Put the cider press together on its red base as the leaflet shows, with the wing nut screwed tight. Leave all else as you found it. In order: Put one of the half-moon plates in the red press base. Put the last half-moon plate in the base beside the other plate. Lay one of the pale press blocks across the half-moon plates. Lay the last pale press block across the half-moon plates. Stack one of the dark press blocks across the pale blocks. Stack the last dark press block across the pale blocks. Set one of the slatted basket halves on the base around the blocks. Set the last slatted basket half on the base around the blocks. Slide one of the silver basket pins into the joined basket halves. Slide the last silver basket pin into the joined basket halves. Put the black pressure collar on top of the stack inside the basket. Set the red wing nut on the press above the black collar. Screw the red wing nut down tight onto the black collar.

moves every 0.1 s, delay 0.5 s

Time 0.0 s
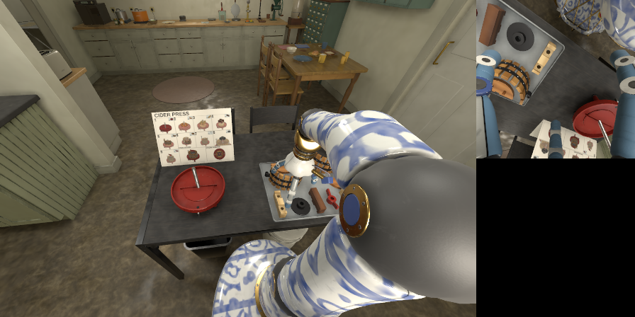C547 R546625334500600500401500483142t500418647i571541647m429541647e533532261

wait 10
R500497500
R500491500e500491500
R500483500e500482500
R500476500e500478500
R500474500e500479498
R500476500e500479499
R500479500e500479500
R500480500e500479501
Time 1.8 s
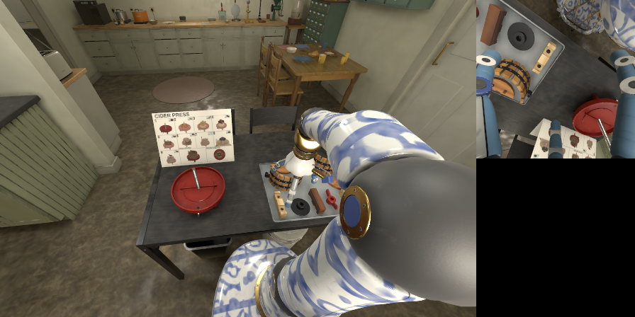C547 R546625334500600500401500483142t500418647i571541647m429541647e533532260

R500483500e500479502
R500490500e500482503
R500496500
hold
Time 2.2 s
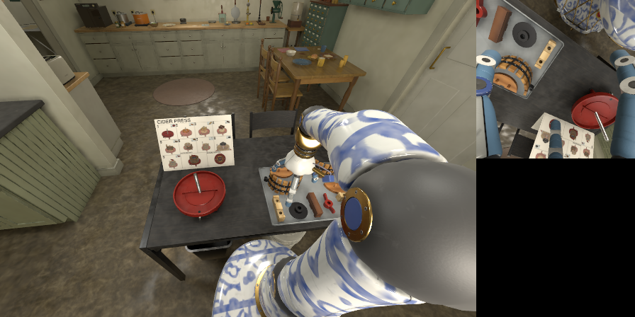C547 R546623334500600500401500483142t500418647i571541647m429541647e533533260

hold
hold
hold
R502504512500504500500t500505500i495497500m505497500
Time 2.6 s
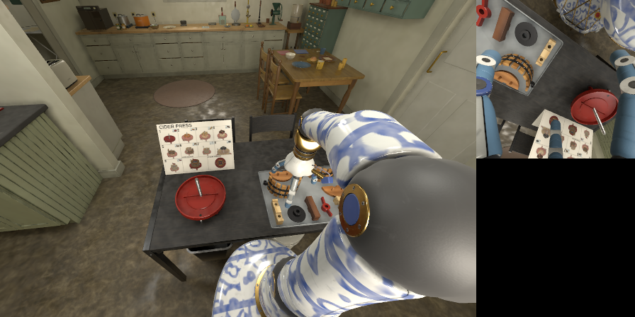C547 R546626334500600499401500483142t500418647i571541647m429541647e533532261

R504510526501508500500t500511500i491495500m509495500
R507519540501512500500t500511500i490494500m510494500
R508526548502515500500t500509499i491495499m509495499
R508530553502517500500t500507500i491495500m509495500
R509532555502518500500t500505500i490494500m510495500
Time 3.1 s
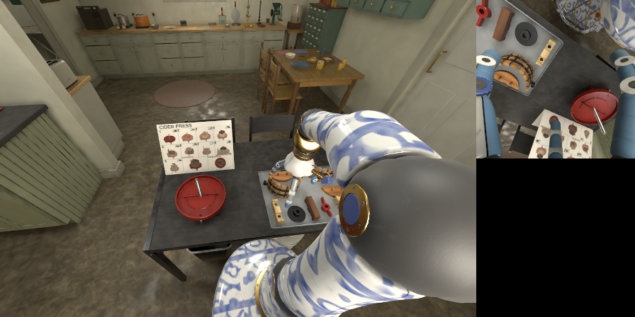C547 R547626337500600500401500485142t500420647i569540647m431540647e533532263

R509533555503518500500t500506500i490494500m510494500
R509533555503518500500t500507500i490494500m510494500
R508533555503517500500t500508500i490494500m510494500
R508534555503517499500t500508500i490494500m510494500
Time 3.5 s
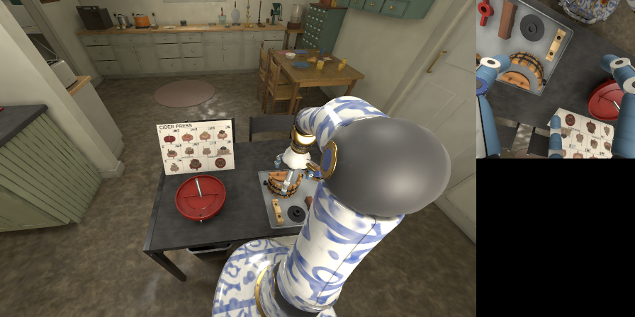C547 R550636355500600501400500506116t500433647i556533647m444533647e534535285

R508535554503517499500t500508500i490494500m510494500
R508535552503517499500t500508500i489494500m510494500
R507535546503515499500t500508500i489494500m511494500
R506534538503512499500t500511500i489494500m511494500
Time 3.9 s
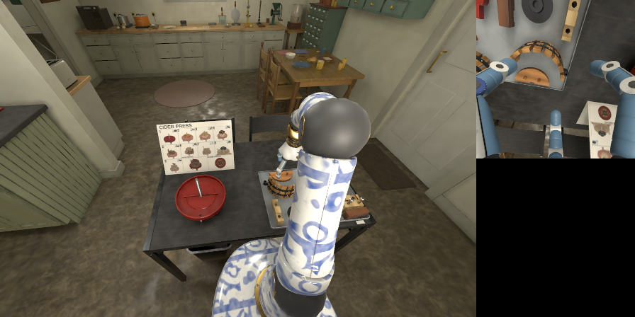C547 R554650379501600502405500531091t500442647i544525647m456526647e536546309

R504530523502507499500t500512500i489494500m511494500
R502525510501503500500t500512500i489494500m511494500
R500514502t500512500i495497500m505497500
R500505500t500513500i495497500m505497500
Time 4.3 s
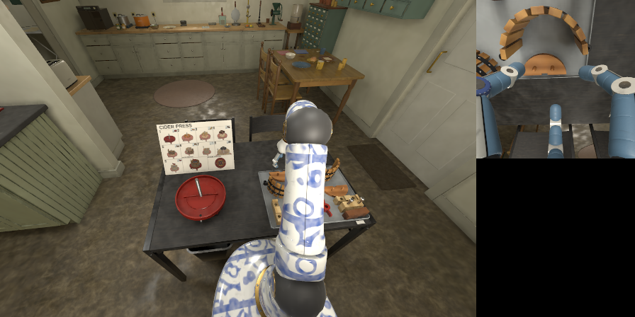C547 R557665400503600504415501553065t500452647i532518647m468519647e536564328

R500500500501500500500t500513500
Rt500504498i492495497m508495497
R500501500t500502500i499499500m501499500
R500509500t500502500m499500500
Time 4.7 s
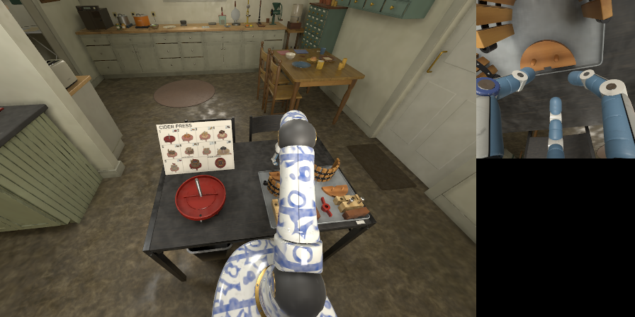C547 R558675407504600505419501558040t500465647i521512647m479512647e537574335

R501520500
R502531501
R502538501500500499500t500501500
R501539501
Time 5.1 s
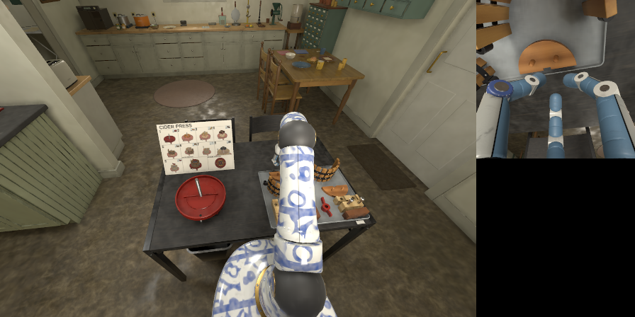C547 R558675407504600506419500558023t500477646i515509646m485509646e537573335

R500535500
R500527500
R500518499
R500509500
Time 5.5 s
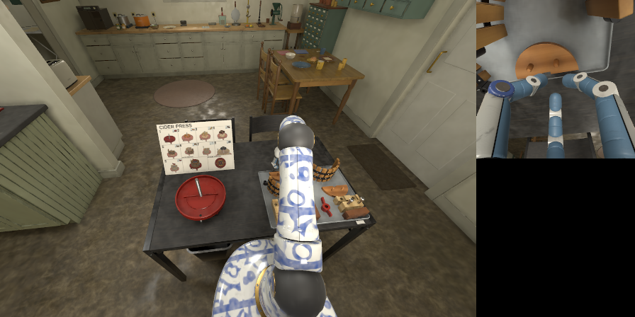C547 R559685407504600505419500558024t500479646i517510647m483510647e538580338

hold
Ri501501500
Rt500502500i497499500m502499500
Rt500505500i495498500m504498500
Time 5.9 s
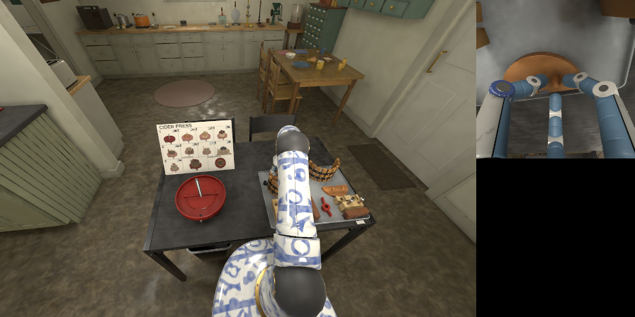C547 R559699407505600505419501558024t500480646i517510647m483510647e538588341

Rm504498500
Rt500505500i495497500m505498500
Rt500505500i495497500m505498500
Rt500505500m504497500
Rt500503498i495497497m504497497
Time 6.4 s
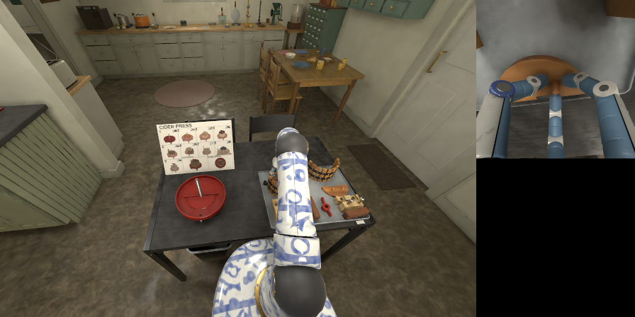C547 R559700407505600505419501558022t500481646i516509647m483509647e539588342

Rt500508495i489493492m511493492
R500499500t500513492i483490488m517490488
R500490500i483490489m518490489e496494498
R500481500t500513493
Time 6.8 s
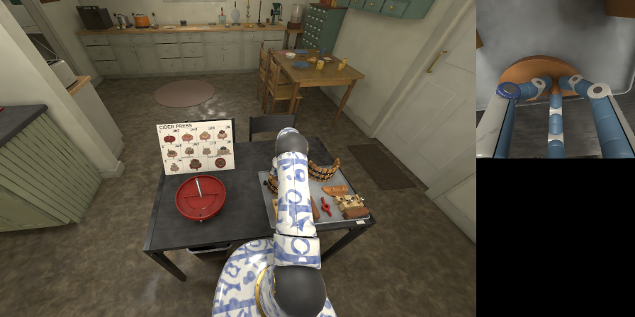C547 R559700407505600505419501558010t500487647i510506647m488507647e539588342

R500477499i484491489m517490489
R500477500
R500485500
hold
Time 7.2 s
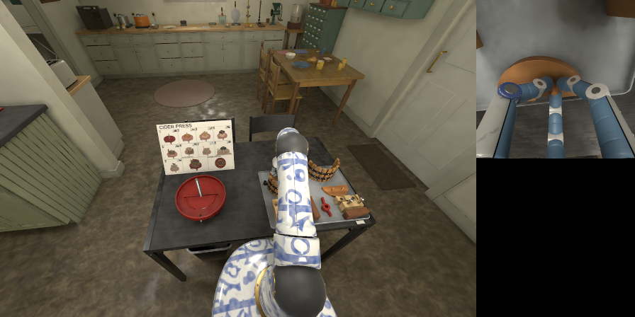C547 R559699407505600505419501558007t500488646i509505646m490506645e538587341

R500499500
hold
R499497500
R497487498
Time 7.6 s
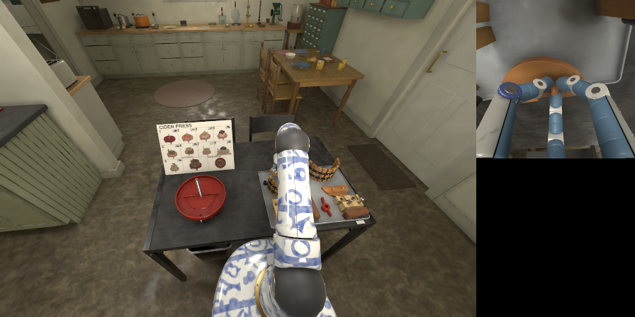C547 R559691407505600506419500558006t500488646i509504645m490506646e537582339

R492475496
R482465491
R472460486
R462459480500501499500
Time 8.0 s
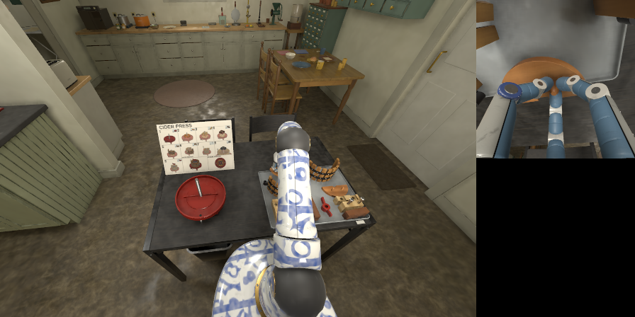C547 R559689407505600505419501558006t500488646i509504645m490506646e537582339

R455460476i483492490m516490490
R451463473
R449467471
R448471469499501499500
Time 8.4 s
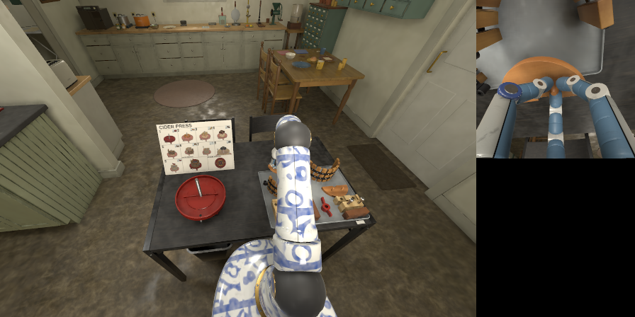C547 R552677404505600506419500558006t500488646i509504645m490506646e532571333

R447473468
R447475467e477480467
R447478465499501499500
R446481464
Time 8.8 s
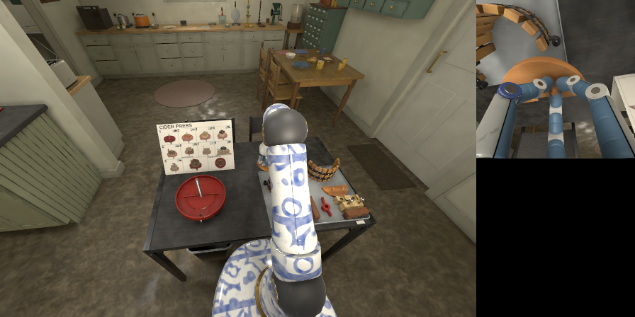C547 R532661393506600507419501559006t500488646i509504646m490506646e522555320

R445483464
R445486465499501500500m516489489
R444489465499501499500
R442494468
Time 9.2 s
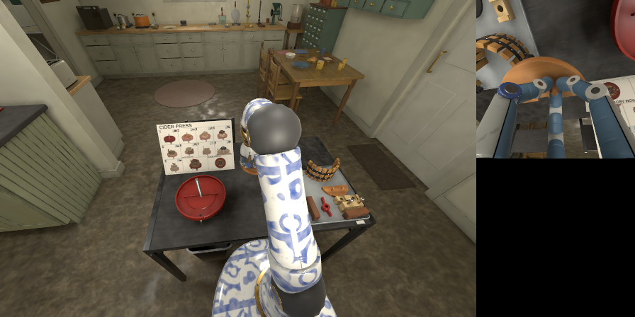C547 R510651379507600506420502560006t500488646i509504646m490506646e512546305

R441499470
R443505476499501500500
R447510481
R454517488
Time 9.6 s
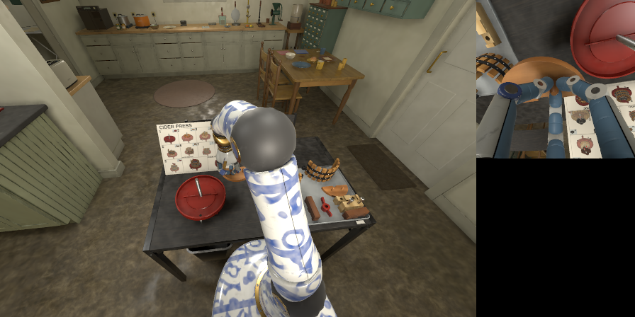C547 R483644362509599506421503561006t500488646i509504646m490506646e507542294

R462522492500500500500
R471528496
R479533498500500500500
R488539500
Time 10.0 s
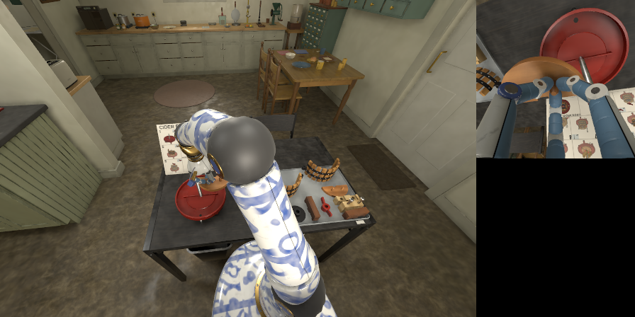C547 R462646353510599506422504562006t500488646i509504646m490506646e498545292

R494541500
R499537500
R500528500
R501515500
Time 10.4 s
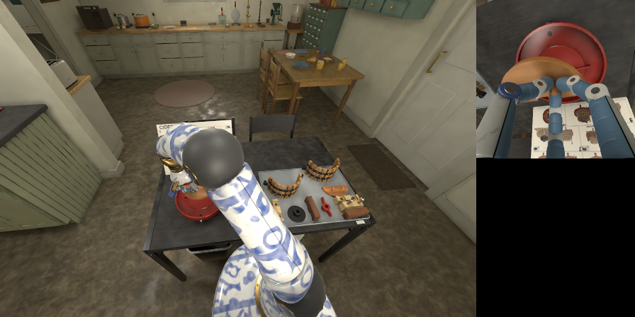C547 R449658351511599505422505562006t500488646i508504646m490506646e487553296

hold
hold
R500499500
R500501501
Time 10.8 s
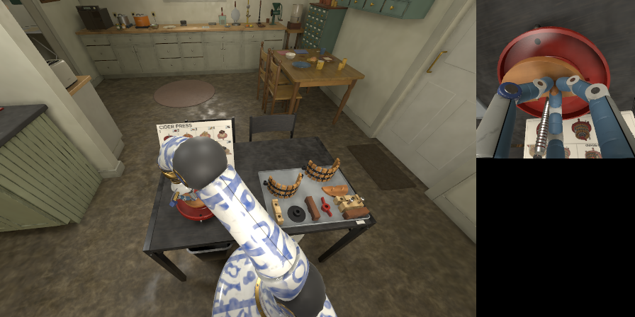C547 R447675351510599505422505562006t500488646i508504646m490506646e482560300

R500508507
R500516513499500499500t500514492i484492490m515489489e492515510
R500519512e491517510
R499518507
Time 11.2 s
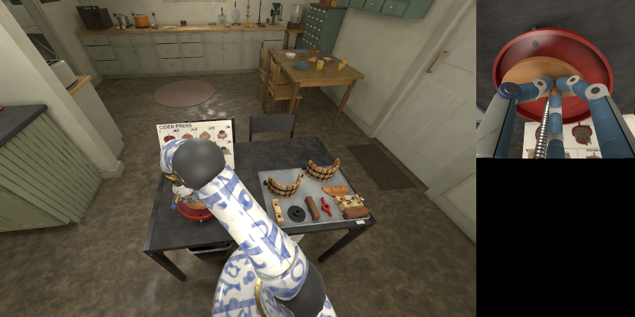C547 R447675351510599505422505562006t500488646i508504646m490506646e481560301

R500513503
R500509502
R500505501
R500502501
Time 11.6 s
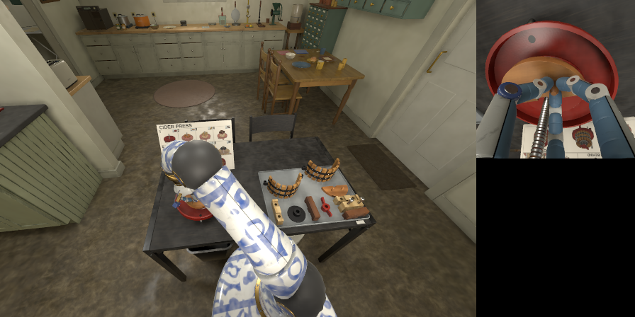C547 R447681355511599504422506562006t500488646i509504646m490506646e479566304

R500501501
R500500502
R500500503
R500500503
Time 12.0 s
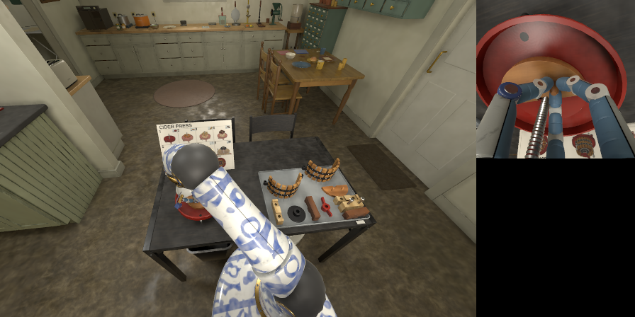C547 R447685356511599504422506562006t500488646i509504646m490506645e477569306

R500500502
hold
hold
hold
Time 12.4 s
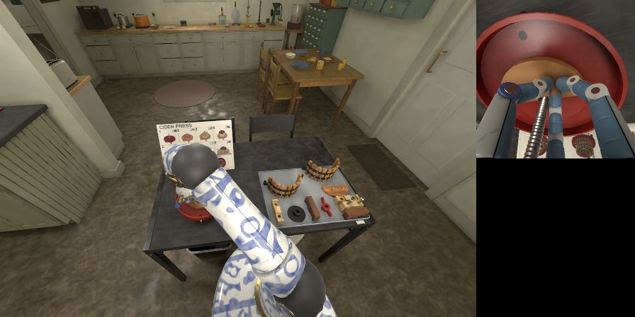C547 R447685357511599504422506562006t500488646i508504645m490506645e477569306

Rt500507497i492496496m508494496
R500499500t500499500i499500500m501500500
R500498500i501500500m499500500
R500496500t500499499i501501499m499501499
R500485500t500499499i501501499m499501499
R500471500t500498500i502501500m498501500
R500455500t500495501i506504501m496502501
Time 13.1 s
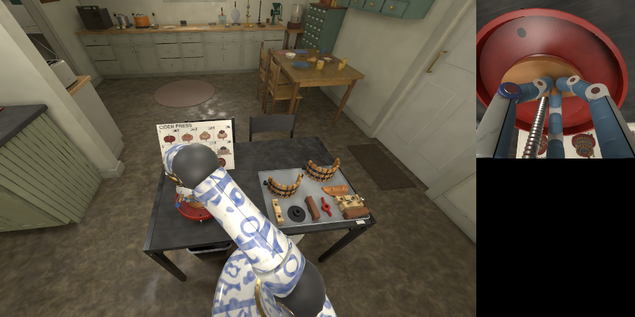C547 R447685358511599505422506562009t500486646i509505646m489506646e477569307

R501445500i506504501m496502501
R503441500499501500500
R507443501499503500500m498501500
R520452503500507500500t500499500i501501500m499501500
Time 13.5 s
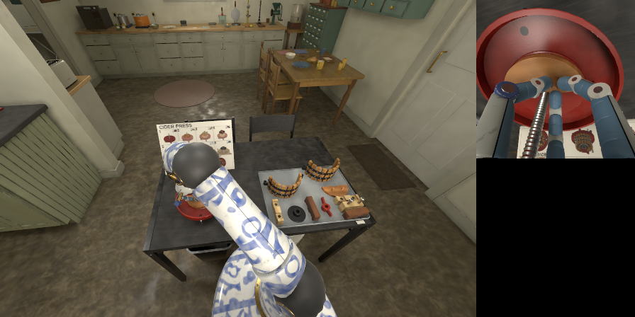C547 R447676358511599505422506562013t500485646i511506646m487507646e479566305

R535462505500511500500
R550474507499515501500
R559485508499518501500
R564494509500520501500
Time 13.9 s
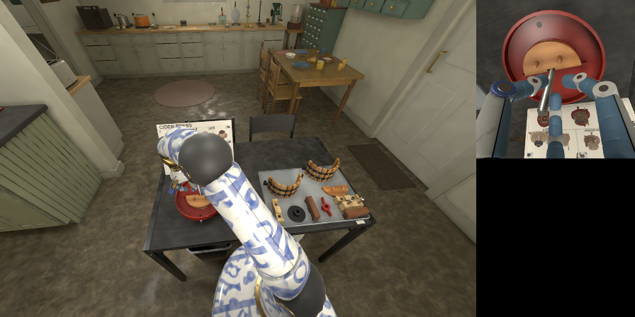C547 R449652358510599504424505564022t500481647i516510646m483509646e487555299

R564499509500521501500
R565504508500521501500e519492498
R565507509500521501500
R564509509501520501500
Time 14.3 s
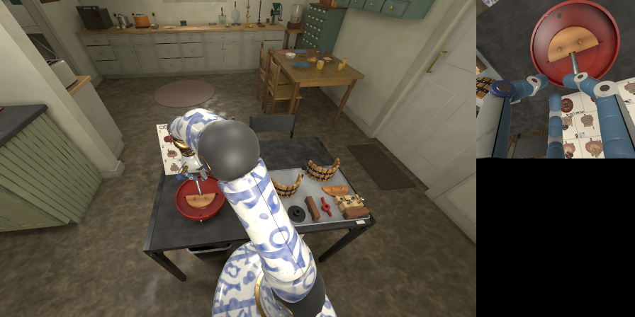C547 R467643360509600502438504578023t500480646i517510646m483510646e499546296

R564512508501520501500
R563513508501520501500
R563514508501520501500
R563515508501520501500
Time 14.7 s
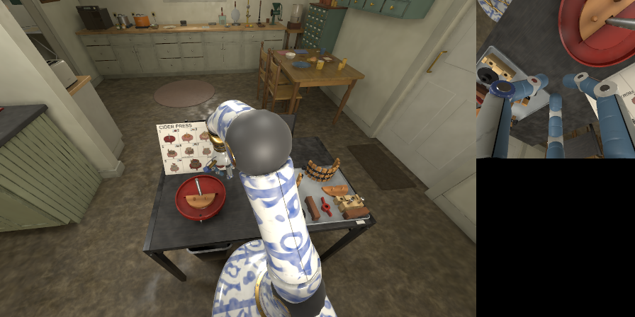C547 R495644364507600500465503593024t500480646i517510646m483510646e508542295

R563517508501520501500
R563518508501520500500
R562518508502520500500
R562518508502519500500
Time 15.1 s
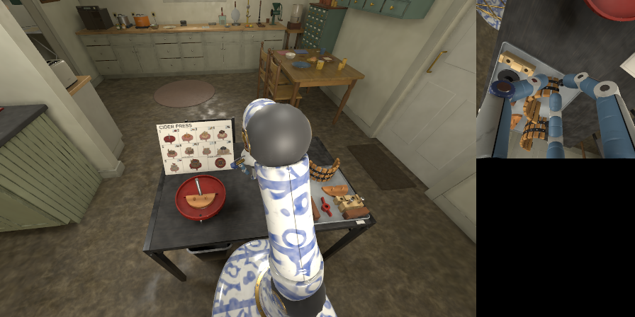C547 R522650367504600499494501600024t500480646i517510646m483510646e516542300

R562519508502519500500e520518527
R562521508502520500500e523521527
R561521508502519500500e527523526
R561522507502519500500e530525524
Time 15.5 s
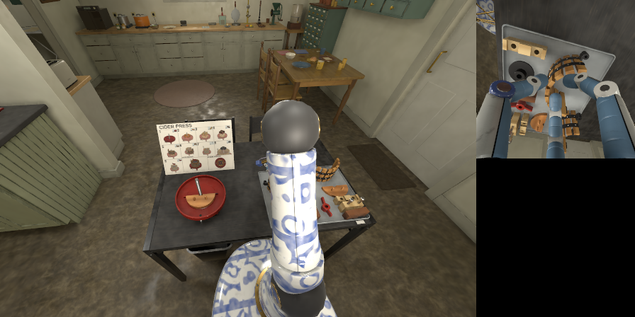C547 R549657370502600500523500597024t500480646i517510646m483510646e523547309

R560522508503519500500e532527523
R560523508503519500500
R560524508503519500500
R559525508502519500500
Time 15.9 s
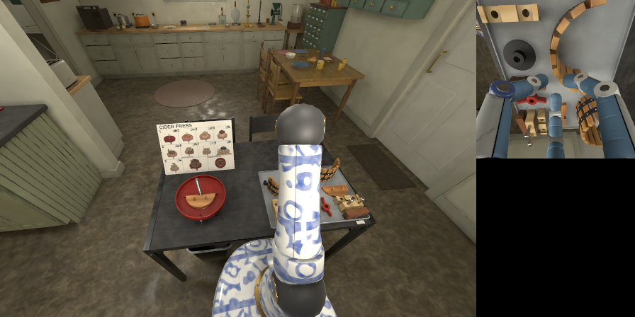C547 R578667374502600501553498585024t500480646i517510646m483510646e533556321

R557526508502519499500
R553525507503517499500
R547524507503515499500
R535520506502512499500
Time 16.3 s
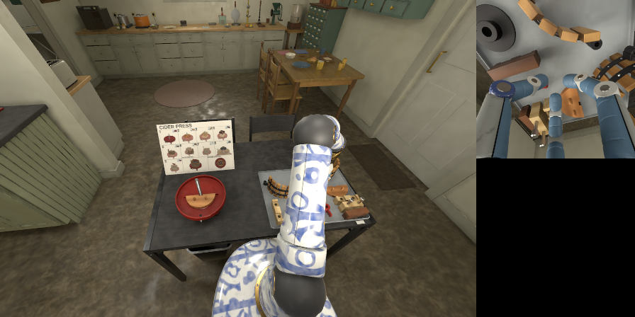C547 R604678377501600503575497566024t500480646i517510646m483510646e548569330

R523517504501508499500
R510509502
hold
R500499501
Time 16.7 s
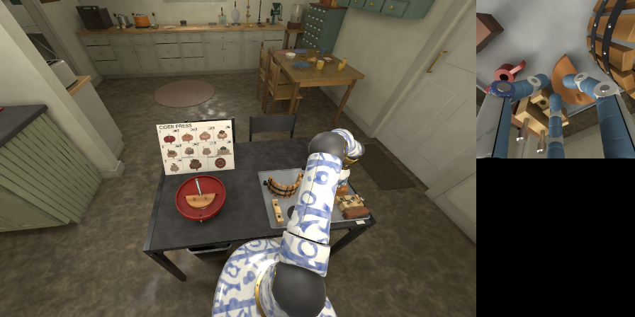C547 R624687379503600505588495548024t500480646i517510646m483510646e564586334

hold
R499501501
R498509501501500500500
R497518501
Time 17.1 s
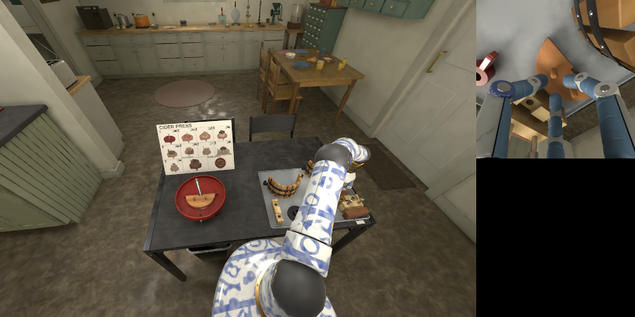C547 R630692380504600505591494542024t500480646i517510646m483510646e568593334

R498520501
R499517500
R499509500
hold
hold
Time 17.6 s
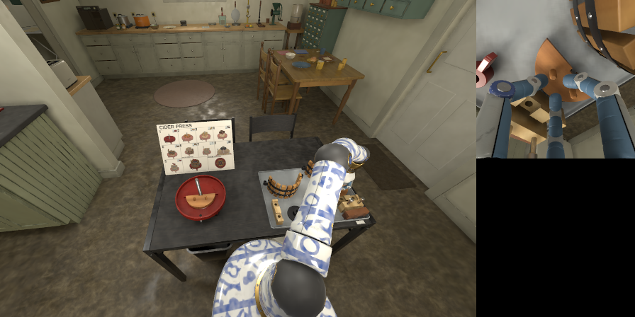C547 R630695381504600506591494542024t500480646i517510646m483510646e569594335

R500500500t500502500i498499500m502499500
Rt500505500i496497500m504498500
hold
Rt500505500i496497500m504498500
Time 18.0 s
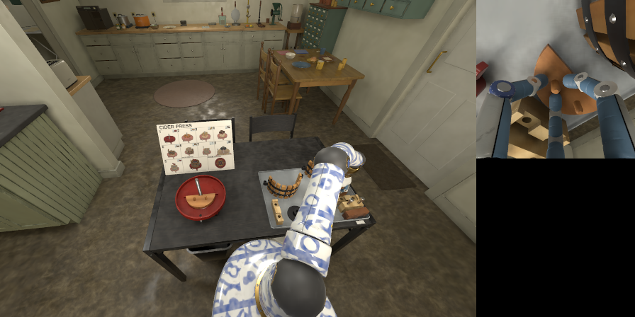C547 R629700381504600506591494542023t500480646i517510646m483510646e569597335

Rt500505500i496498500m504497500
Rt500504500i496498500m504497500
Rt500502499i496498498m504498498
Rt500507495i489494493m511494493
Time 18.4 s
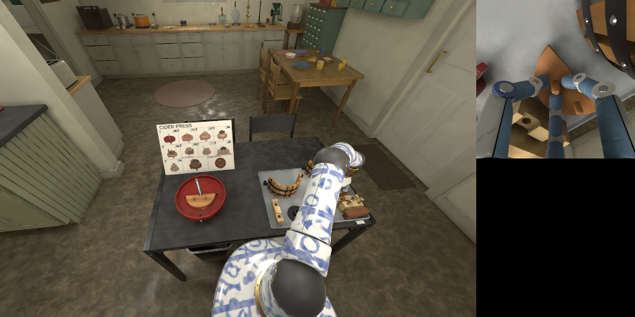C547 R629700381504600506591494542016t500484646i514508646m486508647e569597335

Rt500512492i483490488m517491488
Rt500513493i483491489m517490489
R500498500
R500490500
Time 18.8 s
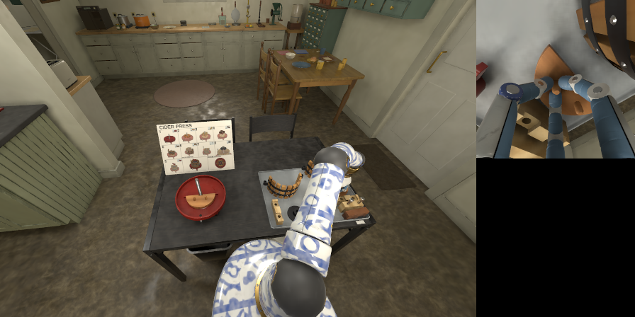C547 R629700381504600506591494542010t500488647i511506647m489506647e569597335

R500482500
R500477500m517491489
R500476500
R500485500
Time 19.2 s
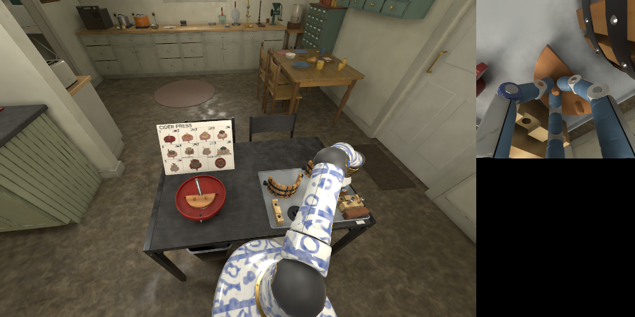C547 R629700381504600506591494542007t500489645i510505645m490506646e569597335

R500494500t500508495m520493488
Rt500507496i482493489m520494488
hold
R500497500
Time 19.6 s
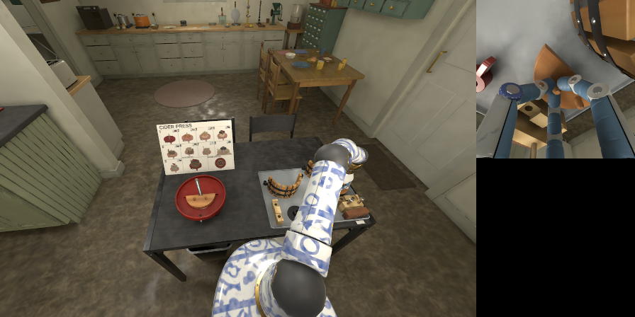C547 R629692381504600506591494542006t500492644i510504645m488504646e568592334

R498486499500499499500i481493489m521495488e494492501
R495473498500497499500e489482498
R485460495500492499500e482467493
R474453492500487499500t500506497i481494489m521496488e475455488
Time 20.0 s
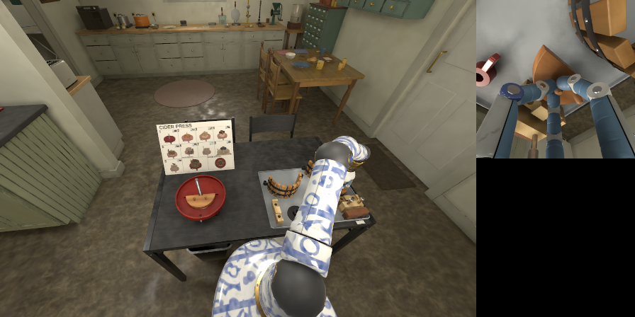C547 R629690381504600506591494542005t500493644i511504645m488503646e568591334

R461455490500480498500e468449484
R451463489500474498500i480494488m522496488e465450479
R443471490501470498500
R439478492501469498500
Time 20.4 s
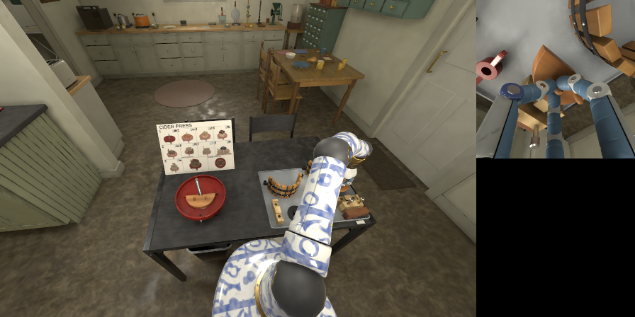C547 R626680380505600507588493547005t500493644i511504645m489504646e563582333

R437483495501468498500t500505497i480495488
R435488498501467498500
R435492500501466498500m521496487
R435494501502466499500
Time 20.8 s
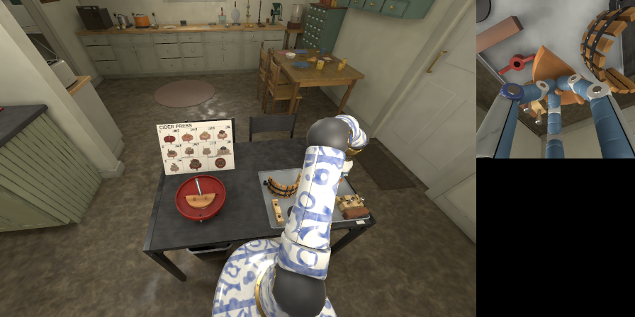C547 R604663375505599511562488578005t500493644i511504645m489505646e549561324

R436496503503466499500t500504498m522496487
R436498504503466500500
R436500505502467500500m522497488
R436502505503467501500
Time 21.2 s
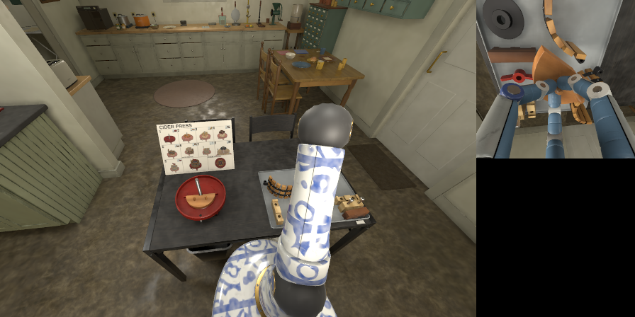C547 R577658375502599515518485597005t500493644i511504645m489505646e539549313

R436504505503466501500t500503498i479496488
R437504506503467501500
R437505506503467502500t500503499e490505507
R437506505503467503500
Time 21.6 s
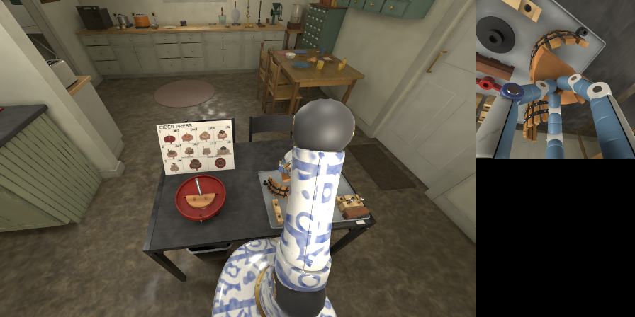C547 R553658376496598518475481595005t500493644i511504645m489505645e533544306

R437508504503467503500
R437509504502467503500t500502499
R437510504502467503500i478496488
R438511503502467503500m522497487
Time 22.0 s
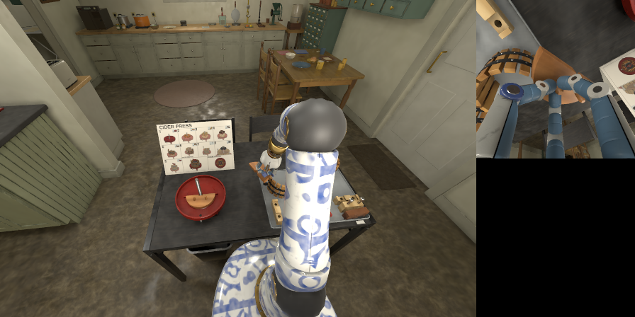C547 R525660379486597518433477571005t500493644i511505646m489505646e529545307

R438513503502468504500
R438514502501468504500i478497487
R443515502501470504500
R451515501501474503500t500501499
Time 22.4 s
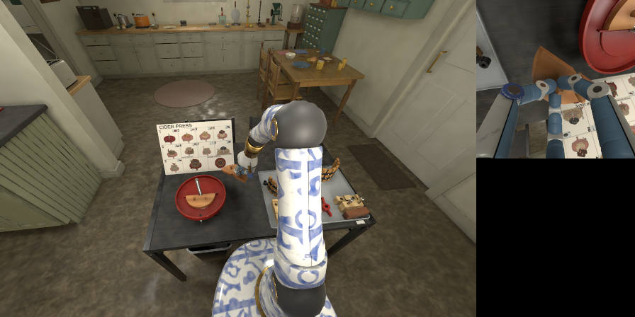C547 R494664381474596510407473524005t500493644i511505646m489505646e525550314

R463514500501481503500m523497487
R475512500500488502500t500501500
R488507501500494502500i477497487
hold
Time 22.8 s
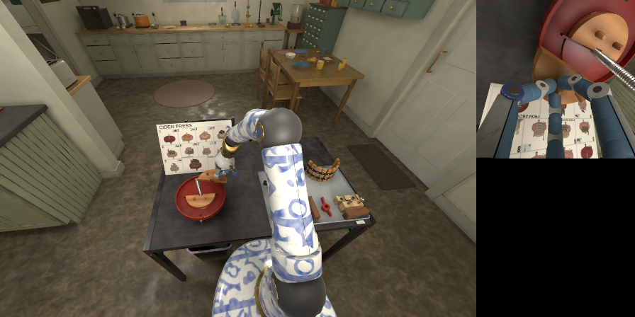C547 R469670381468595497407468480005t500493644i511505645m489505646e519560324

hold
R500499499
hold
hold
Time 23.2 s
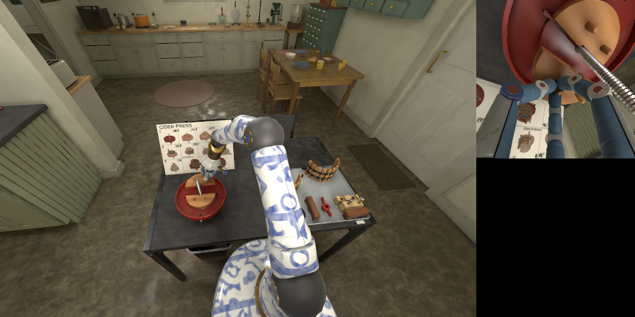C547 R460675381467594492413466465005t500492644i511505645m489505646e514568330

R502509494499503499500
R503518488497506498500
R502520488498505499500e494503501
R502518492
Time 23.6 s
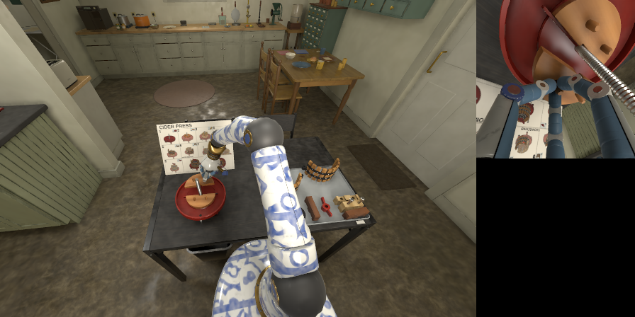C547 R460675381467594492413466466005t500492644i511505645m489505646e515568330

R501513495
R501509498m523496487
R500505499
R500503499
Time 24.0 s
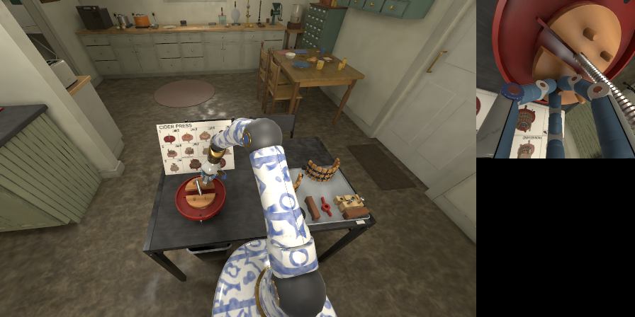C547 R460681377468594491410467471005t500492644i511505645m489505646e513569330

R500501498
R501501497
R501500497
R500500497
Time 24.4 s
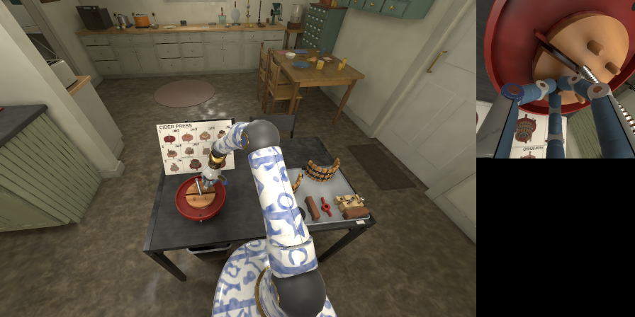C547 R461685376467594492410466472005t500492644i511505645m489505646e513571331

hold
hold
hold
Rt500501500i489497494m512497494
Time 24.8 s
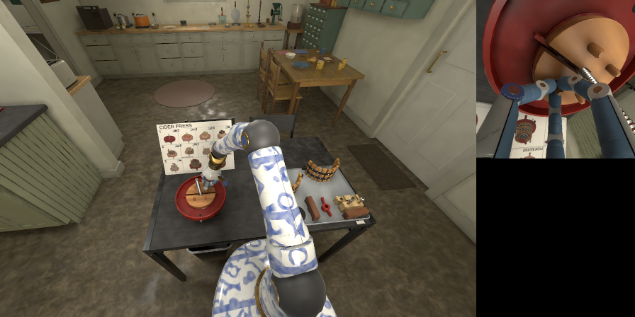C547 R461685375467594492410466472005t500492644i510505645m489505646e513571331

Rt500501500i499500500m501500500
R500499500t500499500i501501500m499501500
R500496499t500498500i501501500m499501500
R500484500t500497500i501501500m499501500
R500469500t500497500i502501500m499501500
R500456500t500492501i504503500m497503500
R500450500t500492501m497503500
R502456499t500494501
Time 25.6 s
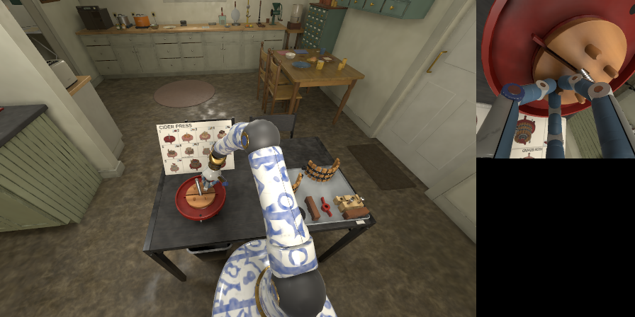C547 R461685375467594492410466472009t500491645i513506646m487506646e513570330

R506468498499500499500t500496501i502502501m498502500
R518485495500501498500t500492501i507505501m493504500
R532499491500502496500t500487501i511507501m489507501
R547508486501503495500t500486500i512507500m488507500
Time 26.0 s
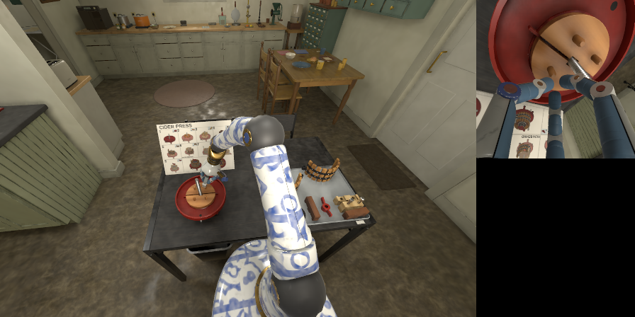C547 R461668375467594492410467472019t500484645i516508646m484508646e515561324

R557513482501504494500
R562515480501504493500
R563515480501504492500m498501500
R563516481501504492500
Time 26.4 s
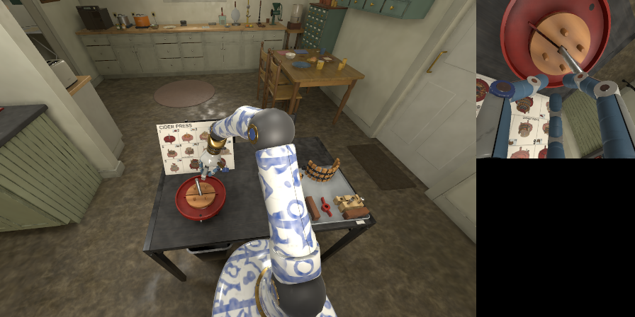C547 R468660373470595493409469473035t500474647i522513647m478513647e518554318

R563516481501504492500e510493490
R563517481501504492500
R562518481501504491500
R562519481500504491500
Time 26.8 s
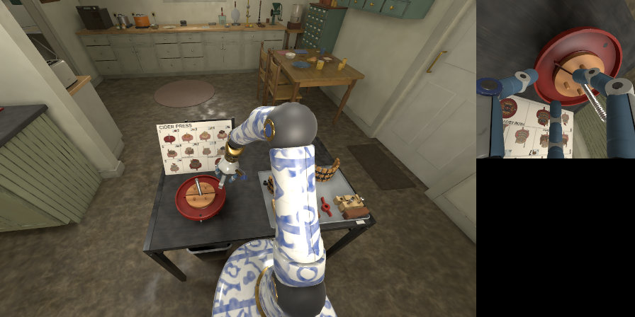C547 R490665366477597496405477478053t500465646i530517647m470517646e526548312

R560519482500504492500
R553520484500503493500
R543522487500503494500
R526524492
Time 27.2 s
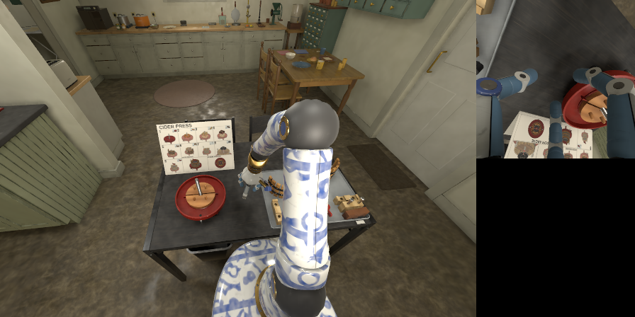C547 R521674356489599499402489484054t500465646i530517647m470517646e532546309

R511524496
R504515499
R501505500501500499500
hold
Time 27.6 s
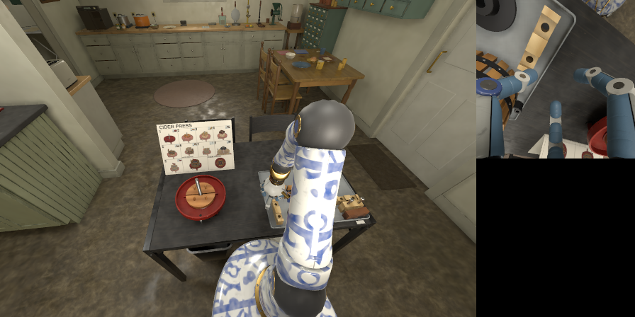C547 R543682350498600500401498489054t500465646i530517647m470517646e539548312

hold
hold
hold
R500511500499500499500
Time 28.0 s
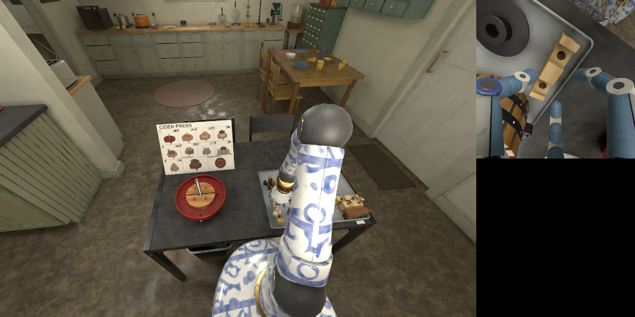C547 R547689348499600500401499489054t500465646i530517647m470517646e540552316

R501521501
R501524501
R500519500
R500511499500500500500
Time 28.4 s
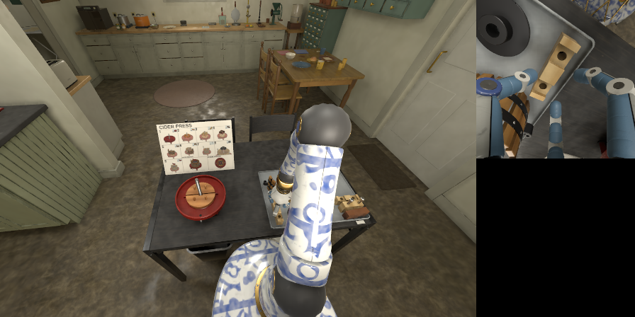C547 R546689348500600500401500489054t500465646i530517647m470517646e540552316

hold
hold
Rt500502500i498499500m502499500
Rt500508500i493496500m507496500
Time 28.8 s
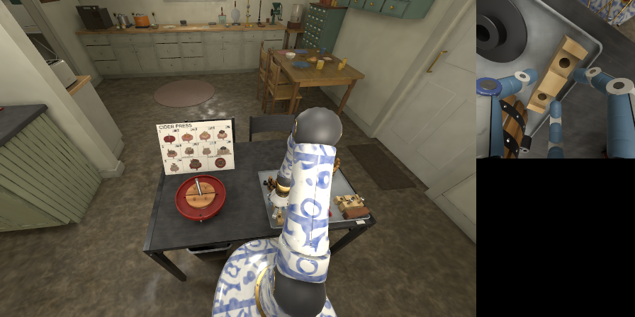C547 R547698349501600499401501489054t500465646i530517647m470517646e541558323

Rt500511500i490494500m510494500
Rt500503500i498499500m502499500
Rt500503499i495497498m505497498
Rt500505498i493495497m507495497
R500498500
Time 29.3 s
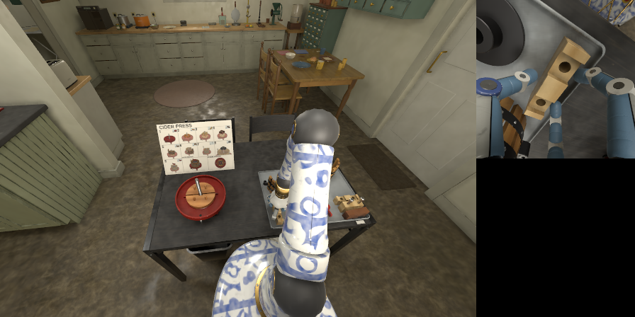C547 R547699348501600499401501489052t500466646i529517647m471517646e541559323

R500491500t500507498i494496498
R500482500t500508498i496496499
R500477500i498496499
R500477500m502495499
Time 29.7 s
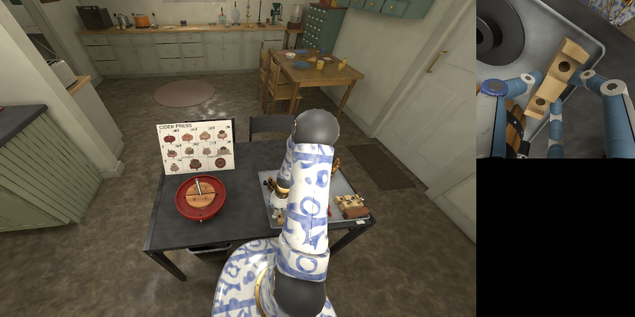C547 R547699348501600499401501489038t500472646i523514646m477514646e541559323

R500485500t500507498i496496498m504496498
hold
hold
hold
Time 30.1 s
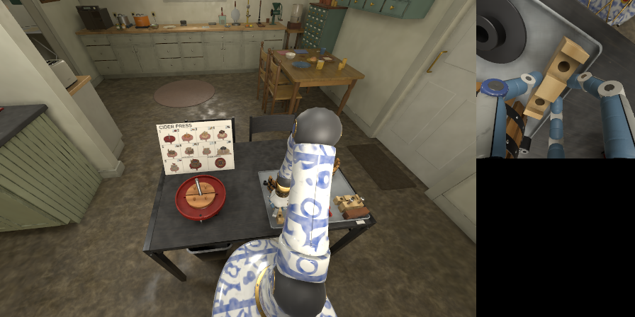C547 R547694348501600499401501489033t500473646i519513645m481513645e540554319

R490492502
R477484505
R462480508e471490489
R450480511
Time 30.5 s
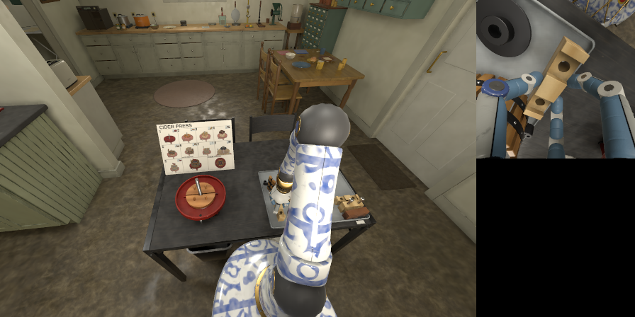C547 R547689348501600499401501489032t500473647i518513645m482513645e540552316

R442482512
R440483513500499500500i498495498m502495499
R439485513
R439486513
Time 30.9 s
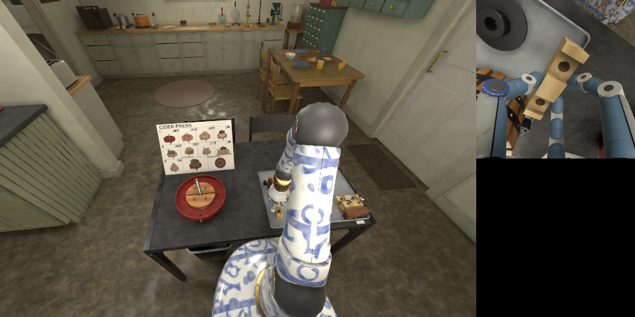C547 R538683351501600499401501489032t500473647i518513645m482513645e533549313

R439487513
R439488513
R438490513500499500500
R438491513
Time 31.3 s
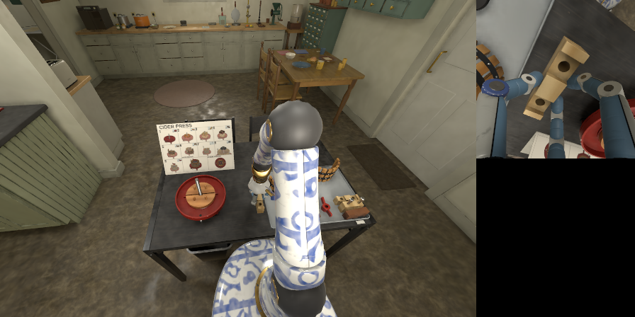C547 R513676356502600499401501489031t500473647i517513645m482512645e519547309

R442494512
R450497510i499495499
R462502508e479515504
R475505506
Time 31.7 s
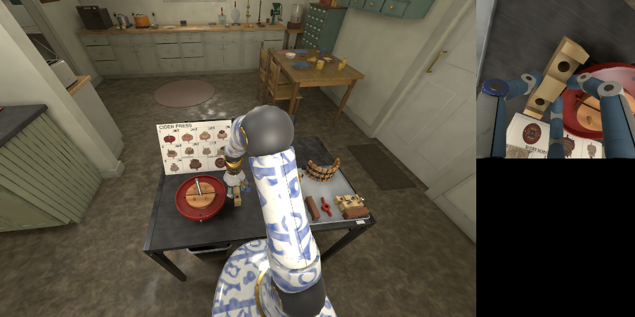C547 R490671361502600499401502489031t500473647i518512645m482512645e507551309

R487504503i497496498m503496498
hold
hold
hold
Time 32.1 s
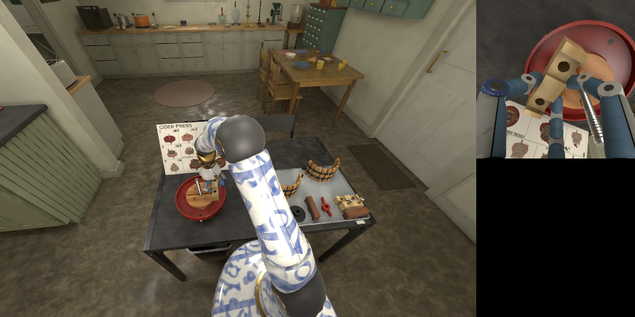C547 R467669366502600499401502488031t500473647i518512645m482512645e497557312

R495502499500500499500
R490504498500500498500
R490505498
R495506499500500499500
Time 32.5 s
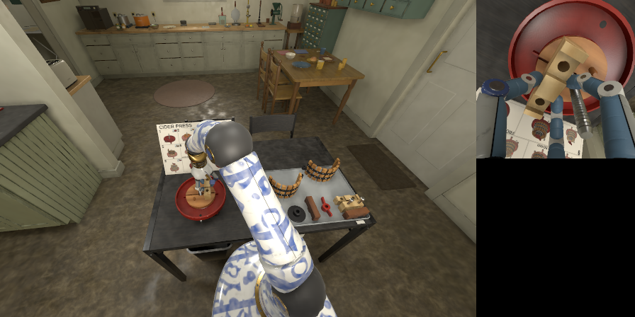C547 R462671367502600499401502488031t500473647i517512645m483512645e495559312

R499507499
R500508500
R500509500
R500509500
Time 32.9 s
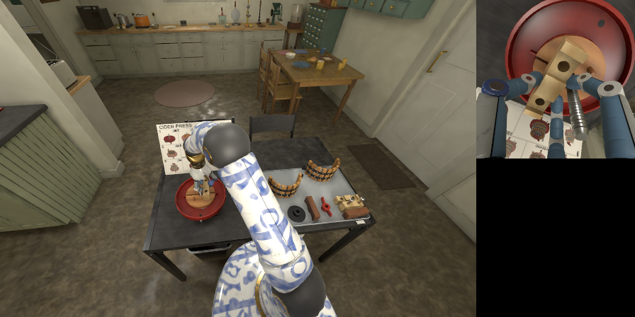C547 R459672367504600499401504488031t500473647i517512644m483512645e492561312

R500509500
R500508500
R500505500
hold
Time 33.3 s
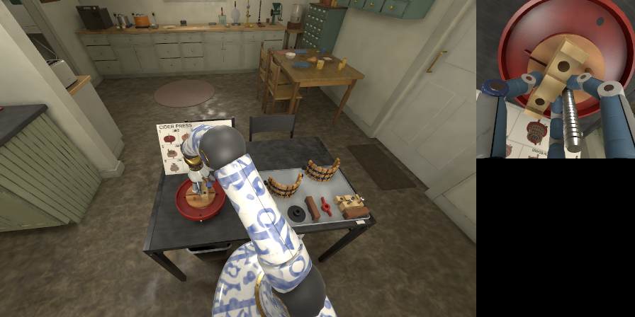C547 R458675367504600499401504488031t500473647i517512644m483512645e491563314

Ri498496499m501496499
hold
Rt500506498m501497499
Rt500502500i499499500m500499500
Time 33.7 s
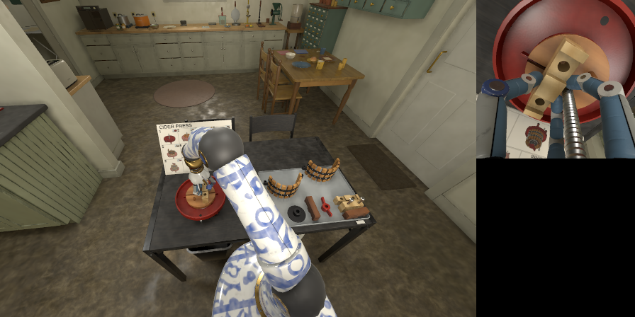C547 R458679367504600499401504488031t500473647i517512644m483512644e490565315

R501499500t500499500i501500500m499500500
R500498500t500499500i501500500m499500500
R500495500t500498500i502501500m498501500
R502484500t500498500i503501500m498501500
R506473500500502500500i502501500
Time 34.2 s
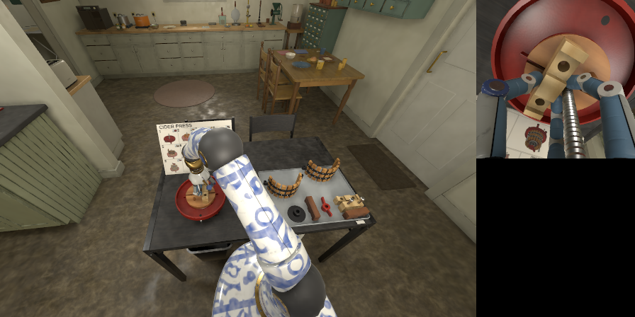C547 R458679367504600499401504488032t500472647i517513645m482513645e490565315

R521468501500509500500t500494500i508503501m492503501
R537469502499516500500t500489499i513506501m486506501
R553475503499521500500t500485499i518508501m482509501
R562483503500525500500t500484499i519510501m481510501
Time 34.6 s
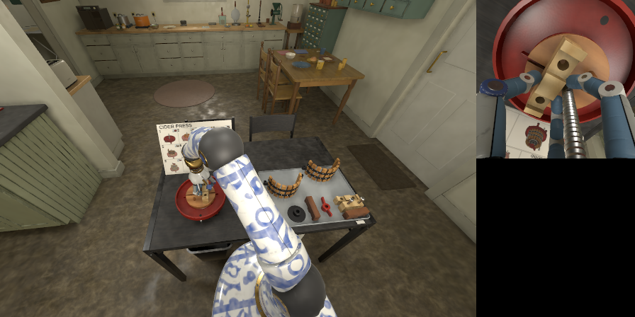C547 R459676367504600500401504488036t500470647i519514645m481514645e491563314

R567490503500528500500t500483500i518510501m482510501
R568494502500529500500t500483500i517510500m483509500e523487494
R568498501500528500500t500483500i516509500m484509500e520490497
R568500501500528500500t500483500i516509500m484509500e520493500
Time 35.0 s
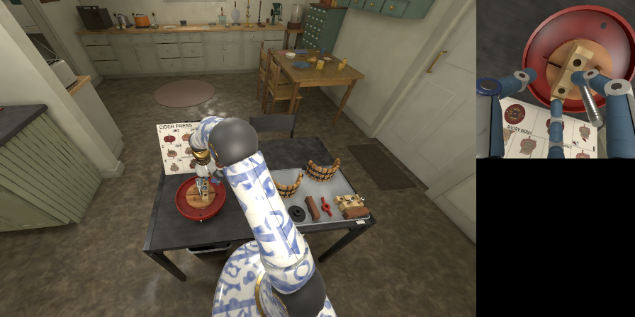C547 R473664367504600498400504508061t500458647i531519646m468519646e500554309

R569502500500528500500t500482500i516509500m484509500
R569504500500528499500t500486499i513507499m488507499
R568505499500528499500t500494499
R568506498500528500500t500499500i502501500
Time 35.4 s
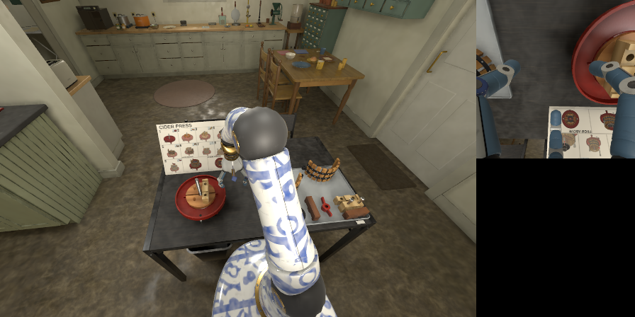C547 R501661368502600498412502548109t500436647i553531647m447531647e511548307

R568507498500528500500
R568508498500528499500m499500500
R567509498501527499500
R567509498501527499500e522513517
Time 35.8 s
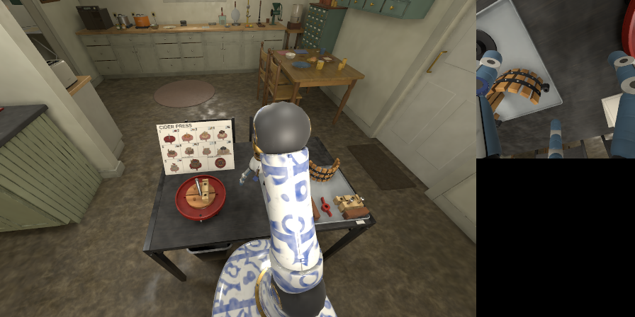C547 R531663368500600498440502580142t500418646i571541646m430541646e520547309

R568510498501528499500e524517519
R567512499500528499500e527520519
R567513500500528499500e531524520
R567513502501527499500e532527519
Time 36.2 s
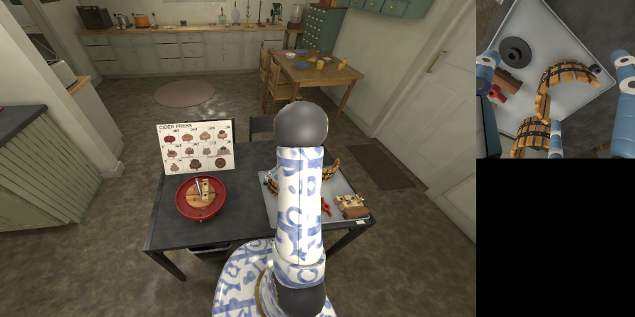C547 R559666366499600498477502597142t500418647i571541647m429541646e531550314

R566514504501527499500
R566515506501528499500
R565517509501527499500
R563519512501526499500
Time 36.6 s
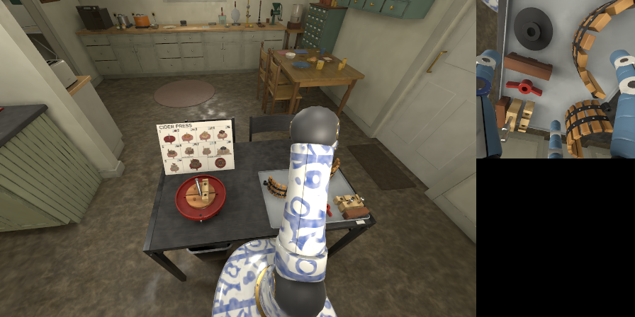C547 R588671366499600498519502598142t500418647i571541647m429541646e542558323

R558520514501524499500
R551521515502521499500
R537521512502516499500
R522519509501510499500
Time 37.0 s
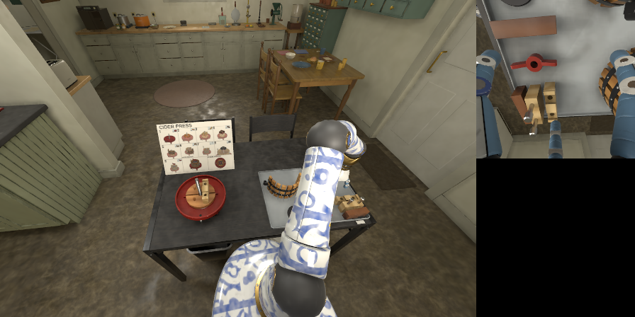C547 R617677368499600499556502583142t500418647i571541647m429541646e558574330

R510511505
R503503503501501499500
hold
hold
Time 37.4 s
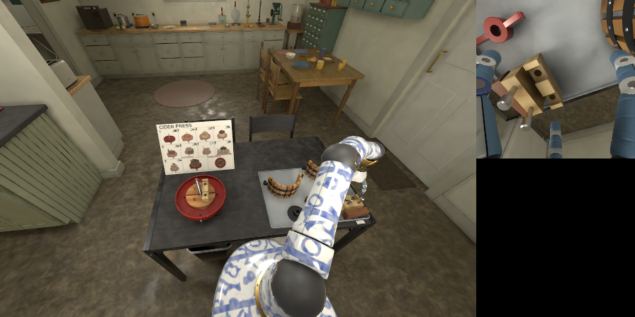C547 R638686373499600499579501561142t500418647i571541647m429541646e575595332

hold
hold
R499510498
R499520497
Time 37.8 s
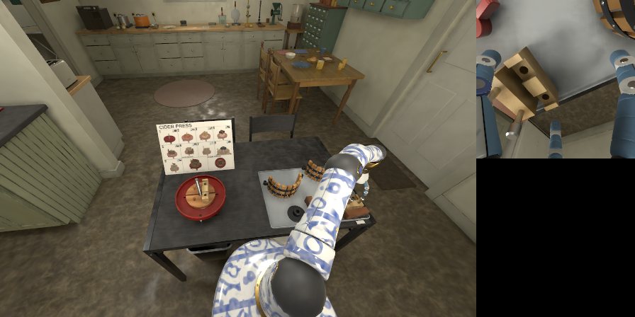C547 R641689375500600500581500558142t500418647i571541647m429541646e577600331

R499522498
R500518499
R500510499
R500503500
hold
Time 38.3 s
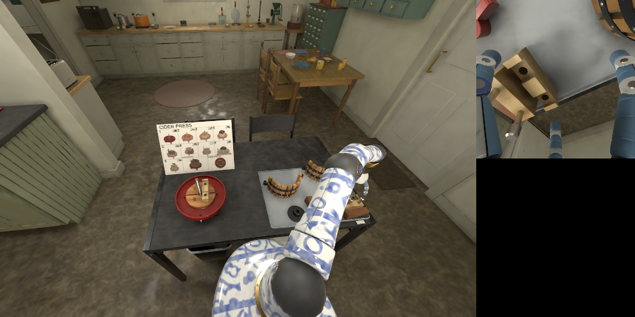C547 R640693374500600500581500558142t500418647i571541647m429541646e577601332

Rt500503500i498499500m503498500
Rt500509500i493496500m508495500
Rt500506501i498499501m502499501
Rt500504501i494497502m506497502
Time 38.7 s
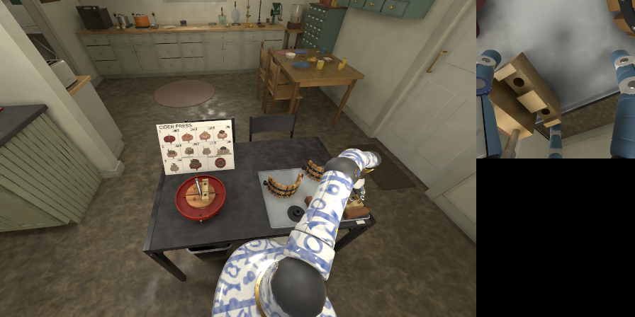C547 R640698374500600500581500558142t500418647i571541647m429541646e578604332

Rt500497500i498499499m501500500
Ri499499498m499501499
Ri500500498
Rt500501500m501499500
Rt500506501i495497502m507495502
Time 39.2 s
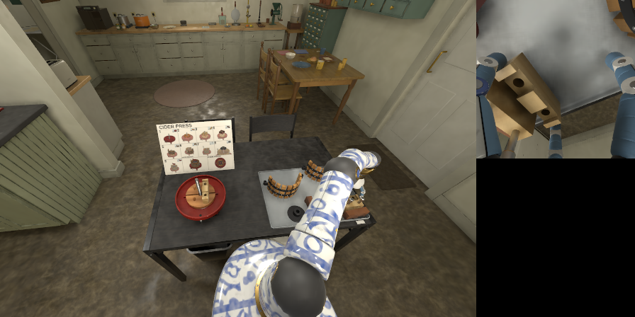C547 R640698374500600500581500558136t500425647i566538648m434538647e578604332

Rt500503500i498499500m502499500
Rt500501500i499499500
Rt500504501i496497501m505496502
Rt500508502i490494502m510492503
Rt500509502i488493502m513491503
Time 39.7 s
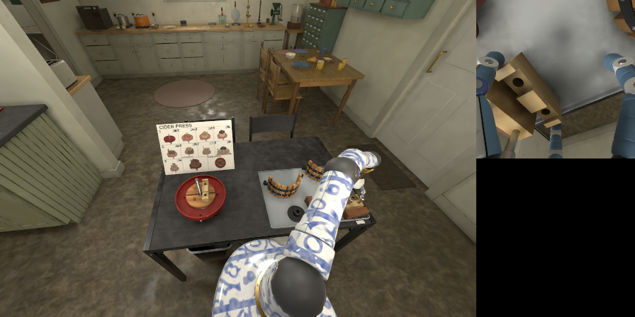C547 R640698374500600500581500558133t500424647i563536647m436538647e578604332

R500498500m511491502
R500491500t500511501i494497500m511490502
R500482500m509489502
R499476500t500509501i499500500m508488502
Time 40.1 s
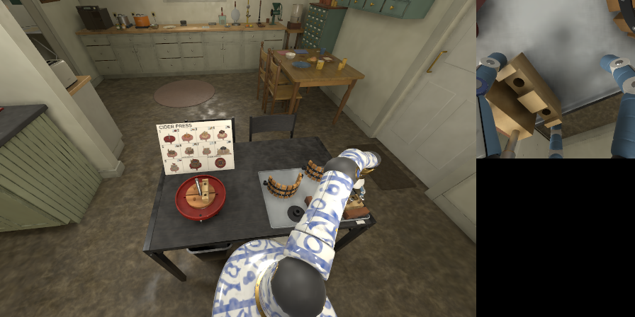C547 R640698374500600500581500558124t500426647i555532648m438538647e578604332

R499477500t500506501i504502499m504489501
R500485500t500504501i506504499m502491501
Rt500503501i507504499m501492501
Rt500503501i506504500m502494501
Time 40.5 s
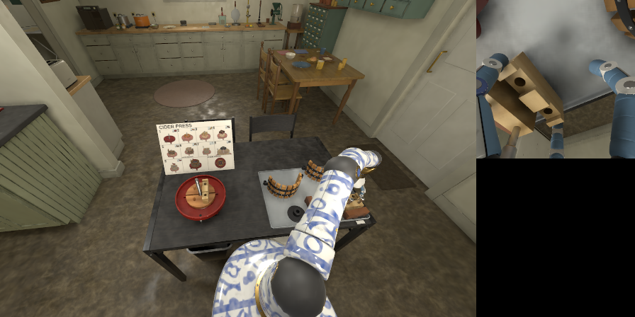C547 R640693374500600500581500558117t500427647i548528649m440539647e578602332

R500499500t500502501i505503500m502496501
Ri504502499
Rt500502500m502497500
R493496499500498500500t500506501i497498500m507494502e491494504
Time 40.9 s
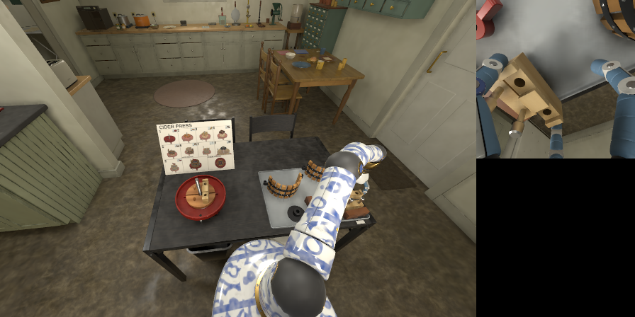C547 R640688374500600500581500558123t500426647i553531648m437538647e577598331

R480491499500496500500t500510502i491495502m512491503
R464485499500493500500t500511502i490494501m513490503
R451481497500489500500t500509502i494496501m510490503
R441478496499487500500t500508501i499499500m507490502
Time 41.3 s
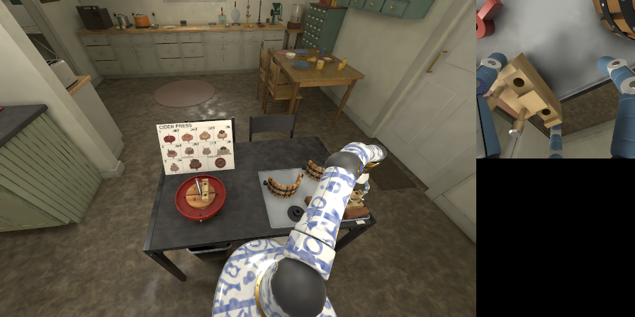C547 R640688374500600500581500558128t500425647i558534647m436537646e577598331

R436478497499486500500t500505501i504502500m504491502
R435478497499486501500t500504501i506504499m502492501
R435478497499486501500t500503501i506504499m501494501
R435478496499485501500t500503501i505503499m501495501e458467485
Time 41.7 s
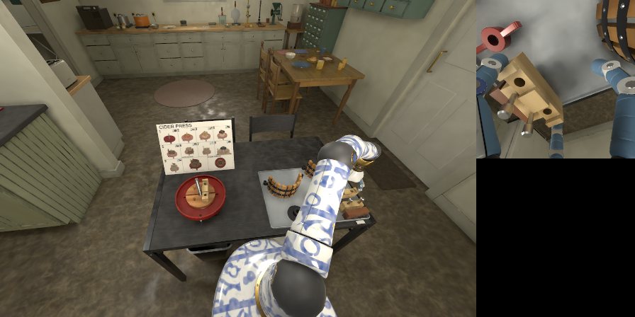C547 R624681373500600501573499568119t500427647i549528649m439539647e565584333

R435479496499485500500t500502500i504502499m501496500
R435479497499486500500i503502499m502497500
R435479497499486501500
R435479497499486501500t500503501m503497501
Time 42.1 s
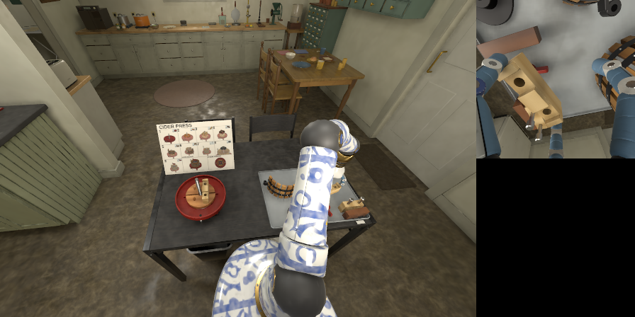C547 R600673372500600501560499580125t500426647i554531648m437538647e546566329

R435479497499486501500
R435480497499485501500i499499500m504496501
R435480497500485501500t500506501i496497501m508494502
R435480497500486501500t500509502i492495502m511492503
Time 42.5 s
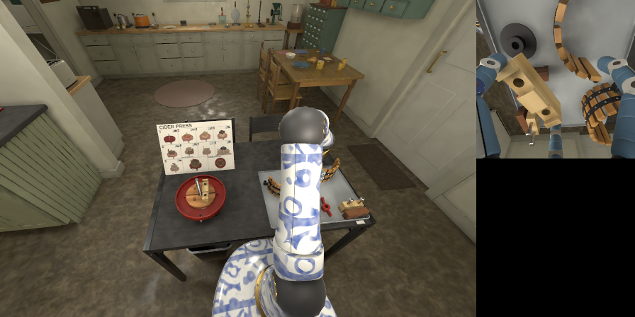C547 R572665371500600501541499591128t500426646i558534647m436537646e530554319

R436480497499486500500
R436481496499486500500t500507501i497499500m507492502e481494480
R435481496500486501500t500505501i501501500m504492502e483495482
R435480496500486501500t500504501i504502499m502493501
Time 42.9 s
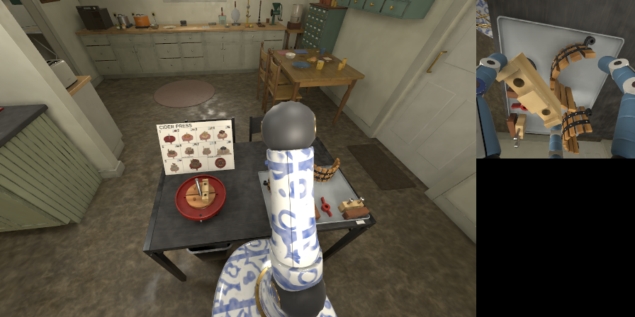C547 R544656369500600501520499598127t500426647i557533647m437538646e520546308

R436480497500486501500t500503501i505503499m501494501
R435482497500485501500t500503501i505503499m501495501
R435482497499485501500t500502501m501496501
R435482496499486501500i503502500m502497501
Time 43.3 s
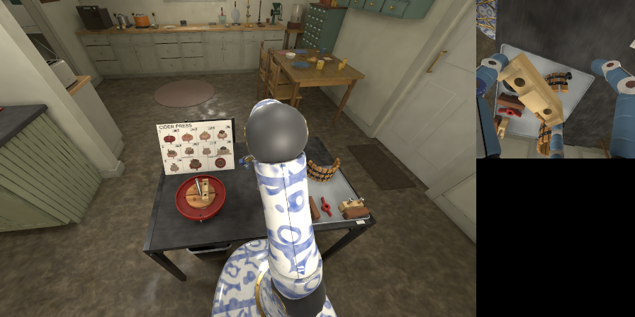C547 R513647368500600501497499600122t500426647i552530648m438538647e512543298

R436483496500486501500
R435484496500485501500t500506501i496498501m508494502
R434485497500485501500t500510501i490494501m513491502
R436489497500486501500t500510502i490494501m514490503e472517506
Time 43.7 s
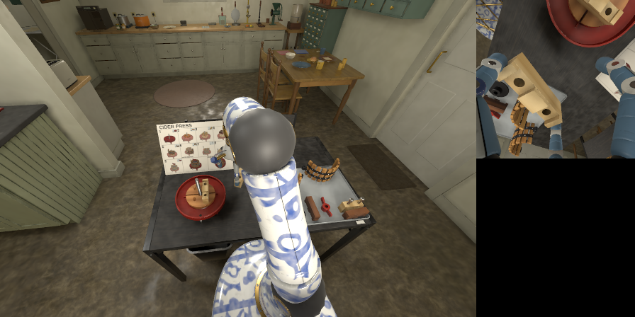C547 R486639367499600500476500597128t500425647i557533647m435538647e506543295

R439494496500487501500t500510502
R447506497500488501500t500507501i500499500m507489502
R460521498500491501500t500506501i504502500m503491502
R474538499500494501500t500504501i506504499m501492501
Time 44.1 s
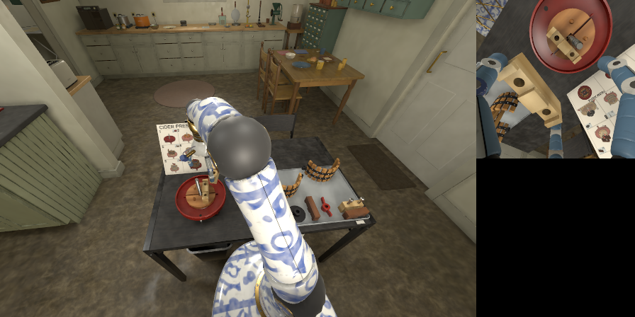C547 R458632365499600500456500590121t500427647i552530648m439538647e497547296

R485553499501497501500t500503501i506504499m500494501
R493560500501498501500t500503501i505503499
R498559500t500502500i504502499m501496500
R501550501i503502499m502497500
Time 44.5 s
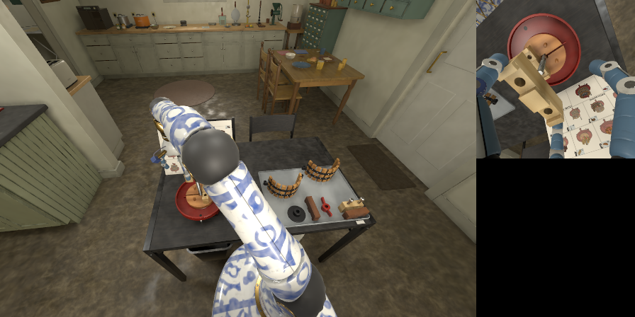C547 R437637364499600499442500581121t500427647i551529649m438538647e486556300

R501538500i503501500
R501523500t500502501i502501500m502498501
R501510500m503497501
Rt500506502i495497501m508494503
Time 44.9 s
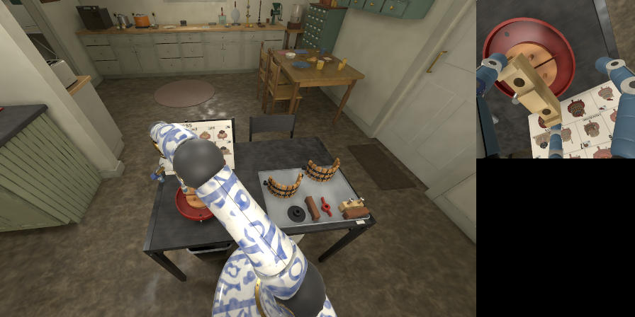C547 R434659364498600499440499580127t500426647i557533648m436538647e479565304

Rt500510502i490494501m513492503
Rt500511502i489494501m513491503
Rt500512501i491495500m512489502
R502499500t500508501i499499500m507489502
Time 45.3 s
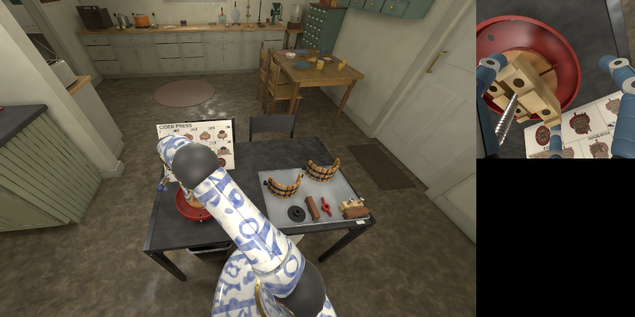C547 R434671364498600499440499580129t500425647i559534647m435538646e477569306

R507501501500502499500t500506501i504502500m504490501
R511503502500503499500t500504501i506504500m502491501
R510505502t500504501i506504500m502493501
R507506501t500503501i505503499m502494501
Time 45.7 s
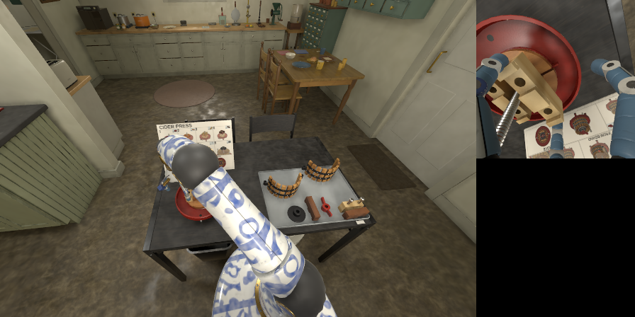C547 R434671364498600500440499580118t500428647i549528648m440539647e477569306

R503507501i504502499m503495501
R501508500t500503500m502496501
R500509500t500503500i502501499
R500510500m503497501
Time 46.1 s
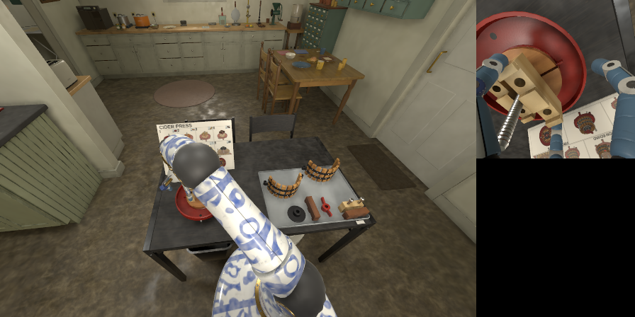C547 R437672364499600500442499581123t500427647i553531648m437538646e478568307

R500510500t500503501i502501500
R500509500
R500506500m503497501
Rt500507502i496498501m507494502
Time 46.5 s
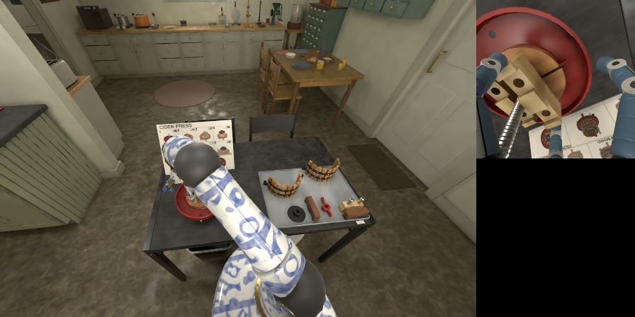C547 R438676365499600500442500581128t500425646i557533647m435538646e478570308

Rt500512502i490495501m512491502
Rt500513503i488493501m514489503
Rt500509502i494496501m509491503
Rt500502501i503502500m502496501
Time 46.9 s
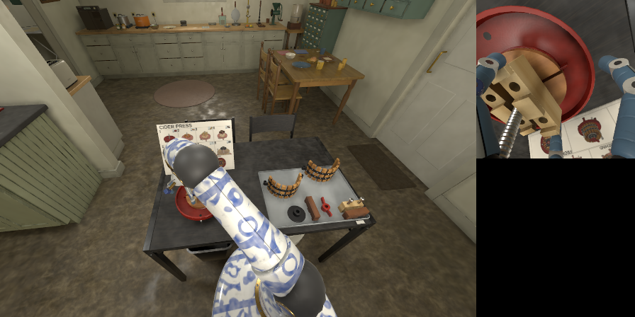C547 R438679365499600500442500581130t500424646i559534647m436538646e477571308

Rt500498500i509505500m498499500
Rt500498500i508505499m497500500
Rt500498500i506503499m497500500
Rt500497500i504502500m497501500
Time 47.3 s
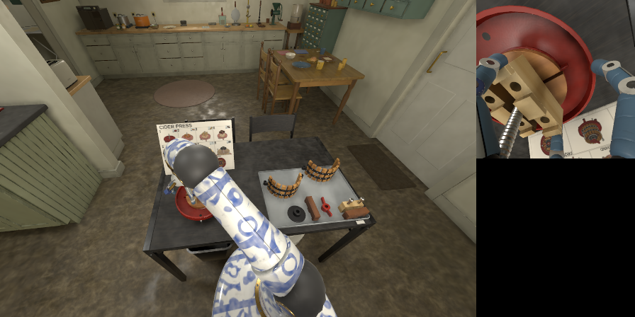C547 R438679365499600500442500581120t500426646i549528649m439539647e477572309

R500500500t500495500i508505500m495502500
Rt500495500i511507499m494502500
Ri509505499
Ri505503499m499499500
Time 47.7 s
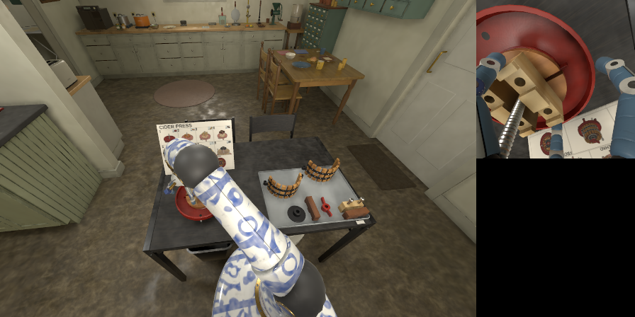C547 R438679365499600500442499581131t500423646i558533648m435540646e477571309

hold
Rt500501500
hold
R499497500e498501498
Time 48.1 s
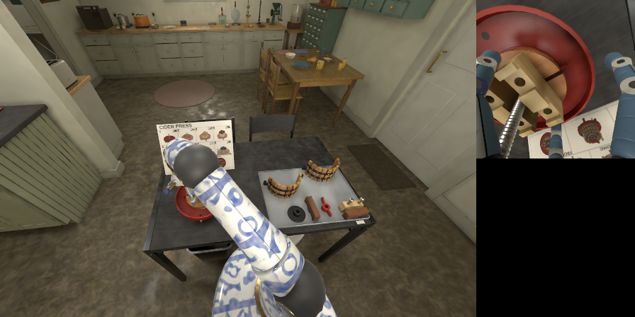C547 R438679365499600500442499581142t500417646i569540647m429542646e477572309

R499494501e497500497
R498492501499500499500
R498492501
R499495501
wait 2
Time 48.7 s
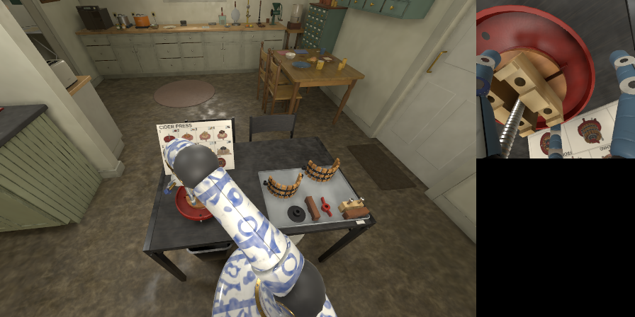C547 R438678365499600500442500581142t500418646i570541647m429541646e476571308

Rt500504500i498499499m503498500
Rt500506500i493496499m505497500
Rt500505500i495497500m505497500
Rt500504500i496497500m504497500
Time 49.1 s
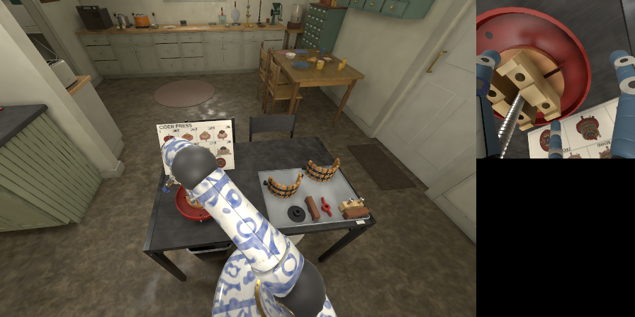C547 R437676365500600499442501581142t500418646i570541647m429541646e476571308

Rt500503500i497498500m504498500
Rt500503500m503498500
Rt500501501i497498501m504497501
Rt500505502i493496502m509494502
Rt500509503i489494503m513492503
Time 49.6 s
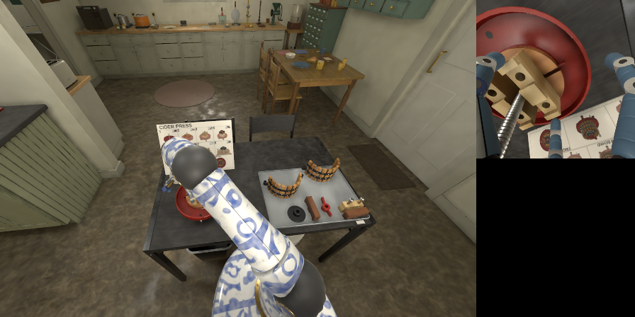C547 R437676365500600499442501581134t500424646i564537647m435537647e476571308

Rm511492503
Rt500508501i497498500m506493501
Ri500500499
Rt500507501m505492501
Rt500506501
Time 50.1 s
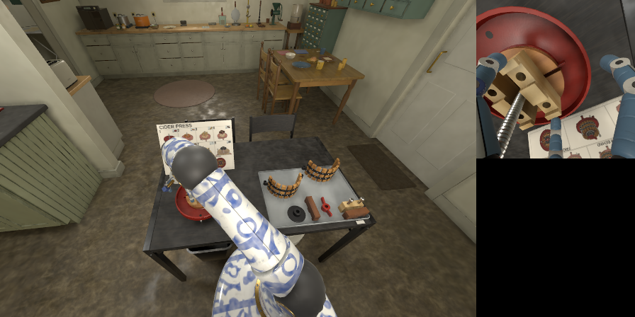C547 R437675365500600499442501581124t500426647i556532648m439537647e476571308

R500498500t500505501i502501499m504493501
R500496500t500504501i503502500m503494501
R500493499501499500500t500502501i504502500m503497501
R500492498501498500500t500502500i504502500
R500493498500498500500t500499499i506504498m497503499
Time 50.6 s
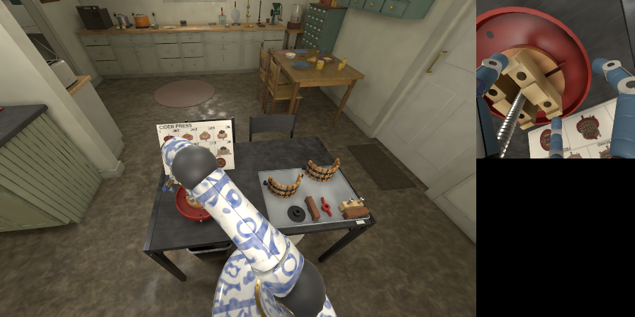C547 R437675365500600499442501581121t500427647i552530648m440537647e476572308

R500497499
hold
hold
R513496496500503500500t500496500i504502500m496503500
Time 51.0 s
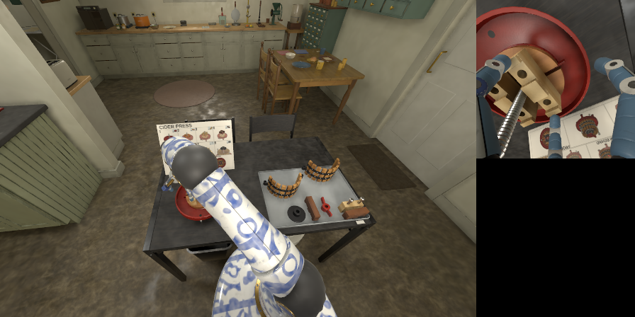C547 R437673365500600500441500580118t500430648i556532648m442533648e477570307

R527493492500506500500t500490500i509505500m491505500
R544491488500509500500
R555492486500511500500
R561493487500513500500
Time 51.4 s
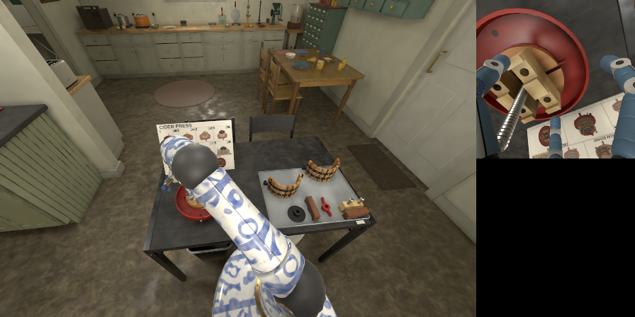C547 R437672365500600499440501580125t500429647i561536646m439535647e477569307

R564494490500513499500
R566495492499513499500
R566495494499514499500
R567495496499514499500
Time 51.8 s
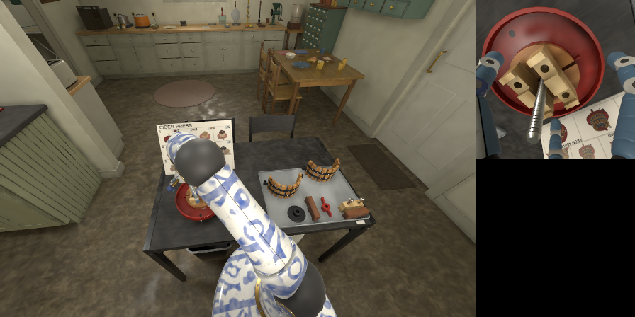C547 R451670361499600500448500585142t500419647i570540646m430540646e485558302

R566496498500513499500e523489497
R566496499500513499500
R566497500500514499500
R567497501499514499500
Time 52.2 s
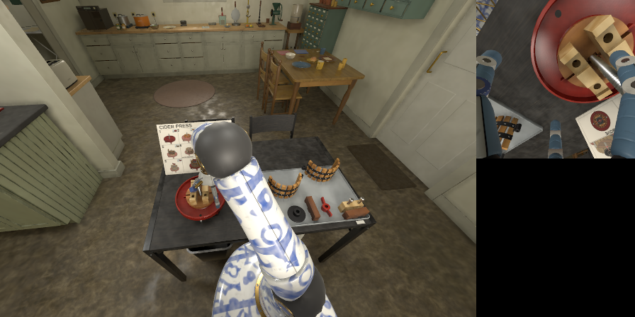C547 R478667356499600500466500594142t500419647i570541646m430540646e498548299

R566497502499514499500
R566497502500514499500
R566498502500513499500
R566498502500513499500
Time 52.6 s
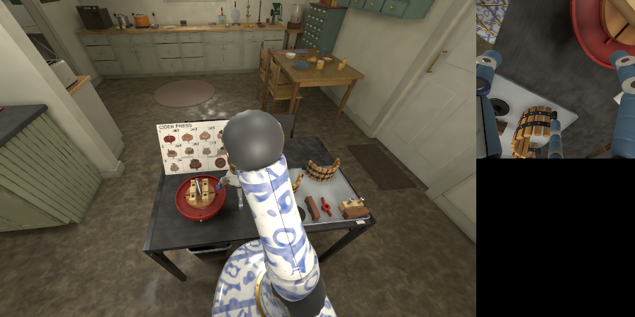C547 R506665355499600500485500599142t500419647i570541646m430540646e509544299

R566499502500514499500
R566499502500514499500e519508517
R566499502500513499500
R566500502500513499500
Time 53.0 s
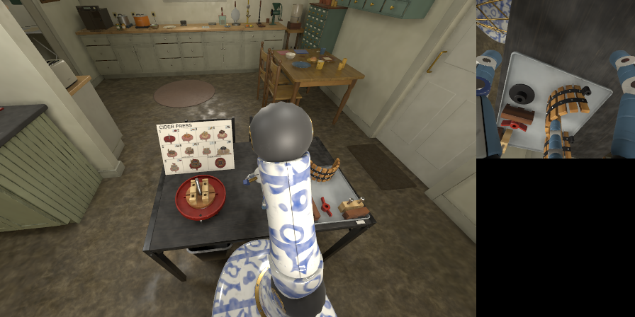C547 R537664356499600500508500600142t500419647i570541646m430540646e519543302

R566500501500514499500
R566501500500514499500
R565502500500513499500
R566503499500513499500
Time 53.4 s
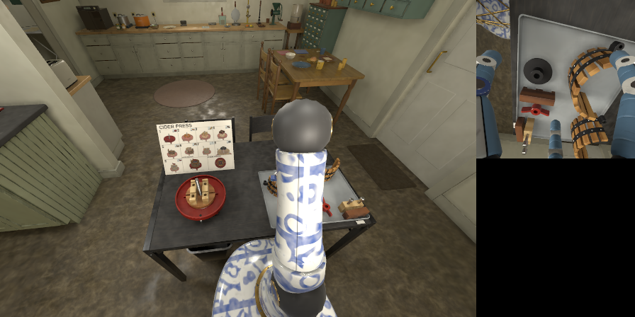C547 R562664356499600500526500597142t500419647i570541646m430540646e529546309

R566505499501514499500
R565507498501514499500e537528515
R564511498501513499500e538532514
R561518498501512499500
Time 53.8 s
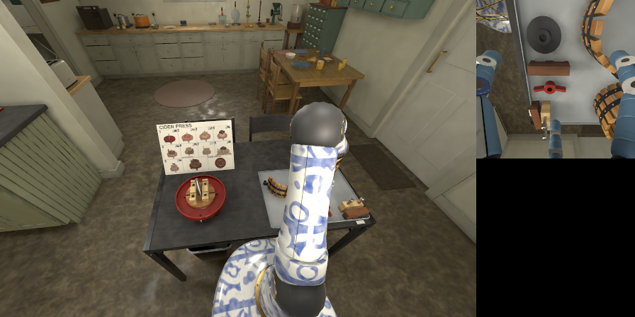C547 R590664356499600499545501590142t500419647i570541646m430540646e542553317

R557525498501512499500
R544534498501509499500
R530540499501506499500
R515536500501504499500
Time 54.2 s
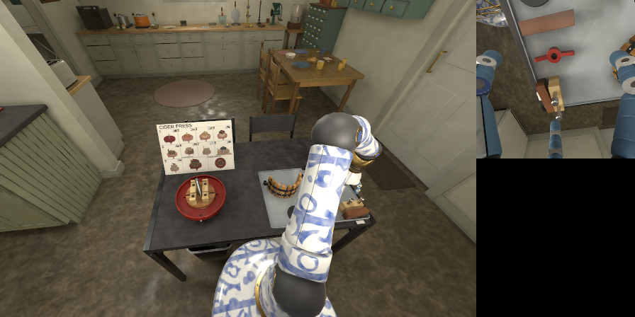C547 R622667356499600499563501577142t500419647i570541646m430540646e558565324

R506528501
R500516501
hold
hold
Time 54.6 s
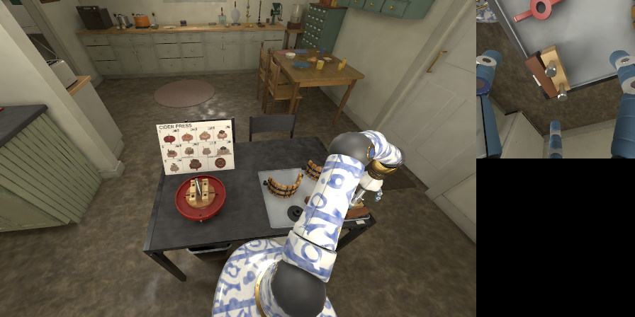C547 R641681354499600500573501568142t500419647i570541646m430540646e574582326

hold
hold
hold
R500510500
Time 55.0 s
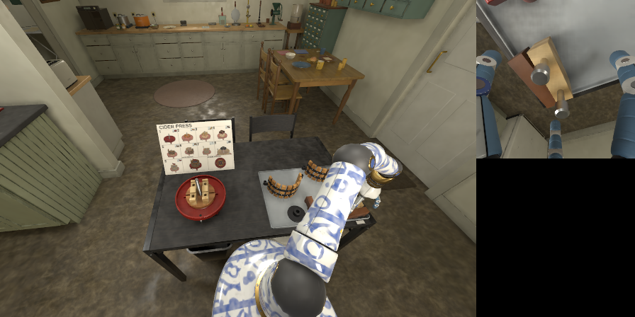C547 R643689354500600500574500567142t500419647i570541646m430540646e577587327

R500521499499499501500
R500523499
R499518500
R499510500
hold
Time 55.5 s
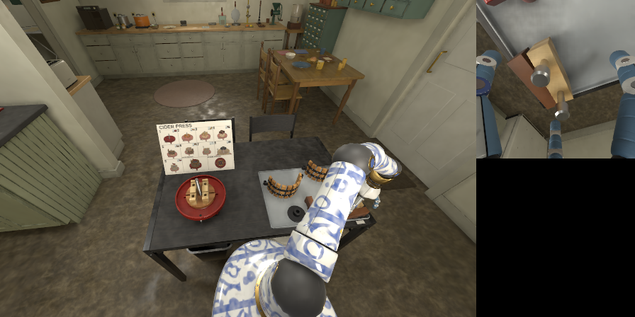C547 R643690355500600500574500567142t500419647i570541646m430540646e577587328

hold
Rt500503500i497498500m503499500
Rt500509500i492495500m508496500
Ri496498501m504498501
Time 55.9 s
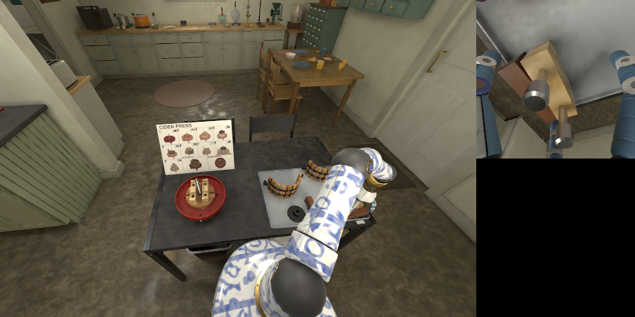C547 R642698354499600499574501568142t500419647i570541646m430540646e579593328

Rt500504501i495497502m506497502
Rt500498500i498499500m501499500
Rt500501499m502499499
Ri499499499m497501499
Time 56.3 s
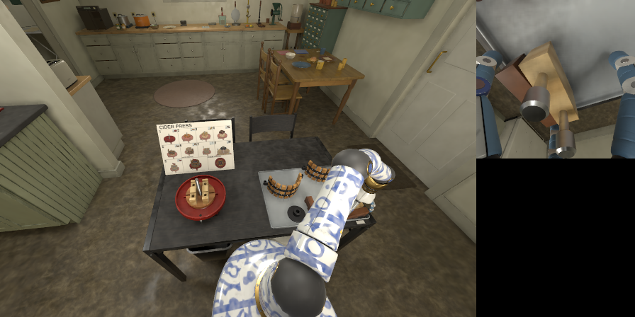C547 R642698354499600499574501568137t500423647i566538647m434538647e579593328

Rt500501500m499500500
Rt500502501i496498501m505497501
Rt500507502i491495502m512493502
R500498500t500510502i488493502m514492502
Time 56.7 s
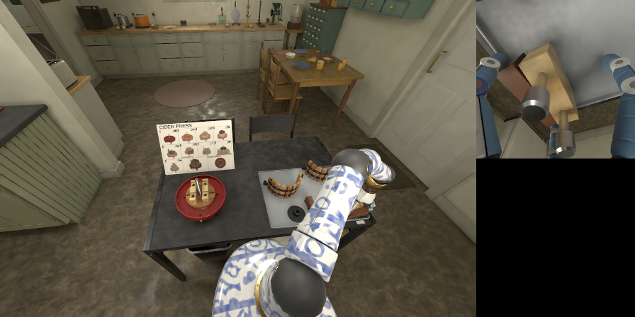C547 R642698354499600500574501568129t500427647i562536647m437537647e579592328

R500491500t500510502m511492502
R500482500t500511501i493496500m511490502
R500477501m511489502
R500477501t500509501
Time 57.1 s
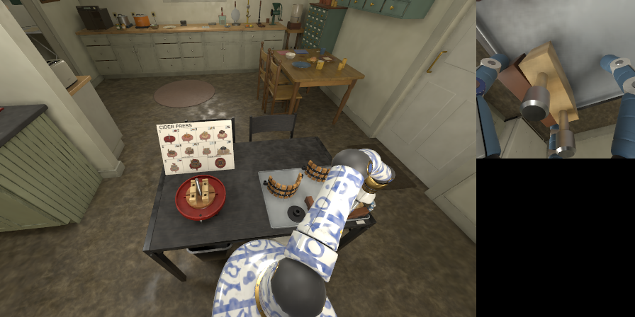C547 R642698354499600499574501568122t500428647i556532648m440537647e579592328

R500485501t500506501i503502500m507490502
R499494500t500504501i506503500m504491501
Rt500503500i508504499m502492500
R500500500t500503500i507504499m502494500
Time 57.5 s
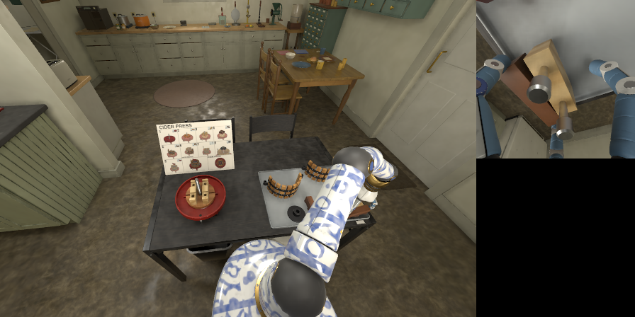C547 R643692354499600500574501567115t500430647i548528649m440538647e578589327

R500497500t500502501i506503499m502496501
R500486500t500502501m502497501e496494500
R500472500i503502499e491487499
R499458500t500505500i499500500m505495501
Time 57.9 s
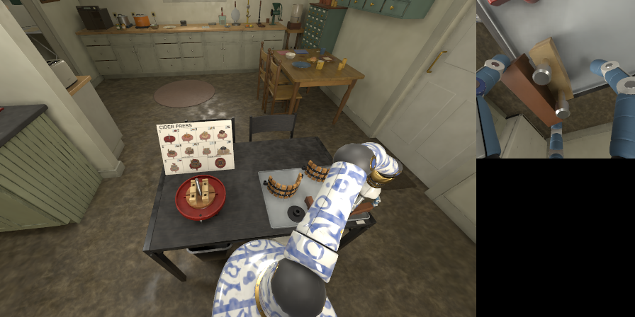C547 R642688354499600500574501568121t500428647i554531648m438536646e577586327

R495452501t500509501i493496501m510492502
R484459503t500511501i489494501m513490502
R471472504
R455483507500501500500t500511501i494497500m512488502
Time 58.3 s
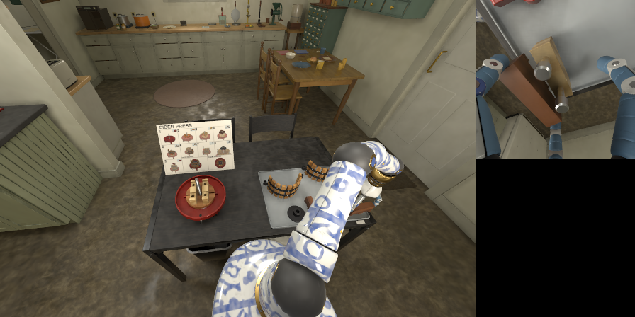C547 R642680354499600500574501568125t500428647i558533647m438536646e575583327

R442490510t500508501i501500500m507489502
R435495511499501501500t500505501i505502500m505490502
R434497512499501501500t500504501i506504499m503492501
R435498512499502501500t500503501i506504499m503493501e456483497
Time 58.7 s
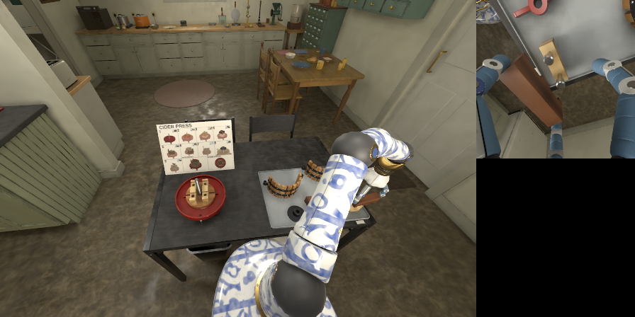C547 R636666355500600500574500567116t500430647i549528648m440538647e567572324

R435498512i505503499m503494500e457486495
R434498513500501501500m503495501e460487493
R435498513t500503501i503501500m503496501
R435499514500501501500t500503500i502501500
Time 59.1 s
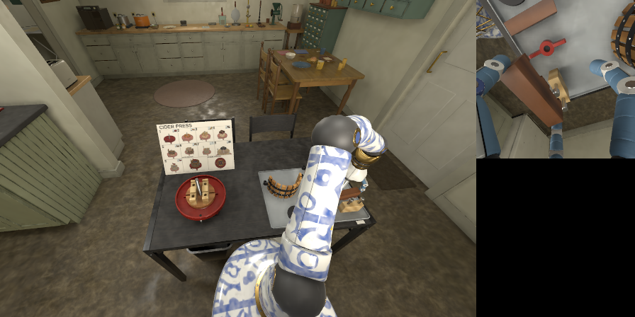C547 R606663361500600500575500566120t500429647i552530648m439537646e549560323

R435500515m503496501
R436499515499501501500t500505500i498499500m506494501
R436499515t500508501i494497501m510492502
R435500515500501500500t500509502i493496501m511491502
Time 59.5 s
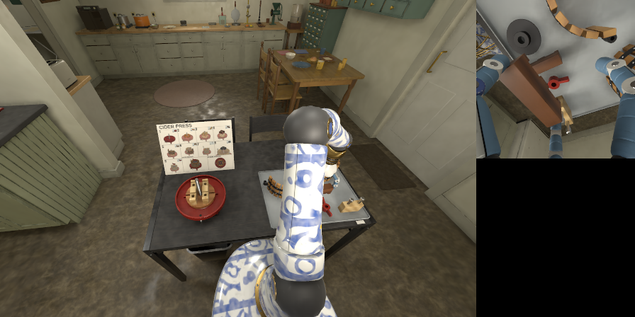C547 R582662366499600501576500565123t500428647i556532647m438537646e532555320

R435500515500502500500t500507501i496498500m508492502
R435500515t500505501i501500500m505492502e469507495
R436500515500501501500t500504500i504502499m503493501e470509495
R435500515501501501500t500503501m503494501e471509496
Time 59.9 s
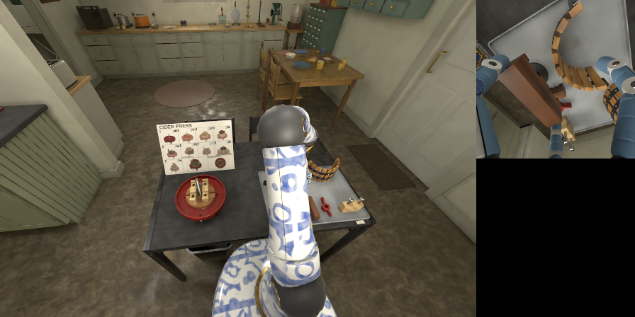C547 R551662373499600500577501563120t500429646i554531648m439537646e518553316

R435500513501501501500i504502500m503495501e472510497
R435500512500501501500t500503501i503502500m503496501e473512497
R435501511500501501500m502496501e474515497
R434501509
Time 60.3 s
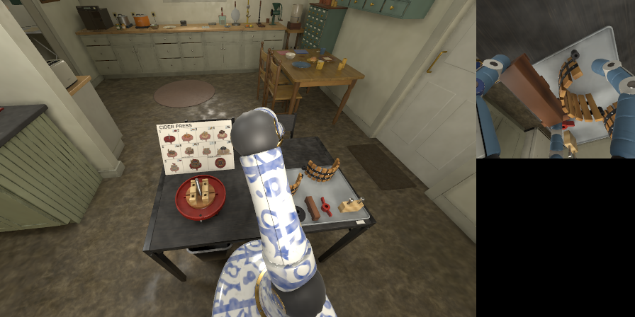C547 R524662379500600500579500562121t500429646i554531648m439537646e504555314

R434501507501501501500t500505501i499500500m504494501
R434501505t500508501i495497500m509492502
R436502503500501501500t500509501i492496501m511491502
R440502500500501501500m511490502
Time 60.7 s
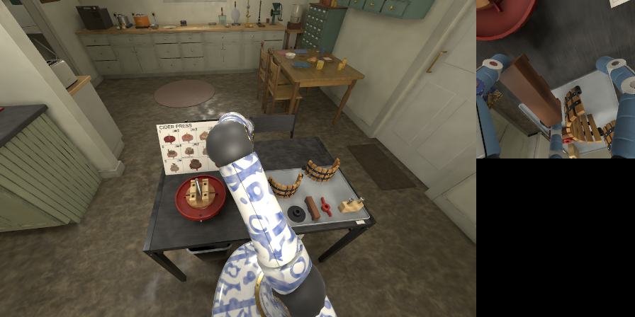C547 R499663384499600500580500560124t500428646i557533648m438537646e492561313

R445502497t500507501i499499500m507491502
R457502496500501501500t500505501i503501500m505492502
R471503497t500504501i505502499m503493501
R486502498t500503501i505503500m503494501
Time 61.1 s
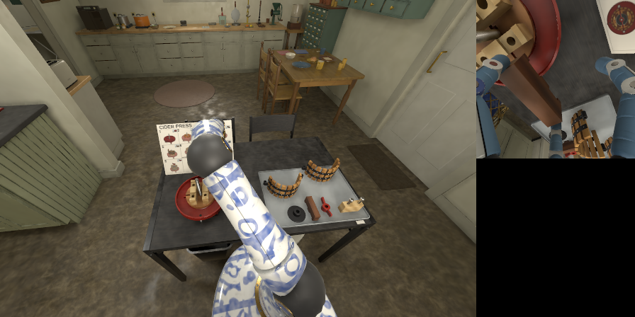C547 R468663387499600501581500559118t500430647i552530648m440537646e482569312

R495500499i504502499
Rt500503500i503502499m503496500
hold
Rm503496501
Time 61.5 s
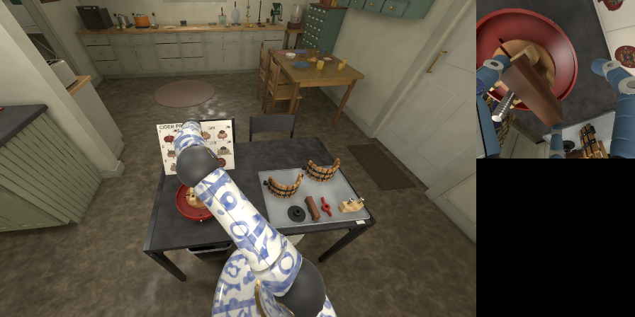C547 R451665385499600501581501558121t500429647i554531648m439537646e476576311

Rt500503501i501501500
R501502498501500500500t500502501m503497501
R502505494
R502506492501499500500t500506501i497498501m506494502
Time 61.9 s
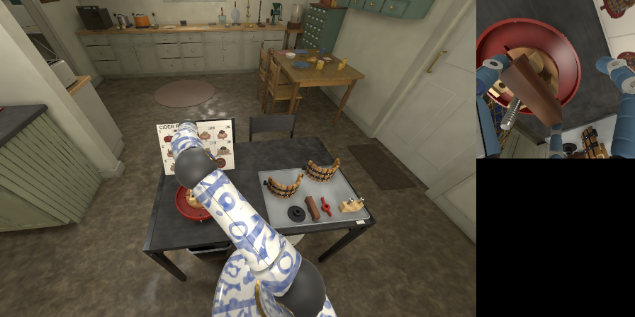C547 R451665385499600501581501558124t500429646i557533647m438537646e475576311

R501506494t500510501i492495501m510491502e495500493
R500506497t500511501i490494501m513489502e495503496
R500507499e498503500
R501507500t500507501i499499500m508489502
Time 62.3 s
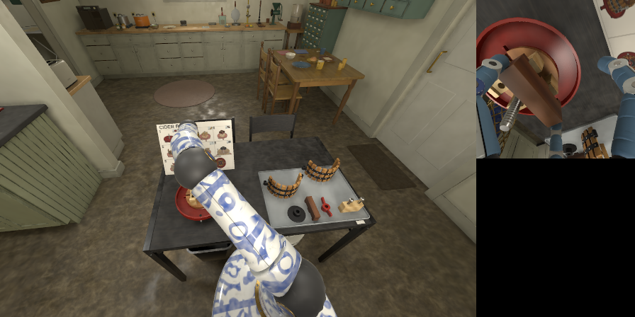C547 R451666384498600502581500558125t500428647i558533647m438537646e475575310

R501507500t500505501i503502500m505490502
R500505500t500504501i506503500m503492502
Ri506503499m503494501
Rt500504501i505503499m504495501
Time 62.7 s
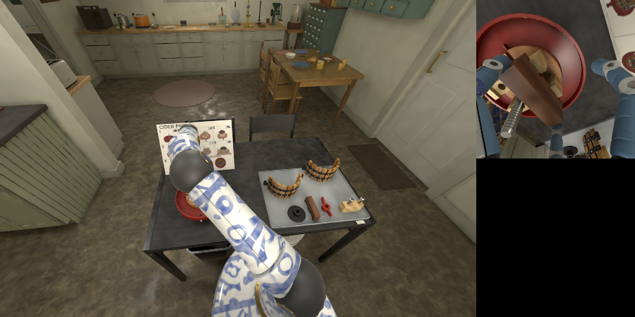C547 R451669383498600502581500559115t500430646i549528648m440538646e474576309

Rt500503500m504496501
hold
Rt500502501m502498501
Rt500500501i499499500m501500500
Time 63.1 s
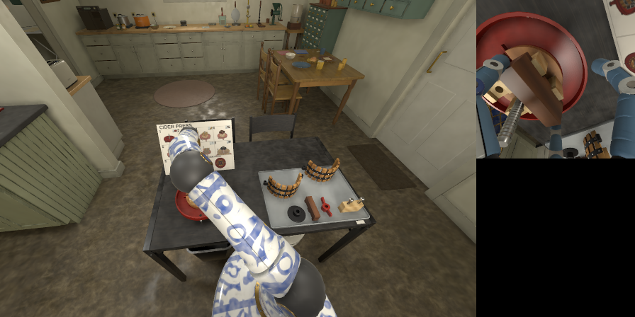C547 R451671383499600502581500559121t500429646i554530648m437536646e473577309

Rt500499500i500499500m499501500
Rt500499500i501500500m499501500
Rt500498500i502501500m498501500
Rt500497500i503502500m497501500
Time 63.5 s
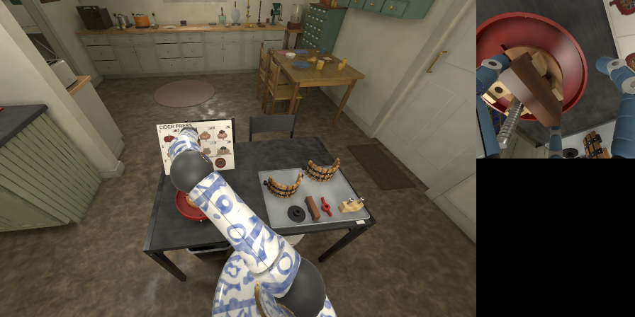C547 R451671383498600502581500559124t500428646i556532647m437536646e473577309

Rt500493500i509506500m494503500
Rt500493500i512507500m494503501
Ri509506499
Rt500499500m500500501
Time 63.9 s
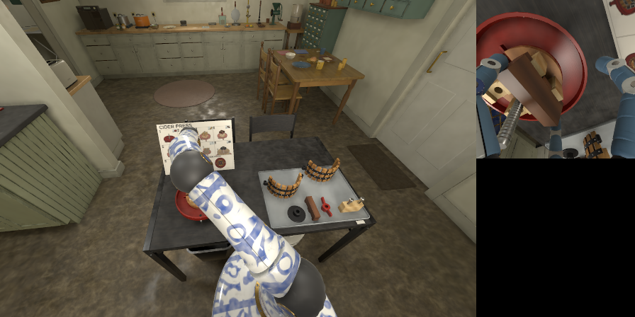C547 R451671383498600502581500559127t500426646i557532647m435538646e473577309

hold
hold
R500500502500501499500
R501499506499501498500m501500500
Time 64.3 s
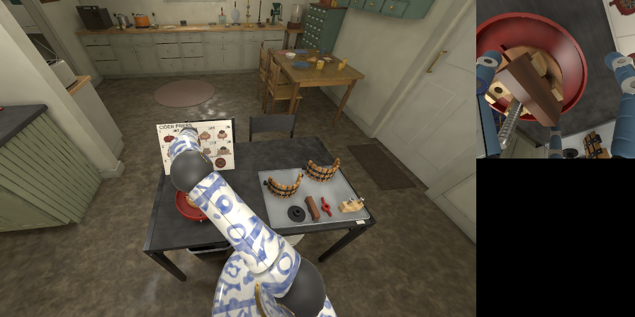C547 R451671383498600502581500559142t500418646i569539647m428541646e473577309

R501499507498501499500t500507500i495497500m505498500
Rt500513500i490494500m509495499
Ri495497500m509495499
Rt500501501i497498501m502498501
Rt500502502i494497502m505496503
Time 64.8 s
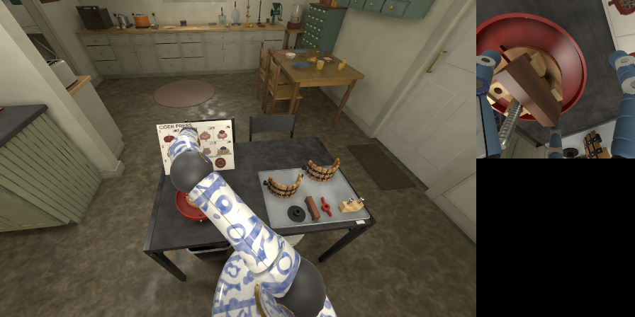C547 R451671384500600502581499558142t500418646i570540647m430541647e473578310

Rt500506503i490494503m509493504
Rm509494503
Rt500510501i492495501m510493502
Rm509492501
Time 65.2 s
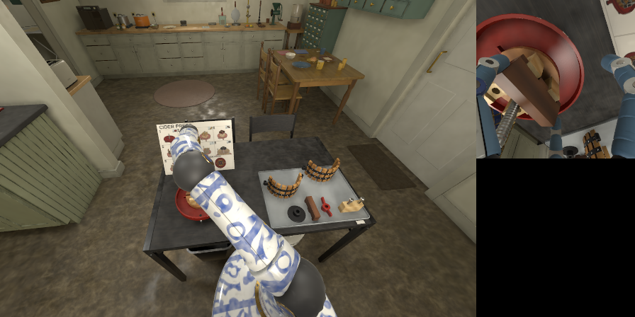C547 R451671385500600501582500558129t500427647i562536647m437537647e474579311

hold
R500500501m509490502
hold
hold
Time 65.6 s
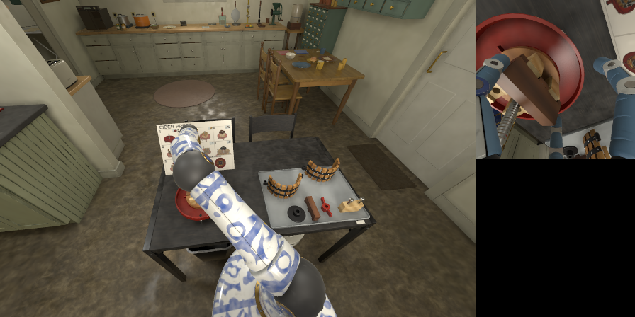C547 R451670385500600500582500558119t500429648i552530650m440537648e474579311

R500498500
R500496500t500507501i501501500m507490502
R500491497500499499500t500506500i502502499m505491501
R500489494500498499500t500505501i503502499m504491501
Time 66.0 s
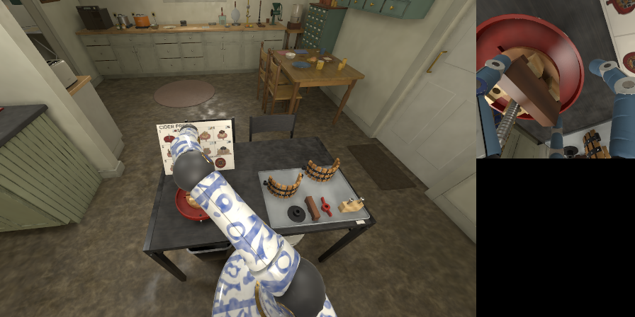C547 R451670385500600500582500558116t500430647i549528650m440538648e474579312

R500492495t500505501i503502499m504492501
R500496498t500503501i505502499m502493501
Rt500502500i505503499m501495500
Ri505503499
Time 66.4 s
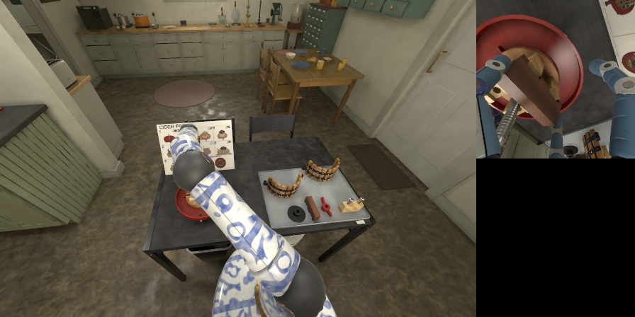C547 R451669384500600501581499558117t500430647i550529649m439538648e474578311

Rt500505501i499499500m507493502
Rt500509502i493496501m511491503e503498502
Re508495505
R500500501499500500500t500512501i492495500m513489501
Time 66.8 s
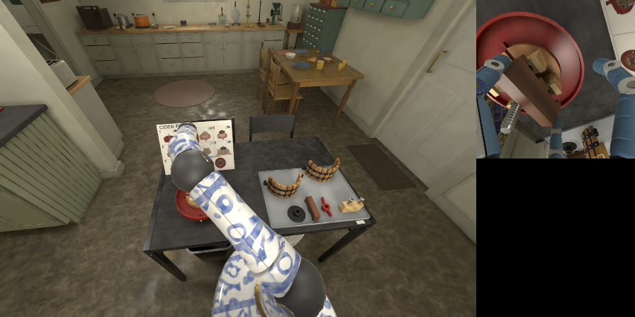C547 R451667383501600501581499559122t500429647i555532648m437537647e474577309

R500501503493500500500
R499504505487500500500i498499500m510488501
R500506506485500499500t500507501i503502500m506489502
R500505506485500499500t500505501i506504500m503490502
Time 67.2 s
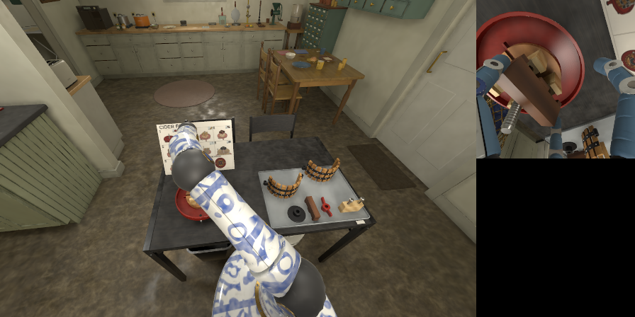C547 R451667383501600501581499559118t500430647i551530649m439537647e475576310

R499504504486500499500t500504500i507504499m502491501
R499504505488501500500t500503500i506503499m503493501
R500504503490500500500t500503500i505503499m503495501
R502505499494500500500t500503501m503496501
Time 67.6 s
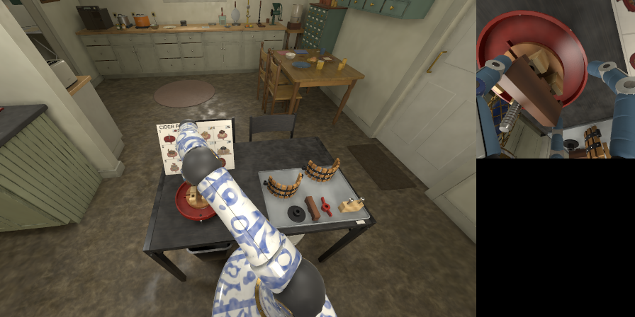C547 R451668384502599486581507559115t500431647i548527649m440539647e478585320

R502507497t500502501i503502500m503497501
R500506497
R500507499499500500500t500504501i500500499m504496501e500504500
R500506500t500507501i494497501m508493502e503510502
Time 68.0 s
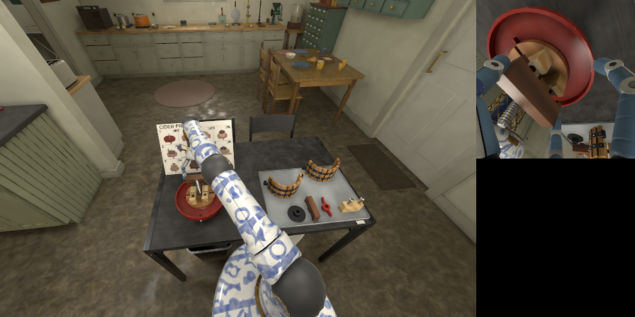C547 R451669386503595469581516556122t500430646i555532648m437537646e487609334

R500506501t500511501i490494501m514490502
R500504500i491495501m513489502
Rt500509501i496497500m511490502e499499499
Rt500506501i502501500m508492502e498497499
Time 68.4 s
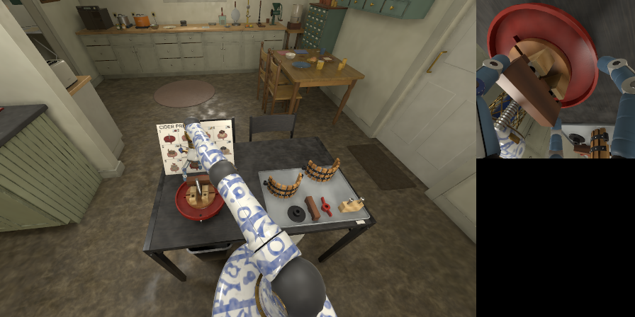C547 R451673385503594466581517556123t500429647i557533647m438537646e488613335

Rt500505501i505503500m506493502e498497499
Rt500504501i506504500m504494502e498497499
Re498497499
Rt500504500i502501499m504496501e498496499
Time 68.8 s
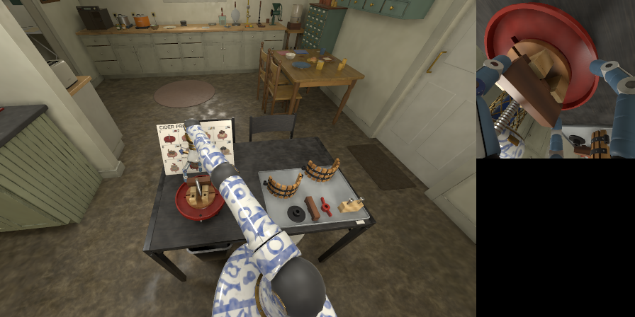C547 R451674385503594466581517556116t500430646i548528648m439537646e489616335

Rt500501500i499499500m502498500e498496499
Rt500499500i498499500m501500500e498496499
Rt500499500i499500500m500501500e498496499
Rt500498500i501500500m499501500e498496499
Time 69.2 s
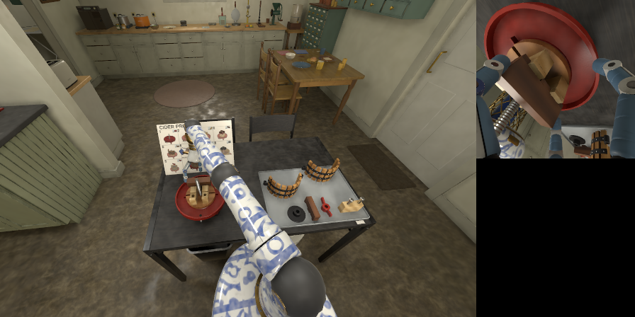C547 R451675385503594466581518556122t500429646i554531648m437537646e489616335

Rt500498500i502501500m498501500e498496499
Rt500495500i506503500m496502500e498496499
Rt500492500i513508500m493503501e498496499
Rt500493500i513508499e498496499
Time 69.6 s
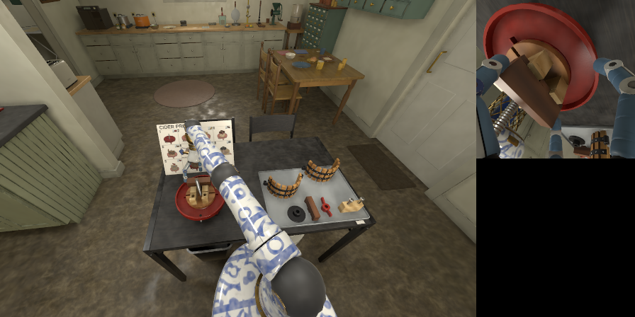C547 R451675385503594466581517556122t500428646i553531648m437538646e489616335

Ri509506498e498496499
Rt500500501i504502499m501499501e498496499
Rm502499500e498496499
R500500500501500500500e496492498
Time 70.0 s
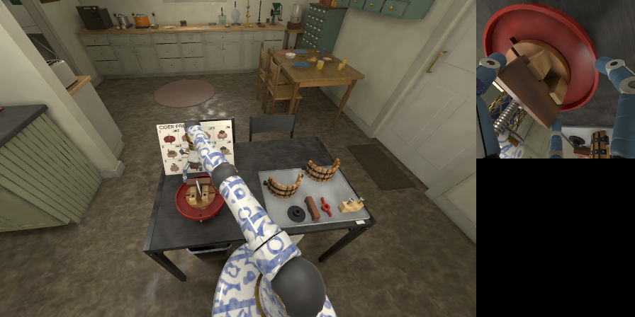C547 R451675385503594466581517556136t500422646i560535648m431541646e489616335

R499498501503500500500i501500500e486465487
R499496500507500501500e479446480
R500495498510500501500
R501495497511500501500
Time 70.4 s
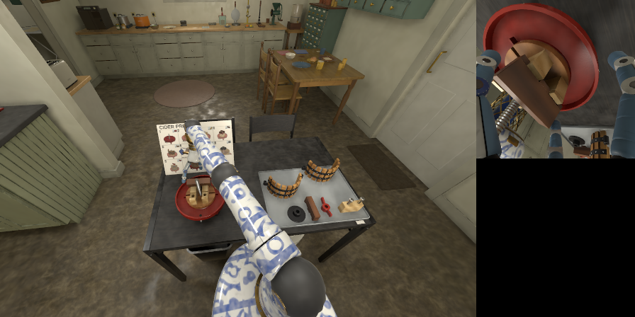C547 R451675385503594466581517556142t500419647i569540647m430541647e489616335

R501494498512500500500
R501495498512500500500
R501495498512500500500
R501495498512500501500
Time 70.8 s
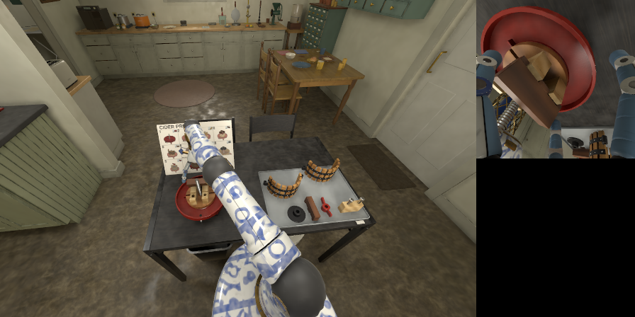C547 R451673385502597476581513557142t500419647i570540647m430541647e482598328

R501495498510500501500
R501497499506500500500
hold
R500500500
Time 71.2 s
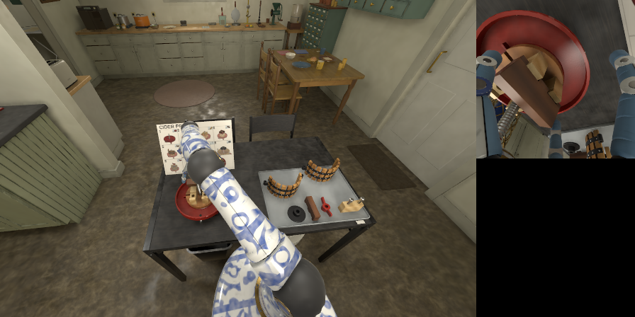C547 R451671385501600493581503559142t500419647i570540647m430541647e478583318

Rt500504500i496498500m504498500
Rt500509500i492495500m508495500
Rt500510500i492496500
Rt500502500i496498501m504497501
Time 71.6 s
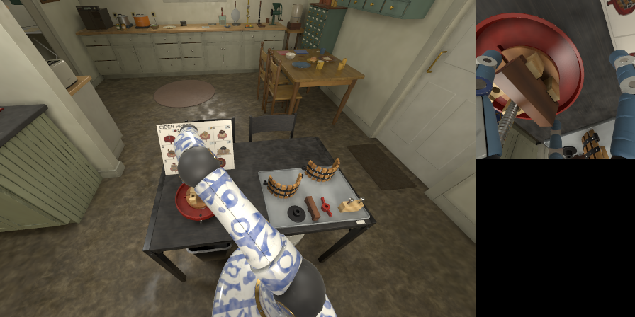C547 R451670385500600501581499559142t500419647i570540647m430541647e476577313

Rt500504501i493496502m508495502
Rt500507502i490494503m511493503
hold
Rt500510501i492496500m510492501
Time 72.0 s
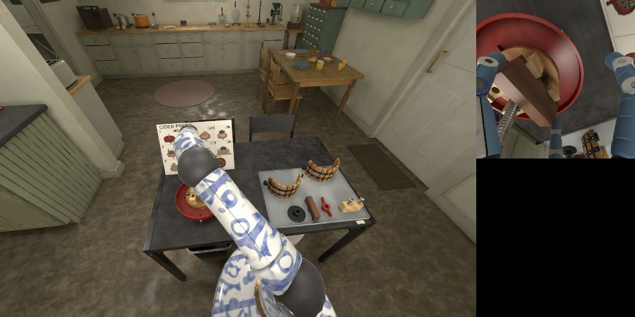C547 R451670385500600501581499559129t500427647i563536647m437537647e476577313

Rm509491502
Rm509490501
Rt500509501m509489502
R500499500
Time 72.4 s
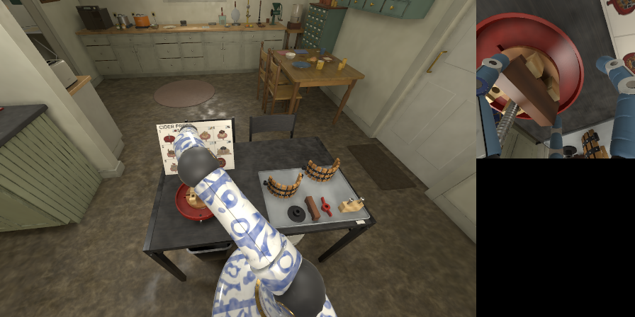C547 R451670385500600501581499559121t500428648i554531650m440537648e476577313

R500497500t500505501i505502500m505491501
R500495500t500503501i507504500m502492501
R500493498500499500500t500502501i508504499m501493501
R499493496i504503499
Rt500507501i498499500m507492501
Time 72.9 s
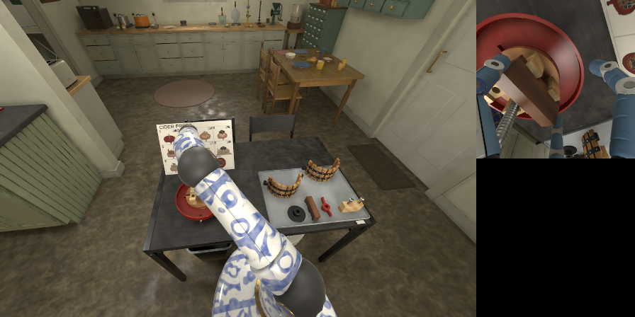C547 R451670385500600501581499559116t500429647i549529649m440538647e476577313

Rt500510502i493496501m511490502
Rt500510501m511490502
Rt500512501i493496500m513488502
R500500501497500500500
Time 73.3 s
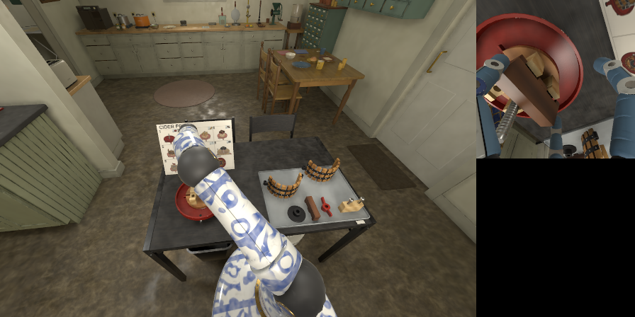C547 R451668384500600501580499559123t500428647i556532649m438536647e477576312

R500503503492500499500
R500506505488500499500t500507501i503502499m508488501
R500507505486500499500t500505501i506503499m505490501
R500507505485500499500t500504501i508504499m503492501
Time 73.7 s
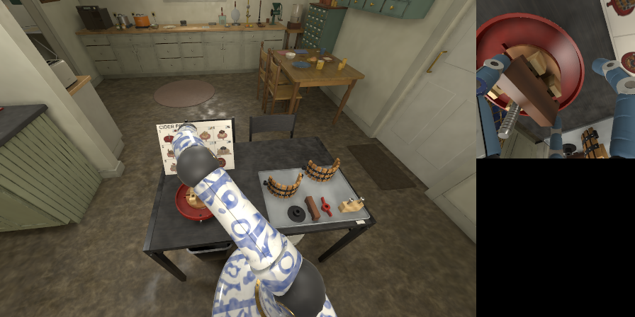C547 R451668384500600501580499559118t500429647i551529649m439537647e477576312

R500507505485500499500t500503500i507504499m502493500
R501507504487500499500t500503500i506503499m502495500
R502505501493500500500t500502500i504502499
R502504500m503496501
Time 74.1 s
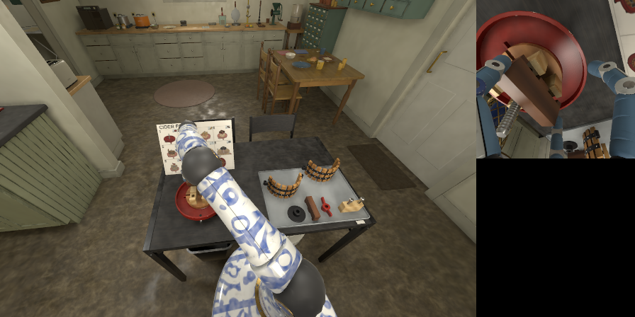C547 R451669385502599488580505559116t500430647i549528649m440538647e479586321

R501501499i502501500
R501500501m502497501
R500499502t500504501i499500500m504496501
R498500501t500508501i494497501m509492502
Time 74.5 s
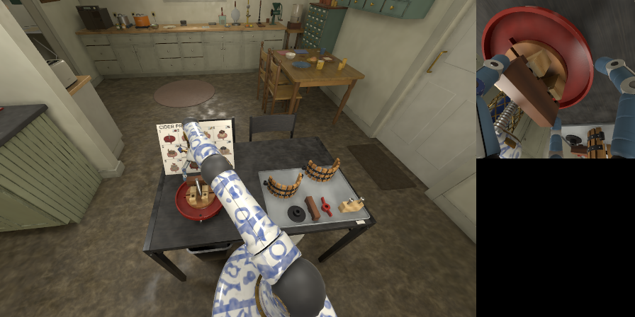C547 R451672386504595469581515557124t500429646i557533647m438537646e486607332

R497500499t500511502i489494502m514490503
R498500497t500511502
R501500497t500509501i496498500m510489502
R502500498t500506501i501501500m506489502
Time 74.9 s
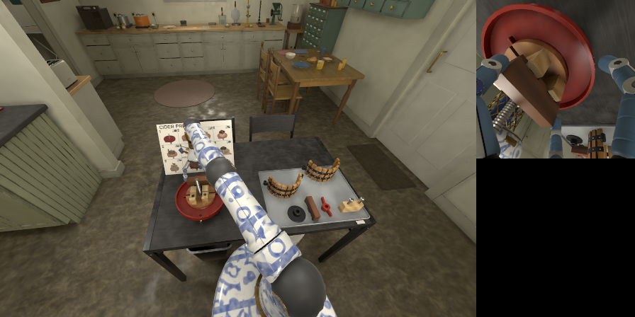C547 R451673386503595469581516557125t500428646i559534647m438537646e486608333

R503500501t500504501i505503499m503490501
R502500503t500504501i506503499m502492501
R500500503t500504501i506503499m502494501
R499501502t500503501m502496501
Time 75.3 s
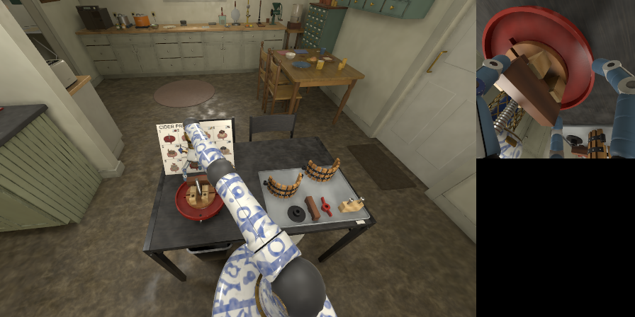C547 R451673386503595469581516557116t500430647i550529649m441538646e486607333

R499502500i504502500
R500502498m503497501
Rt500504501i499500500m506495502
Rt500508501i493496501m511492502
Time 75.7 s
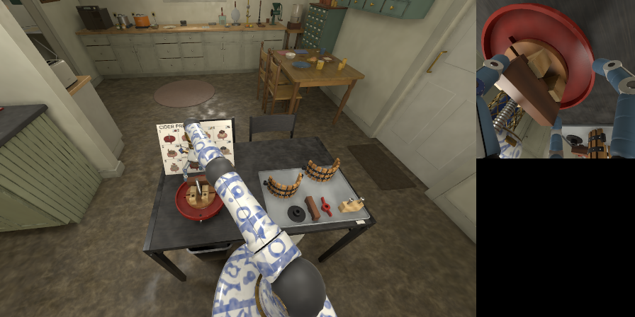C547 R451673386503595469581516557122t500429647i555532648m438536646e486608333

Rt500511501i489494501m515490502
Rt500511501m515490502
R500501500t500507501i497498500m509493502
Rt500501501i504502500m501498501
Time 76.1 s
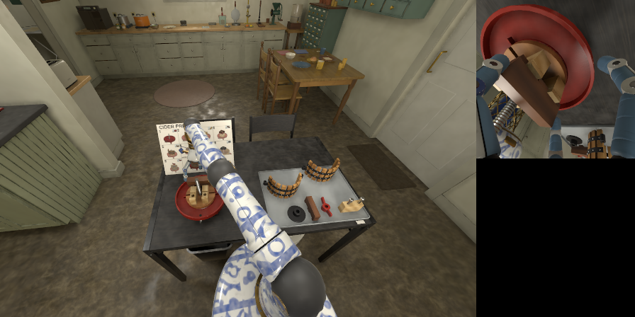C547 R451674386503595469581516557125t500428647i558533648m437537646e486608333

Rt500499500i507504499m498499500
Rt500498500i507504500m498500500
Rt500498500i505503500m498500500
Rt500497500i504502500m498501500
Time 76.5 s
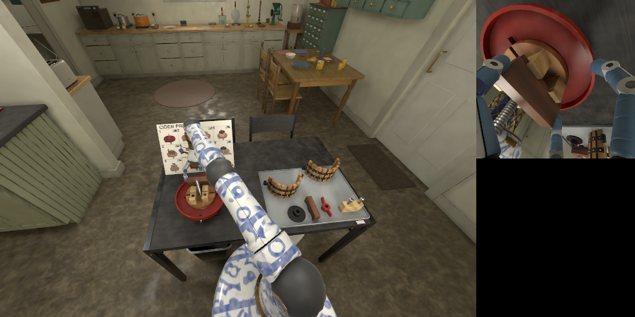C547 R451674386503595469581516557116t500430647i549528649m440537646e486608333

Rt500494500i508505500m495503500
Rt500493500i511507499m494503500
Ri510506499
Ri506503499
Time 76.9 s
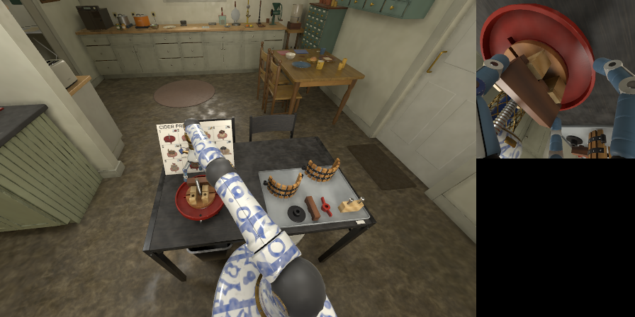C547 R451674386503595469581516557124t500427647i555532648m437538646e486608333

hold
Ri501500499
R499499500501500500500
R499497499505500501500
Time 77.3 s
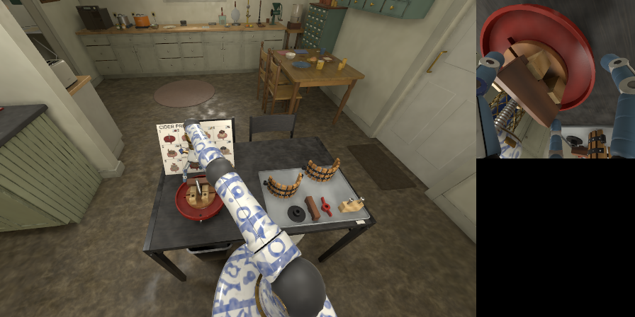C547 R451674386503595469581516557142t500419647i567539648m430541646e486608333

R500496498509500501500
R501494496511500500500
R501495497511501500500
R501495497511501501500
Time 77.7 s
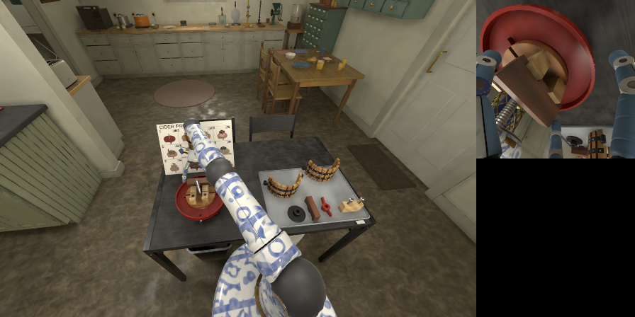C547 R451674386503596471581515557142t500419647i570540647m430541646e485607332

R501495497511500501500
R501495497511500501500
R501495498510500500500
hold
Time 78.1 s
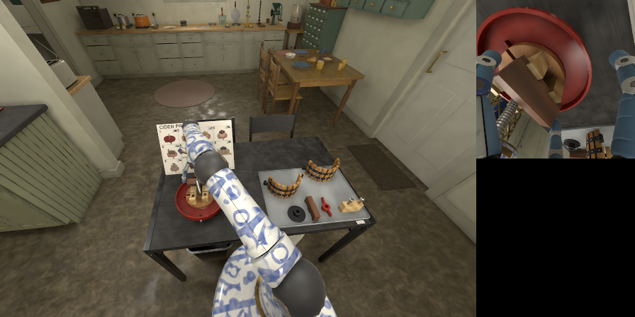C547 R451672385502599483581508558142t500419647i570540647m430541646e480589323

hold
hold
Rt500504500i496498500m504497500
Rt500510500i491495500m509494500
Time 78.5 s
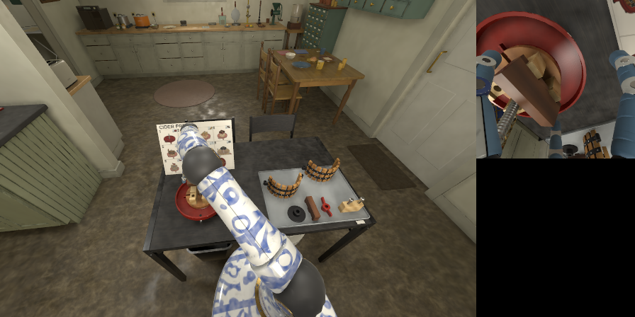C547 R451670385500600499581501559142t500419647i570540647m430541646e477578314

Rt500507501i498499501m502498501
Rt500504501i494497502m506496502
Rt500507502i489494503m511494503
Rt500508501i487493502m514493502
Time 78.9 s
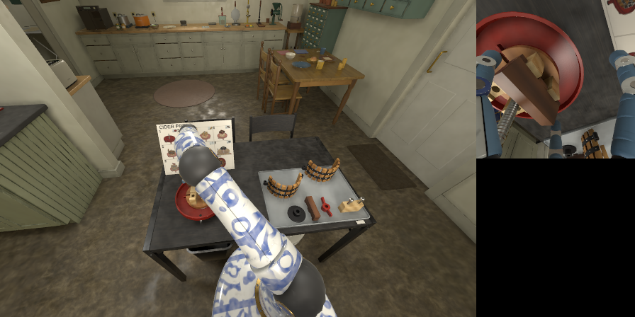C547 R452670385501600500581499559140t500422647i567539647m433539646e477577314

Rt500508501i491495501m511493502
R500500500t500509501i494497500m510491502
Rm509490501
hold
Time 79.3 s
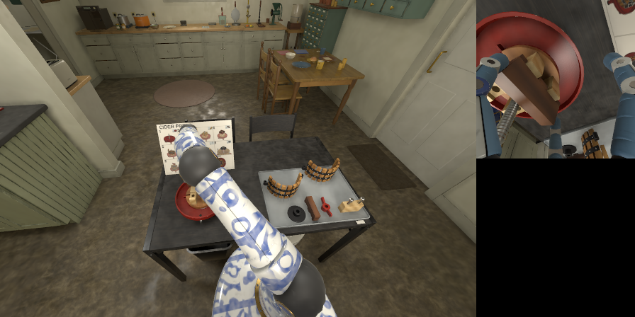C547 R452670385501600500581499559124t500428648i557533649m439536648e477577314

hold
R500498500
R500496500t500507501i501500500m507489502
R500493498t500506501i503501500m505490502
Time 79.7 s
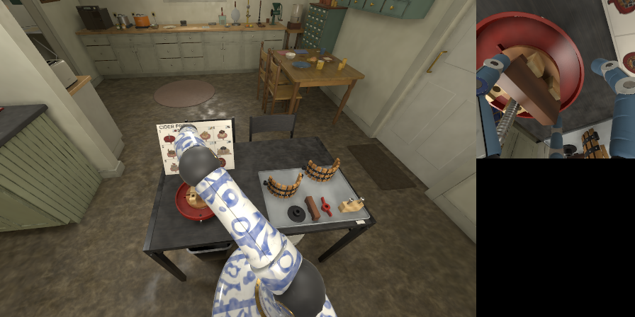C547 R451670385501600500581499559117t500429648i550529650m440537648e477577314

R500492496t500504500i504502499m503491501
R500495496i504502499
Rt500507502i499500500m508490502
Rt501507502i499500500m507491502
R500499500t501506501i499500500
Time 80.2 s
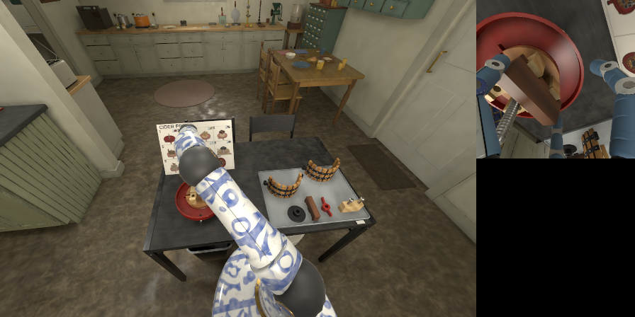C547 R451669384501600500581499559118t500429647i551529650m440537647e477576313

Rt501508501i498499500m509490502
Rt501509501i498498500m510489502
R500501501497500500500
R499504503492500500500
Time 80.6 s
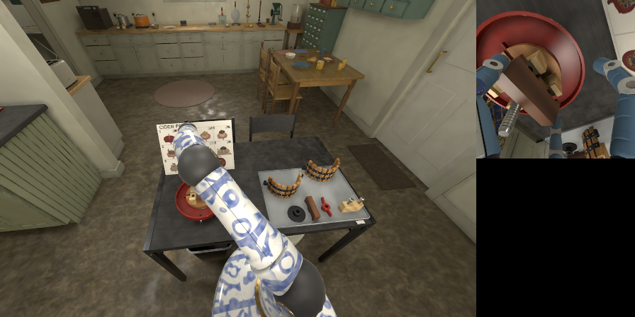C547 R451668383501600500581499559120t500428647i553531649m438536647e477575312

R500506506488500499500t501506501i501501500m508490501
R500507506486500499500t501505501i503502500m506491501
R500507505486500499500t501504501i505503500m503493501
R500508505486501499500t501503501i506503499m502495501
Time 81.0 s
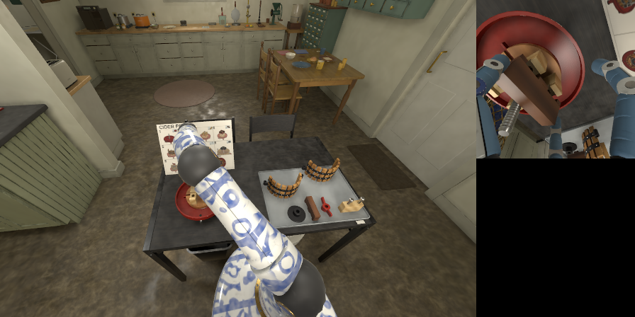C547 R451668383501600500581500559118t500429647i551529649m438536647e477576313

R501508504489501500500t501504501i503502499m504494501
R501506502494500500500t501507501i497498500m510492502
R500503500t501509502i494497501m512491503
R498503499t501513501i491495500m515489502
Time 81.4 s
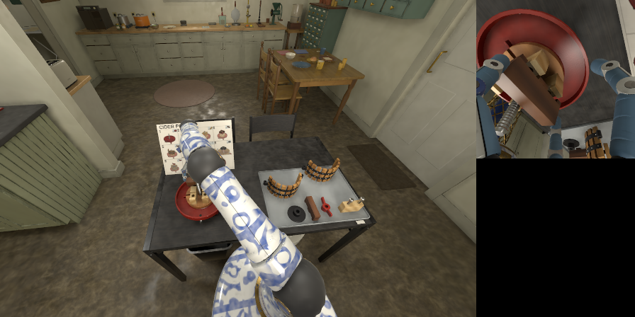C547 R451670385502598482581509558120t500428647i552530649m438536647e481591325

hold
R500502499
R502502500t501508501i502501500m510489502
R503502502t501506501i505503500m506491501
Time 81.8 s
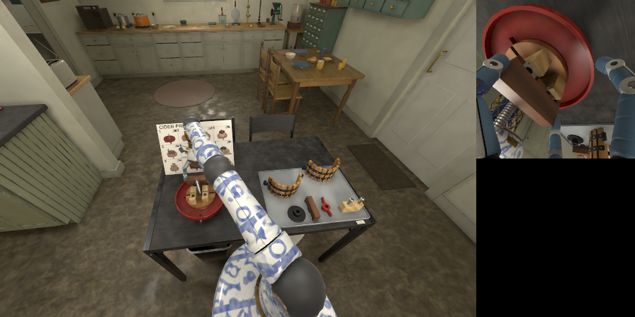C547 R451672386503595470581515556122t500428647i554531649m438535647e485606332

R502501504t501505501i507504499m504492501
R499501504t501505501i507504499m503494501
R497502502t500505501m503496501
R496500499t500504501i504502499m503496501
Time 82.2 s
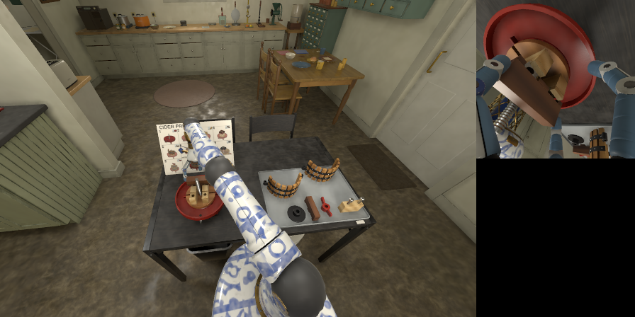C547 R451672385503595469581516556114t500430646i547527648m439537647e485604332

R498500497m503496501
R501500497t500503501i503502500m503496501
R503500498
R502501500i501500500
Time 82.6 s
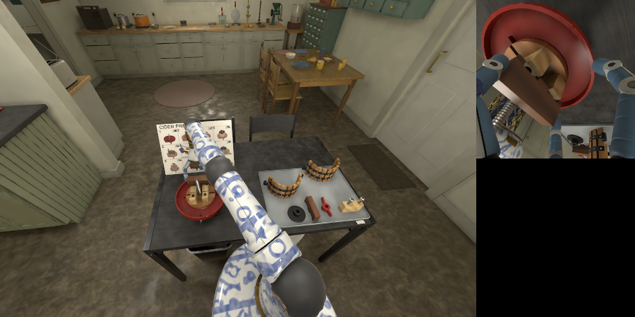C547 R451673386503595470581515556122t500428646i554531648m438536646e486607333

R500502502t500507501i495497501m508493502
Rt500511501i490494501m513490502
Rt500512501i489494501m515489502
hold
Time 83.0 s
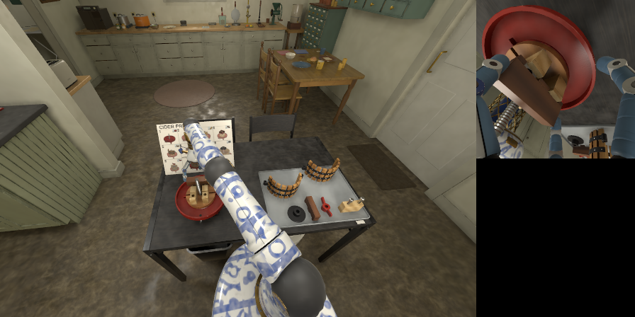C547 R451673385503595470581515556125t500428647i558533647m438536646e485604331

Rt500508501i499500500m511490502
Rt500504501m505495501
Rt500501500i502501500m499500500
Rt500499500i503501500
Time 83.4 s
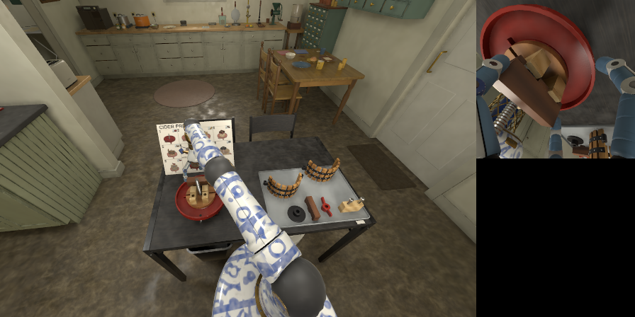C547 R451674386503595470581515556119t500430647i552530648m439536646e485606332

Rt500499500i503501500m499500500
Rt500498500i503502500m499501500
Rt500498500i503502500m498501500
Rt500492500i513508499m493503500
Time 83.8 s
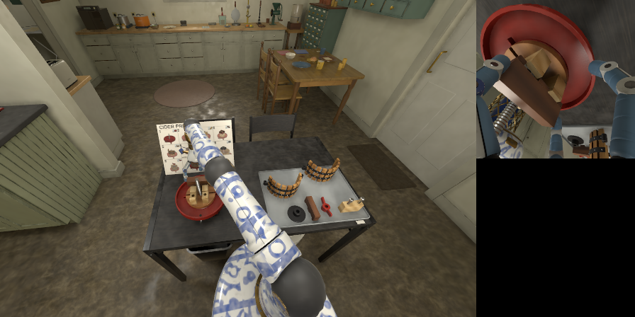C547 R451674386503595470581515556118t500429646i549528648m438537646e485606332

Rt500494501i516509499m493503501
Rt500494500i514508498
Rt500499500m499500501
hold
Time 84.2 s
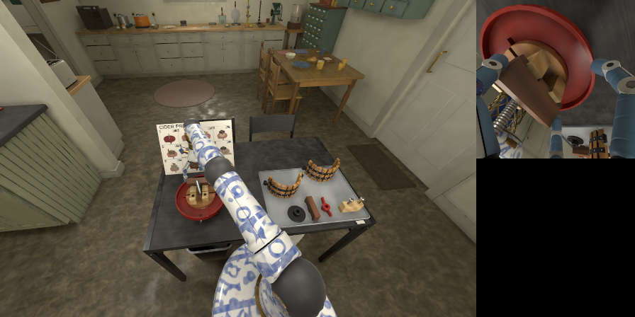C547 R451674386503595470581515556123t500426646i552530648m436538646e485606332

hold
R500499499502500501500
R500497499507500501500
R499494497510500501500
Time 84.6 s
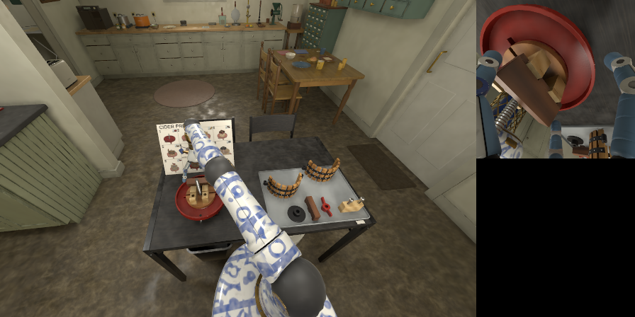C547 R451674386503595470581515556142t500418646i568539647m429542646e485606332

R499494497511499501500
R500494498510499501500
R501494498510499500500e489474477
R500494497511499500500
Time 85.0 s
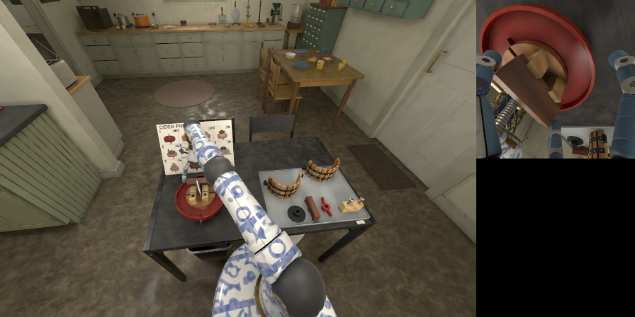C547 R451674386502596472581515557142t500419646i569540647m430541647e483599329

R499494497511500501500
R500496498508500501500
R501498499504500500500
hold
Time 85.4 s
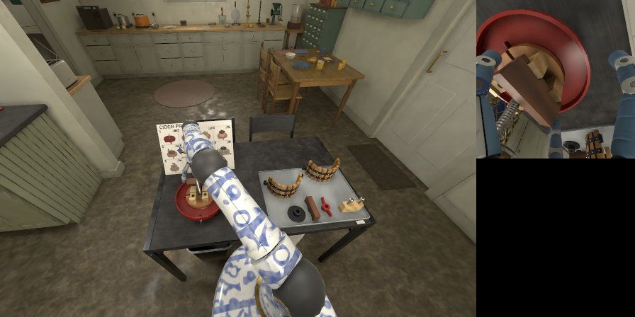C547 R451671385501599488580506559142t500419646i569540647m430541647e478585320

hold
Rt500506500i495497500m504497500
Rt500512500i490495500m509494500
Rm509494500
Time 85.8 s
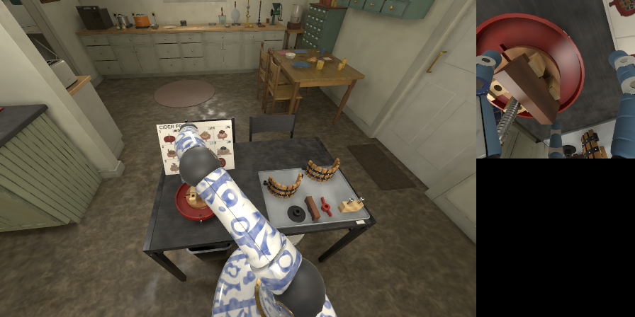C547 R451670385500600500580500560142t500419646i569540647m430541647e477577313

Rt500501501i498499501m502499501
Rt500502502i496497502m505497502
Rt500507503i491495503m509494504
Rm509494503
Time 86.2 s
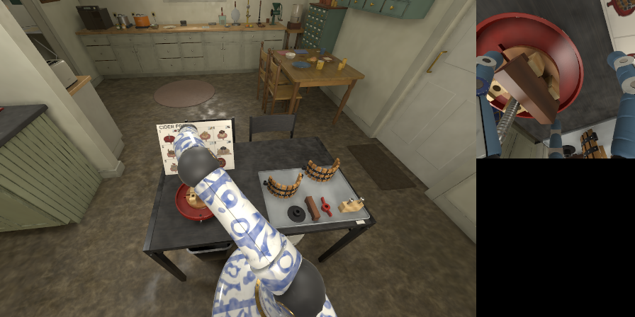C547 R451670385500600500580500560133t500426647i564537647m435538647e476577313

Rt500510501i492495501m510493502
Rt500509500i495497500
Rm509491501
hold
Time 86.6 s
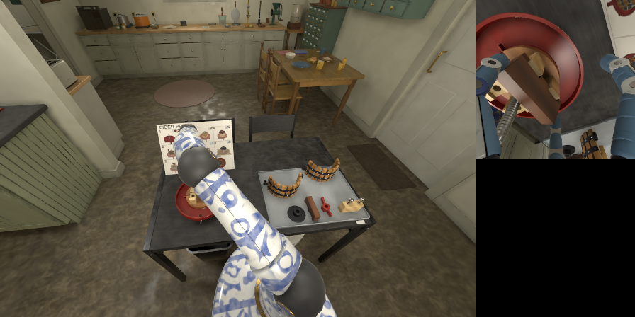C547 R451670385500600500580500560122t500428648i555532649m439537648e476577313

R500499501
R500497501
R500494499
R500491496t500506501i503501499m505491501
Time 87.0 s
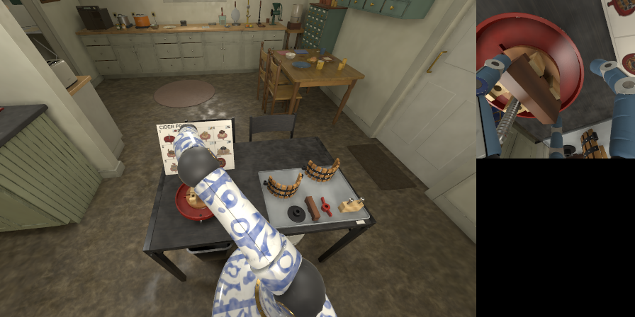C547 R451670385500600500580500560117t500430647i549529650m440537648e476577313

R500492495t500504501i505503499m503492501
R500495498t500503501i506503499m501493501
Rt500502501i506504499m501495501
Ri503502500m502495501
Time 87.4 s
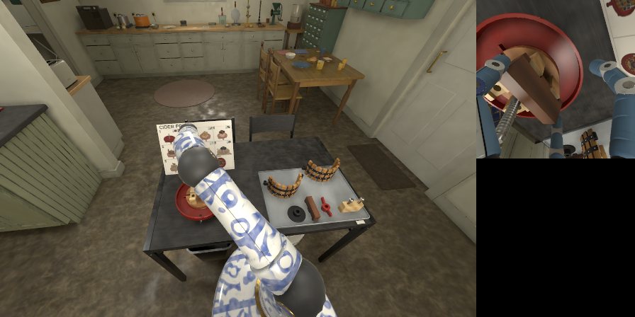C547 R451669385500600500580500560116t500430647i549529650m440538648e477577313

Rt500507501i497498500m508493502
R500501501496500500500t500509501i493496501m511491502
R500505503490500499500t500510501i491495500m513490502
R500508505486500499500t500511501
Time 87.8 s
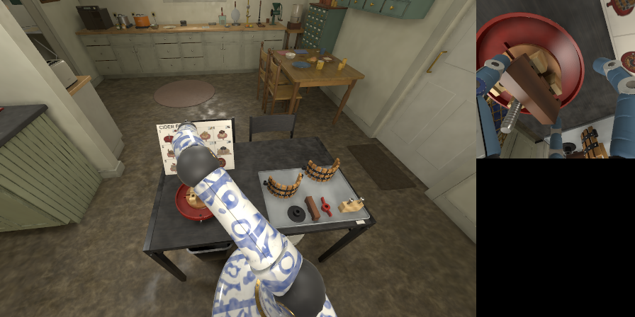C547 R451666384500600500580500560123t500429647i555532648m437537647e477575312

R499509505485500499500m511488502
R500508504486500499500t500508501i501501500m507488501
R500507503488500499500t500506501i505503500m504490501
R499505505491501500500t500504500i507504499m502492500
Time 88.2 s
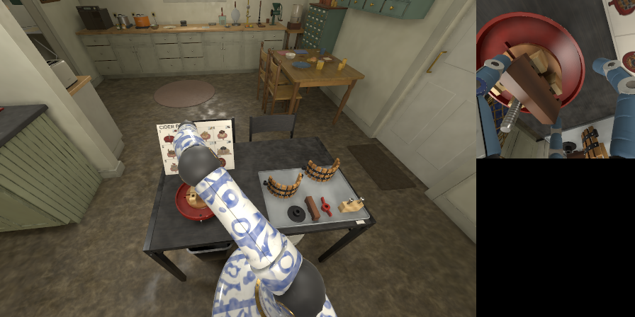C547 R451668384501600491580504560116t500430647i549528649m440538647e478579316

R499503503492500500500t500503500i507504499m502493501e524563525
R502504499494500500500i505503499m503495501e523558520
R503504498497500500500t500503500i504502499m503496501e513531509
R502502498t500502501m503497501e502506502
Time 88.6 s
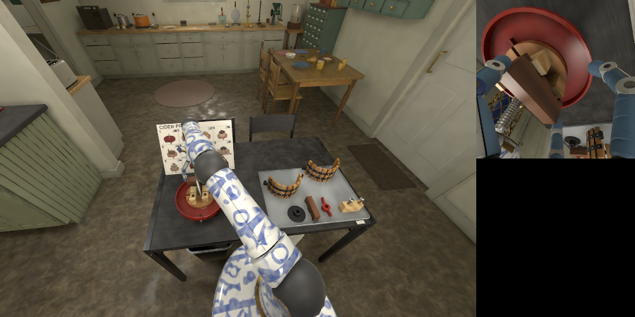C547 R451671385503596473581514558118t500430647i550529649m438538647e482597328

R502500500i503501500m502497501e499494498
R502500501i502501500e498493499
Rt500506501i497498501m506494502e499495499
Rt500510501i491495501m511492502
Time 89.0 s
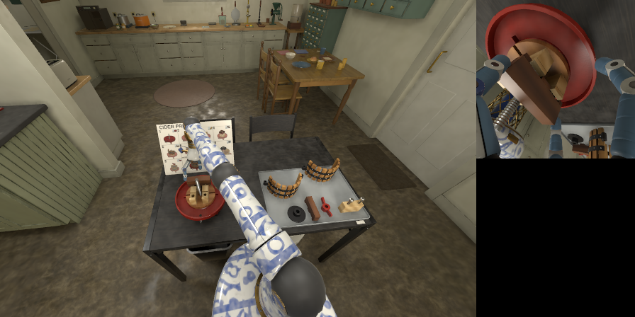C547 R451673385503594467581517557123t500430646i556532648m437537646e490618336

Rt500512501i489494501m513491502
Rm513490502
Rt500510501i497498500m511490502
Rt500507501i502501500m507492502
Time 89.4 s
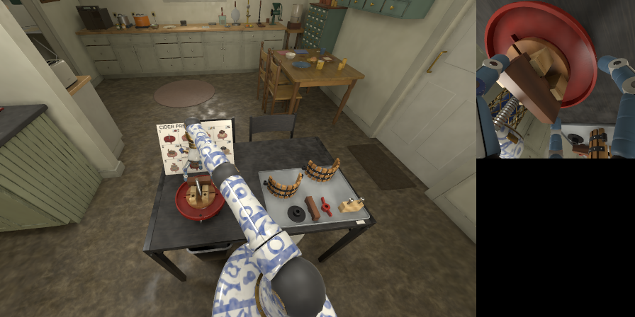C547 R452673385503594466581517557123t500429647i557532648m438536647e489615336

Rt500503501i502501500m503496501
Rt500501500i501500500m500501500
Rt500499500i501500500m499500500
Rt500499500i501501500m499501500
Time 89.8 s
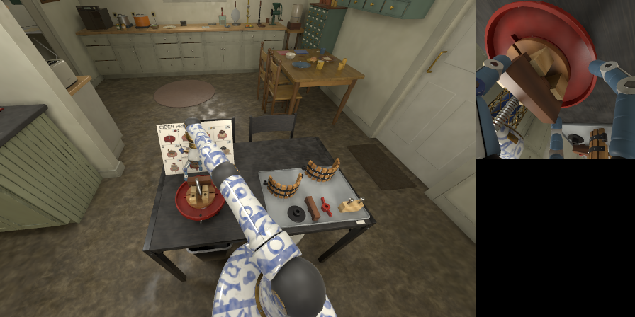C547 R452673385503594466581517556117t500429647i549528648m439537647e489615336

Rt500498500i502502500m498501500
Rt500497500i503502500m497501500
Rt500492500i514508499m493503500
Rt500493501i518510499m493502500
Rt500496500
Rt500499500m499499500
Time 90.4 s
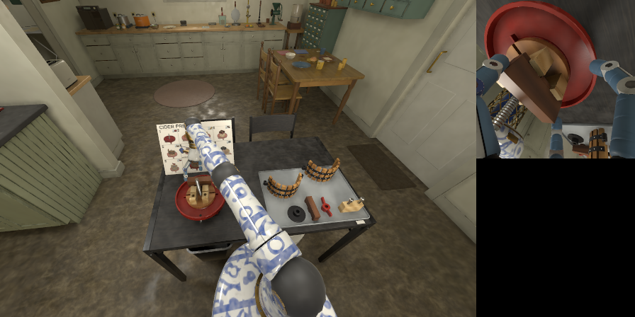C547 R452673386503594466581517557120t500427646i550529648m438539647e489615336

Ri502502499
Ri501501499
R499499501502500500500e489479494
R499498500505500500500
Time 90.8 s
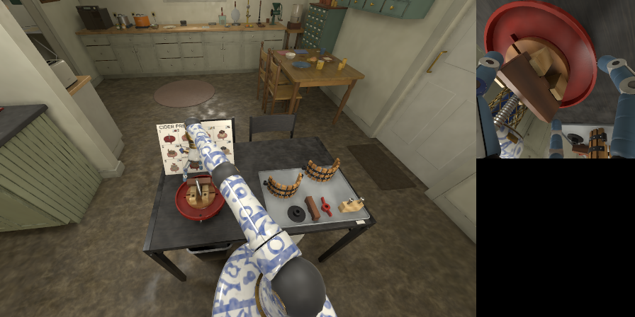C547 R452673386503594466581517557142t500419647i567539648m429542647e489615336

R501496498507500501500
R501497497509500501500
R501497497511500501500
R500496496512500500500
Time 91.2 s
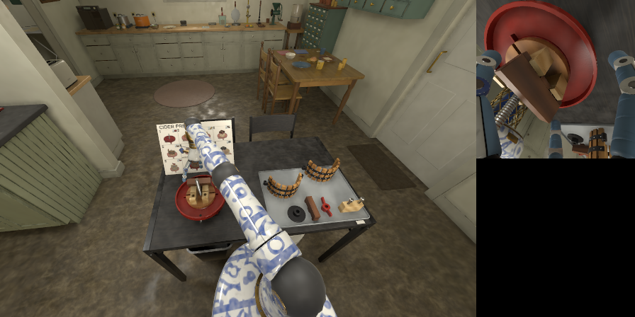C547 R452673385504594467580517557142t500419646i569540647m430541647e488612334

R500496496512500500500
R501496497512500501500
R501496497512501501500
R501497498509501500500
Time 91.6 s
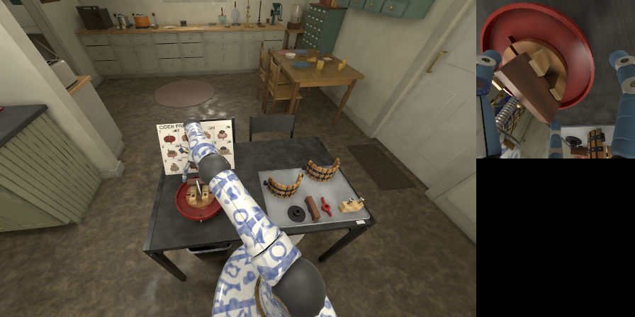C547 R452672385502597477580512558142t500419646i570540647m430541647e480592324

R500498499505500500500
hold
hold
Rt500506500i495497500m505497500
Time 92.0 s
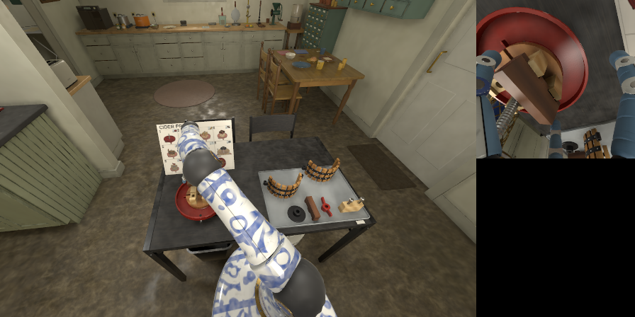C547 R452670384500600496581502559142t500419646i570541646m430541647e476579314

Rt500512500i490494500m510494500
Rt500504501i497498501m503498501
Rt500505501i493496502m506496502
Rt500507502i490494503m510494503
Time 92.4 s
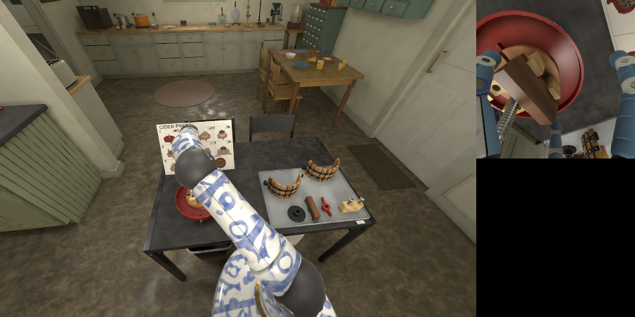C547 R452670384500600501581499559142t500419646i570541646m430541647e475577312

Rt500509501i489493502m512493502
Rt500508501i492495501
Rt500509501i495497500m509492501
Rt500509501m509491501
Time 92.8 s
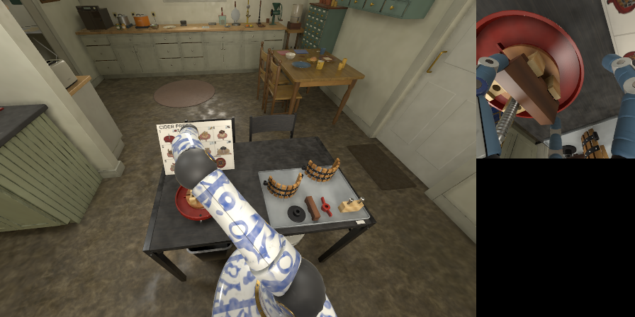C547 R452670384500600501581499559132t500426647i563537647m436537647e475577312

hold
hold
hold
Rt500508502i501501500m507491502
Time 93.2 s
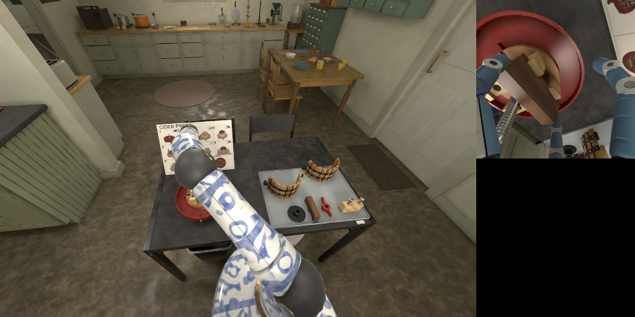C547 R452670384500600501581499559118t500429647i552530650m440537648e475577312

R501499500t500506501i503502499m504492501
R501497500t500505501i505503499m502493501
R500496500
R499495499
R499497498499499500500t500507501i499499500m507492501
Rt500508501i496498501m510490502
Ri495497501
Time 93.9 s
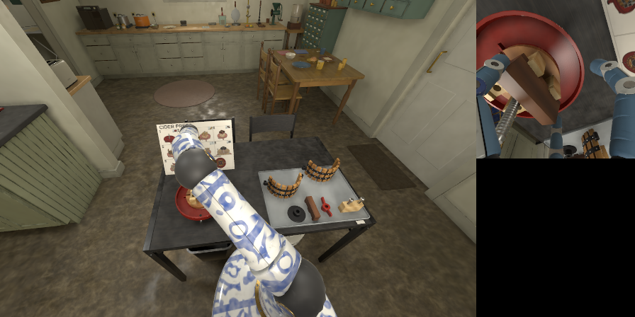C547 R452669384500600501581499559120t500428647i553530649m439536647e475577311

R500499500t500508501
Rm510489502
hold
R500500500i501500500m508490502
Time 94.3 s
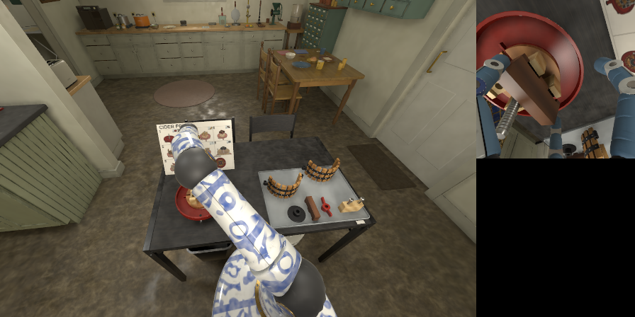C547 R452668384500600500580500560120t500429647i553531649m439536647e475577311

R500502502495500499500t500506502i502501500m506491502
R499504503489500499500t500505501i504502499m505492501
R500505505486500499500t500504501i505503499m504493501
R500505505486500499500t500506501i502501500m506491502
R500505504486500499500
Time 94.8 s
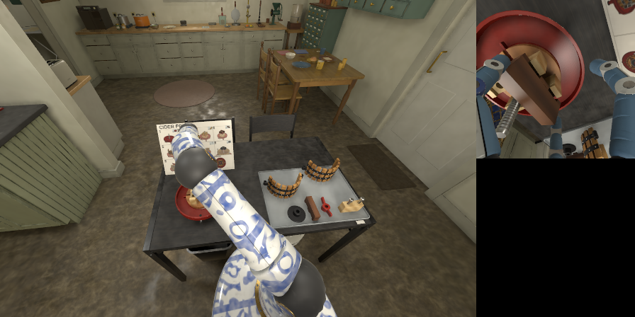C547 R452668384500600500580500560117t500429647i550529649m439537647e475577311

R500505504487500499500t500507501i498499500m508490502
R501505502492500500500t500508501i496498500m510489502
Ri496498500
R498501499
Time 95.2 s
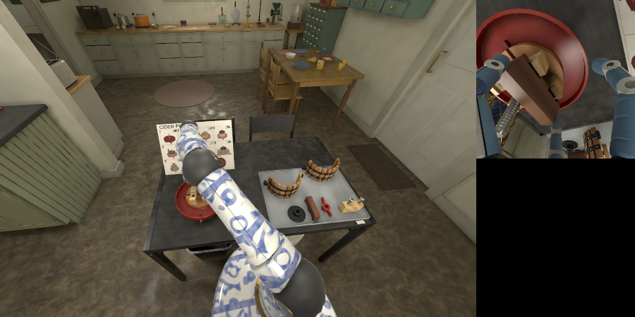C547 R451670385502599485580507559121t500429647i554531649m438537647e479589322

R496500499i499500500m509489502
R499500498499500500500t500507501i501501500m507490502
R503499497t500505501i504502500m505492502
R505500500t500503501i506503499m503493501
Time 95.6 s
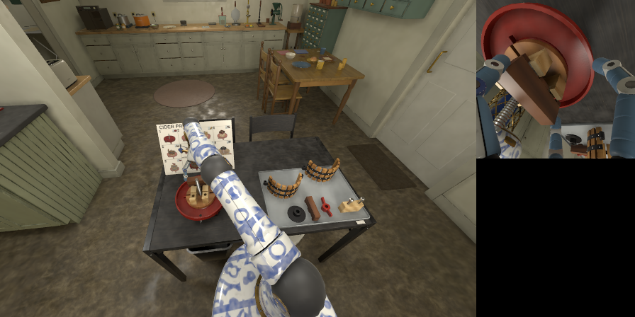C547 R452672385503596471580515558119t500429647i552530649m438536647e484602330

R504500503i506503499m502494501
R501500505t500506501i499500500m507492502
R497500504t500509502i495497501m510491502
R496500500t500509502i494497501m511491502
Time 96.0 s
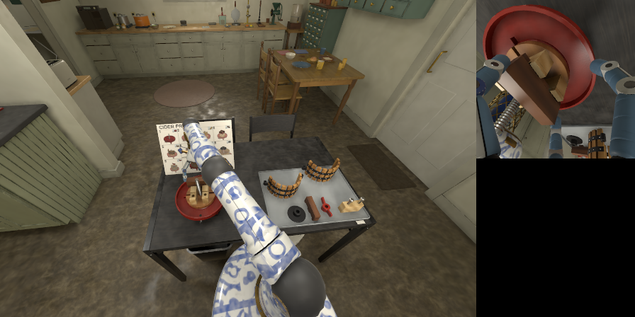C547 R451672385503595470580515557118t500429647i551529649m438536647e483602330

R496500496t500512501i493496500m514489501
R500499495m513488501
R503500496m511486501
R503501499t500508501i502501500m506488502
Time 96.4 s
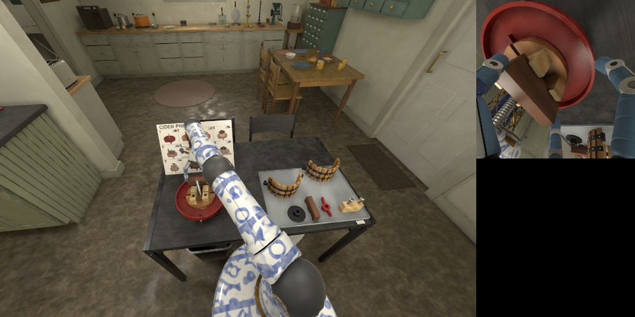C547 R452672386503595470580515557122t500428647i554531649m438535647e485606332

R501501502t500506501i506503499m504490501
Rt500505501i507504499m503492501
R500500501t500504501i507504499m503494501
Rt500503500i505503499m503495501
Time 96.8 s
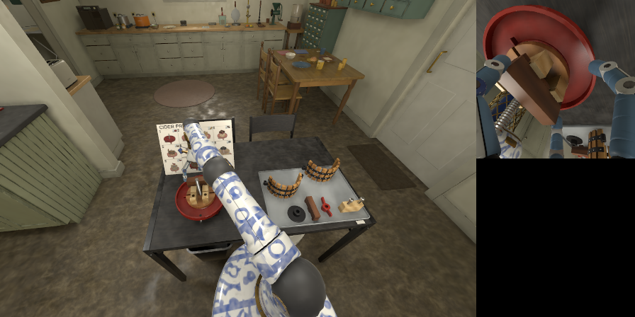C547 R451673385503595470580515557114t500430647i547527649m440538647e483602330

Ri504503499m503496501
R500500500t500503500i503502499
R500502500m502497501
R500505501t500502501
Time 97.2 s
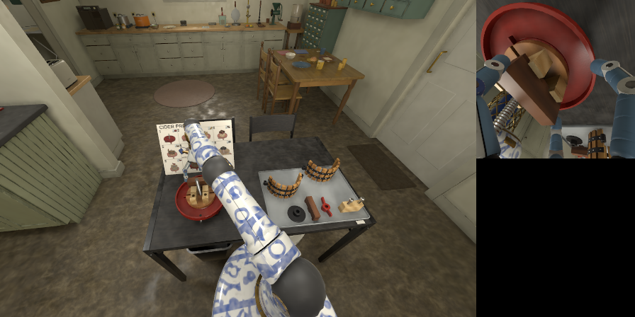C547 R451673385503595470580515557121t500429647i553531648m438537646e484604331

Rt500501500i499500500m501499500
R500501500t500499500i499500500m500501500
Rt500499500i500500501m499501500
Rt500498500i502501500m498501500
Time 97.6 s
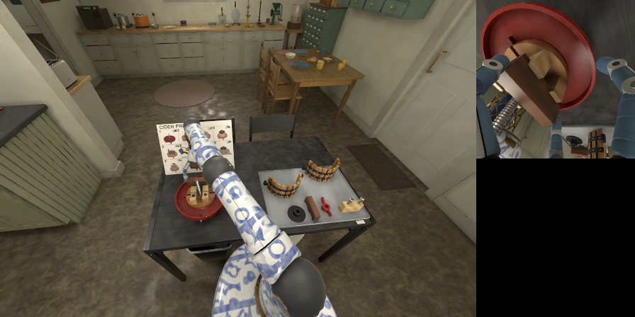C547 R451674385503595470580515557124t500429646i557533647m438537646e484604331

Rt500497500i503501500m498501500
Rt500495500i507504500m495502500
Rt500492500i511506500m494502500
hold
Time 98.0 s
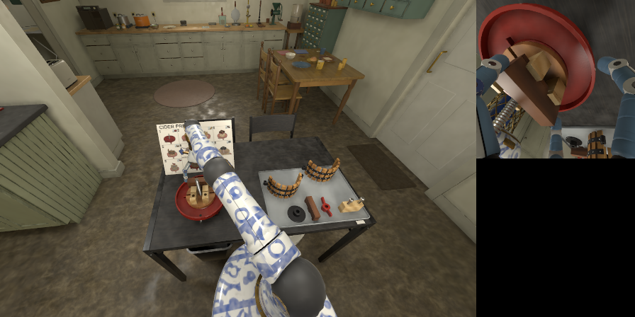C547 R451675386503595470580515557125t500428646i557534647m437538646e484606332

Rt500497500
hold
Rt500501501
hold
hold
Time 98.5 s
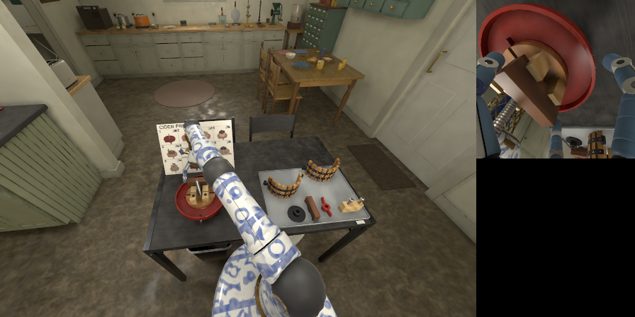C547 R451675386503595470580515557142t500420646i567539647m430541646e484605331

Re504499504
hold
Re507497505
hold
R500496501e506500504
R499492502
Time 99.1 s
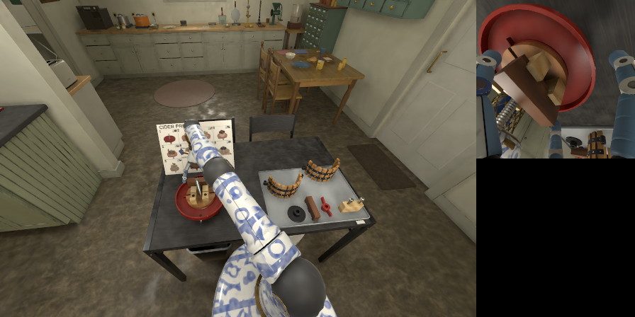C547 R451675386503595470580515557142t500419647i570540647m430541646e485605332

R499486504
R501482505
R501485503
R501493500
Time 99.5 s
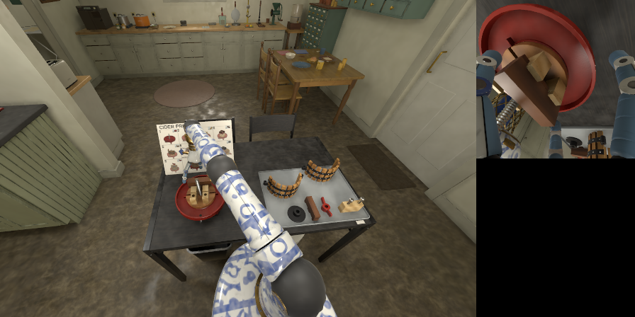C547 R451675386503595470580515557142t500419647i570540647m430541646e487605333

R500498499e501497499
Re500497499
hold
hold
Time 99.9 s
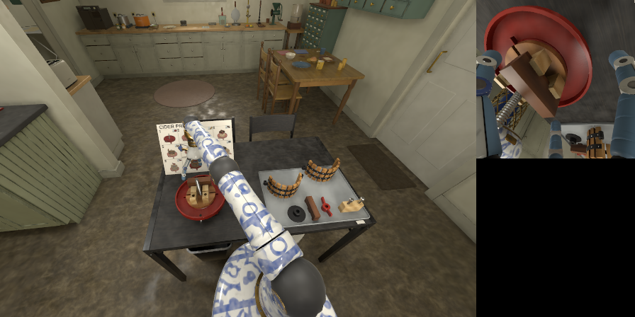C547 R451668388503595470580515558142t500419647i570540647m430541646e489610335

R500500500500500501500
hold
R501496500t500503500i498499500m504497501
R503485499t500508500i493496500m509495501
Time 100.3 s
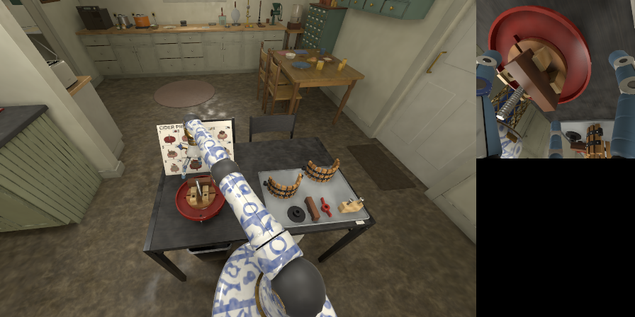C547 R451669387503595470580515558142t500419647i570540647m430541646e489611335

R507474496t500511499i491495499m511493500
R516473490501502500500t500510499i492495499m509494499
R524477485502503499500t500507499i492495499m509495499
R530479482502503499500t500505500i490494500m510494500
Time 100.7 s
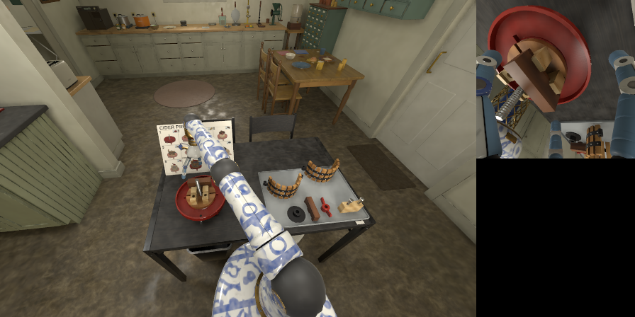C547 R451669387503595470580516557142t500419647i570540647m430541646e489609335

R542483479503505500500t500505500i490494500m511494500
R555488477503506500500t500506500i489494500m511494500
R563493477503507499500t500508500i490494500m511494500
R565499480503507499500t500509500i490494500m511494500
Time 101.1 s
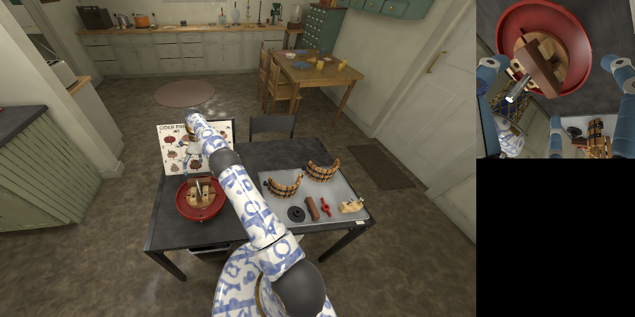C547 R456659385502596471581516556119t500432646i559534647m442533646e491585329

R565503484503507499500t500509500i490494500m510494500
R566505487503507499500t500509500i490494500m510494500
R566508489503507499500t500509500i491495500m504498500
R566510490503507499500t500511500i495498500m504498500
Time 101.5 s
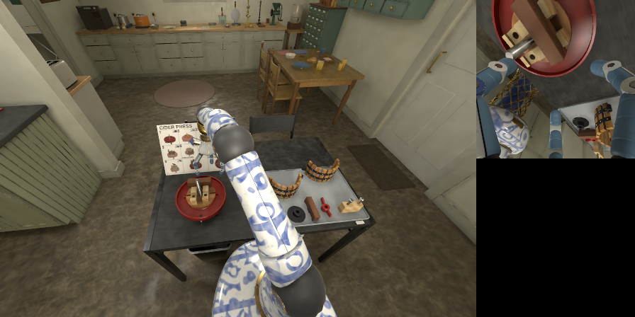C547 R475653376499597476585513551095t500439646i547527647m455526646e501561318

R565511490504506498500t500512500i497498500
R565512491504506498500t500501500i497498499m503498499
R564514491503507498500t500503499i492495498m508495498
R564516491503507499500t500504500i499500500m500500501
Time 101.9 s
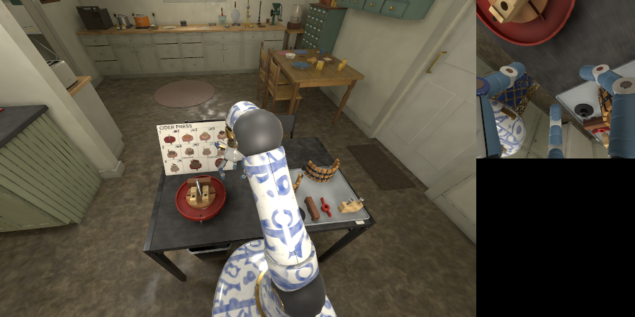C547 R506655369497598482591510541067t500452646i534519647m468519646e513550312

R563517490504507499500t500504500i498499500m501499500
R563518489504507498500t500500501i503502501m497502501
R562520489504506498500t500501500
R561522489504506498500
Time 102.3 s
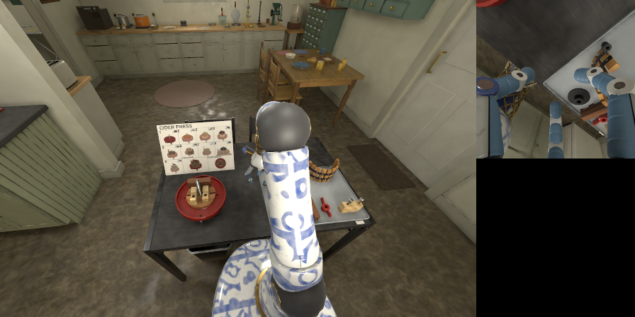C547 R531660366497599487594507533057t500460646i530517646m470517646e523548311

R561525487503507498500t500502500
R558527486503507498500m499500500
R552529488503505498500
R544529490503504498500i501500500
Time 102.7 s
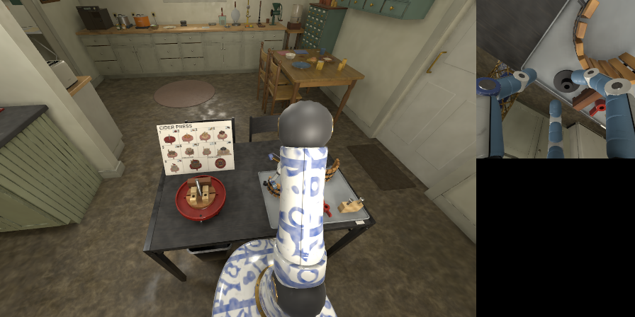C547 R558667361497600492597505524053t500463647i528516646m471517646e534550314

R530527493502503498500
R517522496502502499500
R507513498501501499500
hold
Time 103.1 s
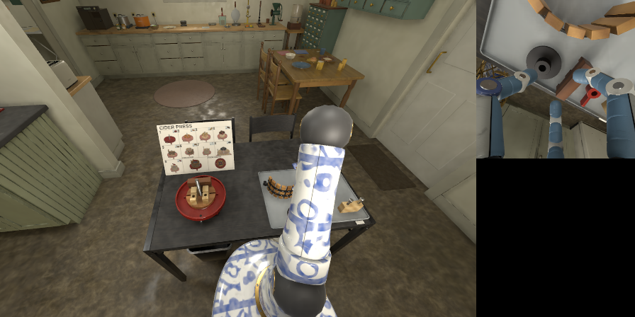C547 R585680355498600498599502514053t500465647i530517647m470517647e548556319

hold
hold
R500511501
R500522501
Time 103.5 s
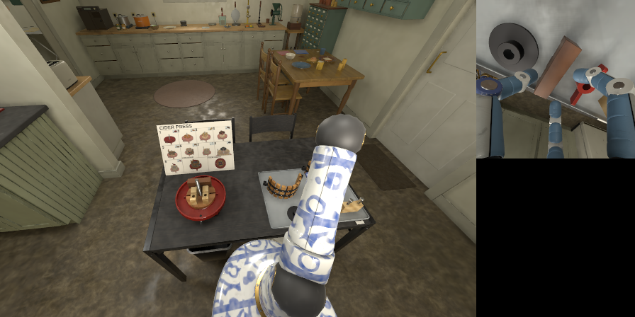C547 R594690353500600500599500511054t500465647i530517647m470517647e556562322

R500524501
R500519500
R500511500
hold
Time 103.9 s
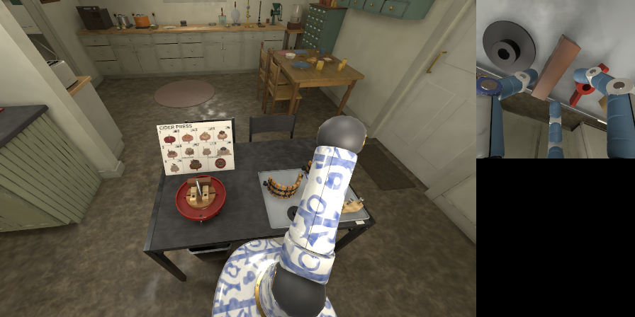C547 R595690353500600500599500511054t500465647i530517647m470517647e557563323

hold
Rt500503500i498499500m502499500
Rt500508500i493496500m507496500
Rt500512500i490494500m510494500
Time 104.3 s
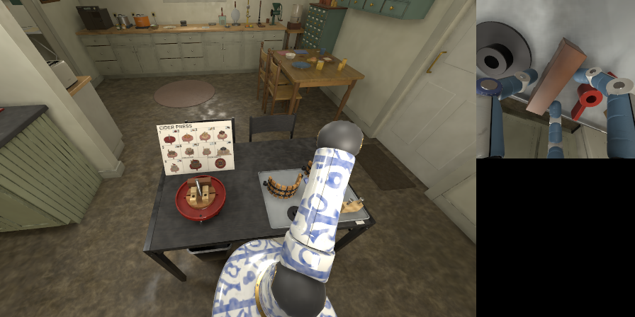C547 R595699353500600500599500511054t500465647i530517647m470517647e559569326

Rt500502499i498499499m502499499
Rt500504499i494497498m506497498
Rt500506497i493495497m507495497
R500498500
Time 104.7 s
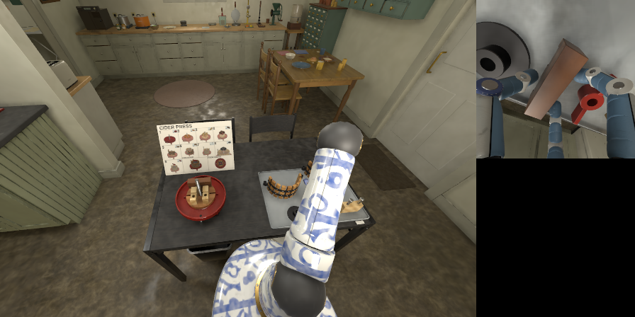C547 R595700353500600500599500511044t500471647i527515647m474515647e559569326

R500491500t500507498
R500482500t500508498
R500477500i497496499m503496499
R500477500m502495499
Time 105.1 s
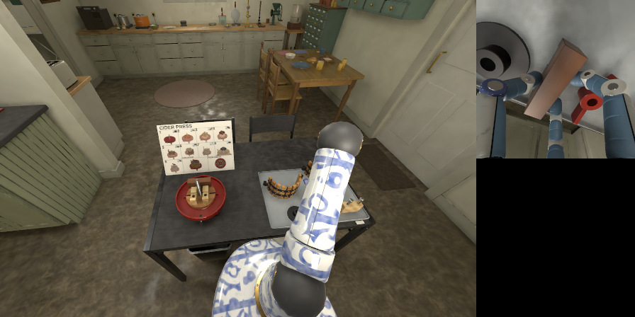C547 R595700353500600500599500511036t500473646i521513646m479513646e559569326

R500485500
Ri498494498
R500499500
hold
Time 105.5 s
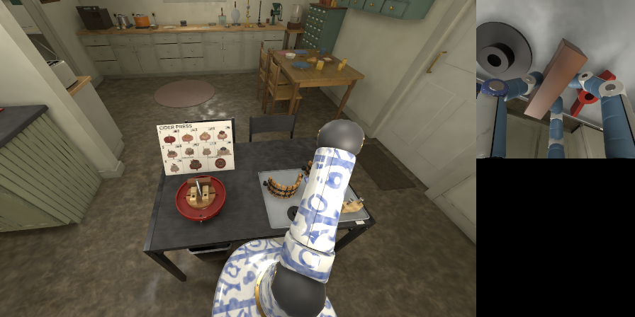C547 R595693353500600500599500511034t500473646i520513645m480513645e557565324

R498498500
R489493500500497501500
R476487500500492501500
R460484501500487500500t500507497i499495499m501494498
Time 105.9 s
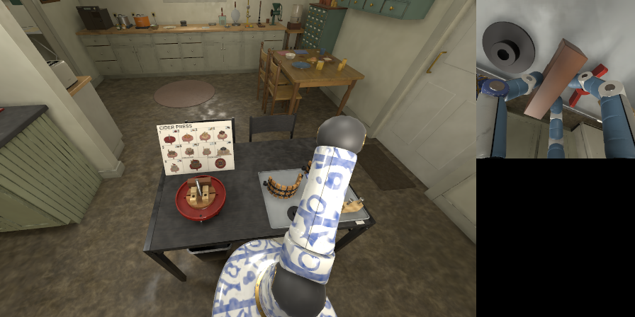C547 R594689353500600500599500511034t500473647i520513645m480513646e556562322

R447484501500483500500
R439484500500481500500
R436485498500480500500
R436486495499479500500
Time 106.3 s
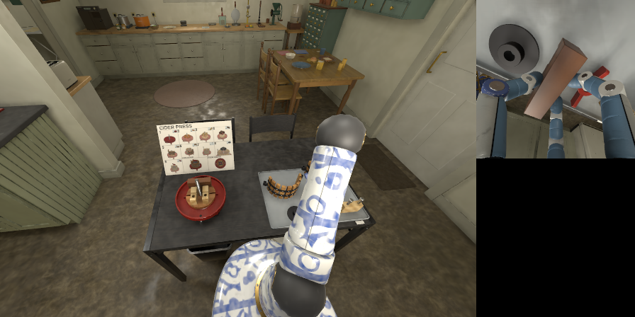C547 R589687354499600500599501516034t500473647i520513645m480513645e553559321

R437487494499479500500
R437487492500480501500i500495499m500495499
R436488491500480501500
R436488489499480501500
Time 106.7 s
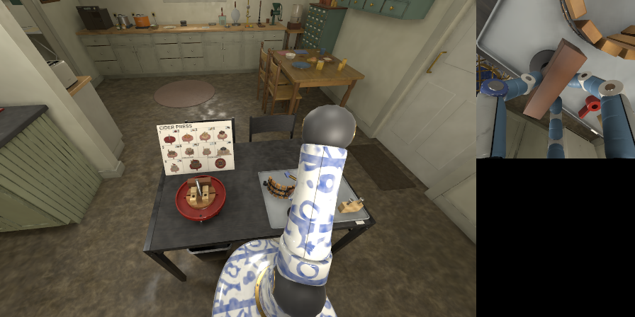C547 R562680353500600500589500545034t500472646i520512645m480512645e539551315

R436489488499480501500
R437489488500480501500
R437490489500480500500
R436490491499479500500
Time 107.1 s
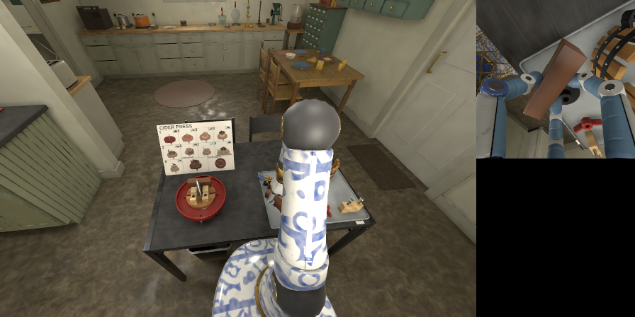C547 R535674350500600500571499570034t500472646i520512645m480512645e527544306

R436490493499479501500
R436491497500479501500
R436492502500480501500
R436493510500480501500
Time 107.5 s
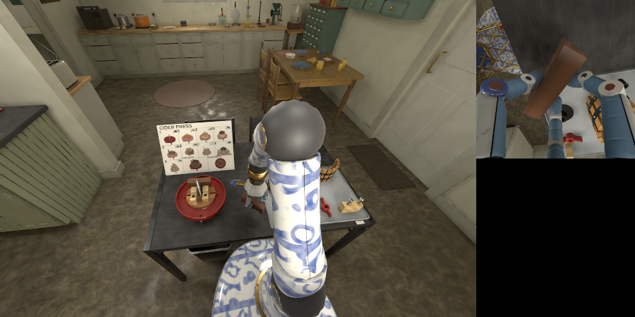C547 R511670346501600500551499586034t500472646i520512645m480512645e517542299

R439494517500480501500
R446496523500482501500
R454498525500485501500
R466502523500489501500
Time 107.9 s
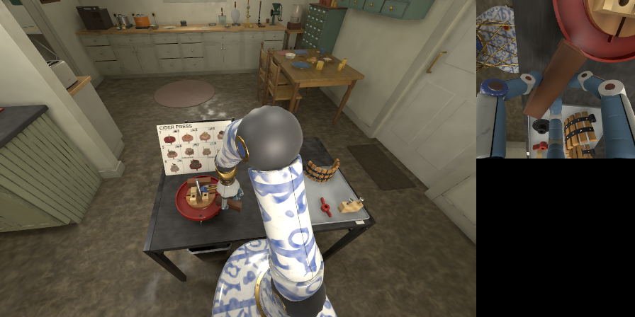C547 R483667345501600500522500598034t500472646i520512645m480512645e508543297

R479504518500493501500
R490503510
R497501503501499501500
R500500500
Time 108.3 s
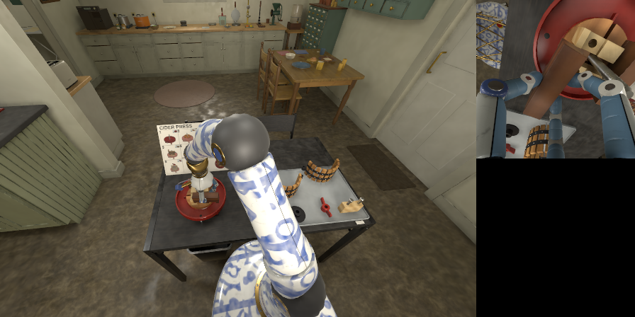C547 R458665354501600500493500600034t500472646i520512645m480512645e498551303

hold
hold
hold
R501503505499500500500
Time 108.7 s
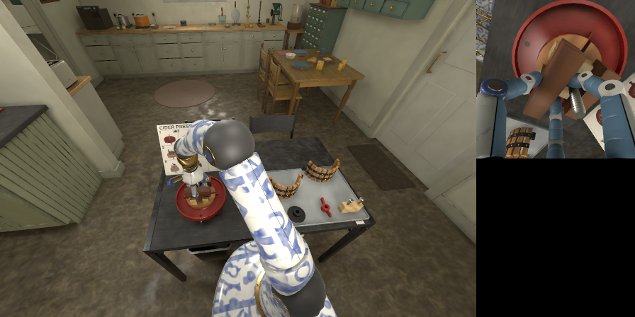C547 R454666358500600500489500599034t500472646i520512645m480512645e495555307

R501507509498500500500
R500509508498500500500
R500507504
R500506501
R500506500
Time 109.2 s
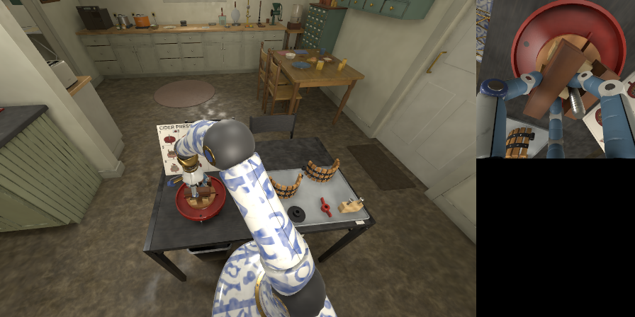C547 R454666358500600500489500599034t500472646i520512645m480512645e495556308

R500507500
R501506500
R501503500
hold
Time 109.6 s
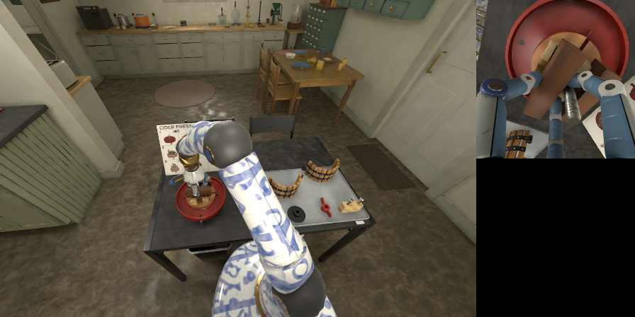C547 R454670361500600498489502599034t500472646i520512645m480512645e494559311

hold
R499501500500499500500
R499503500500499499500t500507498i500496500m500497500
R499502500t500502499i500499500m500499500
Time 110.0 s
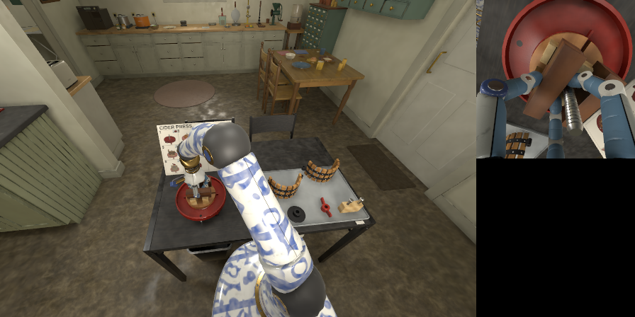C547 R454673361500600498489502599034t500472646i520512645m480512645e493560312

R500499500t500499500i501500500m499500500
Rt500499500i501501500m499500500
R500496500t500499500i502501500m498501500
R500485500t500498500i503501500m497501500
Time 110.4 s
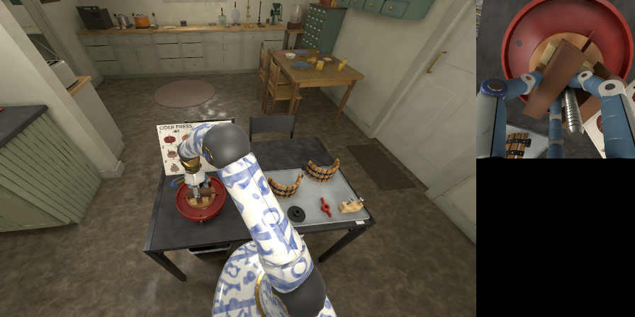C547 R454673361501600498488502599034t500472646i520512645m480512645e493560312

R500472500t500494500i507503500m494503500
R501460500i507504501m493504501
R502456500t500504500i499499501m501500501
R508462501t500505500i497498501m502499501
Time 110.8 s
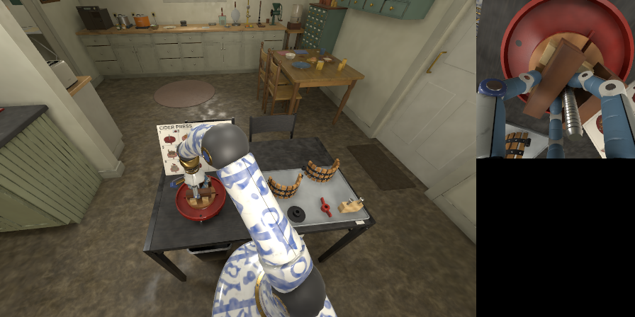C547 R454673361501600498488502599037t500470647i521513645m479513645e493560312

R517474502501500500500t500506500
R532489503502500500500t500502500i499499500
R545499505502500500500t500505498i495497498m505497498
R555506506503500500500t500503500i499499500m502499500
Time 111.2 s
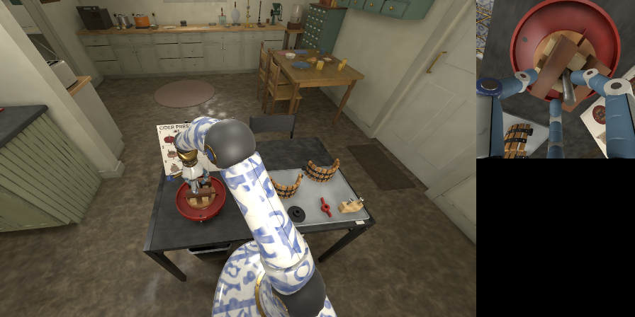C547 R454658361501600498488502599048t500466647i527516646m473516646e497554307

R560510507504500500500t500502499i497499499m502498499
R563512507504500500500t500504499i494497498m505497498
R564512507503500500500t500500501i501501501m499500501
R563512507503500500500t500499501
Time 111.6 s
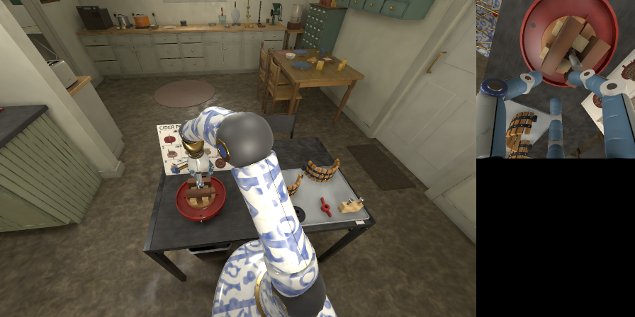C547 R467651362500600501488499599038t500472646i523513646m477514646e505548303

R562513507504500500500
R562513507504500500500
R563513507504500500500
R563514507504500500500
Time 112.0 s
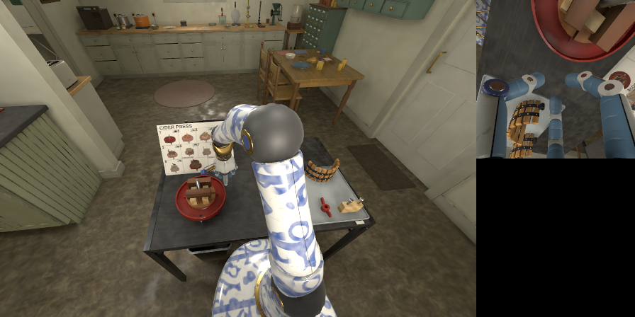C547 R496657366499600506488494599032t500475646i520512646m479512646e515543301

R563514506504500500500
R562514506504500500500
R561515506504500500500
R556514507504500500500
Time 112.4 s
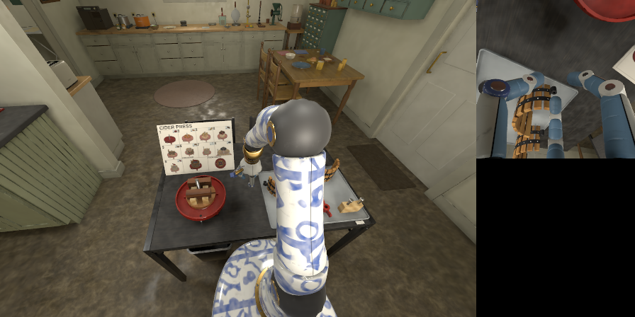C547 R520662368498599511488489599036t500474647i522513647m478513647e526543303

R550514506503500500500
R539512504502501500500
R527509503502501499500
R513505501
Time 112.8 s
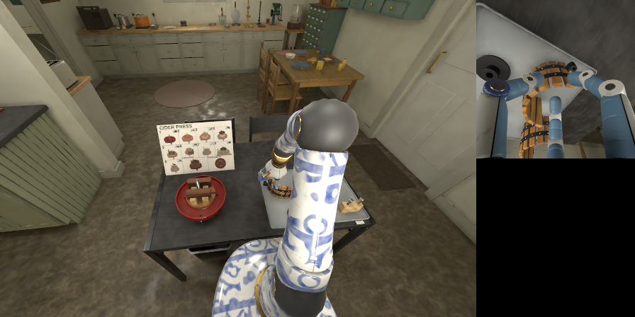C547 R549669371497598517488483598036t500474647i522513647m478513647e539545307

R504502500
hold
hold
R500510499
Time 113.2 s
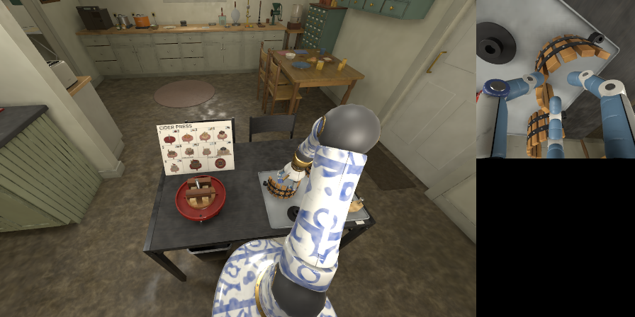C547 R563673373497598520488480597036t500474647i522513647m478513647e550550310

R500520499500499500500
R500522499
R500517500
R500510499
R500503500
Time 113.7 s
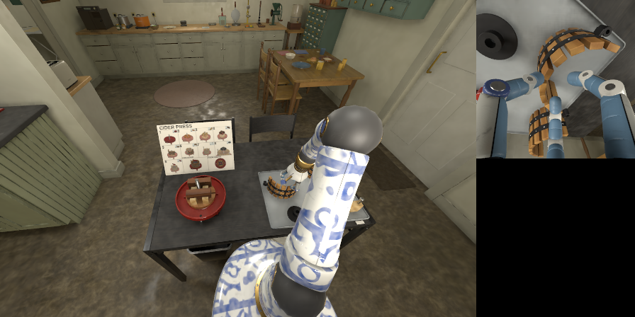C547 R564675373498598520488479597036t500474647i522513647m478513647e551551312

hold
Rt500503500i497498500m503499500
Rt500505500i495497500m505498500
Rt500505500m505497500
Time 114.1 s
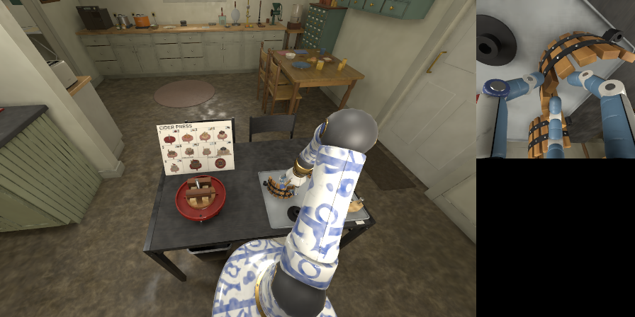C547 R564683373498598520487480597036t500474647i522513647m478513647e553555316

Rt500505500i495497500m505497500
Rt500505500i495497500m505497500
Rt500505500i495497500m505497500
Rt500499500i495497500m505497500
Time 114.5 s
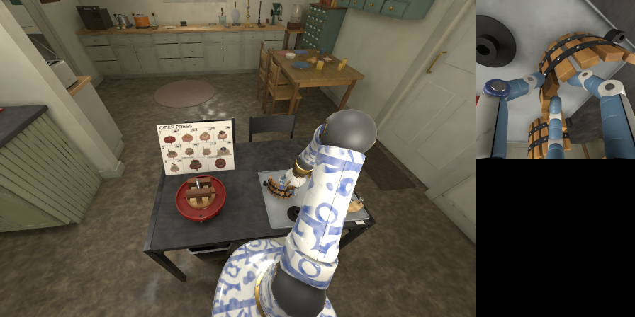C547 R564683373498598520487479597029t500478647i519511647m481512647e553555316

Ri495496499m505497499
Rt500504499i497497498m503498498
Rt500510497i492495495m508495495
Rt500514494i487492491m513492492
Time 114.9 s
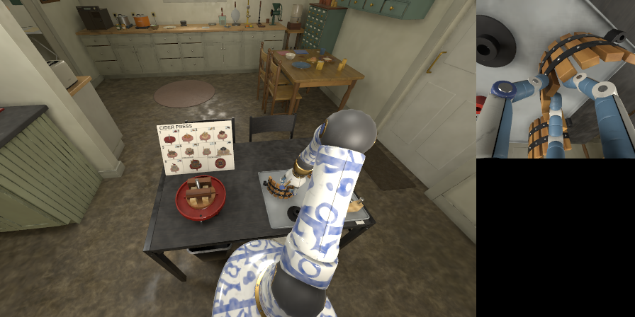C547 R564683373498598520487479597018t500482647i514509647m486509647e553555316

Rt500515493i486491491m513491491
R500498500m511491492
R500491500
R500484500
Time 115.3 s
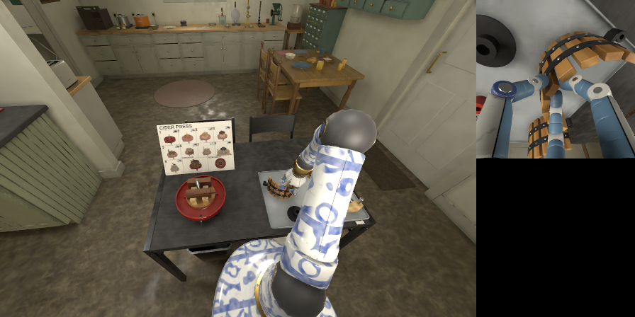C547 R564683373498598520487480597010t500483647i508507645m491507645e553555316

R500479500
R500478500
R500485500
hold
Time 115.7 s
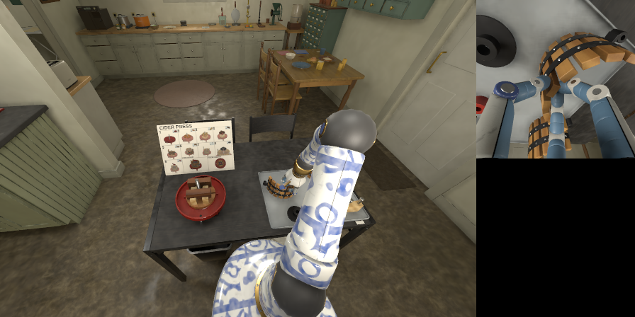C547 R564682373498598520487480597007t500484646i506507644m494507644e553554315

hold
hold
R493489498
R483477495
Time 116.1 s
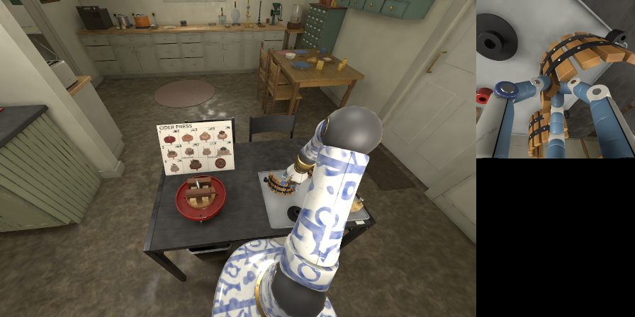C547 R564674373498598520487480597007t500484646i506507644m494507644e551550311

R468470490
R456469487
R448471484
R445473482
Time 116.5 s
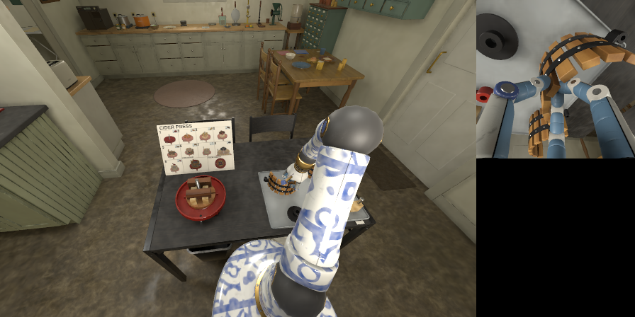C547 R563673372498598520487480597007t500484646i506507644m494507644e549549309

R443475480
R443477479
R443479478
R442480477499501501500
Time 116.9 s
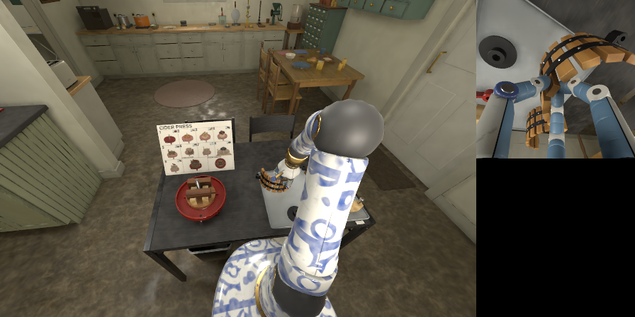C547 R543659366498598521487479597007t500484646i506507644m494507644e538541299

R442482476
R442483475
R441485476
R440486478
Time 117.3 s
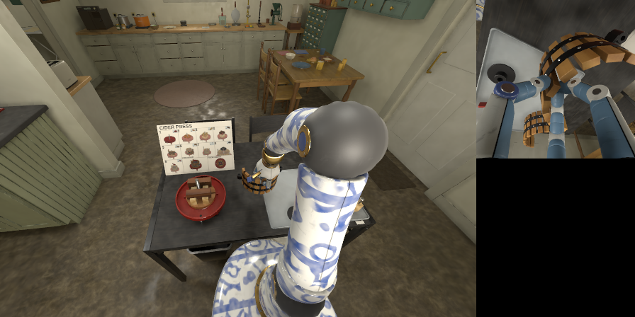C547 R519650357498598521488479597007t500484646i506507644m494507644e529535285

R439488481
R438490484
R439494490499500501500
R443499496
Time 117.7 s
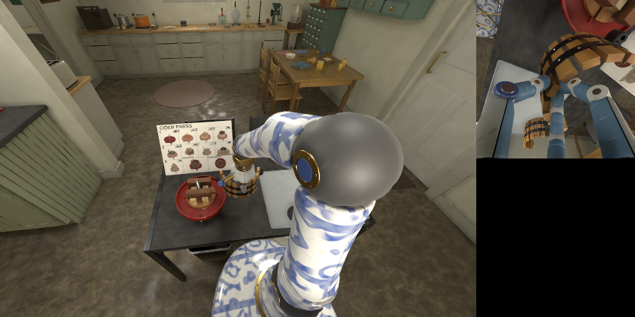C547 R498644348499598520489480597007t500484646i506507644m494507644e526533277

R454509501
R467520503
R481533503
R491541502
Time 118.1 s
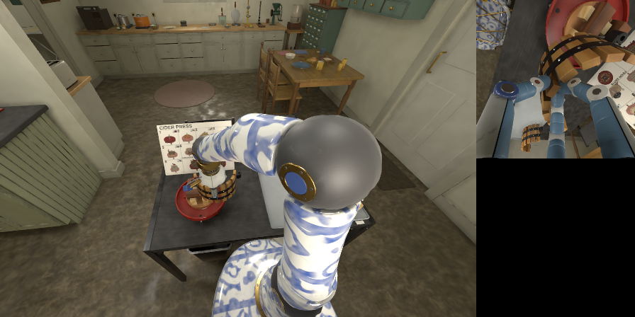C547 R472640342499598520489480597007t500484646i506507644m494507644e519535279

R498538501
R501528500
R502515500
hold
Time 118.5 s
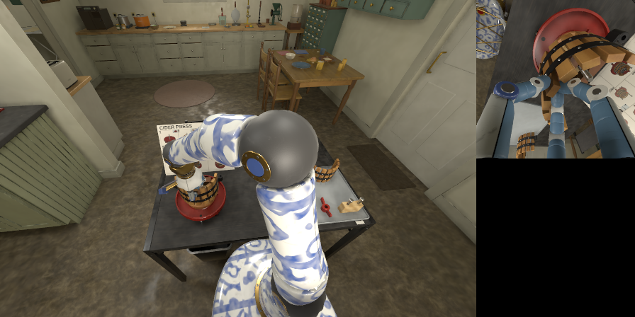C547 R456650343499598519489481597007t500484646i506507644m494507644e509539289

hold
hold
hold
R499508504
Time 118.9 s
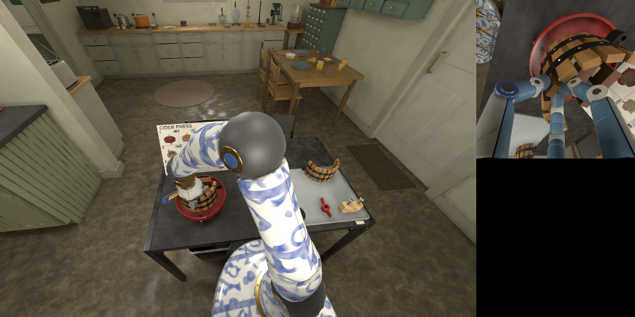C547 R456661343498598520489480597007t500484646i506507644m494507644e504543294

R499517507
R499519507
R500515504
R500509502
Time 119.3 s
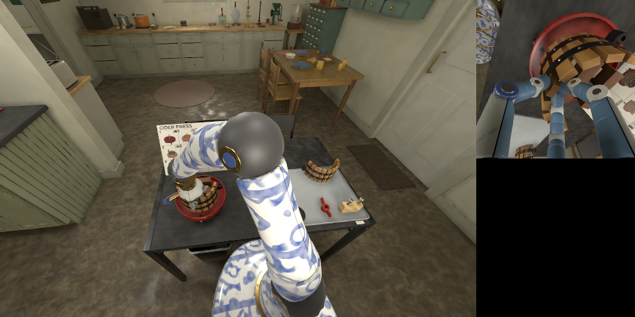C547 R456661343498598520489480597007t500484646i506507644m494507644e504543294

R500505502
R500501503
R500499503
R500500504
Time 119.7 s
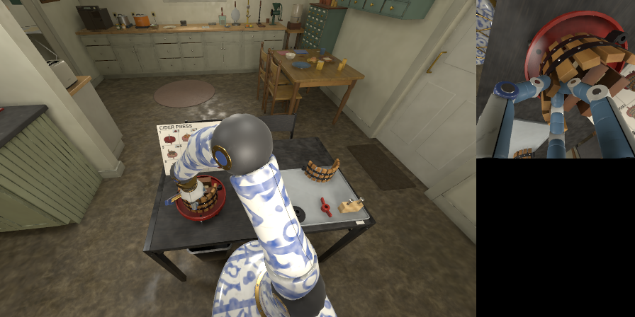C547 R456668345498598519489480597007t500484646i506507644m494507644e500547299

R500500504
hold
hold
hold
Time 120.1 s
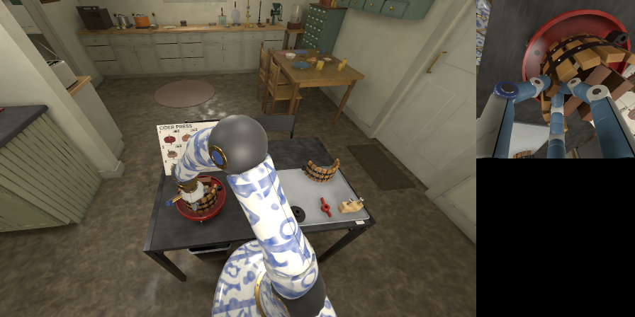C547 R455669347498598520489480597007t500484646i506507644m494507644e499548300

Rt500512494i492492494m508492494
R500499500t500503497i502498498m498498498
R500498500t500494500i513504502m488504502
R500495500t500491501i516506503m484506503
R501485500t500491501i516506503m484506503
R503476501500501500500t500495500i508504501m492504501
R513476504499505500500i502501500m498501500
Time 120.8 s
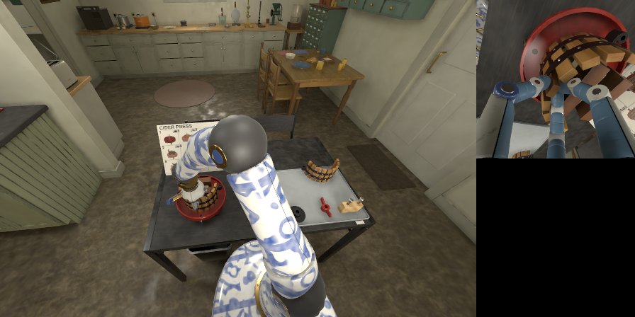C547 R455669348498598520489480597008t500483646i506507644m493507644e499548300

R525482508498509500500
R541491514498514501500t500501500
R553498518498518501500
R560502520497521502500
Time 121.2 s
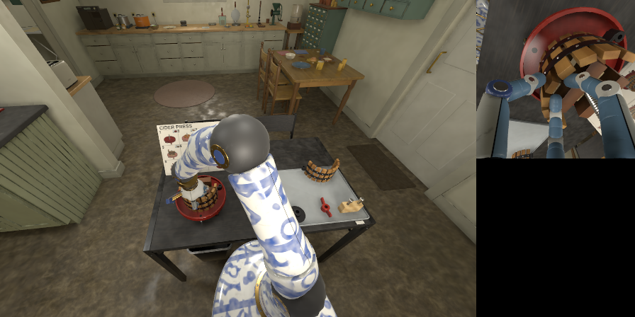C547 R456663348498598520489480597037t500474647i523513647m477513647e502546298

R562503520497522502500
R563503521497523502500
R563504520497523503500
R563505520498522503500
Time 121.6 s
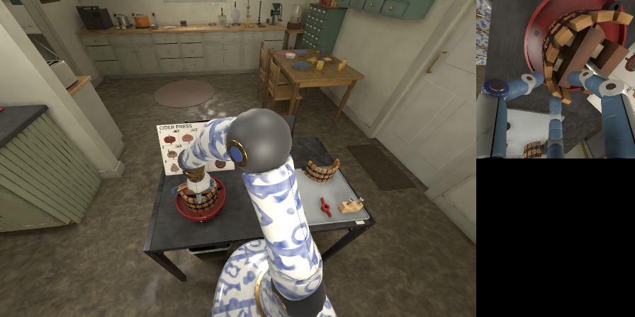C547 R469659352500598518505482598036t500474647i523513646m477513646e510542296

R563505520499522503500
R563505520499522503500
R563505520498522503500
R563505520499522503500e526509516
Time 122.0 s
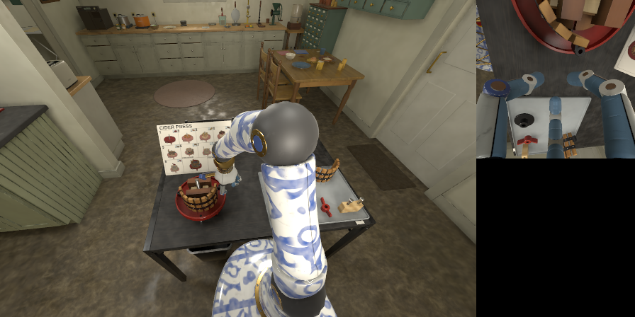C547 R495660360501599513537487592036t500474647i523513646m477513646e520541299

R563505520500522503500e527510516
R563505520500522503500e526512516
R563506520500522503500e526515516
R562506520501522503500
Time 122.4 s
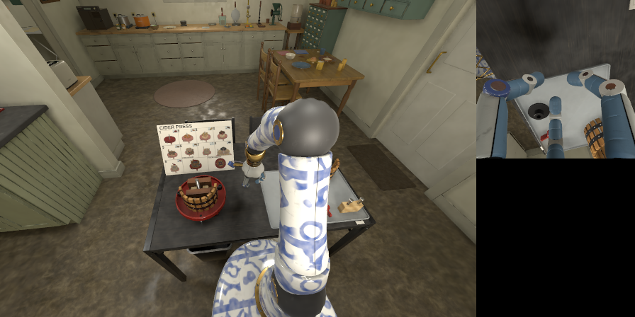C547 R522663368499599510565493575036t500474647i523513646m477513646e529544305

R563506520501522503500
R563506519501522503500
R563506519502522503500
R562506519502522503500
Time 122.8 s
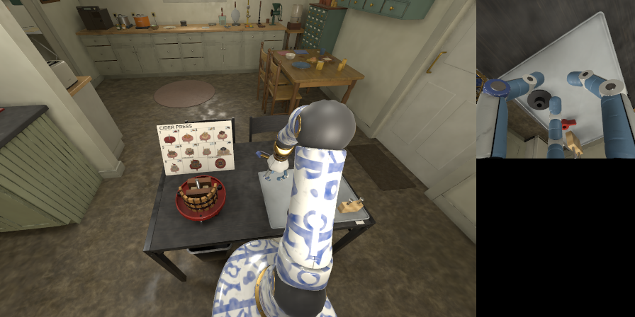C547 R552665378497599510588498547036t500474647i522513646m477513646e541549312

R562507520503522503500
R562508520503522503500
R562507519503522502500
R557507518503521502500
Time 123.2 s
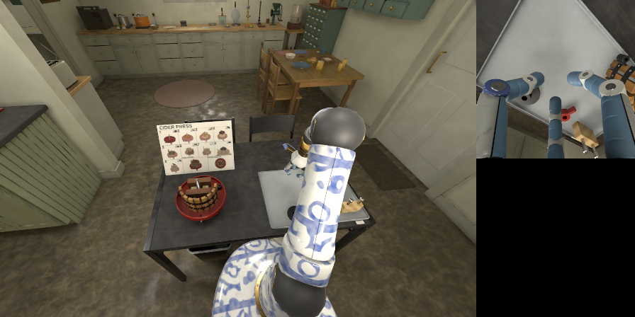C547 R576667385495599511598502519036t500474647i522513646m477513646e553558319

R551507516503519501500
R540507513503514501500
R527506509503510500500
R514503505
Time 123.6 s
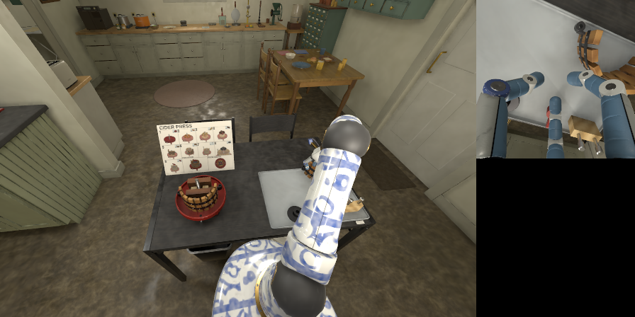C547 R606671394495599516598508483036t500474647i522513646m477513646e565572326

hold
R500500501500500500500
hold
hold
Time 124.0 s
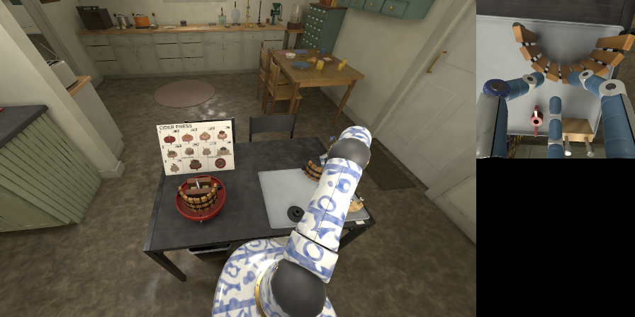C547 R622673399497598520592510463036t500474647i522513646m477513646e575587328

R500509499
R500519499500501499500
R500521499
R500517500
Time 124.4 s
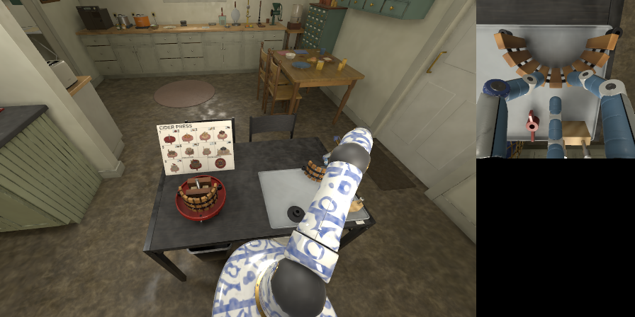C547 R624674400498598520591510461036t500474647i522513646m477513646e575588329

R500510500
hold
hold
Rt500503500i498499500m502499500
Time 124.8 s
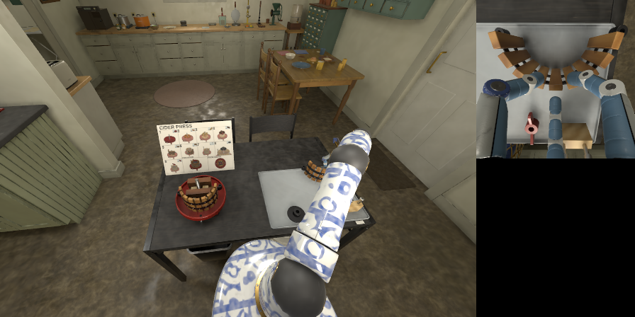C547 R625680400498598520591510460036t500474647i522513646m477513646e575590329

Rt500505500i496498500m504498500
Rt500505500i496498500m504498500
Rt500505500i496498500m504498500
Rt500505500i496498500m504498500
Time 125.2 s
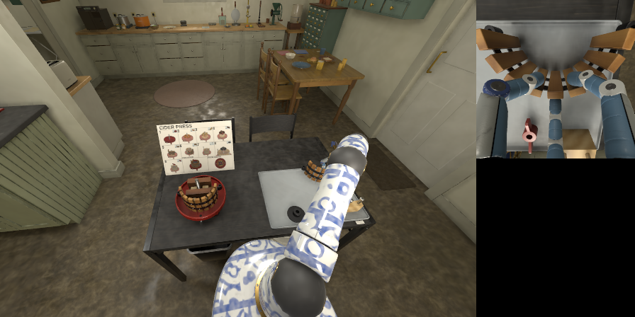C547 R625683400499598520591510460036t500474647i522513646m477513646e576592330

Rt500505500i496498500m504498500
Rt500505500i496498500m504498500
Rt500505500i496497500m500500499
Rt500505500i496497500m499500500
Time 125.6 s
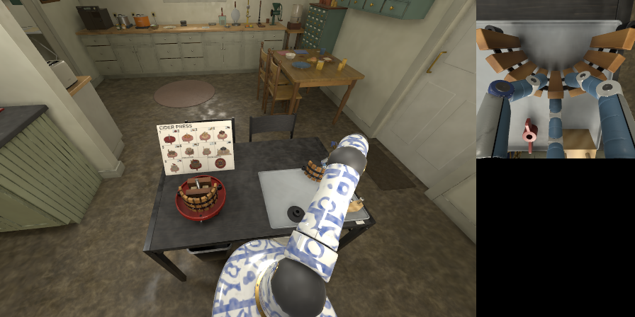C547 R625683400499598520591510460026t500480647i519511647m481511646e576592330

Ri495497500
Rt500501499i499500499m502499499
Rt500504497i495498497m507496497
Rt500506497i494497496m509495496
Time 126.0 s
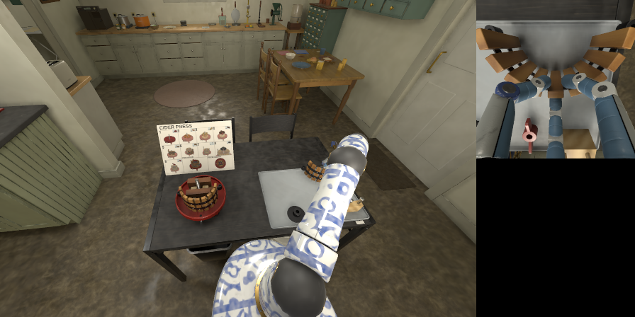C547 R625682400499598520591510460018t500486647i514508647m483510647e576592330

Ri494497496m509495496
R500498500t500506497i493497496m510494495
R500491500t500506497i493498497m512492494
R500483500m512491493
R500478499t500507497i493499497m513491493
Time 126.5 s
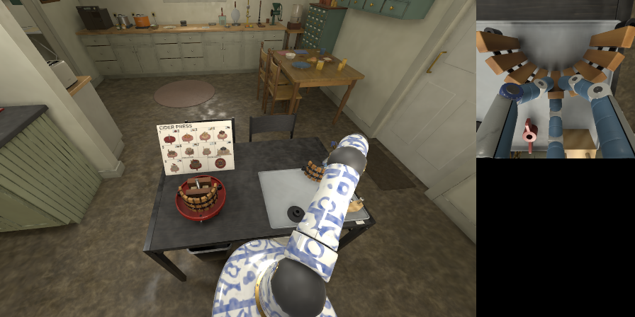C547 R625683400499598520591510460011t500490646i510505645m484510646e576592330

R500478499t500507496i491499496m514490492
R500486500t500509495i490499495m515489491
Rt500510494i489498494m517488490
R500499500t500509495
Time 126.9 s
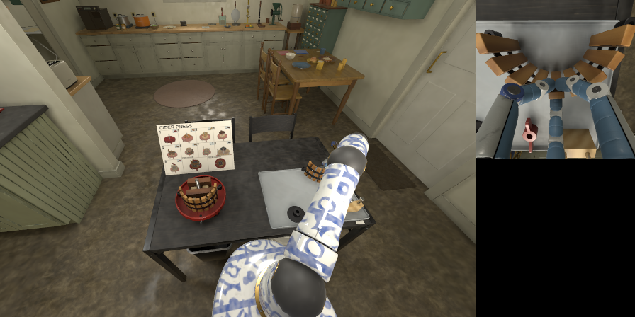C547 R625681400499598520591510460009t500491645i508503644m484510646e575590329

hold
R500499500501500500500m516488490 B500501500
Ri489499495 B501509500
B502522500
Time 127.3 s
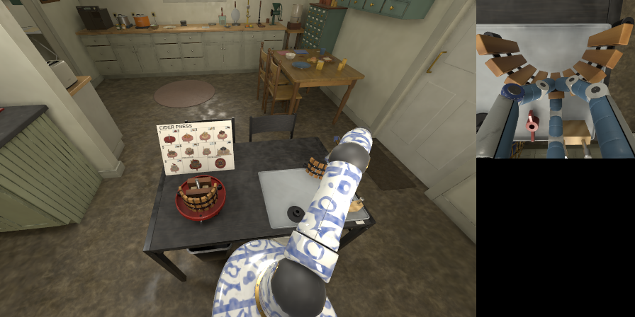C547 R625674400499598520591510460008t500492645i508503644m484510646e575587329

B503536500
B504544500
R499498499 B505545500
B504538500
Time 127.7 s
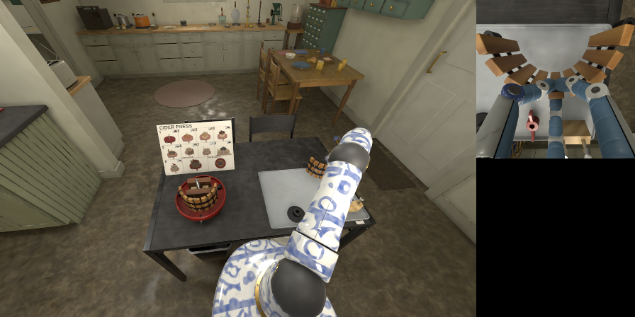C547 R625674400499598521591510460007t500492645i508503644m484509646e574587329

Ri489500495 B503526500
hold
hold
hold
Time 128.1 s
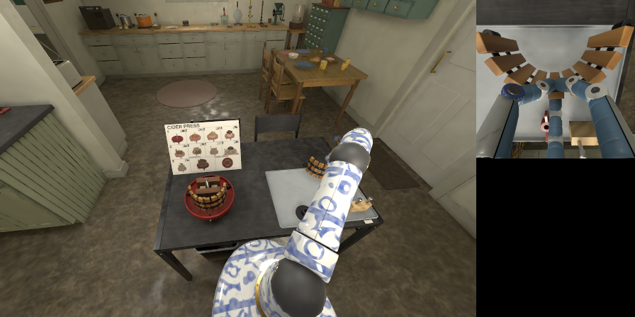C547 R625674400499598521591510460007t500492645i507503644m484509646e573587329

hold
Rt499509495i489501495
hold
hold
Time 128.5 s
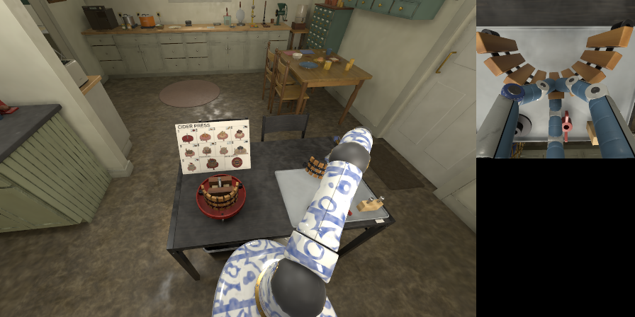C547 R625674400499598521591510460007t500492645i507503644m484509646e575587329

hold
R488494499500493500500i489494493m517491491
R474489499500484500500
R459484499501476500500
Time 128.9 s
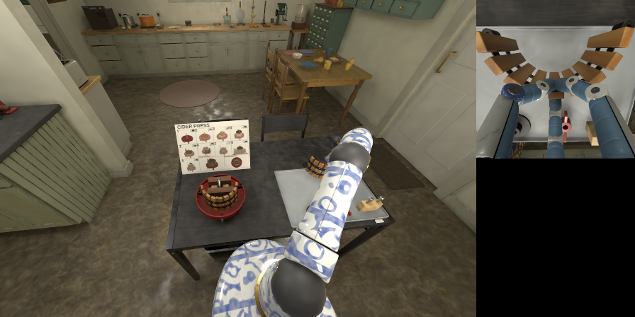C547 R625674400499598521591510460007t500492645i507503644m484509646e575587328

R449482498501470500500
R444482497500466500500
R441482498500465500500
R441483498500465501500
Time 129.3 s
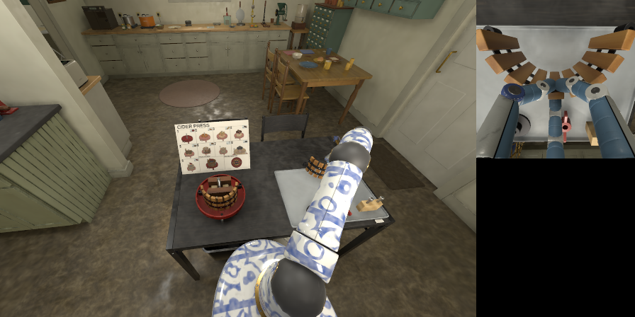C547 R619672400496598521595510470007t500492645i507502644m484510646e573583328

R441483498500464501500
R441483498500464501500
R440483499500465501500i489497493m515489491
R441484498499465501500
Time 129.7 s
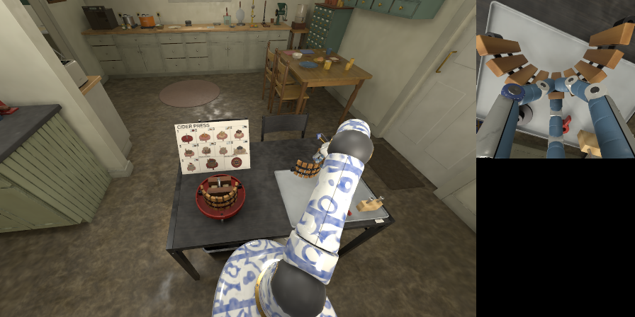C547 R600666399489598518599509511007t500492645i507502644m484510646e565570325

R441484498499465501500
R441484499500465501500
R440485499500465501500
R441485498500465501500
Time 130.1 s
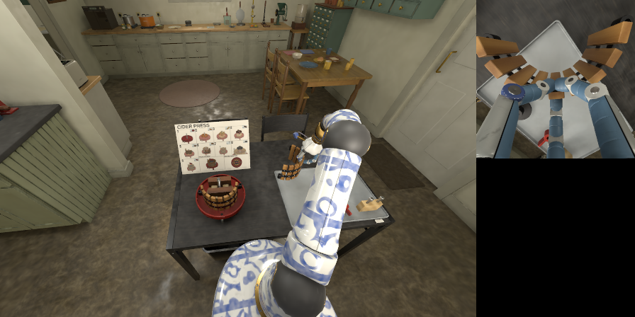C547 R574659398481598511580509559007t500492645i507502644m484510646e557564323

R441485498500465500500
R441485498500465500500
R440486498499465501500
R440487498499465501500
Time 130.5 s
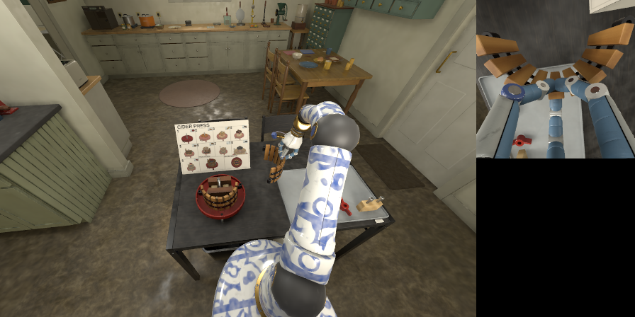C547 R545652397478598498534510593007t500492645i507502644m484510646e549561324

R440487498499465501500
R440487498500465501500
R441489498500466500500
R444492498500467500500
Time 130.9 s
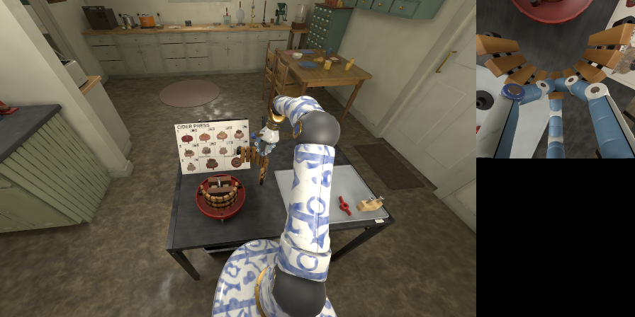C547 R524647396482598488489510599007t500492645i507502644m484510646e539563327

R448497498499470500500
R458509498499476501500i489498494m515488491
R470521498500483501500
R483534499500489500500
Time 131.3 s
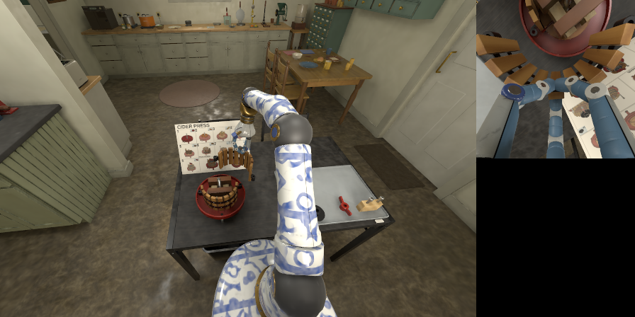C547 R495641395491597479436511576007t500492645i507502643m484510646e525569332

R492542499500495500500
R497539500
R500528500
R501515499
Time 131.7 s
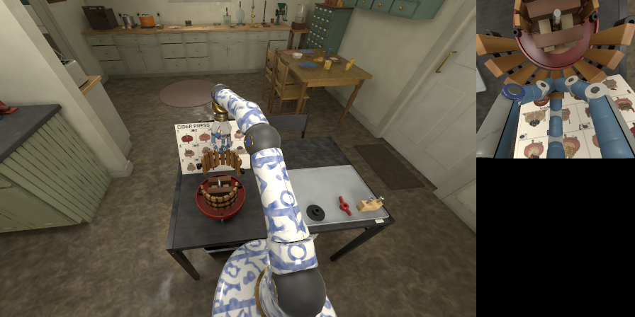C547 R477644395499597476413511548007t500492645i507502643m484509646e512580336

hold
hold
R500498500
R500500500500499500500
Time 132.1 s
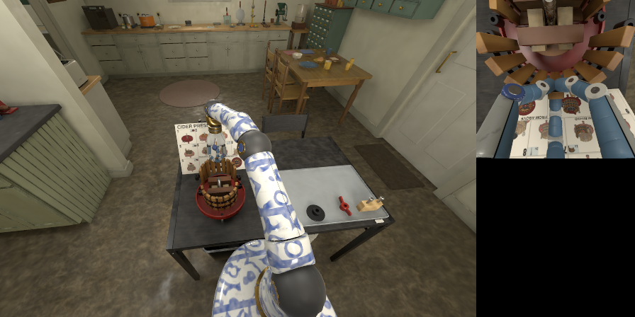C547 R475660395501597476411511544007t500492645i507502643m484509646e510586338

R501507496501498500500
R501514493501497500500
R501515494501498500500
R501513496e505500501
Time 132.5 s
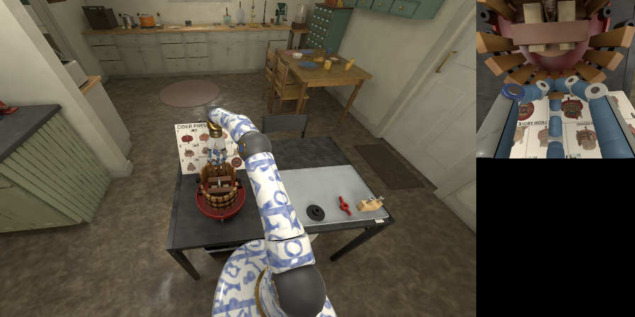C547 R475662395500597477411511544007t500492645i507502643m484509646e511586338

R501507497
R501502496
R501500494
R501499491
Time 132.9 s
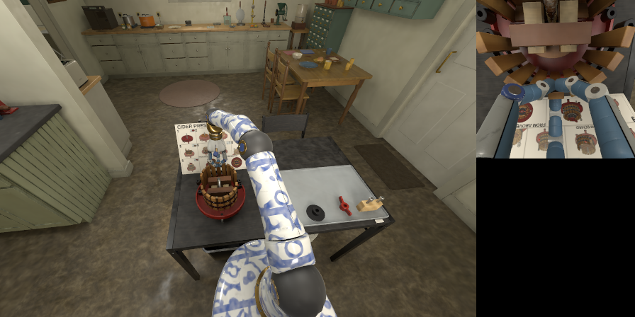C547 R475666393501597478410511542007t500492645i507502643m484509646e512584338

R501499490
R501499490
R501499491
R501499493m516490491
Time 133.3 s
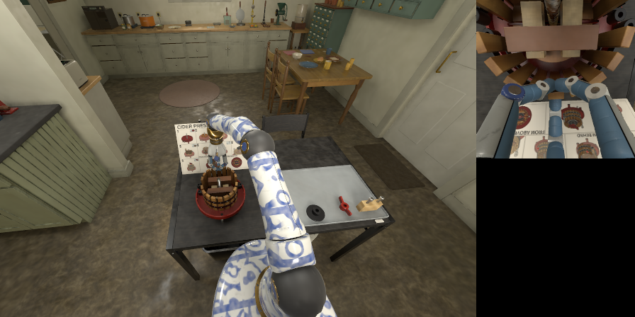C547 R476669391501598478410510542007t500492645i507502643m484509646e513583338

R501499495
hold
R500499499
hold
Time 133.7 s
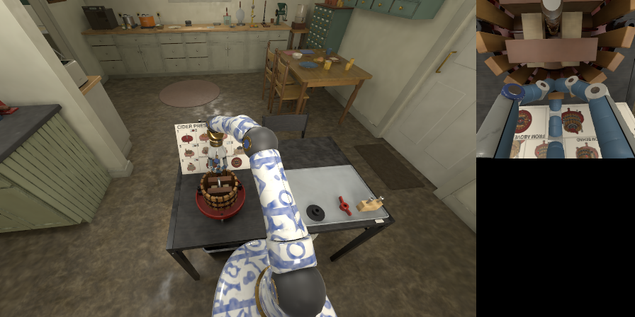C547 R476669387501598478410510542007t500492645i507502643m484509646e515579336

Rt500507496i492499496m512492494
Rt500502499i497500499m504497498
R500499500t500499500i501500500m499500500
R500498500t500499500i501501500m499500500
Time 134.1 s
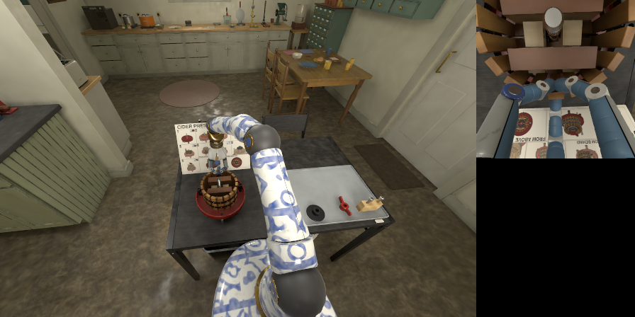C547 R476669386501598478410510542008t500492645i507503644m483510646e515578335

R500496500t500498500i502501500m499500500
R500489499t500498500i502501500m499501500
R500482499t500492500i506504500m496503499
R500480500t500486501i511508502m491506500
R500483501i511508502m492505500
R500490500t500492501m497502500
Ri504503501m501499500
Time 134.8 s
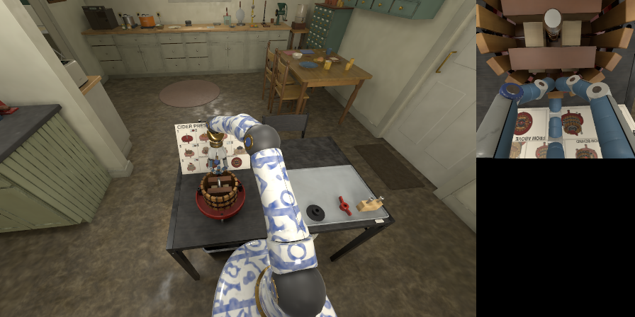C547 R476666386501598478410511542014t500489645i510504644m480511647e515577335

Rm503498500
Rm504498500
B500499500
Rm502499500 B499492500
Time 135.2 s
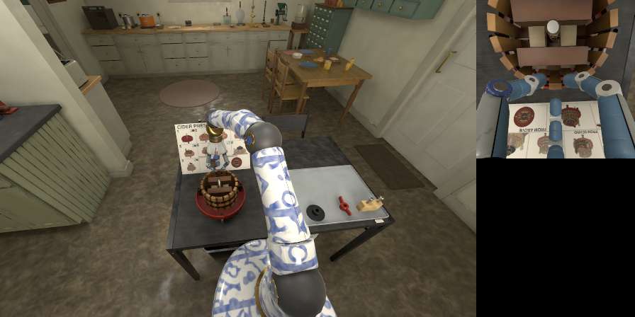C547 R476660386501598478410510542037t500476646i520511646m473516647e515574334

B499479500
B498468500
R503499501500500500500 B498466500
B498473500
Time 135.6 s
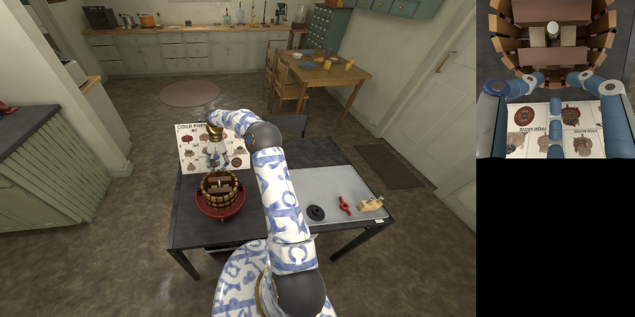C547 R476660386501598478410511542036t500474647i522512646m477514646e516574334

B499486500
hold
hold
hold
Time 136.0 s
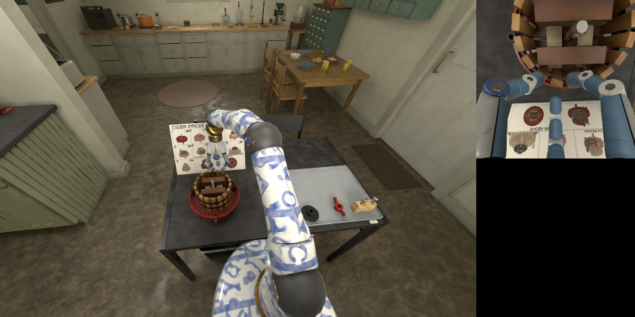C547 R476660386501598478410511542035t500474647i522513646m478513646e515574333

hold
hold
hold
R512496498t500501500i499499500m501499500
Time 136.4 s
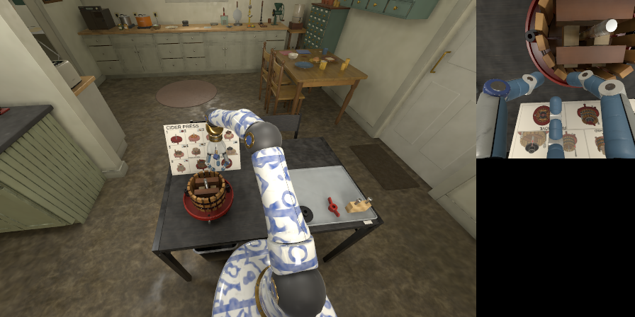C547 R476660386502598478410511542035t500474647i522513646m478513646e516574334

R527493495501501500500t500506498i494496497m507496497
R543494492502502500500t500502499i498499499m502499499
R554497490502502500500t500506498i493496497m507496497
R561499489502503500500t500498501i502502502m498501502
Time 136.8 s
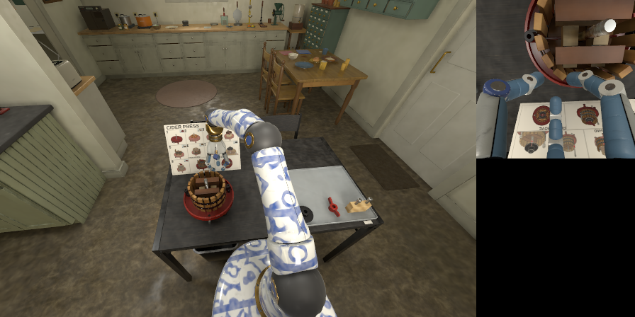C547 R476660386502598478410511542035t500474647i522513646m478513646e515574334

R563500488502503500500i503502502
R563502488502503500500
R563503488502502500500
R563503488502502499500
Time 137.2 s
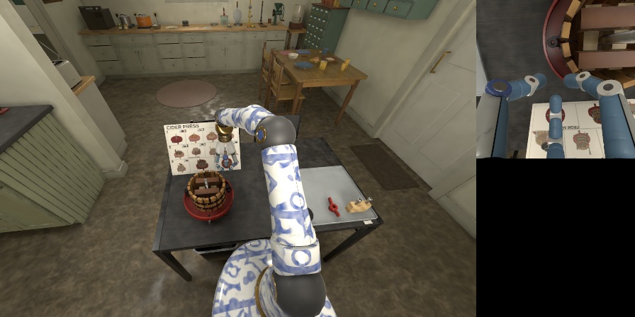C547 R493658383501598480411510544026t500479645i518510645m482511645e526565329

R563503488502503499500
R563504488502503499500
R563504489502502500500
R563504488502502500500
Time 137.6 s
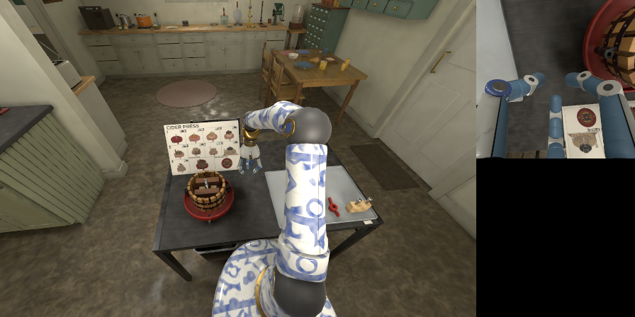C547 R519659378499599484412507548031t500476646i520512646m480512647e539556321

R563505488502503499500
R563506488502503499500
R563506489503503499500
R563506488503503499500
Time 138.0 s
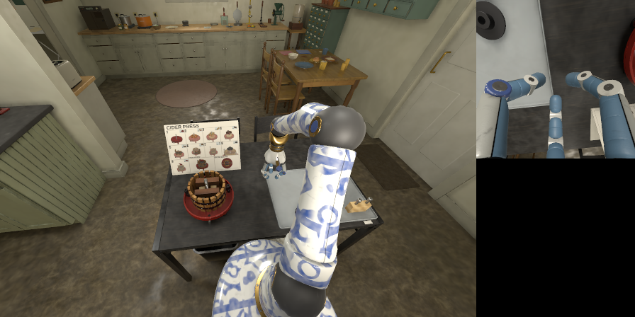C547 R546661373499599487414506551031t500476646i520512646m480512647e550552314

R563506488502502499500
R563507488502502499500
R563507489503503499500e530513491
R562507488503503499500
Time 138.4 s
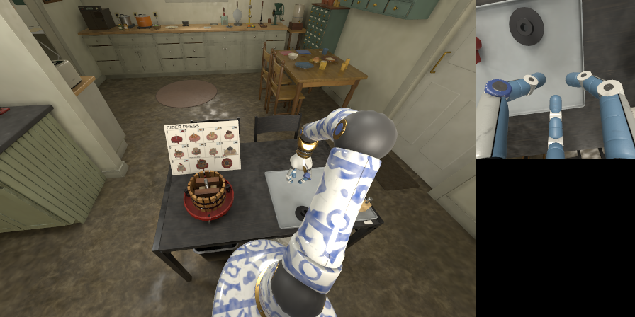C547 R577663367499600491417504555031t500476646i520512646m480512647e560553310

R563508488502502499500
R562509488502502499500
R561510489503503499500
R557510489503503499500
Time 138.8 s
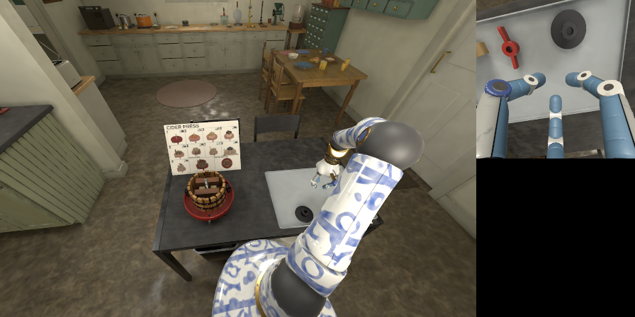C547 R600666362499600494419502558031t500476646i520512646m480512647e572557306

R551511490502502499500
R538511493502502499500
R525510496
R512506498
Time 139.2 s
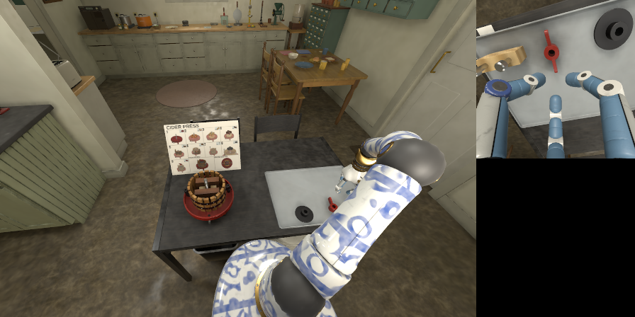C547 R630670357499600498421500562031t500476646i520512646m480512647e585566303

hold
R500500500
R499500500500500499500
hold
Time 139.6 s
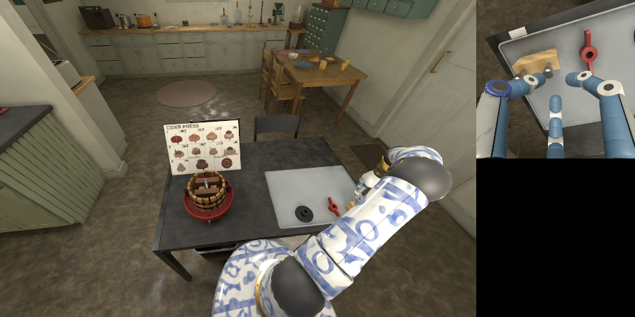C547 R644674354499600500423499563031t500476646i520512646m480512647e593575302

hold
R500509500
R499518500499500499500
R499520500
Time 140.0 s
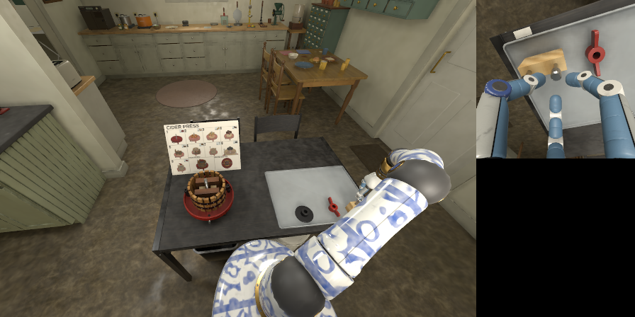C547 R645675354500600500423500563031t500476646i520512646m480512647e594576302

R499516500
R500509500
hold
R500500500
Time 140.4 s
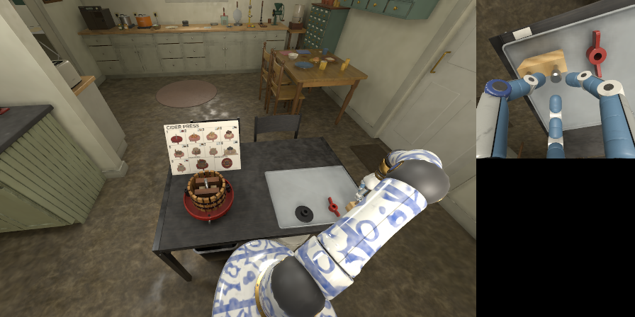C547 R644679354500600499423501563031t500476646i520512646m480512647e594577303

Rt500502500i498499500m503498500
Rt500508500i493496500m508495500
Rt500511500i490494500m510494500
Rt500502500i498499499m503499499
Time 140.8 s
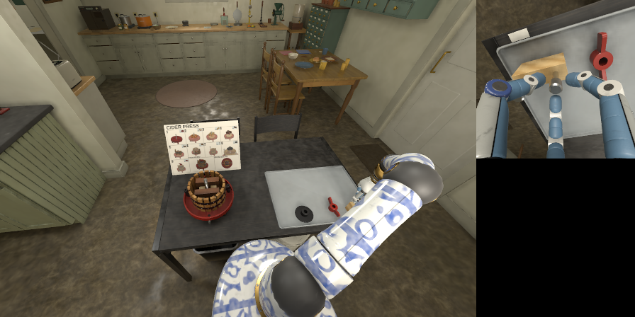C547 R644683354501600499422501563031t500476646i520512646m480512647e595580304

Rt500504498i493496497m507496496
Rt500508496i489494494m511493493
R500498500t500511495i486492493m514492492
R500491500i488493493m513493493
R500482500
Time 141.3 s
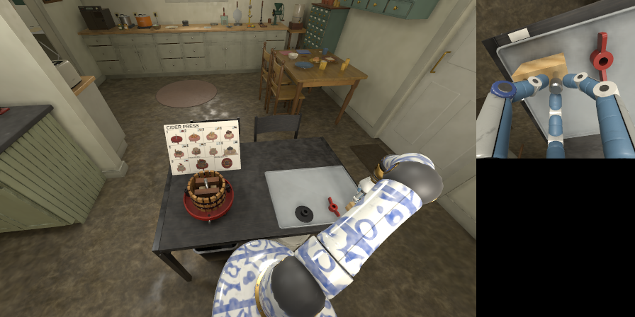C547 R644683354501600499422501563016t500484647i514508647m487508647e595580304

R500472500
R500467500
R500468500
R499475500
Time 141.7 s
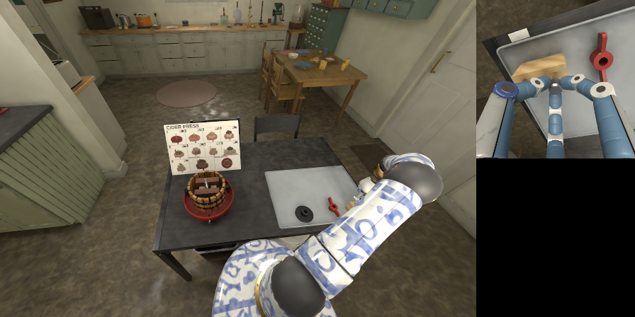C547 R644682354501600499423501563013t500485646i512508646m488506645e595579304

R500486500
R500495500
R500499500
hold
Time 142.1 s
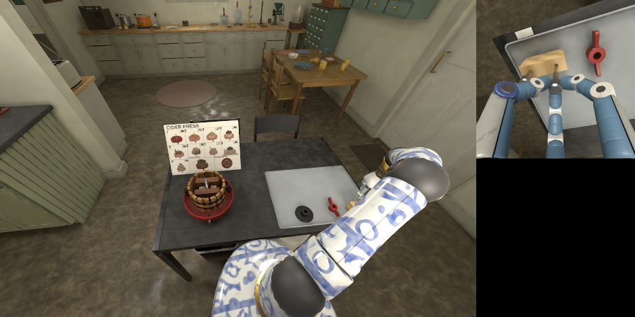C547 R645669354501600499423502563013t500485646i512508645m489506645e592573302

R498499500
R487495501
R473489502500501500500
R457485502
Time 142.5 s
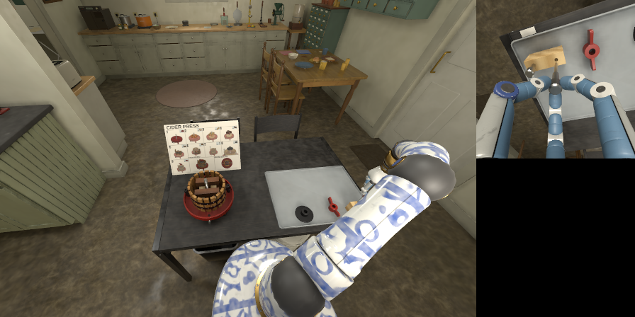C547 R644666354501600499423501563013t500485646i512508645m488506645e591571301

R446484502499502501500
R439484502499502501500
R436484503500502501500i489492494m512494494
R435484503500502501500
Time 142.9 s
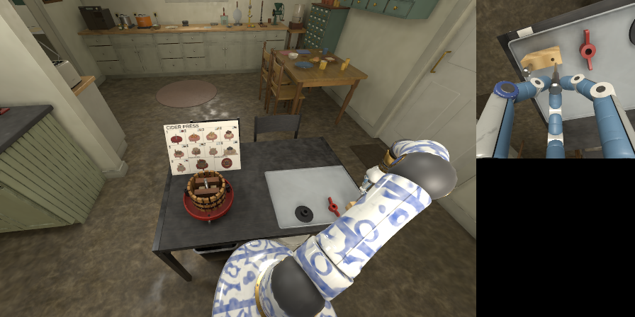C547 R636663354501600499423501564013t500485646i512508645m488506645e588567301

R435485503499502501500
R435485503499502501500
R434485503499503501500
R434486502
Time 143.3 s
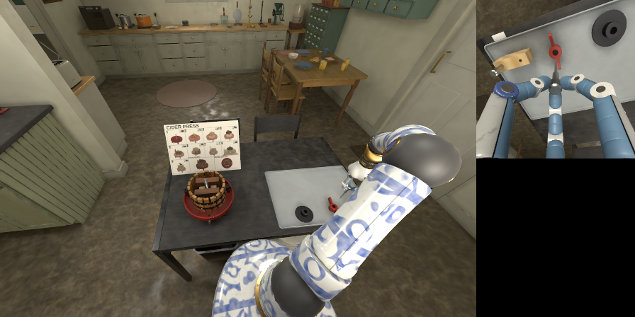C547 R611656356501600499425501566013t500485646i513507646m489506646e574553298

R435486503500502501500
R435486503500502501500
R434487503499502501500
R434487503499502501500
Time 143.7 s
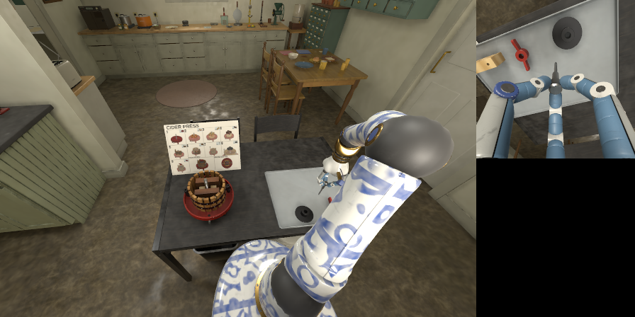C547 R583650357501600499427502569013t500485646i513507646m489506646e559544295

R435487503500503501500e483495496
R434488503
R435488503500502501500
R434488504499502501500
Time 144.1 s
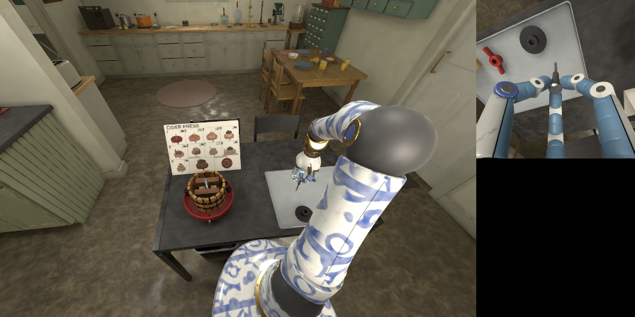C547 R559645358501600499429502571013t500485646i513507646m489506646e547539291

R435488503499502501500
R435489503500502501500
R435490502500502501500
R435491502500502500500
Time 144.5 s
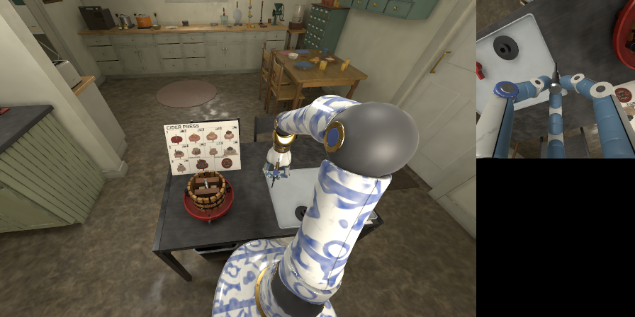C547 R531640359501600499432502573013t500485646i513507646m489506646e539537290

R435491503500503500500
R434492503500503501500
R435493503500502501500
R435495503500502501500
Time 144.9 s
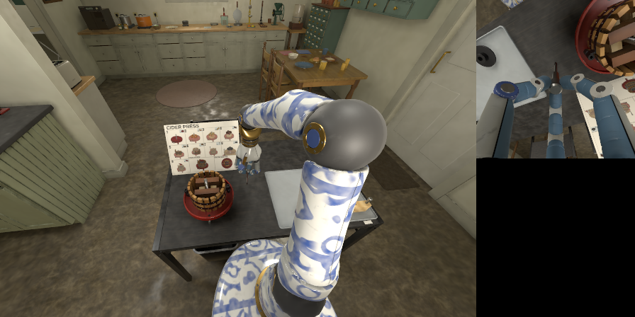C547 R503636360501600498434502575013t500485646i513507646m489506646e532538294

R434498503500502501500i488492493
R436504502500502501500
R440511502500502501500e466528522
R452522502e470527519
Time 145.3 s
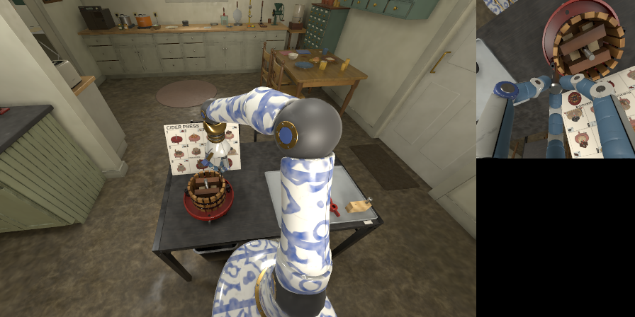C547 R475632362502600498437503578013t500485646i513507646m489506646e523543303

R467531502501501501500e477523514
R483531501e486516510
R493526501
R499515501
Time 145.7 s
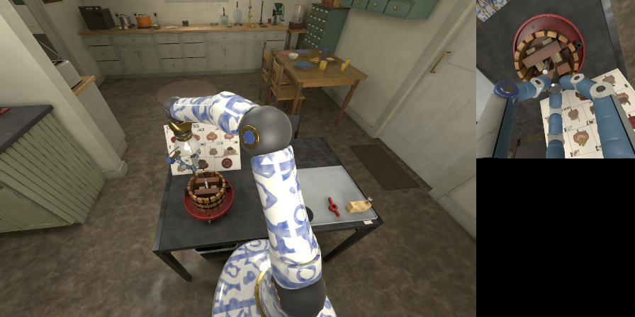C547 R445635363502600497440503580013t500485646i513507646m489506646e508554314

R500505500
hold
hold
R501503500
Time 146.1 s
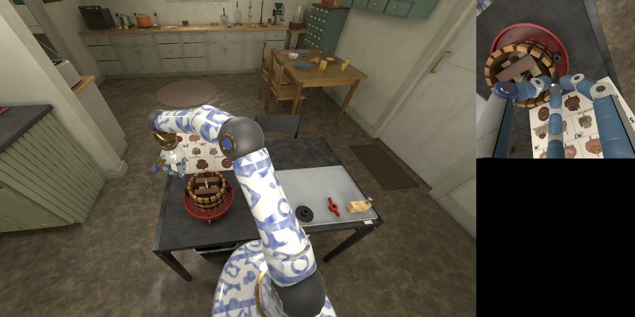C547 R438647363501600498440502580013t500485646i513507646m489506646e500561318

R501507500501501500500
R501509500
R500509500
R501510500
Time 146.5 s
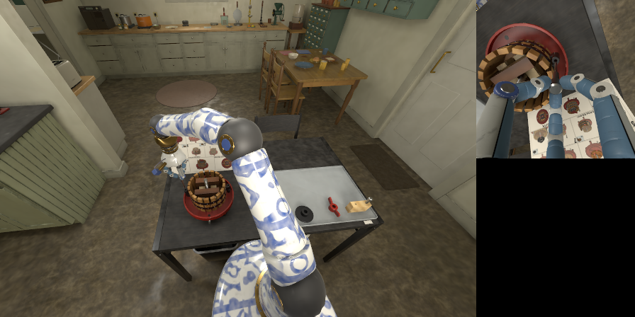C547 R438647363501600499440502580013t500485646i513507646m489506646e500562318

R501510500
R500510501
R500511501
R500511501
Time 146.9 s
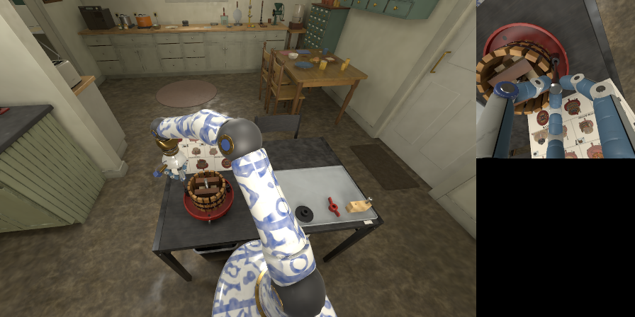C547 R438651363501600499441501581013t500485646i513507646m489506646e500562319

R500510500
R500511500
R500512500
R500512500
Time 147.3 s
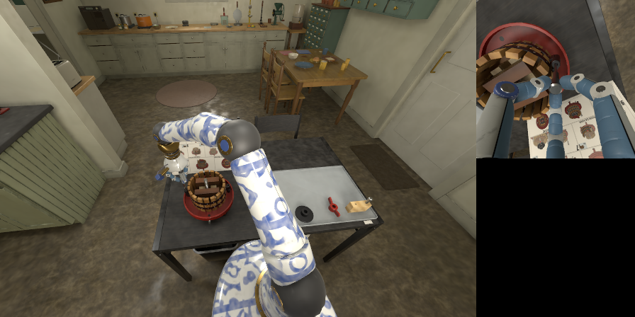C547 R439655364501600499441501581013t500485646i513507646m489506646e499564320

R500511499
R500509500
R500506500
R500503500
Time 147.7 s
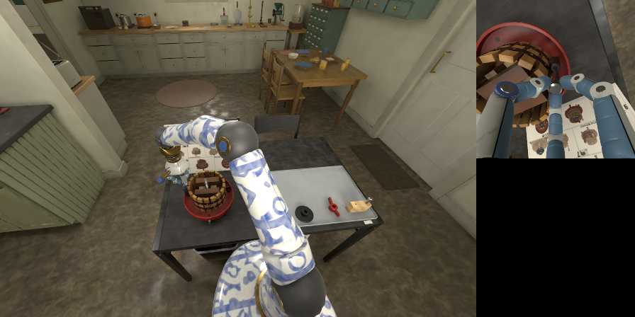C547 R438660364501600499441501581013t500485646i513507646m489506646e498566321

hold
hold
Rt500505498i493496496m506497497
R501499500t500501500i499500500m501500500
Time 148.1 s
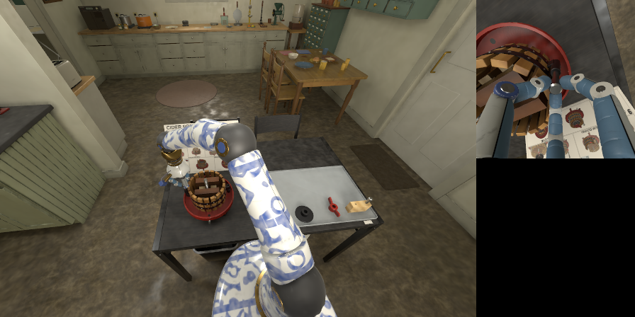C547 R438665364501600499441501581013t500485646i513507646m489506646e498567322

R501498500t500499500i501500500m499500500
R500496500t500498500i501501500m499501500
R501488500t500498499i502501499m498501499
R503480500t500501499i499499499m501500499
R512480499500499500500t500496500i504502500m495503500
R523484499500498500500t500495501i505503501m493504501
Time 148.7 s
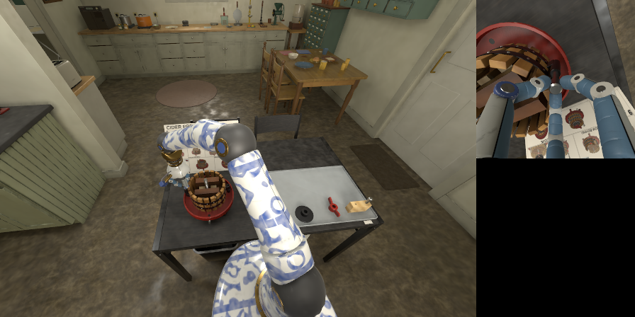C547 R439664364501600499441501581015t500484646i514508646m488507646e498567322

R539487499500497500500t500495501i505503501
R552489499500497500500
R561492498500496500500t500498500m498501500
R565496498500495500500i501501500e540478487
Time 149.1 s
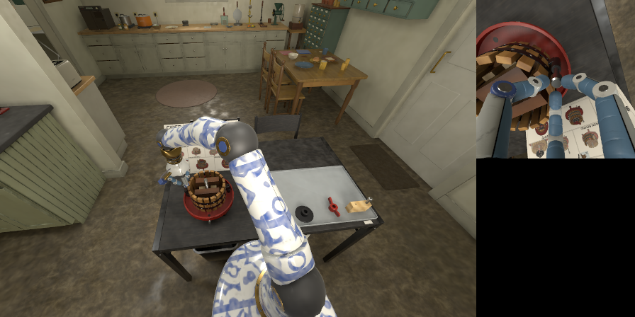C547 R439659364501600499441501580017t500483646i515508645m487508645e500563320

R567498498499495499500
R568500498499496499500
R567501498500496499500
R567502498500496499500
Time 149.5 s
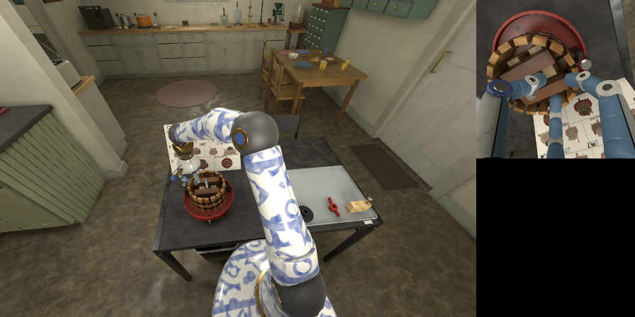C547 R457654363500600500437500578030t500477647i520511646m480512646e514553315

R568503498500495499500
R568504498499495500500
R567504498500496500500
R567504498500496499500
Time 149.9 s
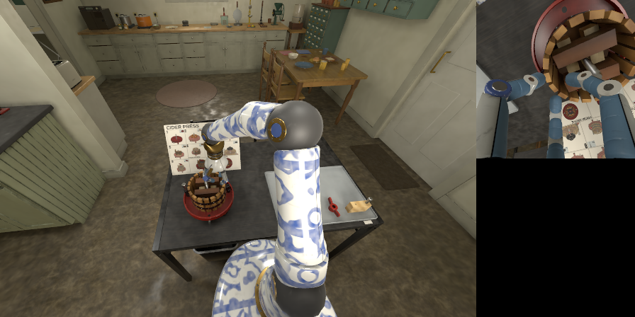C547 R490653362500600500431500573032t500476646i520512646m480512646e529545308

R567504498500495499500
R567506498500495499500
R567506498500496499500e527504495
R566506498500496499500
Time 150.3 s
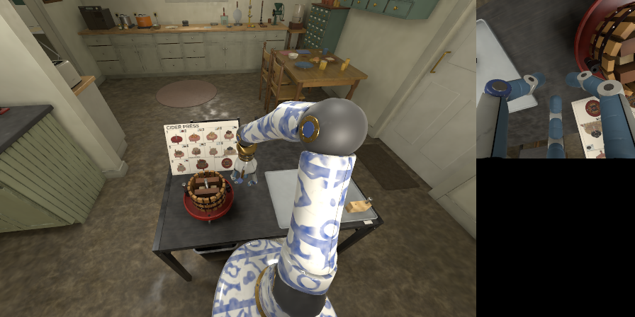C547 R518655361500600500427500568032t500476646i520512646m480512646e540542301

R567506498500496499500
R567507498500495499500
R566507498500495499500
R567508497500496499500
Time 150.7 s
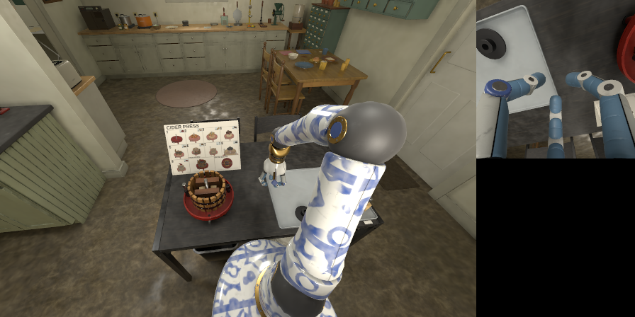C547 R547657360500600500422500563032t500476646i520512646m480512646e551542298

R567508497500496499500
R567508498501496499500
R566509498501496499500
R566509498501495499500
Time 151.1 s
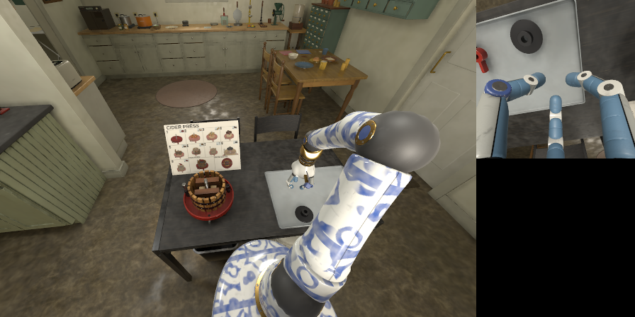C547 R575660359500600500418500557032t500476646i520512646m480512646e563546297

R566510498500495499500
R567510498500496499500
R566511498500496499500e533537500
R565512498501496499500e532541501
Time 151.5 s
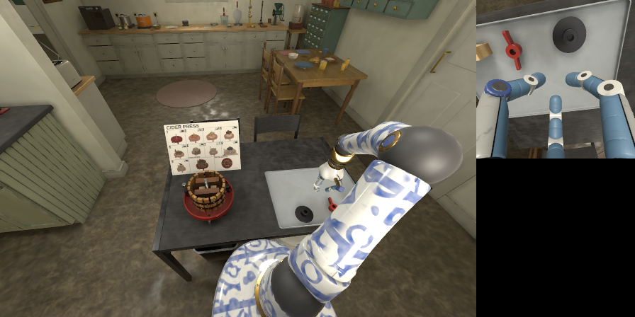C547 R601663357500600500415500553032t500476646i520512646m480512646e577554297

R560513499501496499500
R551512500500497499500
R539511500500498499500
R526510500501498499500
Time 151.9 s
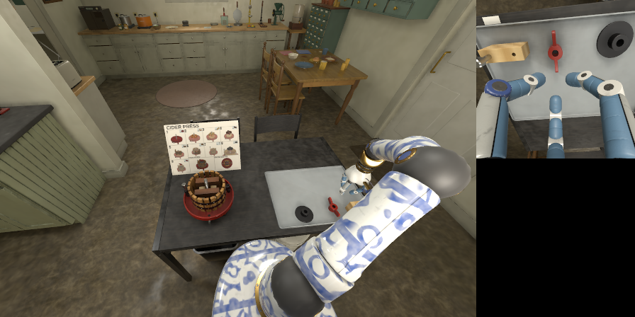C547 R629668356500600499412500547032t500476646i520512646m480512646e591568297

R513506501
hold
hold
hold
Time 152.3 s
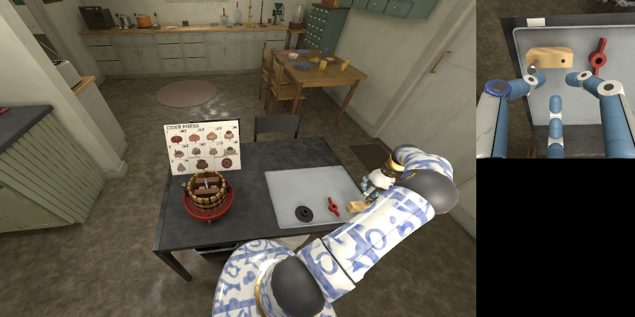C547 R653673355499600499409500542032t500476646i520512646m480512646e601586300

hold
hold
R500510500499500500500
R500519500
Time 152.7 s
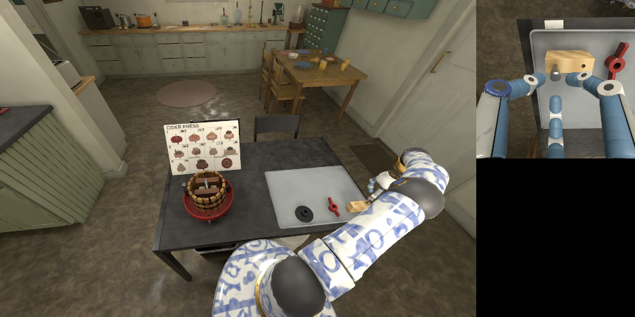C547 R658675355500600500409500541032t500476646i520512646m480512646e602590301

R500521501499500499500
R500517500
R500509500
hold
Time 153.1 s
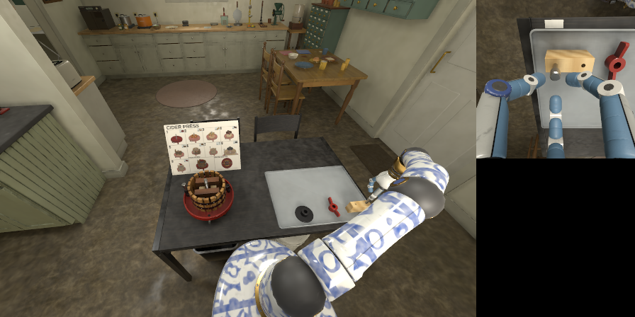C547 R658678355500600499409500541032t500476646i520512646m480512646e602591301

R500500500
Rt500502500i498499500m502499500
Rt500508500i493496500m507496500
Rt500511500i490494500m510494500
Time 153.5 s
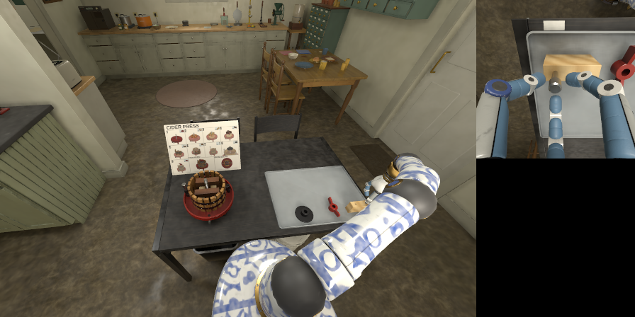C547 R658684355501600499409501541032t500476646i520512646m480512646e602594303

Rt500502500i498499500m501499500
Rt500505498i493496497m506496497
Rt500508496i489494494m511494494
R500498500t500511495i486492492m514492492
R500491500i488493493m513493493
R500482500
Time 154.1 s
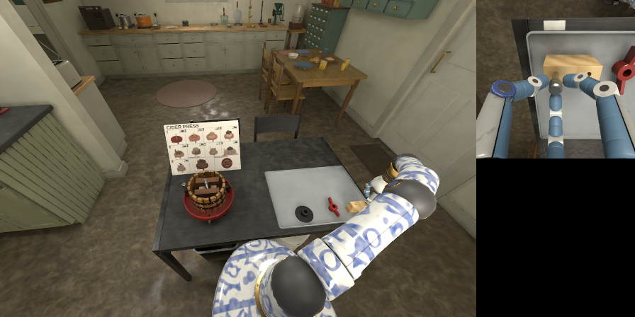C547 R658684355501600499409501541016t500484647i514508647m486508647e602594303

R500472500
R500466500
R500468500m512493494
R499475500
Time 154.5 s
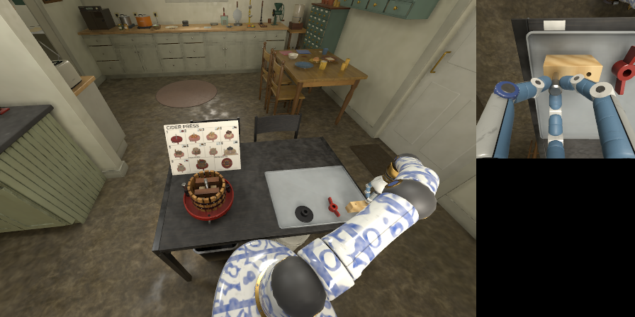C547 R658683355501600499409501541013t500485646i512507645m487507645e602594302

R500486500
R500495500
hold
hold
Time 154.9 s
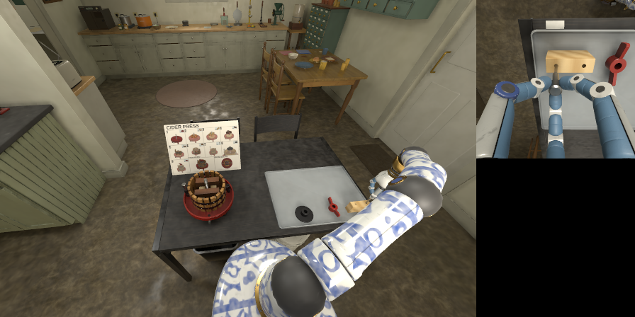C547 R658671355501600499409501541013t500485646i512507645m487507645e601587301

R487494501500499500500
R471488502500497500500
R454484504500496500500
R442485505500495500500
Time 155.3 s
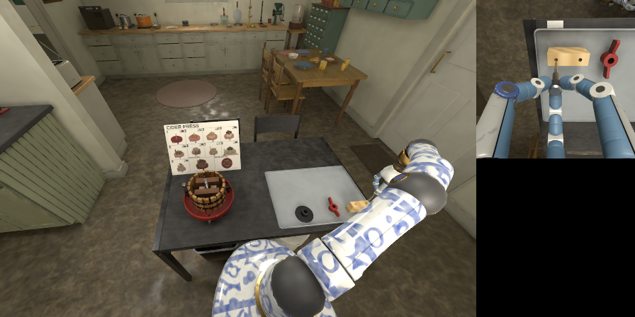C547 R658666355501600499409501541013t500485646i512507645m487507646e600586301

R434486505500494501500
R431487505500494501500e473463490
R431489506500494501500
R432490506500493501500
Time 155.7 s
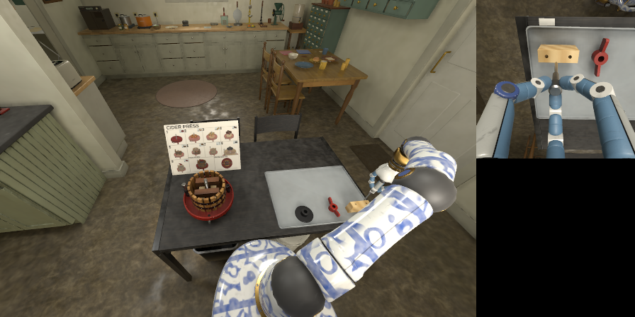C547 R647662356501600499407501538013t500485646i512507645m487507646e595575299

R431490506500493501500
R431490506500494501500
R430490506500494501500
R431491506500494501500
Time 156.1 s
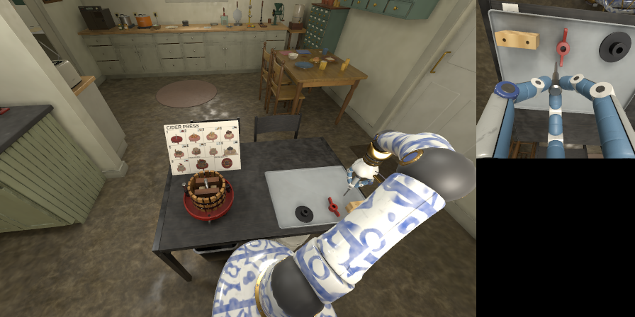C547 R615657359502600500404502528013t500485646i512507645m487507646e583558295

R431492506500494501500
R431492507500494501500
R431492507500493501500
R431493506500493501500
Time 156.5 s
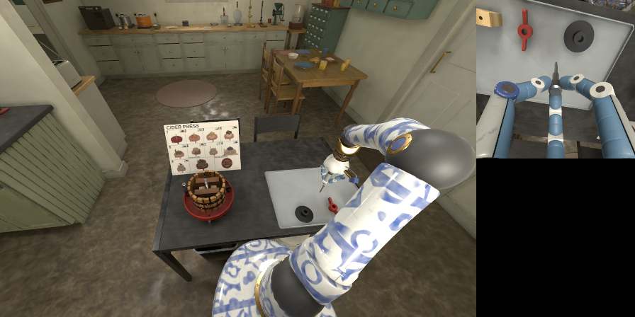C547 R590653361502600500402502520013t500485646i512507645m487507646e570548294

R431493505500494501500e482497506
R431494505500494501500
R432494506500494501500
R432495506500494501500
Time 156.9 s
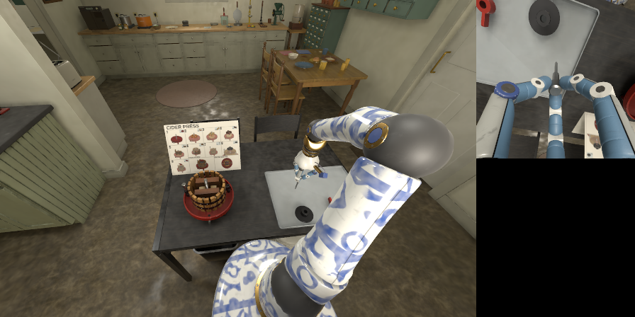C547 R557650364502600501400502510013t500485646i512507645m487507646e558543295

R431496505501494501500
R432497505501494501500
R436497505500494501500
R443500505500495501500
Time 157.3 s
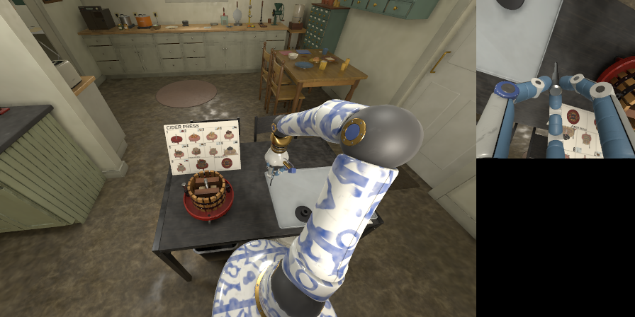C547 R527647367502600501400502501013t500485646i512507645m487507646e549542299

R456503504501496501500
R469505502501497501500
R484504501
hold
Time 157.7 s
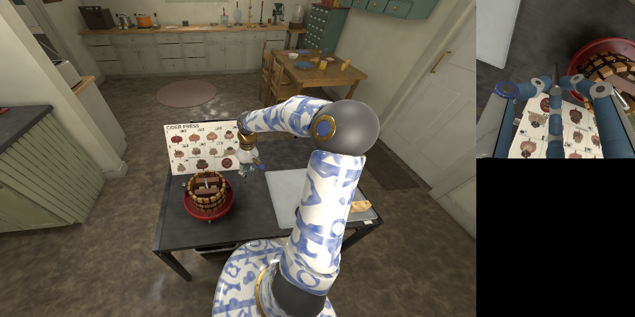C547 R499646369501600502400501492013t500485646i512507645m487507646e540545307

hold
hold
R501499498
R502499497500499500500
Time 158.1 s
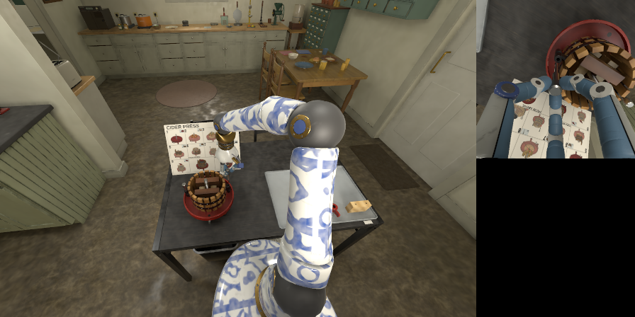C547 R488648370501600503401501489013t500485646i512507645m487507646e534549312

R502503498
R501508499
R500510500
R500509500
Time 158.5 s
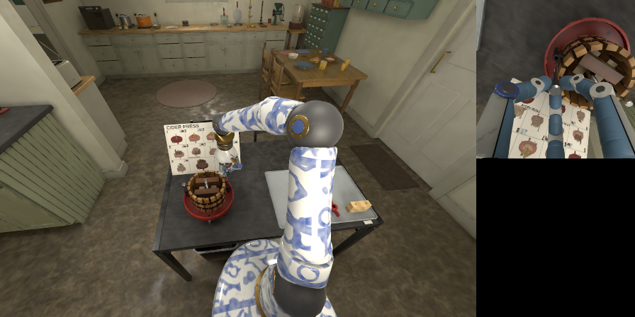C547 R488648369500600503401501489013t500485646i512507645m487507646e534548312

R500509500
R500510500
R501511499
R501511499
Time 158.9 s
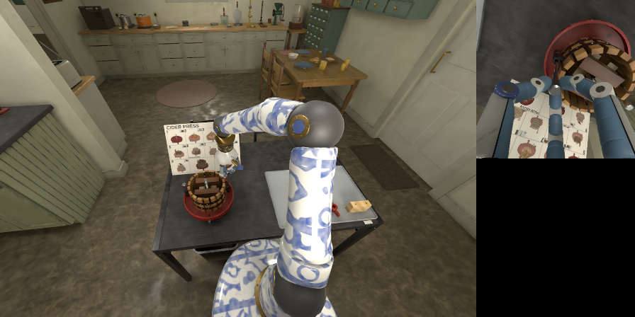C547 R488651369501600503401501488013t500485646i512507645m487507646e534549313

R500510499
R500510500
R500511500i489494495m513492493
R500512499e501507508
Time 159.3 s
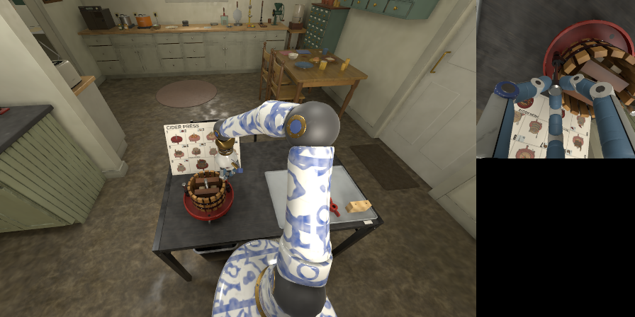C547 R489655369501600503401501488013t500485646i512507645m487507646e534550315

R500512499
R500511500
R500509500
R500507500500500499500
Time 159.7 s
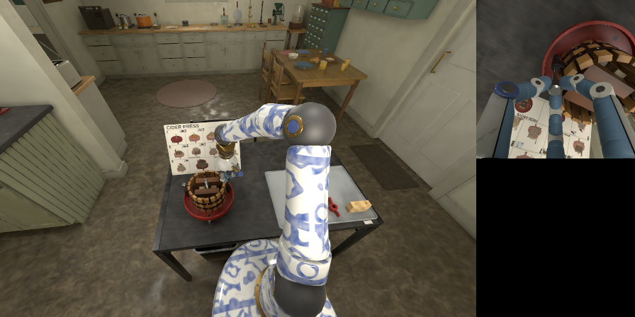C547 R489659369501600503401501488013t500485646i512507646m488507646e533552317

hold
hold
hold
Rt500507497i491495496m510494495
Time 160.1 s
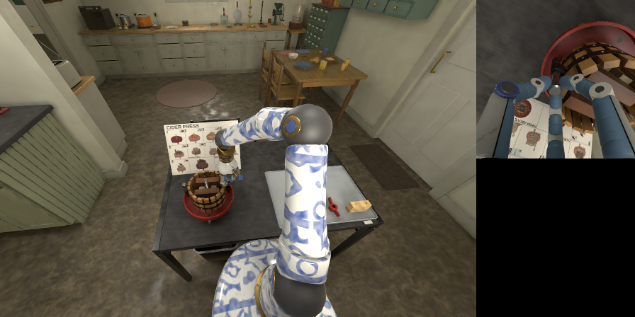C547 R489665369501600503401501488013t500485646i512507646m488507646e533554319

R500499500t500502499i497498498m503498498
R500498500t500499500i501500500m499500500
R500496500t500499500i501501500m499501500
R501487500t500499500i501501500m499501500
R505480499t500501500i499500500m501500500
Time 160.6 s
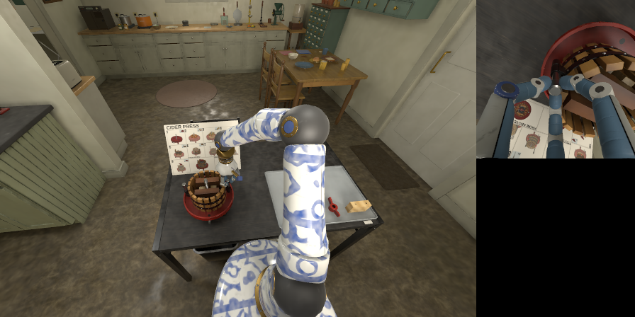C547 R489665369501600503401502488014t500485646i513507646m487507646e533555320

R515483496499501500500t500498500i502501500m498501500
R528493494499502500500t500491500i508505500m492505500
R542504492500503500500t500485500i513508500m487508500
R552511489500503500500t500487500i512507500m488507500
R557516487499503500500
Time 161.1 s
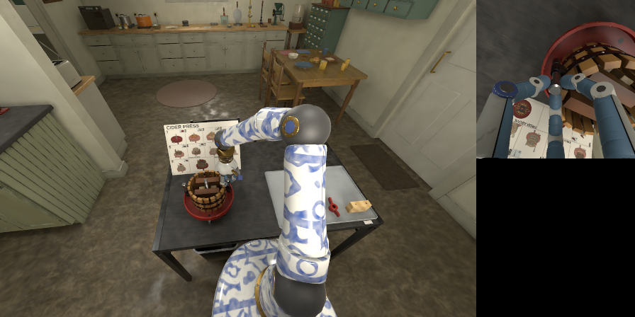C547 R489661369501600503401502488017t500483646i514508646m486508646e534552317

R558519487499504500500i504502500
R559520488500504500500
R559521488500503500500
R558522487499503500500
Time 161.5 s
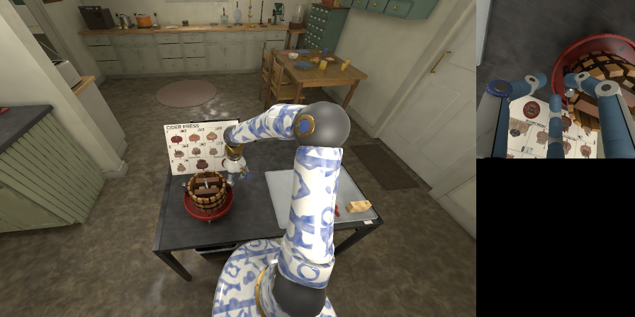C547 R503660366501600502400501491038t500472646i523513646m477513646e541548311

R557522487499504500500
R558522487500504499500
R558523487500504499500
R557524488500503500500e533515498
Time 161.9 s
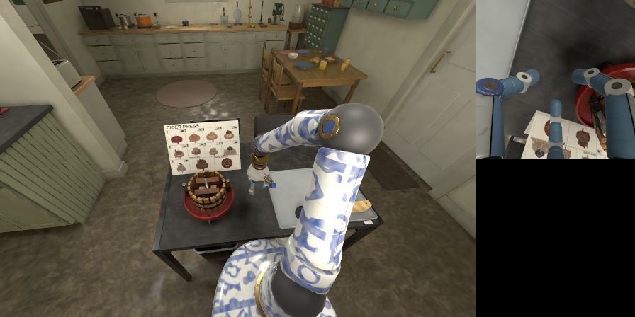C547 R531669360500600502400500497049t500467646i528516646m472516646e552548307

R556525489500503500500e534517497
R552524489500503499500e529517497
R544522490500503499500
R533518492
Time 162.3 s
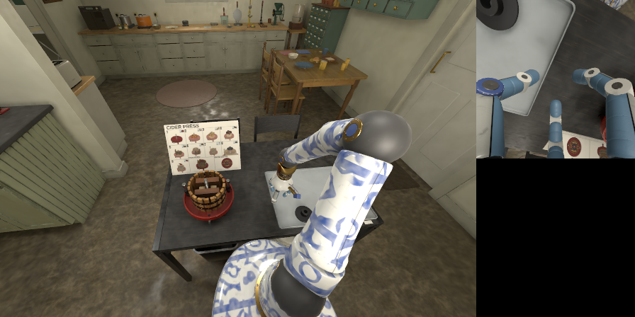C547 R552678354500600501400500501050t500467646i528516646m472516646e563551306

R523514495500502499500
R511508498
R503503500
R500500500
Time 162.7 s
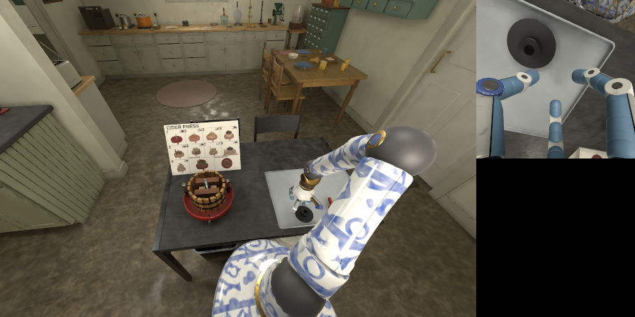C547 R575688350500600500400500506050t500467646i528516646m472516646e577559304

hold
hold
hold
R501510501499500500500
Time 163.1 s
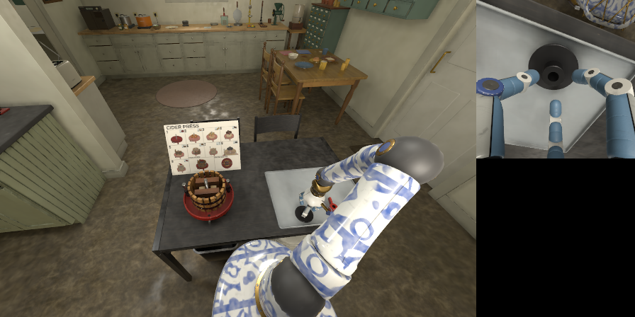C547 R583694348500600500400500508050t500467646i528516646m472516646e581562305

R502520501498499500500
R502523501
R501518500
R500510500
hold
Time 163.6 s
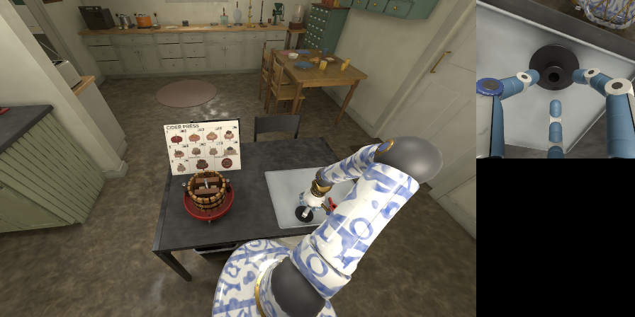C547 R583695348500600500400500508050t500467646i528516646m472516646e581563306

hold
Rt500502500i498499500m502499500
Rt500508500i493496500m507496500
Rt500511500i490494500m510494500
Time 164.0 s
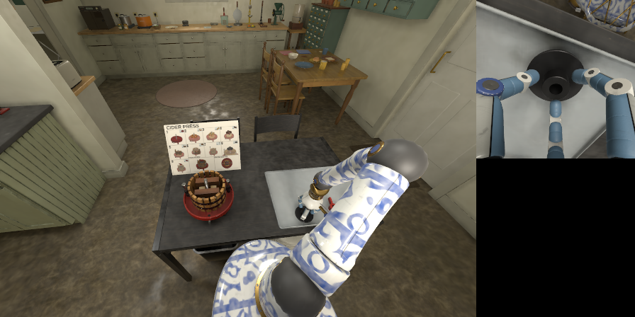C547 R584703348500600498400500507050t500467646i528516646m472516646e582569310

Rt500511500i490494500m510494500
Rt500504499i494497498m506497498
Rt500509495i486492492m514492492
Rt500516491i478487486m522487486
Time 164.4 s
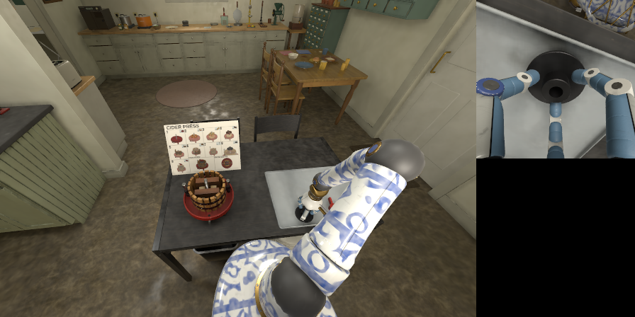C547 R584703348500600499400500507044t500470646i526515646m474515646e582569310

Rt500517492i478487487m522487487
R500498500t500517492
R500490500
R500481500
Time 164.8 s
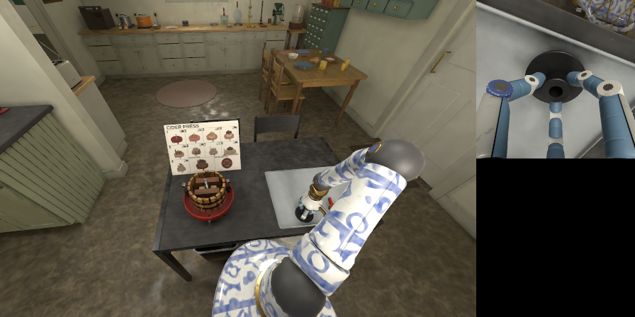C547 R584703348500600498400500507031t500477646i520512646m480512646e582569310

R500475499
R500474499
R500483500
hold
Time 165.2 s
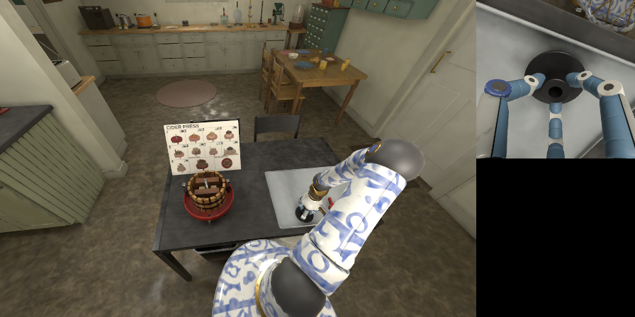C547 R584701348500600499400500508030t500477646i520512646m480511646e582568310

R500498500
hold
R499497500
R493488501
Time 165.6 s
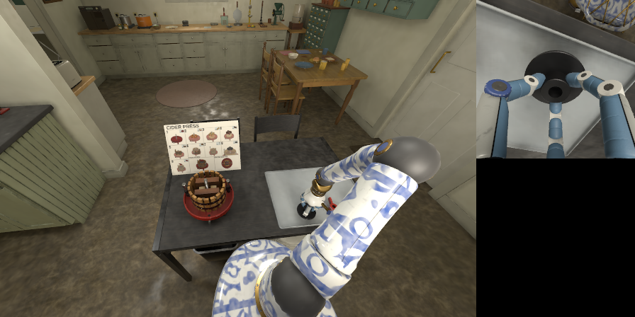C547 R584693348500600499400501507030t500477646i520512646m480511646e580562305

R484477502
R469469504500501500500
R456467507
R447469508500501500500
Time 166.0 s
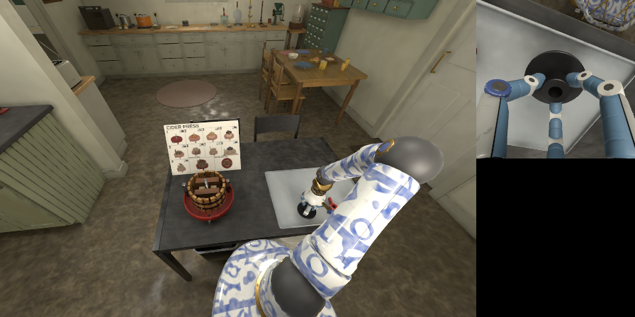C547 R583693348500600499400500507030t500477646i520512646m480511646e580562304

R443471508
R442473509500501501500
R440474509
R440476509
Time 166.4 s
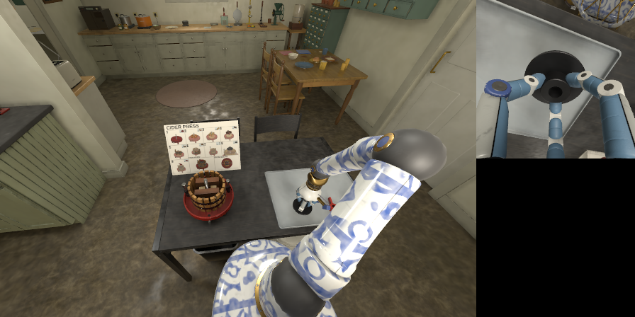C547 R569680350501600499400501509030t500477646i520512646m480511646e572554302

R439477509500501501500
R439478509
R439479509500501501500
R439480509i480486488m520487488
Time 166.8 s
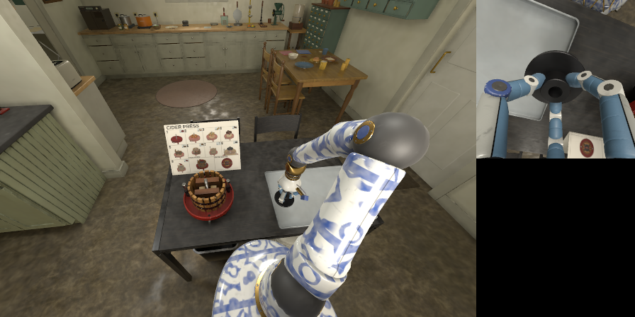C547 R547670353501600499400501510030t500477646i520512646m480511646e558546302

R438480509500501500500e480504512
R439481509e480506515
R439482509500501501500e477507516
R438484509
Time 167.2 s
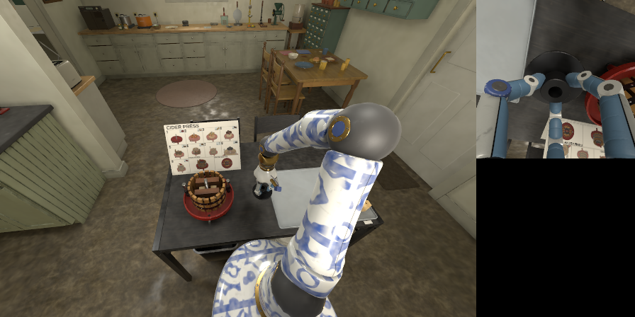C547 R521661357501600499401501511030t500477646i520512646m480511646e546544303

R439485509500501501500
R443487508
R449491507
R461496506501501501500
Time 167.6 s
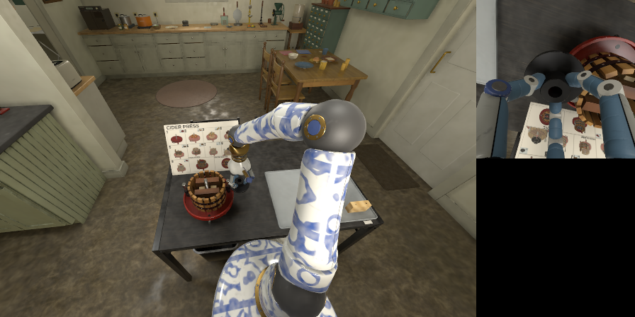C547 R492653362501600499401501513030t500477646i520511646m480511646e537546309

R473500504
R487501502
hold
hold
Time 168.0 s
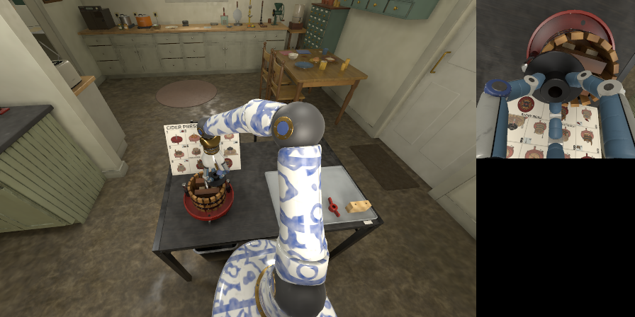C547 R468649365501600499401501514030t500477646i520511646m480511646e525552316

hold
hold
hold
R500503499500500499500
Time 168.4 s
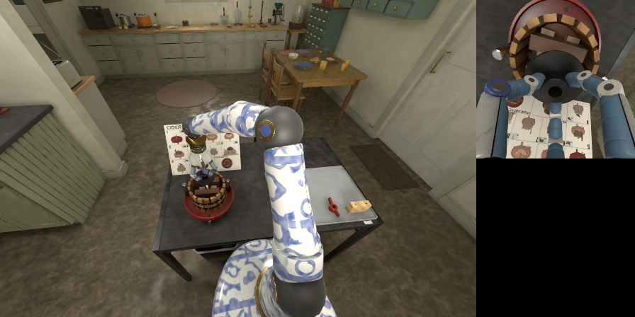C547 R463649366500600500401500515030t500477646i520511646m480511646e520555319

R500508500499500499500
R500511500
R500510500
R500510499
R500512500
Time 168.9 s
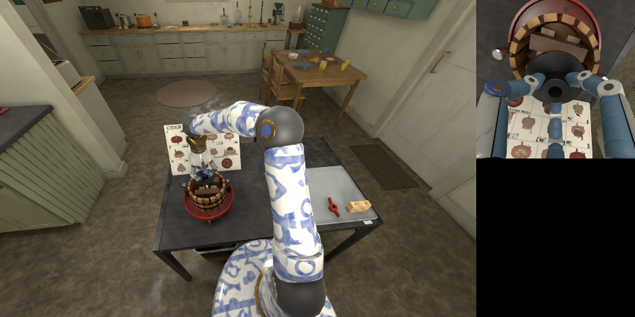C547 R463650366501600500401501515030t500477646i520511646m480511646e520555319

R501517500
R501519499
R500516499
R500512500
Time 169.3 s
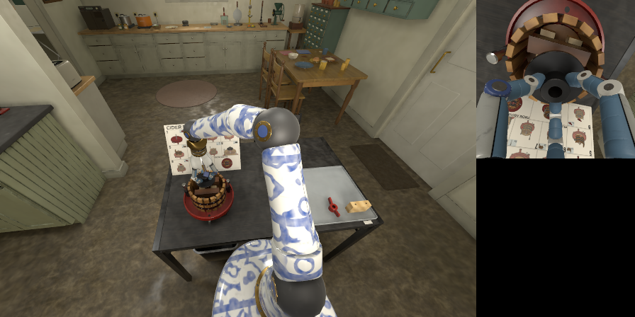C547 R463656366501600499401501514030t500477646i520511646m480511646e519557321

R501507500m519486489
R500504500
hold
hold
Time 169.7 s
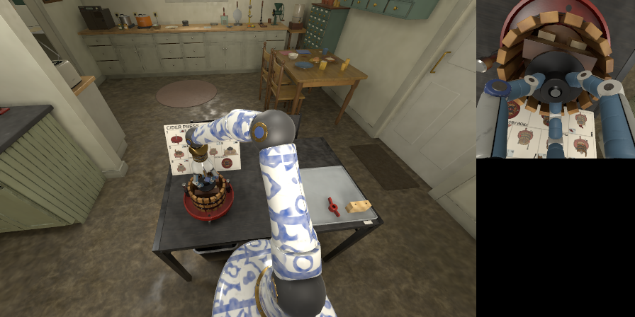C547 R463664366501600499401501514030t500477646i520511646m480511646e518560324

hold
R501500499t500509496i489493495m510493495
Rt500499500i499500500m501500500
R500499500i501500500m499500500
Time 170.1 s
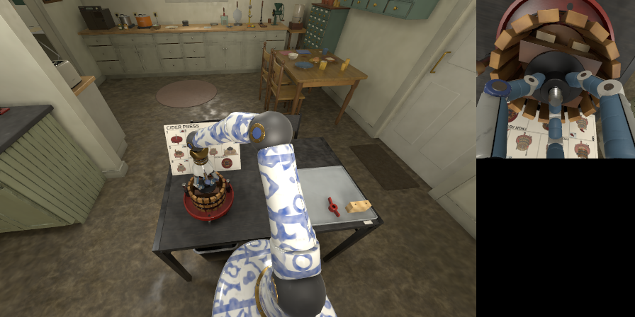C547 R463666367501600499401501514030t500477646i520511646m480511646e517561324

R500496500t500499500i501501500m499501500
R500484500t500499500i502501500m499501500
R502473500t500501500i500500499m501500500
R510472499500501500500t500495500i505503500m495502500
R520478499500503500500t500493500i506504500m493504500
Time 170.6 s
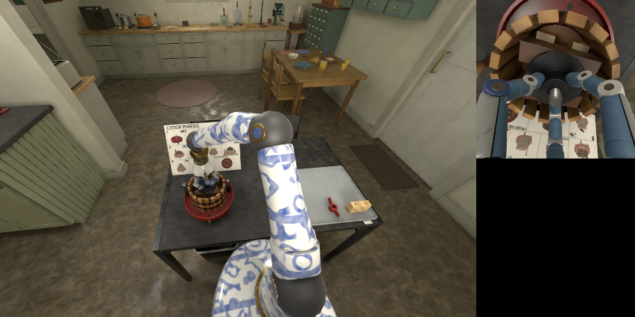C547 R463666367501600499401501514034t500475646i521512646m478512646e517561324

R536490498500505500500t500493500e523486488
R550502497500507500500i504502500e528487488
R560510497500509500500e529487486
R564513496500509499500e528489486
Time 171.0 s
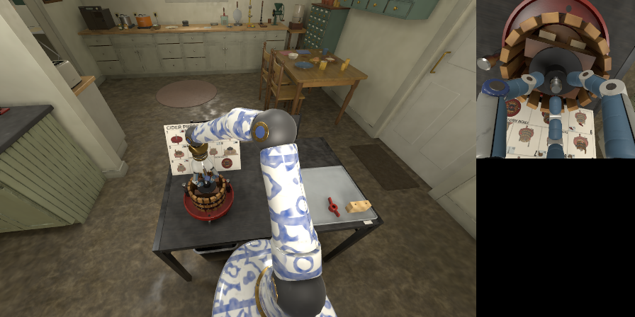C547 R466656366501600499401501516040t500472646i524514646m476513646e520557321

R565514496500509499500
R566515496500509500500
R565516496500510500500
R565516496500510500500
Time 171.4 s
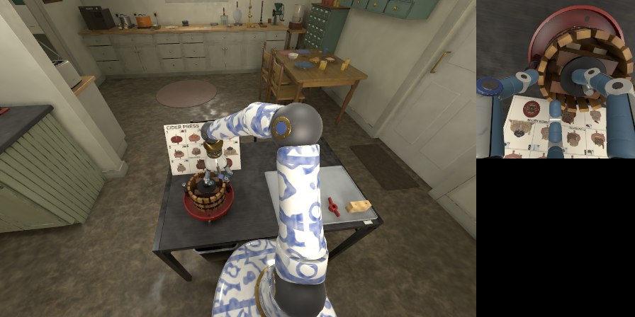C547 R484656365500600499403501525051t500467646i529516646m471516646e530550315

R566516496500509499500
R566516496500509499500m500501500
R565516495500509499500
R565516495500510500500
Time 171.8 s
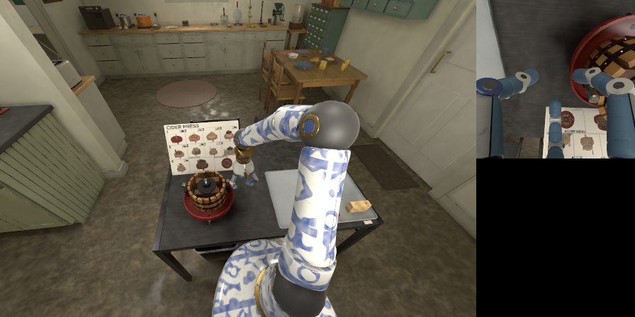C547 R516664363500600500408500540051t500466646i529517646m471516646e542547310

R565516496500510500500
R564516497500509499500
R564517496500509499500
R565517496500509499500
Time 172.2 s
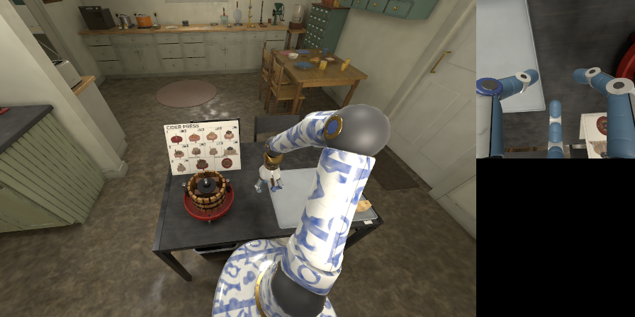C547 R544671361500600499414500552052t500466646i529517646m471517646e553548307

R565517496501509499500e534519497
R565518496501509499500
R565518495500510499500
R564518496500510499500
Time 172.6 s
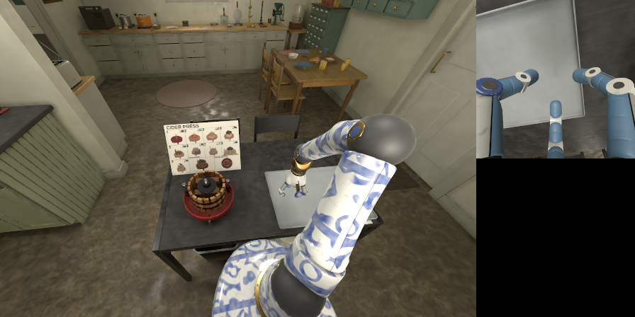C547 R568677359499600499421500562052t500466646i529517646m471517646e566553306

R559517497501509499500
R553516497501507499500
R541514498501505499500
R529511499500504499500
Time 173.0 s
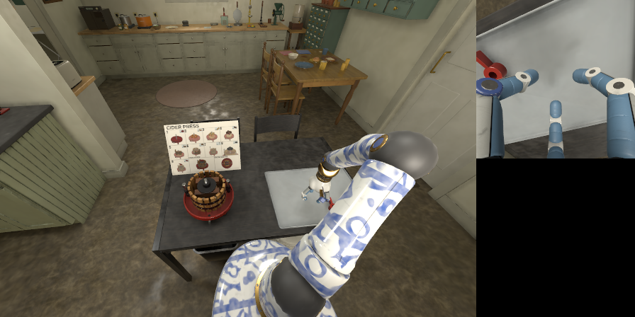C547 R596685357500600499431500572052t500466646i529517646m471517646e580562305

R515505499
R504501500
hold
hold
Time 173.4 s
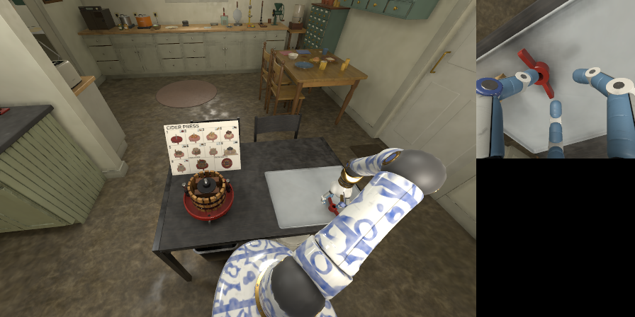C547 R618692356499600500439500579052t500466646i529517646m471517646e591573304

R500500500
hold
R500504500501501500500
R500510499
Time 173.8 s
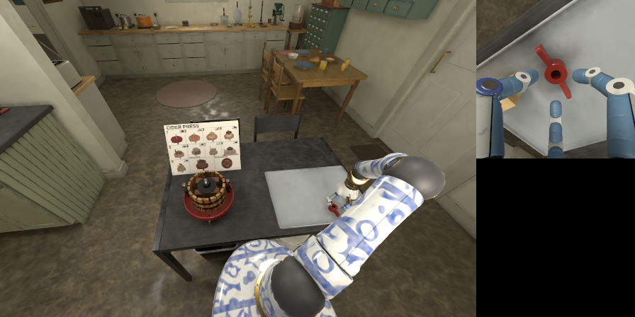C547 R622693355500600500440500580052t500466646i529517646m471517646e592575304

R500517498
R500521499
R500520500
R500516501
R499510500
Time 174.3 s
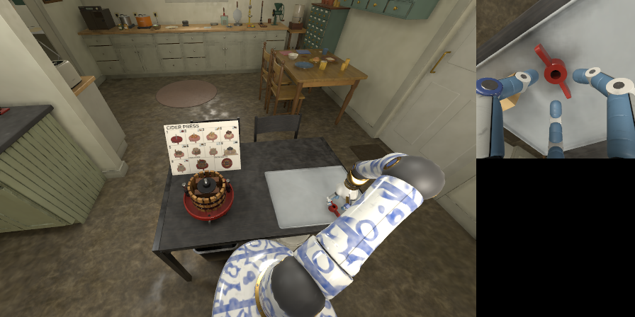C547 R622694355500600500441500581052t500466646i529517646m471517646e593576305

hold
hold
hold
Rt500505500i496498500m504498500
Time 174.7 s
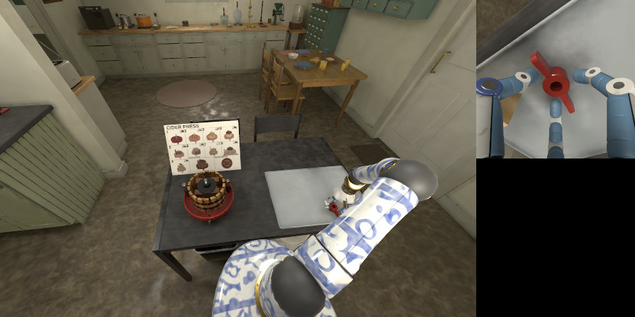C547 R622703355500600500441500581052t500466646i529517646m471517646e594582307

Rt500510500i491495500m509495500
Rt500511500i490495500m509494500
Rt500504500i496498500m504498500
Rt500503499i496498498m504498498
Rt500507497i490494496m510494496
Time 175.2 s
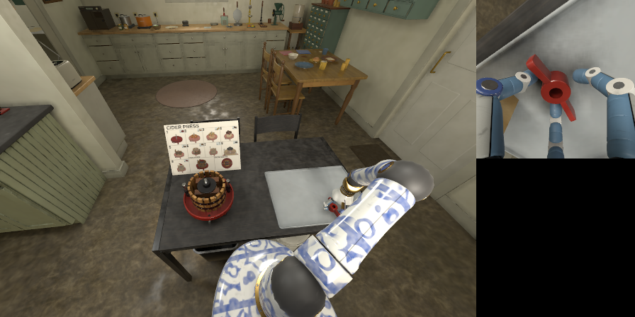C547 R622704355500600500441500581050t500468646i529516646m472517646e594582307

Rt500512495i485491493m515491493
Rt500507497i491494496m509495496
R500495500
R500486500
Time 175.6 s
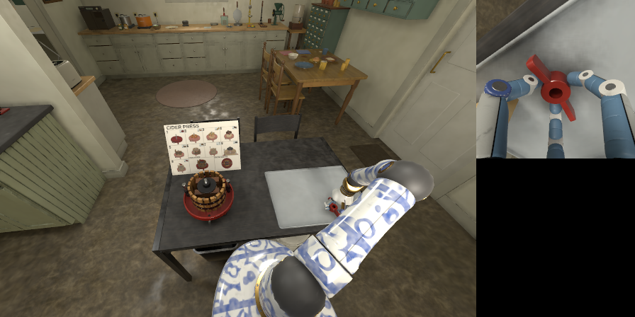C547 R622704355500600500441500581032t500477646i521512646m480512646e594582307

R500478500i491495496
R500473500t500508497i490495496m509495496
R500479499t500509496i489494495m511494495
R500489500t500510496i487493494m513493494
Rt500511495i486492493m513492493
hold
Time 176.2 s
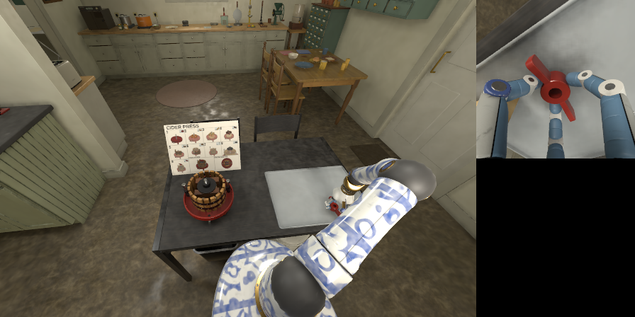C547 R622700355500600501441500581032t500476646i521512646m480512646e593579306

Rm513492494
R494495500500499500500
R483488501500497500500
R468481502500494500500
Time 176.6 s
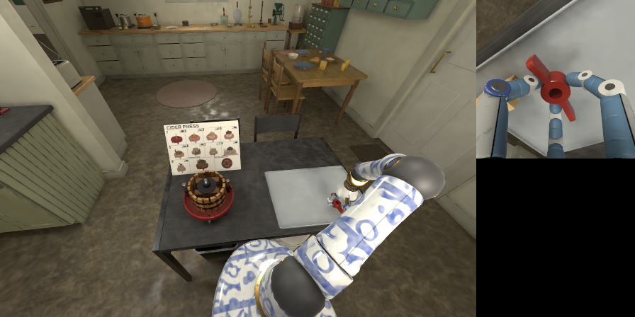C547 R622694355500600500441500581031t500477645i521512646m480512645e592575304

R453477503500491500500
R443476504500489500500
R438477504499488501500
R436478504499488501500e473477499
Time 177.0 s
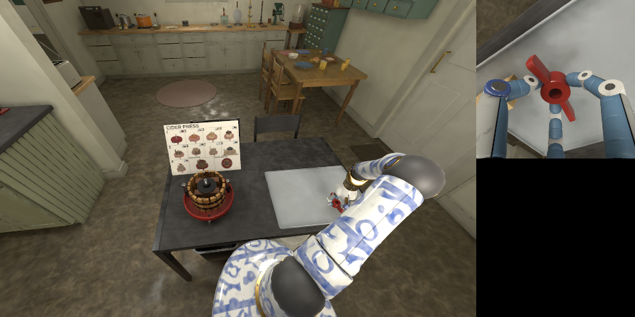C547 R617691355500600501439500579031t500477645i521512645m480512646e590573304

R436479504500488501500
R436479504500487501500
R436479504499487501500
R435480505499488501500
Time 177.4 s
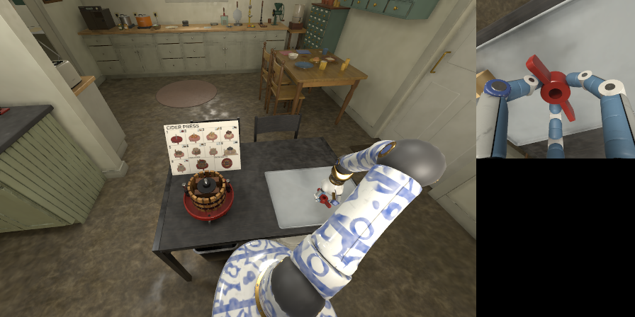C547 R593682357500600500427500568031t500477645i521512645m480512646e579561304

R435480505500488501500
R436481504500488501500
R436481504500488500500
R436482504500488500500
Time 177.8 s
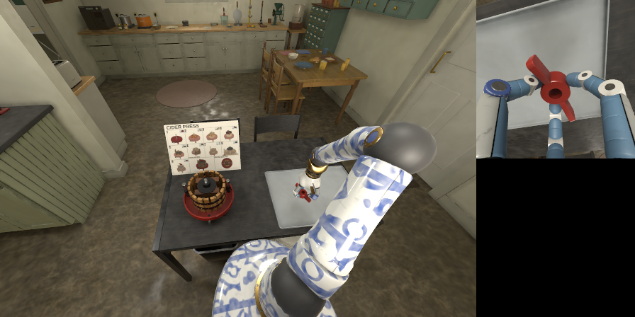C547 R566673359500600500416500554031t500477645i521512645m480512646e567552304

R435482504499487501500
R436482504499487501500
R436482505500488501500e481502509
R435483504500488501500
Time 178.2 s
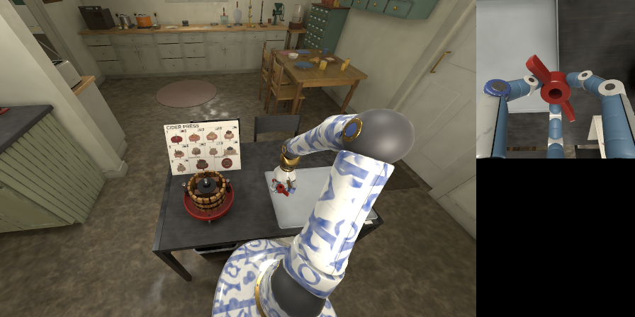C547 R542666361500600501408500540031t500477645i521512645m479512646e554547304

R436484504500488501500
R435485504500488501500t500510496i487491494
R435485504500487501500
R438486504500488501500
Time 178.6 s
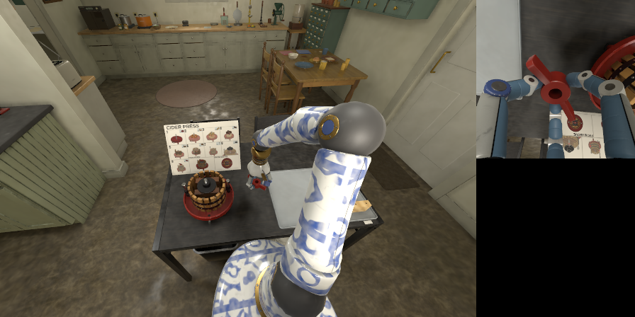C547 R514659363500600500403500522031t500477645i521512645m479512646e544546307

R443489504500489501500
R452494503500491501500
R464499502501493501500
R479501501501496501500
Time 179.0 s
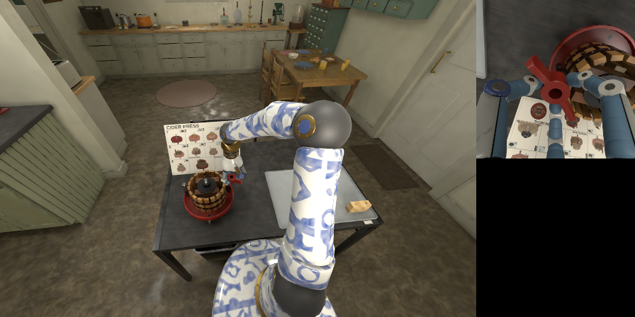C547 R483652365500600500400500502031t500477646i521511646m480512646e534549313

R491500500
R499499500
hold
hold
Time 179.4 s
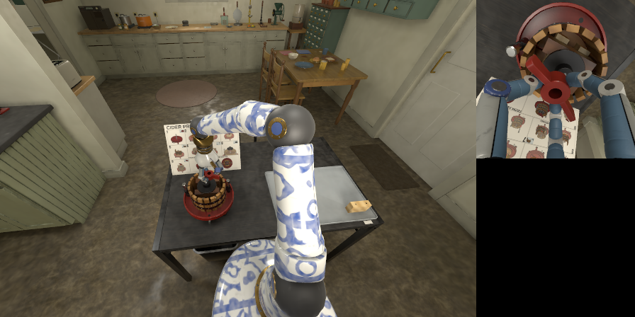C547 R464650366500600500401500490031t500477646i521511646m480512646e523555319

hold
R500503499501499499500
R500508499
R500509500501500499500
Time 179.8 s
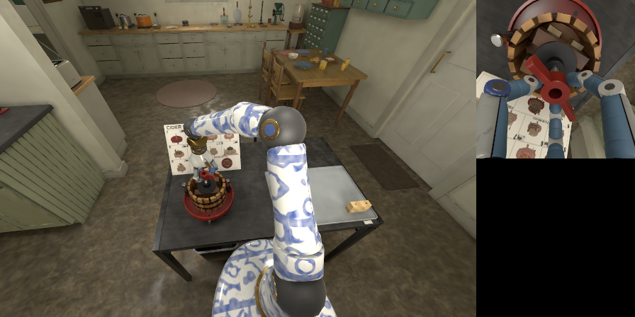C547 R463650366499600500401499489031t500477646i521511646m480512646e522556320

R501508500
R501505499
R500503500500502500500
R500502500500513500500
R500500500500526500500e496499498
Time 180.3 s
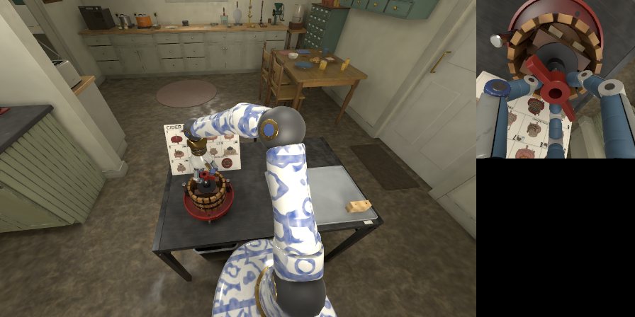C547 R463653366500600501401501488031t500477646i521511646m480512646e521556321

R500500500500540500500
R500500500499549500500
R500500500499554500500
R500500500500555500500
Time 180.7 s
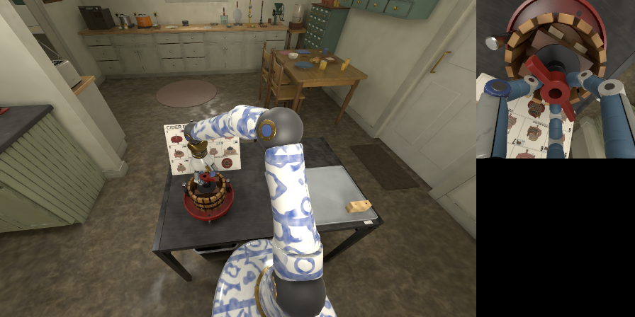C547 R463655366501600501400501496031t500477645i521511646m480512646e520557321

R500500500500552500500
R500500501500546500500i486493494m512491494
R500500501500529500500
hold
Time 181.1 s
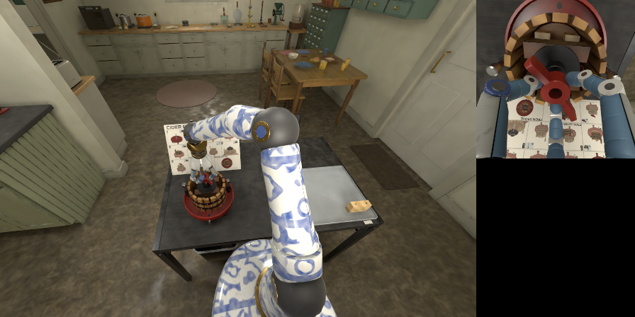C547 R463655366501600500414501551031t500477645i521511646m480512646e516555318

R500500500
hold
R500501500t500508497i489495496m509493496
Rt500503499i496498499m503498499
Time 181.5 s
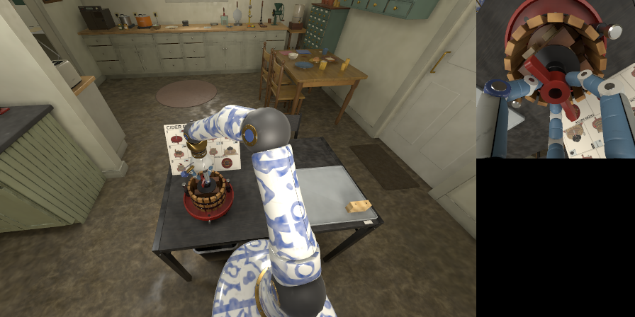C547 R463655367501600500470500595031t500477646i521511646m480512646e512554315

Rt500499500i501500500m499500500
Rt500499500i501501500m499501500
Rt500498500i502501500m499501500
Rt500498500i502501500m498501500
Rt500494500i505503500m495503500
Rt500488500i509506500m490506500
Rt500484501i513509501m486508501
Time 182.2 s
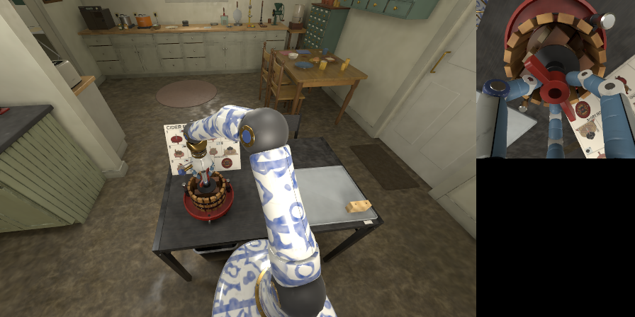C547 R463655367501600500471500596035t500475646i523511646m478512646e512554315

Rt500482501i515510501m484509501
Rt500482500i516510500m483510500
Rt500482500i517510500m483510500
Rt500487500i513508500m487508500
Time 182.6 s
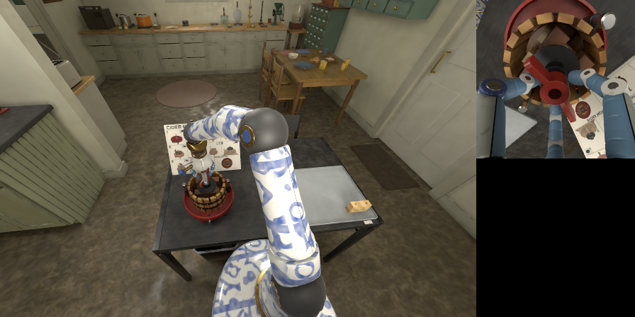C547 R463656366501600500471500596047t500468646i528515646m473515646e512554315

hold
hold
hold
hold
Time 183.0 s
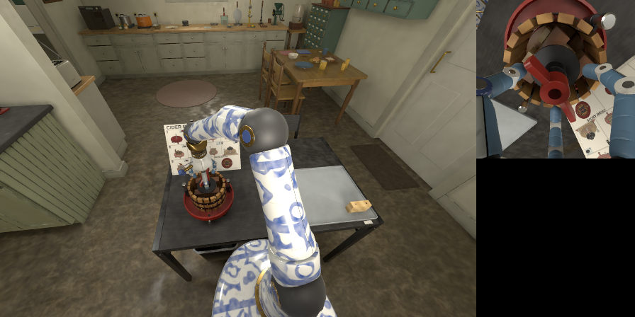C547 R463656366501600500471500596098t500442647i549528647m451528647e512554315

hold
R502499502
R511496511
R523493519
R534494518
R540497511
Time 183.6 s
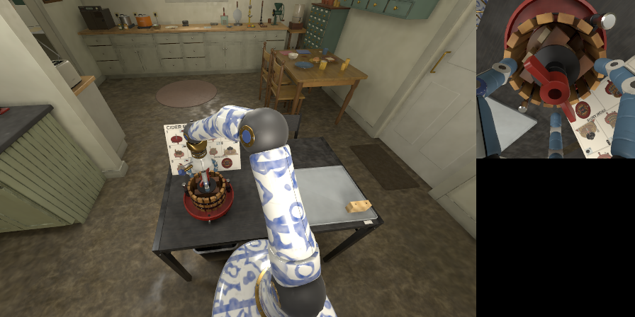C547 R463656367501600500471500596109t500438647i554531647m446532647e512554315

R542499498e524489493
R540500486
R530500473
R516500464i498498500
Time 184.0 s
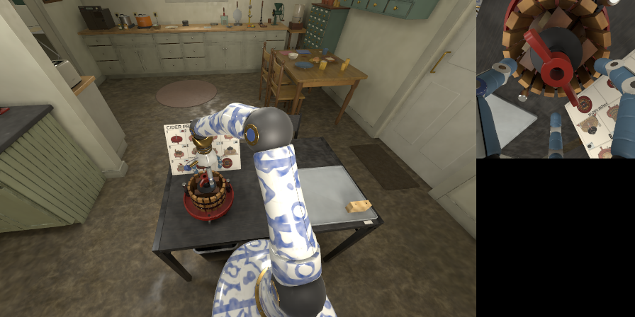C547 R474654373501600500471500596109t500438647i554531647m446532647e516553316

R498501461
R482501464499500499500i498497500
R468500476
R461500490i500497500
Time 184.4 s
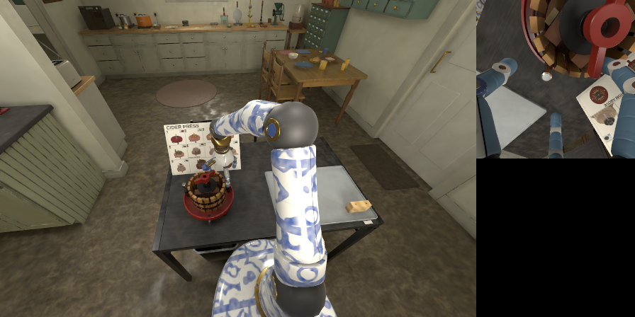C547 R487654367501600500471500596111t500438647i556533647m446532647e525547310

R461501508i502498500
R467501523
R482501535i503500500
R498501540i503501500
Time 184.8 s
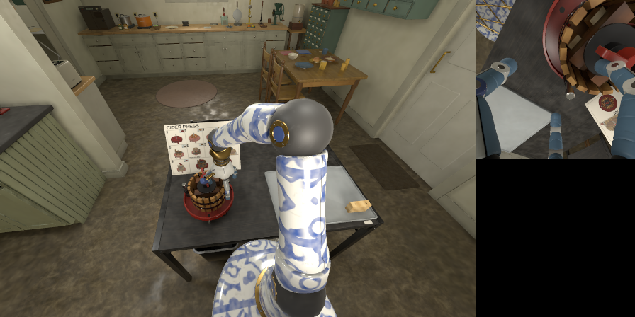C547 R480654353502600500472500596108t500438647i552531647m446532647e522543303

R516501537i503502499
R529501528i502504499
R538500512
R540500496i498503500
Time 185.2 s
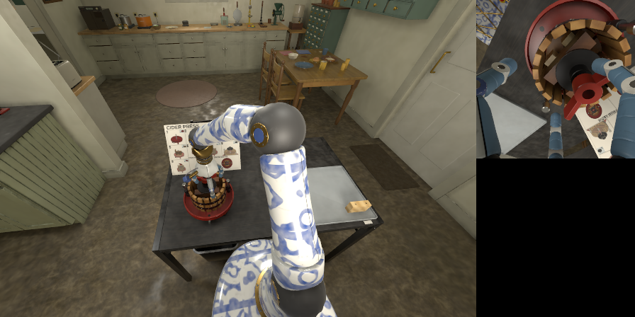C547 R469654364502600499471501596108t500438647i554528647m446532647e516550312

R534500479
R523500467i496500501
R505500460i496499501
R489500460i496497501
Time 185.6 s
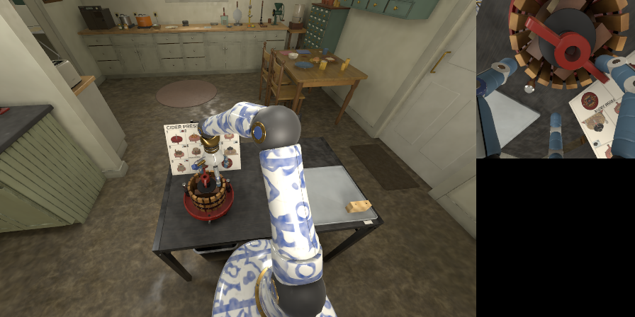C547 R479655373501600499471501596111t500438647i558531646m446532647e520552316

R473500471e492496492
R463500484i499496500
R461501502
R464501517i502498500
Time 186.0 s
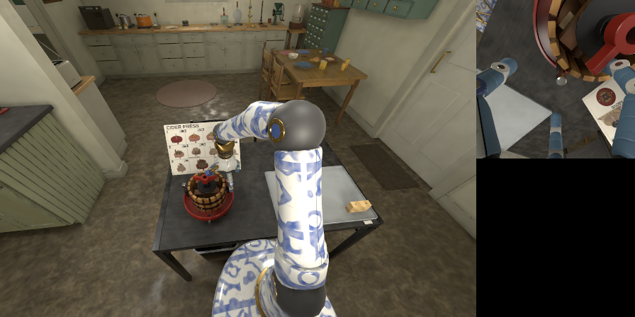C547 R488655361501600500471500596111t500438647i555535646m446532647e524545306

R476501531i503499500
R490501539i503501500
R509501539i503502500
R524501533
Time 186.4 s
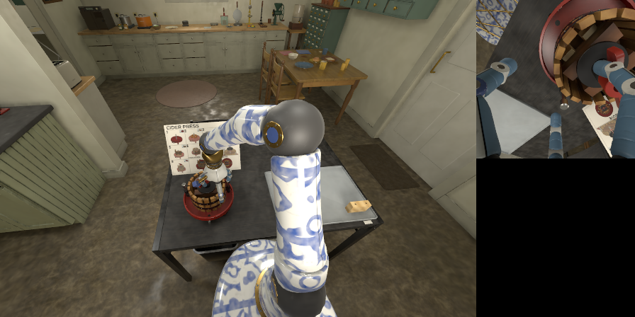C547 R475655354502600500471501596107t500438647i551531647m446532647e519545306

R536500518i501504500
R541500503
R537500485i498502500
R528500471i497501500
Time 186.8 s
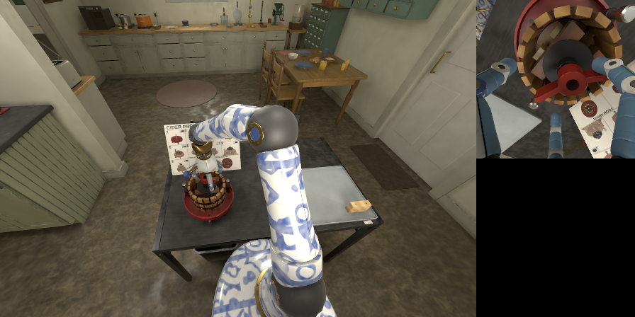C547 R472656370502600499471501596109t500438647i555529647m446532647e516553316

R512500462i496499500
R496500460
R478501466i497496500
R467501477
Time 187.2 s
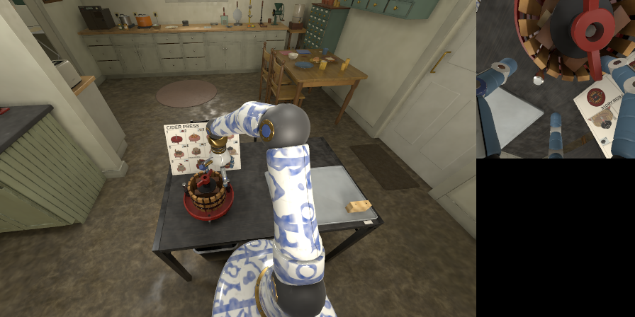C547 R485656370501600500471501596112t500438647i558533646m446532647e523550314

R461501494i501496500
R461500511
R470501527i503499500e488519526
R484501537i503500500
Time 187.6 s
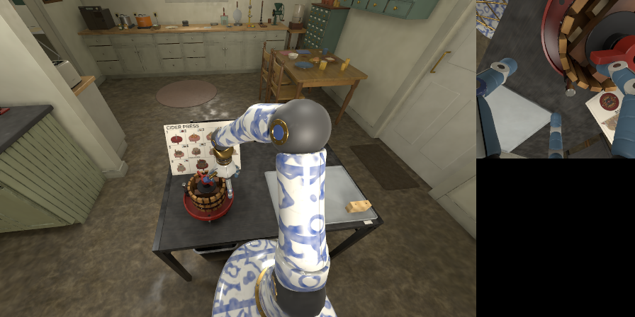C547 R483656354502600500472500596109t500438647i552533646m446532647e523544305

R503501540i503501500
R518501536i502503500
R531500524
R539500510i499504500
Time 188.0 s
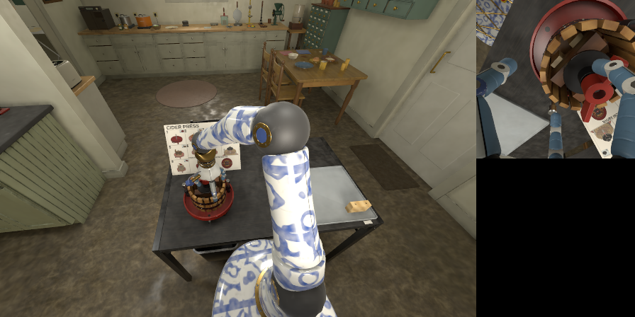C547 R470656358502600500471501596108t500438647i553529647m446532647e517549311

R539500491
R533500476
R519500465i497500501
R503500460i496498501
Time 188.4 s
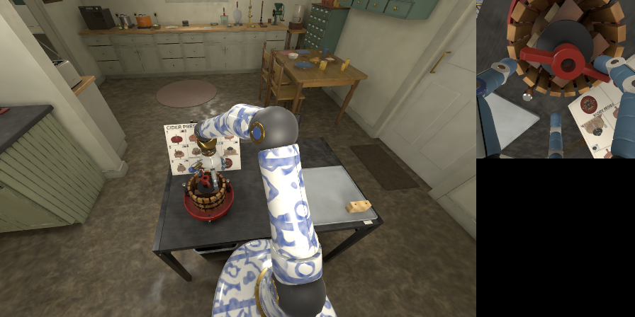C547 R476657372502600499471501596111t500438647i557530646m446532647e519554318

R485501463
R471501472i498496500
R463501487i500496500
R462500501
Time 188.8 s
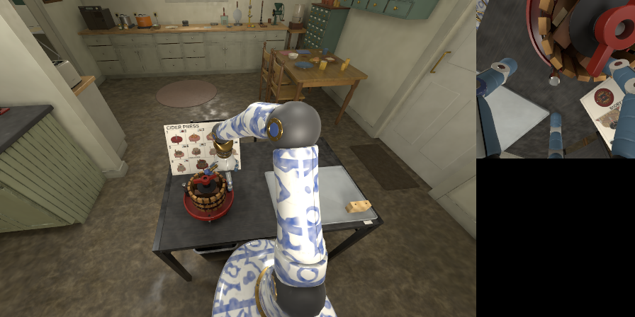C547 R488657364501600500471500596112t500438647i556535646m446532647e525547310

R470500510
R479501515i503499500
R488501515i503500499
R494500512i503501499
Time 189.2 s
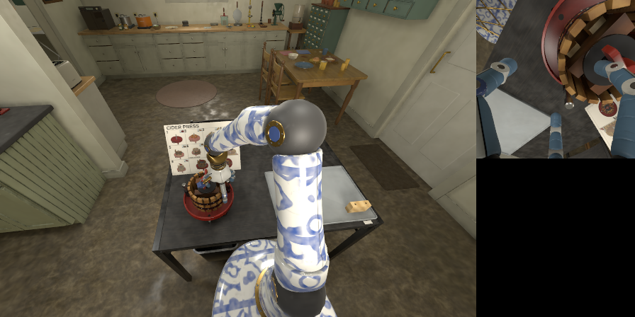C547 R476658353502600500471500596108t500438647i552531647m446532647e521545306

R498500506i502502499
hold
Ri501503500
hold
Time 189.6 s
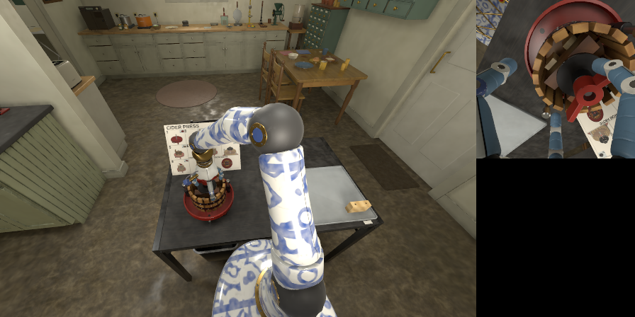C547 R469658358502600500471501596108t500438647i553529647m446532647e516549311

Rt500503500i497500500m501499500
R499499502500496500500t500509500i491496500m506496500
R499499503500493500500t500511500i489495500m509494500
R498499502500492500500t500509500i490495501m509494500
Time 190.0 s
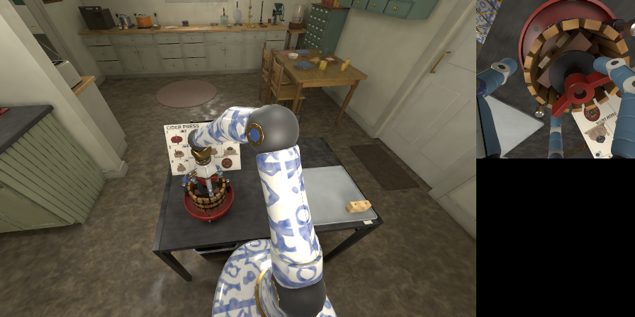C547 R468658359502600500471501596109t500438647i555530646m446532647e515550312

R497499501500493500500i495498501m504498500
R495500501500496500500t500503500i496498500m504498500
R495500501t500496500i495497499m505497499
R496500501500504500500t500511499i480488496m522487496e500503503
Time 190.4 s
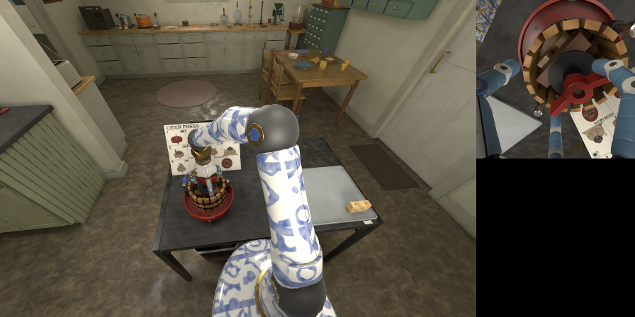C547 R468658360502600500466501594095t500446647i548527646m451528647e515551313

R496499500500511500500t500502500i497498500m503498500
R495500500500521500500i505503501m496502501
R493500499500530500500m490505501
R493500499500534500500m495503500
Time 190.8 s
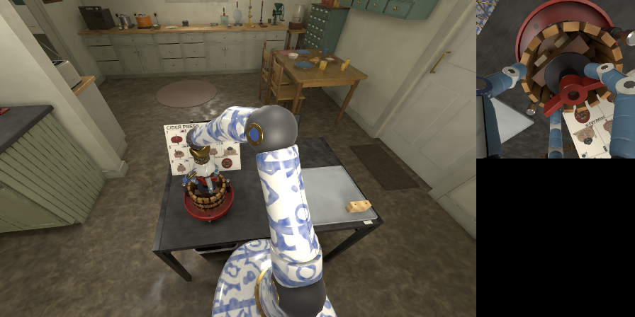C547 R466658361502600500460501592082t500450647i541524647m457525647e515551313

R494499500500534501500i504503500
R494500501500534501500
R493500502500535500500
R493500504500535500500
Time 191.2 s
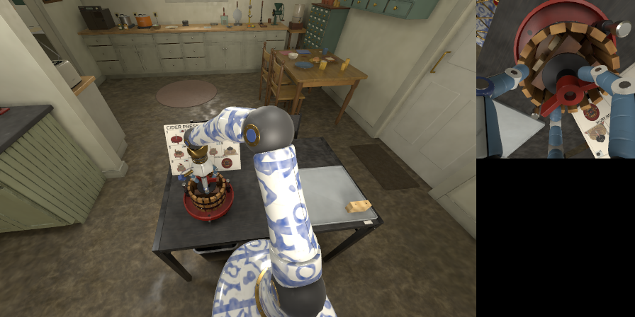C547 R464657361502600499494501600078t500452647i540522647m459524647e512552313

R494500504500534500500i501503500
R495500505499534500500i500504500m501498500
R496500506499534500500i500506500
R498500505500530500500i500507500m502495500
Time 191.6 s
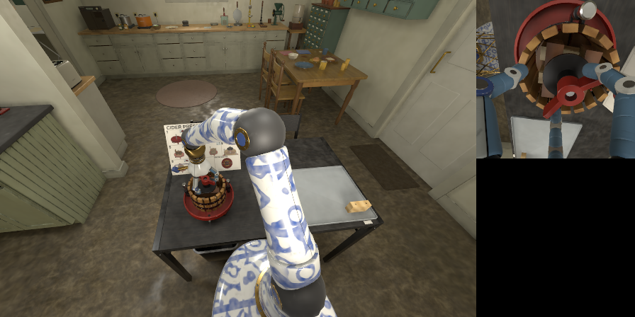C547 R461657361501600499544501590081t500452647i542522647m458525647e508552312

R499500504500524500500i500511500m503493500
R500500504500518500500i500514500m505491500
R501500503500514500500i500518500m505488500
R502500502499509500500i501520500m506484500
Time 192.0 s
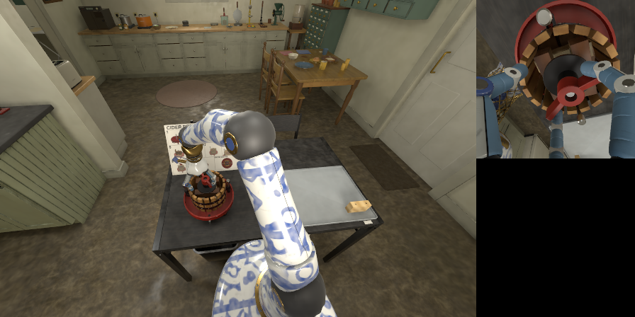C547 R458657363500600498577501564082t500452647i542517646m456530647e504553311

Ri501523500m506482499
R503500501500504500500i502525500m507480499
Ri502526500m508478499
Ri503528500m508476499
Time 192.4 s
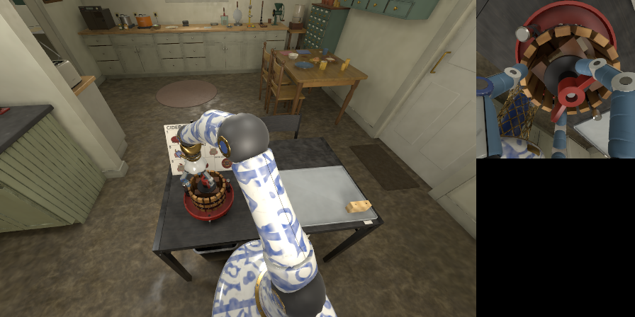C547 R457657364500600499590500543083t500452647i542511646m457537646e502554310

R503500501499505501500i503529499m509475498
R503500502499508501500i503531499m509474498
R502500503499511500500i503531498m510473497
R502500503500512500500i502533498m510472497
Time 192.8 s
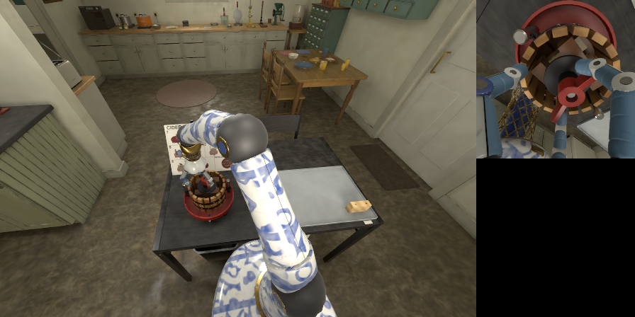C547 R457657364500600499591500542083t500452647i542512646m457536646e501554310

R503500502500512500500i503534498m511470497e502500502
R503500502i503535498m511468496
Ri503537497m511467495
R503500501499507501500i503539497m512465495
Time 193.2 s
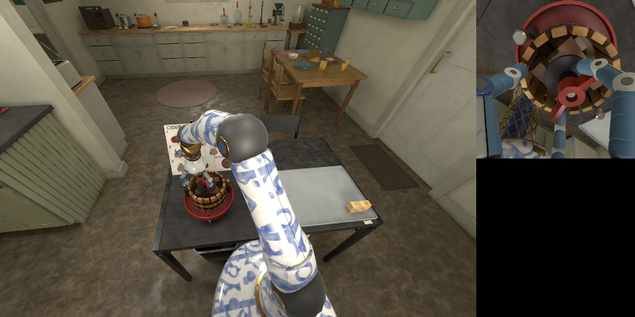C547 R457657364500600499593500537083t500452647i542514646m457535646e501554310

Ri503540496m512464494
R503500501499505501500i503541496m513463494
R504500499499492501500i502543495m513461493
R505500496499478501500i502543494m514461492
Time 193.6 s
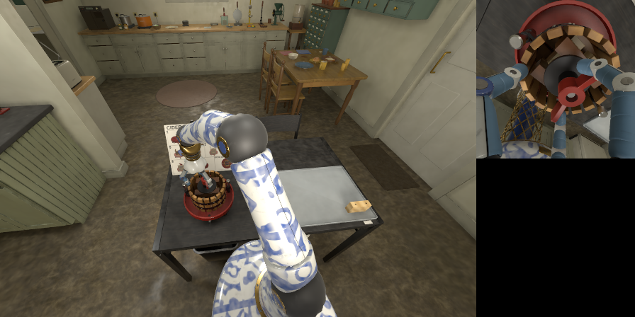C547 R457657365501600499594500534083t500452647i543514646m457534646e501554311

R505498496499476500500i502541493m513462491
R505493497500481500500t500497500i506536492m510467492
R503480499500491501500t500491500i512535491m503475495
R502466499t500486500i519532490m496482497
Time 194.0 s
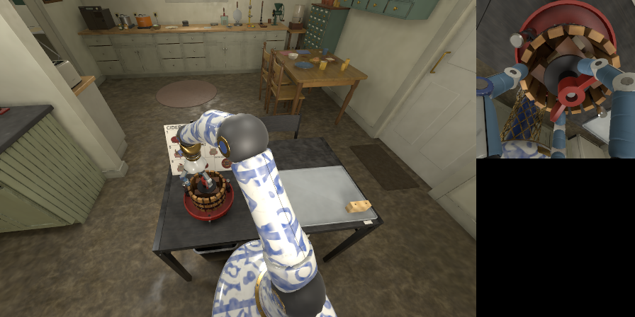C547 R457657364500600499591500542082t500452647i544518647m457530647e502554311

R505460495t500484499i521530488m490490499
R509462486t500483500i515497500m482516504
R517466477t500483500i508484507m478534504
R523470470i505481509m482533501
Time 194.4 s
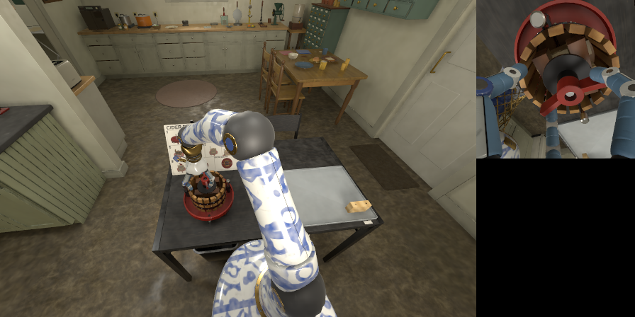C547 R459653362500600499572501570097t500446647i551546645m455511646e505552310

R522478471t500492500i502487506m489521498
R516487477m496510498
R509495488i499497501
hold
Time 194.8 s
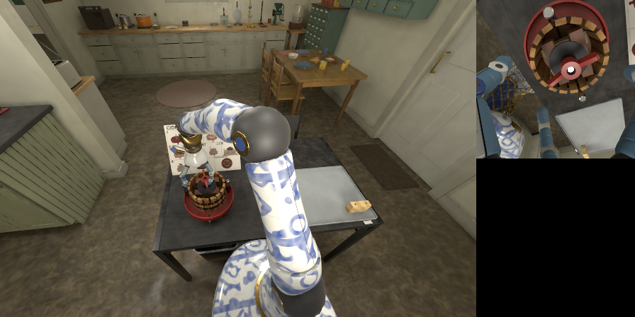C547 R463639357500600499574501567135t500426647i569554641m439519649e511544300

hold
R500500500
hold
hold
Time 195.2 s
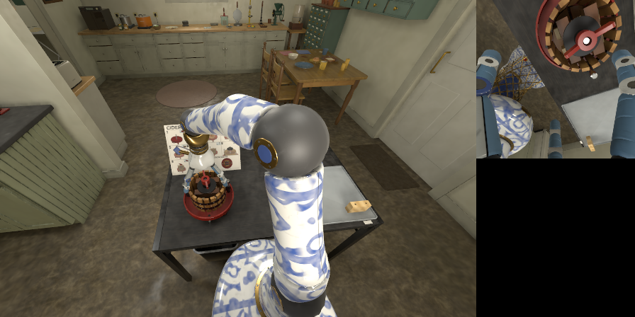C547 R470633348500600499574501567142t500418647i571542647m429541647e517538290

hold
hold
hold
hold
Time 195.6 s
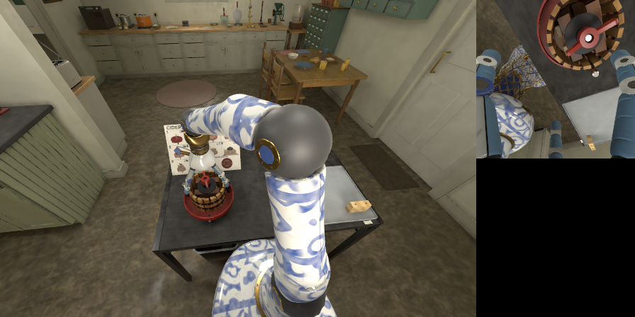C547 R470633347500600499574501567142t500418647i571541647m429541647e517538290

hold
hold
hold
hold
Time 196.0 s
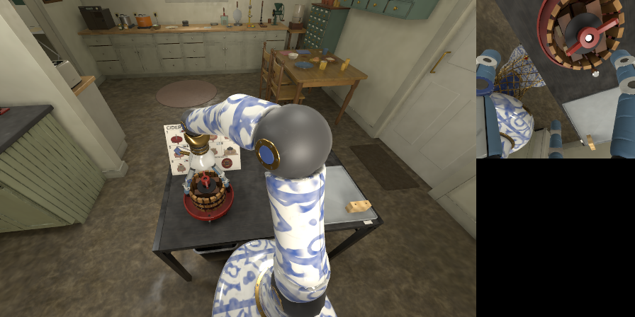C547 R470633347500600499574501567142t500418647i571541647m429541647e517538290

hold
hold
hold
hold
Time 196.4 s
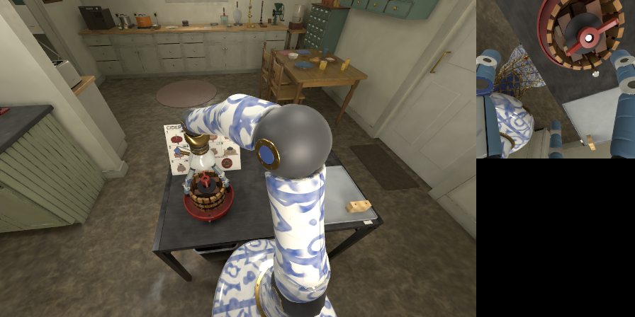C547 R470633347500600499574501567142t500418647i571541647m429541647e517538290

done
